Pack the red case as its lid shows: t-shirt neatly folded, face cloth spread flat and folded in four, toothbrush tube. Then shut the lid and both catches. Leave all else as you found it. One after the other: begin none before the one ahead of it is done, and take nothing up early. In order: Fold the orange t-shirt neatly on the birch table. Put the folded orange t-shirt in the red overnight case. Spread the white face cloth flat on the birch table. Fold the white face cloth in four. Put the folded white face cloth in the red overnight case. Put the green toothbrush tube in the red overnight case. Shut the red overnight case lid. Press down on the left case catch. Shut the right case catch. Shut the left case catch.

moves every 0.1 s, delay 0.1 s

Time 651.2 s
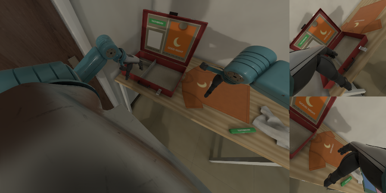C557 R578587322500600500570500571096t515488623i521606624m504606625e600540242 L484601359500600500430500429096t515512623i521394624m504394625e412586310 E545557

hold
B503498502
B510493505
B519486511
B528479516
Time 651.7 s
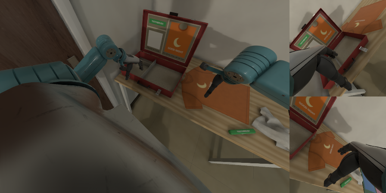C557 R578587322500600500570500571096t515488623i521606624m504606625e600540241 L484601359500600500430500429096t515512623i521394624m504394625e412586310 E545557

B537473521
B543469524
B548466527
B551464529
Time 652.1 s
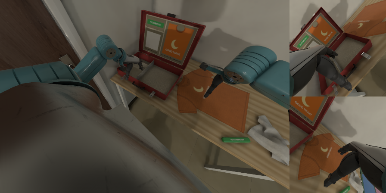C557 R578587322500600500570500571096t515488623i521606624m504606625e601540242 L484601359500600500430500429096t515512623i521394624m504394625e412586310 E545557

B552463529
B551464529
B549466527
B544469525
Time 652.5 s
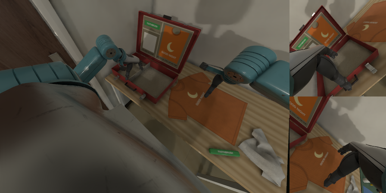C557 R578587322500600500570500571096t515488623i521606624m504606625e600540242 L484601359500600500430500429096t515512623i521394624m504394625e411586310 E545557

B538473522
B530478517
B521484512
B512491507
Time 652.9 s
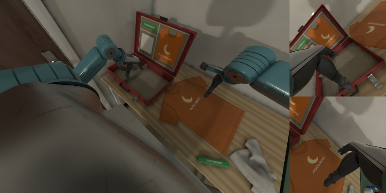C557 R578587322500600500570500571096t515488623i521606624m504606625e599539241 L484601359500600500430500429096t515512623i521394624m504394625e410586310 E545557

hold
hold
hold
hold
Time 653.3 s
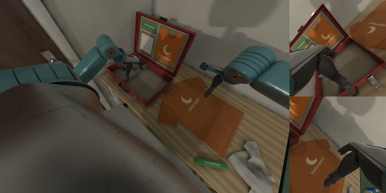C557 R578587322500600500570500571096t515488623i521606624m504606625e601540242 L484601359500600500430500429096t515512623i521394624m504394625e412586310 E545557

hold
hold
hold
E495499
E474493
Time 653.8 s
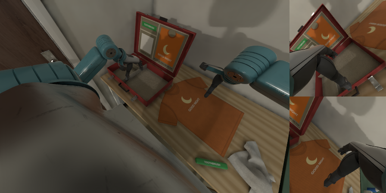C557 R578587322500600500570500571096t515488623i521606624m504606625e601540242 L484601359500600500430500429096t515512623i521394624m504394625e412586310 E545557

E443484
E410475
E386468
E377466
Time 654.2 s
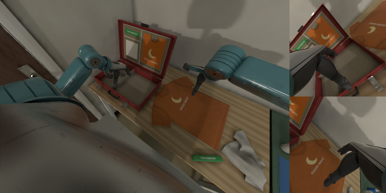C554 R559588335500600500555500584096t515488623i521606624m504606625e597540261 L460602353500600500445500416096t515512623i521394624m504394625e399587290 E533554

E386469
E412476
E447485
hold
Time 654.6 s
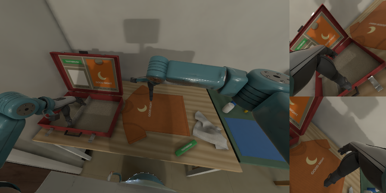C546 R501591349500600500505500600096t515488623i521606624m504606625e571543304 L406604314500600500495500400096t515512623i521394624m504394625e385589229 E503546

hold
hold
hold
hold
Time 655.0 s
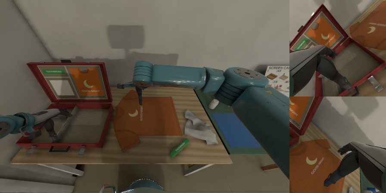C545 R494591348500600500499500600096t515488623i521606624m504606625e567543307 L401605309500600500501500400096t515512623i521394624m504394625e385589223 E500545

hold
R516501504 L517498510500500502500
R531502509t500506501i500496501m500498500 L534495520500500503500t500494501i500504501m500502500
R539503512t500502501i500498501 L541494525500500504500t500498501i500502501
R537502512t500504501i500495501m500495500 L539494526500500504500t500495501i500504501m500504500e507503549
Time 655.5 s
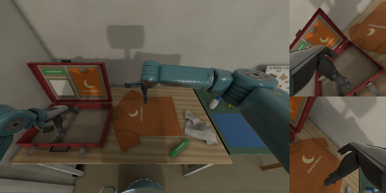C545 R503591351500600500499500600096t515491624i521603625m504605625e572544307 L410603314497600500501500400096t515509624i521397625m504395625e384589230 E500545

R535501512t500503500m500495500 L536495526500500503500t500487503i500509502m500507500e515506550
R534502512t500506500i500494500m500495500 L534495527500500503500t500495500i500506500m500504500e520507548
R534503513t500504500m500495500 L532495529500500503500m500505500
R532502514t500507501i500496500m500497500 L530495530500500503500t500498500i499500500m500501500
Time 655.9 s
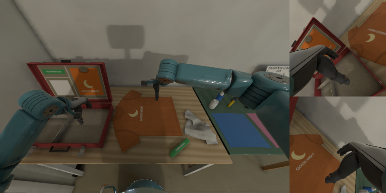C545 R518592356500600500499500600088t515496624i521597626m504600625e585544303 L425601326491600499501500400083t515501625i521405626m504400625e389590251 E500545

R531502514t500503500i500499500e521498491 L527496531501501504500t500501500i500500499m500502500
R530502514t500504500i500496500m500495500e518497492 L525496532501501504500t500497500i500504500m500505500
R529502515 L522496533t500499499
R528502516t500504500i500496500m500495500 L520496534t500498499i500505500m500505500
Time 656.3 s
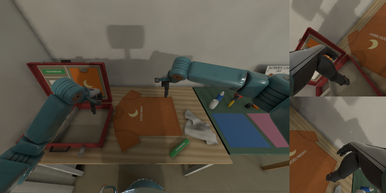C545 R531593362500600500499500600078t515501624i521593625m504595625e594544300 L436599339486599500501500400079t515500625i521406625m504405625e400590269 E500545

R527502517m500499500 L518496535t500497500m500505500
R526503517t500510500i500494500m500497500 L517496536t500494500i500503500m500503500
R526503518t500501500i500498500 L516496538t500484500i500509500m500506500
R525503519t500503500i500495500m500495500 L515496540t500497500i500504500m500504500
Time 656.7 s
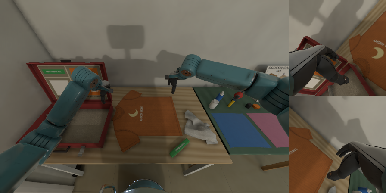C545 R544594370500600500499500600066t515508625i521588625m504591625e599545297 L444597357486599499501499400066t515492625i521412626m504411625e412586283 E500545

R524502520m500495500 L514496541t500498500m500502500
R523502520t500504500i500495500m500495500 L512497542t500493500i500505500m500505500
R522502520m500495500 L509497543t500499500i500502500m500502500
R519502519t500506500i500496500m500498500e497498502 L507497541t500497500i500503500m500502500
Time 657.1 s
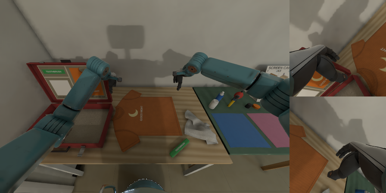C545 R553595378500600500499500600061t515509625i521584625m504585625e599545297 L449596372486599499501499400055t515487625i521417625m504415625e420580291 E500545

R512501512t501514498i500490499m500495499 L504499526t500503500i501500500m500502500
R504500505t500501500i500499500m500499500 L501500509
Rt500496500i500503500
hold
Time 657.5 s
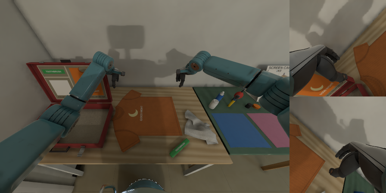C545 R557595382500600500499500600052t515515624i521580625m504582625e598545297 L451595381486599500500500400056t515489625i522418626m504418625e426573297 E500545

Li499500500
hold
R500502500 L499502500
R500506500e500514500 L499506500e501507500
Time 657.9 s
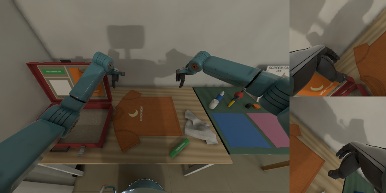C545 R557596382500600500499500600056t515512624i521582625m504583625e598545297 L451596381486599500500500400056t515489625i521418625m504418625e426574297 E500545

R500513500e501527501 L500513501e503515502
R500520500e501535502 L501520501499500500500e503524503
R500524501e502537502 L501524501e503529503
R500528501e501539502 L500528500e502532502
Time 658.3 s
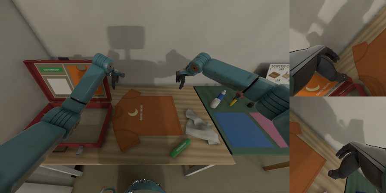C545 R557597380500600500499500600056t515512624i521582625m504583625e599551295 L451597379486599499500499400056t515489625i521418625m504418625e427576295 E500545

R500527500e501537502 L500527500e501530501
R500524500499500500500e501532502 L500523500e501527502
R500521500e501529503 L500521500e501526503
R500520500e502528503 L500520500e500526504
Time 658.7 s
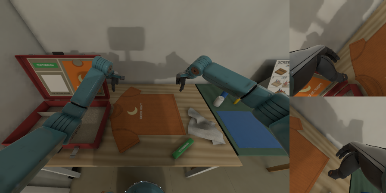C545 R557598377500600499499501600056t515512624i521582625m504583625e599555293 L451598376486599499500499400056t515489625i521418625m504418625e427577293 E500545

R500520500e503528503 L500520500e500526504
R500521500e502529503 L500520501e500526504
R500521500e502529503 L500521500e500526504
R500520500e502529503 L500521500e500526504
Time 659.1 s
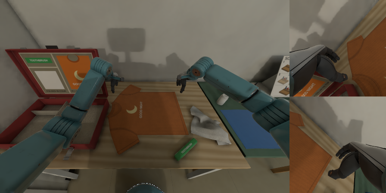C545 R557598373500600499499501600056t515512624i521582625m504583625e600558291 L451598372486599499500499400056t515489625i521418625m504418625e427580290 E500545

R500520500e502529503 L500520500e501526504
R500520500e502529503 L500520500e501526504
R500520500e502530503 L500520500e501527504
R500520500e501531503 L500520500e501528504
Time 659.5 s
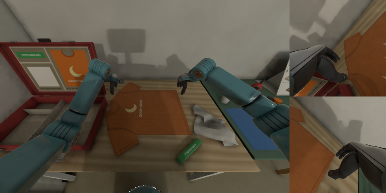C545 R557598368500600499499501600056t515512624i521582625m504583625e601563287 L451598368486599499501499400056t515489625i521418625m504418625e427584287 E500545

R500519500e501532503 L500518499e501527505
R500514500e500530504 L500514499e502525506
R500507500501500500500e499524503 L500508500e503518505
R499504502499500500500e500499500 L499502501
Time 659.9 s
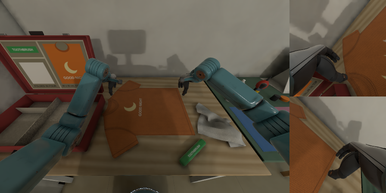C545 R557593365500600501499499600056t515511624i521582625m504583625e601566286 L451595365486599500500500400056t515489625i521418625m504418625e428585286 E500545

L499501501500500500500
hold
hold
hold
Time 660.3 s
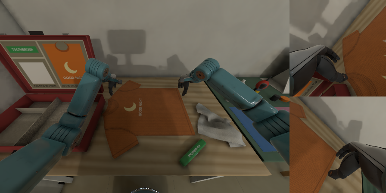C545 R557596365500600499499501600056t515511624i521582625m504583625e601566286 L450595365486599500501500400056t515489625i521418625m504418625e427584286 E500545

hold
Le487494502
Le475486504
R499500500 L499500501e471481505
Le473479505
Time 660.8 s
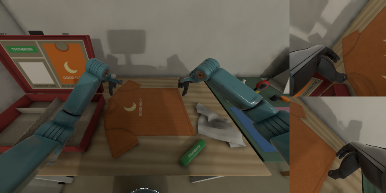C545 R557596365500600499499501600056t515511624i521582625m504583625e601566286 L451595365486599500501500400056t515489625i521418625m504418625e420580287 E500545

Le474477505
Le476475504
Le479474504
Le482473504
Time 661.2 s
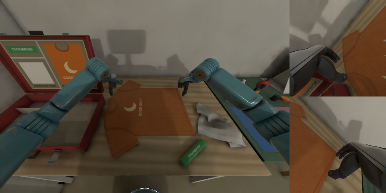C545 R557596365500600499499501600056t515511624i521582625m504583625e601566286 L451595365486599500501500400056t515489625i521418625m504418625e412572289 E500545

L500501500e485476504
Le491486502
hold
hold
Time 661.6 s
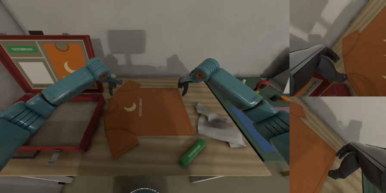C545 R557596365500600499499501600056t515511624i521582625m504583625e601566285 L450595365486599500501500400056t515489625i521418625m504418625e406562290 E500545

hold
hold
R501509508 L499510507
R501518515501500500500 L499519514
R500521517 L499523516
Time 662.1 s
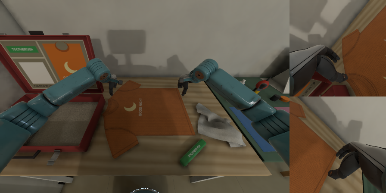C545 R557600368500600499499501600056t515511624i521582625m504583625e599567286 L450599368486599500501500400056t515489625i521418625m504418625e407564291 E500545

R500518515 L500520514
R500515511 L499516510
R500514507501500500500 L500514507
R500512503 L499512504
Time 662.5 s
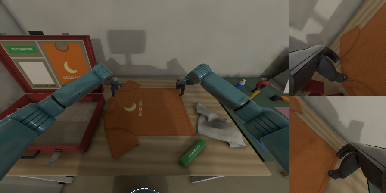C545 R557606373500600499499501600056t515511624i521582625m504583625e596568288 L450606372486599499501499400056t515489625i521418625m504418625e410565291 E500545

R500509501 L500510501
R500508500 L500509500
R500508500 L501508500
R500506500 L500505500
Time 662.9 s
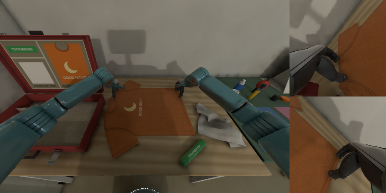C545 R557610373500600500499500600056t515511624i521582625m504583625e595570287 L450610373486599500501500400056t515489625i521418625m504418625e411567291 E500545

R500504500 L500503500
L500502500
hold
hold
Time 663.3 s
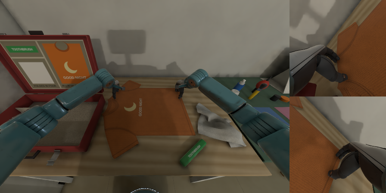C545 R557612373500600500499500600056t515511624i521582625m504583625e595571287 L450611373486599500500500400056t515489625i521418625m504418625e411568291 E500545

hold
R500501500 L500501500
R500502500 L500502500
R500503500 L500503500
hold
R500501500 L500501500
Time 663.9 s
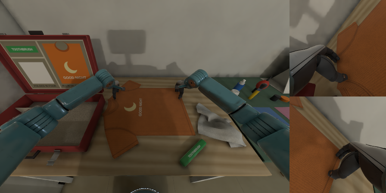C545 R557612373500600500499500600056t515511624i521582625m504583625e595571287 L450612373486599500501500400056t515489625i521418625m504418625e411568291 E500545

L500501500
R500501500 Li501500500
hold
Li501499500
hold
L499501500
hold
Rm499500500
hold
Li499500500
hold
L500502500
R500501500m501499500
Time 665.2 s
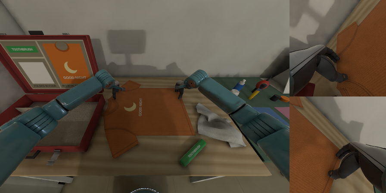C545 R557612374500600500499500600056t515511624i521582625m504582625e595571287 L450612373486599500500500400056t515489625i521418625m504418625e411568291 E500545

R500502500 L501502500
L501503500
R500502500 L501503500
R500503500 L502504500
Lt500500499i501499500
Lt500499499i501499500
Rt499500500m500500501
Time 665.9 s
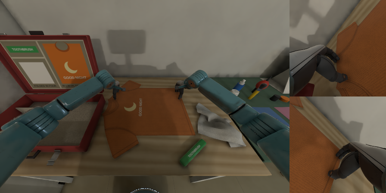C545 R557613374500600501499499600056t515511624i521582625m504582625e595571287 L450613373486599501501501400056t515489624i520418625m504418625e412569291 E500545

hold
Li502499500
Rt500503500i500498500m500499500 Lt500497500i501502500m500501500
Rt501509500i500494500m500497500 Lt501491500i500506500m500503500
Rt501515498i500491499m500495499 Lt501485499i500509500m500505499
Rt501515498i500491499m500494499 Li500510500m500505499
Rt500513498i500491499m500493499 Lt501487498i500511499m500506499
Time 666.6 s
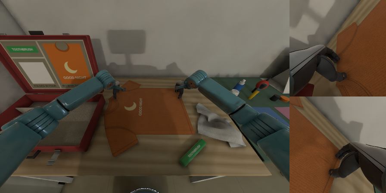C545 R557613374500600501499499600045t516518624i521577625m504579625e595571287 L451613373486599501501501400046t516481624i521421625m504420625e412569291 E500545

Rt500505500i500495500 Lt500494499i500507499m500505500
Rt500501500i500498500 Lt500498500
Rt500495501i500502501m500501501 Lt499502501m500503500
Rt499491501i500505501m500503501 Lt499503501m500501500
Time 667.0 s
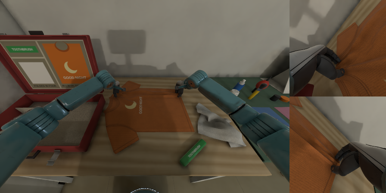C545 R557613374500600501499499600028t516528623i521570625m504573624e595571287 L451613373486599501500501400028t516471623i520429624m504427625e412569291 E500545

Rt499490502i500505501 Lt499503501i501500501
Rt499491501i500505500m500503501 Lt500503501
Rt500493501i500504500 Lm500500501
Ri500503500m500502501 Lm500501501
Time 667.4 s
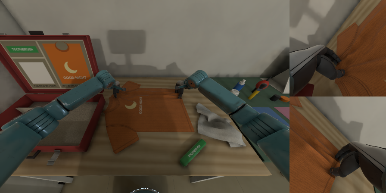C545 R557613374500600501499499600041t515519624i521575625m504575625e595571287 L451613373486599501501501400031t515474624i521429625m504428624e412569291 E500545

Rt500496500
Rt500503500i500499500m499500500 Lt500502500
Rt501510499i500495500m500498500 Lt500503501i500498501m500499500
Rt501518497i500490499m500495499 L500503499t500504501i500497501m500498500
Rt502521495i500487497m500493498 Lt500504500
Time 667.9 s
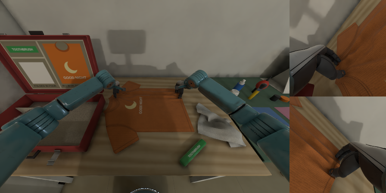C545 R557613374500600500499500600041t515519624i521575625m504575625e595571287 L451613373486599501501501400032t515476624i521429625m504429625e412569291 E500545

Rt501513497i500491498m500494499 Lt500503500i500497500
Rt500503500i500497500 Lt500503500i500496500
Rt499496502i500501501m500499501
Rt499494502i500502501 Lt500502500
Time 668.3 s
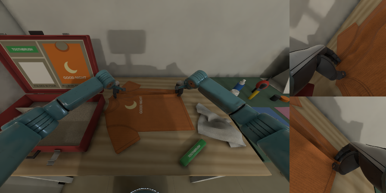C545 R557613374500600500499500600015t516536621i521565624m504568624e595571287 L451613373486599500500500400037t515480624i521428625m504427625e412569291 E500545

Rm500500501 Lt500497500i500500501m500501500
Rt499493502i500503501m500502501 Lt501492499i500504500m500503499
Rt499491502i500505501m500503501 Lt501487498i500507499m500504499
Rt500491501i500505501m500504501 Lt501487497i500508498m500505499
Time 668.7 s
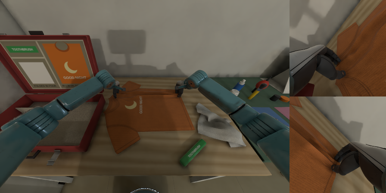C545 R557613374500600501499499600023t515530623i521567625m504568624e595571287 L451613373486599500500501400032t515476624i521429625m504429625e412569291 E500545

Rt500492501i500505501m500504501 Lt500494499i500505499
Rt500493501 Lt500499500i500501500
Rt500494501i501503501m500503501 Lt499503501
Ri501502500 Lt499503501i500499501m500500501
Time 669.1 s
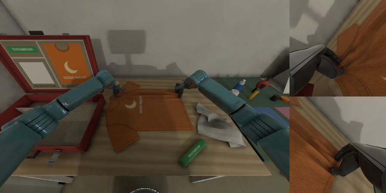C545 R557613374500600500499500600035t515522625i521572626m504571625e595571287 L451613373486599500500500400020t516468623i521434624m504433624e412569291 E500545

Rt500503500i500498500m501500500 Lt500503501
Rt500508499i500495499m500498500 Lt500504501i501498501m500499501
Rt501513497i499492498m500496499 Lt500505501i501497501m500499500
Rt501514497i500491498m500495499 Lt500505501i501496501m500498500
Rt501516495i500490497m500494498 Lt500502501i500498501m500501500
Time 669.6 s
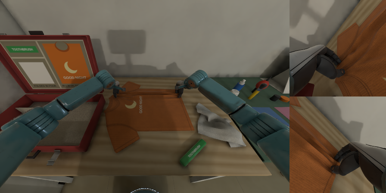C545 R557613374500600500499500600023t516530623i521566624m504569625e595571287 L451613373486599500501500400025t515473624i521434625m504432625e412569291 E500545

Rt501512497i500492498
Rt501515495i499490497m500494499 L499503500t500499500m499500500
Rt501510497 Lt501489498i500504499m500503499
Rt500507498i500494499 Lt502481494i500510497m500506498
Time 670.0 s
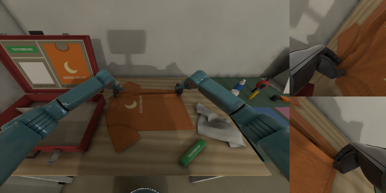C545 R557613374500600500499500600005t516542620i521559623m504563623e595571287 L450613373486599500500500400025t515473625i521434625m504432625e412569291 E500545

Rt500503499i500496499m500498500 Lt502480494i500512497m500507498
Ri500496499 Lt502481492i499513496m500507497
R500501500t500502500i500497500m500499501 Lt501487495m500505498
Rt501509497i500493498m500497499 Lt501484493i499512496m500505499
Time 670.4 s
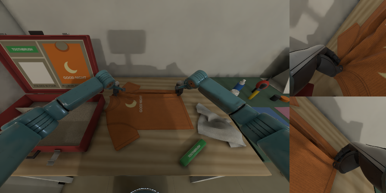C545 R557613374500600500499500600005t516541621i521559623m504562623e595571287 L450613373486599500500500400003t517459621i520442623m504439623e412569291 E500545

Rt501512496i500490497m500495499 Lt502483493m500505499
Rt502518492i499486495m500493498 Lt502482492i500514495m500506499
Rt502519492m500493498 Lt502481491m500506498
Rt502520491i499485494m500493497 Lt502480491i500515494m501506498
Ri500484494 Lm501506498
Rt502521490m501492497 Li500516494
Lt502479491m500507498
Rt502522490i498484493 Li499516494
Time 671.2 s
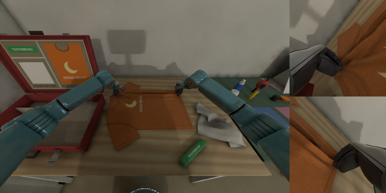C545 R557613374500600500499500600002t517541622i522557624m505559624e595571287 L450613373486599500501500400002t518459622i522442624m504442624e411569291 E500545

Rm500492497 Lt501478490i498516494m500507497
Ri498483493 Li498517493m500508496
Lt501477489
Rm500492497 Lm500508497
Rt502523490
Rt502523489
Ri499482492m500491496 Li498518493
Rt502524489
R500501500 L500501500
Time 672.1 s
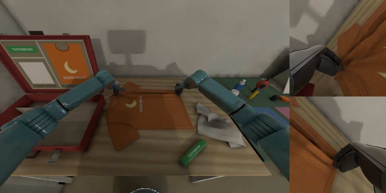C545 R557613374500600500499500600001t517541622i523557625m504558624e595571287 L450613373486599500500500400001t517459622i521443625m504443624e411569291 E500545

R500498500 L499499500t502476489
R500495499 L499495499m501508496
R500492499 L499492499i500518492
R501490498m501495498 L500490498t502475489i500519492
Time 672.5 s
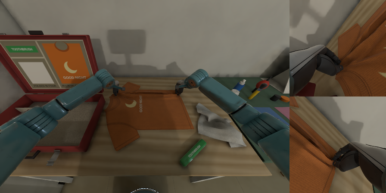C545 R557611373500600500499500600000t517544622i525556625m504554623e595571286 L450611372486599500501500400001t517459623i520443625m504444624e411568290 E500545

R501489498 L500489497
R500489497 L500488497t501475488
R500488496 L500487496t500474488e496492501
R501486493t501522489 L499486494m500509496
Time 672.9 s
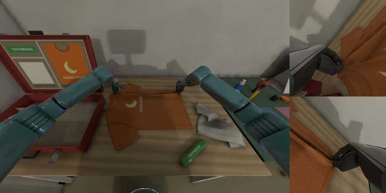C545 R557606372500600500499500600000t517544622i525556625m504554623e597569286 L450606371486599500500500400001t519459623i525444625m505444624e409566291 E500545

R501484491 L499484491
R501483490 L500483490t500474487
R501482489 L500482489
R501481488 L499482487
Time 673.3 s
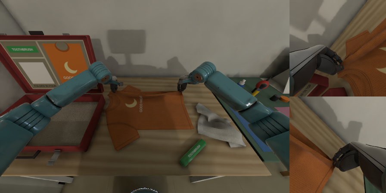C545 R558600368500600500499500600000t517544622i525556625m504554623e599568286 L450600367486599500501500400001t519459624i525443625m504444624e407564290 E500545

R500481487e510491498 L499481486
R500481486 L499481487
R500482485 L500481487
R501481486 L500482486
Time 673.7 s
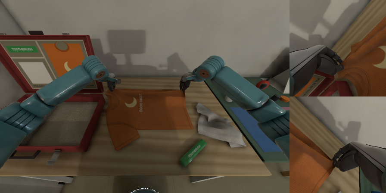C545 R558590361500600501499499600000t517544622i525556625m504554623e604564284 L450590361486599500500500400001t519459623i525443625m504444624e403561289 E500545

R500482486 L500482485
R500483485 L500483485
R500483484 L500483485
R500483484 L500483484e494490499
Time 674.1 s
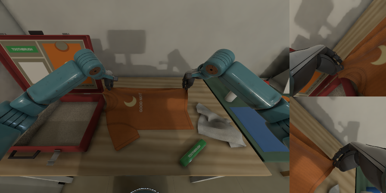C545 R558583355500600500499500600000t517544622i525556625m504554623e607561283 L450583354486599500501500400001t519459623i525443625m504444624e401559289 E500545

R500483484 L500482483
R500482482 L500482482
R501482481 L500483482
R500483481 L500483481
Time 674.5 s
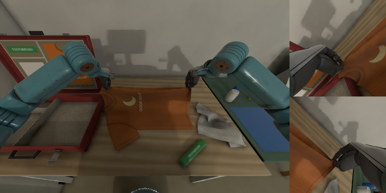C545 R558576349500600501499499600000t517544622i525556625m504554623e609560282 L450576348486599500501500400001t519459623i525443625m504444624e399557288 E500545

R500483481 L500482480
R500487485 L500486485e496489500
R500493493 L500494493e497491500
hold
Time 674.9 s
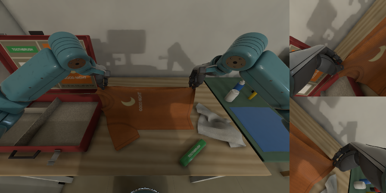C545 R558570341500600500499500600000t517544622i525556625m504554623e611557281 L450570341486599500501500400001t519459623i525443625m504444624e396552288 E500545

R500500500
hold
hold
hold
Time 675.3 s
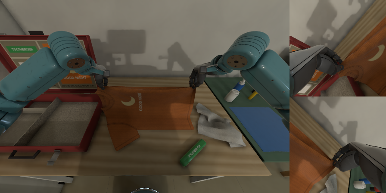C545 R558570341500600500499500600000t517544622i525556625m504554623e611557281 L450570341486599500501500400001t519459623i525443625m504444624e396552288 E500545

L501499500
hold
hold
hold
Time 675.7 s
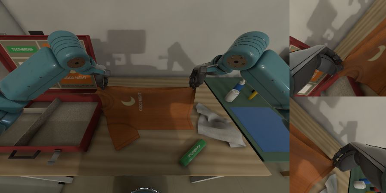C545 R558570341500600500499500600000t517544622i525556625m504554623e611557281 L450570341486599500501500400001t519459623i525443625m504444624e397552288 E500545

hold
hold
hold
hold
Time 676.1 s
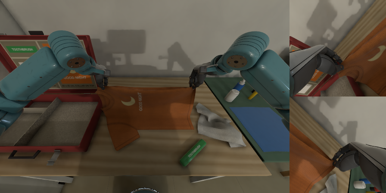C545 R558570341500600500499500600000t517544622i525556625m504554623e611557281 L450570341486599500501500400001t519459623i525443625m504444624e397552288 E500545

hold
hold
R500501494 L500501494
R500502489 L500502489e494496496
R500504488 L500504488e493494496
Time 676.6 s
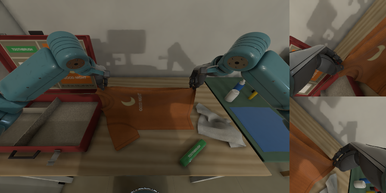C545 R558571339500600500499500600000t517544622i525556625m504554623e612557280 L450570338486599500501500400001t519459623i525443625m504444624e395552287 E500545

R500505491 L500505491e494496496
R500507495 L500506495e496500497
R500507497 L500507497
R501509501499500500500 L499509501499500500500
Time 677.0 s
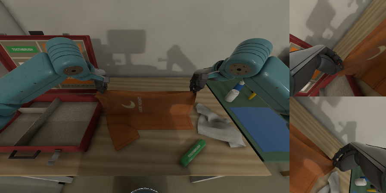C545 R558573337500600500499500600000t517544622i525556625m504554623e613558278 L450572336486599500500500400001t519459623i525443625m504444624e394551286 E500545

R501511505498500500500 L499511505498500500500
R500514510497500500500 L500514510497500500500
R499515513 L500516513497500500500
R500517516498500500500 L500517516
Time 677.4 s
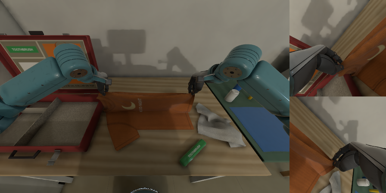C545 R558579340500600497499503600000t517544622i525556625m504554623e612561278 L450579339486599496501496400001t519459623i525443625m504444624e395554286 E500545

R500518517498500500500 L500518517498500500500
R500518517498500500500 L500518517498500500500
R500517517498500500500 L500517516498500500500
R500516516498500500500 L500515515498500500500
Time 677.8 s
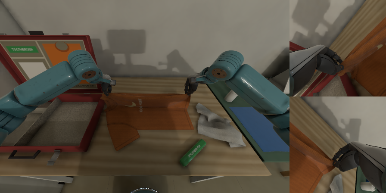C545 R558585346500600494499506600000t517544622i525556625m504554623e610563280 L450585345486599493501493400001t519459624i525443625m504444624e397556287 E500545

R500515514498500500500 L500515514498500500500
R500514514498500500500 L500515514498500500500
R500514514498500500500 L500514514498500500500
R500514514498500500500 L499514514498500500500
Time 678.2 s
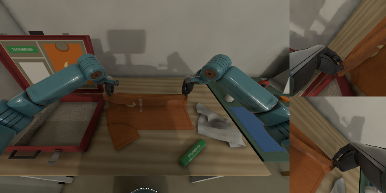C545 R558593353500599490499510599000t517544622i525556625m504554623e605565283 L450592352486598489501489401001t519459624i525444625m504444624e401558289 E500545

R500513513498500500500 L500514513498500500500
R500512513498500500500 L500513513498500500500
R500512512498500500500 L500512513498500500500
R500511512 L500511512t500473487
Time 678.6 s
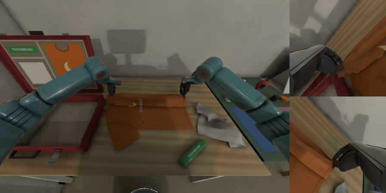C545 R558598359500599486499514599000t517544622i525556625m504554623e601566285 L450598358486598486501486401000t519459624i525444625m504444624e404560291 E500545

R500510511 L500510511
R500510511 L500509510
R500510510 L499509510
R500509510 L500509510
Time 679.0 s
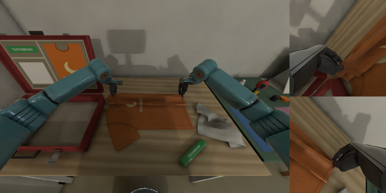C545 R558602363500599486499514599000t517544622i525556625m504554623e599566287 L450602362486598485501486401000t519459624i525444625m504444624e407561292 E500545

R500508510 L500508510
R500507510 L500508510
R500507509 L500508509
R500507509 L500507509
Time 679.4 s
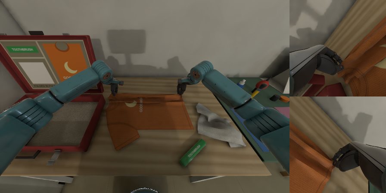C545 R558605367500599486499514599000t517544622i525556625m504554623e596567288 L450605366486598485501486401000t519459624i525444625m504444624e410561293 E500545

R500507509 L500507509
R500506509 L500506509
R500506509 L500506509
R500506509 L499506509
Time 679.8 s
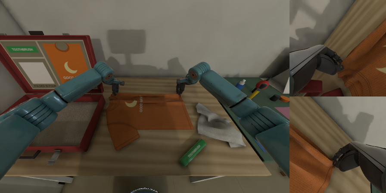C545 R558609371500599486499514599000t517544622i525556625m504554623e592567290 L450608370486598486501486401000t519459624i525444625m504444624e413562294 E500545

R500506509 L500506509
R500505509 L500505509
R500504508 L500504508
R501503504
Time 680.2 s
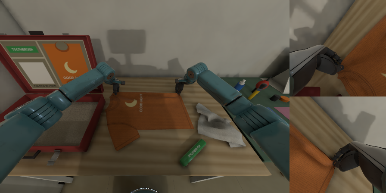C545 R558611375500599486499514599000t517544622i525556625m504554623e590567292 L450611374486598486501486401001t519459624i525444625m504444624e416562295 E500545

R500501501 L500501501
hold
hold
R500500502i495483493 L500500502t500474487
R500500503501500500500t500515493i495487495m500497499 L500500503501500500500t499481491i495514494m500506497
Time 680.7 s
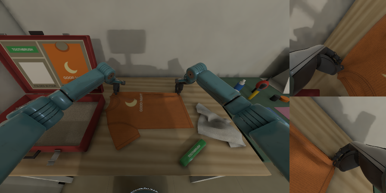C545 R558611375500599486499514599000t517544622i525556625m504554623e589567292 L450611374486598486501486401001t519459624i525444625m504444624e417562296 E500545

R500500503502500500500t499501499i497496498m500502501 L500500503502500500500t497495498i496505498m500500499
R500501503t499491502i498502500m500505502 L500500503t496505501i498499500m500497501
R500500503501500500500t499486502i499507500m500510502 L500500503501500500500t497510501i498494500m500492501
R500500503501500500500t499489502i499505500m500506501 L500500503502500500500t497507500i499496500m500495501
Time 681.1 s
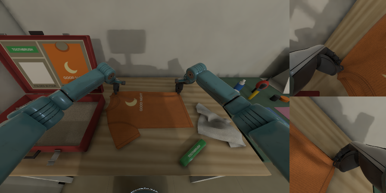C545 R558611377500599488499512599003t516539623i522557625m504557624e588567292 L450611376486598487501488401005t516463624i522443625m504442625e418562296 E500545

R500500503502500500500t499489501i499508501m500508501 L500500503t499510500i499492500m500493500
R500500503t500497500i500503500m500502500 Lt500503500i500498500m500499500
R500500503501500500500t500495500i500506500m500506500 L501499503501501500500t500506500i500494500m500494500
R500499503502500500500t500499500i500502500m500502500 L500499503502500500500t500502500i500497500m500497500
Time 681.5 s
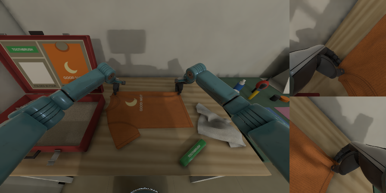C545 R558611378500599490499510599022t515528624i521565625m504565625e588567293 L450611377486598489501489401020t515471624i521436625m504436625e418562296 E500545

R500499503t500494500i500506500m500506500e502497500 L500500503502500500500t500506500i500493500m500493500
R501500502501500500500t500498500i500502500m500502500 L500500502t500502500i500498500m500498500
R501500502501500500500t500493500i500506500m500506500 L500500503501500500500t501507500i500494500m500494500
R500500502502500500500t500498500i500502500m500502500 L500499503502500500500t501503500i500498500m500498500
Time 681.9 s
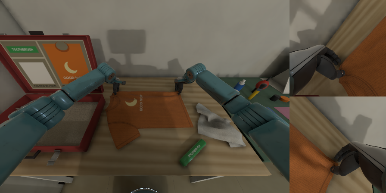C545 R558611379500600492499508600031t515524624i521570625m504570625e588566293 L450611378486599491501491400030t515476624i521430625m504430625e418562296 E500545

R499497503502500500500t500495500i500505500m500505500 L500497503502500500500t500505500i500495500m500495500
R499494503503500500500t501498500i500502500m500502500 L500495502503500500500t500502500i500498500m500498500
R500491503503500500500t501496500i500503500m500503500 L500491503503500500500t500503500i500497500m500497500
R501488502503500500500 L500488502503500500500i500498500m500498500
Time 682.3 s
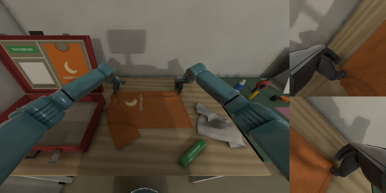C545 R558610381500600495499505600039t515520624i521574625m504574625e588566293 L450610379486599495501495400039t515480624i521426625m504426625e418562296 E500545

R500485502503500500500t500498500i500502500m500502500 L501485502503500500500t500502500i500498500
R499485501503500500500 L500485501503500500500
R500485496 L500485497
R500484490 L500484490
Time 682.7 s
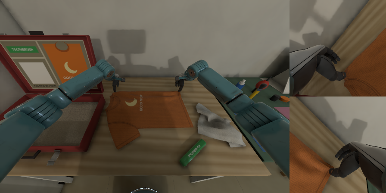C545 R558603381500600500499500600044t515518624i521576625m504576625e591565292 L450603380486599499501499400043t515482624i521424625m504424625e415560296 E500545

R499483482 L501482482
R499482475 L501481475
R499480469 L501481469e478496492
R499481467 L501482467
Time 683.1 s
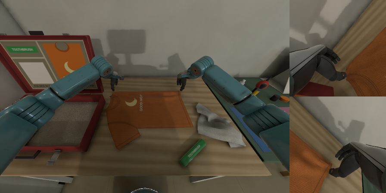C545 R557597374500600500499500600044t515518624i521576625m504577625e596564289 L450596374486599500501500400043t515482624i521424625m504424625e410560294 E500545

R499488478 L500488478
R499496492 L500495492
hold
hold
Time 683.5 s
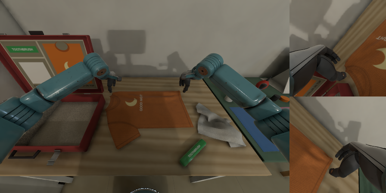C545 R557591365500600500499500600044t515518624i521576625m504577625e601564286 L450591364486599500501500400043t515482624i521424625m504424625e404558291 E500545

hold
hold
R501504485t500499500i500501500m500501500e511501491 L501504485t500501500i500499500m500499500
R502507469t500498500e519504482 L501508469t500502500m500498500
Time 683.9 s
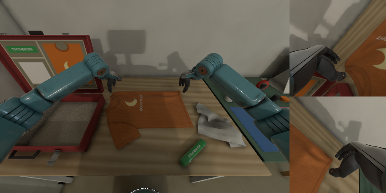C545 R557592363500600500499500600044t515518624i521577625m504577625e603564285 L451591362486599499501499400044t515482624i521424625m504424625e403559290 E500545

R502509463i500501500e521506479 L500509463i500499500
R501510466t500498500i500502500m500501500 L500509466t500502500i500498500
R501512470m500501500 L501511470
R502510473t500498500m500502500 L501511472t500502500i500498500m500499500
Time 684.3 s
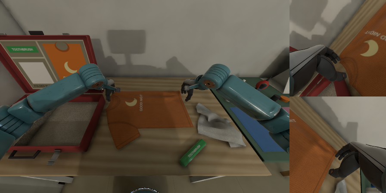C545 R558595350500600500499500600047t515516624i521578625m504578626e609566278 L451595349486599500501500400047t515484624i521422625m504422625e398562286 E500545

R502510476i500501500 L500511476
R501512479 L500512480
R500513483 L500513483
R500514485 L500513484
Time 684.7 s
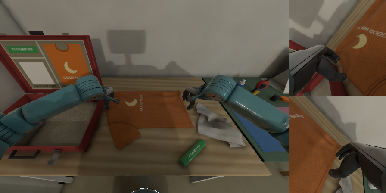C545 R558601339500600500499500600050t515514624i521579625m504579626e615569270 L451601338486599500501500400050t515486624i521421625m504421625e394566280 E500545

R500515486 L500514486
R501515487 L500515488
R501513491 L500514491
R501512494 L500512493
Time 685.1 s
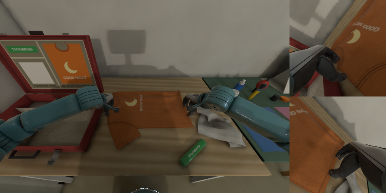C545 R558606334500600500499500600050t515514624i521579625m504579626e617570267 L451606334486599499501500400050t515486624i521421625m504421625e392568278 E500545

R500510497 L500510497e498501497
R500509499 L500509499
R500507500 L500507500
R500507500 L500507500
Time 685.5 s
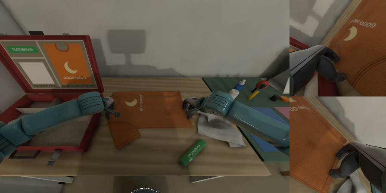C545 R559611333500600500499500600050t515514624i521579625m504579626e617572265 L451610332486599499501499400050t515486624i521421625m504421625e392569276 E500545

R500506500 L500506500
R500505500 L500505500
R500504501 L500504500
R500503500 L500503500
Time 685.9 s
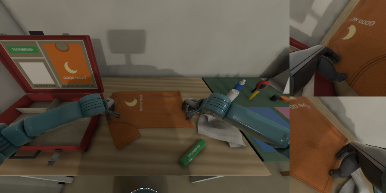C545 R559613333500600500499500600050t515514624i521579625m504579625e617573264 L451613332486599499501500400050t515486624i521421625m504421625e392571276 E500545

R500503500
hold
hold
R500503502t500503500i500498500m500499500 L500502502t500498500i500502500m500502500
R500503503t500508500i500495500m500498500 L500502504t501492500i500504500
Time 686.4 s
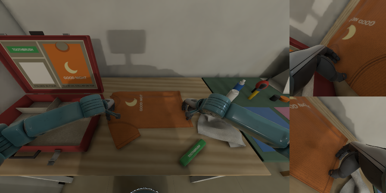C545 R559613334500600500499500600050t515514624i521579625m504578625e617573264 L451613333486599500501500400049t515486624i521421625m504422625e392571276 E500545

R500502504t501519497i499489498m500495499 L500502505t501482498i500510499m501506499
R500502505t502529493i499483496m501491498 L500502505t502472494i500517497m501509498
R500502505t503528492i499482496m501489498 L500502504t502473492i499518496m500511497
R500501504t502518495m500491499 L500501503i499514497m500510498
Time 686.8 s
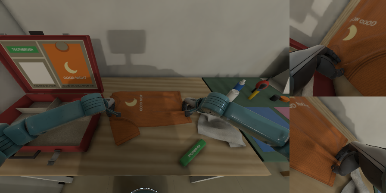C545 R559613336500600500499500600010t517540619i520562622m505569623e616573265 L451613334486599500501500400011t517460620i521437623m504431623e392571276 E500545

R500501503t500505500i500494500m500494500 L500500504t500496499i500506499
R500500503t499498502i500498501 L500500504t500503502i500502500m500503501
R500500503t499495503i501499501m500498501 L500501503t499505503i500500501
R500501503t499495502 L500501503t499505503m500500502
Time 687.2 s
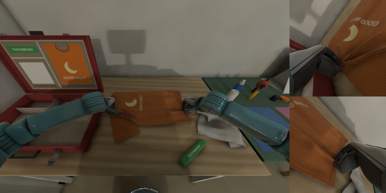C545 R559613337500600500499500600003t517543620i520559623m504563623e616573266 L451613336486599499501499400005t516459620i521440623m504437623e393571277 E500545

R500501503t499494502i500502501m500500501 L500500503t499505502i500498501
R500501503t499492503i500504502m500502502 L500501503t500502501i501499501m500501500
R500501503t499491503i500505502 L500501503t500501501m500501500
R500501502t499495502i500502501m500501501 Lt500499500i500500501m500502500
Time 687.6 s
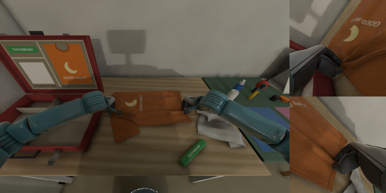C545 R559613338500600500499500600012t516534623i521561624m504562624e615574267 L451613337486599499501500400009t516464622i521441624m504437624e393571278 E500545

R500502502t500501500 L500501502t501492498i500504499m500504499
Rt501509498i500496499m500498500 Lt501488496i500507498m500505499
R500502501t502517495i500491497m500496499 Lt502481493i499512496m500507498
R500502501t503524490i500485494m500493497 L500501501t502483493i499511496m500506498
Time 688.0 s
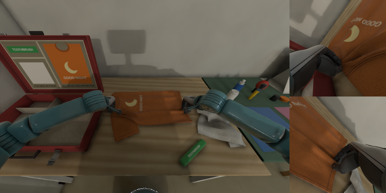C545 R559613339500600500499500600008t516538623i521559624m504561624e615574267 L451613338486599499501500400001t516459621i521443623m504441624e394571278 E500545

Rt502520491i499487495m500493498 Lt502482492i499513495m500506498
Rt502519491i499486495m500494498 L499501501t503481491i500514495m500507498
Lt503480491
R500501501t502521490i500485494m500494498 Li499515494m501507497
Lt502478490i499516494m501507497
Ri499485494m500493498 L500502500m501508497
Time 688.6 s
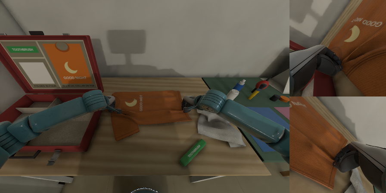C545 R559613339500600500499500600000t517542622i522556624m504557623e615574267 L451613338486599499501500400000t516458622i521444624m504444624e394571278 E500545

Rt502522490 Li499516493
Ri498484494 Lt502477489m500509496
Rm501494497 Li497516493
Rt502523489i499483493
Rt502524489m501493497
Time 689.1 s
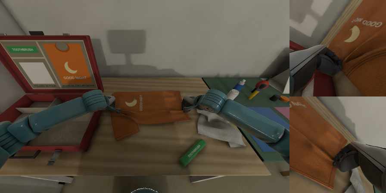C545 R559613339500600500499500600000t517542622i521556624m504555624e615574267 L451613338486599500501500400000t516458622i521444625m504444625e394571278 E500545

R500501500 Li498517492
R500499500 L499499500
R500496501 L499496501t504477489
R500492501t501524488 L499493501
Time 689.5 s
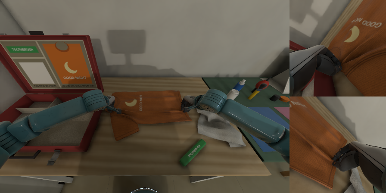C545 R559612339500600500499500600000t518543623i525556625m505554623e615573267 L451612338486599499501499400000t512458622i516444624m504446624e394570278 E500545

R500489501i495483492 L499490502
R501488502 L499488502
R501488503i496482492 L500488502
R500486504501500500500m500495498 L500486503501500500500
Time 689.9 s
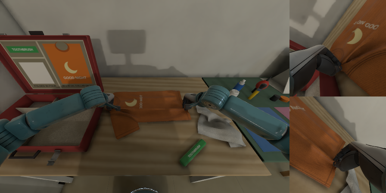C545 R559608340500600500499500600000t515544622i520557625m504553623e615572268 L451608339486599499501499400000t512458622i516444624m504446624e394569279 E500545

R500484504e501492505 L499484505502500500500
R501481506502500500500e501491506 L499481507502500500500
R501479508502500500500e500492507 L499480508
R501478510502500500500 L499479510501500500500e501488508
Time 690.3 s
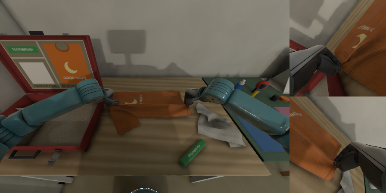C545 R559601342500600502499498600000t515544622i517557625m504552623e615569270 L451601341486599502501502400000t512458622i516444624m504446624e394566280 E500545

R501478511 L499478511502500500500e502487507
R500479511502500500500 L499478511502500500500
R500480511 L500480512502500500500
R500482512502500500500 L500482512502500500500
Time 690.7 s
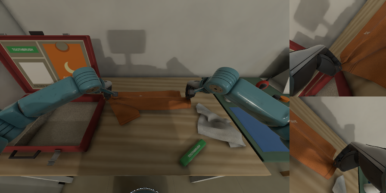C545 R559591347500600505499495600000t515544622i517557625m504552623e613566275 L450591346486599504501504400000t513458622i516444624m504446624e395561284 E500545

R500483514503500500500 L500483513503500500500
R500484514 L500484514503500500500
R501484515502500500500 L500484515503500500500
R500485516503500500500 L500485516
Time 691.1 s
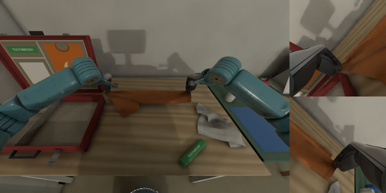C545 R559584353500600508499492600000t515544622i517557625m504552623e611564278 L450584352486599508501508400000t513458622i516444624m504446624e396559286 E500545

R500486516503500500500 L500486517502500500500
R500487517503500500500 L500488517503500500500
R500489518 L500489517503500500500
R500490518502500500500 L499490518503500500500
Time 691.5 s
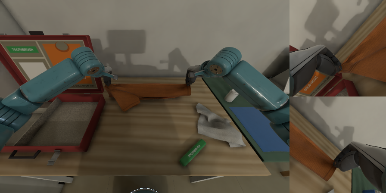C545 R559579360500599511499489599000t515544622i517557625m504552623e608562282 L450579359486598511501511401000t513458622i517444624m504446624e399556289 E500545

R500491518503500500500 L499491519
R501492519 L500492519502500500500
R500493519502500499500 L500492519502500500500
R500493520502500499500 L500493520502500501500
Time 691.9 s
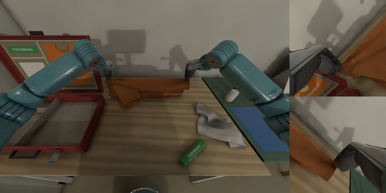C545 R559575369500599514499486599000t515544622i517557625m504552623e603559287 L450575368486598514501514401000t513458622i517444624m504446624e404554292 E500545

R500494520502500500500 L500494521502500500500
R500495521502500500500 L500496521502500500500e508493506
R500496520502500500500 L499496520502500500500
R500497513502500500500 L500497512
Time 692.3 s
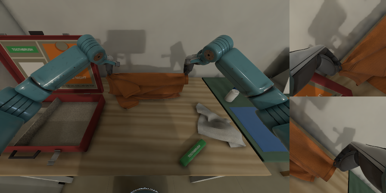C545 R559572377500599516499484599000t515544622i517557625m504552623e600557290 L450572376486598516501516401000t513458622i517444624m504446624e407551294 E500545

L500499504501500500500
hold
hold
hold
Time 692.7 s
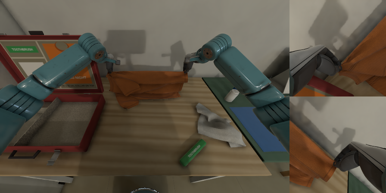C545 R559572379500598518499482598000t515544622i517557625m504552623e598557291 L450572378486598517501517401000t513458622i517444624m504446624e408550295 E500545

hold
hold
hold
hold
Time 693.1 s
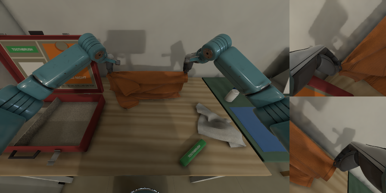C545 R559572379500598518499482598000t515544622i517557625m504552623e598557291 L450572378486598517501517401000t513458622i517444624m504446624e408550295 E500545

hold
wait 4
R500500499504500500500 L500500499505500500500
R500499498509500500500 L500500498509500500500
R500500497511500500500e513508489 L500500497511500500500
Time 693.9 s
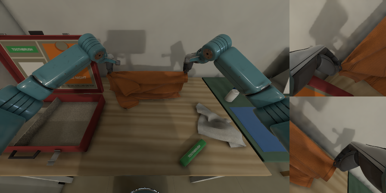C545 R559572379500598522499478598000t515544622i517557625m504552623e600559289 L450572378486597521501522402000t513458622i517444624m504446624e406552294 E500545

R500499497511500500500 L500499497511500500500
R500500496511500500500 L500500496510500500500
R500500496511500500500 L500500496511500500500
R501501495511500500500 L500501495511500500500
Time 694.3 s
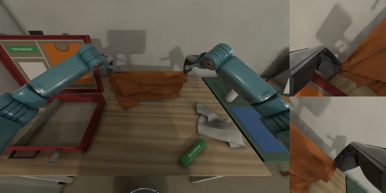C545 R559571378500594535499465593000t515544622i517557625m504553623e604561286 L450571377486593534501535406000t513457622i517444624m504446624e403555291 E500545

R500501495510500500500 L500501495511500500500
R500501495510500500500i503480492 L500501495511500500500
R500501494510500500500 L500501494510500500500
R500504493507500500500 L500503493506500500500
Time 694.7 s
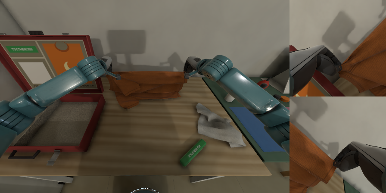C545 R559571376500586551499449586000t517544623i524556625m504553623e608567279 L450571375486585551501551414000t513457622i517444624m504446624e399560287 E500545

R500506492504500500500m500494497 L500506492503500500500
R501511490t501523489i492485493 L500511490
R501515487501500500500 L500515487501500500500e493505492
R500518485i493484493m501494498 L500518485
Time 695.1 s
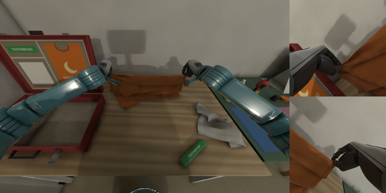C545 R559575372500583556499444583000t516546622i525555625m503552623e610570275 L450575372486583555501555417000t513457622i517444624m504446624e396563284 E500545

R500519484501500500500i496482492 L500519484501500500500
R500520484i498481491 L500520484
R500519485501500500500 L500518485501500500500
R500517486 L500517485
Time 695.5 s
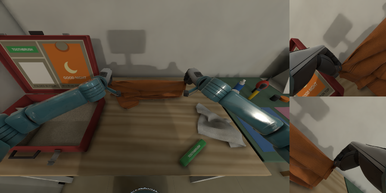C545 R559582367500582557499443582000t514546622i517557625m503553624e612574270 L450582366486582556501556417000t513457622i517444624m504446624e394567281 E500545

R501516486 L499516486
R500515487e506502489 L499515487
R500514487i502479491 L500514487
R500514487 L500515486
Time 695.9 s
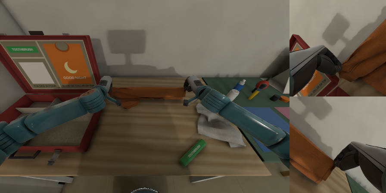C545 R559590360500582558499442582000t515546622i518557626m504553624e615576264 L450590359486581556501557418000t513457622i517444624m504446624e392571276 E500545

R500515486t502523488m501493496 L500514486
R500515486i493483492 L500514487
R500514488 L501514488e497504495
R500508493 L500509492
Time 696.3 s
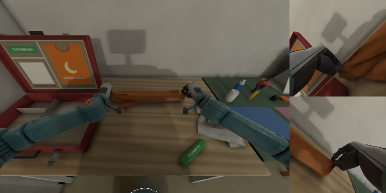C545 R559595355500582558499442582000t517546622i529553625m504553624e616578260 L450595354486581556501557418000t513457622i517444624m504446624e391573273 E500545

hold
hold
hold
hold
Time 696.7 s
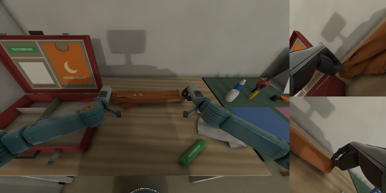C545 R559597353500582558499442582000t517546622i529553625m504553624e616579259 L450597352486581556501557418000t513457622i517444624m504446624e390574272 E500545

hold
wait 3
R500505495499500500500 L500504496499500500500
R499509491497500500500 L500509492497500500500
R498511489496500500500 L500511489497500501500
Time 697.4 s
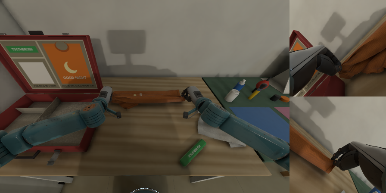C545 R559598352500583557499443582000t517546622i529553625m504553624e616579258 L450598351486582555501556417000t513457622i517444624m504446624e390574272 E500545

R498510490496500500500 L500510489497500501500
R499510490496500500500 L500509490496500500500
R500509489497500500500 L500509490496500500500
R500509489497500500500 L500509490496499500500
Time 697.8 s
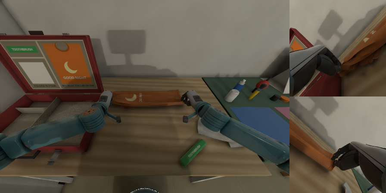C545 R558603347500586552499448586000t517546622i529553625m504553624e617579256 L450602346486585551500552414000t513457622i517444624m504446624e390575270 E500545

R499508490496500500500 L500509490496500500500
R500509490494500500500 L501508490495500500500
R500508490493500500500 L500508490494500500500
R500508490493500500500 L500508490493500500500
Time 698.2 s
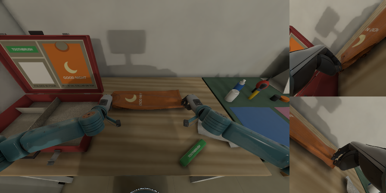C545 R558607342500589546499454589000t517546622i529553625m504553624e618579255 L450606342485588545501546411000t513457622i517444624m504446624e389576269 E500545

R500507491493500500500 L500507490493500500500
R500507491493500500500 L500507491493500500500
R500506491493500500500 L500506491493500500500e499496502
R500504494 L500504494
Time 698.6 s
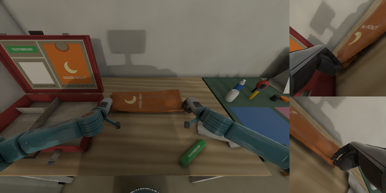C545 R558610337500594535499465594000t517546622i529553625m504553624e619578255 L450610337485593535501535406000t513457622i517444624m504446624e389575269 E500545

L500501498498500500500
hold
hold
hold
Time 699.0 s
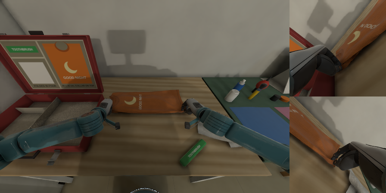C545 R558610337500594534499466594000t517546622i529553625m504553624e619578254 L450610336486593533501534406000t513457622i517444624m504446624e389575269 E500545

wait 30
R500500500498500500500t502521489i491485493 L500500500499500500500t505478490i503517493m500507497
R500500499497500500500t500513494i491490495m500496498 L500500499497500500500t504486494i503512495m500503498
R500500498496500500500t499497500i493499498m500503500e501495505 L500500499496500500500t502500500i503503499m500498500
R500499498496500500500t500490502i497502500m500504501 L500500498496500500500t501508502i502497500m500495501
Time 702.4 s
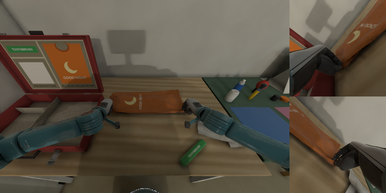C545 R558611336500595531499469595000t514547622i523556625m504555625e619577256 L450610336486594530500530405000t515458622i520444625m504446624e389574270 E500545

R500499498496500500500t501483503i498507500m500508501 L500500498496500500500t500512502i501493501m500491502
R500499498496500500500i498504500m500504500 L500499498496500500500t500510502i501494501m500495501
R500500498496500500500t500489501i499508500m500507500 L500499498496500500500t500508501i500493501m500494501
R500500498496500500500t500498500i500502500m500502500 L500500498496500500500t500503500i500498500m500498500
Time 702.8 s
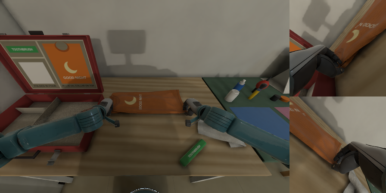C545 R558610335500597525499475597016t515530625i521561625m504562625e619576257 L450610334486596524501525403016t515469624i521438625m504438625e389574270 E500545

R500499497496500500500t500496500i500506500m500506500 L500500498496500500500t500505500i500495500m500495500
R500499497496500500500t500499500i500502500m500502500 L500499498496500500500t500501500i500499500m500498500
R500499497496500500500t500494500i500506500m500506500 L501499497496500500500t500505500i500494500m500494500
R500500498496500500500t500498500i500502500m500502500 L501499497496500500500t500502500i500498500m500498500
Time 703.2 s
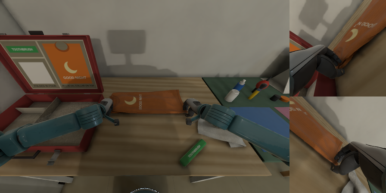C545 R558610334500598520499480598023t515528624i521566625m504566625e619575258 L450610333486597519501520402022t515472624i521434625m504434625e389573271 E500545

R500499498496500500500t500494500i500506500m500506500 L500499497496500500500t500506500i500494500m500494500
R500499498496500500500t500498500i500502500m500502500 L499499497496500500500t500502500i500498500m500499500
R500497497496500500500t500495500i500505500m500505500 L500497497496500499500t500505500i500495500m500495500
R500495497496500500500t500498500i500502500m500502500 L500495497496500498500t500502500i500499500m500499500
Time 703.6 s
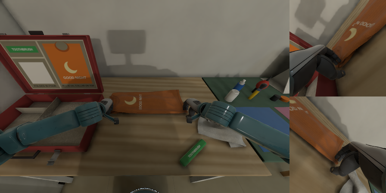C545 R558610333500599514499486599033t515523624i521570625m504571625e619574259 L450610332486598514501514401032t515476624i521429625m504430625e390572272 E500545

R500491497497500500500t500496500i500504500m500504500 L500491497497500498500t501505500i500496500m500496500
R500488497497500500500i500502500m500502500 L499488497497500499500t501502500i500498500m500498500
R500486496497500500500t500496500i500503500m500503500 L499486496497500499500t500504500i500496500m500496500
R500484496497500500500 L500484495497500498500t500502500i500498500m500498500
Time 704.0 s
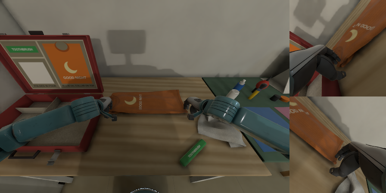C545 R558606331500600510499490600040t515520624i521574625m504575625e619573261 L450605330488599509501509400039t515480624i521426625m504426626e389571273 E500545

R500482494497500499500t500497500i500503500m500502500 L501481493497500498500t500503500i500497500m500497500
R499479493497500499500m500502500 L502479491496500499500e499488506
R498475491496500500500t500498500i500502500m500502500 L503475488496500499500t500503500i500498500m500498500
R498471489496500500500t500498500i500502500m500502500 L504471486497500498500m500498500
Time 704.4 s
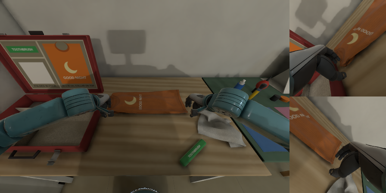C545 R558596328500600504499496600046t515516624i521577625m504578625e619569265 L451596326491600504501504400046t515483624i521422626m504422626e388566275 E500545

R498468487497500500500m500502500 L506468483497500498500t500502500i500498500
R498467488497500500500 L506468483497500499500e504483513
R498479492 L504480488t500501500e502486509
R499493497 L501493496
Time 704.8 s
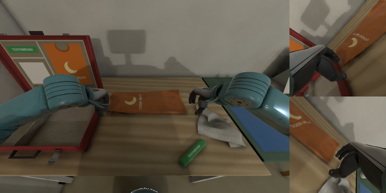C545 R557584323500600501499499600049t515515624i521579625m504579625e618565268 L453584320493600501501501400049t515485624i521421625m504421626e389561279 E500545

hold
hold
L500500500
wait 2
R499500501
hold
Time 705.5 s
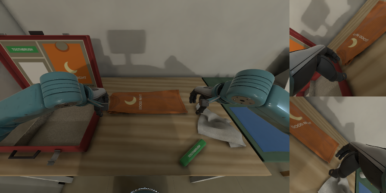C545 R557584323500600500499500600049t515515624i521579625m504580625e618565269 L453583319493600500501500400049t515485624i521421625m504421626e389560279 E500545

hold
hold
B501497504
B504488516
B508475532
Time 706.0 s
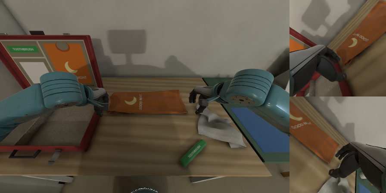C545 R557584323500600500499500600049t515515624i521579625m504580625e618565268 L453584319493600500501500400049t515485624i521421625m504421626e390560280 E500545

B513463547
B516454559
B518450566
B519448567
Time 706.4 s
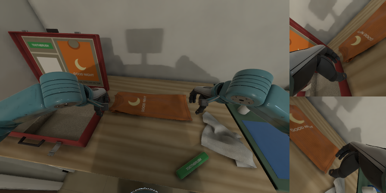C545 R557584323500600500499500600049t515515624i521579625m504580625e618565269 L453584319493600500501500400049t515485624i521421625m504421626e389560279 E500545

B519450564
B516456557
B512466545
B508477531
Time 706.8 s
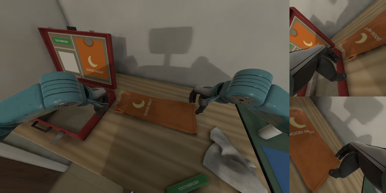C545 R557584323500600500499500600049t515515624i521579625m504580625e618565269 L453584319493600500501500400049t515485624i521421625m504421626e389560279 E500545

B504490514
hold
hold
hold
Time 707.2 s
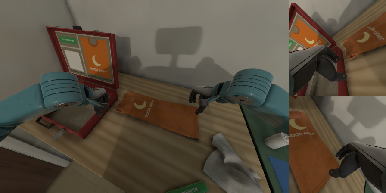C545 R557584323500600500499500600049t515515624i521579625m504580625e618565269 L453584319493600500501500400049t515485624i521421625m504421626e390560279 E500545

hold
hold
hold
R495500507500495500500 L507500500500496499500e507497508
R491500514500489500500 L514500499500492499500e514493515
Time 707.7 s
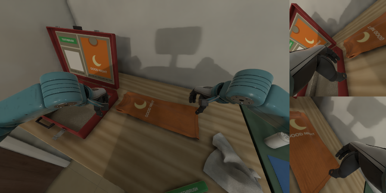C545 R557584323500600500498500600049t515515624i521579625m504580625e618565269 L454584319493600500502500400049t515485624i521421625m504421626e390560279 E500545

R490501517500487500500 L518500499500490499500e518491519
R489501516500487500500 L518500499501490499500e519490518
R488502515500486500500 L517501500501490499500e519490517
R489502516500486500500m500499500 L517502501500490498500i500501500e520489516
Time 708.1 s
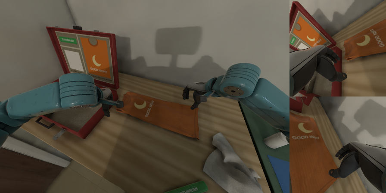C545 R551584331501600500476500597049t515515624i521579625m504580625e615565273 L462584319495600500518501402049t515485624i521421625m504421626e399556288 E500545

R489502515500487501500 L518502500500490498500e520486516
R489502515501487501500 L519502500500490499500e520482516
R488502514501487500500 L519502500500490499500e521480515
R489503513500487500500 L519502501501490498500t500499500m500501500e522481513
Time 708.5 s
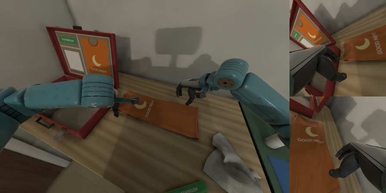C545 R546585337500600500458500591049t515515624i521579625m504579625e611566277 L470585319497600499532500405049t515485624i521421626m504421626e407548295 E500545

R488504513500487500500 L519502501501490498500e522483512
R488503513500487500500 L519502501500490499500e524485511
R488503512500487500500 L519502501500491499500e525487509
R488504511500487500500 L520503501500491498500e525489508
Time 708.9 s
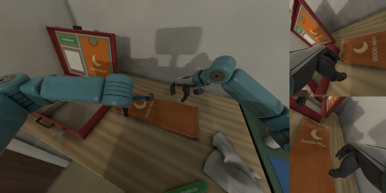C545 R541587343500600500441500581049t515515624i521579625m504579625e607566281 L478586320499600500546500411048t515485624i521421626m504422626e418542300 E500545

R487504511500487500500 L520503501501490498500e526490507
R487505511501487501500 L520505501501490499500e527492506
R488506511501487501500 L521506501501490499500e528494505
R488508510500487500500 L522507501501490499500e528494504
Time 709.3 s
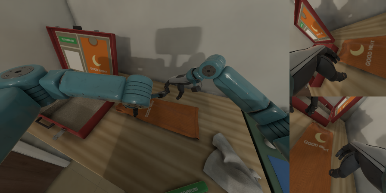C545 R537588347500600500428500569049t515515624i521579625m504579625e603566284 L486587320500600501557500418048t515485624i521421626m504422626e426539302 E500545

R487508510500487500500 L521509502501490499500e528493502
R487509510500487500500 L521510503501490499500e528494501
R487510510500487500500 L522511503501490499500e529500500
R487511510500487500500 L523512503501490499500e528507500
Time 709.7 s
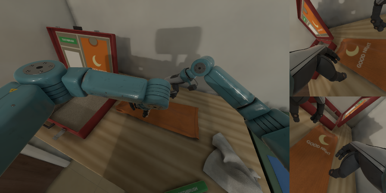C545 R530593352500600500414500552049t515515624i521579625m504579625e595567289 L496592322501600502570501429048t515485624i521421626m504422626e442537303 E500545

R487511509501487500500 L522513503501490499500e528510498
R487512508501487500500 L523514503501490499500
R487512508500487500500 L523514503501490499500
R488512507500487500500 L521513503501491499500
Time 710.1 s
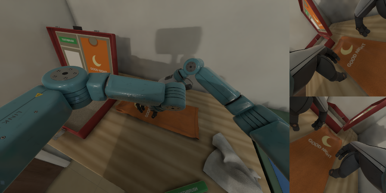C545 R525597355500600500407500536049t515515624i521579625m504579625e589567292 L505597323502600504579501439048t515485624i521421626m504422626e451540303 E500545

R492507504500492500500 L513508502501495499500
R497502501 L505503500
L501500500500500499500
hold
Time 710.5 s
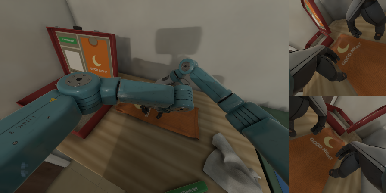C545 R523600356500600500404500527049t515515624i521579625m504579625e584566294 L509600324502600505583500444048t515485624i521421626m504422626e458543301 E500545

hold
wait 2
R501500500
hold
hold
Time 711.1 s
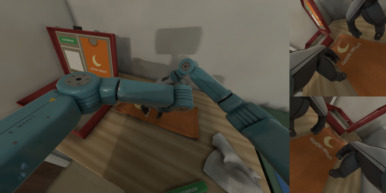C545 R523600356500600500404500527049t515515624i521579625m504579625e584566294 L510600324503600504583500444048t515485624i521421626m504422626e458543301 E500545

hold
R500506499 L500506500
R500511499 L500511501
R500513499 L501513501
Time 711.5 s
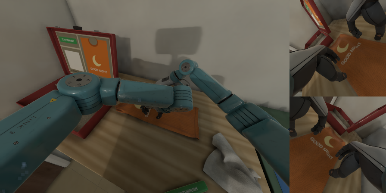C545 R523602356500600500404500527049t515515624i521579625m504579625e584567294 L509602324503600504583500444048t515485624i521421626m504422626e458544301 E500545

R499512500 L501512501
R499512499 L500511501
R500510500 L500510501
R500509500 L500509500
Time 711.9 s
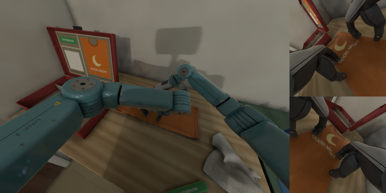C545 R523607356500600500404500527049t515515624i521579625m504579625e584569293 L510607324503600504583500444048t515485624i521421626m504422626e459547300 E500545

R500508500 L500509500
R500508500 L500508500e500510499
R500507500 L500507500e500512499
R500507500 L499507500
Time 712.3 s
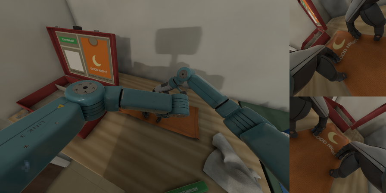C545 R523610356500600500404500527049t515515624i521579625m504579625e583571292 L510610324503600504583500444048t515485624i521421626m504422626e459551300 E500545

R500506500 L500506500
R500505500 L500505500
R500504500 L500505500
R500503500 Lt500501500m500499500
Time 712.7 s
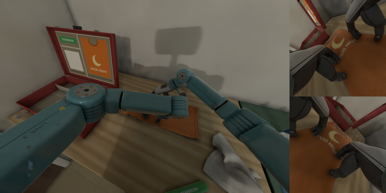C545 R523612356500600500404500527049t515515624i521579625m504579625e583572292 L510612324503600504583500444047t515484624i521421626m504422625e459552300 E500545

Rt501500500i500499500
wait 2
Rt501503500i500498500m500499500 Lt500497500i500502500m500501500
Rt501511499i500493500m500496500 Lt501491499i500506499m500503500
Rt501519497i500488499m500494499 Lt501484497i500510498m500505499
Rt501519496i500488498m500493498 Lt501485497i500510498m500506499
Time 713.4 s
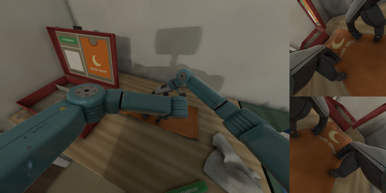C545 R523612356500600500404500527045t515517624i521577625m504577625e583572292 L510612324503600505583500444044t515482624i521423625m504423625e459552300 E500545

Rt501514497i500490498m500493499 Lt501486497i500510498m500506499
Rt500504500i500496499 Lt500495500i500505500
R500501499t500499501i500499500 Lt500498500i500503500m500504500
Rt499493502i500503501m500501501 Lt499502501i500500501m500503501
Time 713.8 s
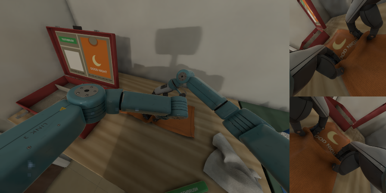C545 R523612356500600500404500527017t516535621i521565624m504569624e583572292 L510612324503600505583500444019t516466621i521435623m504429624e459552299 E500545

Rt499489502i500506501m500503501 Lt499503501
Rt499489502i500506501 L501501500t499504502i500499501
Rt500490501i500506501m500503501
Rt500492501i500505501m500503501 Lt500503501
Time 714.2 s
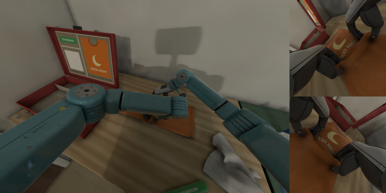C545 R523612356500600500404500527030t515526624i521570624m504571625e583572292 L510612324503600505583500444021t516469623i521435624m504432624e459552299 E500545

Rt500497501i500501501m500500501 L500502500
Rt500504500i500499500 Lt500503501i500498501
Rt501512498i500494499m500497499 Lt499505501i500497501m500499501
Rt501518496i500491498m500495498 Lt499506501i500496501m500498501
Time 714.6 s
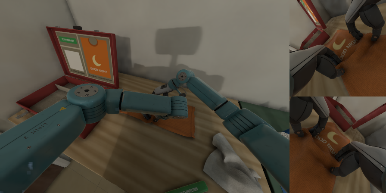C545 R523612356500600500404500527033t515523624i521571625m504571625e583572292 L510612324503600505583500444023t516471624i521434625m504432624e459552300 E500545

Rt501514497
Rt500506499i500497500m500498500 Lt500505500i500496500
Rt500500501m500499501 Lt500501500i500499500
Rt500498501m500499501 Li500501500m500501501
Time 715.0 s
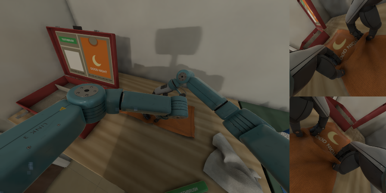C545 R523612356500600500404500527014t516536622i521564624m504567624e583572292 L510612324503600505583500444028t515475624i521431625m504431625e459552300 E500545

Rt500497501 Lt500497500i500502500
R500501500i500501500 L500502501t501491499i500506499m500502500
Rt499497501 Lt501485496i500510497m500504498
Rt499497501 Lt502479494i499514496m500507498
Rt499496502i500501501m500499501 Lt502481493i499512496m500508498
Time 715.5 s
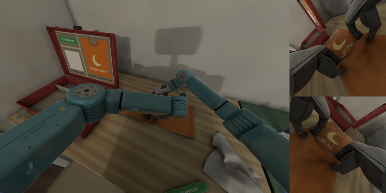C545 R523612355500600500404500527017t516534623i521564624m504566625e583572292 L510612324503600504583500444008t516462621i521441623m504435624e459552299 E500545

Rt500499501m500500501 Lt501485494i499510497
Rt501509498i500496499m500497499 Lt501489496m500505499
Rt502517494i500490497m500494498 Lt501493498i500507499m500503500
Rt502518494i500489497m500493498 Lm501504499
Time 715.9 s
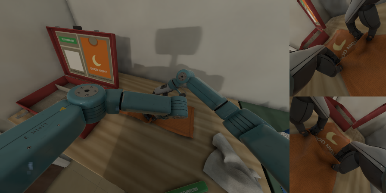C545 R523612355500600500404500527008t516540622i521561624m504564624e583572292 L510612324503600504583500444003t516458621i520442623m504439624e459552299 E500545

Rt501514494i499491497m500494498 Lt500493498m501504499
Rt501515493i499489496m500494498 Lt500491497i500508497m500504499
Rt501517492i499487495m500494498 Lt500490497m500504499
R500501500t502518492i500486495m501494498 Lt501487495i500511496m500506498
Rm501493498 Lt502481492i499515494m500508497
Rt502519491i499485495 Lt502480491
Rt501520491m500492497 Li499516493
Ri499484494 Lt502480490i499517493m501507497
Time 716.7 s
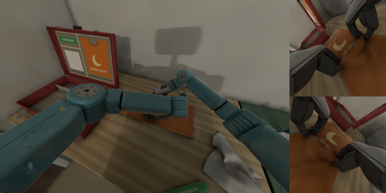C545 R523612355500600500404500527002t517543621i521559624m504560624e583572292 L510612324503600504583500444001t517458622i521442624m504442624e459552299 E500545

Lt502479490m501508497
Rt502521490m500492497
hold
Li500518493
Ri499483494
Rm501492497 Lt502478490m500508497
Rt502522490 Li500518492
Ri500483493m501491497
Rt502523489 Lt502477489m501508496
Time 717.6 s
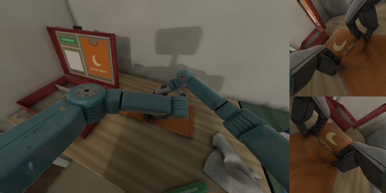C545 R522612355500600500404500527002t516543622i520559625m504559624e583572292 L510612324503600505583500444000t517458622i522443625m504443624e459552300 E500545

R500499500 L501500500i497518492
R500497500i499482493 L501498500
R501495500m500491496 L500495500
R500493501t502524489 L499494500i500519492
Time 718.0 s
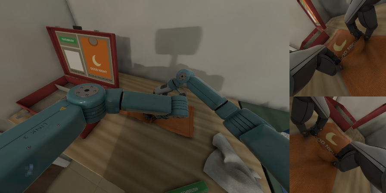C545 R523612355500600500404500527002t517542622i521559625m504559625e583572292 L510612324503600504583500444000t516458622i519443625m504444624e459552299 E500545

R500492501i500482492 L500493500
R500492501m501491496 L500492500
R500491500i499481492m501490496 L500491499
R500491500 L500490499
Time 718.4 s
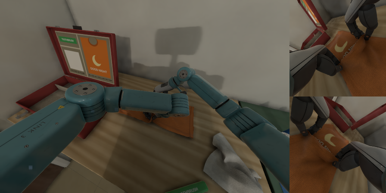C545 R523609356500600500404500527001t518543623i522559625m504559625e584571292 L510609324503600504583500444000t515458622i516443625m504444624e459551300 E500545

R500490501t501525488 L500489499
R501489501 L500489499
R500487501 L499488499
R500488501 L499488499e500490501
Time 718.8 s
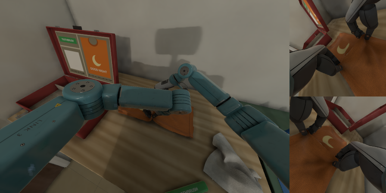C545 R523604356500600500404500527001t517543623i521559625m504558625e584568293 L510604324503600504583500444000t515458622i516443625m504444624e458548300 E500545

R500492500 L500492499
hold
hold
hold
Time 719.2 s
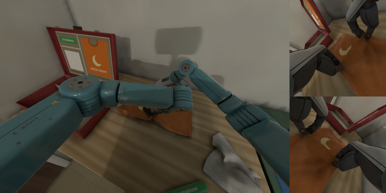C545 R523601356500600500404500527001t517543623i521559625m504558625e584567294 L510601324503600504583500444000t515458622i516443625m504444624e458546301 E500545

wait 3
R500498500 L500498500
R500494500e498494499 L500494500e500494498
R500488500501500500500e496489497 L500488500e500489496
R500483500e493484496 L500484499e501485493
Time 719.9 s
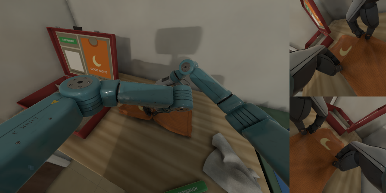C545 R523600357500600501404500527001t517543623i521559625m504558625e583567294 L510601325503600504583500444000t515458622i516443625m504444624e458546301 E500545

R500480499e492480495 L500480499501500500500e501483492
R499476500e491477495 L500476500e500481491
R500472500e491475496 L500473500e500481492
R500474500e492475496 L499475500e500482492
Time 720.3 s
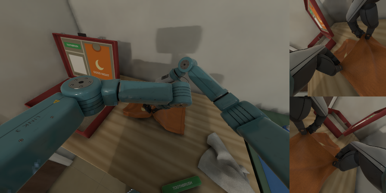C545 R523599361500600501404500527001t517543623i521559625m504558625e581568297 L510600328503600505583500444000t515458622i516443625m504444624e458548302 E500545

R500478500e493476496 L500477500e501482492
R500480500e493476496 L500479500e501483492
R500481500e493477496 L500481499e501483492
R500480500e493476496 L500480500e501483492
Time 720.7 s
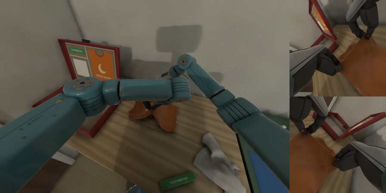C545 R523599365500600501404500527001t517543623i521559625m504558625e577567299 L509599332503600505583500444000t515458622i516443625m504444624e458549303 E500545

R500478500e493475496 L500479500e502482492
R500478500e493475496 L500479500e502482492
R500479500e493475496 L500479500e501482493
R500480500e493476496 L500480500e501483493
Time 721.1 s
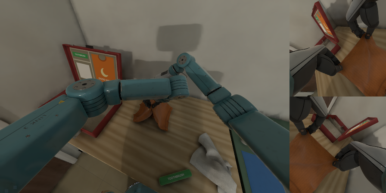C545 R523599369500600501404500527001t517543623i521559625m504558625e574566301 L509599336503600505583500444000t515458622i516443625m504444624e459551303 E500545

R500479500e493475497 L500479500e502483493
R500480500e493475497 L500480500e502483493
R500480500e493475497 L500480500e502483493
R500480500e493475497 L500479500e502482493
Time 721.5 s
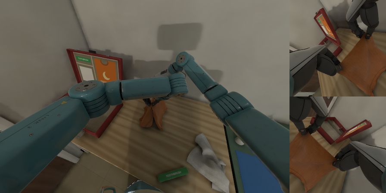C545 R523599372500600501404500527001t517543623i521559625m504558625e571564303 L510600339503600505583500444000t515458622i516443625m504444624e459552303 E500545

R500479500e493474497 L499479500e502482493
R500478500e492473497 L500479500e502482493
R500479500e492472498 L500479500e502481493
R500478500e492471498 L500477500e502480494
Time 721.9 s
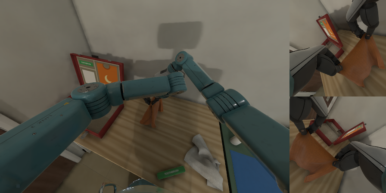C545 R523600375500600501404500527001t517543623i521559625m504558625e567561305 L509600343503600505583500444000t515458622i516443625m504444624e460554303 E500545

R500477501e491471498 L500477500e503481494
R500478501e491471498 L500478500e503482494
R500481500e491472498 L500481500e503482494
R500485500e491474498 L500486500e503483494
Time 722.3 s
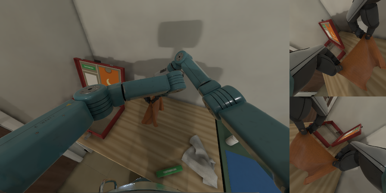C545 R523601378500600501404500527001t517543623i521559625m504558625e563558306 L509601345503600505583500444000t515458622i516443625m504444624e461556303 E500545

R500491500e493482499 L500490500e502489497
R500496500 L500495500499500500500
hold
L500499501
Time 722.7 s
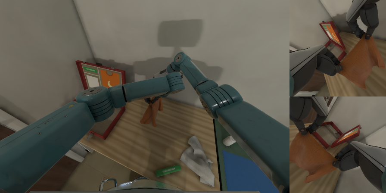C545 R523603379500600501404500527001t517543623i521559625m504558625e562558306 L509603346503600504583500444000t515458622i516443625m504444624e462557303 E500545

hold
hold
R500499500499500500500
hold
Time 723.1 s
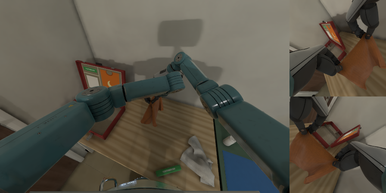C545 R523602379500600501404500527001t517543623i521559625m504558625e562558306 L509602346503600504583500444000t515458622i516443625m504444624e462556303 E500545

hold
hold
hold
hold
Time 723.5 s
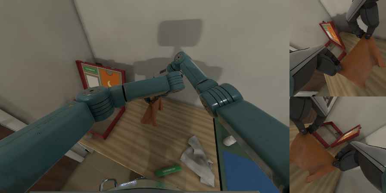C545 R523602379500600500404500527001t517543623i521559625m504558625e561557307 L509602346503600504583500444000t515458622i516443625m504444624e462556303 E500545

hold
hold
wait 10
R499500500
R498499500500501500500 L499500500501501500500e497496502
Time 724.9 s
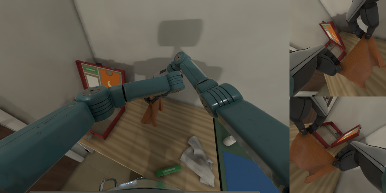C545 R523602379500600500404500527001t517543623i521559625m504558625e561557307 L509602346503600504583500444000t515458622i516443625m504444624e462556303 E500545

R498499499500502500500 L497499500501502500500e493495503
R499499499500503500500 L495499500500503500500e491494504
R499499498500504500500 L494499500500504500500e488495504
R498499498500505500500 L492498500500505500500e486494505
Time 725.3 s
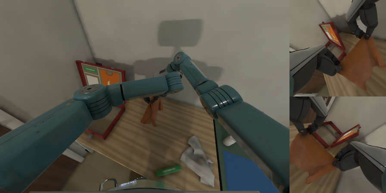C545 R522602379500600500405500531001t517543623i521559625m504558625e563560306 L508602346503600505581500441000t515458622i516443625m504444624e458554304 E500545

R497499497500507500500 L490498500500506500500e484494505
R497499497500508500500 L488498501500507500500e481494505
R497499496500508500500 L488499502499508500500e480492505
R496498495500508500500 L487499502499509500500e479490505
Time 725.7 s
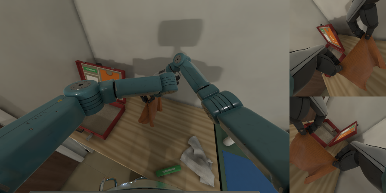C545 R521602377500600500408500540001t517543623i521559625m504558625e566566304 L504602347504600505575500434000t515458622i516443625m504444624e450552307 E500545

R495497495500510500500 L485498502500510500500e476489504
R495498494500511500500 L484498501500511500500e474491503
R494498494500511500500 L483497502500512500500
R494498494500512500500 L482498502500512500500
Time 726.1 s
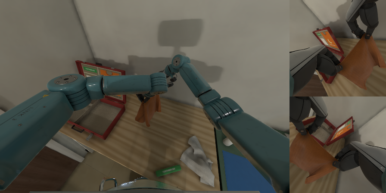C545 R519601375500600500415500553001t516543623i521559625m504558625e568571301 L497601347504600504564500423000t515458622i516443625m504445624e439548308 E500545

R493498493500513500500 L482497503500512500500
R493498492500513500500 L482497504499513500500t503477489
R493497491499513500500 L482497504500513500500
R492497491499514500500 L481497504500514500500m500507497
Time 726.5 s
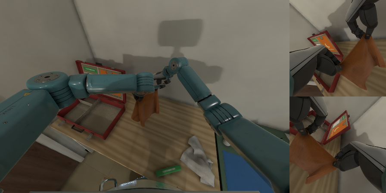C545 R516600372500600500425500567001t516543623i521559625m504558625e569574299 L491600348505600503551500414000t515458622i516443625m504445624e430547307 E500545

R491497491500514500500 L481497505500514500500
R490497490500514500500 L481497505500514500500
R490498490500514500500e501503498 L482498505500514500500m501507497
R490497490500514500500e500502499 L482497506500514500500
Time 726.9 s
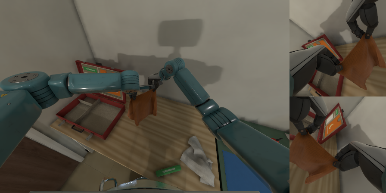C545 R512599368500600499443500582001t516543623i521559625m504559625e569578297 L482599351505600502529500404000t516458622i516443625m503445624e415545304 E500545

R491497490500514500500e495503498 L483497506500514500500
R489498489500514500500e491505498 L483497506500514500500
R489498489500514500500 L484498505500514500500
R489498490500513500500 L485498505500513500500
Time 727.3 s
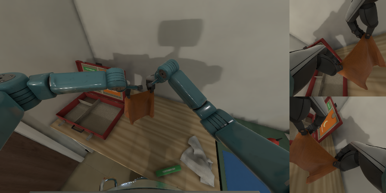C545 R508598363500600500461500592001t515542623i521558625m504559626e566580296 L474598353505600501509501400000t516458622i516443625m504445624e405543300 E500545

R489497491500513500500m501489495e491498501 L486497506500512500500
R489497491499512500500e494494504 L487497506500512500500
R489497491500512500500i499481492e493495504 L488498506500512500500
R490498491500511500500e493495503 L488498505500511500500
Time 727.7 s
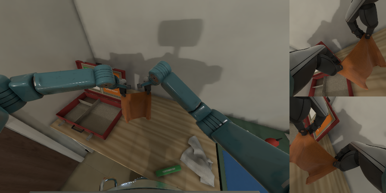C545 R503597359500600500479500598001t515542623i521558625m505559626e562579297 L468597355505600500490501401000t517458622i516443625m504446624e398543296 E500545

R490498492500510500500e493494503 L490498504500510500500
R491498493500509499500e492494504 L491498504500510500500
R492499493499508500500e492495504 L492499504500509500500
R493498494500508500500e493495503 L493498504500507500500
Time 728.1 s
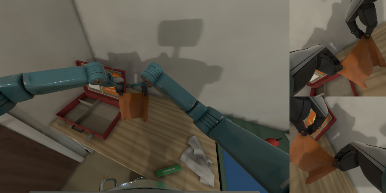C545 R499596356500600500494500600001t515542623i523557625m505559626e559576299 L464596357505600499475501403000t517458622i516443625m504446624e394542293 E500545

R493498495500507500500e494494503 L494498503500506500500t502477489
R494499495500506500500e495494503 L494499502500506500500
R495500496499504500500e497494503 L496499502500505500500
R496499497500503500500e498494503 L497499502500504500500
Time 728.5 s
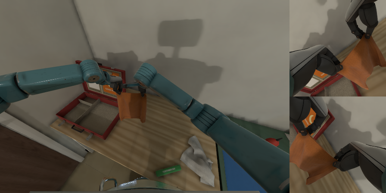C545 R496595354500600500504500600001t515542623i523557625m505559626e557574300 L462595358504600499466501406000t517458622i516443625m504446624e393541292 E500545

R498499499500502500500e499495503
R499499499500502500500e501495503 L499500500500501500500
R499500499 L499500500
hold
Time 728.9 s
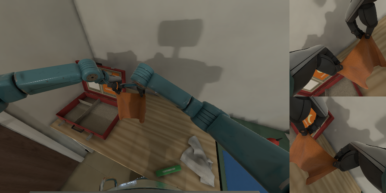C545 R495595353500600500507500600001t515542623i523557625m505559626e557572301 L461595359504600499463501407000t517458622i516443625m504446624e392541291 E500545

hold
hold
hold
hold
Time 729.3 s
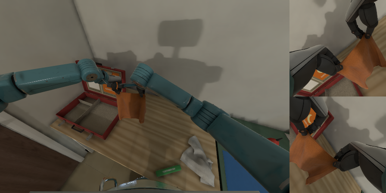C545 R495595353500600500507500600001t515542623i523557625m505559626e557572301 L461595359504600499463501407000t517458622i516443625m504446624e392541291 E500545

hold
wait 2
Le500510499
L501500500e500520498
Le502527498
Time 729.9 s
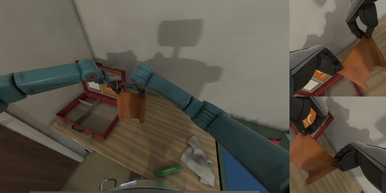C545 R495595353500600500507500600001t515542623i523557625m505559626e557572301 L461595359505600499463501407000t517458622i516443625m504446624e392543291 E500545

L500500500e503529497
Le505529497
Le507529497
Le509529497
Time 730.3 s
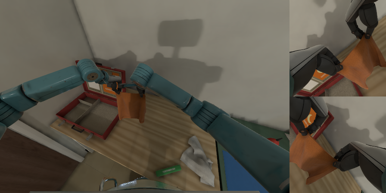C545 R495595353500600500507500600001t515542623i523557625m505559626e557572301 L461595359505600499463500407000t517458622i516443625m504446624e394555290 E500545

Le512529497
Le514529497
Le516528497
Le518528497
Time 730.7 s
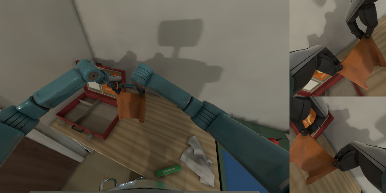C545 R495595353500600500507500600001t515542623i523557625m505559626e557572301 L461595359505600499463500407000t517458622i516443625m504446624e398567289 E500545

Le521527497
Le519522497
hold
hold
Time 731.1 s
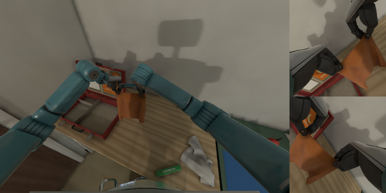C545 R495595353500600500507500600001t515542623i523557625m505559626e557572301 L461595359505600499463501407000t517458622i516443625m504446624e406578287 E500545

hold
hold
hold
hold
B500502499
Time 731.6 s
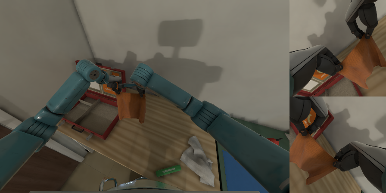C545 R495595353500600500507500600001t515542623i523557625m505559626e557572301 L461595359504600499463500407000t517458622i516443625m504446624e407579288 E500545

B501509497
B503519493
B504531488
B506541485
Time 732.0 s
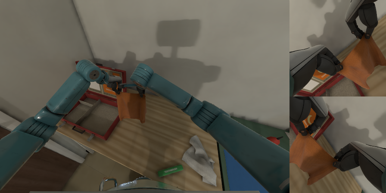C545 R495595353500600500507500600001t515542623i523557625m505559626e558572301 L461595359504600499463500407000t517458622i516443625m504446624e407579287 E500545

B507549482
B508556479
B509561477
B510563476
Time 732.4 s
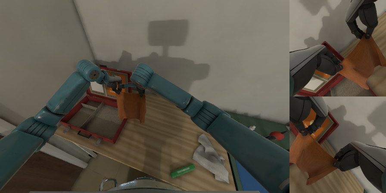C545 R495595353500600500507500600001t515542623i523557625m505559626e559572301 L461595359504600499463500407000t517458622i516443625m504446624e409578286 E500545

B510564476
Rt504526487 B510563476
B510560477
B509555479
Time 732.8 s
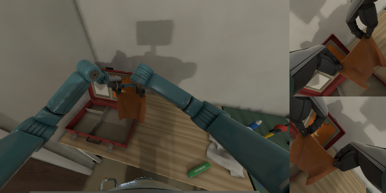C545 R495595353500600500507500600001t515542623i523557625m505559626e560572301 L461595359504600499463500407000t517458622i516443625m504446624e410578286 E500545

B507548482
B505539485
B504529489
B503519493
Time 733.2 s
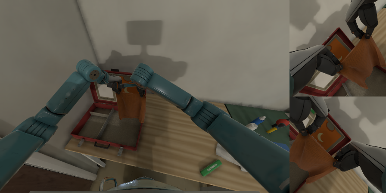C545 R495595353500600500507500600001t515542623i523557625m505559626e559572301 L461595359505600499463501407000t517458622i516443625m504446624e409578287 E500545

hold
hold
hold
hold
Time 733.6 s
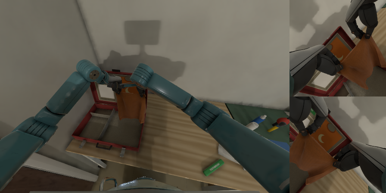C545 R495595353500600500507500600001t515542623i523557625m505559626e557572301 L461595359505600499463500407000t517458622i516443625m504446624e406579288 E500545

hold
hold
hold
hold
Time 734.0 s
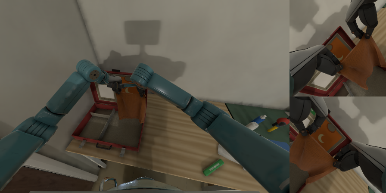C545 R495595353500600500507500600001t515542623i523557625m505559626e557572301 L461595359504600499463500407000t517458622i516443625m504446624e407578288 E500545

hold
hold
hold
hold
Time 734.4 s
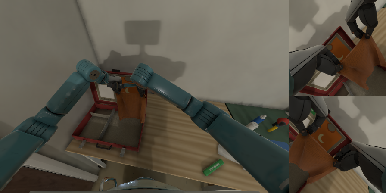C545 R495595353500600500507500600001t515542623i523557625m505559626e557572301 L461595359505600499463500407000t517458622i516443625m504446624e407578287 E500545

hold
hold
hold
hold
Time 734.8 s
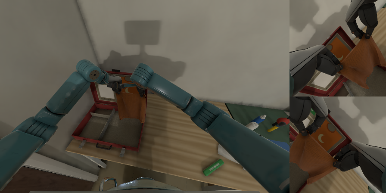C545 R495595353500600500507500600001t515542623i523557625m505559626e557572301 L461595359504600499463500407000t517458622i516443625m504446624e407578288 E500545

hold
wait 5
R493501501 L493500502
R486501503 L486501504499500500500
R483501504 L483502504
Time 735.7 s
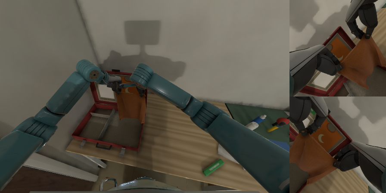C545 R494595353500600500507500600001t515542623i523557625m505559626e556572301 L460595359504600499463500407000t517458622i516443625m504446624e406578287 E500545

R484502504e488492503 L484502504
R485503504e491490503 L485503504
R487503504e491491503 L487504504
R488504503e492492502 L488504503
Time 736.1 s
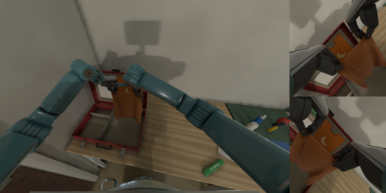C545 R488596355500600500507500600001t515542623i523557625m505559626e550569302 L453596361504600498463500407000t517458622i516443625m504446624e403578286 E500545

R490505503e494494501 L490505503
R493504503e495494501 L492505503
R495505503e497495502 L495506503
R496507503e499496502 L496506502
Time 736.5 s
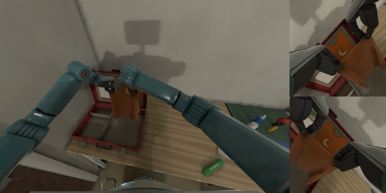C545 R483598356500600500507500600001t515542623i523557625m505559626e547566303 L449598362505600498463500407000t517458622i516443625m504446624e402578285 E500545

R497508502501500500500e500497501 L497508502
R498509502e500498500 L497510502501500500500
R498512502e500499500 L498512502
R498514502501500500500e501498501 L498514502501500500500
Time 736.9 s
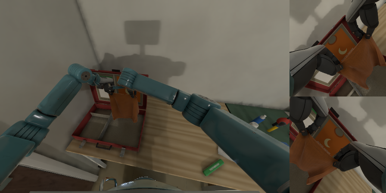C545 R482603357500600500507500600001t515542623i523557625m505559626e547565303 L447603363505600498463500407000t517458622i516443625m504446624e401579283 E500545

R499514503e502497502 L499514503
R500513502501500500500e501497502 L499514502501500499500
R500513502501500500500e500499500 L500513502
R500511503501500500500e500499500 L500511503502500500500
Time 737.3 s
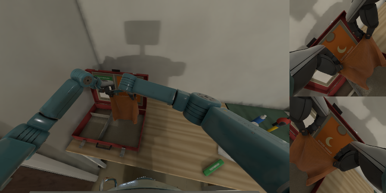C545 R481608358500600502507498600001t515542623i523557625m505559626e547563303 L447608364505600500463502407000t517458622i516443625m504446624e402581281 E500545

R500510503501500500500e500499501 L500510503
R500508504502500500500e500498501 L500508504502500500500
R501506505502500500500e499497501 L501506505
R501505506502500499500e500496500 L502506506502500499500
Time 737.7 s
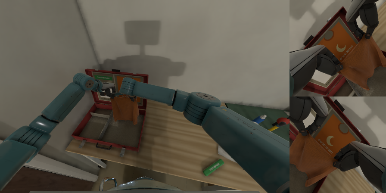C545 R481612360501600504507496600001t515542623i523557625m505559626e547563304 L447612366505600502463504407000t517458622i516443625m504446624e402583281 E500545

R501506507503500499500e498497501 L502506507503500499500
R502506509503500500500e498499501 L501506509503500500500
R502505510503500500500 L501505510503500500500i504520492
R502505511503500500500 L502504511503500499500
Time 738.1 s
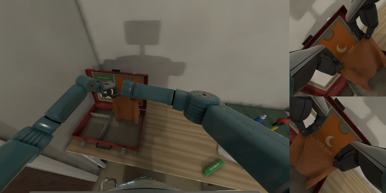C545 R482615363501600508507492599001t515542623i523557625m505559626e546562304 L447615369506600506463507407000t518458622i517443625m504446624e404584282 E500545

R502504511503500499500 L502504511504500499500t500477489
R502504512504500499500 L503503513504500499500t499476489m500506498
R502503513504500499500 L503503513504500500500i490515493
R503502514504500500500 L503502514504500500500
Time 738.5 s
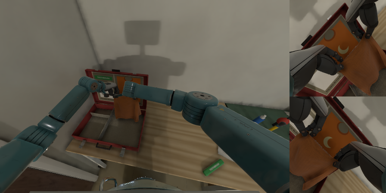C545 R483616368502599512507488599001t515542623i523557625m505559626e545562303 L448616374507599510463512408000t520457622i530446625m504448623e406584283 E500545

R503501514504500500500 L502501513504500499500t500476488i492518492m501506497
R501501509 L501500509i497521490
R500500503
hold
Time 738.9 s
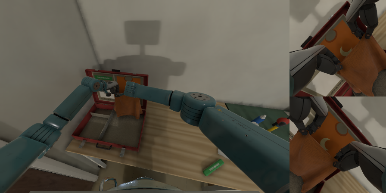C545 R484617373503599517507483598001t515542623i523557625m505559626e543563303 L449617379508599515463517408000t517456622i519442626m504448624e409584284 E500545

hold
Li494520491
hold
hold
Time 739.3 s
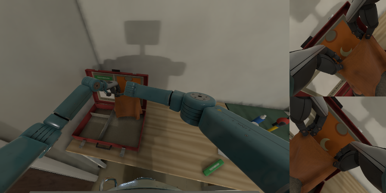C545 R484617373503599517507483598001t515542623i523557625m505559626e543563303 L449617380508599515463517409000t518456623i523444626m504449623e409584285 E500545

Li503522490
hold
hold
hold
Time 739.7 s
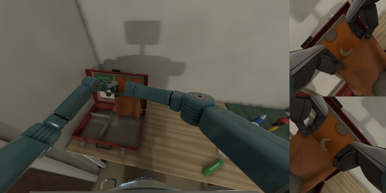C545 R484617373503599517507483598001t515542623i523557625m505559626e543563303 L449617379508599515463517409000t517456622i516442626m504449623e409584285 E500545

hold
L500500500
hold
hold
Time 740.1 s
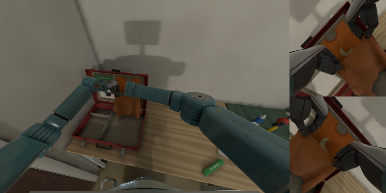C545 R484617373503599517507483598001t515542623i523557625m505559626e543563303 L449617379508599515463517409000t517456622i517442626m504449623e409584285 E500545

hold
hold
hold
hold
hold
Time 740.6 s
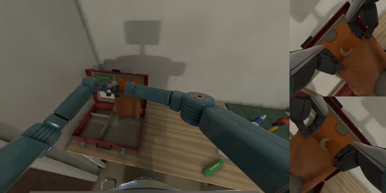C545 R484617373503599517507483598001t515542623i523557625m505559626e543563303 L449617379508599515463517409000t517456622i517442626m504449623e409584285 E500545

hold
hold
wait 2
R499505499 L500505499
R499510497 L500510497
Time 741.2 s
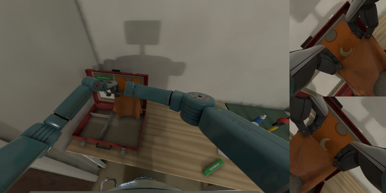C545 R484617373503599517507483598001t515542623i523557625m505559626e543563303 L449617379508599515463517409000t517456622i517442626m504449623e409584285 E500545

R499513495 L500513495
R499513494 L499513494
R498514491 L498515491
R497515489 L498515489
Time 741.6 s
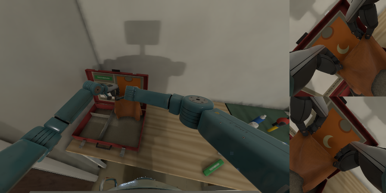C545 R483623371503599517507483598001t515542623i523557625m505559626e543565302 L449623377508599515463517409000t517456622i517442626m504449623e409586282 E500545

R498516486 L497515485
R497516483 L497515483
R497516482e502507497 L497515482
R497516482 L497516482
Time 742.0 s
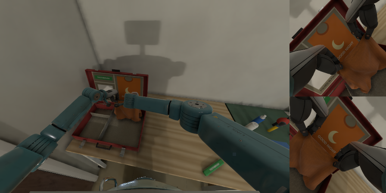C545 R482630364503599517507483598001t515542623i523557625m505559626e543570300 L448630370508599515463517409000t517456622i517442626m504449623e405591275 E500545

R497515483 L496516483
R497515483 L497516484
R497515484 L497515484499501500500
R497515484499500500500e500516491 L497515484
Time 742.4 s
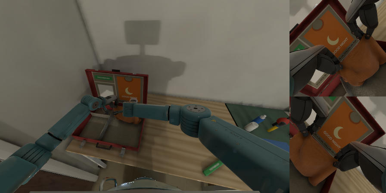C545 R481637357503599517507483598001t515542623i523557625m505559626e544574298 L446637363508599515463517409000t517456622i517442626m504449623e403593269 E500545

R497515485498500500500 L498515484499500500500
R498515485 L497515485498500501500
R497514485499500500500 L497514485498500501500
R497514484498500500500 L497515485498500500500
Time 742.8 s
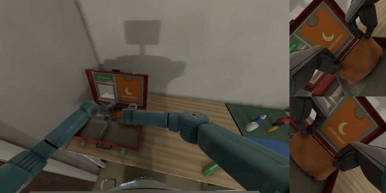C545 R479643350503599515507485599001t515542623i523557625m505559626e544580294 L445643356507599512463514408000t517456622i517442626m504449623e401595263 E500545

R497514485498500500500 L497514485498500500500
R497514485498500501500 L498514485498500500500
R498514486497500501500 L498513486498500501500
R498513487 L497513486497500501500
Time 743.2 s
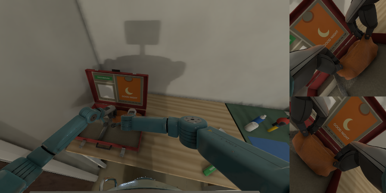C545 R478649344502599511507489599001t515542623i523557625m505559626e543583292 L444649350507599510463512408000t517456622i517442626m504449623e399597259 E500545

R498513487497500500500e498512490 L497513486497500500500
R497512487497500500500 L498512487497500500500
R498512487496500501500 L498512487496500501500
R498512487496500501500 L498512488496500501500
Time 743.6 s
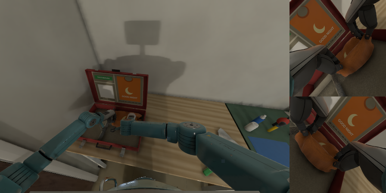C545 R477654339501600508507492599001t515542623i523557625m505559626e542587289 L443654344506600506463508408000t517456622i517442626m504449623e399597256 E500545

R498512488495500501500 L498512488495500501500
R498512488495500501500 L498512488495500501500
R498511488495500501500 L497512488495500501500
R498511488495500501500 L497511488494500501500
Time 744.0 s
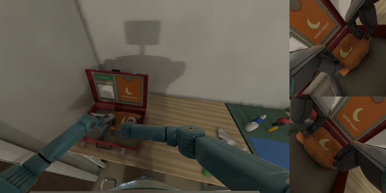C545 R476659332500600500507500600001t515542623i523557625m505559626e542589286 L442660338505600498462500407000t518456622i517442626m504449623e398597254 E500545

R498510489495500501500 L498510489494500501500
R498510489495500501500 L498509490495500501500
R498508489495500501500 L498509489495500501500
R498507489495500501500 L498508489495500501500
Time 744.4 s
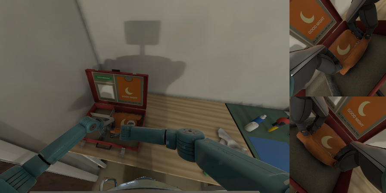C545 R476663328499600493507507600001t515542623i523557625m505559626e541591285 L441663334503600491463493408000t518456622i517442626m504449623e398597254 E500545

R498507490495500501500 L499507490496500501500
R498507490495500501500 L498506490496500501500
R498506490496500500500 L498506490496500501500
R498506490496500500500 L498506490496500500500
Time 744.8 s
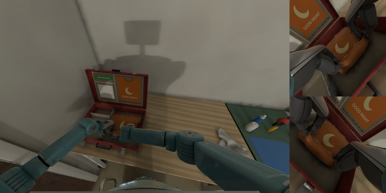C545 R475666323497599486507514599001t515542623i523557625m505559626e541592283 L440666329502599485463487408000t518456622i517442626m504449623e398598253 E500545

R498505490496500501500 L498505490496500500500
R498505491496500501500 L498505491496500501500
R499505492497500501500 L499505491496500501500
R499504491497500501500 L499504491496500501500
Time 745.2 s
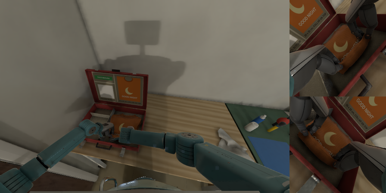C545 R474668319497598481506519598001t515542623i523557625m505559626e540593282 L440668325501598479463481409000t518456622i517442626m504449623e397597252 E500545

R499503491496500500500 L499503491496500500500
R499503492496500500500 L499503492497500500500
R499502495
hold
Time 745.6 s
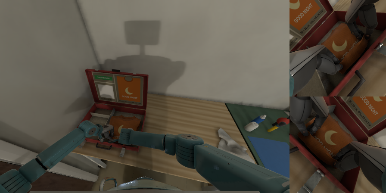C545 R473670315496597476506524597001t515542623i523557625m505559626e540594281 L439670321501597474463477410000t518456622i517442626m504449623e396597251 E500545

hold
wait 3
L500500499
hold
hold
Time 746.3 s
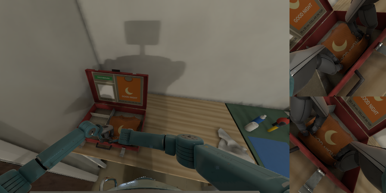C545 R473670315496597476506524597001t515542623i523557625m505559626e540594281 L439670321501597474463477410000t518456623i516442626m504450623e396597251 E500545

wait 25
Rt503522490i497485493m500490495 Lt500480491i503520492m500502499
Rt502510496i498492497m499494497 Lt498492497i503513496m500498501
R500500499t501496500i499500500m499499499 Lt497506501i503502499m500492503
R500499499t501495501 L499499499t496506502m500494503
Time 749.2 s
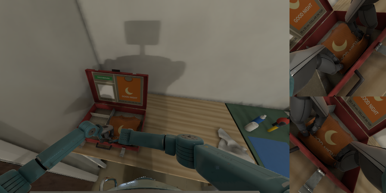C545 R473670315496597476506524597002t514541623i521557625m504559626e540594281 L439670321501597474463477410000t519457623i518442626m504449623e396597251 E500545

R500499499t501490501i500505500m500503500 Lt496512501i503496499m500489502
R500498500t501494501i500503500m500501500 L500499499t497506501i503498500m500496501
R500498500t500492500i500507500m500505500 L500498500t499508500i502493500m500494500
R499498500t500499500i500501500m500501500 L500498500t500501500i500499500m500499500
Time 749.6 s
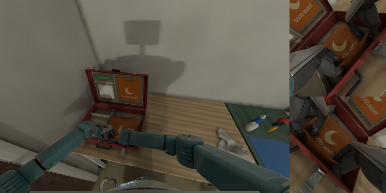C545 R473669315496597476506524597013t515532625i521560625m504560625e541594281 L439669321501597474463477410012t515467625i522441625m504440626e396597251 E500545

R499498499t500496500i500505500m500506500e501497503 L500497500t501505500i499494501m500494500
R499497499t500499500i500501500m500502500 L500497500t501500500i499499501m500499500
R500496500501500500500t500496500i500504500m500504500 L500496500t500504500i500495500m500495500
R501493500502500500500t500499500i500501500m500501500 L500494499501500500500t500500499i500500499m500500499
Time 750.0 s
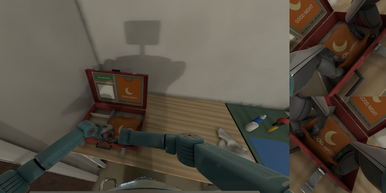C545 R473668314496597476506524597021t515529624i521564625m504565625e541593281 L439668321501597474463477410019t515470625i521436626m504436625e396597250 E500545

R501490500502500500500t500497500i500503500m500503500 L500490499502500500500t500504500i500496500m500496500
R500487500502500499500t500499500i500501500m500501500 L500487500503500500500t500501500i500499500m500499500
R500485500502500499500t500498500i500503500m500503500 L500485500503500499500t500503500i500497500m500497500
R500484500502500500500t500499500i500501500m500501500 L499484500502500499500t500501500i500499500m500499500
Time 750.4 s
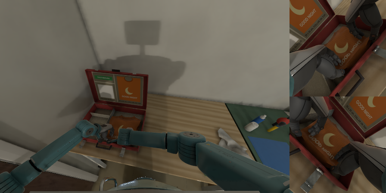C545 R473663315497598480506520598026t515526624i521567625m504567625e543593283 L439663321501598478463480409025t515473624i521433625m504433625e393595249 E500545

R500484500502500500500t500498500i500502500m500502500 L500483500502500499500t500503500i500498500m500498500
R500483499502500499500 L500483500502500500500t500501500
R503484499503500499500t500497500i500502500m500502500 L499484500503499500500t500503500i500497500m500498500
R505485500504500499500t500499500m500501500 L499485500503499500500t500501500i500499500m500499500
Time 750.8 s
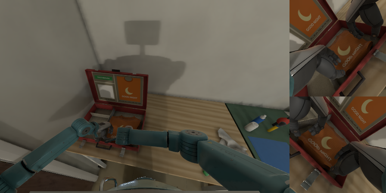C545 R474655315497599483506517598030t515525624i521569625m504569625e545592284 L439655321502598482463484408029t515475624i521431625m504431625e390593247 E500545

R510485500504499499500t500497500i500503500m500502500 L499485501504499500500t500503500i500497500m500497500
R514485501503499500500t500499500i500501500m500501500e517496508 L499485503504499501500t500501500i500499500m500499500
R520486502503499499500t500497500i500502500m500503500 L499485505504498501500t500503500i500497500m500497500
R525485502504499499500t500499500i500501500m500501500 L499485506504498501500t500501500i500499500m500499500
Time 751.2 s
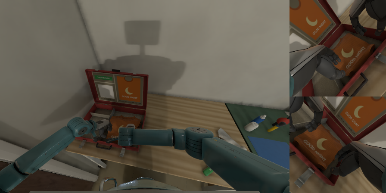C545 R478650315498599488506512599033t515523624i521571625m504571625e550591286 L438650322501599487465488407033t515477624i521429625m504429625e389592246 E500545

R529484502504499499500t500497500i500503500m500503500 L499485506504499500500t500503500i500497500m500497500
R533485502503500499500t500499500i500501500m500501500 L499484507505499500500t500501500i500499500m500499500
R536485503503500499500t500497500i500503500m500503500e536493504 L499484509505499501500t501503500i500497500m500497500
R538484504504499499500t500499500i500501500m500501500e539491504 L499485509504498501500t501501500i500499500m500499500
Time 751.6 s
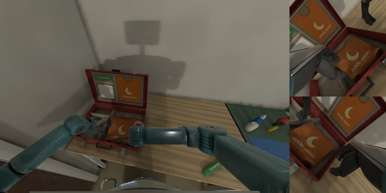C545 R493642316499600494505506600038t515520624i521574625m504574625e566589289 L438642325500600494467495406038t515479624i521426625m504426625e387591246 E500545

R541484504504499499500t501497500i500503500m500503500e541490501 L499484510504498500500t500503500i500498500m500497500
R543485503503499499500e542489498 L498484510504499500500
R531489503502500499500 L498488508503499501500
R513495501501500500500t500499500 Li500499500
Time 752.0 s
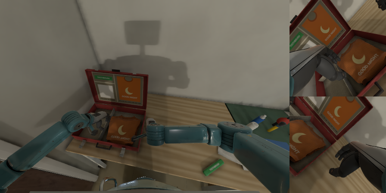C545 R509636318500600499503501600043t515518624i521576625m504576625e580586289 L437636329500600499469499405043t515482624i521424625m504424625e387590247 E500545

Lt500501500
hold
hold
hold
hold
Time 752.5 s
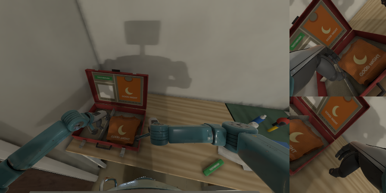C545 R510636318500600500503500600044t515518624i521577625m504577625e583585288 L437636330499600500469500405044t515483624i521424625m504423625e387590248 E500545

L501500500
hold
hold
hold
L496510498500498501500t500496500i500504500m500504500
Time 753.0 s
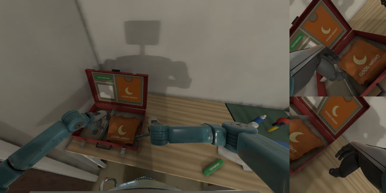C545 R510636318500600500503500600044t515518624i521577625m504577625e583585288 L437636330500600500469500405044t515483624i521424625m504423625e387590248 E500545

L493519497501495502500t500495500i500505500m500508500
L492523497501494503500i500505500m500505500
L491522498501494503500t500494500i500507500m500506500
L492521499501494503500t500490500i500510500m500505500
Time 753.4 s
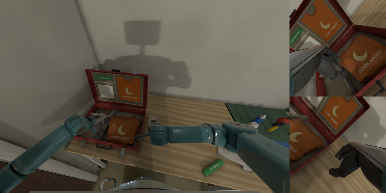C545 R510636318500600500503500600044t515518624i521577625m504577625e583585288 L434643329496600501476500403034t515478624i521429625m504429625e389592245 E500545

L492520498501494503500t500489500i500505500m500505500
L492519498501496502500t500496500i500506500m500505500
L492519498t500497500i500505500m500505500
L492518499500500501500t500497500m500505500
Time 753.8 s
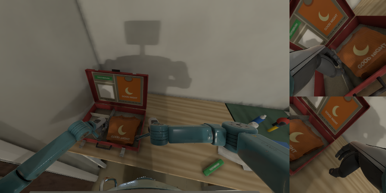C545 R510636318500600500503500600044t515518624i521577625m504577625e583585288 L431652328493600501483500402017t515469624i521437626m504436625e391595242 E500545

L493518499t500496499i500503499m500501499
L494517499500500501500t501487496i499508497m500504498
L496516499t500499500i500501500m500501500
L498515499500500501500t501494499i500504499m500503500
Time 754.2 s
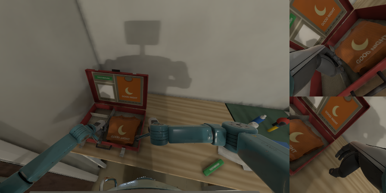C545 R510636318500600500503500600044t515518624i521577625m504577625e583585288 L428660328492600501483500402003t516461622i521445624m504440624e392596241 E500545

L500515500t501489496i500508497m500505499
L500515500t500503502i500498501m500501501
L500515500t499507502m500499501
L500514500
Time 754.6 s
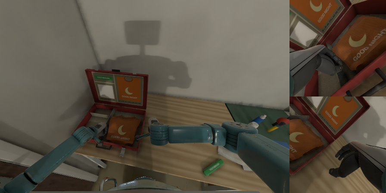C545 R510636318500600500503500600044t515518624i521577625m504577625e583585288 L428666327491600501482500402001t516460623i521445624m504443625e395598241 E500545

L500513500
L500513500
L500512500
L500507500
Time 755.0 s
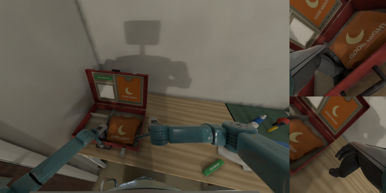C545 R510636318500600500503500600044t515518624i521577625m504577625e583585288 L428672327491600501482500402008t515465624i521442625m504442625e398600241 E500545

hold
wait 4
L499500501
hold
hold
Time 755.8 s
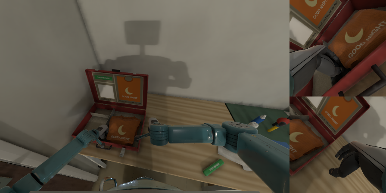C545 R510636318500600500503500600044t515518624i521577625m504577625e583585288 L427673328491600501482500402008t515465624i521442625m504441625e398600241 E500545

hold
L501500507i500499500
L502500514
L504499517500500499500
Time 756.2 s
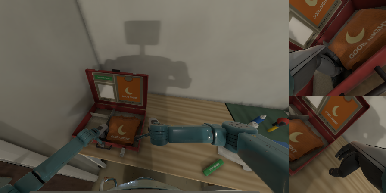C545 R510636318500600500503500600044t515518624i521577625m504577625e583585288 L428673330491600501482500402008t515465624i521442625m504441625e399601244 E500545

L504500516
L503500516
L503500516t500501500m500499500
L503499515500500499500
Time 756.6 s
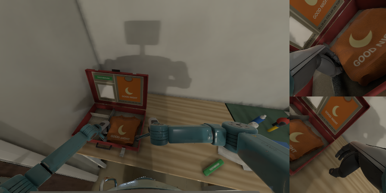C545 R510636318500600500503500600044t515518624i521577625m504577625e583585288 L429673336492600501482500402008t515465624i521441625m504441625e401601248 E500545

L503500514i500499500m500499500
L503500515500500499500
L504500515500500498500t500501500i500498500m500499500
L505499515500500497500i500499500
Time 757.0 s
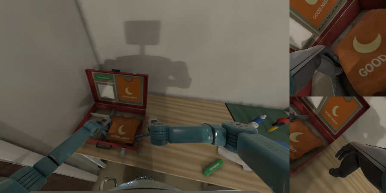C545 R510636318500600500503500600044t515518624i521577625m504577625e583585288 L431673344494600501482500402011t515466624i521441625m504440625e404601256 E500545

L505500514i500499500m500499500
L506500513500500498500
L506500512499500498500t500501500i500499500m500499500
L506499511499500498500
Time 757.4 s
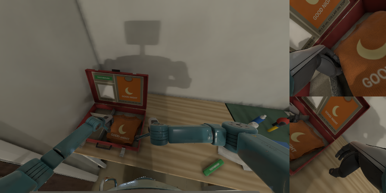C545 R510636318500600500503500600044t515518624i521577625m504577625e583585288 L433673349498600500482500402012t515467624i521440625m504439625e407600261 E500545

L505500509500500497500t500501500i500498500m500499500
L505500507500500497500
L505500506500500497500t500501500m500499500
L506500506499500496500
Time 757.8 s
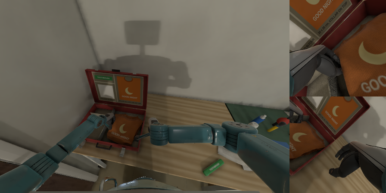C545 R510636318500600500503500600044t515518624i521577625m504577625e583585288 L435673352501600500482500402014t515468624i521438625m504438625e409600264 E500545

L506500506499500496500t500502500i500499500m500499500
L506500505499500496500
L507500504500500496500i500498500m500498500
L507500503500500497500
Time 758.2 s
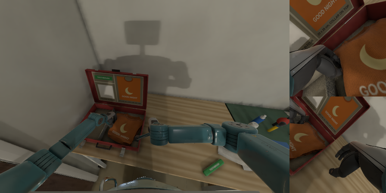C545 R510636318500600500503500600044t515518624i521577625m504577625e583585288 L439673355508600499482500402017t514470624i521437625m504437625e411599267 E500545

L508500503499500497500t501501500
L508500501499500496500
L507500500499500496500
hold
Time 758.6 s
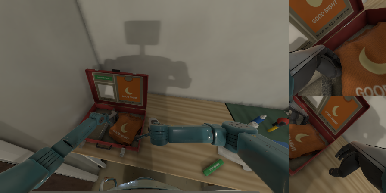C545 R510636318500600500503500600044t515518624i521577625m504577625e583585288 L442673355513599497482500402019t515470624i521436625m504436625e412599268 E500545

L502500500
hold
L500500500
hold
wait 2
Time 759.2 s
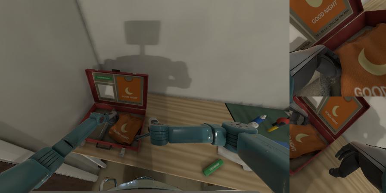C545 R510636318500600500503500600044t515518624i521577625m504577625e583585288 L442673355513599497482500402019t515470624i521436625m504436625e412599269 E500545

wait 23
L502500497e497499498
L503500494e496500495
L503500493e496502493
L504500493e498503493
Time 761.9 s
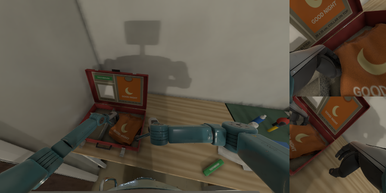C545 R510636318500600500503500600044t515518624i521577625m504577625e583585288 L443673354513599497482500402019t515470624i521436625m504436625e411599267 E500545

L504500493e498503493
L503500493e498502493
L503500493e498502493
L503500493e498502493
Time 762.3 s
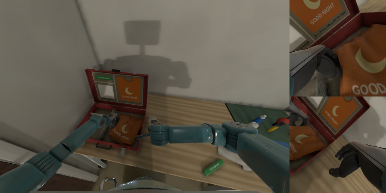C545 R510636318500600500503500600044t515518624i521577625m504577625e583585288 L445673351513599497482500402019t515470624i521436625m504436625e410600264 E500545

L503500492e498502493
L503500493e498502493
L503501493e498502494
L503501493
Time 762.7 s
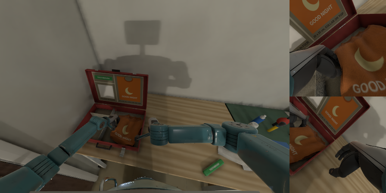C545 R510636318500600500503500600044t515518624i521577625m504577625e583585288 L446673348513599497482500402019t515470624i521436625m504436625e410601262 E500545

L503500493
L503500493
L503500492
L503500493
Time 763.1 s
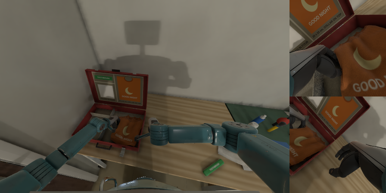C545 R510636318500600500503500600044t515518624i521577625m504577625e583585288 L447673345513599497483499402019t515470624i521436625m504436625e409602259 E500545

L502500493
L502500493
hold
hold
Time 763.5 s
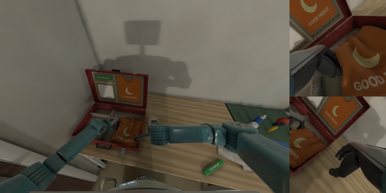C545 R510636318500600500503500600044t515518624i521577625m504577625e583585288 L448673342513599497482500402019t515470624i521436625m504436625e408603257 E500545

L500500500
hold
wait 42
L494500501
L488500502
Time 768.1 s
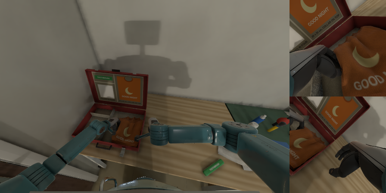C545 R510636318500600500503500600044t515518624i521577625m504577625e583585288 L447673342513599497482499402019t515470624i521436625m504436625e408602257 E500545

L485500503
L486500503
L487500502
L488500502
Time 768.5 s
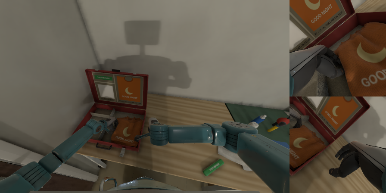C545 R510636318500600500503500600044t515518624i521577625m504577625e583585288 L442673343513599497482500402019t515470624i521436625m504436625e406601257 E500545

L489500504
L489500506
L490500507
L491500509
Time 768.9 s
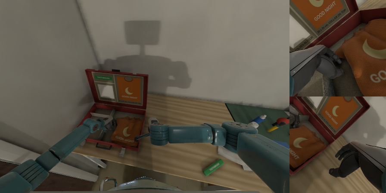C545 R510636318500600500503500600044t515518624i521577625m504577625e583585288 L437673345513599497482500402019t515470624i521436625m504436625e403599259 E500545

L492500511
L493500511
L496500508
L498500503
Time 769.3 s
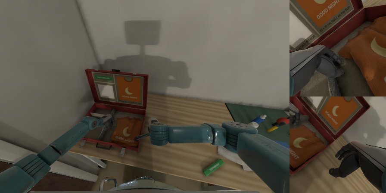C545 R510636318500600500503500600044t515518624i521577625m504577625e583585288 L434673349513599497482499402019t515470624i521436625m504436625e404598262 E500545

hold
hold
L500501507501500502500t500498500i500501500m500501500
L500501514501500505500t500494499i500503499m500502499
L501501517501500506500t500498500i500501500m500501500
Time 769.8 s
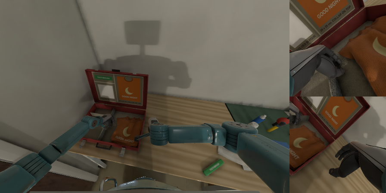C545 R510636318500600500503500600044t515518624i521577625m504577625e583585289 L433673350512599498482500402019t515470624i521436625m504436625e405598264 E500545

L501501515501500506500t500494498i500503499m500503499
L502500512501500507500t500502500i500498500m501500500
L502500510501500506500t500495499i500502499m500502499
L504500508t501490497i500506498m500503499
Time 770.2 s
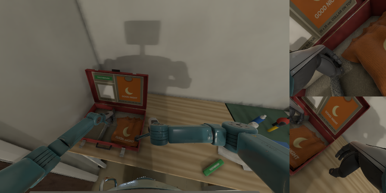C545 R510636318500600500503500600044t515518624i521577625m504577625e583585288 L433674357503600499482499402012t515465623i521439624m504438625e410597269 E500545

L504500506500499499500t502483494i499511497m500505498
L506500505500500497500
L507500504500500497500t499510504i500493503m500497502
L508500502500500497500t499513505i501494503
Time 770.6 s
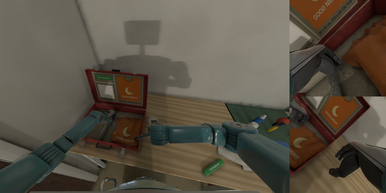C545 R510636318500600500503500600044t515518624i521577625m504577625e583585288 L435674360503600499483500402000t516455620i520445623m504442623e413597272 E500545

L509500500499500497500i501495502m500497502
L509500499499500497500
L509500499500500497500
L508500499500500497500t500501500
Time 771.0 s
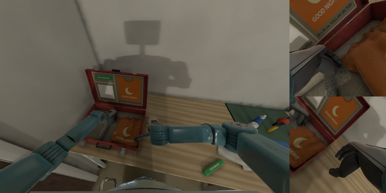C545 R510636318500600500503500600044t515518624i521577625m504577625e583585288 L440673360508600498483500402013t515467625i521439626m504439625e415597273 E500545

L508500498499500497500
L509500498499500497500
L510500498499500497500
L510500498500500497500
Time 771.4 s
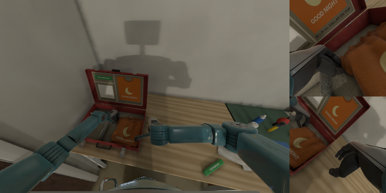C545 R510636318500600500503500600044t515518624i521577625m504577625e583585288 L444673359512599498483500402014t515468625i521439626m504439625e416598273 E500545

L510500497500500497500
L511500497499500497500
L511500497
L507500498500500499500
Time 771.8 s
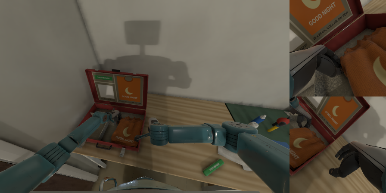C545 R510636318500600500503500600044t515518624i521577625m504577625e583585288 L448673358516599497483499402014t515468625i521439625m504439625e417599272 E500545

hold
hold
hold
hold
L493500501500500502500
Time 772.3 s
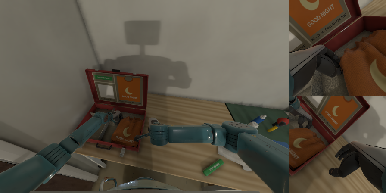C545 R510636318500600500503500600044t515518624i521577625m504577625e583585288 L449673358517599497483500402014t515468624i521439625m504439625e417599272 E500545

L487500503501500503500
L485499503501500504500
L486498503501500505500
L489498502501500505500
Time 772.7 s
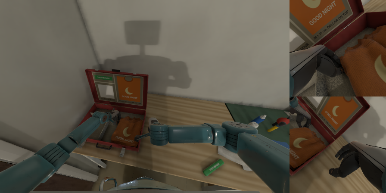C545 R510636318500600500503500600044t515518624i521577625m504577625e583585288 L444673358512599498483500402014t515468625i521439625m504439625e415598272 E500545

L491498502501500505500
L493494501501500504500
L495489500501500503500
L497483498500500503500
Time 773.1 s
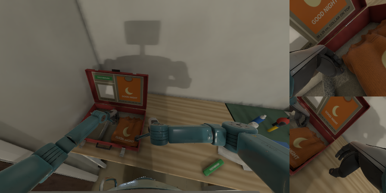C545 R510636318500600500503500600044t515518624i521577625m504577625e583585288 L440671359506600499483500402014t515468625i521439625m504439625e413598271 E500545

L497479498500500503500
L497476498500500503500
L498476497500500503500t500502500i500498500m500497500
L500476494t500503500i500497500e486495495
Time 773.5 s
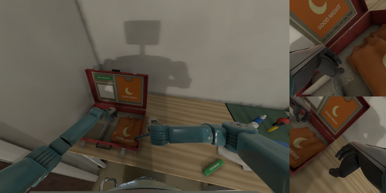C545 R510636318500600500503500600044t515518624i521577625m504577625e583585288 L439663359502600500483500402014t515468625i521439625m504439625e410597269 E500545

L501478491t500502500i500498500m500498500
L501478487500500500500t500505500i500495500m500495500
L502478483t500502500i500498500m500498500
L503477479t500507500i500494500m500494500
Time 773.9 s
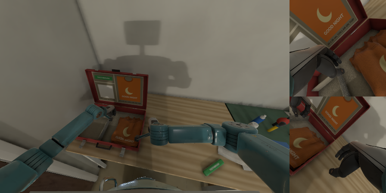C545 R510636318500600500503500600044t515518624i521577625m504577625e583585288 L439653355500600500483500401020t515471625i521435625m504435625e404596266 E500545

L504477476t500502500i500499500m500499500
L505476473t500507500i500494500m500494500
L505478473i500494500m500494500
L503486482t500505500
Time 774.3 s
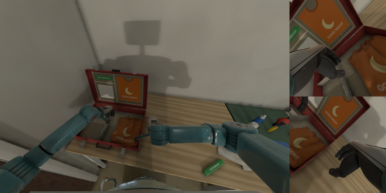C545 R510636318500600500503500600044t515518624i521577625m504577625e583585288 L441642343500600500483500401033t515477625i521429626m504429625e396595257 E500545

L501495494
hold
hold
hold
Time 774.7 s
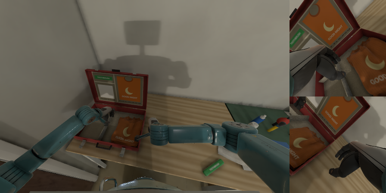C545 R510636318500600500503500600044t515518624i521577625m504577625e583585288 L442640340500600500483500401040t515480625i521425626m504425626e395594257 E500545

hold
B499497499
B498491498
B496481495
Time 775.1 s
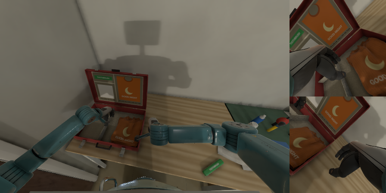C545 R510636318500600500503500600044t515518624i521577625m504577625e584585288 L442640340500600500483500401040t515480625i521425626m504425626e396594257 E500545

B494471492
B492462490
B490454488
B488448486
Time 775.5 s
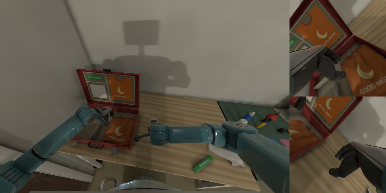C545 R510636318500600500503500600044t515518624i521577625m504577625e583585288 L442640340500600500483500401040t515480625i521425626m504425626e396594257 E500545

B487442484
B486438483
B486436482
B485436482
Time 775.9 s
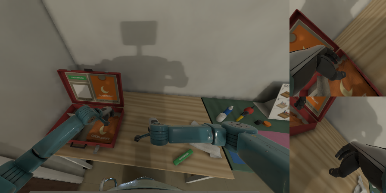C545 R510636318500600500503500600044t515518624i521577625m504577625e579585290 L442640340500600500483500401040t515480625i521425626m504425626e391594257 E500545

B485436483
B486438483
B487442484
B488447485
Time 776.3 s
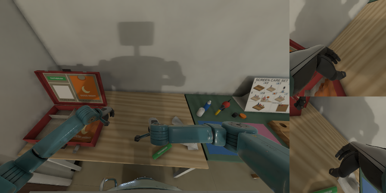C545 R510636318499600500503500600044t515518624i521577625m504577625e582585288 L441640340500600500483500401040t515480625i521425626m504425626e395594257 E500545

B490453487
B492461489
B493469492
B495478495
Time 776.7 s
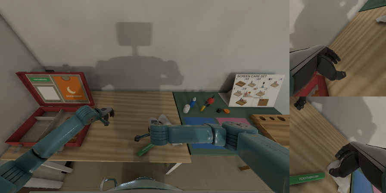C545 R510636318499600500503500600044t515518624i521577625m504577625e580585289 L441640340500600500483500401040t515480625i521425626m504425626e393594257 E500545

B498488497
hold
hold
hold
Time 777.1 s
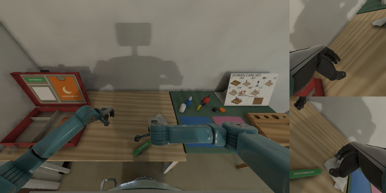C545 R510636318500600500503500600044t515518624i521577625m504577625e583585288 L442640340500600500483500401040t515480625i521425626m504425626e395594257 E500545

hold
hold
hold
hold
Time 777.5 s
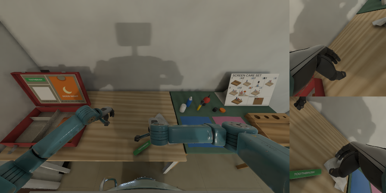C545 R510636318500600500503500600044t515518624i521577625m504577625e583585288 L442640340500600500483500401040t515480625i521425626m504425626e395594257 E500545

hold
hold
R500502500e500507496 L500502500
R500508500e499525485 L500508500e503511499
R500516500e497542477 L500516500e505521498
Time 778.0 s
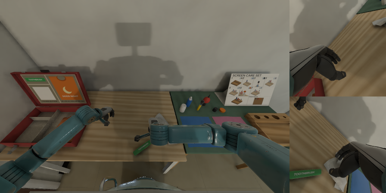C545 R510636318500600500503500600044t515518624i521577625m504577625e583589286 L442640340500600500483500401040t515480625i521425626m504425626e396595256 E500545

R500523500e494550474 L500523500e505527497
R500527500500500500500e493550473 L500527500e505528497
R500526500e493544477 L500526500e504527498
R500522500e493538482 L500522500e502525499
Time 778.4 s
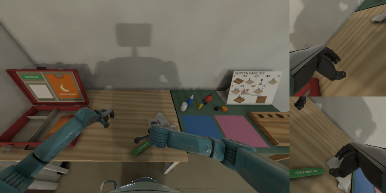C545 R510638316500600499503501600044t515518624i521577625m504577625e581597275 L442641338500600500483500401040t515480625i521425626m504425626e397597254 E500545

R500520500e492536483 L500520500e502524500
R500520500e490537481 L500520500e502524500
R500518500e487537479 L500517500e502524500
R500511500e485533479 L500511500e502521500
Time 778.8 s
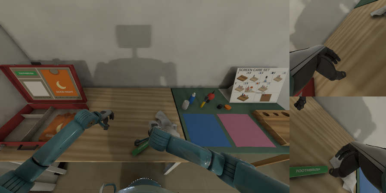C545 R510638314499600499503501600044t515518624i521577625m504577625e577604265 L442642336500600500483500401040t515480625i521425626m504425626e398598251 E500545

Re487520482 Le502511500
L500500500
hold
hold
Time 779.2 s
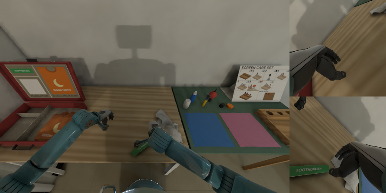C545 R510635312499600500503500600044t515518624i521577625m504577625e573609257 L442639335500600500483500401040t515480625i521425626m504425626e399599249 E500545

hold
R510499514500496500500t500501500i500499500m500499500 L509498499500506500500i500501500m500501500
R519498527500493500500t500502500i500498500m500498500 L519495498500512500500t500499500
R524497533500491500500t500504500 L523494498500515500500
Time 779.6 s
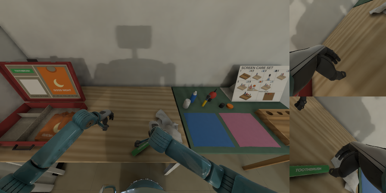C545 R513635316500600500500500600043t515518624i521576625m504576625e577607259 L444639334500600500477500403040t515481625i521426626m504426625e399599251 E500545

R523497532500491500500t500502500i500498500m500498500 L523495498500515500500i500501500m500501500
R522497532501491500500t500503500i500498500 L522496497500515500500
R521498531501491500500t500508498i500495499m500497499 L523496498500515500500t500498500i500501500
R520498529500491500500t500501500i500499500m500499500 L523496498500516500500t500499500
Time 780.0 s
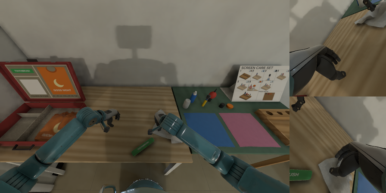C545 R521634328500600500488500599039t515521624i521574625m504574625e583603264 L453637333500600500459500409038t515480625i521427625m504427625e399598254 E500545

R518498527500491500500t500504500i500497500m500498500 L523497498500516499500t500499500i500501500m500501500
R516499525500491500500t500497501i500500501 L523497498500515499500
R515499524500491500500t500502500i500498500 L523497498500514500500
R513499523501491500500t500499500i500499500m500498500 L524498497500515500500
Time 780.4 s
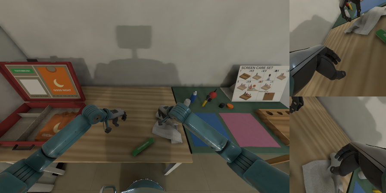C545 R530634341500600499473501596033t515524624i521571625m504572625e590596270 L464635332500600500437500422036t515479625i521428625m504428625e402597261 E500545

R510499520501491500500t500501500i500498500m500498500 L524498497500515500500t500498500i500501500m500501500
R507500518500491500500t500502500i500498500m500499500 L524499498499515500500t500499500
R504500516500491500500t499500500i500499500m500499500 L524500497499515500500
R502501515500493500500t500499500 L524500497500515499500
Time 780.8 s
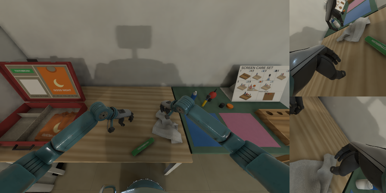C545 R533633349500600500462500592030t516525624i521569625m504570625e592593273 L473635332500600500423500436034t515478625i521429625m504428625e405596265 E500545

R500501513500495500500 L524500497500515499500
R499501512500496501500 L524500498500515500500
R500501512500496500500 L524501498500516500500
R501502513501496500500t500501500 L525501497500516500500
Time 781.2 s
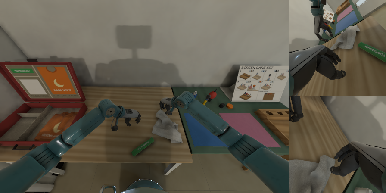C545 R534634355500600500454500589030t515524624i521569625m504569625e590591277 L483635330500600500411500455034t515478625i521429625m504429625e411596271 E500545

R500502512501495500500 L525502497500515500500
R500503511500495500500 L524502497500515500500
R500503511500496500500 L525502497500515500500
R500504510500496500500 L525502497500515500500
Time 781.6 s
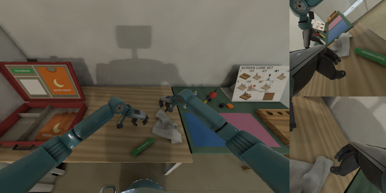C545 R534634360500600500448500585029t515525624i521569625m504569625e588589281 L494635329500600500403500477034t515478625i521429625m504429625e419594277 E500545

R500504509500496500500t500499500 L525503497500516500500
R500505508500496500500t500503500i500498500m500499500 L525504496500516500500
R500505507500496500500t499500500i500499500 L526504497500515499500
R500505506500495500500t500503500i500498500 L526504497500515499500
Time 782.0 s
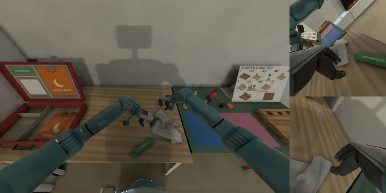C545 R534637364500600500442500582028t515526624i521568625m504569625e585587284 L506637328500600500400500503034t515478625i521429625m504429625e431592284 E500545

R499505504500495500500t500499500i500501500 L526504497500515500500
R499506503500496500500i500501500 L526505496500516500500
R500506502500496500500 L524505497500515500500
L515503498500509500500
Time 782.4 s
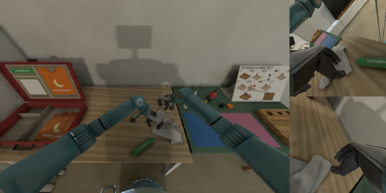C545 R533639366500600500437500577028t515526624i521568625m504569625e583586286 L517639326500600500403500526034t515478625i521429625m504429625e444588288 E500545

hold
R500500500 L500500500
hold
R500502500 L500502500
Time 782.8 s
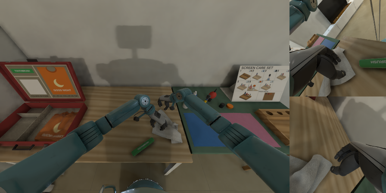C545 R534639366500600500436500576028t515525624i521568625m504569625e584586286 L520640326500600500405500531034t515478625i521429625m504429625e446587289 E500545

R500508500 L501508500
R499514499 L501514499
R499516499 L501516499
R499515500 L501516500e503500500
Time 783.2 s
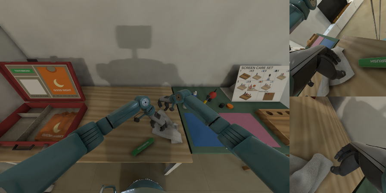C545 R533643366500600500436500577028t515525624i521568625m504569625e582587286 L520643326500600500405500531034t515478625i521429625m504429625e447588288 E500545

R500514500 L502514500e502498501
R500513500 L501511500e502498501
R500511499 L501510500e502498501
R500509499 L500509500e502498501
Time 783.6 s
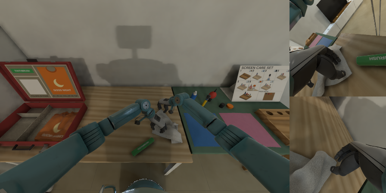C545 R533649366500600500436500577028t515525624i521568625m504569625e580588285 L520649326500600500405500530034t515478625i521429625m504429625e448588288 E500545

R500508500 L500508500e501499501
R500507501 L500507500e501498501
R500506500 L500507500e501498501
R500505500 L500506500e501498501
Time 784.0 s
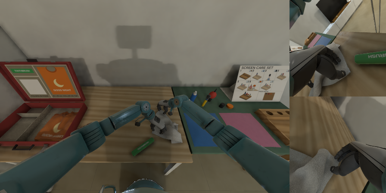C545 R533652366500600500436500577028t515525624i521568625m504569625e579589285 L520652326500600500405500531034t515478625i521429625m504429625e449587289 E500545

R500505500 L500505500e501498501
R500505500 L499504500e500498501
hold
L499504501i500499500m500499500
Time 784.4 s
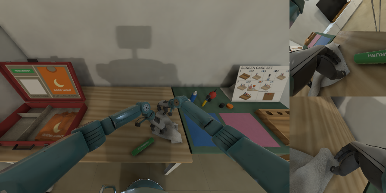C545 R533653367500600500436500577029t515525624i521568625m504568625e578589286 L521653326500600500405500531034t515478625i521430625m504429625e450586290 E500545

Rm500500501
L499504500
Rt500501501 Li499499500
Rt500503500i500499500m500499500 Lt500498499i500501500m500501500
Rt500507499i500496499m500498499 Lt500493499i500503500
Rt501514496i500492498m500495498 Lt501487497i500507498m500503499
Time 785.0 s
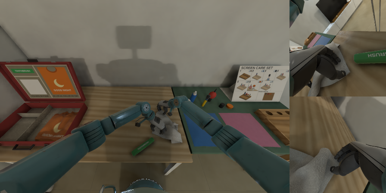C545 R533653367500600500436500577028t515525625i521568625m504567625e578589286 L521653326500600500405500531034t515478624i521429625m504429625e450586290 E500545

Rt501516496i499491498m500494499 Lt502481495i499511497m500505498
Rt501513496i499492498m500495499 Lt502481495i499512497m500507499
Rt502512496i500492498m500496499 Lt501485495i500511498m500507499
Rt501506499i500495499 Lt500492498i500507499
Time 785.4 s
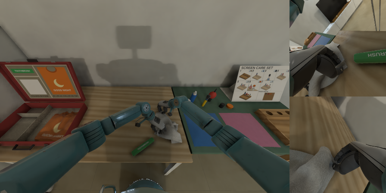C545 R533654366500600500436500577007t515539621i520559623m504561623e578589285 L521654326500600500405501531008t517460620i520439623m504434623e450586290 E500545

Rt500500501i500499500m500499501 Lt500498500i500504500
Rt500498501 Lt500500501i500502500m500502501
Rt500497501 Lt499501501i500501500m500501501
Ri500499501 Li500502500m500501501
Rt500500501i500498500m500499500
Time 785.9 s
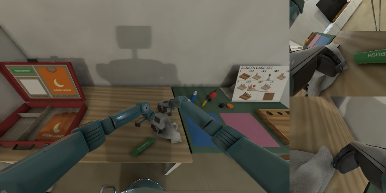C545 R533654366500600500436500577002t516541621i521557624m504559624e578589285 L521654326501600500405501531006t516461622i521441624m504438624e450586290 E500545

Rt501503500i500497500m500498500 Lt500498500i500502500m500502500
Rt501510496i500492497m500496499 Lt501491497i500507498m500504499
Rt502514494i500490496m500494498 Lt501486495i500510497m500506498
Rt502515494i500489496 Lt502481491i499514494m500507497
Rt502514494i499489495m501495498 Lt502480491i499515494m500507497
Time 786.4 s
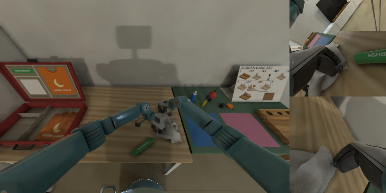C545 R533654366500600500436500577000t516546619i521554623m504554623e578589285 L521654326501600500405501531003t516459622i521442624m504441624e450586290 E500545

Rt502514494i499488495m501495499
Rt502514493i499487494 Lt502480491m501507498
Rt503514493i499486494m500496499 Li499516494
Rt503514493 Lt502480491m501508497
Lt502479491m500508497
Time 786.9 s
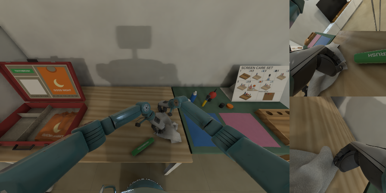C545 R533654366500600500436500577000t515548619i521554624m505551622e578589285 L521654326501600500405501531001t516458622i520442624m504442624e450586290 E500545

Ri499485494 Lt502479490i499517493
Rt504515493m500496498 Lm500508497
Lt502478490
Ri499485493
Rm500495499
Rt503515493i498484493 Lt503478490i500518493m500509496
Rt503515493
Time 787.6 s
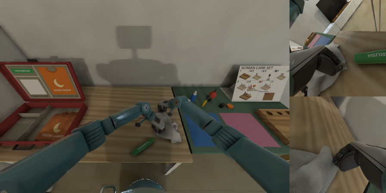C545 R533654366500600500436500577000t515550619i524551623m504550623e578589285 L521654326501600500405501531001t515458622i519442624m504442624e450586290 E500545

Rt503515493m501495498
Rt503514493i495491495
Ri495492496
Ri495491496m500494497
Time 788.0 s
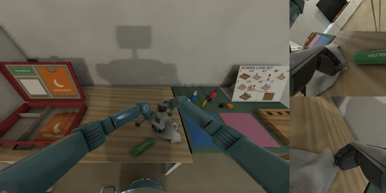C545 R533654366500600500436500577000t515553619i523548622m505550623e578589285 L521654326501600500405501531001t515458622i518442625m503442624e450586290 E500545

Ri497489495
Ri498488494
Rt505513493i499488494
R501501500t504509496i499491496m501495498
R501498500t505512495i499489495
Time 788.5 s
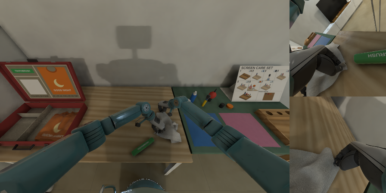C545 R533654366500600500436500577000t513553619i521548623m503550623e578589285 L521654326501600500405501531001t515458622i518442625m503442624e450586290 E500545

R501495501t505511495
R501494501t504504499i500495498m501497499
R500493501t504492503i502504501m501502500
R500493501t503485505i501509502m501505501
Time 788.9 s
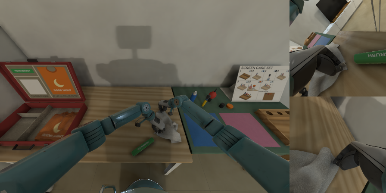C545 R533651366500600500436500577000t513552619i520549623m503552624e579589285 L521654326501600500405501531001t515458622i518442625m503442624e450586290 E500545

R500492501500499500500t503483505i501509502
R500493500501498501500t502481505i500511502m500508501
R501493500501496501500t501481505i501509503m500506502
R502494499501495501500t501476505i501513503m499511503
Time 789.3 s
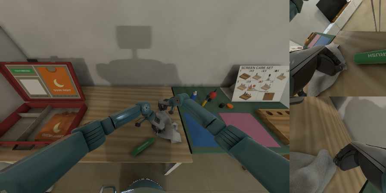C545 R533649366499600501434499575000t513552618i521553624m503554623e580588285 L521654326501600500405501531001t515458622i518442625m503442624e450586290 E500545

R501493500501495501500t501484503i501506501m501505501
R502494499501495501500t500489500i500507500m501508500
R503494499501495501500t500497501i500502500m501502500
R504495498500496501500t501493501i499507500m500507500e508496501
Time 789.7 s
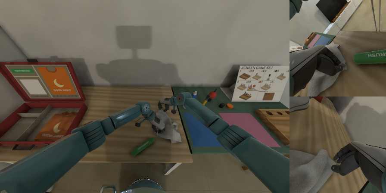C545 R534645366498600503428496569023t514528624i522566626m504565625e583587285 L521654326501600500405501531001t515458622i518442625m503442624e450586290 E500545

R503494498500496501500t501498501i499502499m500503500
R503494499501495501500t501493500i499507499m500508500
R503495499501496501500
R502497500
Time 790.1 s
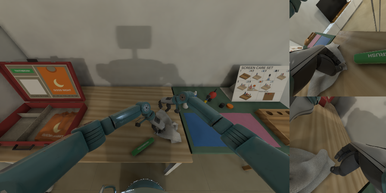C545 R535643365496600504424495565033t515523624i521571625m504571625e585586285 L521653326501600500405501531001t515458622i518443625m503442624e450586290 E500545

R501499500500499500500
hold
hold
R500506500
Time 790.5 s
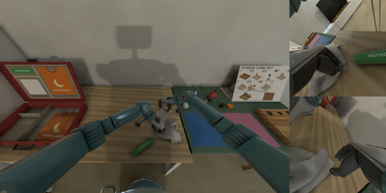C545 R536642365496600504423495564038t515520624i521573625m504574626e586586285 L521653326501600500405501531001t515458622i518443625m503442624e450586290 E500545

R500511500
R499513500
R499512500
R500511500
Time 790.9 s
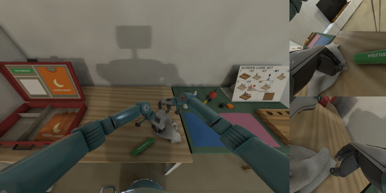C545 R536646365496600504423495564038t515520624i521573625m504574626e584587285 L521653326501600500405501531001t515458622i518443625m503442624e450586290 E500545

R500510500
R500509500
R500508500
R500507500
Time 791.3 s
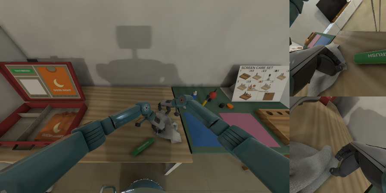C545 R536650365496600504423495564039t515520624i521573625m504574626e583588285 L521653326501600500405501531001t515458622i518442625m503442624e450586290 E500545

R500507500
R500506501
R500505501
R500505500
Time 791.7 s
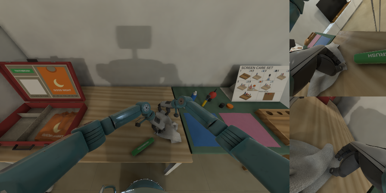C545 R535653365496600504423495564039t515520624i521573625m504574626e581588285 L521653326501600500405501531001t515458622i518443625m503442624e450586290 E500545

R500505500
Rt500501500
hold
hold
Rt500503500i500499500m500498500
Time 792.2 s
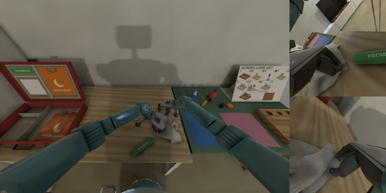C545 R536653365497600504423495564039t516520624i521573625m504574625e581588286 L521653326501600500405501531001t515458622i518443625m503442624e450586290 E500545

Rt500511498i500493499m500496499
Rt501519496i500488498m501493498
Rt501520495i500488497m501493498
Rt501511498i500493499m500495499
Rt500501501i500499500
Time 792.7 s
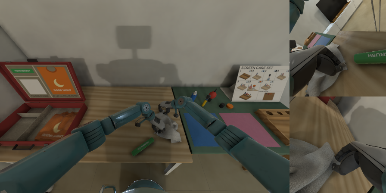C545 R536654365496600504423495564012t516537620i521562623m505566623e580588285 L521653326501600500405501531001t515458622i518443625m503443624e450586290 E500545

Rt499495502i500501501m500499501
Rt499495502i500502501
Rt499494502i500503501m500501501
Rt499491502i500505501m500503501
Rt499489502i500507501m500505501
Rt500489502i500506501
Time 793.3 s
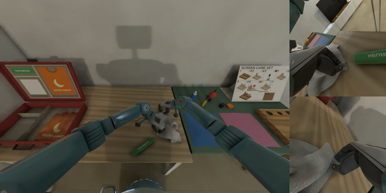C545 R535653365496600504423494564020t515532623i521566624m504567625e580588285 L521653326501600500405501531001t515458622i518443625m503442624e450586290 E500545

Rt500490502i500505501m500504501
Rt500495502i500500501m500500501
R501504499t500501501i500499500m500499500
Rt500507499i500495499m500497499
Rt501511497i500492498m500495498
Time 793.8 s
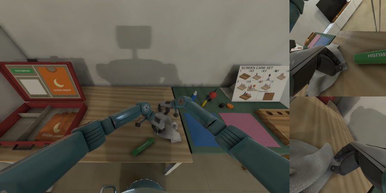C545 R535653365496600504423495564025t515529624i521568625m504569625e580588285 L521653326501600500405501531001t515458622i518443625m503442624e450586290 E500545

Rt501511497
Rt501511497i500493498m500496499
hold
Rt500503499m500498500
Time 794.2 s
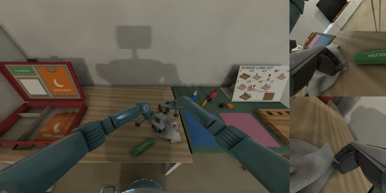C545 R536654365496600504423495564007t516540621i521561623m504564623e580588285 L521653326501600500405501531001t515458622i518443625m503443624e450586290 E500545

Rt500506498i500495499m500497500
hold
Rt501514495i499490497m500494499
Ri499489496m500494498
Ri499490497
Rt501511496i500491498m500496499
Rt500508497i500493498
Rt500506499i500495499m500497500
Rt500503499i500496499m500498500
Rt500504499 Lt503481492i502516494m501507497
Lt503483493i502514495
Rt500507498i500493498m500496499 Lt502485494i501513495m501506497
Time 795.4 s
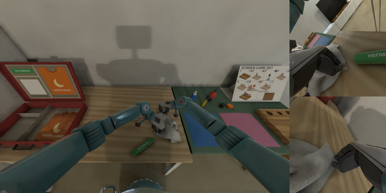C545 R535654365496600504423494564004t516541622i521560624m504560624e580589285 L521653326501600500405501531001t516459622i520443625m504442625e450586290 E500545

Rt500508497 Lt501486495i500512496m501506498
Lt501487495i500511496
R501502500t500509497i500493498 Lm500505498
Lt500487495
Lt500488496
Ri499492498m501496499
Li499510497
Ri499492497m500495498
Rt500510496i500492497
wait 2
R500499499 L498501500
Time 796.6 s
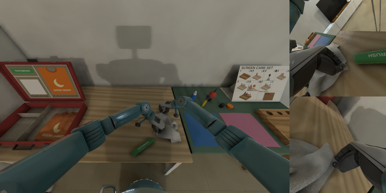C545 R535653365496600504423494564003t517541622i521559625m504559625e580588285 L521653326501600500405501531002t516460623i521443625m504443625e450586290 E500545

R500497499 L498498500
R500494500 L498495499
R500491500 L498492499m501505498
R500489500 L499490499
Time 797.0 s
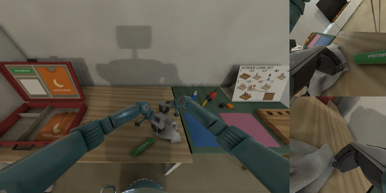C545 R535652365496600504423495564003t517541622i521559625m504559625e581588285 L520652325500600500405500530002t516460623i521443626m504443625e448586290 E500545

R500490500 L499488499
R499488501500498500500 L499487498500499500500
R498487500500496500500 L498487498500497500500
R498485500500495500500 L497486497500497500500
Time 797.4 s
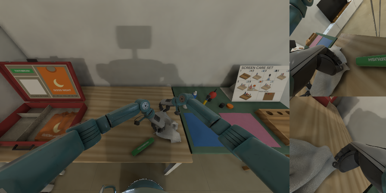C545 R535646365496600504422495562003t517541622i521559625m504559625e584587285 L519646325500600500404500529002t516460623i521443626m504443625e444585291 E500545

R498484501499495500500 L497484495500497500500
R497482502499496500500 L496482495500497500500
R496482501500496500500 L496481494500497500500
R496480501500495500500 L495480493500497500500
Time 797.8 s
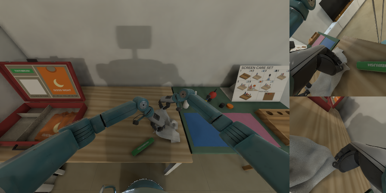C545 R534640365496600503418495557003t517541622i521559625m504559625e584585287 L518639323500600500403500525002t516460623i521443626m504443625e439585291 E500545

R495478501500495499500 L495479492499497500500e484495503
R494477502499495499500 L495477491499497500500e484494503
R494476502499495500500 L494476490500497500500e485494502
R494475502500495500500 L493475490500497500500
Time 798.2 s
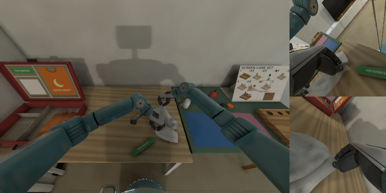C545 R532630366497600502414496551003t517541622i521559625m504559624e585581289 L516630319500600500402500520002t516460623i521443626m504443625e432583292 E500545

R494476501500496500500 L494476491500497500500
R496484501 L496485494
hold
L500500499499500500500
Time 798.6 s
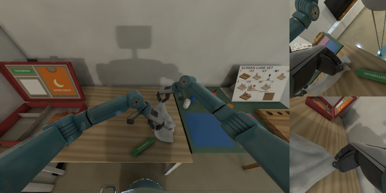C545 R530622366497600502412496547003t517541622i521559625m504559624e584578292 L514622316500600501401500517002t516460623i521443626m504443625e427581292 E500545

hold
hold
hold
hold
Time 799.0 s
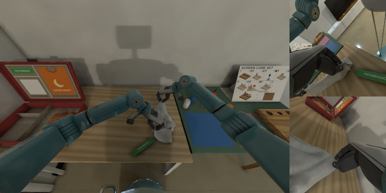C545 R530622366497600502412496547003t517541622i521559625m504559624e584578292 L514622316500600500401500517002t516460623i521443626m504443625e427581292 E500545

hold
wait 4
R499488500500497500500 L504488498500499500500
R499477501500494499500 L508477496
R499472501500492499500 L510472495500498500500
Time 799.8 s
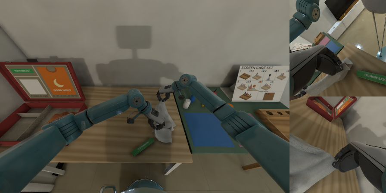C545 R530617366497600502410497543003t517541622i521559625m504558624e584575294 L515617315500600500401500516002t516460623i521443626m504443625e428580294 E500545

R498473501499492499500 L509473495500498500500
R498473501499493500500 L508474495500498500500
R498474501500493500500 L507474495
R498475500500493500500 L506475495500498500500
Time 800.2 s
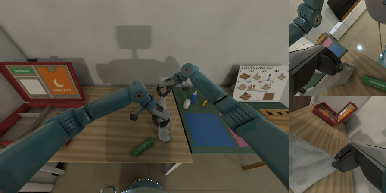C545 R529606367498600501406498533003t517541622i521559625m504558624e583569297 L519606313500600500401500514002t516460623i521443626m504443625e431576296 E500545

R498475500500493499500 L504475495
R498476500499494499500 L503475495500498500500
R498476500499495499500 L502476494
R498476500500496500500 L502477494500499500500
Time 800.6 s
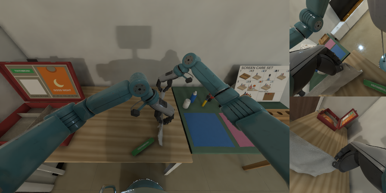C545 R528597367499600500403499525003t518541622i521559625m504558624e581565300 L520597311500600500401500511002t516460623i521443626m504443625e432572298 E500545

R497476499500495500500 L502477495500499500500
R498478499500495500500e498484506 L502477495500499500500
R498478499500496499500 L501478495499498500500
R498478499500496499500 L501479495
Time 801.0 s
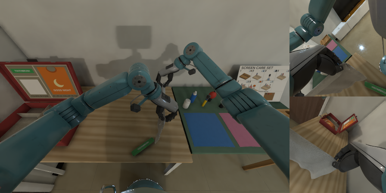C545 R528587366499600500402499519003t518541622i521559625m504558624e580559302 L521587309500600500400500509002t516460623i521443626m504443625e433568301 E500545

R497478499500495500500 L501479494500499500500
R497479499500495500500 L501479494500499500500
R497481499500496499500 L501481494500499500500
R498488499 L500488496
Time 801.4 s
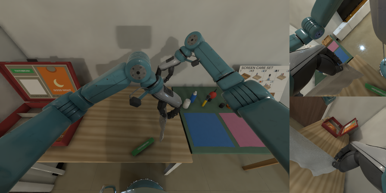C545 R526578365500600500401500512003t518541622i521559625m504558624e578553304 L521578307500600500400500507002t515460623i521443626m504443625e435563303 E500545

R500496500500499500500
hold
hold
hold
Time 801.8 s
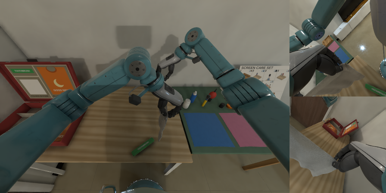C545 R526576365500600500400500510003t518541622i521559625m504558624e577551305 L521576306500600500400500507002t515460623i521443626m504443625e435562303 E500545

hold
R500500501
hold
hold
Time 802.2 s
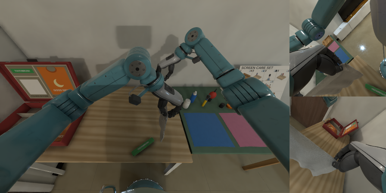C545 R526576365500600500400500510003t518541622i521559625m504558624e577551305 L521576306500600500400500507002t515460623i521443626m504443625e435562303 E500545

hold
hold
hold
hold
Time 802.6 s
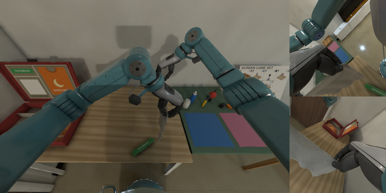C545 R526576365500600500400500510003t518541622i521559625m504558624e577551305 L521576306500600500400500507002t515460623i521443626m504443625e435562303 E500545

hold
hold
hold
hold
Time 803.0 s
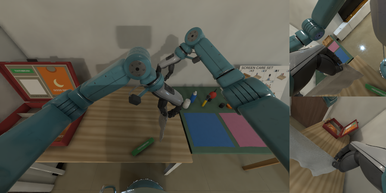C545 R526576365500600500400500510003t518541622i521559625m504558624e577551305 L521576306500600500400500507002t515460623i521443626m504443625e435562303 E500545

hold
hold
hold
hold
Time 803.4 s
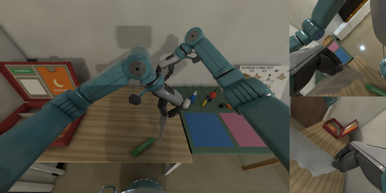C545 R526576365500600500400500510003t518541622i521559625m504558624e577551305 L521576306500600500400500507002t515460623i521443626m504443625e435562303 E500545

hold
hold
hold
hold
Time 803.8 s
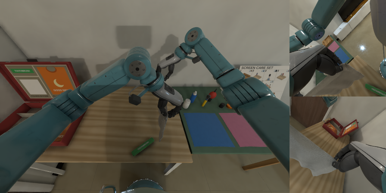C545 R526576365500600500400500510003t518541622i521559625m504558624e577551305 L521576306500600500400500507002t515460623i521443626m504443625e435562303 E500545

hold
hold
hold
hold
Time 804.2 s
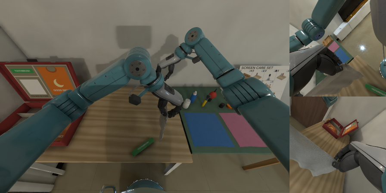C545 R526576365500600500400500510003t518541622i521559625m504558624e577551305 L521576306500600500400500507002t515460623i521443626m504443625e435562303 E500545

hold
hold
hold
hold
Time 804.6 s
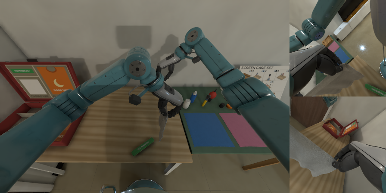C545 R526576365500600500400500510003t518541622i521559625m504558624e577551305 L521576306500600500400500507002t515460623i521443626m504443625e435562303 E500545

hold
R500499500 L500499500
R500498499 L500498501
R500498500 L500498501
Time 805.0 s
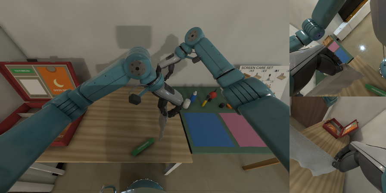C545 R526575365500600500400500510003t518541622i521559625m504558624e577551305 L521575307500600500400500507002t515460623i521443626m504443625e435561303 E500545

hold
hold
hold
hold
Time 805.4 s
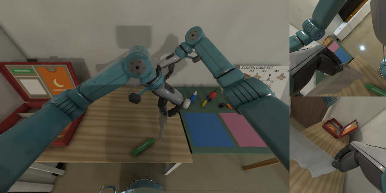C545 R526575365500600500401500510003t518541622i521559625m504558624e577550305 L521575307500600500400500507002t515460623i521443626m504443625e435561303 E500545

hold
hold
B502504502
B506514506
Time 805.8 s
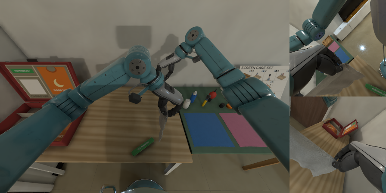C545 R526575365500600500401500510003t518541622i521559625m504558624e577550305 L521575307500600500400500507002t515460623i521443626m504443625e435561304 E500545

R499500501 B512527512
B517538517
B521547520
B523553523
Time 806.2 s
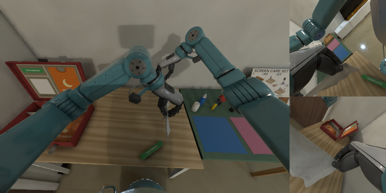C545 R526575365500600500401500510003t518541622i521559625m504558624e577550305 L521575307500600500400500507002t515460623i521443626m504443625e435561303 E500545

B524555524
Li500510496 B524554524
Lt502487495 B522551523
Lm500506498 B519544520
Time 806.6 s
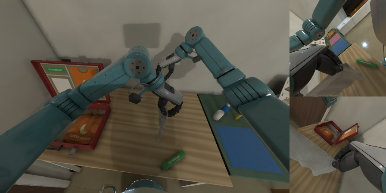C545 R526575365500600500401500510003t518541622i521559625m504558624e581550303 L521575307500600500400500507002t515460623i521443625m504443625e439561303 E500545

Li499510496 B516535515
B511523510
B505511505
hold
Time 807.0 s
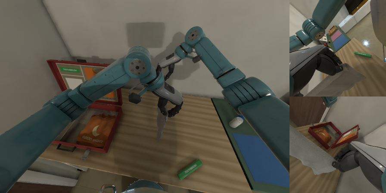C545 R526575365501600500401501510003t518541622i521559625m504558624e578550304 L522575307500600500400500507002t515460623i521443625m504443626e437561303 E500545

hold
hold
hold
hold
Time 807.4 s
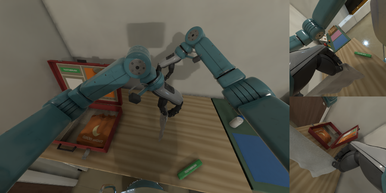C545 R526575365500600500401500510003t518541622i521559625m504558624e577550305 L521575307500600500400500507002t515460623i521443625m504443626e435561303 E500545

hold
hold
hold
hold
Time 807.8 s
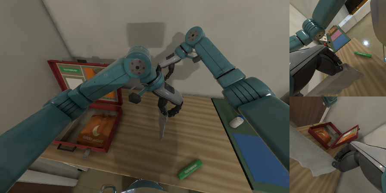C545 R526575365500600500401500510003t518541622i521559625m504558624e577550305 L521575307500600500400500507002t515460623i521443625m504443626e435561303 E500545

hold
hold
R500500500 L500500500
hold
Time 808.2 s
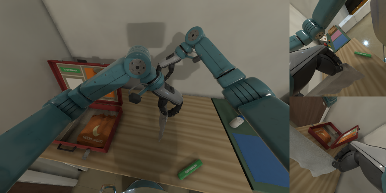C545 R526575365500600500401500510003t518541622i521559625m504558624e577550305 L521575307500600500400500507002t515460623i521443625m504443626e435561303 E500545

hold
hold
hold
hold
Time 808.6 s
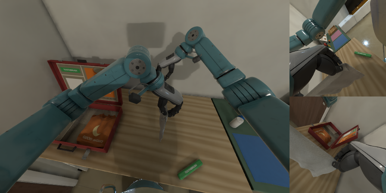C545 R526575365500600500401500510003t518541622i521559625m504558624e577550305 L521575307500600500400500507002t515460623i521443625m504443626e435561303 E500545

hold
hold
hold
hold
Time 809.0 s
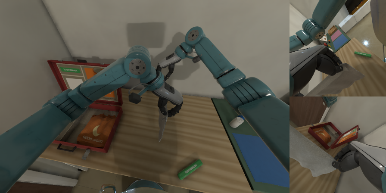C545 R526575365500600500401500510003t518541622i521559625m504558624e577550305 L521575307500600500400500507002t515460623i521443625m504443626e435561303 E500545

hold
hold
hold
hold
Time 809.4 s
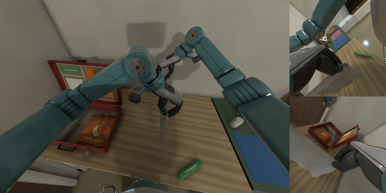C545 R526575365500600500401500510003t518541622i521559625m504558624e577550305 L521575307500600500400500507002t515460623i521443625m504443626e435561303 E500545

hold
hold
hold
hold
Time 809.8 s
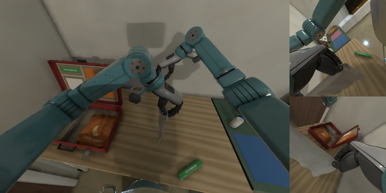C545 R526575365500600500401500510003t518541622i521559625m504558624e577550305 L521575307500600500400500507002t515460623i521443625m504443626e435561303 E500545

hold
hold
hold
hold
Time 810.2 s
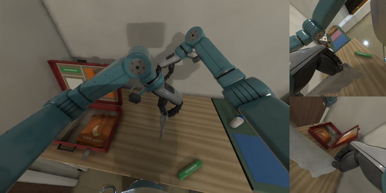C545 R526575365500600500401500510003t518541622i521559625m504558624e577550305 L521575307500600500400500507002t515460623i521443625m504443626e435561303 E500545

hold
hold
hold
hold
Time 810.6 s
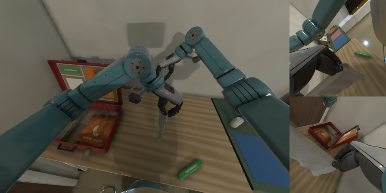C545 R526575365500600500401500510003t518541622i521559625m504558624e577550305 L521575307500600500400500507002t515460623i521443625m504443626e435561303 E500545

hold
hold
hold
hold
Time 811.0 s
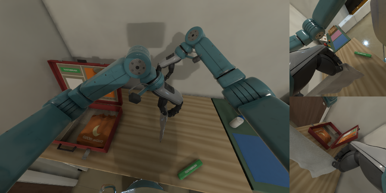C545 R526575365500600500401500510003t518541622i521559625m504558624e577550305 L521575307500600500400500507002t515460623i521443625m504443626e435561303 E500545

hold
hold
hold
hold
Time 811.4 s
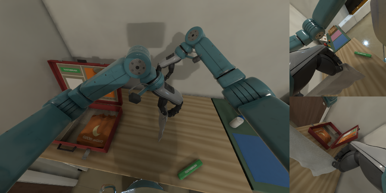C545 R526575365500600500401500510003t518541622i521559625m504558624e577550305 L521575307500600500400500507002t515460623i521443625m504443626e435561303 E500545

hold
hold
hold
hold
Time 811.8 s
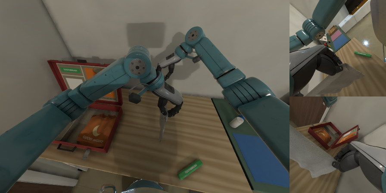C545 R526575365500600500401500510003t518541622i521559625m504558624e577550305 L521575307500600500400500507002t515460623i521443625m504443626e435561303 E500545

hold
hold
hold
hold
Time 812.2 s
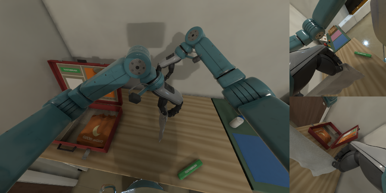C545 R526575365500600500401500510003t518541622i521559625m504558624e577550305 L521575307500600500400500507002t515460623i521443625m504443626e435561303 E500545

hold
hold
hold
hold
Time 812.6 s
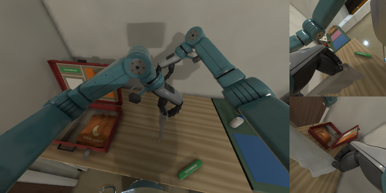C545 R526575365500600500401500510003t518541622i521559625m504558624e577550305 L521575307500600500400500507002t515460623i521443625m504443626e435561303 E500545

hold
hold
hold
hold
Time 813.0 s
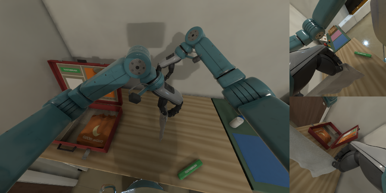C545 R526575365500600500401500510003t518541622i521559625m504558624e577550305 L521575307500600500400500507002t515460623i521443625m504443626e435561303 E500545

hold
hold
hold
hold
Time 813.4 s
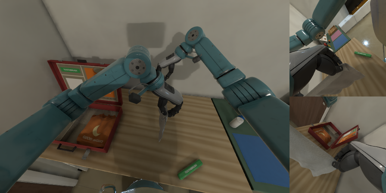C545 R526575365500600500401500510003t518541622i521559625m504558624e577550305 L521575307500600500400500507002t515460623i521443625m504443626e435561303 E500545

R509506490500501500500 L507506490500501500500
R518513479500503500500 L513513480500502500500
R522516475500504500500 L515516476500502500500
R519515477499503500500 L513515477500502500500
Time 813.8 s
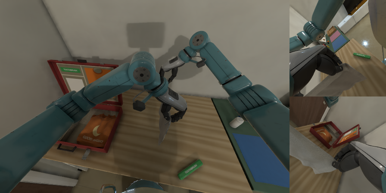C545 R531579359501600501401500513003t518541622i521559625m504558624e583555302 L525579302500600500400500509002t515460623i521443625m504443626e437563303 E500545

R515515480499503500500 L510514480500502500500
R513515482499503500500 L509514483500503500500
R511515485500503501500 L508514486
R509514488500503501500 L506514488500502500500
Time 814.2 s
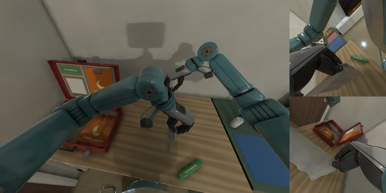C545 R537585351501600500402500517003t518541622i521559625m504558624e594563295 L529585294500600500401500512002t515460623i521443625m504443626e441567302 E500545

R506514492500503500500 L503514492500503500500
R503514495499503500500 L502514495
R500514498499502500500 L500514498
R499513499 L498513499
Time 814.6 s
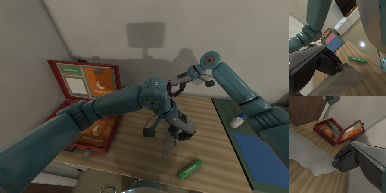C545 R539591348500600500402500522003t518541622i521559625m504558624e599568290 L531592291500600500401499515002t515460623i521443625m504443626e442571300 E500545

R496512501 L496512500
R494512501 L494512501
R493513501 L493513501
R493514502 L492513501
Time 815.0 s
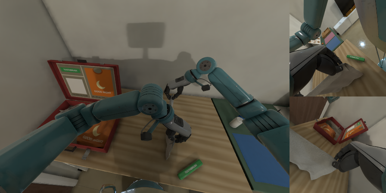C545 R537597348500600500402500522003t518541622i521559625m504558624e598571289 L528597291500600500401500515002t515460623i521443625m504443626e438574298 E500545

R491515502 L491514501500501499500
R489515502500500499500 L488516502499501498500
R485516502 L485517502499500497500
R483517503500501499500 L483517502
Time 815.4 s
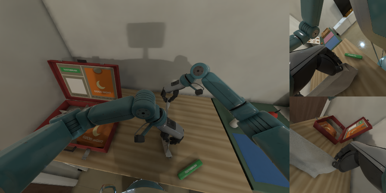C545 R533602349501600499402501522003t518541622i521559625m504558624e595573290 L524603291502600499401502516002t515460623i521443625m504443626e434577296 E500545

R482518503 L482518503500500498500
R481518503500500499500 L481518503500500497500
R481518503 L481518503499500497500
R482517503500500499500 L482517503499500498500
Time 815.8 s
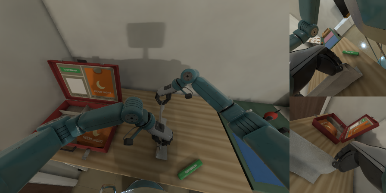C545 R526610350502600499402502522003t518541622i521559625m504558624e589575291 L517610293506600499401506515002t515460623i521443625m504443626e423582291 E500545

R489510502 L489511502500500499500
hold
R500500500501500500500
R501500500
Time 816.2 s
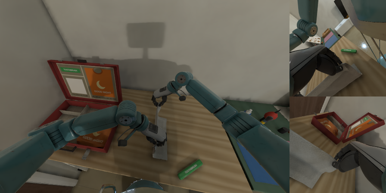C545 R522614351503600499403503522003t518541623i521559625m504558624e585577292 L513614293507600499401507515002t515460623i521443625m504443626e418583288 E500545

hold
hold
hold
hold
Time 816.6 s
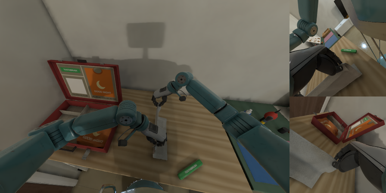C545 R522614350503600500403503522003t518541623i521559625m504558624e586577292 L513614293507600499401507515002t515460623i521443625m504443626e418583288 E500545

hold
hold
hold
hold
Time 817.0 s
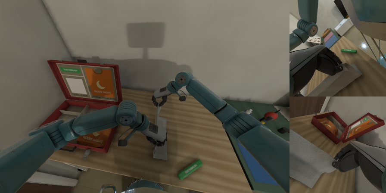C545 R522614350503600500403503522003t518541623i521559625m504558624e586577292 L513614293507600499401507515002t515460623i521443625m504443626e418583288 E500545

R499501500 L499501500
R493507501 L493507500500500499500
R486514502500500499500 L486514501499500498500
R481518503 L482518503499500498500
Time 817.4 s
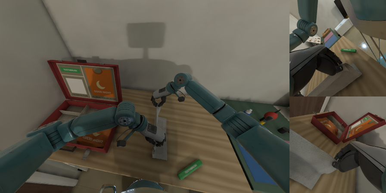C545 R519617351503600500403503522003t518541623i521559625m504558624e583578292 L510617294508600499402508515002t515460623i521443625m504443626e414584286 E500545

R481518504499500499500 L481519503500500498500
R482518503 L482519502500500498500
R482518503500500499500 L482518503499500498500
R482518503 L482518503499500498500
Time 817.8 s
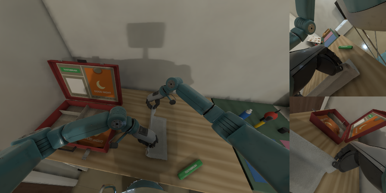C545 R511625352505600498403505522003t518541623i521559625m504558624e575580294 L503625295511599498402512515002t515460623i521443625m504443626e406586280 E500545

R483518503500500499500 L482518503500500498500
R483517503500500499500 L482517502500500498500
R483516503 L482517502500500498500
R483515503501500499500 L483516503500500497500
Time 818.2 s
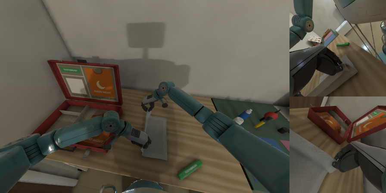C545 R504632353506600498403506522003t518541623i521559625m504558624e567580295 L495632296515599498402515515002t515460623i521443625m504443626e400586274 E500545

R483515502500500499500 L483516503
R484515503500500499500 L483515502499500498500
R484514503500500499500 L484514502499500498500
R485514503500500499500 L485514503500500498500
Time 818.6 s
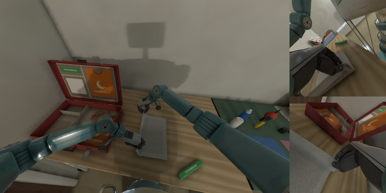C545 R498638354507600498403508522003t518541623i521559625m504558624e560580295 L489638297518598497403518515002t515460623i521443625m504443626e397586270 E500545

R485514502500500499500 L485514503500500498500
R485513502500500499500e477491503 L485513502499500497500
R485512502500500499500e475487504 L485513502
R486511503e471484503 L486512502500500498500
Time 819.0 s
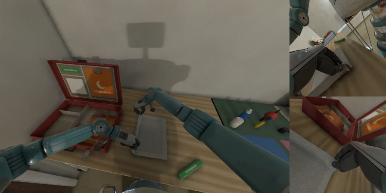C545 R491644355509600498403509522003t518541623i521559625m504558624e550578296 L483644298521598496404522515002t515460623i521443625m504443626e393586267 E500545

R487509503500500499500e466483501 L487510502500500498500
R491506502e469484499 L487509502500500498500
R495503501e477487498 L488507501
Re488492498 L493504501
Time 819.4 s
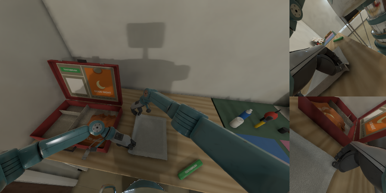C545 R487647356510599497403510522003t518541623i521559625m504558624e537571296 L477648299524597496404524515002t515460623i521443625m504443626e392587264 E500545

hold
hold
hold
hold
Re513510501
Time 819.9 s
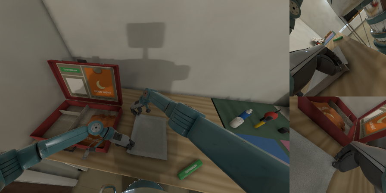C545 R486647356510599498403510522003t518541623i521559625m504558624e534569296 L476648299524597496404524515002t515460623i521443625m504443626e391586263 E500545

R500499500e523517503
Re525520505 L500499500e496503502
Re523519506 Le494505503
Re522520507 Le493508503
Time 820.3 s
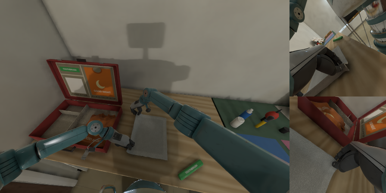C545 R486645355510599498403510522003t518541623i521559625m504558624e541572297 L476646298524597497404524515002t515460623i521443625m504443626e390586263 E500545

Re521520508 Le493510504
Re520521508 Le493512504
Re518520509 Le493513504
Re516520509 Le493513505
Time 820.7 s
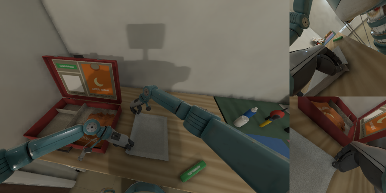C545 R487638353510599498403510522003t518541623i521559625m504558624e550574297 L476639296524597497404524515002t515460623i521443625m504443626e387582262 E500545

R500499500500500500500e514519509 Le493512505
Re512517509 Le494512505
R500500500e510515508 Le494512505
Re507514507 L500500500e495511505
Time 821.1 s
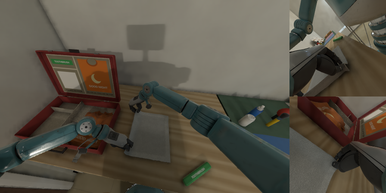C545 R487629349510599498403510522003t518541623i521559625m504558624e556573298 L476630292524597497404524515002t515460623i521443625m504443626e384579260 E500545

Re506512506 L500501500e496509504
R500501500e504508505 Le497507503
Re502505503
hold
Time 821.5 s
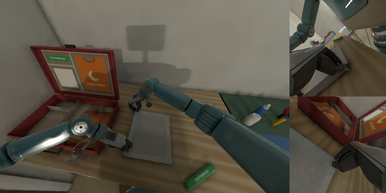C545 R487622346510599498403510522003t518541623i521559625m504558624e559572298 L476623289524597497404524515002t515460623i521443625m504443626e382577259 E500545

hold
hold
hold
hold
R498502501 L499502500500500501500
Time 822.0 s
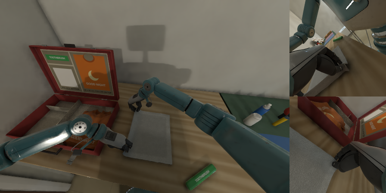C545 R487622346510599498403510522003t518541623i521559625m504558624e559572298 L476623289524597496404524515002t515460623i521443625m504443626e382576259 E500545

R497504501500500501500 L498503500500500502500
R496505501 L498504500500500502500
R496505501500500501500 L498503500500500502500
R495504501 L498503500500500503500
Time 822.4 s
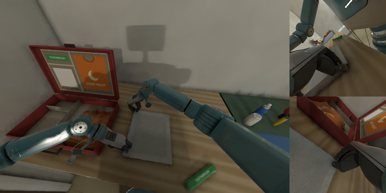C545 R485624347509600498403509522003t518541623i521559625m504558624e557572297 L475624289521598497404522515002t515460623i521443625m504443626e382576260 E500545

R495504501501500501500 L498503500500500503500
R496505501501500501500 L498504500500500502500
R497505501500500501500 L498504500501500502500
hold
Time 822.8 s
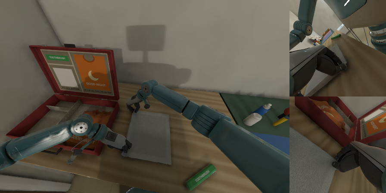C545 R483626347508600498403508522003t518541623i521559625m504558624e556573297 L474626290518598497403518515002t515460623i521443625m504443626e382576260 E500545

R499501501
hold
hold
R498500501500500501500 L498500500500500501500
R496500501 L497500500500500502500t501491497i499507497m500504498
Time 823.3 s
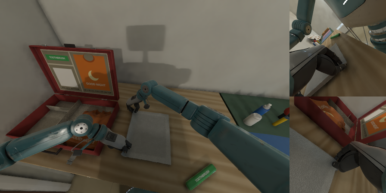C545 R483626347507600498403508522003t518541623i521559625m504558624e555573297 L474626290517598497403518515002t515460623i521443625m504443626e382576260 E500545

R496500501501501502500t498506498i499494498m501498500 L496500500500500502500t501500500i500502499m500500499
R496499501t497497501i500499500m500502501 L496500501500500502500t500505501i500498500m500498500
R497500501500500501500t497491502i500503501m500504501 L496500501500500502500t500509501i500495500m500495500
R496500501500500501500t497491501 L496500500500500502500t501507501i500497500m500497500
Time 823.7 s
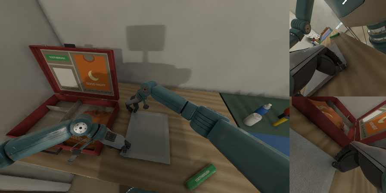C545 R481626347505600499403505523005t517539623i521559625m504559625e554573297 L472626290514599497402514515006t515463624i521442625m504441625e382575260 E500545

R497500500500500502500t498489501i500507500m500506500 L497500500501500502500t501508500i500494500m500494500
R497500500t499496500i500502500m500501500 L498500501501500502500t500502500i500498500m500498500
R498500500500500501500t500494500i500506500m500505500 L498500501500500502500t500505500i500494500m500494500
R498500500501500501500t500498500i500502500m500502500 L497500501500500502500t500502500i500498500m500498500
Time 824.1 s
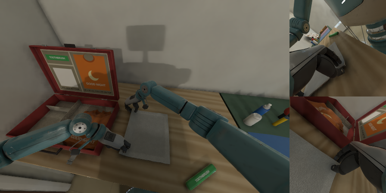C545 R480626348503600499403503522020t515529624i521564626m504564625e554574296 L471626290511599498402511515019t515471624i521437625m504436626e382575261 E500545

R498500500t500494500i500506500m500506500 L498499500500500502500t500506500i500494500m500494500
R499500500500500501500t500498500i500502500m500502500 L499499500500500502500t500502500i500498500m500498500
R499499500500500502500t500494500i500506500m500506500 L499500500501500502500t500507500i500493500m500494500
Rt501498500i500502500m500502500 L500499500501500502500t500502500i500498500m500498500
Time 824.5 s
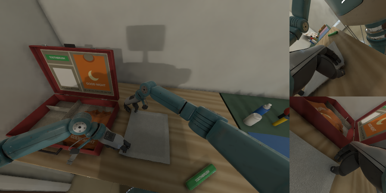C545 R479626348502600500403502522029t515525624i521569626m504569625e554574296 L470626290509600498402509515028t515475624i521432625m504431626e382575261 E500545

R500497500501500502500t501496500i500504500m500504500 L500497500t500504500i500496500m500496500
R500495500i500502500 L500495500500500501500m500498500
R500492500500500502500i500502500 L500492500t500503500i500498500m500498500
R500489500t500498500i500501500m500501500 L500489501
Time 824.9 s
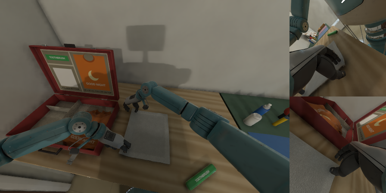C545 R479624348499600500403499522037t515521624i521573626m504573625e555574296 L470624290506600499401506515037t515479624i521427625m504427626e382574262 E500545

R500486500500500502500m500501500 L500487501500500501500i500499500m500499500
R500484500i500501500 L500485501
R501483500501500502500 L501483501
R501484500 L500484501
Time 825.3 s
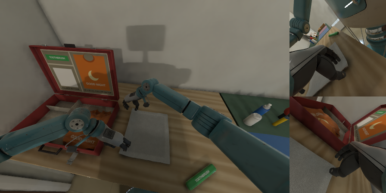C545 R479619348497600500403497523040t515520624i521574626m504574625e557573297 L470619290506600499401506515039t515480624i521426625m504426626e382572263 E500545

R500490500500500501500 L500490500
hold
hold
hold
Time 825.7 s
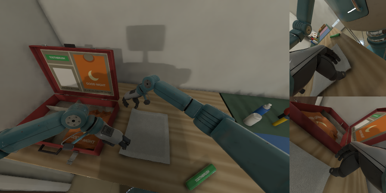C545 R479614348495600501403495523040t515519624i521574626m504574625e558572297 L470615291505600499401506515039t515480624i521426625m504426626e381571264 E500545

R518500497 L518500499500500501500
R535501494 L535500497
R543502493 L543501496
R540502493500500499500 L540502496
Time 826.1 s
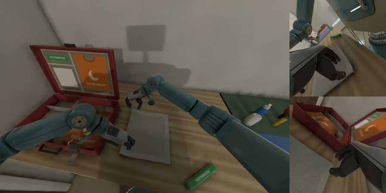C545 R486614347495600501403495522040t515519624i521574626m504574625e566574296 L477615290505600499401505515039t515480624i521426625m504426626e387574269 E500545

R536503493e533502493 L537502496500500500500
R534503494499500499500 L536503497
R532503495 L533503497500500501500
R530504495 L530503497
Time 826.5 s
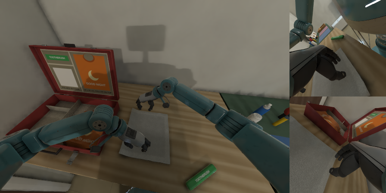C545 R502615344496600501403496523040t515519624i521574626m504574625e580576292 L493616289504600499401504515039t515480624i521426625m504426626e400581277 E500545

R528505495 L529505497
R527506495 L529506497
R526508495 L528508497
R525510495 L527509497
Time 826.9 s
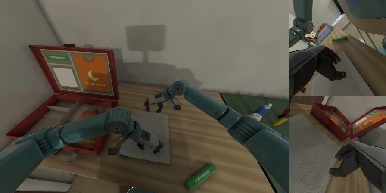C545 R514617341496600501403496523040t515519624i521574626m504574625e590577288 L506618287503600499401503515039t515480624i521426625m504426626e412585282 E500545

R523511495 L524510497
R520510496 L521511498
R515510498 L515511498
R510510499 L510510499
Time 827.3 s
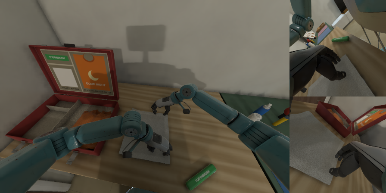C545 R524622339496600501403496523040t515519624i521574626m504574625e596578283 L517622286503600499401503515039t515480624i521426625m504426626e422588283 E500545

R505509499 L505508500
R501508499 L501507500
R500507500 L500507500
R499507500 L500507500
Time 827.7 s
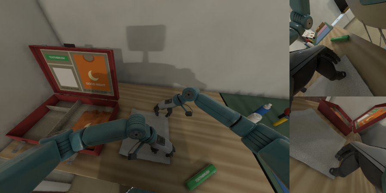C545 R527626339496600501403496523040t515519624i521574626m504574625e597580281 L519626286503600499401503515039t515480624i521426625m504426626e425590282 E500545

R500507500 L500507500
R500506500 L500506500
hold
hold
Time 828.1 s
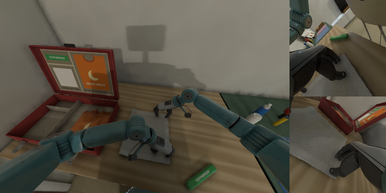C545 R527628339496600501403496523040t515519624i521574626m504574625e597580281 L519628286503600499401504515040t515481624i521426625m504426626e425591282 E500545

R504502499 L503503499
R508502498 L507503498
R510502498 L510503498t501499500m500499500
R511502499 L510503499
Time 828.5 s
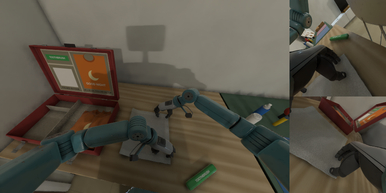C545 R529628339496600501403496523039t515521624i521575626m504574625e599580280 L521628286503600499401503515041t514482624i521426625m504427625e427591282 E500545

R511502499t499498501 L510503499m500498500
R511502499t499497501 L510503498t501497500
R511502498 L510503498
R511502498 L510503498i500499500
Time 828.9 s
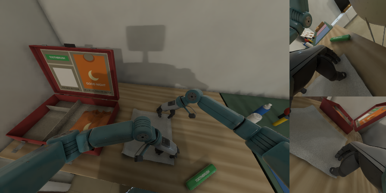C545 R533628338496600501403496523039t515521624i521575626m504574625e601580278 L525628285503600499401503515041t515482624i521426625m504425625e431591283 E500545

R511502498t500496501 L510503498t501497500
R511503498t500496500 L510503498t501496500
R511503498 L510503499
R512503498 L509503499
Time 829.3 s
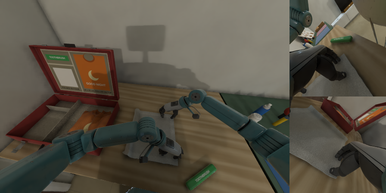C545 R536628338496600501403496523039t515520625i521575626m504574625e603579277 L529628285503600499401503515041t515482624i521426625m504425625e434591283 E500545

R511502499 L509503498
R511502499 L510503498
R511502499t501496501 L510503498
R511502498 L509503499t500497500
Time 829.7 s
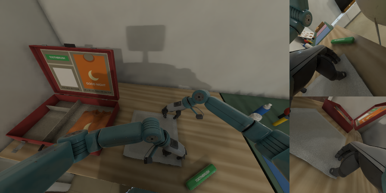C545 R540628337496600501403496523040t515519624i521575626m504574625e605579275 L533628284503600499401503515041t515481625i521425625m504425625e438592283 E500545

L506503499m501500500
hold
R502503500 Lm500501500
Rt500498500
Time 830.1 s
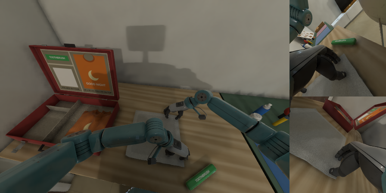C545 R542628337496600501403496522041t515519625i521574626m504574625e607578274 L535628284503600499401503515041t515481625i521425625m505425625e441592283 E500545

R502502500 Lt501496499i500501500
R502499500500499500500 L500499499
R502495501t500498500i500499500 L500496498500500499500t500497500i499500500
R502492502500498501500t500499500 L501492498t500500501i500501500
R501490502 L501490498500500499500t500501500
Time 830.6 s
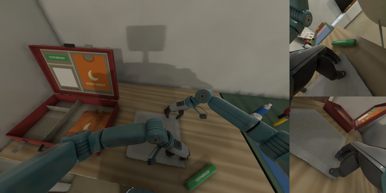C545 R543626337496600501402496521042t515518625i521574626m504574625e607578274 L535627283504600499401504515037t515478624i521426625m504426625e440592283 E500545

R501490502500498501500t500505499i500497499m500498499 L501490498500500499500t500502500m500501500
R501491502t500503500i500499500m500499500 L501492498
R500494502e502495503 L500495498500500499500
R500498501i500501500 L500498499
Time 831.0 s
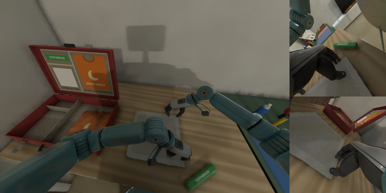C545 R543622338495600501402495519037t515521624i521572625m504573625e607576275 L536623282505600499401505515037t515479624i521427625m504427625e440591283 E500545

R500500500
hold
Le499496503
Le497488511
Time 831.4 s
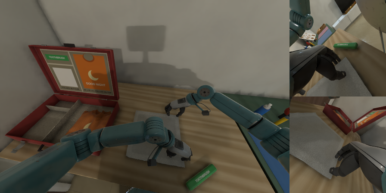C545 R543622338495600501402495519038t515520625i521573625m504573625e607575276 L536622282505600499401505515038t515480624i521427625m504427625e440590284 E500545

Le496480517
Le496476520
Le497474519
Le498475517
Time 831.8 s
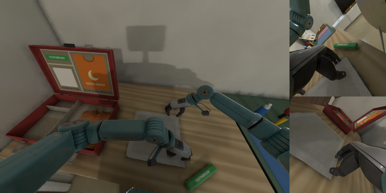C545 R543622338495600501402495519038t515520625i521573625m504573625e607575276 L536622282505600500401505515038t515480624i521427625m504427625e439584290 E500545

hold
hold
hold
hold
R502504501 L501503498
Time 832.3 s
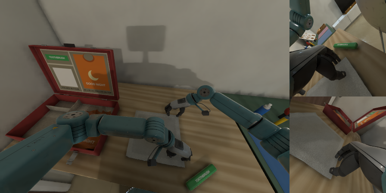C545 R543622338495600501402495519038t515520625i521573625m504573625e607575276 L536622282505600499401505515038t515480624i521427625m504427625e438577294 E500545

R503507502 L503507496
R503509502 L504509496
R502508502 L503508497
R501507501 L501507498
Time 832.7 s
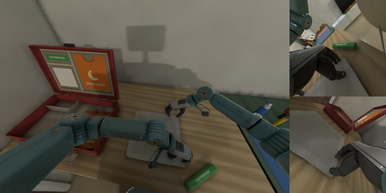C545 R544625338495600501402495519038t515520625i521573625m504573625e607576276 L537625281505600499401505515038t515480624i521427625m504427625e439579293 E500545

R500507500 L500507499
R500507500 L500507500
R500507500 L500507500
hold
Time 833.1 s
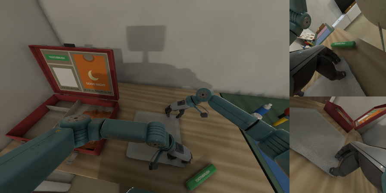C545 R544628339495600501402495519038t515520625i521573625m504573625e606577276 L537628280505600500401505515038t515480624i521427625m504427625e440580292 E500545

hold
hold
R499504500t500503500m500499500 L498505501t501498500i500501500
R498504500t500508499i500496500m500497500 L496505501t501492499i500505499m500502499
R496504500t501514497i500493499m500496499 L496505501t501486498i500509499m500504499
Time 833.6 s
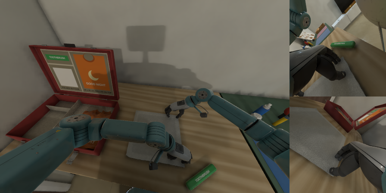C545 R544628339496600501402496519038t515520625i521573625m504573625e606577276 L537628280505600500401505515037t515479624i521427625m504427625e440580292 E500545

R496504500t501517496i500490498m500495498 L496504501t501485497i500509498m500505499
R496503500t501514497i500492498m500495499 L496504501t501488497i500507498m500505499
R497502500i500494499m500496499 L496503500t501492498i500506499m500505499
R497502500t500505499i500496499m500497500 L497502500t501495499m500504500
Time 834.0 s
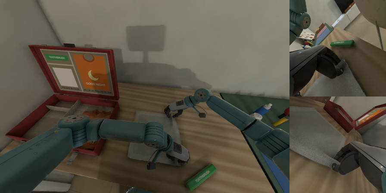C545 R542628339495600501402495519011t516538621i521562623m504566624e605578276 L535628281505600500401505515013t516464621i521438623m504433623e438580292 E500545

R497501500t500504499i500496500m500497500 L497502500i500503500m500503500
R498501500m500497500 L497502500t501496499i500504499m500503500
R498501501t500503500i500497500 L497502500t501496500m500503500
R498501501t500504499i500497499m500497500 Li499504499m500503500
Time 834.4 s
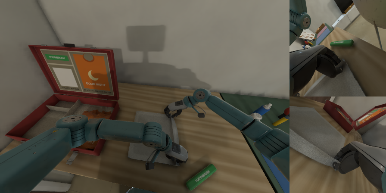C545 R541628339495600501402495519005t516540621i521559623m504562623e604578277 L534628281506600500401506515006t516460621i521441623m504437623e437580292 E500545

Ri500497499 L498502501t500496500i499504500m500503500
R499501500t500505499i499496499m500497500 L498502501i500505499m500503500
Lt501495499i500506499m500504500
Rt500505499
Rt500506498i500495499m500498500 Lt501494498i500506498m500504499
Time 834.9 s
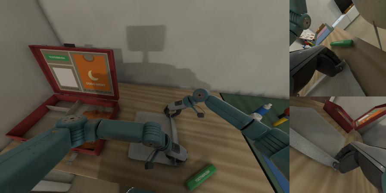C545 R541628339495600501402495519003t516541621i520559624m504559623e604578277 L534628281506600499401506515004t516459622i521442624m504439624e436580292 E500545

Ri500494499 L498503501t501493498i500507498m500504499
R499501501 Lm500504499
Rt500507498i500494498m500498500
Ri500494498m500498500 L498503500m500505499
R500502500m500498500 Li499508498
Rt501508497i500493498 Lt501492498
Rm500498499 Lt501492497
L498503501t501491497i500508497m500505498
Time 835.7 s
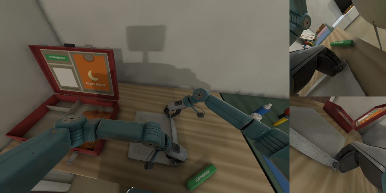C545 R541628339495600501402495519002t516541622i521558624m504557624e604578277 L534628281506600499401506515002t516459623i521442625m504441625e436580292 E500545

Rm500497499 Lt501490497
hold
Rt500509497
Li499509497
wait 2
R500499500 L499500501m501506498
R499496499 L498498501
R499493500 L498494500t501490496e499494504
R499491500i499492497 L498491500i499510497m500505498
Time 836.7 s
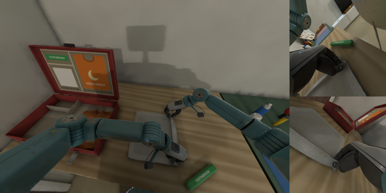C545 R541627339495600501402495519001t516541622i521558624m504557624e604578277 L533628281505600499401505515002t516460623i521442625m504442625e436580292 E500545

R499489500 L499490500
R498488500 L498489501
R496486501 L496486501t501489496m500505498
R494484501 L494484501
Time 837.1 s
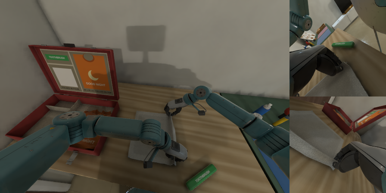C545 R540623339495600501402495519001t516541622i521558624m504556624e605576277 L533623281505600499401505515002t516460623i521443625m504443625e435577294 E500545

R491482502 L492482501
R489481502 L489481501
R487482502 L488482502t501488496
R486484502 L487484502499500500500
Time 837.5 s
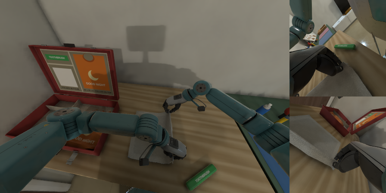C545 R536615340495600501402495519001t516541622i521558624m504556624e603574281 L529615281505600500401505515002t516460623i520443625m504443625e431573296 E500545

R485488502500500499500 L486487503499500499500
R485490503500500498500 L486489503499500498500i500510496
R484491503499500497500 L485491502499500497500m500505498
R484491503499500497500 L484492502499500496500
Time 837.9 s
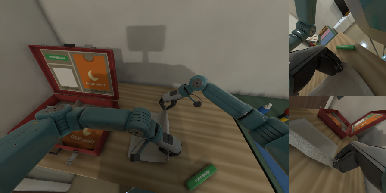C545 R530610340497600501402497519001t516541622i521558624m504556624e600573284 L523610282507600499401507515002t516460623i521443625m504443625e426571296 E500545

R483493502 L483494503500500496500
R483494502500500498500 L483495503500500497500
R483496503500500497500 L483496502499500497500
R483497503500500497500 L484498503499500497500
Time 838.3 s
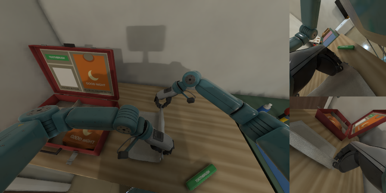C545 R523607341500600500402500519001t516541622i521558624m504556624e595571289 L517607283512599498402512515002t516460623i521443625m504443625e416570294 E500545

R483501503499500497500 L484500503499500496500
R484503503499500496500 L484503503499500496500
R483506502499500496500e484495509 L483506502499500495500
R483508502500500497500 L483509502499500495500
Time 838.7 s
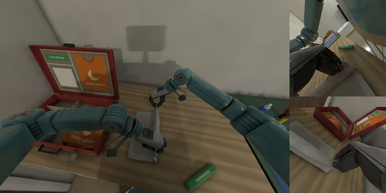C545 R517607343506600499402506519001t516541622i521558624m504556624e588570293 L510607285518598497403518515002t516460623i521443625m504443625e407570289 E500545

R484510503500500497500 L484511503500500496500
R485512503499500496500 L485512503499500496500
R487511502499500496500 L486511502499500495500
R488510502500500497500 L488511502499500495500
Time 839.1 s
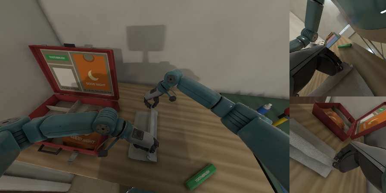C545 R509611344512599497403512519001t516541622i521558624m504556624e579569296 L502612286526597496404526514002t516460623i521443625m504442625e396572281 E500545

R490510501500500497500 L490511501500500496500
R491510502500500497500 L491511501500500497500
R491510501500500497500 L492511501499500497500
R492510501500500497500 L493510501499500497500
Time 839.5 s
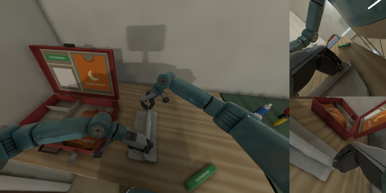C545 R505616345516599497403517519001t516541622i521558624m504556624e573570297 L498616286531595495406532514002t516460623i521443625m504442625e392573276 E500545

R494511501499500497500t501510497 L493510501499500496500e493501493
R494511501499500497500 L494511502500500496500
R495511501 L495511502500500497500
R496510501500500498500m501498499 L496510500500500497500
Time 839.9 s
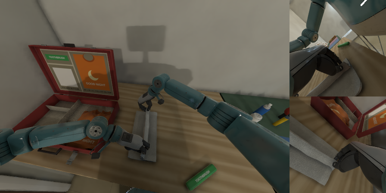C545 R502620345521598496404521519001t516541623i521558624m504556624e569570298 L496620287536593494408537514002t516459623i521443625m504442625e390574273 E500545

R499507500 L498507500
hold
Rm500497499
hold
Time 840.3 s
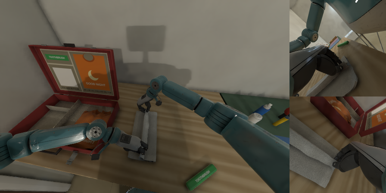C545 R502622345522597496404522519001t516541623i521558624m505556624e568570298 L495623287538592494409539514002t516459623i521443625m504442625e389575271 E500545

hold
R499501500 L501501499
R498503499 L501502499
R497504499 L501503498
R497503499 L501504499
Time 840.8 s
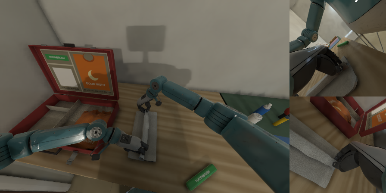C545 R501623345522597496404522519001t516541623i521558624m504556624e567571298 L495623286538592494409539514002t516459623i521443625m504442625e389575271 E500545

R498502500 L501503499
hold
hold
hold
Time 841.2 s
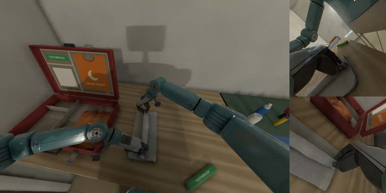C545 R501624345522597496404522519001t516541623i521558624m504556624e567571298 L496624286538592494409539514002t516459623i521443625m504442625e390576271 E500545

R499500500i500492498 L499500500t501490497i499509497
R498500500t500508497m500498500 L498500500t500497499i499504498m500502499
R497500501500500501500t500505498i500495498m500499500 L498500501500500501500t499504501i500499500m500499500
R498500501t499498500i500500499m500503501 L498500501t499507502i500498500m500498500
R498500500500500501500t499491501i500505500m500507501 L498500500500500501500t499510502i500495500m500495500
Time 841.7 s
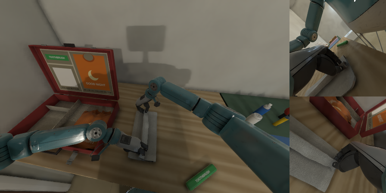C545 R500624345521598496404522519002t516540623i521558625m504556624e566571298 L495624286538593494409538514005t515461623i521442625m504441626e389575271 E500545

R497499500i500503501m500505501 L497500500500500501500t500507501i500497500m500497500
R497499500500500501500t499489501i500508501m500507500 L497499501500500501500t500507500i500494500m500494500
R497499501t500495501i500503501m500503500 L497499501500500501500t500501500i500499500m500499500
R497500501500500501500t500493500i500506500m500506500 L497499501500500501500t500505500i500494500m500495500
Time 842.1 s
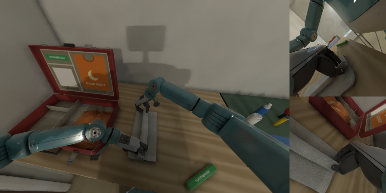C545 R499624345520598496404520519019t515530624i521564625m504564625e566571298 L494624286536593494408537514019t515471625i521436625m504436626e389575271 E500545

R497499501t500498500i500502500m500502500 L497499501500500501500t500501500i500499500m500499500
R497499500500500501500t500494500i500506500m500506500 L497498501500500501500t500506500i500494500m500493500
R497499500501500502500t500498500i500502500m500502500 L497498500t500501500i500499500m500499500
R497499500t500493500i500507500m500507500 L497498500500500501500t500506500i500494500m500494500
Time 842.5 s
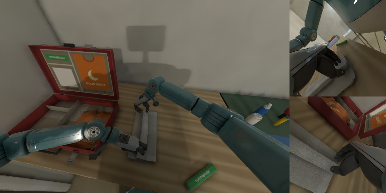C545 R497623345519598496404519519029t515525624i521569626m504569625e565571298 L492623287535594494408535514027t515474625i521432625m504432626e388574271 E500545

R497499500500500501500t500498500i500502500m500502500 L497498500500500502500t500501500i500499500m500499500
R497497501500500501500t500495500i500505500m500505500 L497496500501499502500t501506500i500494500m500494500
R497495501500501502500t500498500i500502500m500502500 L497494500501498503500t501501500i500499500m500499500
R496491500501502503500t500497500i500503500m500503500 L497492501500497503500t500505500i500496500m500496500
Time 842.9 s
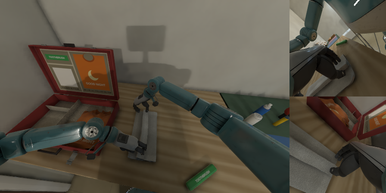C545 R496622345516599496403516519039t515520624i521574626m504574625e565571298 L491621287532595496406532513036t515479625i521427626m504427626e387572271 E500545

R496489500501502503500 L497489501500497503500t500501500i500499500m500499500
R497487501500502502500 L496487501500497504500t500503500i500497500m500497500
R497485501500502502500t501498500i500501500m500501500 L496486500501497504500t500501500i500499500m500499500
R498485500501502502500 L496486500501497504500t500502500i500498500m500498500
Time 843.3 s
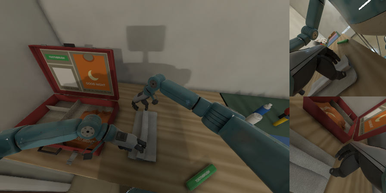C545 R494617346513599497403513522042t515519624i521575626m504575625e566571298 L489617287527596497404528509041t515481625i521425626m504425626e386569272 E500545

R500485500501502502500 L496486501500496503500
R504485500501505503500 L496488501499493504500
R508485498501509503500 L495488502499489504500
R515486496501512503500e526499495 L495488503500487505500
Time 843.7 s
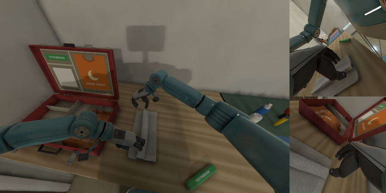C545 R495610345508600498405509530044t515517624i521576626m504576625e570570298 L487611288522598499402522498043t515482625i521424626m504424626e384566271 E500545

R522485494501512503500 L494488503500487505500
R529484493501512503500 L493488503499486505500
R534484491501512503500 L493488504499486504500
R537483490501511503500 L493489505499487504500
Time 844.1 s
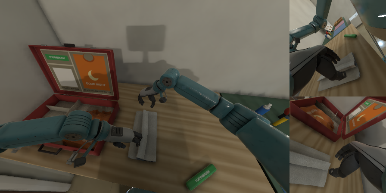C545 R507603342503600499412503547044t515517624i521576626m504576625e585570294 L484606289514599502403515478043t515482625i521424626m504424626e382564271 E500545

R537484490501510503500 L493489505500488504500e499493503
R524490494501507502500 L495493504500492503500
R509497498
hold
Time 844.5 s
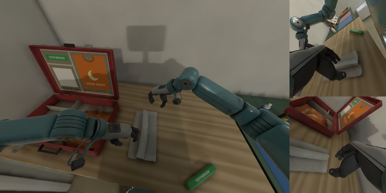C545 R517599340500600500417500556044t515517624i521576626m504576625e595570289 L481603291510599504406511467043t515482625i521424626m504424626e382562272 E500545

hold
R511498495500504500500i500501500m500501500 L505500504499495501500t500502500i500499500m501499500
R523495489500508500500t500499500 L509500508499490502500
R529494487500510500500 L512501510499488502500t500506500i500494500m500494500
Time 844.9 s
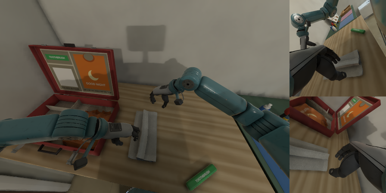C545 R522598338500600500420500561045t515517624i521577626m504577625e600569286 L483603293508600503409509460045t515483625i521423626m504423626e385564274 E500545

R528494486499510500500i500501500m500501500 L512501510499487502500t500501500i500499500m500499500
R526495486499509500500t500499500 L512501510498487502500t500506500i500494500m500494500
R526495486500509500500t500499500i500501500m500501500 L512502509498488502500t500502500i500499500m500499500
R526495485500510500500 L512502510499488502500t500507500i500493500m500493500
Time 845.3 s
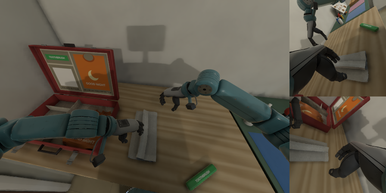C545 R532596332500600500428500570046t515516624i521577626m504578625e607568281 L487603296506600502416506446054t515487625i521419626m504418626e391567279 E500545

R525495485500510500500t500499500i500501500m500501500 L512502510499487502500t500502500i500498500m500498500
R523496484500510500500t500499500 L512503510499487502500t500507500i500493500m500493500
R523496484499509500500t500498500i500501500m500501500 L512503510499488502500t501503500i500497500m500497500
R523496484499509500500t500499500i500501500m500501500 L512503510499488502500t501508500i500492500m500492500
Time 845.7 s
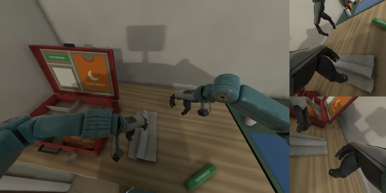C545 R542594326500600500440499580048t515515624i521578626m504578625e616566272 L492604301502600501428502431065t515493625i521413626m504413626e400571284 E500545

R522496484500510499500t500498500i500502500m500502500 L512503510499488502500t500504499i500496499m500496499
R522497483500510499500 L513504510500487501500t500508499i500493499m500493499
R522497482499510500500t500498500i500502500m500502500 L514505511501487500500t500505500i500496500m500496500
R522497480499510500500 L516506511501488500500t500506500i500494500m500494500
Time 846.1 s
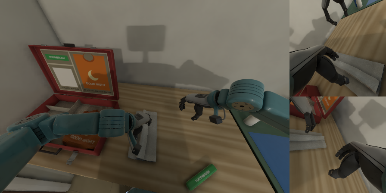C545 R552592319500600500452500588052t515514624i521580626m504580625e624561263 L498606305500600500442500419079t515500624i521406625m504406625e410574289 E500545

R522497479500510500500t500498500i500502500m500502500 L517508512500488500500t500501500i500499500m500499500
R520497481500510500500 L516510512500487500500t500504500i500496500m500496500
R513498488 L515510511501488500500e522504503
R505499496500502500500 L509506507501493500500e514501502
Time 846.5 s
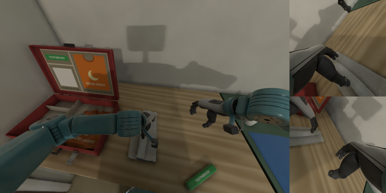C545 R561591311500600500465500594055t515512624i521582626m504582625e631553252 L504610310500600500458500409089t515505625i521401625m504402625e421578291 E500545

hold
R499501500
hold
L501501500500499500500t500502500i500498500m500497500
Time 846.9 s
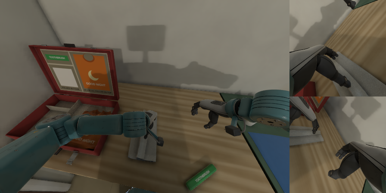C545 R561591310500600500466500594056t515512624i521582626m504582625e632552250 L506611312500600501462501408092t515507625i521399625m504400625e424579291 E500545

R500500500 L504508503501495500500
L508515506501490500500t500502500i500498500m500497500
L508518506501488499500t500502500i500499500m500498500
L506517505501488499500
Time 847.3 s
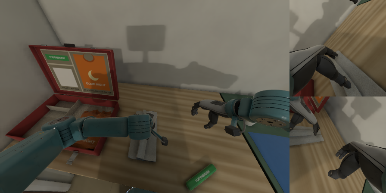C545 R561591310500600500466500594056t515512624i521582626m504582625e632552250 L509616313501600502473502404096t515509624i521397625m504397626e429582290 E500545

L502515503
L501514500500498500500t500501500
L500513500
L500511500
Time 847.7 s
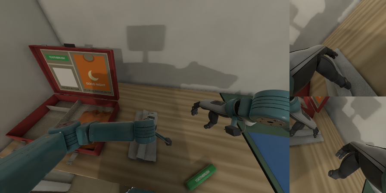C545 R561591310500600500465500594056t515512624i521582626m504582625e632552250 L509622314501600502479502402096t515511623i521396625m504396626e431585288 E500545

L500510500
L500509500
L500505500
hold
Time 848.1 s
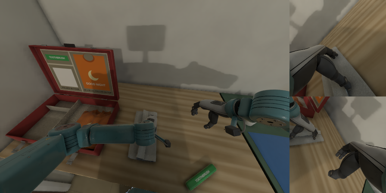C545 R561591310500600500465500594056t515512624i521582626m504582625e632552250 L509626314501600502479502402096t515510624i521396625m504396626e431586287 E500545

hold
L497500500e498497502
L495500501
L494500501
L493500501
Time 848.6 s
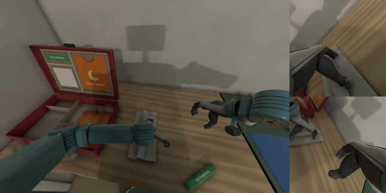C545 R561591310500600500465500594056t515512624i521582626m504582625e632552250 L508626314501600502479502402096t515510624i521396625m504396626e429585287 E500545

L493500501
L493500501
L493500501
L493500501
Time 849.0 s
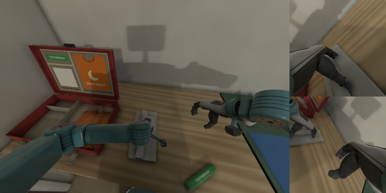C545 R561591310500600500465500594056t515512624i521582626m504582625e632552250 L505626315501600502479502402096t515510624i521396625m504396626e426585287 E500545

L493500501
L493500501
L493500501
L493500501
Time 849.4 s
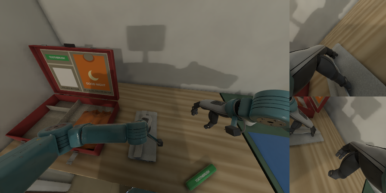C545 R561591310500600500465500594056t515512624i521582626m504582625e632552250 L502626315501600502479502402096t515510624i521396625m504396626e423585286 E500545

L492500501
L491500501
L491500501
L492500501
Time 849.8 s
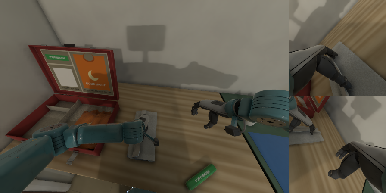C545 R561591310500600500465500594056t515512624i521582626m504582625e632552250 L499625316501600502479502402096t515510624i521396625m504396626e419585285 E500545

L492500501
L492500501
L491500501
L491500501e491496500
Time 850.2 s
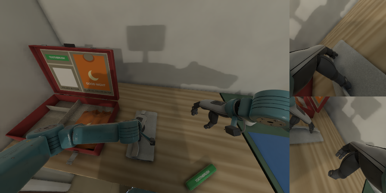C545 R561591310500600500465500594056t515512624i521582626m504582625e632552250 L495625316501600502479502402096t515510624i521396625m504396626e416584284 E500545

L491500501e491496500
L491500501e491497499
L491500501e492497497
L490500501e491497497
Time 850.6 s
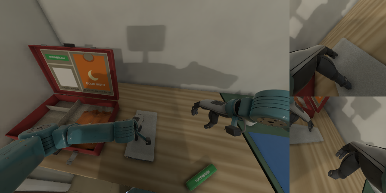C545 R561591310500600500466500594056t515512624i521582626m504582625e632552250 L492625316501600502479502402096t515510624i521396625m504396626e413583284 E500545

L490500501
L490501502
L490500502
L490500501
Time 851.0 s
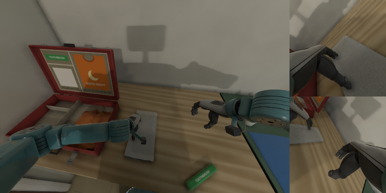C545 R561591310500600500466500594056t515512624i521582626m504582625e632552250 L487625317501600502479502402096t515510624i521396625m504396626e409582282 E500545

L490500501
L490500501
hold
L498500500
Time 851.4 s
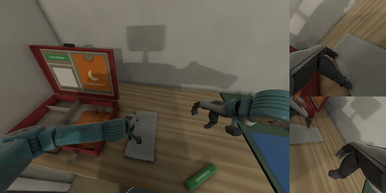C545 R561591310500600500465500594056t515512624i521582626m504582625e632552250 L483625317501600502479502402096t515510624i521396625m504396626e404580281 E500545

hold
hold
L500494500
L501488500
L501487500
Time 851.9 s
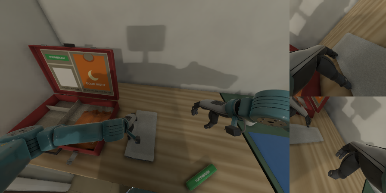C545 R561591310500600500466500594056t515512624i521582626m504582625e632552250 L482625317501600502479502402096t515510624i521396625m504396626e404580281 E500545

L501489500t500498501i500502501m500502500
L502492500500499500500t500497501i500503501m500501500
L503494499t500492502i499507502m500503500
L504495499t500496500i500502500m500504500
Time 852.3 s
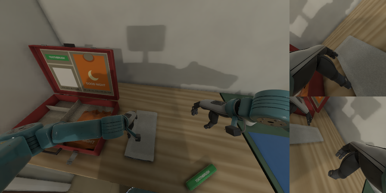C545 R561591310500600500466500594056t515512624i521582626m504582625e632552250 L483620317501600502480502402095t515508624i521399626m504397625e405579282 E500545

L504495499501499500500t500496500m500504500
L505495500m500505500
L506496499t500497500i500500499m500505500
L506497499t500496500i500503498m500505500
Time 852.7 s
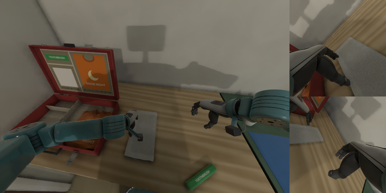C545 R561591310500600500466500594056t515512624i521582626m504582625e632552250 L485617317501600503481503402084t515503625i521405627m504403625e407579284 E500545

L507497499501500500500m500505500e507498505
L508497500501499500500t500497500i500490498m500505500
L509497499t500497500m500505500
L510497499t500497500m500505500
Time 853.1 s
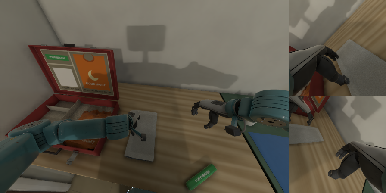C545 R561591310500600500466500594056t515512624i521582626m504582625e632552250 L488616317501600504481504402077t515499625i521404626m504408625e410579285 E500545

L510498499501500500500t500495500m500505500
L511499499501499500500t500492500m500505500
L511499499t500495500m500505500
L512499498t499492500m500505500
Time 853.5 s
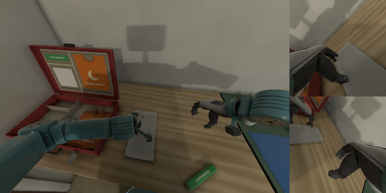C545 R561591310500600500466500594056t515512624i521582626m504582625e632552250 L493615316501600505482505402070t516492625i521398625m504415625e416580287 E500545

L512499498501500499500t499498500m500505500
Lt500498500m500503500
L503500500t500498500
hold
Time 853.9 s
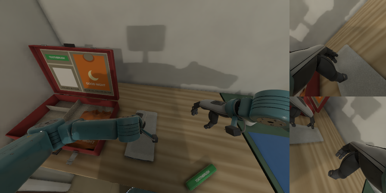C545 R561591310500600500465500594056t515512624i521582626m504582625e632552250 L497615316501600506483506402064t515488625i521398625m504420626e419581288 E500545

L500500500
Li500501500m500502499
Lt500501500i501500500m500501500
Lt500499500i500505500
L499501500i500507499m500499500
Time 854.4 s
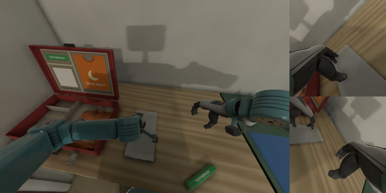C545 R561591310500600500465500594056t515512624i521582626m504582625e632552250 L497615316501600506483506402060t515487625i521401626m504421625e419581288 E500545

hold
Li500504498
Li500506499
Li500511500
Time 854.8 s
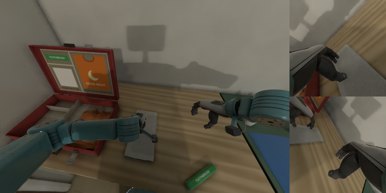C545 R561591310500600500466500594056t515512624i521582626m504582625e632552250 L496615316501600506483506402056t515486625i521409626m504421625e419581288 E500545

Li500501500m500501500
Lt500492499i500501500m500503500
L501501500t500502500i500503500m500498501
L502503500500499500500m500497500
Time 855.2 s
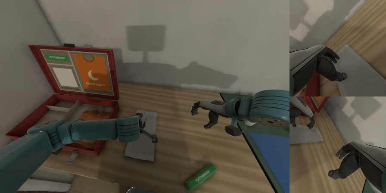C545 R561591310500600500466500594056t515512624i521582626m504582625e632552250 L496615316501600506483506402051t515484625i521414626m504422625e419581288 E500545

L502505500t500508500i500501500m500495500
L502505499500499500500
L502505499t500505500i500496500m500496500
L501505500500499500500t500503500
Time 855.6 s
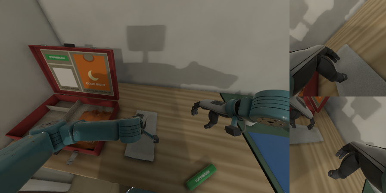C545 R561591310500600500466500594056t515512624i521582626m504582625e632552250 L497617316501600506484506401056t515489625i521417626m504418625e420582287 E500545

L501505500t501500500i500500499m500499500
L501504500t500499500i500501500m500501500
L501504500i501500500m500501500
L500504500t500495500i500503500m500502500
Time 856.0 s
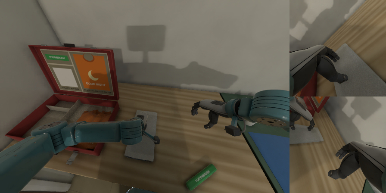C545 R561591310500600500466500594056t515512624i521582626m504582625e632552250 L498619316501600506485506401060t515490625i521416625m504416625e420583287 E500545

L500504500t500498500i500502500m500502500
L500504500t500498500
L500504500t500494500i500504500m500503500
L500504500t500501500i500501500m500501500e500498502
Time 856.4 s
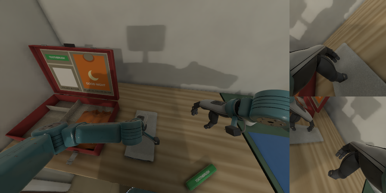C545 R561591310500600500465500594056t515512624i521582626m504582625e632552250 L498621316501600506485506401055t515488625i521418625m504418625e420584286 E500545

L500503500t500496500i500504500m500502500e500498502
L500503500t500499500i500502500m500502500
Lt500497500m500501500
L500501500t500491498i500506499m500504499
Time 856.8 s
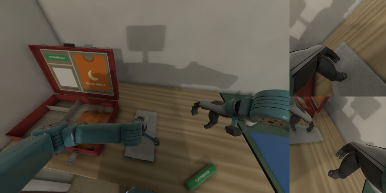C545 R561591310500600500466500594056t515512624i521582626m504582625e632552250 L498622315501600506485506401049t515485625i521421625m504420625e420583286 E500545

Lt500499500i500501500m500501500
Lt500502500m500502500
hold
L500502500
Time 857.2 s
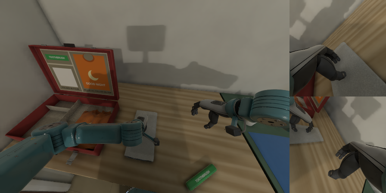C545 R561591310500600500466500594056t515512624i521582626m504582625e632552250 L498622315501600506485506401044t515482624i521423625m504422625e420583286 E500545

L500504500
L500506500
L500506500
L500507499
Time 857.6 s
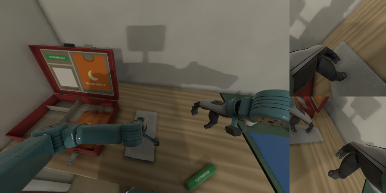C545 R561591310500600500466500594056t515512624i521582626m504582625e632552250 L498624315501600506485506401046t515484624i521423625m504423625e420584286 E500545

L500507499
L500507500
L500506500
L500505500
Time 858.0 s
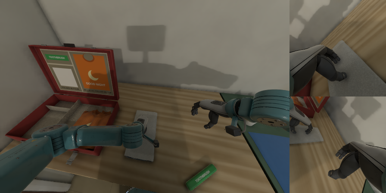C545 R561591310500600500466500594056t515512624i521582626m504582625e632552250 L498626315501600506485506401046t515484624i521423625m504423625e420585285 E500545

hold
hold
Lt500498500i500502500m500502500
Lt501494500i500504500
Lt501488498i500507499m500504499
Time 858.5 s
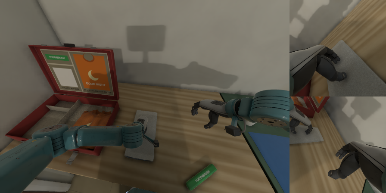C545 R561591310500600500466500594056t515512624i521582626m504582625e632552250 L498627315501600505485505401044t515483624i521424625m504424625e420585285 E500545

L499504500t501483497i500510498m500505499
Li500509498m500505499
Lm500504500
Lt500497500i500502500m500503500
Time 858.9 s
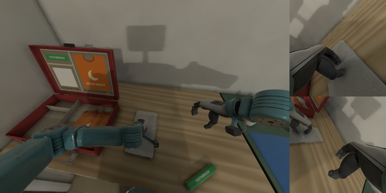C545 R561591310500600500465500594056t515512624i521582626m504582625e632552250 L498627315501600506485506401022t516469622i521434623m504429624e420585285 E500545

Lt500502501i500500501
Lt500503502i500499501
Lt500504502
Lt500500501i500501500m500503500
L500503499
Lt500496500i500504500m500504500
Lt501493498i500506499m500505499
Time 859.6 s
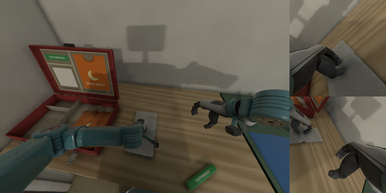C545 R561591310500600500465500594056t515512624i521582626m504582625e632552250 L498627316502600506485506401020t515468623i521435624m504431625e420585285 E500545

Lt501491498i500507499m500506499
Lt501492498i500506499m500505499
Lt501493498m500504499
Lt501493498i499506498m500504499
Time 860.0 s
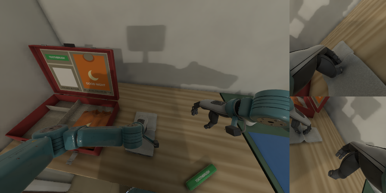C545 R561591310500600500466500594056t515512624i521582626m504582625e632552250 L498627316501600506485506401010t516463622i521440624m504436624e420586285 E500545

hold
Lt501493498
Lm500503500
hold
Lt501493498i500506499m500504500
Lt501492498m500504499
hold
Lt501491497i500507498m500505499
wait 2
Lt501490497
hold
Li500507498
Lm500505499
Lm500505498
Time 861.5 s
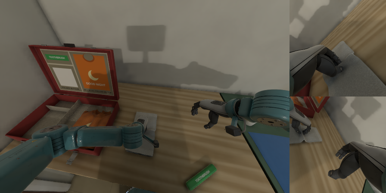C545 R561591310500600500466500594056t515512624i521582626m504582625e632552250 L498627316501600506485506401006t516462623i521442625m504440625e420585285 E500545

L500502499t501489496i499508497
L500501499m500505498
L500499499
L500496499
L500494499
L500492500
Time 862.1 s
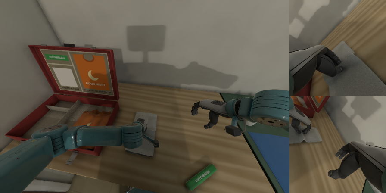C545 R561591310500600500465500594056t515512624i521582626m504582625e632552250 L498626315501600506485506401005t516462623i521442625m504441624e420585285 E500545

L500490500
L500489500
L500487500
L500485501e502492506
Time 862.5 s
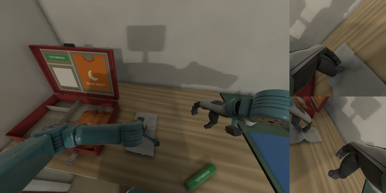C545 R561591310500600500465500594056t515512624i521582626m504582625e632552250 L498622315501600506485506401005t516462623i521442625m504442624e420584286 E500545

L500483500e502491507
L500481500
L500484500
hold
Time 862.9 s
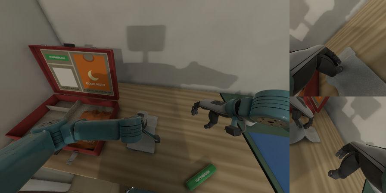C545 R561591310500600500466500594056t515512624i521582626m504582625e632552250 L498614315501600506485506401005t516462623i521442625m504442624e421581289 E500545

hold
hold
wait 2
R500498500 L500498500
R500493500e499494499 L500492500e504504491
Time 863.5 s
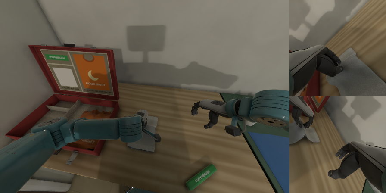C545 R561591310500600500466500594056t515512624i521582626m504582625e632552250 L498613315501600506485506401005t516462623i521442625m504442624e421581289 E500545

R500486499e498490498 L500485500e505503483
R500479499e497487497 L500480499e506498480
R500475499e497485498 L500475499501500501500e507493482
R500472500e497483499 L500473500e508490484
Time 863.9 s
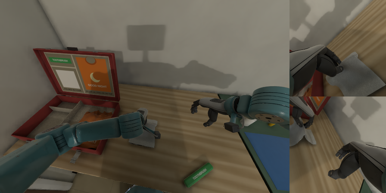C545 R561590313500600500466500594056t515512624i521582626m504582625e631554252 L498612318501600506485506401005t516462623i521442625m504442624e424587285 E500545

R500476500e497484499 L500476500e505487486
R500479500e497484498 L500479500e504485488
R500479500e497484498 L500478500e504485488
R500478500e497483498 L500478500e504485488
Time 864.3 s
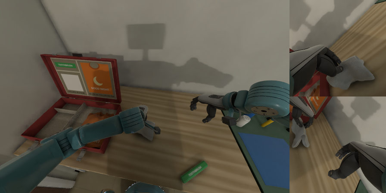C545 R561589317500600500466500594056t515512624i521582626m504582625e630557255 L498611322501600506485506401005t516462623i521442625m504442624e426591283 E500545

R500479500e497483498 L500480500e504485488
R500479500e497483498 L500480500e504485489
R500480500e497483498 L500479500e505485489
R500480501e497483498 L501479500e506485488
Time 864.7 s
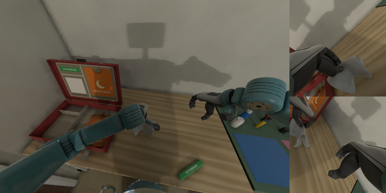C545 R561589320500600500466500594056t515512624i521582626m504582625e629559258 L498612325501600506485506401005t516462623i521442625m504442624e428594282 E500545

R500479501e497483498 L500480500e507486487
R500482500e497484498 L500482500e507488486
R500488500e497487497 L500487500e507490484
Re498495498 Le507498486
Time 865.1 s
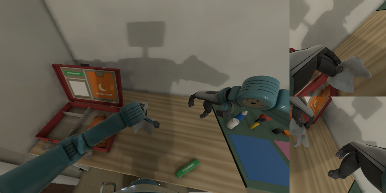C545 R561591323500600500466500594056t515512624i521582626m504582625e627561259 L498613328501600506485506401005t516462623i521442625m504442624e431597278 E500545

hold
L500501501499500500500
hold
hold
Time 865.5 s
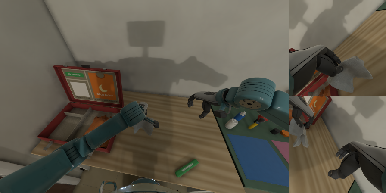C545 R561592323500600500465500594056t515512624i521582626m504582625e627562259 L498614328501600505485505401005t516462623i521442625m504442624e432599277 E500545

L500499499
hold
hold
hold
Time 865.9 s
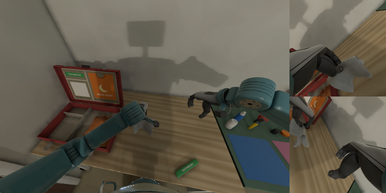C545 R561592323500600500465500594056t515512624i521582626m504582625e627562259 L498614328501600505485505401005t516462623i521442625m504442624e432599277 E500545

hold
hold
hold
hold
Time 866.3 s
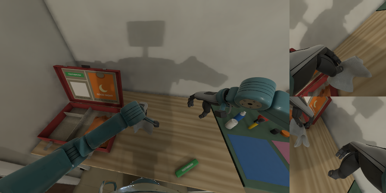C545 R561592323500600500466500594056t515512624i521582626m504582625e627562259 L498614328501600505485505401005t516462623i521442625m504442624e432599277 E500545

hold
hold
hold
hold
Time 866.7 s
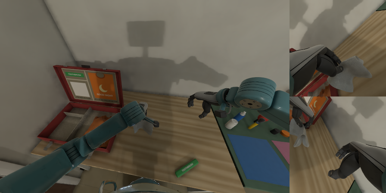C545 R561592323500600500466500594056t515512624i521582626m504582625e627562259 L498614328501600505485505401005t516462623i521442625m504442624e432599277 E500545

hold
hold
hold
hold
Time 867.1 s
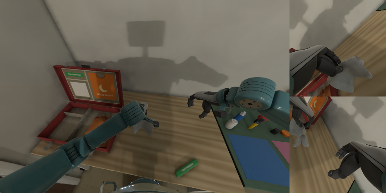C545 R561592323500600500466500594056t515512624i521582626m504582625e627562259 L498614328501600505485505401005t516462623i521442625m504442624e432599277 E500545

hold
hold
hold
hold
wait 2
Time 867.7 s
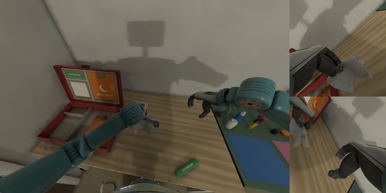C545 R561592323500600500465500594056t515512624i521582626m504582625e627562259 L498614328501600505485505401005t516462623i521442625m504442624e432599277 E500545

hold
B499506501
B497518503
R498499500 B494531505
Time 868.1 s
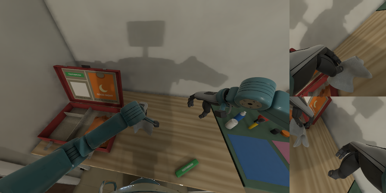C545 R561592323500600500465500594056t515512624i521582626m504582625e625562259 L497614328500600505485505401005t516462623i521442625m504442624e429599276 E500545

B492543506
B491552507
B490558508
B489559509
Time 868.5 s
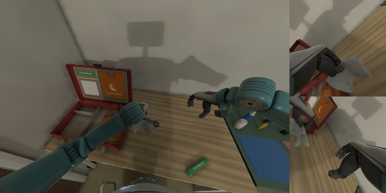C545 R561592323500600500465500594056t515512624i521582626m504582625e623562259 L498614328500600505485505401005t516462623i521442625m504442624e428599276 E500545

B489557509
B490552508
B492544506
B494533505
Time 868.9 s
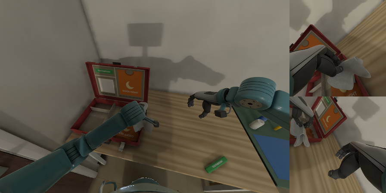C545 R561591323500600500466500594056t515512624i521582626m504582625e628562259 L498614328501600505485506401005t516462623i521442624m504442624e432599277 E500545

L502500500500500500500 B497520503
hold
hold
hold
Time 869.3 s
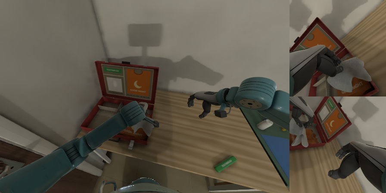C545 R561591323500600500466500594056t515512624i521582626m504582625e628562259 L498614328501600505485506401005t516462623i521442624m504442624e433599277 E500545

hold
hold
hold
hold
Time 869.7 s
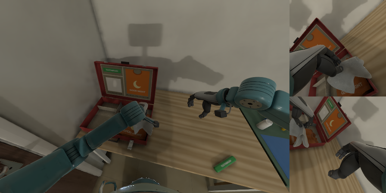C545 R561591323500600500465500594056t515512624i521582626m504582625e627562259 L498614328501600505485506401005t516462623i521442624m504442624e432599277 E500545

hold
hold
hold
hold
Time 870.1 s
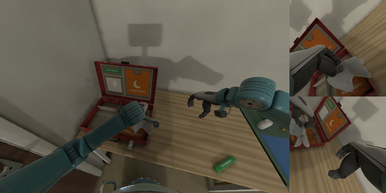C545 R561592323500600500466500594056t515512624i521582626m504582625e627562259 L498614328501600505485506401005t516462623i521442624m504442624e432599277 E500545

hold
hold
L490499504501500500500
L479499509502500500500
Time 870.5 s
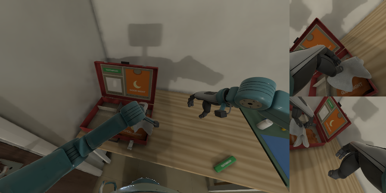C545 R561592323500600500466500594056t515512624i521582626m504582625e627562259 L498614328501600505485506401005t516462623i521442624m504442624e432599277 E500545

L474499511503500499500
L474499511503501499500
L475499511503501500500
L475499511503500500500
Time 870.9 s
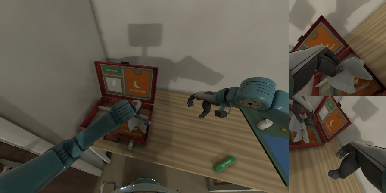C545 R561592323500600500465500594056t515512624i521582626m504582625e627562259 L487614333502600510484510402004t516462623i521442625m504442624e421598274 E500545

L474499511503500499500
L474499511503500499500
L474500511503500500500
L475500511503500500500
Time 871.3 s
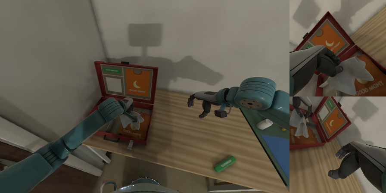C545 R561592323500600500465500594056t515512624i521582626m504582625e627562259 L477613337503599514484514402004t516462623i521442625m504442624e414597272 E500545

L474500511503500500500e476492493
L474500511503501499500
L473499511503501499500
L473500510503500500500
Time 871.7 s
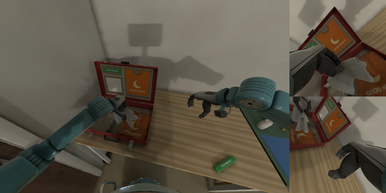C545 R561592323500600500465500594056t515512624i521582626m504582625e627562259 L466613342503598518483518403004t516461623i521442625m504442624e404594269 E500545

L474500510504500500500
L474501511504501499500
L473501511505501499500
L472501510505500499500
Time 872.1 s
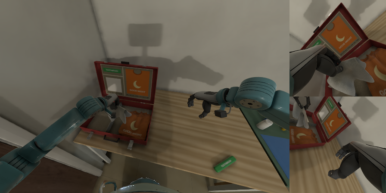C545 R561592323500600500465500594056t515512624i521582626m504582625e627562259 L455613347504597523483523404004t516461622i521442625m504442624e396590265 E500545

L473501510504500499500t501490497
L473501510504501499500
L473502510504501499500
L472502511505500499500
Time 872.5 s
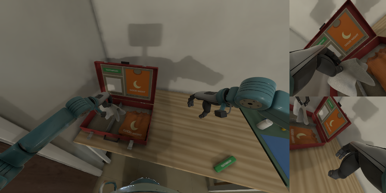C545 R561592323500600500465500594056t515512624i521582626m504582625e627562259 L442614352506595530482530406004t516461623i521442625m504442624e387586259 E500545

L472503511505500499500
L472502510505501500500
L472502510504501499500
L472503510504501499500
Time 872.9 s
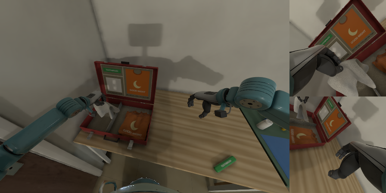C545 R561592323500600500465500594056t515512624i521582626m504582625e627562259 L430615357507593536481537409004t516461623i521442625m504442624e383582255 E500545

L472503510504500499500
L474502509504500500500
L483501506503500500500
hold
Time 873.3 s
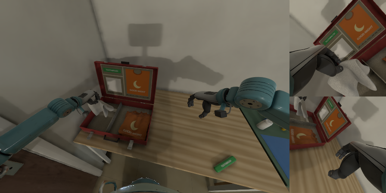C545 R561592323500600500465500594056t515512624i521582626m504582625e627562259 L418616361508591541481542411004t516461623i521442625m504442624e380579254 E500545

hold
hold
hold
hold
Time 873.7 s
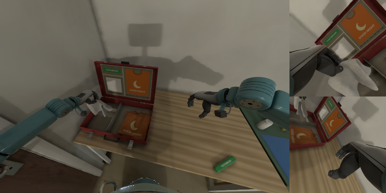C545 R561592323500600500466500594056t515512624i521582626m504582625e627562259 L418616361508591541482542411004t516461623i521442625m504442624e380579254 E500545

L501500500
hold
L501500501
hold
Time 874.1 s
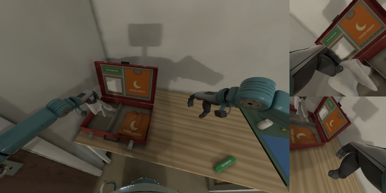C545 R561592323500600500465500594056t515512624i521582626m504582625e627562259 L418616361508591541482542411004t516461623i521442625m504442624e380579254 E500545

hold
hold
hold
hold
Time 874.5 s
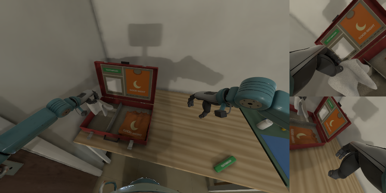C545 R561592323500600500465500594056t515512624i521582626m504582625e627562259 L418616361508591541482542411004t516461623i521442625m504442624e380579254 E500545

hold
hold
hold
hold
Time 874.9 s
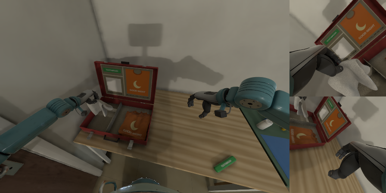C545 R561592323500600500465500594056t515512624i521582626m504582625e627562259 L418616361508591541482542411004t516461623i521442625m504442624e380579254 E500545

hold
hold
hold
hold
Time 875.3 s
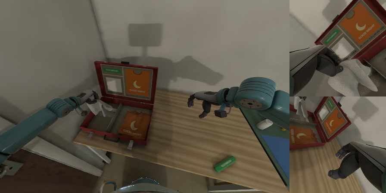C545 R561592323500600500465500594056t515512624i521582626m504582625e627562259 L418616361508591541482542411004t516461623i521442625m504442624e380579254 E500545

hold
hold
hold
hold
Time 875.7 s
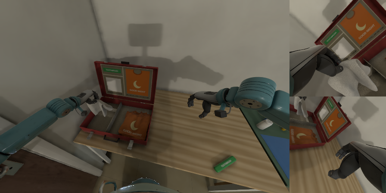C545 R561592323500600500466500594056t515512624i521582626m504582625e627562259 L418616361508591541482542411004t516461623i521442625m504442624e380579254 E500545

L499500500 B500499500
L498500500 B500497500
L496499500 B500495500
L493499500 B499494500
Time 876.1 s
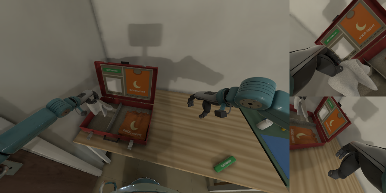C545 R561592323500600500466500594056t515512624i521582626m504582625e627562259 L418616361508591541482542411004t516461623i521442625m504442624e380579254 E500545

L491500501 B499492500
L489500501 B499489500
L488500502 B499488500
L487500502 B498487500
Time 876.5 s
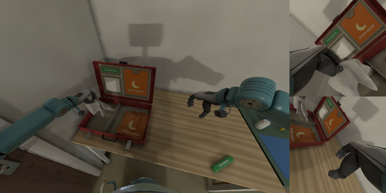C545 R561591323500600500466500594056t515512624i521582626m504582625e628562259 L413616362508591541482542411004t516461623i521442625m504442624e379576253 E500545

L485500501 B498486500
L484499501 B498485500
L484500502 B499484500
L484500502 B499484500
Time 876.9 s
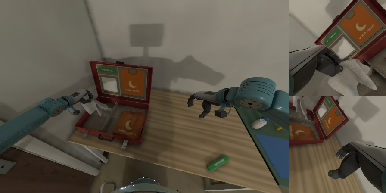C545 R561591323500600500465500594056t515512624i521582626m504582625e627562259 L408616362508591541482542411004t516461623i521442625m504442624e376573253 E500545

L485500502 B498485500
L485500501 B498487500
L486500501 B499488500
L488500502 B499489500
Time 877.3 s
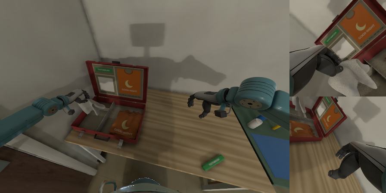C545 R561592323500600500465500594056t515512624i521582626m504582625e627562259 L401616363508591541481542411004t516461623i521442625m504442624e374569253 E500545

L490500502 B499490500
L492499500 B499492500
L493500500 B499494500
B500496500
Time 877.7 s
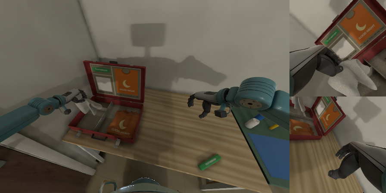C545 R561592323500600500465500594056t515512624i521582626m504582625e627562259 L396616363508591541482542411004t516461623i521442625m504442624e373566254 E500545

L498500500
L499500500
hold
hold
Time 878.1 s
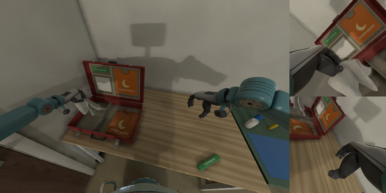C545 R561592323500600500465500594056t515512624i521582626m504582625e627562259 L396616363508591541482542411004t516461623i521442625m504442624e373566254 E500545

hold
hold
hold
hold
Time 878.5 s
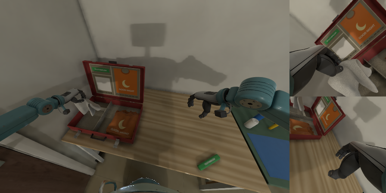C545 R561592323500600500466500594056t515512624i521582626m504582625e627562259 L396616364508591541482542411004t516461623i521442625m504442624e373566254 E500545

hold
hold
hold
hold
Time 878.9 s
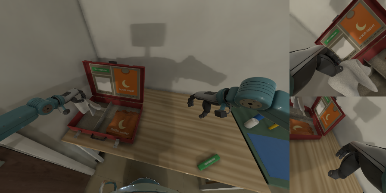C545 R561592323500600500465500594056t515512624i521582626m504582625e627562259 L396616364508591541482542411004t516461623i521442625m504442624e373566254 E500545

hold
hold
hold
hold
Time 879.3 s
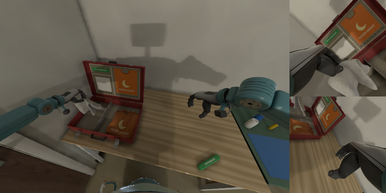C545 R561592323500600500465500594056t515512624i521582626m504582625e627562259 L396616364508591541482542411004t516461623i521442625m504442624e373566254 E500545

hold
hold
hold
L502500513
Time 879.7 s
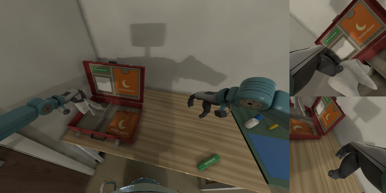C545 R561592323500600500465500594056t515512624i521582626m504582625e627562259 L396616364508591541482542411004t516461623i521442625m504442624e373566254 E500545

L505500525
L507500530
L506500528
L505499525
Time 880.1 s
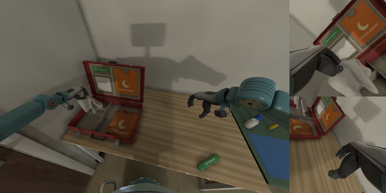C545 R561592323500600500466500594056t515512624i521582626m504582625e627562259 L397616372508591541481542411004t516461623i521442625m504442624e377568261 E500545

L504499522
L504500520500500500500
L504500518
L503502516
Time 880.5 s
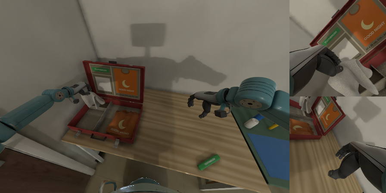C545 R561592323500600500466500594056t515512624i521582626m504582625e627562259 L399616382509591541481542411004t516461623i521442625m504442624e383570270 E500545

L503503514
L503505513
L502507512
L501508509
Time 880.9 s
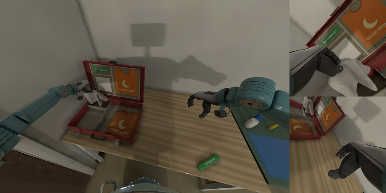C545 R561592323500600500465500594056t515512624i521582626m504582625e627562259 L401617388509591541481542411004t516461623i521442625m504442624e389571277 E500545

L501509506
L500510503
L500512501
L500513500
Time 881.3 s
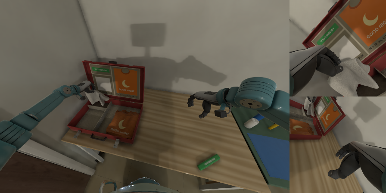C545 R561592323500600500465500594056t515512624i521582626m504582625e627562259 L401622391509591541481542411004t516461623i521442625m504442624e394574280 E500545

L500514500
L500513500
L500512499
L500509498
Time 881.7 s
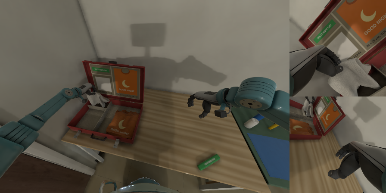C545 R561592323500600500466500594056t515512624i521582626m504582625e627562259 L401627391509591541481542411004t516461623i521442625m504442624e397577281 E500545

L499507496
L498505492
L497505488
L497505486
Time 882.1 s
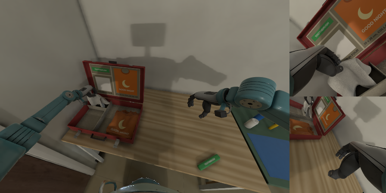C545 R561592323500600500465500594056t515512624i521582626m504582625e627562259 L401630388508591541481542411004t516461623i521442625m504442624e395578278 E500545

L497505485
L497504485
L497505485
L497506486e489498489
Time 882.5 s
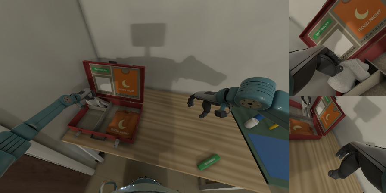C545 R561592323500600500465500594056t515512624i521582626m504582625e627562259 L400632383508591541481542411004t516461623i521442625m504442624e391579273 E500545

L497505487499501500500
L498505487
L498505487499500500500
L497506487499500500500
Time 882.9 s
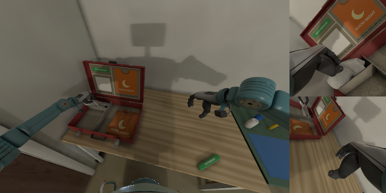C545 R561592323500600500466500594056t515512624i521582626m504582625e627562259 L398635376509591540481541411004t516461623i521442625m504442624e386578268 E500545

L497506487498500500500
L497506487t501490496
L497506487499500500500
L497506487499500500500
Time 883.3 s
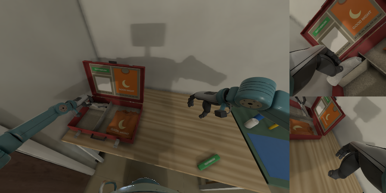C545 R561592323500600500466500594056t515512624i521582626m504582625e627562259 L397637371508592539481540410004t516461623i521442625m504442624e384577265 E500545

L497506486498500500500
L497506486m501504499
L497506487
L499504492
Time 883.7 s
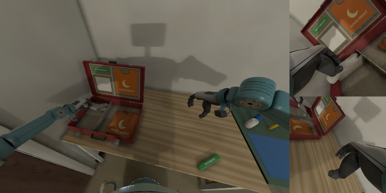C545 R561592323500600500465500594056t515512624i521582626m504582625e627562259 L396640365508593537481538409004t516461623i521442625m504442625e381577260 E500545

hold
L500500500
hold
hold
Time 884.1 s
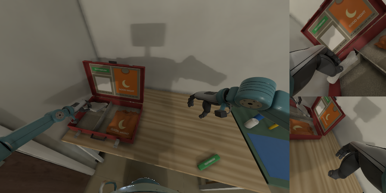C545 R561592323500600500466500594056t515512624i521582626m504582625e627562259 L395641363508593537481538409004t516461623i521442625m505442625e380577259 E500545

hold
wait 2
L499500500
hold
hold
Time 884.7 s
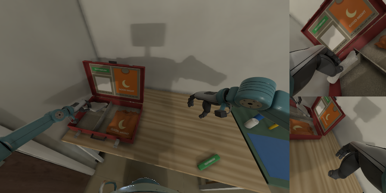C545 R561592323500600500465500594056t515512624i521582626m504582625e627562259 L395641363508593537481538409004t516461623i521442625m505442625e381577259 E500545

hold
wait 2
L499504496498500501500
L498509492497500501500
L497510490497500501500
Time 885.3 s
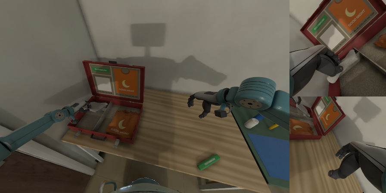C545 R561592323500600500465500594056t515512624i521582626m504582625e627562259 L395642362507593535481536409004t516461623i521442624m505442625e380576259 E500545

L496511489497500501500
L497511490497500500500
L497511490497500500500
L498510491497500501500
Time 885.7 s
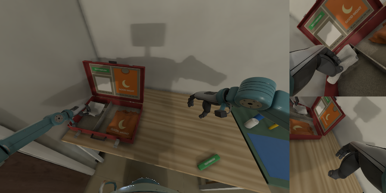C545 R561592323500600500465500594056t515512624i521582626m504582625e627562259 L394647357507595531480532407004t516461623i521442624m505442625e380577257 E500545

L498509492497500501500
L498509492497500501500
L498509492497500501500
L498509493496500501500
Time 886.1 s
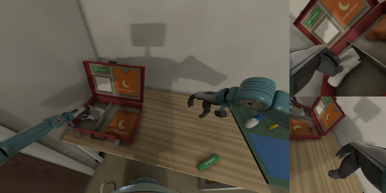C545 R561592323500600500466500594056t515512624i521582626m504582625e627562259 L393651354506596527480528406004t516461623i521443624m505442625e380577256 E500545

L498509494496500501500
L499508494497500500500
L499508493497500500500
L498508493496500501500
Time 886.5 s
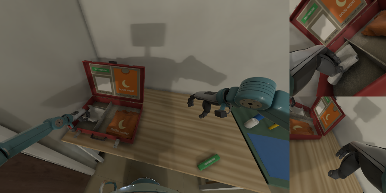C545 R561592323500600500466500594056t515512624i521582626m504582625e627562259 L392654351505597522480523405004t516462623i521443624m505442625e380577256 E500545

L498508494496500501500
L498507495497500501500
L499507494497500501500
L499507494497500501500
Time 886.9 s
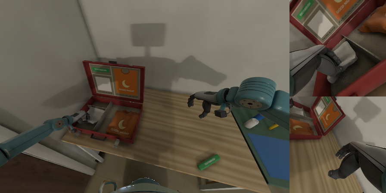C545 R561592323500600500466500594056t515512624i521582626m504582625e627562259 L391658348504598518479518404004t516462623i521443624m505443625e380578256 E500545

L499507494497500500500
L499506494496500500500
L499506494497500501500
L499505496498500501500
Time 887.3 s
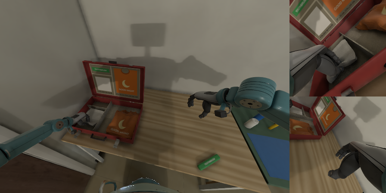C545 R561592323500600500465500594056t515512624i521582626m504582625e627562259 L391660346503599513479513403004t516462623i521443624m505443624e380578256 E500545

Lt501488496
hold
hold
L500502498t501489497i500507498
L500501498t500496499i500502500m500499500
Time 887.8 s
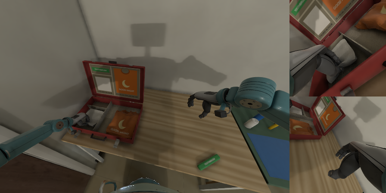C545 R561592323500600500465500594056t515512624i521582626m504582625e627562259 L391660345503599512480513403004t516462623i521443624m505443624e380578256 E500545

L500501499t499505501i500495501m500495501
L500500499t499506501
L500498500t499511501i500490501m499491501
L500497500t500505500i501495500m499496500
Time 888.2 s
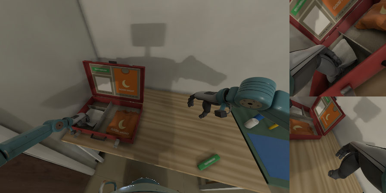C545 R561592323500600500466500594056t515512624i521582626m504582625e627562259 L391660345502599512479512403016t515469625i521438625m504437625e379577255 E500545

L500497501t500507500i501490500m499491500
L500496501t500501500i500496500m500496500
L500493500t500506500i500494500m500494500
L500491500t500503500i500499500m501499500
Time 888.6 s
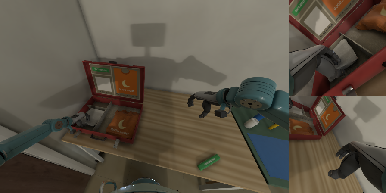C545 R561591323500600500465500594056t515512624i521582626m504582625e627562259 L391658345502599512479512403029t515474625i521430625m504430625e379576255 E500545

L500490499t500507500i500496500m500496500
L500487499t500503500i500499500m500499500
L500485500t500504500i500496500m500496500
L501483502i500498500m500498500
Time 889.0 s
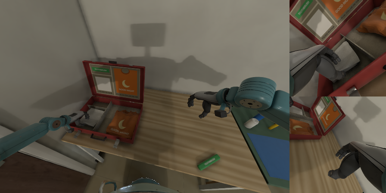C545 R561591323500600500465500594056t515512624i521582626m504582625e627562259 L391654345502599512479512403037t515479625i521427625m504427625e377574254 E500545

L502480503t500503500i500497500m500497500
L502478503
L503477503t500503500i500498500m500498500
L503476503i500498500m500498500
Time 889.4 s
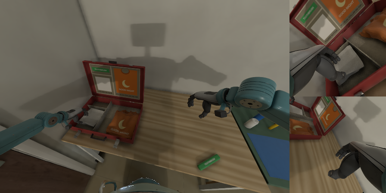C545 R561592323500600500466500594056t515512624i521582626m504582625e627562259 L391645346502599512479512403043t515482625i521424625m504424625e375570253 E500545

L503476503t500503500i500497500m500497500
L503475503i500498500
L503474503t501503500i500497500m500497500
L503475502
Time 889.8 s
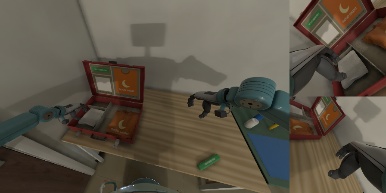C545 R561592323500600500466500594056t515512624i521582626m504582625e627562259 L393633347502599512479512403049t515485625i521421625m504421625e372565252 E500545

L502484501
hold
hold
hold
L498503510500499501500t500497500i500501500m500501500
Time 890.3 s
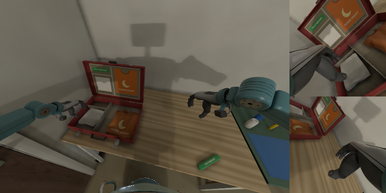C545 R561592323500600500465500594056t515512624i521582626m504582625e627562259 L393629347502599512479512403052t515487625i521420625m504419625e371563251 E500545

L497505520499498502500t500493500i500504500m500502500e509509517
L497506523499498503500t500499500i500501500m500501500
L496506522500498504500t500495500i500503500m500502500
L496508520500498504500t500499500m500502500
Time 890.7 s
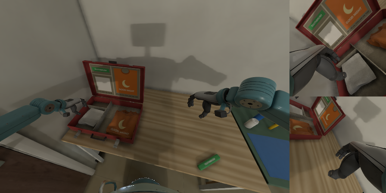C545 R561592323500600500466500594056t515512624i521582626m504582625e627562259 L392630354500599511481511402046t515482625i521422625m504421625e374566257 E500545

L496508520499498503500t500496500i500505500m500505500
L497508519499498503500i500505500m500505500
L498509517500498503500t500496500i500505500m500505500
L498510515500498503500i500501500m500501500
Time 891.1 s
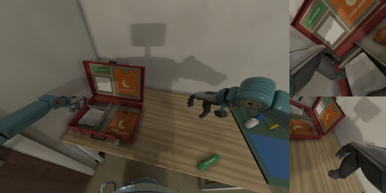C545 R561591323500600500466500594056t515512624i521582626m504582625e627562259 L390634362495599510484509402039t516480625i521426625m504425625e380570265 E500545

L498510515500498503500t500493498i500504499m500502499
L498511514500498502500t499500500i499500500m500501500
L499512513500498502500t500497500i500503500m500502500
L499513512500498502500t500501501i500500501
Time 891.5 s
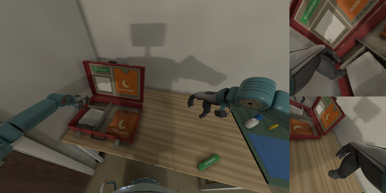C545 R561591323500600500466500594056t515512624i521582626m504582625e627562259 L389638369491599509486508401031t516475624i521430625m504428625e386573271 E500545

L499514511500498502500t500497500i500504500m500505500
L499515510500498502500t499500500i500501500m500502500
L499514509500498502500t500495499i500503499
L499509505t500499500i500502500m500502500
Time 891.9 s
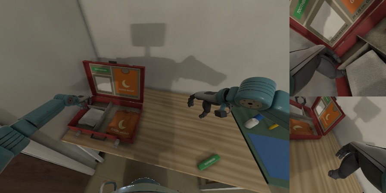C545 R561591323500600500466500594056t515512624i521582626m504582625e627562259 L389644373488599508489507401027t515474624i521432625m504432625e392576277 E500545

Lt500497500i500502500m500502500
Lt501492498i500506499m500503499
Lt500501500i500500501m500501500
L500501499i500499500
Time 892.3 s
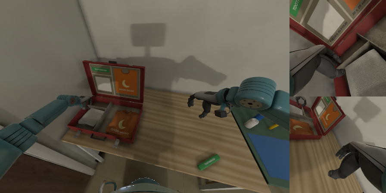C545 R561591323500600500465500594056t515512624i521582626m504582625e627562259 L389646375487599508490507401021t515470624i521435625m504433625e395576279 E500545

L501505494499502499500
L501510489499504497500i500499500
L501513487499505496500
L501512488499505496500
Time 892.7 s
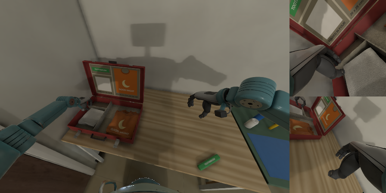C545 R561591323500600500465500594056t515512624i521582626m504582625e627562259 L389648372489599508487506401024t515473624i521434625m504434625e394577278 E500545

L501511490498505496500
L500510492498505497500
L501510493499503498500
L500509495
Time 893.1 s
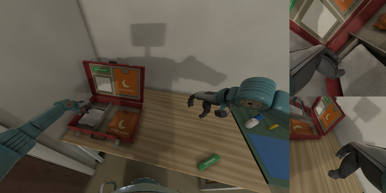C545 R561591323500600500466500594056t515512624i521582626m504582625e627562259 L389654367495600506479505402024t515473624i521434625m504434625e394580276 E500545

L500508496
L500507497
L500507497
L500506498
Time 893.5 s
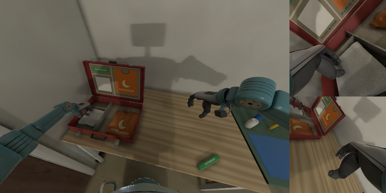C545 R561591323500600500466500594056t515512624i521582626m504582625e627562259 L389657366496600506479505402024t515473624i521434625m504434625e395581276 E500545

L500505499
L500504499
L500503499
L500503499
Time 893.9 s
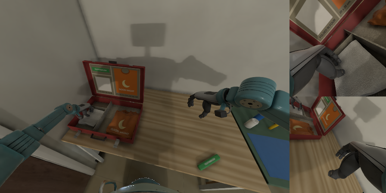C545 R561591323500600500466500594056t515512624i521582626m504582625e627562259 L389659365496600506479505402024t515473624i521434625m504434625e396582276 E500545

L500502499
L499501498500499500500
L499500498500498500500
L499500497500498500500
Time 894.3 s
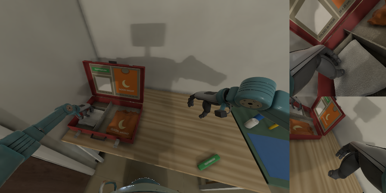C545 R561591323500600500465500594056t515512624i521582626m504582625e627562259 L389660365496600506480505402024t515473624i521434625m504434625e395582275 E500545

L499501497500498500500t500500501
L498501496500498500500
L497500496500498500500
L497501495500498500500t500501500
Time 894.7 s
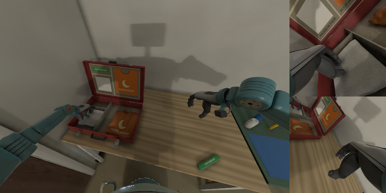C545 R561591323500600500465500594056t515512624i521582626m504582625e627562259 L389659364496600506483505402023t515472625i521434625m504434625e394582274 E500545

L497501495500498500500
L497501495t500502500
L498500497500499500500
hold
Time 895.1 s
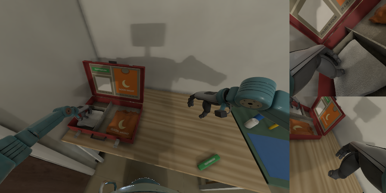C545 R561591323500600500465500594056t515512624i521582626m504582625e627562259 L388660362495600506485505401023t515472624i521434625m504434625e392582271 E500545

hold
hold
L500498500
L500495500t500502500
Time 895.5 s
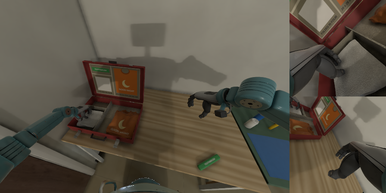C545 R561591323500600500466500594056t515512624i521582626m504582625e627562259 L387659361495600506486505401024t515473625i521434625m504434625e391582271 E500545

L500493500
L500490500t500503500i500498500m500498500e493492498
L501486500t500501500e491491497
L501483500500500499500t500501500i500497500m500497500e490491496
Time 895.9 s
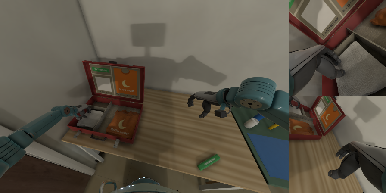C545 R561592323500600500466500594056t515512624i521582626m504582625e627562259 L387656361495600506486505401027t515475625i521433625m504433625e390580270 E500545

L502481499t500502500m500497500
L503478498500500499500i500498500
L505477497t500503500i500497500m500497500
L505477497500500499500i500498500m500498500
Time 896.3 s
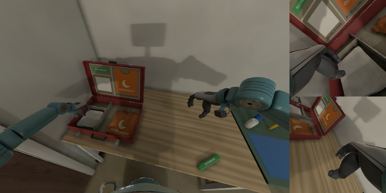C545 R561592323500600500465500594056t515512624i521582626m504582625e627562259 L389647361496600506486505401032t515477625i521430626m504429625e385576268 E500545

L507478496t500504500i500496500m500496500
L509479494499500498500t500502500i500498500m500498500
L513479491t500505500i500495500m500496500
L516479489500499499500t500502500i500498500m500499500
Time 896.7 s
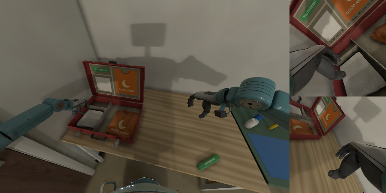C545 R561592323500600500465500594056t515512624i521582626m504582625e627562259 L392638359498600505486505401038t515480625i521426626m504426625e380572264 E500545

L520480486500499499500t500506500i500495500m500495500
L522480484t500502500i500499500m500498500
L525480482500500498500t500506500i500495500m500494500
L525482482
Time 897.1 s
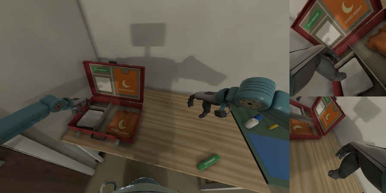C545 R561592323500600500465500594056t515512624i521582626m504582625e627562259 L401629353499600506487505401047t515484625i521422626m504422625e376568259 E500545

L516489489499500499500
L505496496
hold
hold
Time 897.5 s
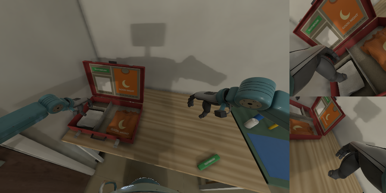C545 R561592323500600500466500594056t515512624i521582626m504582625e627562259 L406625348500600505488505401054t514488625i521419626m504418625e374567256 E500545

hold
Lt501500500 B499495499
B497486498
B495475497
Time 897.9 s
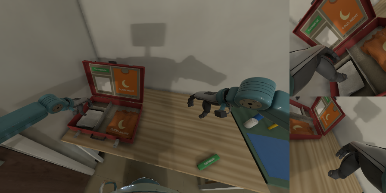C545 R561592323500600500466500594056t515512624i521582626m504582625e627562259 L407626348501600505488505401055t515488625i521419626m504418625e374566256 E500545

B493465496
L502499500 B492456495
B491449494
B489443493
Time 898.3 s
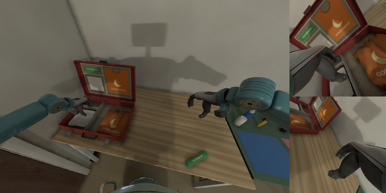C545 R561592323500600500466500594056t515512624i521582626m504582625e628562259 L406625349501600505488505401055t515488624i521419626m504418625e374566256 E500545

B488439493
B488436492
B487435492
B487436492
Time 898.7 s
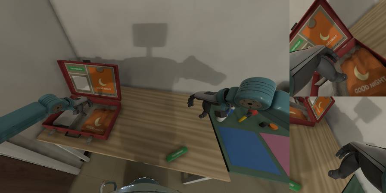C545 R561592323500600500466500594056t515512624i521582626m504582625e627562259 L406625349500600505488505401055t515488624i521419626m504418625e374566256 E500545

B488438493
B489442493
B490448494
B491454494
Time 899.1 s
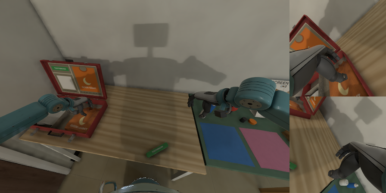C545 R561592323500600500465500594056t515512624i521582626m504582625e627562259 L406625349500600505488505401055t515488624i521419626m504418625e374566256 E500545

B493462495
B494471496
B496481498
B498491499
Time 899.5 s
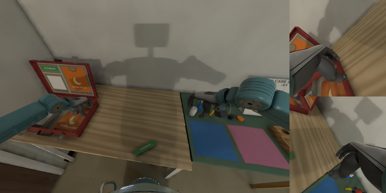C545 R561592323500600500465500594056t515512624i521582626m504582625e626562259 L406625349500600505488505401055t515488624i521419626m504418625e373566257 E500545

hold
hold
hold
hold
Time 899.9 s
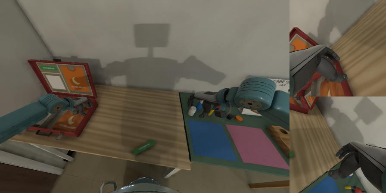C545 R561592323500600500466500594056t515512624i521582626m504582625e627562259 L406625349501600505488505401055t515488624i521419626m504418625e374566256 E500545

hold
hold
L518500491500497500500
L537501483499493500500
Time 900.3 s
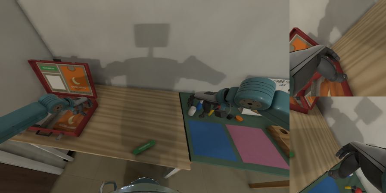C545 R561592323500600500465500594056t515512624i521582626m504582625e627562259 L407625348500600505488505401055t515488624i521419626m504418625e374566256 E500545

L546501479499491500500
L545501479499491500500i500499500
L543502480499492500500
L543503480499492500500
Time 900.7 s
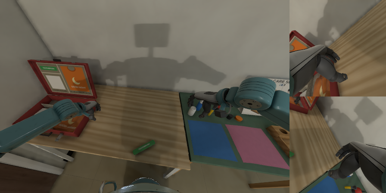C545 R561592323500600500466500594056t515512624i521582626m504582625e627562259 L426626339500600504501504400055t515488624i521418626m504418625e377573257 E500545

L542504480499492500500
L542504481499492500500
L541504482499492500500
L540504482499491500500e530524511
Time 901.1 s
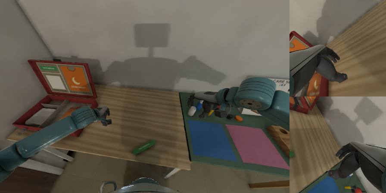C545 R561592323500600500466500594056t515512624i521582626m504582625e627562259 L446627330500600502514502401055t515488624i521418626m504418625e390586262 E500545

L539505482499491500500e532522511
L539505482500492500500t500501500e534522510
L540505481500493500500e536521508
L540506481499494500500
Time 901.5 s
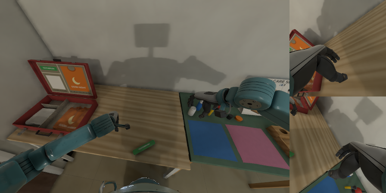C545 R561592323500600500466500594056t515512624i521582626m504582625e627562259 L463629322500600502526502404056t515489625i521418626m504418625e404596266 E500545

L541507481499494500500
L543508480499494500500i500499500m500499500
L543509480499495500500
L540510481499495500500
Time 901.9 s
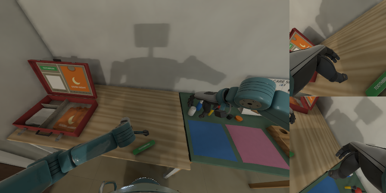C545 R561592323500600500466500594056t515512624i521582626m504582625e627562259 L478632315500600501534501406056t515489625i521418626m504418625e418602267 E500545

L536510483500494499500e536508498
L532511485500494499500t500501500
L525511489499494500500
L518512492499495500500
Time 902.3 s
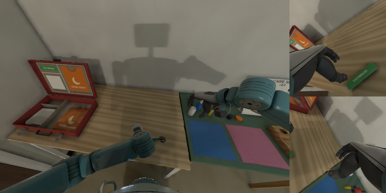C545 R561592323500600500466500594056t515512624i521582626m504582625e627562259 L494637308500600500543500410057t515489625i521417626m504417625e437606265 E500545

L512512495
L508513496
L506515497
L504516498
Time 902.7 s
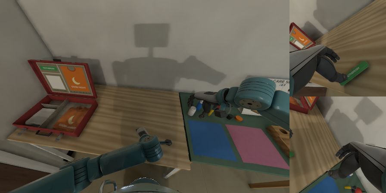C545 R561592323500600500465500594056t515512624i521582626m504582625e627562259 L498643306500600500545500411057t515490625i521417626m504417625e441607263 E500545

L503516499
L502516499
L501510499
L500503500
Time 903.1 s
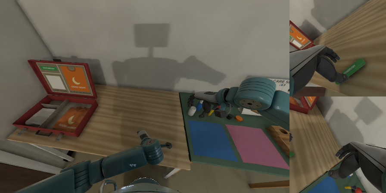C545 R561592323500600500465500594056t515512624i521582626m504582625e627562259 L499649306500600500545500411057t515490625i521417626m504417625e441608261 E500545

hold
hold
L506505503t500499500
L511510506500499500500t500498500i500502500m500501500
L513511507t500496500
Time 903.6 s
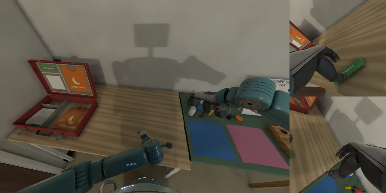C545 R561592323500600500466500594056t515512624i521582626m504582625e627562259 L501651306500600500545500411057t515489625i521417626m504417625e442608261 E500545

L511511506t500498500m500502500e510497505
L509510504t500497500i500502500
L506510502t500493499i500505499m500503499
L504510501t500498500i500501500m500501500
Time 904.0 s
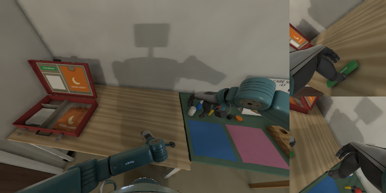C545 R561592323500600500466500594056t515512624i521582626m504582625e627562259 L506656309500600500546500411049t515485624i521421625m504420625e448607262 E500545

L501511501t500494500i500504500m500503500
L500510501t500502500i500499500m500501500
L500509500t500501500i500501500m500502500
L501509500
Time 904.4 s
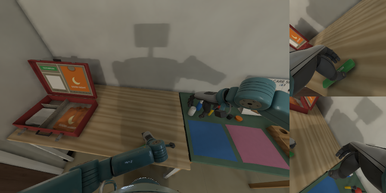C545 R561592323500600500465500594056t515512624i521582626m504582625e627562259 L506659309500600500546500411045t515482624i521422625m504422625e448607262 E500545

L501509500
L500506500
hold
hold
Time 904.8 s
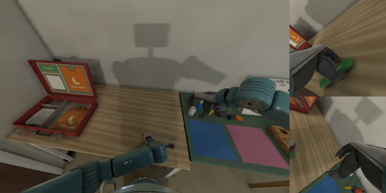C545 R561592323500600500465500594056t515512624i521582626m504582625e627562259 L506662309500600500546500411046t515483624i521423625m504422625e449607261 E500545

hold
Lt500495500i500505500m500505500
Lt500489500i500511500m500511500
Lt500489500i500512500m500512500
Lt500489500i500512500m500512500
Lt500491500i500505500m500505500
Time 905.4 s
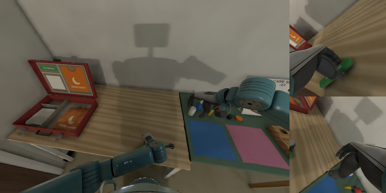C545 R561592323500600500466500594056t515512624i521582626m504582625e627562259 L506662309500600500546500411028t515475624i521432625m504432625e449607261 E500545

Lt500498499i500502499m500500499
Lt501492497i500505498m500501499
Lt501486495i499509497m500504498
Lt501485495i499510497
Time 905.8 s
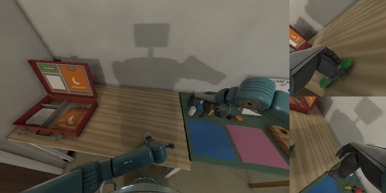C545 R561592323500600500466500594056t515512624i521582626m504582625e627562259 L506662309500600500546500411024t515473624i521435625m504434625e449608261 E500545

Lt501485496i499511497m501506498
hold
hold
L500495500
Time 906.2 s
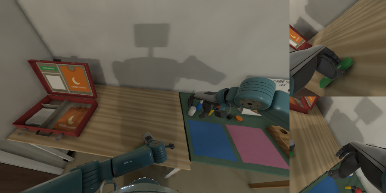C545 R561592323500600500466500594056t515512624i521582626m504582625e627562259 L506662309500600500546500411023t515473624i521435625m504434625e449608261 E500545

L500489500
L500485500
L500483500
L499480501500502500500
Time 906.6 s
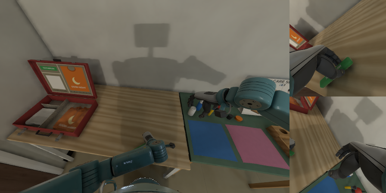C545 R561592323500600500465500594056t515512624i521582626m504582625e627562259 L506658309500600500546500411023t515473624i521435625m505435625e448607262 E500545

L496476503500503500500
L493472505500503500500e490496511
L491469506500504500500e489495513
L489469507500504501500e488495512
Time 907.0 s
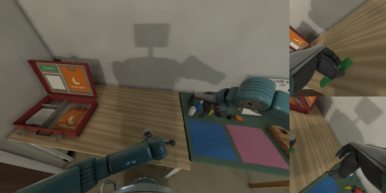C545 R561592323500600500465500594056t515512624i521582626m504582625e627562259 L504648310501600500543500410023t515473624i521435625m505435625e445607264 E500545

L487470509500504500500e488494512
L483472512500506500500
L479474515500508500500
L473475519500509501500
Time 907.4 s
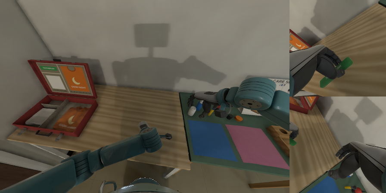C545 R561592323500600500465500594056t515512624i521582626m504582625e627562259 L499636314501600500536500407023t515473624i521435625m505435625e439604269 E500545

L468475523500509501500
L463477525500509500500
L461479526499509500500e460483510
L461482526500509500500
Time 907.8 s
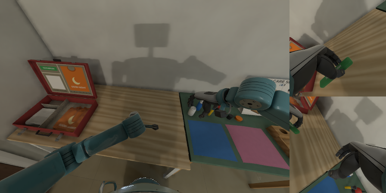C545 R561592323500600500465500594056t515512624i521582626m504582625e627562259 L483624324500600500521500402023t515473624i521435625m505435625e421598275 E500545

L461485525500509500500
L462488523500510500500
L463490522500510500500
L462492521500510500500
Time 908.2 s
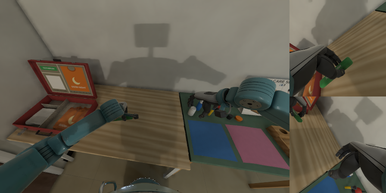C545 R561592323500600500465500594056t515512624i521582626m504582625e627562259 L469619334500600500509500400023t515473624i521435625m505435625e409592275 E500545

L462493520500510500500
L461494520500511500500
L461495520500511500500t503485496m500506498
L460496520501510500500e474479493
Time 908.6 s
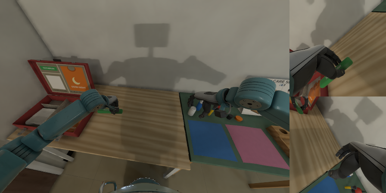C545 R561592323500600500465500594056t515512624i521582626m504582625e627562259 L453615342500600500493500400023t515473624i521435625m505435625e396585272 E500545

L463497518501509500500
L476498511500506500500
hold
hold
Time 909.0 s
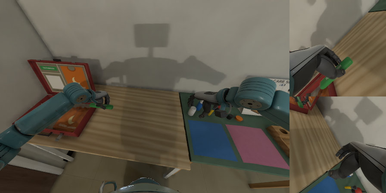C545 R561592323500600500466500594056t515512624i521582626m504582625e627562259 L438614349500600500480500402023t516473624i521435625m504435625e387577270 E500545

hold
hold
Lt500485496m500505498
B501503500
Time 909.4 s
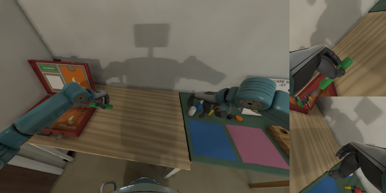C545 R561592323500600500466500594056t515512624i521582626m504582625e627562259 L438614349500600500480500402023t516473624i521435625m504435625e387577270 E500545

B503509501
B506518502
B509527503
B511536504
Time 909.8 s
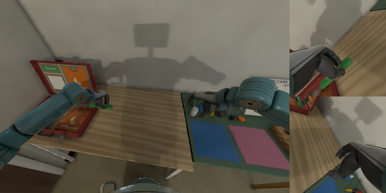C545 R561592323500600500465500594056t515512624i521582626m504582625e628562259 L438614349500600500480500402023t516473624i521435625m504435625e388577270 E500545

B513543504
B516550505
B518555506
B519560506
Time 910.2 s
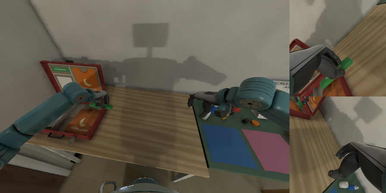C545 R561592323500600500465500594056t515512624i521582626m504582625e627562259 L438614349500600500480500402023t516473624i521435625m504435625e387577270 E500545

B520562506
B520564506
B520564507
B520563507
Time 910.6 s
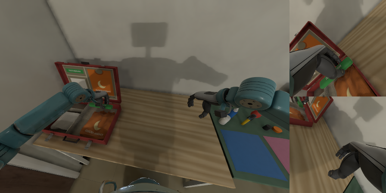C545 R561592323500600500465500594056t515512624i521582626m504582625e627562259 L438614349500600500480500402023t516473624i521435625m504435625e387577270 E500545

B519560506
B518556505
B516551505
B514544505
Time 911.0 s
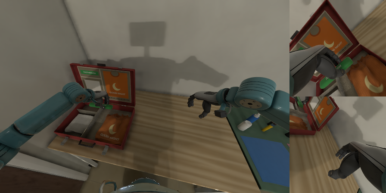C545 R561592323500600500466500594056t515512624i521582626m504582625e630562258 L438614349500600500480500402023t516473624i521435625m504435625e390577269 E500545

B512537504
B509529503
B506520502
B504511501
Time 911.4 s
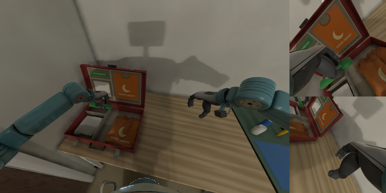C545 R561592323500600500466500594056t515512624i521582626m504582625e629562259 L438614349500600500480500402023t516473624i521435625m504435625e389577269 E500545

hold
hold
hold
hold
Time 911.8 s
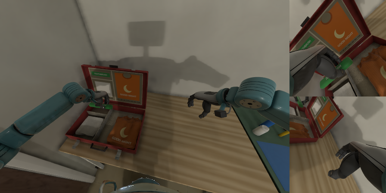C545 R561592323500600500465500594056t515512624i521582626m504582625e627562259 L438614349500600500480500402023t516473624i521435625m504435625e387577270 E500545

hold
hold
hold
L488505511
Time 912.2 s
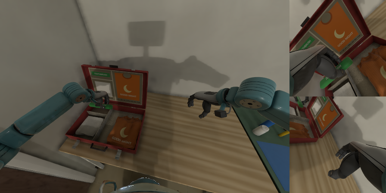C545 R561592323500600500466500594056t515512624i521582626m504582625e627562259 L438614349500600500480500402023t516473624i521435625m504435625e387577270 E500545

L477511522500500499500
L473514525
L475514523500500499500
L477514522500500499500
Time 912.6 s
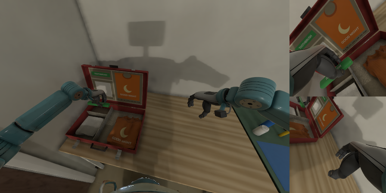C545 R561592323500600500466500594056t515512624i521582626m504582625e627562259 L429619357501600499480500402023t516473624i521435625m504435625e388577271 E500545

L479515520500500499500
L481515518
L484516516500500499500
L486516514t500485496m500505498
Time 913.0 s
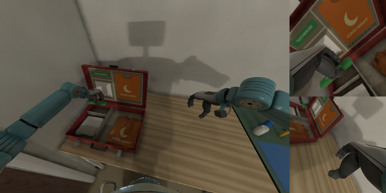C545 R561592323500600500466500594056t515512624i521582626m504582625e627562259 L421625366503600499480499402023t516473624i521435625m504435625e390577274 E500545

L487517513500500499500
L489518513500500499500
L490518512500500499500
L492517509500500499500
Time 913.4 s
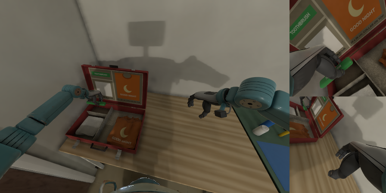C545 R561592323500600500466500594056t515512624i521582626m504582625e627562259 L415633371505600498480499402023t515473624i521435625m504435625e394578278 E500545

L495516505500500498500
L497515502
L499515501
L500515500
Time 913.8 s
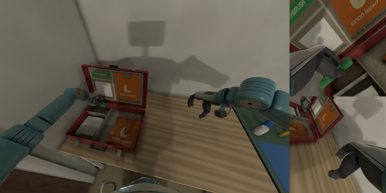C545 R561592323500600500465500594056t515512624i521582626m504582625e627562259 L413640374507600498480500402023t515473624i521435625m504435625e399579281 E500545

L501514500500499499500
L500513500
L499512500
L500507500
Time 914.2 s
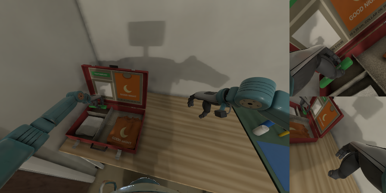C545 R561592323500600500465500594056t515512624i521582626m504582625e627562259 L413645374508600498481500402023t515473624i521435625m504435625e401581281 E500545

hold
hold
L499506500
L499511500
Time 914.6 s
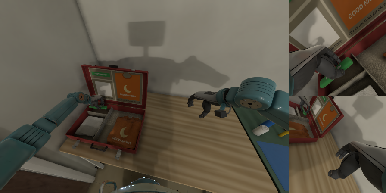C545 R561592323500600500465500594056t515512624i521582626m504582625e627562259 L413647374508600498481500402023t515473624i521435625m504435625e402581282 E500545

L501513500
L501512500
L500511500
L500509500
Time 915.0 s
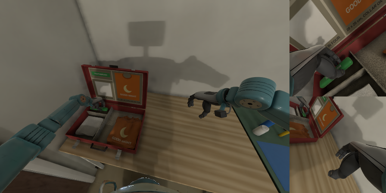C545 R561592323500600500466500594056t515512624i521582626m504582625e627562259 L413652373508600498481500402023t515473624i521435625m504435625e405582283 E500545

L500508500
L500509500
L501508501
L501508501499501500500
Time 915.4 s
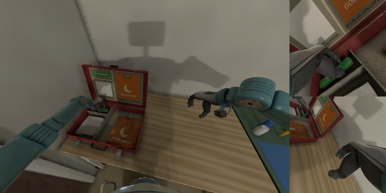C545 R561592323500600500466500594056t515512624i521582626m504582625e627562260 L413655374508600499481501402023t515473624i521436625m504436625e407583284 E500545

L501508501
L501506501
hold
hold
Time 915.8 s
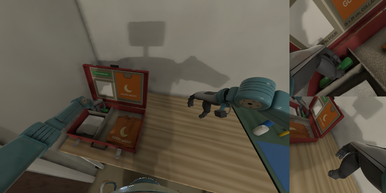C545 R561592323500600500466500594056t515512624i521582626m504582625e627562260 L413657374508600500480501402023t515473624i521436625m504435625e409583285 E500545

hold
hold
L500502499
Lt501489498i500508498m500504499
L500501499t500496499i500503499m500501499
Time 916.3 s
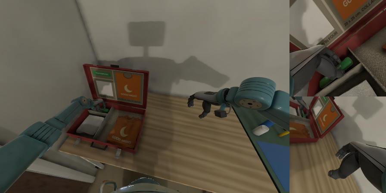C545 R561592323500600500465500594056t515512624i521582626m504582625e627562259 L413657374508600499480501402023t515473624i521436625m504435625e409583285 E500545

L500500499t500501500i500499500m500499500
L499499500t500502500i500499500
Lt500503500i500499500m500498500
L500499500t500504500i500498500m500497500
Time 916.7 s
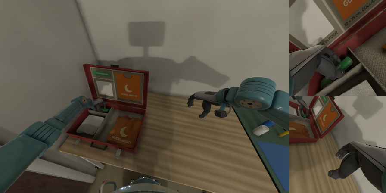C545 R561592323500600500466500594056t515512624i521582626m504582625e627562259 L413656374508600499480500402025t515474624i521433626m504434626e409582285 E500545

Lt499505500i500497500m500496500
Lt499506500m500496499
Lt499507500m500496499
Lt499508501m500495500
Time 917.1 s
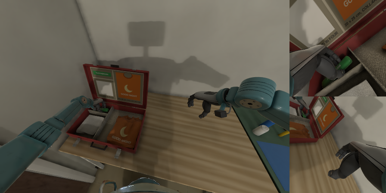C545 R561592323500600500466500594056t515512624i521582626m504582625e627562259 L413656374508600499480500402026t515473623i521430626m504433625e409582285 E500545

Lt499509501i500501500
Lt499510501i500500499m500494501
Lt499511501m500493501
L500500500t498512501i500499500m500492501
L500499500t498513501
Lt498515501m500491501
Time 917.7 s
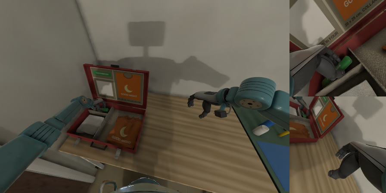C545 R561592323500600500465500594056t515512624i521582626m504582625e627562259 L413656374508600499480500402028t515474623i521430625m504432624e409582285 E500545

L500499500t498515501
Lt499516501i500498500m500490501
L499499499t499516501m500489501
L499498499t499517501m499488501
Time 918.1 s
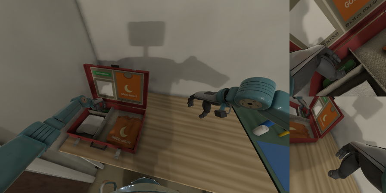C545 R561592323500600500465500594056t515512624i521582626m504582625e627562259 L413655374508600499480500402031t515476623i521429625m504431624e408582285 E500545

L500498499t499517502
L500498500t499518501i500499500m499489501
L500497500t500518501m500489502
L500495500t500519501m500488502
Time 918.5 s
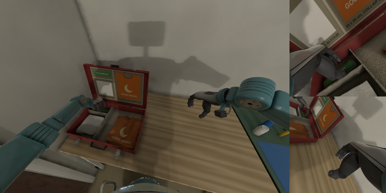C545 R561592323500600500465500594056t515512624i521582626m504582625e627562259 L413654374508600499480500402034t515477624i521428625m504429624e408582284 E500545

L500495500t500520501m500488502
L500497499
L500499499t499515500
Lt499507499
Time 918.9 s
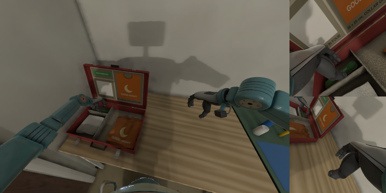C545 R561592323500600500465500594056t515512624i521582626m504582625e627562259 L413652374508600499480500402047t515488625i521427625m504424626e406582284 E500545

Lt500489500m500497500
Lt501485500m500499500
Lt501487500m500501500
Lt500493499m500502500
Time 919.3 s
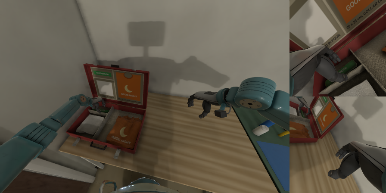C545 R561592323500600500466500594056t515512624i521582626m504582625e627562259 L413652374508600498480500402046t515484625i521427625m504420626e406582284 E500545

Lt500496499m500503499
L501498501t500494499i500504500
L500494500t501489498i500508499m500504499
L499490498t501489498m500505499
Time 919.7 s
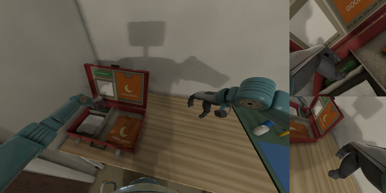C545 R561592323500600500465500594056t515512624i521582626m504582625e627562259 L413652374508600498480500402040t515480624i521428625m504423625e406582284 E500545

L499488496t500502500i500496500m500503500
L500486496t499507501m500501500
L500484496
L502483496501500501500i500497500m500499500
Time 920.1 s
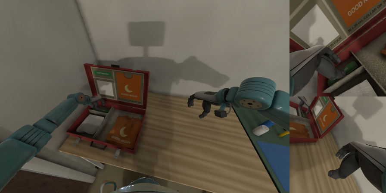C545 R561592323500600500465500594056t515512624i521582626m504582625e627562259 L413646373508600498480500402036t515478624i521428625m504427625e401581280 E500545

L504481495t500502500i500498500e484495491
L504480494501500501500t500502500i500498500m500498500
L505477495501500501500
L507474496501500501500
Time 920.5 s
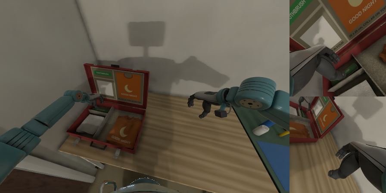C545 R561591323500600500465500594056t515512624i521582626m504582625e627562259 L414639371506600500480501402040t515481624i521426625m504425625e396580277 E500545

L509467496501500502500
L511462496501501502500t500499500
L513456496501501502500m500501500
L513452496501501502500m500500501
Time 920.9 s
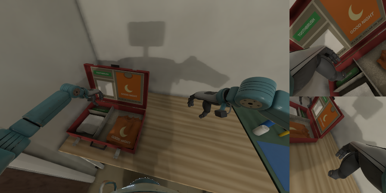C545 R561591323500600500466500594056t515512624i521582626m504582625e627562259 L418625369504600502480502402042t515481624i521425625m504424625e391577275 E500545

L511449497501501502500t501496500i500503500m500501500
L510450498501501502500t500500501i500501500
L507452500501501502500t500501500
L505453502501501502500
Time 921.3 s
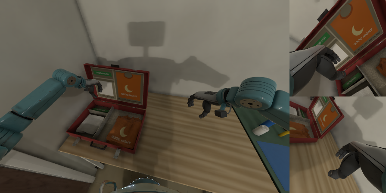C545 R561591323500600500466500594056t515512624i521582626m504582625e627562259 L423602368500600504478504402039t515480625i521427625m504425625e389569279 E500545

L504453504501501502500
L504453506501501503500
L504454508501501503500
L505454510501501503500
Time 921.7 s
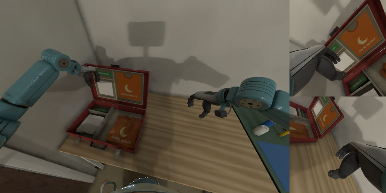C545 R561591323500600500466500594056t515512624i521582626m504582625e627562259 L425581370496600506477505403040t515481624i521426625m504425625e391561285 E500545

L504454512501501503500e512473519
L504458512501501502500e512473517
L502474507
L501492502
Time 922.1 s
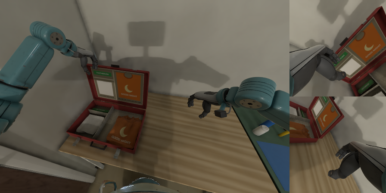C545 R561592323500600500466500594056t515512624i521582626m504582625e627562259 L426565374493600507475505403040t515481624i521426625m504425625e395553291 E500545

hold
hold
B500498500
B501489502
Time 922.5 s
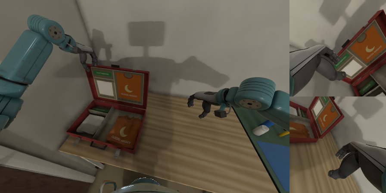C545 R561592323500600500465500594056t515512624i521582626m504582625e627562259 L426563375493600507475505403040t515481624i521426625m504425625e396551292 E500545

L500500500500500501500 B502474504
B503462506
B503458506
B502464505
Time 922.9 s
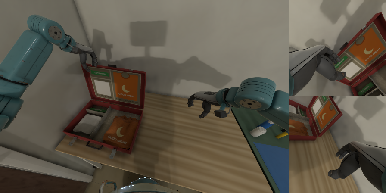C545 R561592323500600500466500594056t515512624i521582626m504582625e628562259 L426563375493599507475505403040t515481624i521426625m504425625e396551292 E500545

B501479503
hold
hold
hold
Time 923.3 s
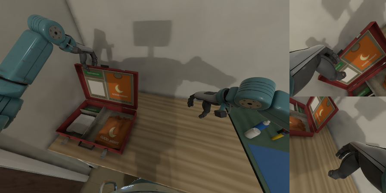C545 R561592323500600500465500594056t515512624i521582626m504582625e627562259 L426563375492599507475505403040t515481624i521426625m504425625e395551292 E500545

hold
hold
hold
hold
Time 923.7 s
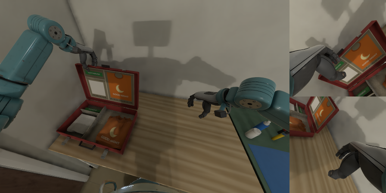C545 R561592323500600500465500594056t515512624i521582626m504582625e627562259 L426563375492599507475505403040t515481624i521426625m504425625e395551292 E500545

hold
hold
L505500512501500500500t500498500i500501500m500502500
L510500523502500501500t500496500i500502500m500501500
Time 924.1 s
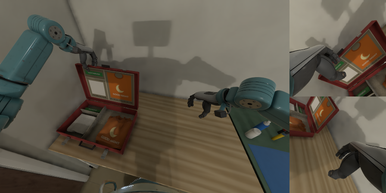C545 R561592323500600500465500594056t515512624i521582626m504582625e627562259 L426563375492599507475505403040t515481624i521426625m504425625e397551293 E500545

L512500528t500498500m500502500
L511500527502500501500t500498500m500501500
L510500525503500501500t501494499i500504499m500503499
L509500524503500501500t500496500i500504500m500504500
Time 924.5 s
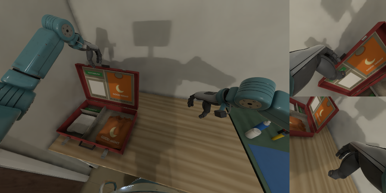C545 R561592323500600500466500594056t515512624i521582626m504582625e627562259 L430563385491599509475507403036t515478624i521428625m504427625e404548298 E500545

L508502523t500498500i500502500m500501500
L508503522501500501500t500495499i500503500m500502500
L507505521t500499500i500502500m500503500
L506507521501500501500t500498500m500501500
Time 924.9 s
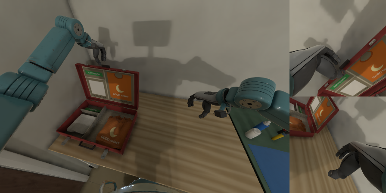C545 R561592323500600500466500594056t515512624i521582626m504582625e627562259 L434564396490599511475508404026t516473624i521432625m504430625e416543304 E500545

L506509520t500502501m500501501
L505509517501500501500t500501500
L503506510t500494499i500504499m500503499
Lt499500500i500499500m500501499
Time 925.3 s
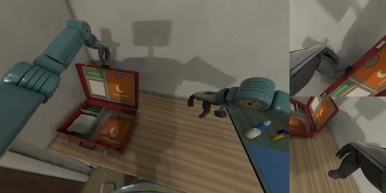C545 R561592323500600500466500594056t515512624i521582626m504582625e627562259 L436567404489599512475509404026t515473624i521433625m504432626e425539306 E500545

Lt500495499i500502499m500502499
Lt500501501i500499501m500501501
L500501500t500499500m500500501
L500505499t500502501m500501501
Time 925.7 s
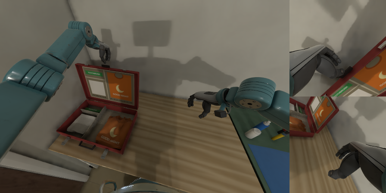C545 R561592323500600500465500594056t515512624i521582626m504582625e627562259 L437568405489599512475509404020t515470624i521435625m504434625e426538307 E500545

L500509498499500500500t500499500i500501500m500501500
L499511498t500494499i500504499m500503499
L499510498499500501500t500501500i500501500m500501500
L499508498t500502500i500501500
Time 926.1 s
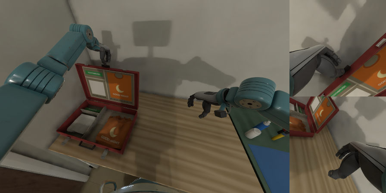C545 R561592323500600500466500594056t515512624i521582626m504582625e627562259 L437571404489599511475508404019t515469624i521435625m504435625e425541306 E500545

L500505498t500503501i500501500m500501500
L499503499t500497500
Lt501492498i500504499m500503499
Lt500498500i500501500m500501500
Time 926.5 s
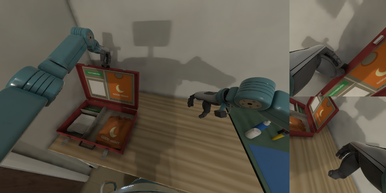C545 R561592323500600500466500594056t515512624i521582626m504582625e627562259 L436573403488599511475508404017t515469624i521437625m504437625e424543306 E500545

Lt500502500i500501500m500501500
L501500500t500499500
Lt501492498i500504499m500502499
L500501499t501486496i500507497m500504498
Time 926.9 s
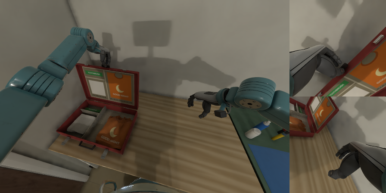C545 R561592323500600500466500594056t515512624i521582626m504582625e627562259 L436573403488599511475508404015t515469624i521438625m504438625e424543306 E500545

Lt502483494i499510497m500505498
L500500500
Lm500503500
Lt501489496m500502500
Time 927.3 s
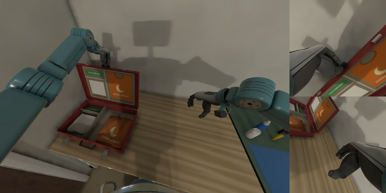C545 R561592323500600500466500594056t515512624i521582626m504582625e627562259 L436574403488599511475507404003t516462622i520445623m504443623e423544306 E500545

Lt501490497
Lt501492498i500504499
Lt500495499i500501500m500499501
Lt500497500i500499501
Lt500499500i501498501m500498501
Lt500501500i501498501m500498501
L500500500i500497501
L500500498t500503501i500497501m500498501
L499499496t500503501
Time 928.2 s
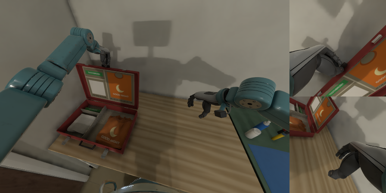C545 R561592323500600500465500594056t515512624i521582626m504582625e627562259 L436573402488599511475508404008t515464624i521441625m504441625e422544305 E500545

L498498494
L497498492500500499500
L497499490
L496498489500500499500
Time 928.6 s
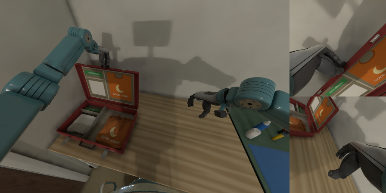C545 R561592323500600500465500594056t515512624i521582626m504582625e627562259 L435572399489599511475508404012t515467624i521439626m504439626e417547304 E500545

L496498487
L496498485500500499500m500500499
L495498484500500498500
L495498484
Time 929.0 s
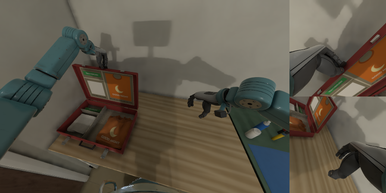C545 R561592323500600500465500594056t515512624i521582626m504582625e627562259 L434571393490599512475509404013t515467624i521439626m504439625e410551301 E500545

L496499485501500499500m500501500e482506490
L496499485501501498500i500501499
L496500484501501498500
L496500484501500498500
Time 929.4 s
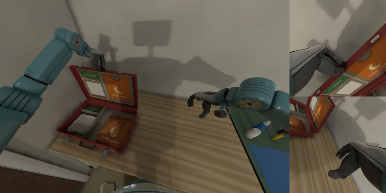C545 R561592323500600500465500594056t515512624i521582626m504582625e627562259 L432571388492599513474511404012t515467625i521440625m504439625e404553297 E500545

L496500485
L497499491
hold
hold
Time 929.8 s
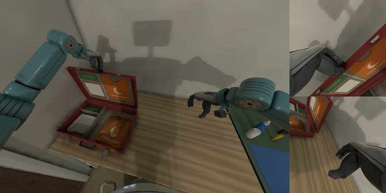C545 R561592323500600500466500594056t515512624i521582626m504582625e627562259 L431571383493599514475512404012t515467625i521440625m504440625e399556293 E500545

Li500500501
L500500499501500500500
L499500495
L497501490502500499500
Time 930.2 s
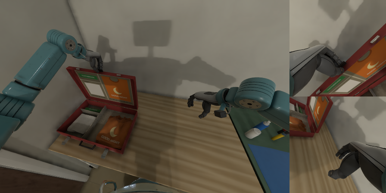C545 R561592323500600500465500594056t515512624i521582626m504582625e627562259 L431571382493599515475513404012t515467625i521440626m504440625e398556293 E500545

L495501482503500498500
L493502477504500498500
L492503474504500498500
L492504473505500498500
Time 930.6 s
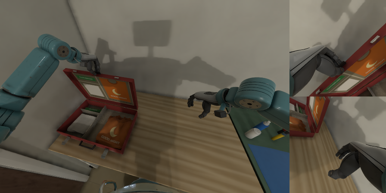C545 R561592323500600500465500594056t515512624i521582626m504582625e627562259 L428572373496598521475519405012t515467625i521440626m504440625e390561285 E500545

L492506472505500498500
L492507472505501498500
L492507472506501498500
L493508473506500497500
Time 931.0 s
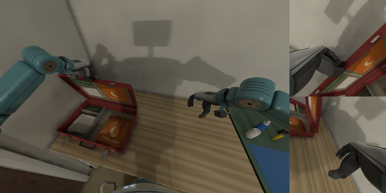C545 R561592323500600500465500594056t515512624i521582626m504582625e627562259 L425574363498596528475526407012t515467625i521440626m504440625e383563275 E500545

L493510473506500497500
L493511473506500497500
L492512474507500498500e479485460
L492512475507500498500
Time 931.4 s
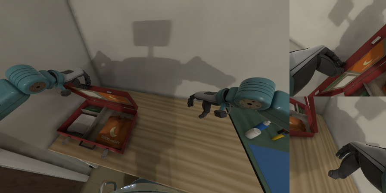C545 R561592323500600500465500594056t515512624i521582626m504582625e627562259 L422578352502593537477537410012t515467625i521440626m504440625e373563259 E500545

L493513475507500498500
L493514476507500498500
L493515477507500498500
L494516478506500498500t500499500
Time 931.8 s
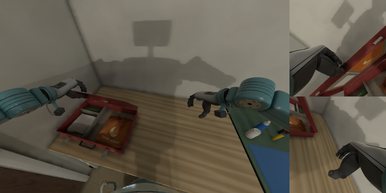C545 R561592323500600500465500594056t515512624i521582626m504582625e627562259 L419584341504587549478548415012t515467625i521440626m504440625e365547240 E500545

L496518478506501498500
L496519478506501498500
L495517480506500497500
L495514484506500497500
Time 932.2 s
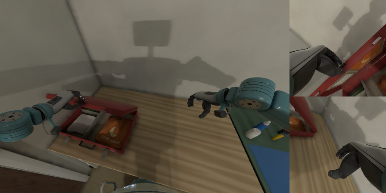C545 R561592323500600500466500594056t515512624i521582626m504582625e627562259 L417591332507583555478555419012t515467625i521440626m504440625e365533238 E500545

L496511488506500498500
L497509491505500499500t500498499
L499506494
hold
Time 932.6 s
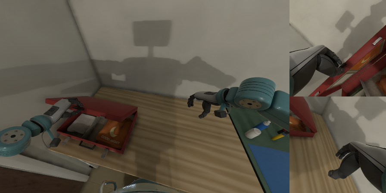C545 R561592323500600500465500594056t515512624i521582626m504582625e627562259 L416595328509579561480562424012t515467625i521440626m504440625e365532237 E500545

hold
hold
L498504497501500500500
L497508492503500499500
L497513489505500499500
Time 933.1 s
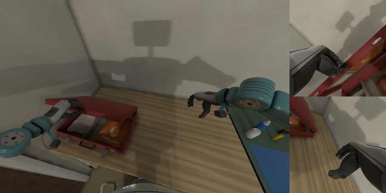C545 R561592323500600500466500594056t515512624i521582626m504582625e627562259 L416596327509578562480562424012t515467624i521440626m504440625e365532237 E500545

L497516487506500498500
L496519486507500498500
L496521485507500498500
L496522485507500498500
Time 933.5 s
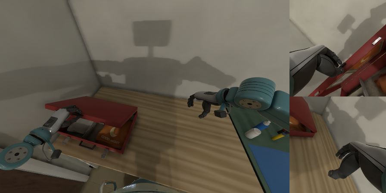C545 R561592323500600500465500594056t515512624i521582626m504582625e627562259 L414604321511571569482570431012t515467624i521440626m504440625e364539236 E500545

L496522486508500498500
L496522487508500498500
L497523488508500498500
L497524489507500498500
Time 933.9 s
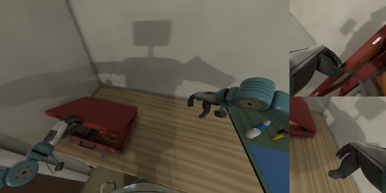C545 R561592323500600500465500594056t515512624i521582626m504582625e627562259 L413611316513564576484577438012t515467624i521440626m504440625e365546235 E500545

L497524490507499498500
L497524490508499498500
L498524491508500498500
L498523492507500498500t501498500
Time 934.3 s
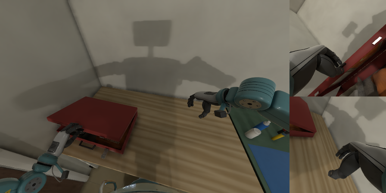C545 R561592323500600500465500594056t515512624i521582626m504582625e627562259 L412622311515552584487585449012t515467624i521440626m504440625e368563232 E500545

L498522493507500498500
L499521495506500499500
L499520496505500499500
L499518496505500499500
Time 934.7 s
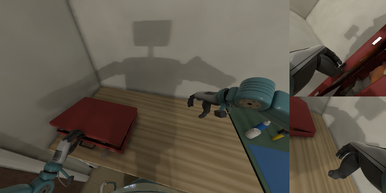C545 R561592323500600500465500594056t515512624i521582626m504582625e627562259 L411631309516544588488590457012t515467625i521440626m504440625e372571231 E500545

L499516497505500499500t500498500
L499514498504500498500
L500513498504500498500
L500512499504499499500
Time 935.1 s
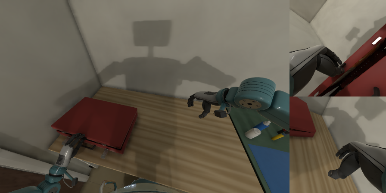C545 R561592323500600500465500594056t515512624i521582626m504582625e627562259 L411638307518537591491593464012t515467625i521440626m504440625e378582230 E500545

L500510499503499500500t500497499
L500508499502500500500
L500508499502500499500
L500507500502500499500
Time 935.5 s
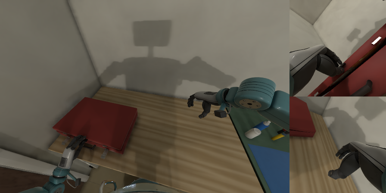C545 R561592323500600500465500594056t515512624i521582626m504582625e627562259 L411642307517533593491595469011t515466625i521440626m504440625e382587231 E500545

L500506500
L500504500501500500500
hold
hold
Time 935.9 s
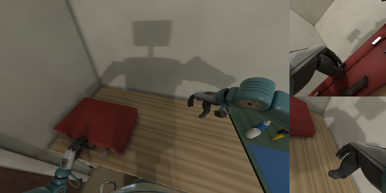C545 R561592323500600500465500594056t515512624i521582626m504582625e627562259 L411644307518530594492595471011t515466625i521440626m504440625e384589231 E500545

Lt500498499
Lt500500499i500498499m500498500
Lt500501499m500497500
L499499499t500501500i500497500
L499499498t500503499i500496500m500496500
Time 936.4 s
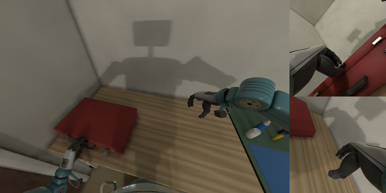C545 R561592323500600500465500594056t515512624i521582626m504582625e627562259 L411644307518530594492595471014t515468624i521439625m504438625e384589231 E500545

L499499496t500503499
L498499494497498501500t500504500i500497500m500497500
L497498492494497501500t500504500i500497500m500498500
L496497489493496501500t500502501m500498500
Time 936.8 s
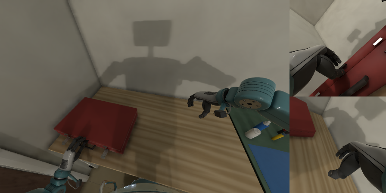C545 R561592323500600500465500594056t515512624i521582626m504582625e627562259 L410644305516532593492595469022t515472623i521435625m504434625e383588230 E500545

L496497487493497501500
L497498491496498501500
hold
L500500500500500500500
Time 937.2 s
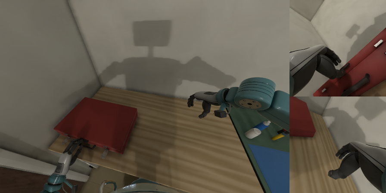C545 R561592323500600500465500594056t515512624i521582626m504582625e627562259 L408643300512540591492591460026t515474624i521433625m504433625e379583227 E500545

hold
L500500500 B500500501
B500500508
B500500522
B500500538
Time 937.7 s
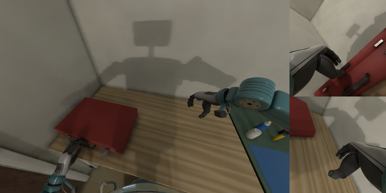C545 R561592323500600500465500594056t515512624i521582626m504582625e627562261 L408643301512541591492591460026t515474624i521433625m504432625e379582226 E500545

B500500551
B500500561
B500500567
B500500569
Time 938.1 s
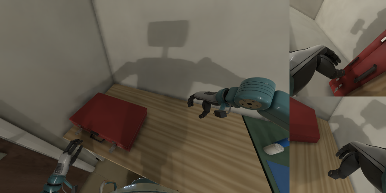C545 R561592323500600500465500594056t515512624i521582626m504582625e626562263 L408643300512541591492591460026t515474624i521433625m504432625e379582224 E500545

B500500566
B500500560
B500500551
B500500538
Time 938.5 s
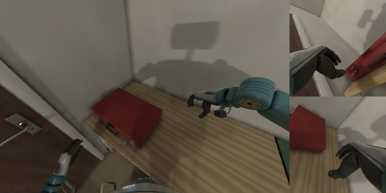C545 R561592323500600500466500594056t515512624i521582626m504582625e627562259 L408643300512541591492591460026t515474624i521433625m504432625e379582227 E500545

B500500522
hold
hold
R482506509t500502500i500499500m500499500 L503501510498500500500 B500500500
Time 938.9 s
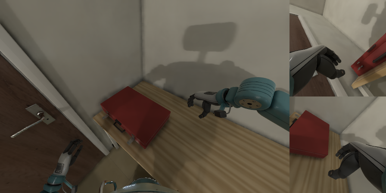C545 R561592323500600500466500594056t515512624i521582626m504582625e627562259 L408643300512540591492591460026t515474624i521433625m504432625e379582227 E500545

R463512519501501500500t500506500i500495500m500495500 L506503520496500500500
R454514524501501500500 L507504525494500500500
R455514523502501501500t500505500i500495500m500495500 L506503524494500500500
R457514520t500504500i500495500m500495500 L506502522495501500500
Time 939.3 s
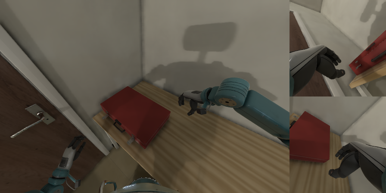C545 R546596331500600501466499594047t515517624i521578626m504578625e613574274 L411645308512546588492589455026t515474624i521433625m504432625e379583230 E500545

R458515519502501501500t500506500i500495500m500495500 L506503521495501500500
R459516520t500504500i500494500m500495500 L506504521494500501500
R461516519502501500500t500505500i500494500m500495500 L505503521494500501500
R463515517502501501500i500494500m500495500 L505503519495501500500
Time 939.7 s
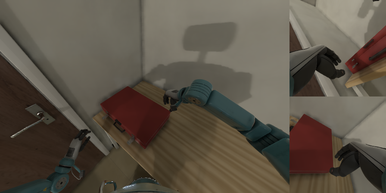C545 R528603339499600503468497595035t515522624i521571626m504572625e596581284 L413646317512553584491585448026t515474624i521433625m504432625e379583234 E500545

R464516516502501501500t500504500i500494500m500495500 L504503518495500500500
R465517516t500504500i500494500m500495500 L504503518496499500500
R465517515t500504500i500494500m500495500 L504504517497499500500
R466517515502500501500t500504500m500495500 L503504516497499500500
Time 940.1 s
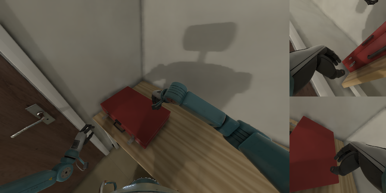C545 R513610346499600504469496595024t515526624i521564626m504566625e582584289 L415648325512558581492581442026t515474624i521433625m504432625e381585237 E500545

R467517514t500505500i500497500m500495500e471502508 L503504515497499501500
R468517513t500505500i500498500m500496500 L503504515497499501500
R469517514501501500500t500505500i500497500m500496500 L503505515497499500500
R470518513t500505500 L502504515497499500500
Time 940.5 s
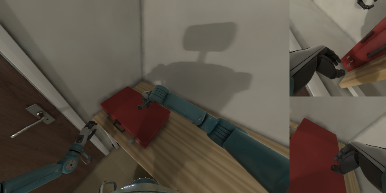C545 R499617352498600506469494595013t515532624i521560626m504560625e569585292 L416650332510562578492579439026t515474624i521433625m504432625e383587240 E500545

R470519512502500501500t500503499i500497499 L502504514497499500500
R471519511502500501500t500508498i499493498m500497499 L502504513498499501500
R472519510t500504500i500496500m500495500 L502505512498499501500
R473519509501501501500i500497501m500495500e472494502 L501504512497499500500
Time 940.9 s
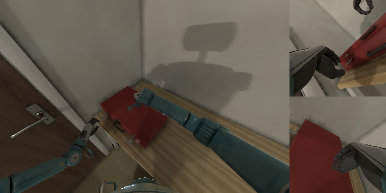C545 R486626358498600507470493595002t516538623i521554625m504557625e555585292 L417652338509565576492576436026t515474624i521433625m504432625e385589243 E500545

R476518508t500501501i500497501m500495500e476490504 L500504511497499500500
R486511505t500503501e486492504 L501503506498499500500
R495504502t500504500 L501501502
Rt500505498i500495498m500498499
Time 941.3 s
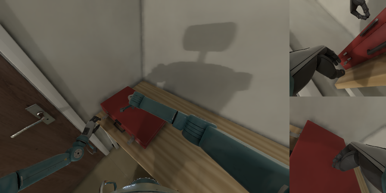C545 R478632360497600508471492595000t515540625i521552626m504551625e548582294 L417653341508567574493574433026t515474624i521433625m504432625e386590245 E500545

Rt501509496i499493497m500497499
Rt501508497
R501501500t500504499i500497499m500499500 L500500501t500501500i500499500m500499500
R501505500 L501501506
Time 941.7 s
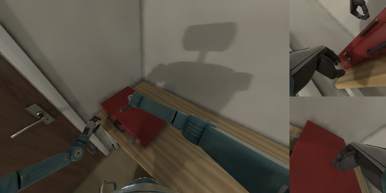C545 R478632360497600508471492595000t515542624i521551625m504549625e548582294 L417653341508567574493574433026t515474624i521433625m504432625e386590245 E500545

R500510500e499499500 L502502512t500502500i500498500m500498500
R499513500e499497501 L502503514m500498500
R500512500e499498501 L503503514t500503500i500497500m500497500
R500510500e499498501 L503502512
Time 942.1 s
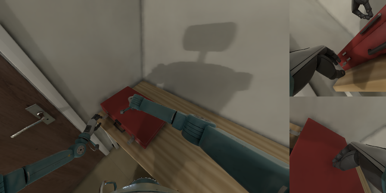C545 R478637360497600508470491595000t515542624i522551626m504549625e548582294 L418655347508567574493574433031t515476624i521430625m504430625e389592248 E500545

R500508500e499498502 L503501511
R500506500e499497502 L502501509
R500505500e500497502 L502501509
R500505500e500497502 L502500508
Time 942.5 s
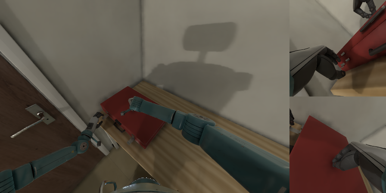C545 R478639360497600508471491595000t515542624i522551626m504549625e548581294 L419655351508567574493574433034t514477624i521429625m504428625e391593251 E500545

R500505500e499498502 L502500508
R500504500e499497502 L502500507
R500505500t501509497i499493497m500498499e499497502 L502501507
R501506500t502514495i498489496m501496498e499498501 L502501506
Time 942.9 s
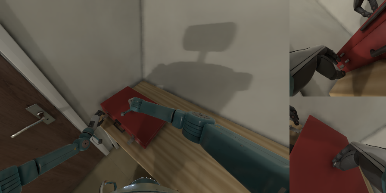C545 R478640361497600508470491595000t514542624i521551625m504549625e547579296 L420655354508567574493574433034t514478624i521429625m504428625e393594254 E500545

R501507501t502515494i499490496e499498501 L501501506
Rt503514494e499498502 L501500505
Rt502513494m500496498 L501500504
R502507500 L501500503
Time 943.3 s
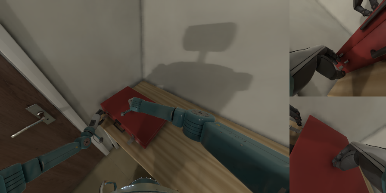C545 R477640361497600508470491595000t514543623i522550625m505549625e547577297 L421655356508567574493574433034t514478624i521429625m504428625e394594255 E500545

Rt502512495i499492496
Rt502511495
Rt502512495
Ri497492497 L500500501
R501507501 L499496500t501500500
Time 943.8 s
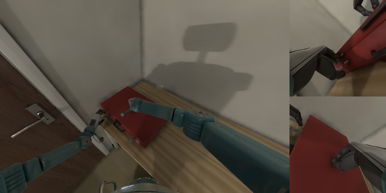C545 R478641361497600508470491595000t514544623i523549625m504549624e548577297 L421655356508567574493574433034t514478624i521429625m504428625e394594255 E500545

R501508501 L499492499501501500500
Ri498491496 L499491499
R502509500t503513496i498490496 L499490500501502500500
R502510500500500499500 L500490501501502500500
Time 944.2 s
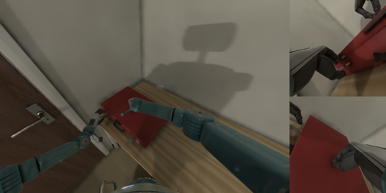C545 R477641361497600508470491595000t514544623i521550625m504549624e547577297 L421651356508566574493575434034t515478624i521429625m504428625e392592254 E500545

R502511501 L501490502501502500500
L501490503501502500500
L502490505502501500500
L503491506502501500500t500499500
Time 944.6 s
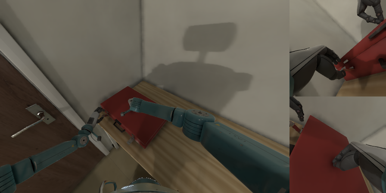C544 R477640361497600509470491595000t513544623i521550626m504549625e547577297 L421647356510565575491576436034t515478624i521429625m504428625e390591254 E500545

L503492506501502499500
L503493506
L504494506501501500500
L504495506501501500500
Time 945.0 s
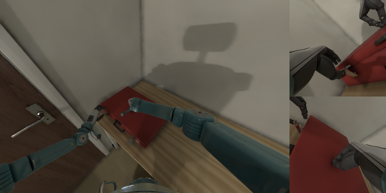C544 R477640361497600508470491595000t513544623i521550626m504549625e547577297 L423643359512563576490577437034t515478624i521429625m504428625e389590255 E500545

Rt503512495i500490496 L503497505
Ri500491496m500497498 L502499504500501500500
L502499504
L502499504
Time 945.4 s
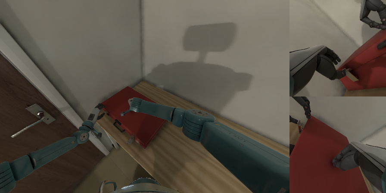C544 R477640361497600508470491595000t513544623i522549625m504549625e547577297 L424641360513563577489578438034t515478624i521429625m504428625e389590256 E500545

L502499505501501499500
L502499505
Ri498491496 L502500504
R503511500t503512496m501496498 L503500504
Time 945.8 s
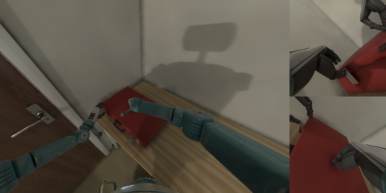C544 R477641361497600509470491595000t514545622i522549625m504549624e547577297 L425640361514562577489579439034t515478625i521429625m504428625e390590257 E500545

L503500504
Lt501499500
Lt502498500
L501501503
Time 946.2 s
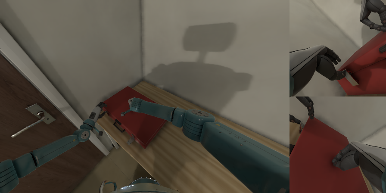C544 R477641361497600509470491595000t514545623i522550625m504550625e547577297 L426640362514562577489578439036t513480625i521429625m504428625e390590257 E500545

Lt503497500
hold
Lt504496499
L502501504
Lt504495499
L503501505
Lt505494500
L503501505
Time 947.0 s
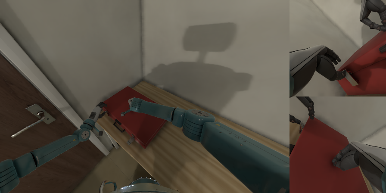C544 R477641361497600509470490595000t514546623i522550625m504550625e547577297 L426640362514562577488578439036t514480624i521429625m504428625e391590257 E500545

L504501505t505493500
hold
Lt506493500
hold
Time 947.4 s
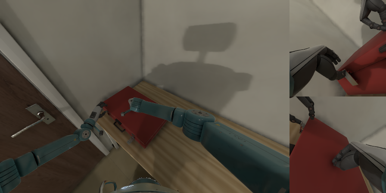C544 R478641362497600509470490595000t514546623i522550625m504550625e547577297 L426640363514562577488578439035t514479625i521429625m504428625e391590258 E500545

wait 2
Lt507493499
R501512499
R501514498 Lt507492499
R501515498 L504500504
R501516498 Lt507493499
R502518498
R502519498 Lt508492499
hold
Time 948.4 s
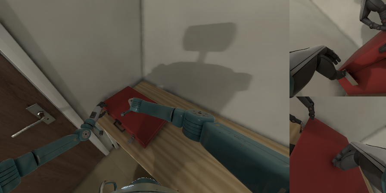C544 R477641362497599510470490595000t513546623i522550625m504550625e547578297 L426640363514562577488578439035t514479625i521429625m504428625e391590258 E500545

R501520498
L504501505
Lt509491498
R501521497 L505500506
L506500507
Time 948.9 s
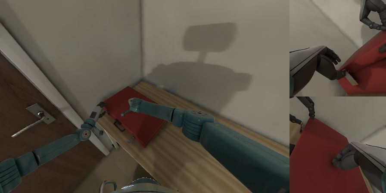C544 R477641362497599510470490595000t513546623i522550625m504550625e547578297 L426640363513562577488578439035t514478624i521429625m504428625e391590258 E500545

R500521496 L506500507
L507501508
R499521495 L507501508
L508501509t510489499
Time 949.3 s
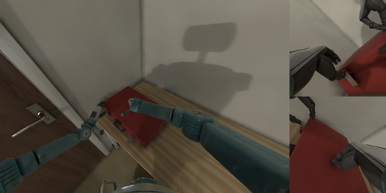C544 R477641362497599510470489595000t513546622i522550625m504550625e547578297 L426640364513563577488578439036t513480624i521429625m504428625e391590259 E500545

R498521494 L508501509t511488499
hold
Lt512487498
Lt513487498
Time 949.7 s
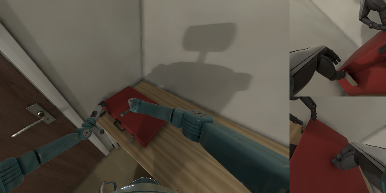C544 R477641362497599511470489595000t513547622i522550625m504551625e547578297 L427640364513563577488578438036t513479624i521429625m504428625e392591259 E500545

hold
R500519495 L506501505t513487498
R500516496 L504501503t514486498
R501513497 L502501500
R501510497e499499500 L501500498
R502507498 L500499496
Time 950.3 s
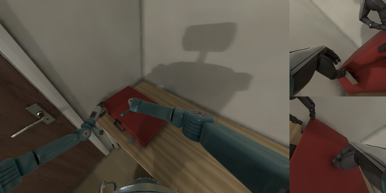C545 R477640361497599510470490595000t513546622i522550625m504551625e547578296 L426641363513563577488578438032t516476624i521429625m504428625e391590258 E500545

R502503498 L499499494
R502500499 L497499493501501499500t507492498
R502496500 L496499491t503495498
R502493500 L496500489500501500500t501499499
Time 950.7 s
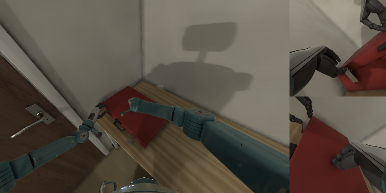C545 R478640360497600508470491595000t514546623i522550625m504550625e548577297 L425640360515562577488579439024t525468623i521429625m504428625e389589255 E500545

R501492499 L495501486500502500500t493507501
R501492499 L496501485t490510502
R501492499 L496501484500501500500
R502493499 L497500487500501500500t495505501
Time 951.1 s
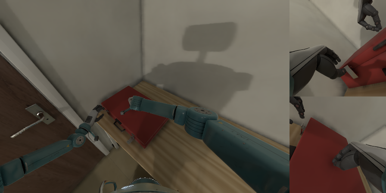C545 R478636360497600508470491595000t514546623i522550625m504550625e550576298 L423640353516562577487579440032t517475624i521429625m504428625e385587251 E500545

R501497500
L500500499
Rt502503498i499495498m500498499
Rt501498500i499499500m499499500
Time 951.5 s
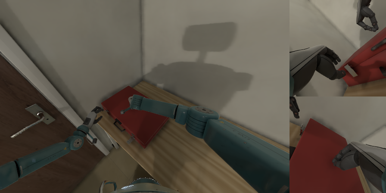C545 R478635360497600508470491595000t514545623i522550625m504550625e550575298 L422640351517562577486579440034t515477624i521429625m504428625e384586250 E500545

Rt501498500i500499500m499500500
R501500499 L501501498500501500500
R506497496500501500500 L507502485500504500500
R512495493500503500500 L513503471499508500500
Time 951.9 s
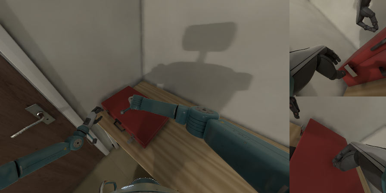C545 R479635360497600508470491595000t514543623i522551626m503551625e551575298 L423640350518562577485579440034t515477624i521429625m504428625e384586250 E500545

R515494491500503500500m500499500 L517504465499510500500
R514494491500503500500 L519504466499510500500
R514496492500503500500 L520505468499510500500
R513497492500503500500 L520506469499510500500
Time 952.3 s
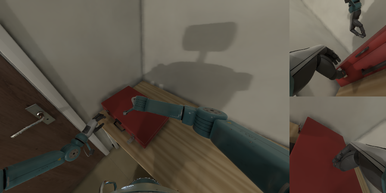C545 R485632356498600509475491596000t514543623i522551626m503550625e558576298 L431642336528563573477578441034t515477624i521429625m504428625e380583245 E500545

R513498492500503500500m501499500 L522506472498511501500
R513499492500503500500e513499500 L524506475498510501500
R513500492499503500500 L526506477499509500500
R513501492499503500500 L528508477500509500500
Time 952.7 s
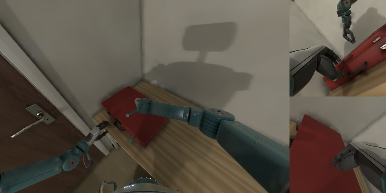C545 R490632353498600509479491597000t514543623i522550626m504550625e564577298 L441644324537565566468576444034t515477624i521429625m504428625e379582243 E500545

R513503491 L530508477500509500500
R513503492500502500500 L530509477499509500500
R512503493500502500500 L528509478499508500500
R511504493500502500500m500499499 L527509479499508500500
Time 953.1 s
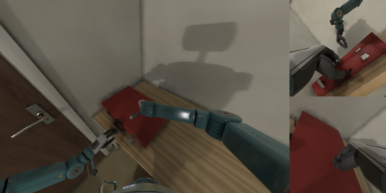C545 R496633349498600509482491598000t514543623i522550626m504550625e570578296 L454648314545565561461576448034t515477624i521429625m504428625e381585243 E500545

R509504494500503500500 L524509481499509500500
R508504494 L521509484500508501500
R506505496500501499500 L519508488499506501500
R505506497 L517506491499504501500
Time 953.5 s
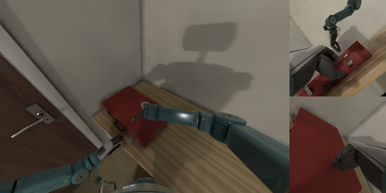C545 R500634347498600509485491598000t514543623i522550626m504550625e573580295 L464652306551566555455575452034t515477624i521429625m504428625e384588243 E500545

R503506497 L515505495499503500500
R502506498 L512506497499502501500
R501504499 L508503499
hold
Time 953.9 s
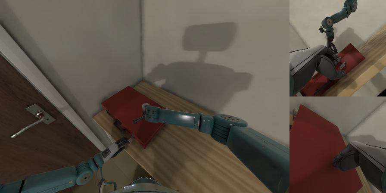C545 R501637346499600509485491599000t514543623i522550626m504550625e574581294 L470654304553567552452574453034t515477624i521429625m504428625e387591244 E500545

hold
hold
R500502500 L502501503
R500504500 L504501506
R500505500 L506501507
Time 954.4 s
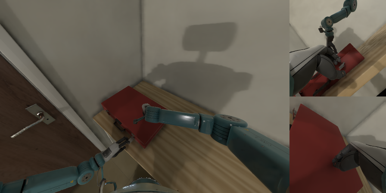C545 R501638346499600509485491599000t514543623i522550626m504550625e574581293 L471654305553567552452574453034t515477624i521429625m504428625e388592245 E500545

R500505500 L506501507
R500505499 L506501507
R500505499 L505501507
R500504500 L506500507
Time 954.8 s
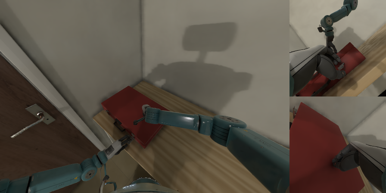C545 R501639346499600509485491599000t514543623i522550626m504550625e574582293 L473655308553567552452574453034t515477624i521429625m504428625e389593246 E500545

R500504500 L506500506
R500504500 L505501506
R501505500 L505502506
Rt501506498i499495498m500498499 L504501504
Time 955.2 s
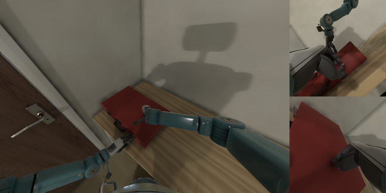C545 R501641346499600509485491598000t514543623i522550626m504550625e574583293 L476655311553567552452574453034t515477624i521429625m504429625e392594249 E500545

Rt502511496i498491496m500496498
Rt502513495i498491496m500495498
hold
Rm501496498 L500500501
R501506500t503511496 L500497501500500500500
R501507500t504512496i498491496 L500492500500500499500m500498501
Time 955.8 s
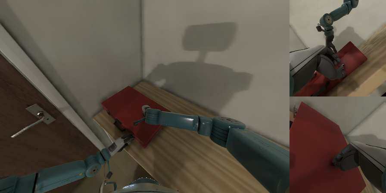C545 R501641346499600509485491598000t513545622i522549625m504549624e574583293 L476655311553567552452574453033t515478625i521429625m504430625e392594249 E500545

R501508500 L499489500
R501509500 L499489500501500499500
R502511500 L500490501m500501500
R502512500 L501490502501499499500m500501500
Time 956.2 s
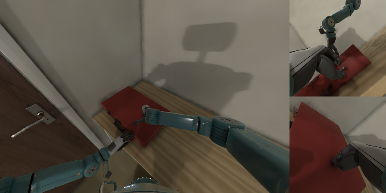C544 R501641346498600510485490598000t513545623i521549625m504550625e574583293 L476650311554566553453576454035t515478625i521429625m504428626e390593248 E500545

R502513500 L501490503
R502514500 L502490503501499499500
R502516500 L503491505
R502517500 L503491506501499499500
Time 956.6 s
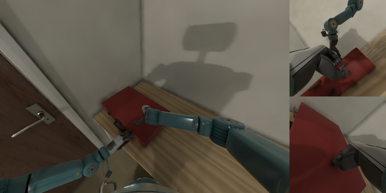C544 R501641347498599510485490598000t513545623i521549625m504550625e574583293 L477646312554564555455577454034t515478625i521429625m504429626e389592247 E500545

R502518500 L504492507
R502519500 L504494507500500499500
R502520500 L504495507500500499500t500499499
L503496506
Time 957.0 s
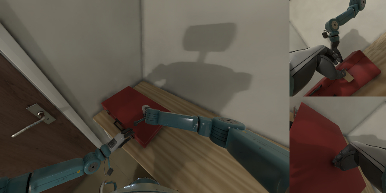C544 R501641347498599510485490598000t513545622i521549625m504550625e574583293 L479642315554563556456578455034t515478624i521429625m504429626e389592248 E500545

L502498505
L502499505501499499500
L502499505t500500501
L502499505
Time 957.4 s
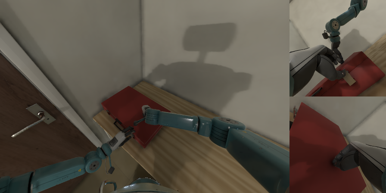C544 R501641347498599510485490598000t513545622i521549625m504550625e574583293 L480641316554562557457579455034t515478624i521429625m504429626e390593248 E500545

L502499506
L502499506
L501500505
hold
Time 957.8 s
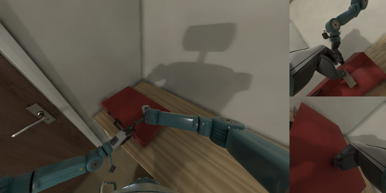C544 R501641347498599510485490598000t513545622i521549625m504550625e574583293 L480640317554562557457579455035t515479625i521429625m504429626e390593249 E500545

Lt500498499
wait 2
L501501504
R501521499 L502501505t499497500
Re497503498 L503501506t499496500
L503501506
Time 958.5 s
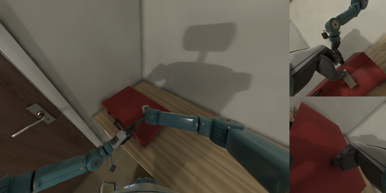C544 R501641347498599511485489598000t512545622i521549625m504550625e574583294 L481640317554562557457578455036t515480624i521429625m504429626e391594249 E500545

R500521498 L503501507t500495500
L504501508t500494499
L504501508
R500521497 L504501508t500493499
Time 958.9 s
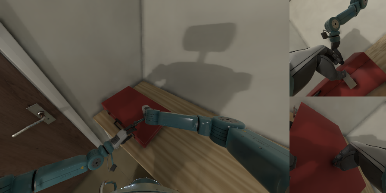C544 R501641347498599511485489598000t512545622i521549625m504550625e573583294 L482640318554563556457578455036t515480624i521429625m504429626e391594249 E500545

hold
Rt504511496 Lt500492500
Lt500491500
Lt500490499
hold
R500518498 L503502506t500489499
R500515499 L502502504
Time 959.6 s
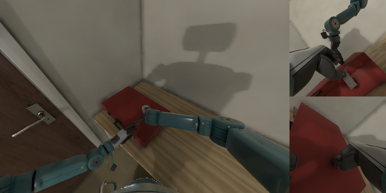C544 R501641347498599511486489598000t512545622i521549625m504550625e574583294 L482640318554563556456578454036t515480625i521429625m504429626e391594249 E500545

R501512499 L500502502t500489499
R501509500 L499501501
R501505500 L497500499
R501502500 L496500496
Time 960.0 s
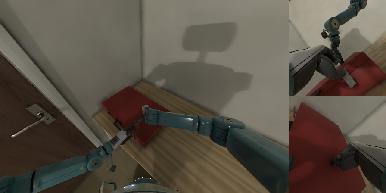C545 R501641346499600510485490598000t513545622i521549625m504550625e574583293 L481641317554563556457578455032t515475625i521429625m504429626e390593248 E500545

R500498500 L494500493501499499500
R499494501 L492500492500498500500t500499499
R498490502 L489499491500498500500t500506500
R498489501 L487499490500498500500t500508501
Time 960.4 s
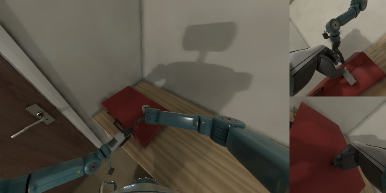C545 R501639346499600509485491599000t513545623i521550625m504550625e574582293 L478640313553562558458578454026t515470623i521429625m504429626e388592245 E500545

R497489501 L484500490500498500500
R497490502 L485499490500498500500
R498494501 L490500494
L496500498500499500500
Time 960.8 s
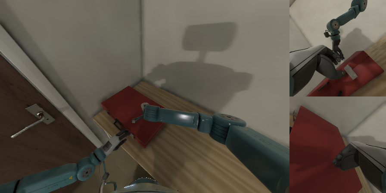C545 R499634347499600509485491598000t513545623i521550625m504550625e573580294 L472640309551562559459578453033t515477624i521429625m504429626e384589242 E500545

Rt503508497i499492497m500496498
Rt502500500i500498500m500499500
Rt502498500i501499500 B501501501
Rm500499500 B504505511
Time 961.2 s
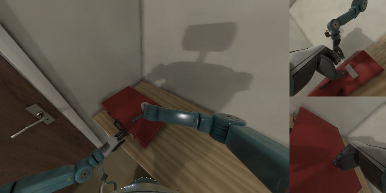C545 R499634346499600509485491598000t513544623i521551626m504551625e573580295 L471640309551562560460578453033t515477624i521429625m504429626e384589242 E500545

B511512528
B518519545
R497501502 B522524554
B521524553
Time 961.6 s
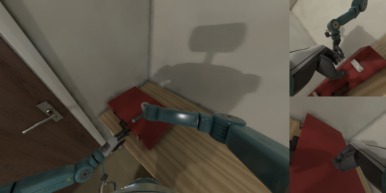C545 R499634346499600509485491598000t514543623i522550626m504550625e570580297 L471640309551562560459578453033t515477624i521429625m504429626e382589240 E500545

B517519542
B510511525
L502500499
hold
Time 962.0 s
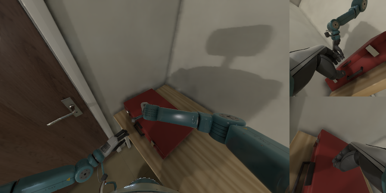C545 R500634346499600509485491599000t514543623i522550626m504550625e574580294 L471640309551562559460578453033t515477624i521429625m504429626e385589241 E500545

hold
Rm500499499
hold
Rt501500500
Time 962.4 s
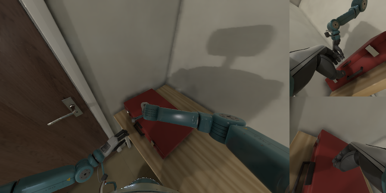C545 R499634347499600509485491599000t514543623i522550626m504550625e573580294 L471640309551562560460578453033t515477624i521429625m504429626e384589242 E500545

hold
hold
hold
R498500510500499500500 L496500515500497500500
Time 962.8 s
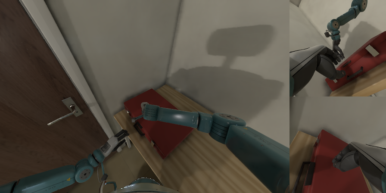C545 R499634347499600509485491599000t514542623i522550626m504550625e573580294 L471640309551562559460578453033t515477624i521429625m504429626e384589242 E500545

R497500519 L492500529500495500500
R496500523500498500500 L491501535500494500500
R496500522 L492501534500493500500
R497500521500498500500 L493500532500493500500
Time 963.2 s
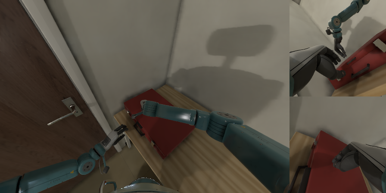C545 R498634354499600509483491598000t514542623i522550626m504550625e569578296 L468640321547562563463579450033t515477624i521429625m504429626e387591245 E500545

R497500520 L494500531500493500500
R497500520500498500500 L495500531500493500500
R497500519 L496500529500493500500
R499500518500499501500 L497500528500495500500
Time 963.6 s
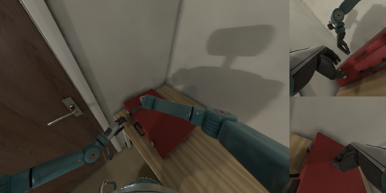C545 R497634363499600508481492598000t514542623i522550626m504550625e564576298 L465640335540562567469579447033t515477624i521429625m504429626e392594250 E500545

R499501516500499501500 L499501527500496500500
R499502516500498500500i500499500 L499501527500497500500
R498503515 L500501525500497500500
R499504515501499500500e488494503 L501500524500497501500
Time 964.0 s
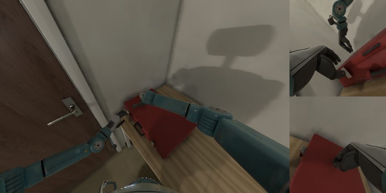C545 R496635370498600508478492597000t514542623i522550626m504550625e559575299 L465640346537562569472579445033t515477624i521429625m504429626e396596255 E500545

R499504514501499500500 L501500524500497501500
R500505513500499500500 L502501523500497500500
R499505512500499500500 L503501520500497500500
R500503508 L502501512500498500500
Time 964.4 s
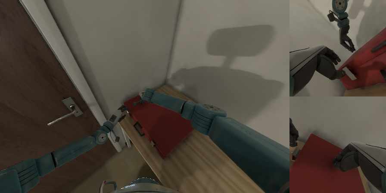C545 R496637376498600508477492597000t513542623i522550625m504550625e554573300 L465641356534562571474579444033t515477624i521429625m504429626e402597261 E500545

L501500504
hold
Ri500501500
R500501500
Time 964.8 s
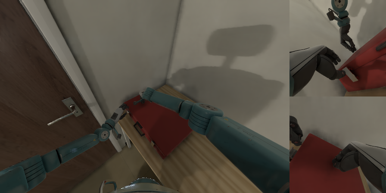C545 R496638377498600508477491597000t513542623i522549625m504550625e553573300 L466641358533562571474579444033t515477624i521429625m504429626e403597262 E500545

R500504500 L500500502
R500507499t500500499 L501500504
R500509499 L502499505
R500508500 L502499504
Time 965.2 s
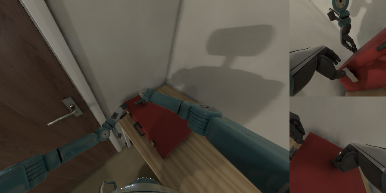C545 R496640377498600508477491597000t513541623i522548625m504550625e552573299 L466641359533562571474579444033t515477624i521429625m504429626e403597262 E500545

R500507500 L501500503
R500508500 L501500501
R501510499t502507498i500499499m501498499 L501500501
R501513499t503513496i499495497m501496498 L501501502
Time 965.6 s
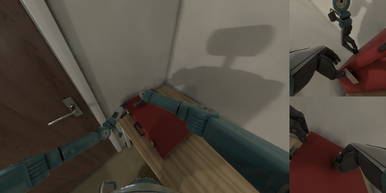C544 R495641378498600509477491597000t512541622i522547625m504549624e550574299 L467640361533562572474579444033t515477624i521429625m504429626e404597264 E500545

R501515499t503514496i499494497
R502517498 L501501502
R502518498t504513496i499495497 L501501502
R502519498 L502502503
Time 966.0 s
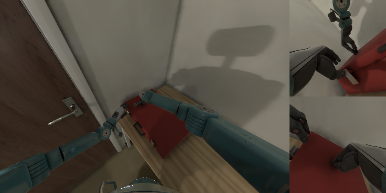C544 R495641378498600509477490597000t512543622i522546624m504549624e550574300 L467640361533562572474579444033t515477624i521429625m504429626e404597264 E500545

L502502504
R502520498
Rt505513496i498494497 L501501504
R502520497 L502501505
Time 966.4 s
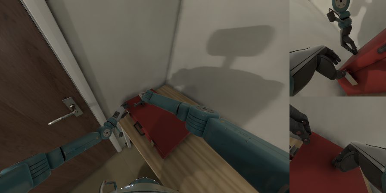C544 R495641378498600510476490597000t512543622i521546624m504550624e550574300 L468640362533562572474579444034t515478625i521429625m504429626e405598265 E500545

R501520497 L503501506
R501521497 L503502506
L504502506
R501521496 L505502506
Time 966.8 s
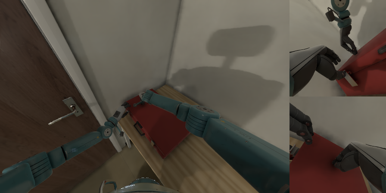C544 R495641378498599510477490597000t511544622i520546624m504550624e550575300 L469640363532562572474579444036t513480624i521429625m504429626e406598266 E500545

R500521496 L505501507t503497500
R500521495 L506501508
R499521495 L507502509t505495500
R499521495 L508502509t506493500
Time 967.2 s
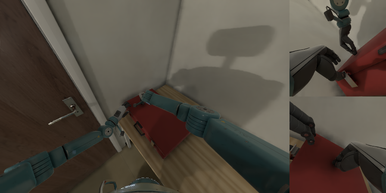C544 R495641378498599510477489597000t511545622i520546624m504551624e551575300 L469640363532562571474578443039t511482624i521429625m504429626e407598266 E500545

Rt506512497 L508501508t507491499
R499521495 Lt508490499
Lt509488499
Lt511486499
Lt508494500i500499500m500501499
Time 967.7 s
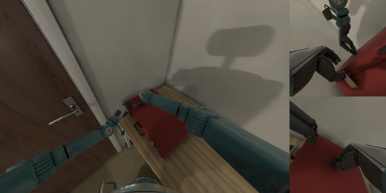C544 R495641377499599511477489597000t510546622i520546624m504552625e551575300 L470640364532563571473578443040t510484624i521429625m504429626e408598267 E500545

L507501507503500497500t506491500i500503500m500503499
R499522495 L507501507504501497500t505491499
R498523495 L507502506504501497500
R498523494 L507502507505501497500t506490500
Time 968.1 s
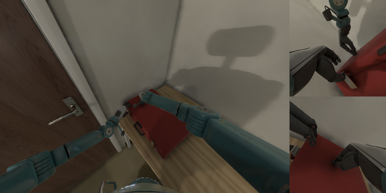C544 R495641377499599511477489597000t510546622i520546624m504552625e551575300 L470640364533561572474579445039t509486624i521431625m504431625e408598267 E500545

R498524494 L507502507505501496500
R497524494 L507502508505502496500
R497525493 L507502508505502496500
L508502507505502496500
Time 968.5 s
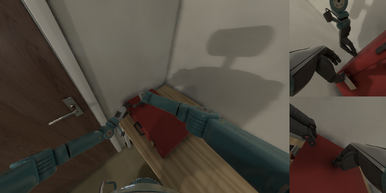C544 R495641377499599511477489597000t510547622i520546624m504552625e551575300 L470640364535556575475583450040t506487623i521432625m504432625e409598269 E500545

R496526493 L508502507505501496500
R496526492 L508502508505501496500
hold
hold
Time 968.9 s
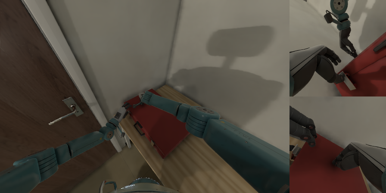C544 R495641377499599512477488597000t510547622i520546624m504553625e551575300 L471641363537553577476585453041t505487623i521432625m504432625e410598270 E500545

hold
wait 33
R499525495 L506501507
R500524498 L505501506501501498500
R502522499 L503501504
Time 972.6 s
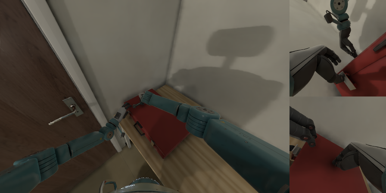C544 R495641377499599511477489597000t510547622i520546624m504552625e550575300 L470641363537553577476585453040t505487623i521432625m504432625e409598270 E500545

R503521500 L501501502500501498500
R504520501 L500501501
R504519501 L499501499499500499500
R504519501 L497501497498499500500
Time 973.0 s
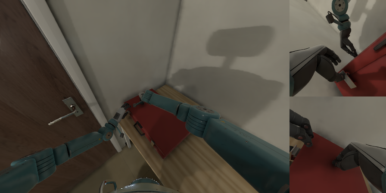C544 R495641377498600510476490597000t511545623i520546624m504552625e550575300 L469641362538553576476585453037t509483624i521432625m504432625e408597269 E500545

R504518501t506511496i500495497 L496501495497499501500
R504517501 L494502494496499501500t504493499i500503499m500503500
R504516501t505509497i500496498m500495498 L493503493496498501500i500504499
R504515501 L492503491496498502500t501495500i500504500
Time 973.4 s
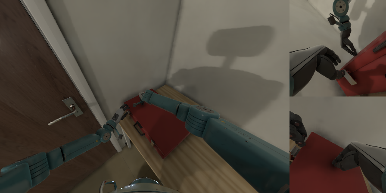C544 R495641377498600509476491597000t511545623i521545624m504551625e550575300 L467641358535557574476582448025t515474623i521434624m504434625e404597264 E500545

R504514501t505510497 L493503491497499502500t500501501i500498501m500498501
L495502495
Ri499497498 L498502500499500500500
Rt505509497i499498499 Lm500499500
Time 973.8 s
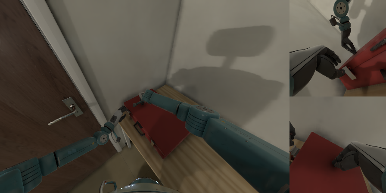C544 R495641377498600509476491597000t511544623i521545624m504551625e550574299 L465641355533560573475580445027t515474624i521432625m504432626e401597261 E500545

hold
L500502502
Rt505510497i500497498
Rt506511496m501495498 L501503502
Rt505510497 L501503503
hold
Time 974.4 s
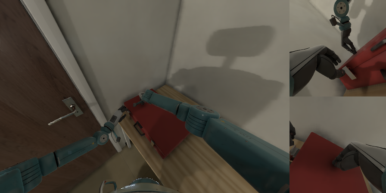C544 R495641377498600509477491597000t511545623i521545624m504551625e550574299 L465642355533560573475580445027t515475624i521432625m504432625e402597261 E500545

hold
hold
Rt505509497 Lt508497500i500492501m500498500
Rm500495498 Lt532483496i502471499m500488503
Lt548463483i504446488m500454501
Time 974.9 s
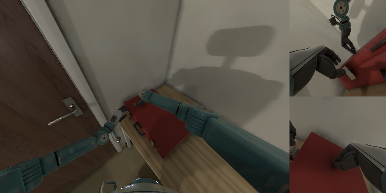C544 R495641378498600509477490597000t511545623i521545624m504551625e550574299 L465642355533560573475580445031t527470624i522422626m504428626e402597261 E500545

L500502502t542446466i505440476m500427484
Lt514441456i503459477m500439479
Lt491454464i502481485m500466481
Rt504508497i500498499m500496499 Lt495479481i501493493
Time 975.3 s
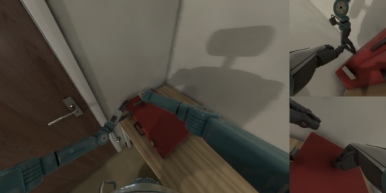C544 R495641378498600509476490597000t511545623i521545624m504551625e550574299 L465642355533560573475580445032t566406581i526363603m504355610e402597261 E500545

Ri501499499 Lt496494495i500508507m500501500
Rm500497499 Lt501509509i497550519m501536518
Rt505509496i501498499 Lt494519519i495589497m501588506
Rm500497499 Lt482528522i495581458m501599462
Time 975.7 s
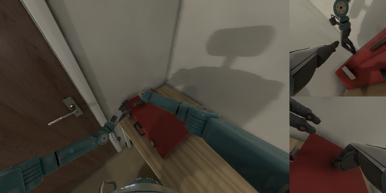C544 R495641378498600509476490597000t511545622i522544623m504551625e550574299 L465642355533560573475580445005t561404581i525393619m504375622e402597261 E500545

Rt505510495 Lt474526516i496544445m501565438
Rt504509495i500499499 Lt481515508
Rm500498500 Lt489506502
Ri501500499m499499500 Lt498504501i500500497m500500495
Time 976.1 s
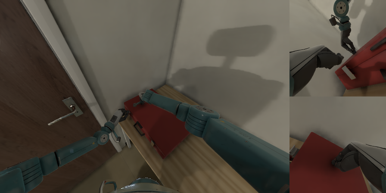C544 R495641378498600510476490597000t512545621i523543623m503550624e550574299 L465642355533560573475580445000t537431601i521458566m505460567e402597261 E500545

Rt504509496i500500499m500498500 Lt499503501
Rt504510497 L497505503
Ri499500499m501497500 L493511505501500499500
L492514506502500499500t499501500
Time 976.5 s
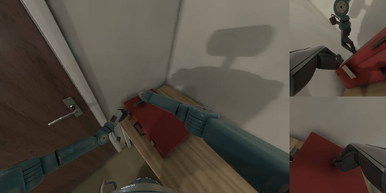C544 R495641378498600510476490597000t512545621i523543623m503550623e550575299 L464643356533560573475580446000t535434602i521458564m505460564e402597261 E500545

Rt504510497i498499499 L492514507502500499500
Rm501496500 L494514506502500499500
L495514504502501499500
Ri499497498 L498514503502501499500
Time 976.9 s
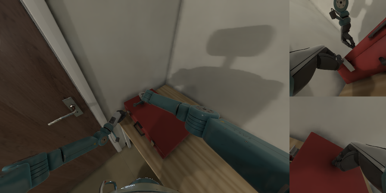C544 R495641378498600510476490597000t512546622i521543623m503550624e550575299 L461649358535556575476583449000t535435602i521458564m505460564e406597266 E500545

Rt504511497m501495499 L499513503
Ri499497498 L501513503501500500500
L501512502501500500500
L506513500500501498500e515500512
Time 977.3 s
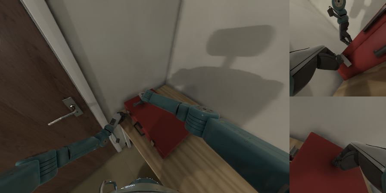C544 R495641378498599510476490597000t512546622i521544623m504550624e550574299 L461654359536554576476584451000t535435602i521458564m505460564e410599268 E500545

Rt504508497i499498498m501496498 L504513502500501498500e516492523
Rm501496499 L498507505501499500500e511491522
hold
Rt504510496i499496497m500494498 L499502502500500501500
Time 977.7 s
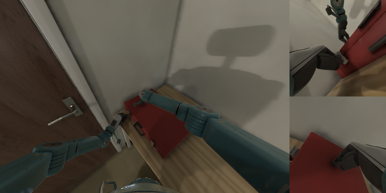C544 R495641378498600510476490597000t512546622i521544623m504551624e550574299 L461657359536553577478585452000t535435602i521458564m505460564e416596275 E500545

hold
hold
hold
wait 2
L500501500
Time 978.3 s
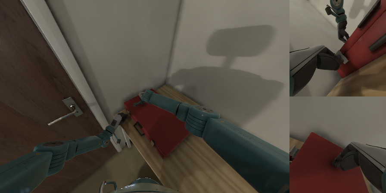C544 R495641378498600510476490597000t511546622i520544623m503550624e550574299 L461657359537553577477585452000t535435602i521458564m505460564e416596275 E500545

hold
hold
hold
L499502499495499502500
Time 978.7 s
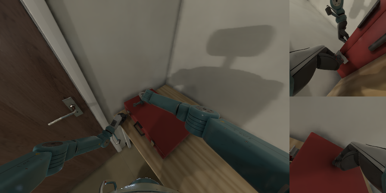C544 R495641378498600510476490597000t511546622i520544623m503550624e550574299 L461657359536553577477585452000t535435602i521458564m505460564e416596275 E500545

L498502497490498504500
L497502497488497505500
L498503497488498506500
L499504497489499505500
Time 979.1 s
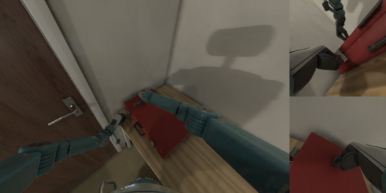C544 R495641378498599510476490597000t511546622i520544623m503550624e550574299 L460658357530567568473574439000t535435602i521458564m505460564e407593273 E500545

L499503499490500505500
L500504499490501505500
L500504500489501504500
L501504500489501504500
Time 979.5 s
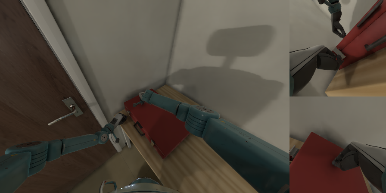C544 R495641378498599510476490597000t511546622i520544623m503550624e550574299 L460660355525578557468562429000t535435602i521458564m505460564e402590273 E500545

L500504500490501505500
L500504500490502505500
L501504500489502505500
L501505500488502505500
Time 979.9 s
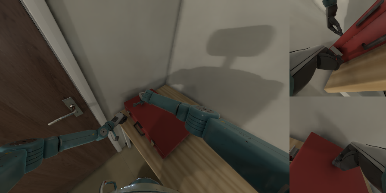C544 R495641378498599510476490597000t511546622i520544623m503550624e550574299 L460661354521586546463550422000t535435602i521458564m505460564e401588274 E500545

L501504501488502506500
L500504501488503506500
L500503501488503506500
L499503501488502506500
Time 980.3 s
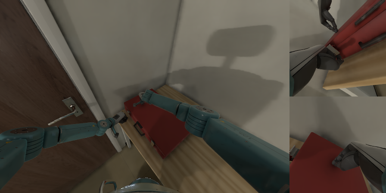C544 R495641378498599510476490597000t511546622i520544623m503550624e550574299 L460663353515594530457533416000t535435602i521458564m505460564e400581281 E500545

L499502501489502506500
L499502500489503506500
L499502500488503506500
L497502501488503506500
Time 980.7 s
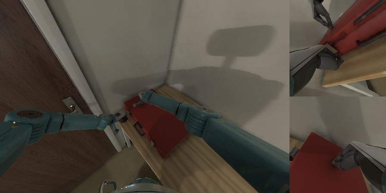C544 R495641378498599510476490597000t511546622i520544623m503550624e550574299 L460664352507599512450513414000t535435602i521458564m505460564e406568293 E500545

L497501501489503506500
L498501501493501504500
hold
hold
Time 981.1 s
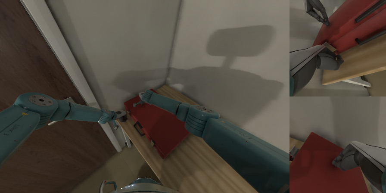C544 R494641378498599510476490597000t511546622i520544623m503550624e550574299 L458664352501600502448502415000t535435602i521458564m505460564e411561299 E500545

hold
R505515498 L501501502
R504518498 L502501503499500501500
R504520498 L502501503
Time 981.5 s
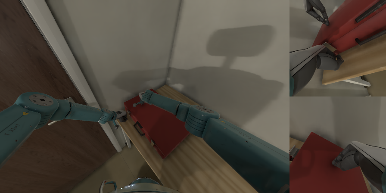C544 R495641378498599510476490597000t511546622i520544623m503550624e550575299 L458664352501600501448502415000t535435602i521458564m505460564e412561300 E500545

R504522498 L502501504
R504523498 L501501505499500500500
R504524497 L502501505
R503524497 L503502505
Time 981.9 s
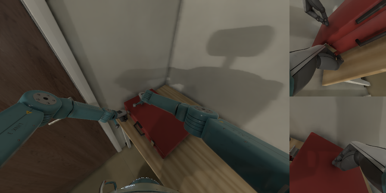C544 R494641378498599510476489597000t511546622i520544623m503550624e549575300 L459663353500600501448501415000t535435602i521458564m505460564e414560301 E500545

L502502504499500500500
R503525496 L502502504
R502525496 L502502505
L503502505499500501500
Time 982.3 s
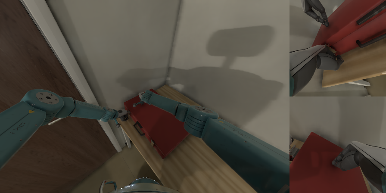C544 R494641378498599511476489597000t511547622i520544623m503551624e549575300 L460663354500600500448500415000t535435602i521458564m505460564e416560302 E500545

R501525495 L503502505
L504502506
R500525494 L505502507i500500499
R499525493 L505501507
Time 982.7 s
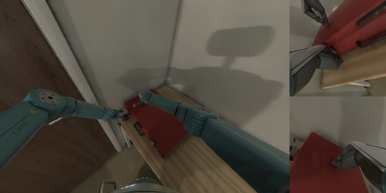C544 R494641378499599511477489597000t511547621i520544623m503551624e549575300 L461664355500600501448501415000t535435602i521458564m505460564e417560303 E500545

R498525493 L506501508
R498525492 L507501508497500502500
R497525492 L507502508
R497525492 L508501508
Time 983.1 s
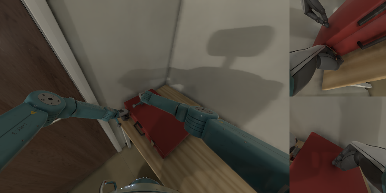C544 R494641378499599512477488597000t511548621i520544623m503552624e549575300 L462663356501600503447503415000t535435602i521458563m505460564e417561302 E500545

hold
hold
Li500500501
R499525493 L507501504
R500524495 L506502503
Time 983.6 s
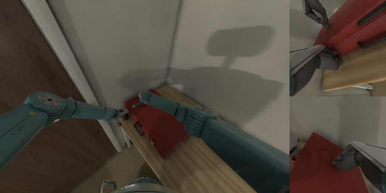C544 R494641378499599512477488597000t511548621i520544623m503552624e549575299 L462663357501600503448503415000t535435602i521458563m505460564e416562301 E500545

R502522497 L504502502495500502500
R503520499 L502502501
R504517500 L499502499496500502500
R504514501 L497502497
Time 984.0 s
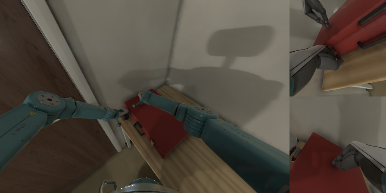C544 R494641378498599511476489597000t511547621i520544623m503551624e549575299 L461663356501600502448502415000t535435602i521458564m505460564e416561302 E500545

R505511501 L494502496498500501500
R505506500 L492501494
R505502500e507498502 L492500493500500500500
R505496500 L492497491501500500500e486497495
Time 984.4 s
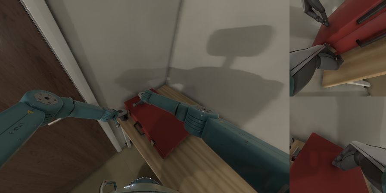C545 R494641377498600509476491597000t511546622i520543623m503550624e549574299 L460663353500600500448500415000t535435602i521458564m505460564e414560300 E500545

R503490499 L492496490502500499500e484496494
R500484498t505509497i500498498m502494497 L492494488e483497493
R501484498 L492495488501500499500
R500490499 L495496493
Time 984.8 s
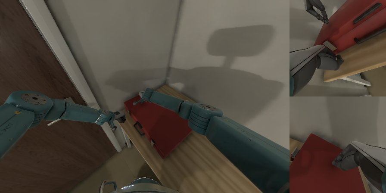C545 R495636376498600509477491597000t511546622i521543623m504552626e554572300 L456661348501600503448503415000t535435602i521458564m505460564e406558297 E500545

R501498499t505509497 L498500497
Rm500494497
Rt505506499i500500499m500495498
Rt503498501i501505502m500498499
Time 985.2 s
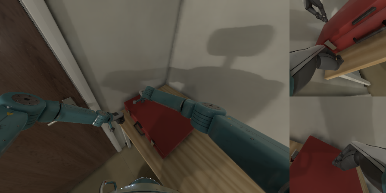C545 R495634376498600508477491597000t511546622i521543623m504552626e555572300 L455661347502600503448503415000t535435602i521458564m505460564e405558296 E500545

Rt502497501i502506502m500499500
Rt502496501 L500500499
R499501500t502497500 L499500498
Rt501497500
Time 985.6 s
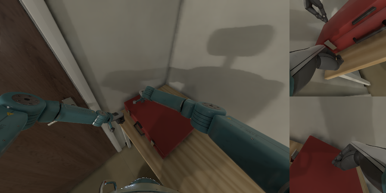C545 R495634376498600508477491597000t511545622i522545624m504553627e555572300 L455661346502600503447503415000t535435602i521458564m505460564e404558296 E500545

Rt501498500i502505502
Rt501499500
Rm500499499
R501497498t500497501i502506502m500500499 L500497498500499500500
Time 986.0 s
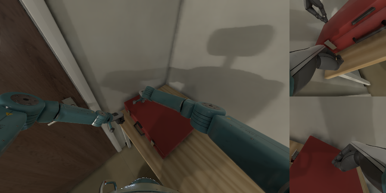C545 R495634376498600508477491597000t512545622i522546624m504552626e555572300 L455661346502600503447503415000t535435602i521458564m505460564e404558296 E500545

R503491496t500492501i502509502m499505500 L500491494501498499500
R506486493t500491501i502509501m499506500 L500486491502497499500e484499491
R508484490500501500500t500486501i501511500m500512500 L500485490502497499500e481500488
R509484489t501494501i500507500m501504500 L500485490502497499500
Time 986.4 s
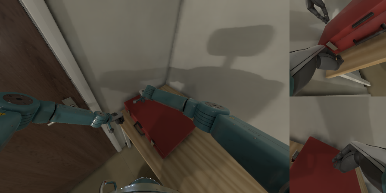C545 R496631374498600509477491597000t512539622i524551626m503556626e559571301 L455657344503600504450505414000t535435602i521458564m505460564e400557294 E500545

R510485488500501500500t501493501i499511500m501506500 L500486490502497499500
R511485486t502497501i499506500m501502500 L501485490502497499500
R512485484499502500500t501492501i498510500m500508500 L502486489502497499500
R514485482t501497500i498504499m500503499 L502486489503497498500
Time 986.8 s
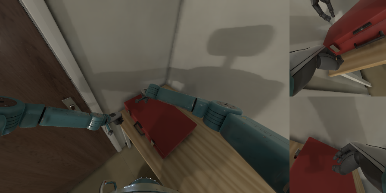C545 R501623368498600509479491597019t513530624i523563626m504564626e570570301 L455650339504600508455509411000t535435602i521458564m505460564e393555289 E500545

R515486479499502500500t501493500i499508499m500507499 L502486489503497498500
R517486477499503500500t501498500i499502500m500502500e525495496 L503487489502497499500
R520486475498503499500t501493500i499507500m500507500 L504487488502497499500
R522486472498502499500t501496500i499503500m500504500 L504486488502497499500
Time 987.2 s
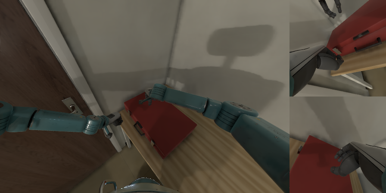C545 R507618360498600508482492598031t514524624i522570626m504570625e579570299 L456645335505599512458513410000t535435602i521458564m505460564e390554287 E500545

R523486469499502500500t501491500i500508499m500508500 L503487487503497499500
R525486467499502500500t500497500i500503499m500503500 L504487487503497499500
R526486466498502500500t500493500i500507500m500507500 L505488487502496499500
R528487464498502499500t500497500i500503500m500503500e531493486 L506487487502497499500e497499498
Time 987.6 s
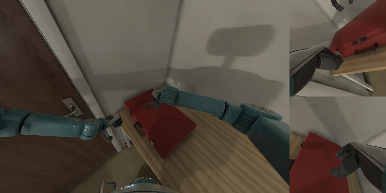C545 R517612348499600507485493599045t515517624i521577625m504577625e591568295 L457639330506599516463517409000t535435602i521458564m505460564e387554284 E500545

R530487461498503499500t500492500i500508500m500508500e532491484 L505488486502497499500e498499498
R524489469t500488500i500512500m500511500 L504490489502497499500
R511495484499501500500t500484500i500516500m500516500
Rt500482500i500517500m500517500
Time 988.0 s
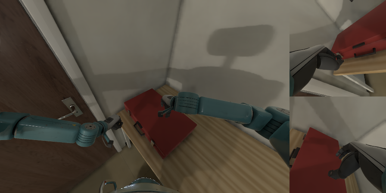C545 R529606332499600506489494599067t515506624i521588625m504588625e604565288 L460633325507598519468521408000t535435602i521458564m505460564e385554283 E500545

Rt500486499i500510500m500514500
hold
Ri500503499
hold
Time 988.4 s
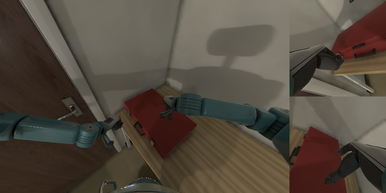C545 R529606331499600505489495599096t515491624i521601625m504604626e604565288 L460633325507598519468521408000t535435602i521458564m505460564e386554282 E500545

R501500501 L500500500
hold
hold
hold
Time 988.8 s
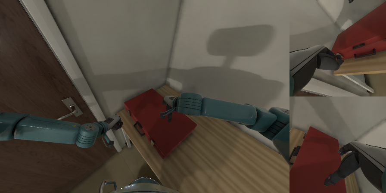C545 R530606332499600505489495599096t515490623i521604624m504604626e604565288 L460633325507598519468521408000t535435602i521458564m505460564e386554282 E500545

Lt500501502i500502504m500500501
Lt499512511i499508522m500501512
Lt496533522i501489551m500490540
Lt490558521i502451557m499459556
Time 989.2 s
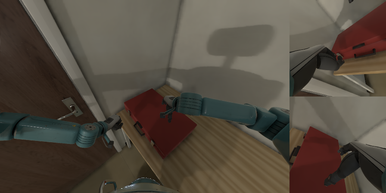C545 R530606332499600505489495599096t515490623i521604624m504604626e604565288 L460633325507598519468521408000t535449614i520465588m505462580e386554282 E500545

Lt486554512i504437539m499436546
Lt487543500i500447509m499445521
Lt489524496i499474497
Lt493513497m500489499
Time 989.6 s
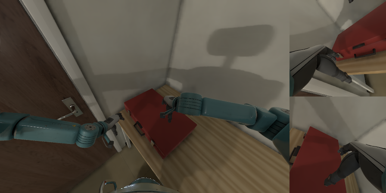C545 R530606332499600505489495599096t515490623i521604624m504604626e604565288 L460633325507598519468521408088t521504626i522401626m504401626e386554282 E500545

hold
hold
hold
hold
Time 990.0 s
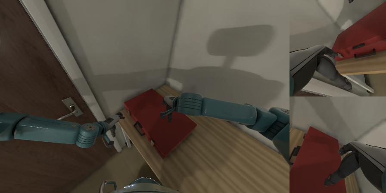C545 R530606332499600505489495599096t515490623i521604624m504604626e604565288 L460633325507598519468521408096t516512623i522395625m504394626e386554282 E500545

hold
hold
hold
hold
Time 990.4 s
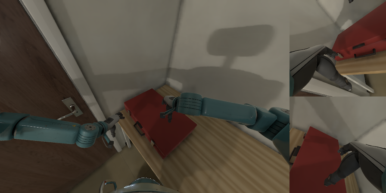C545 R530606332499600505489495599096t515490623i521604624m504604626e604565288 L460633325507598519468521408096t516512623i522395625m504394626e386554282 E500545

hold
hold
hold
hold
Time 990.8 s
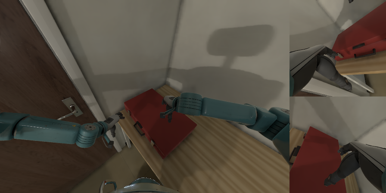C545 R530606332499600505489495599096t515490623i521604624m504604626e604565288 L460633325507598519468521408096t516512623i522395625m504394626e386554282 E500545

done
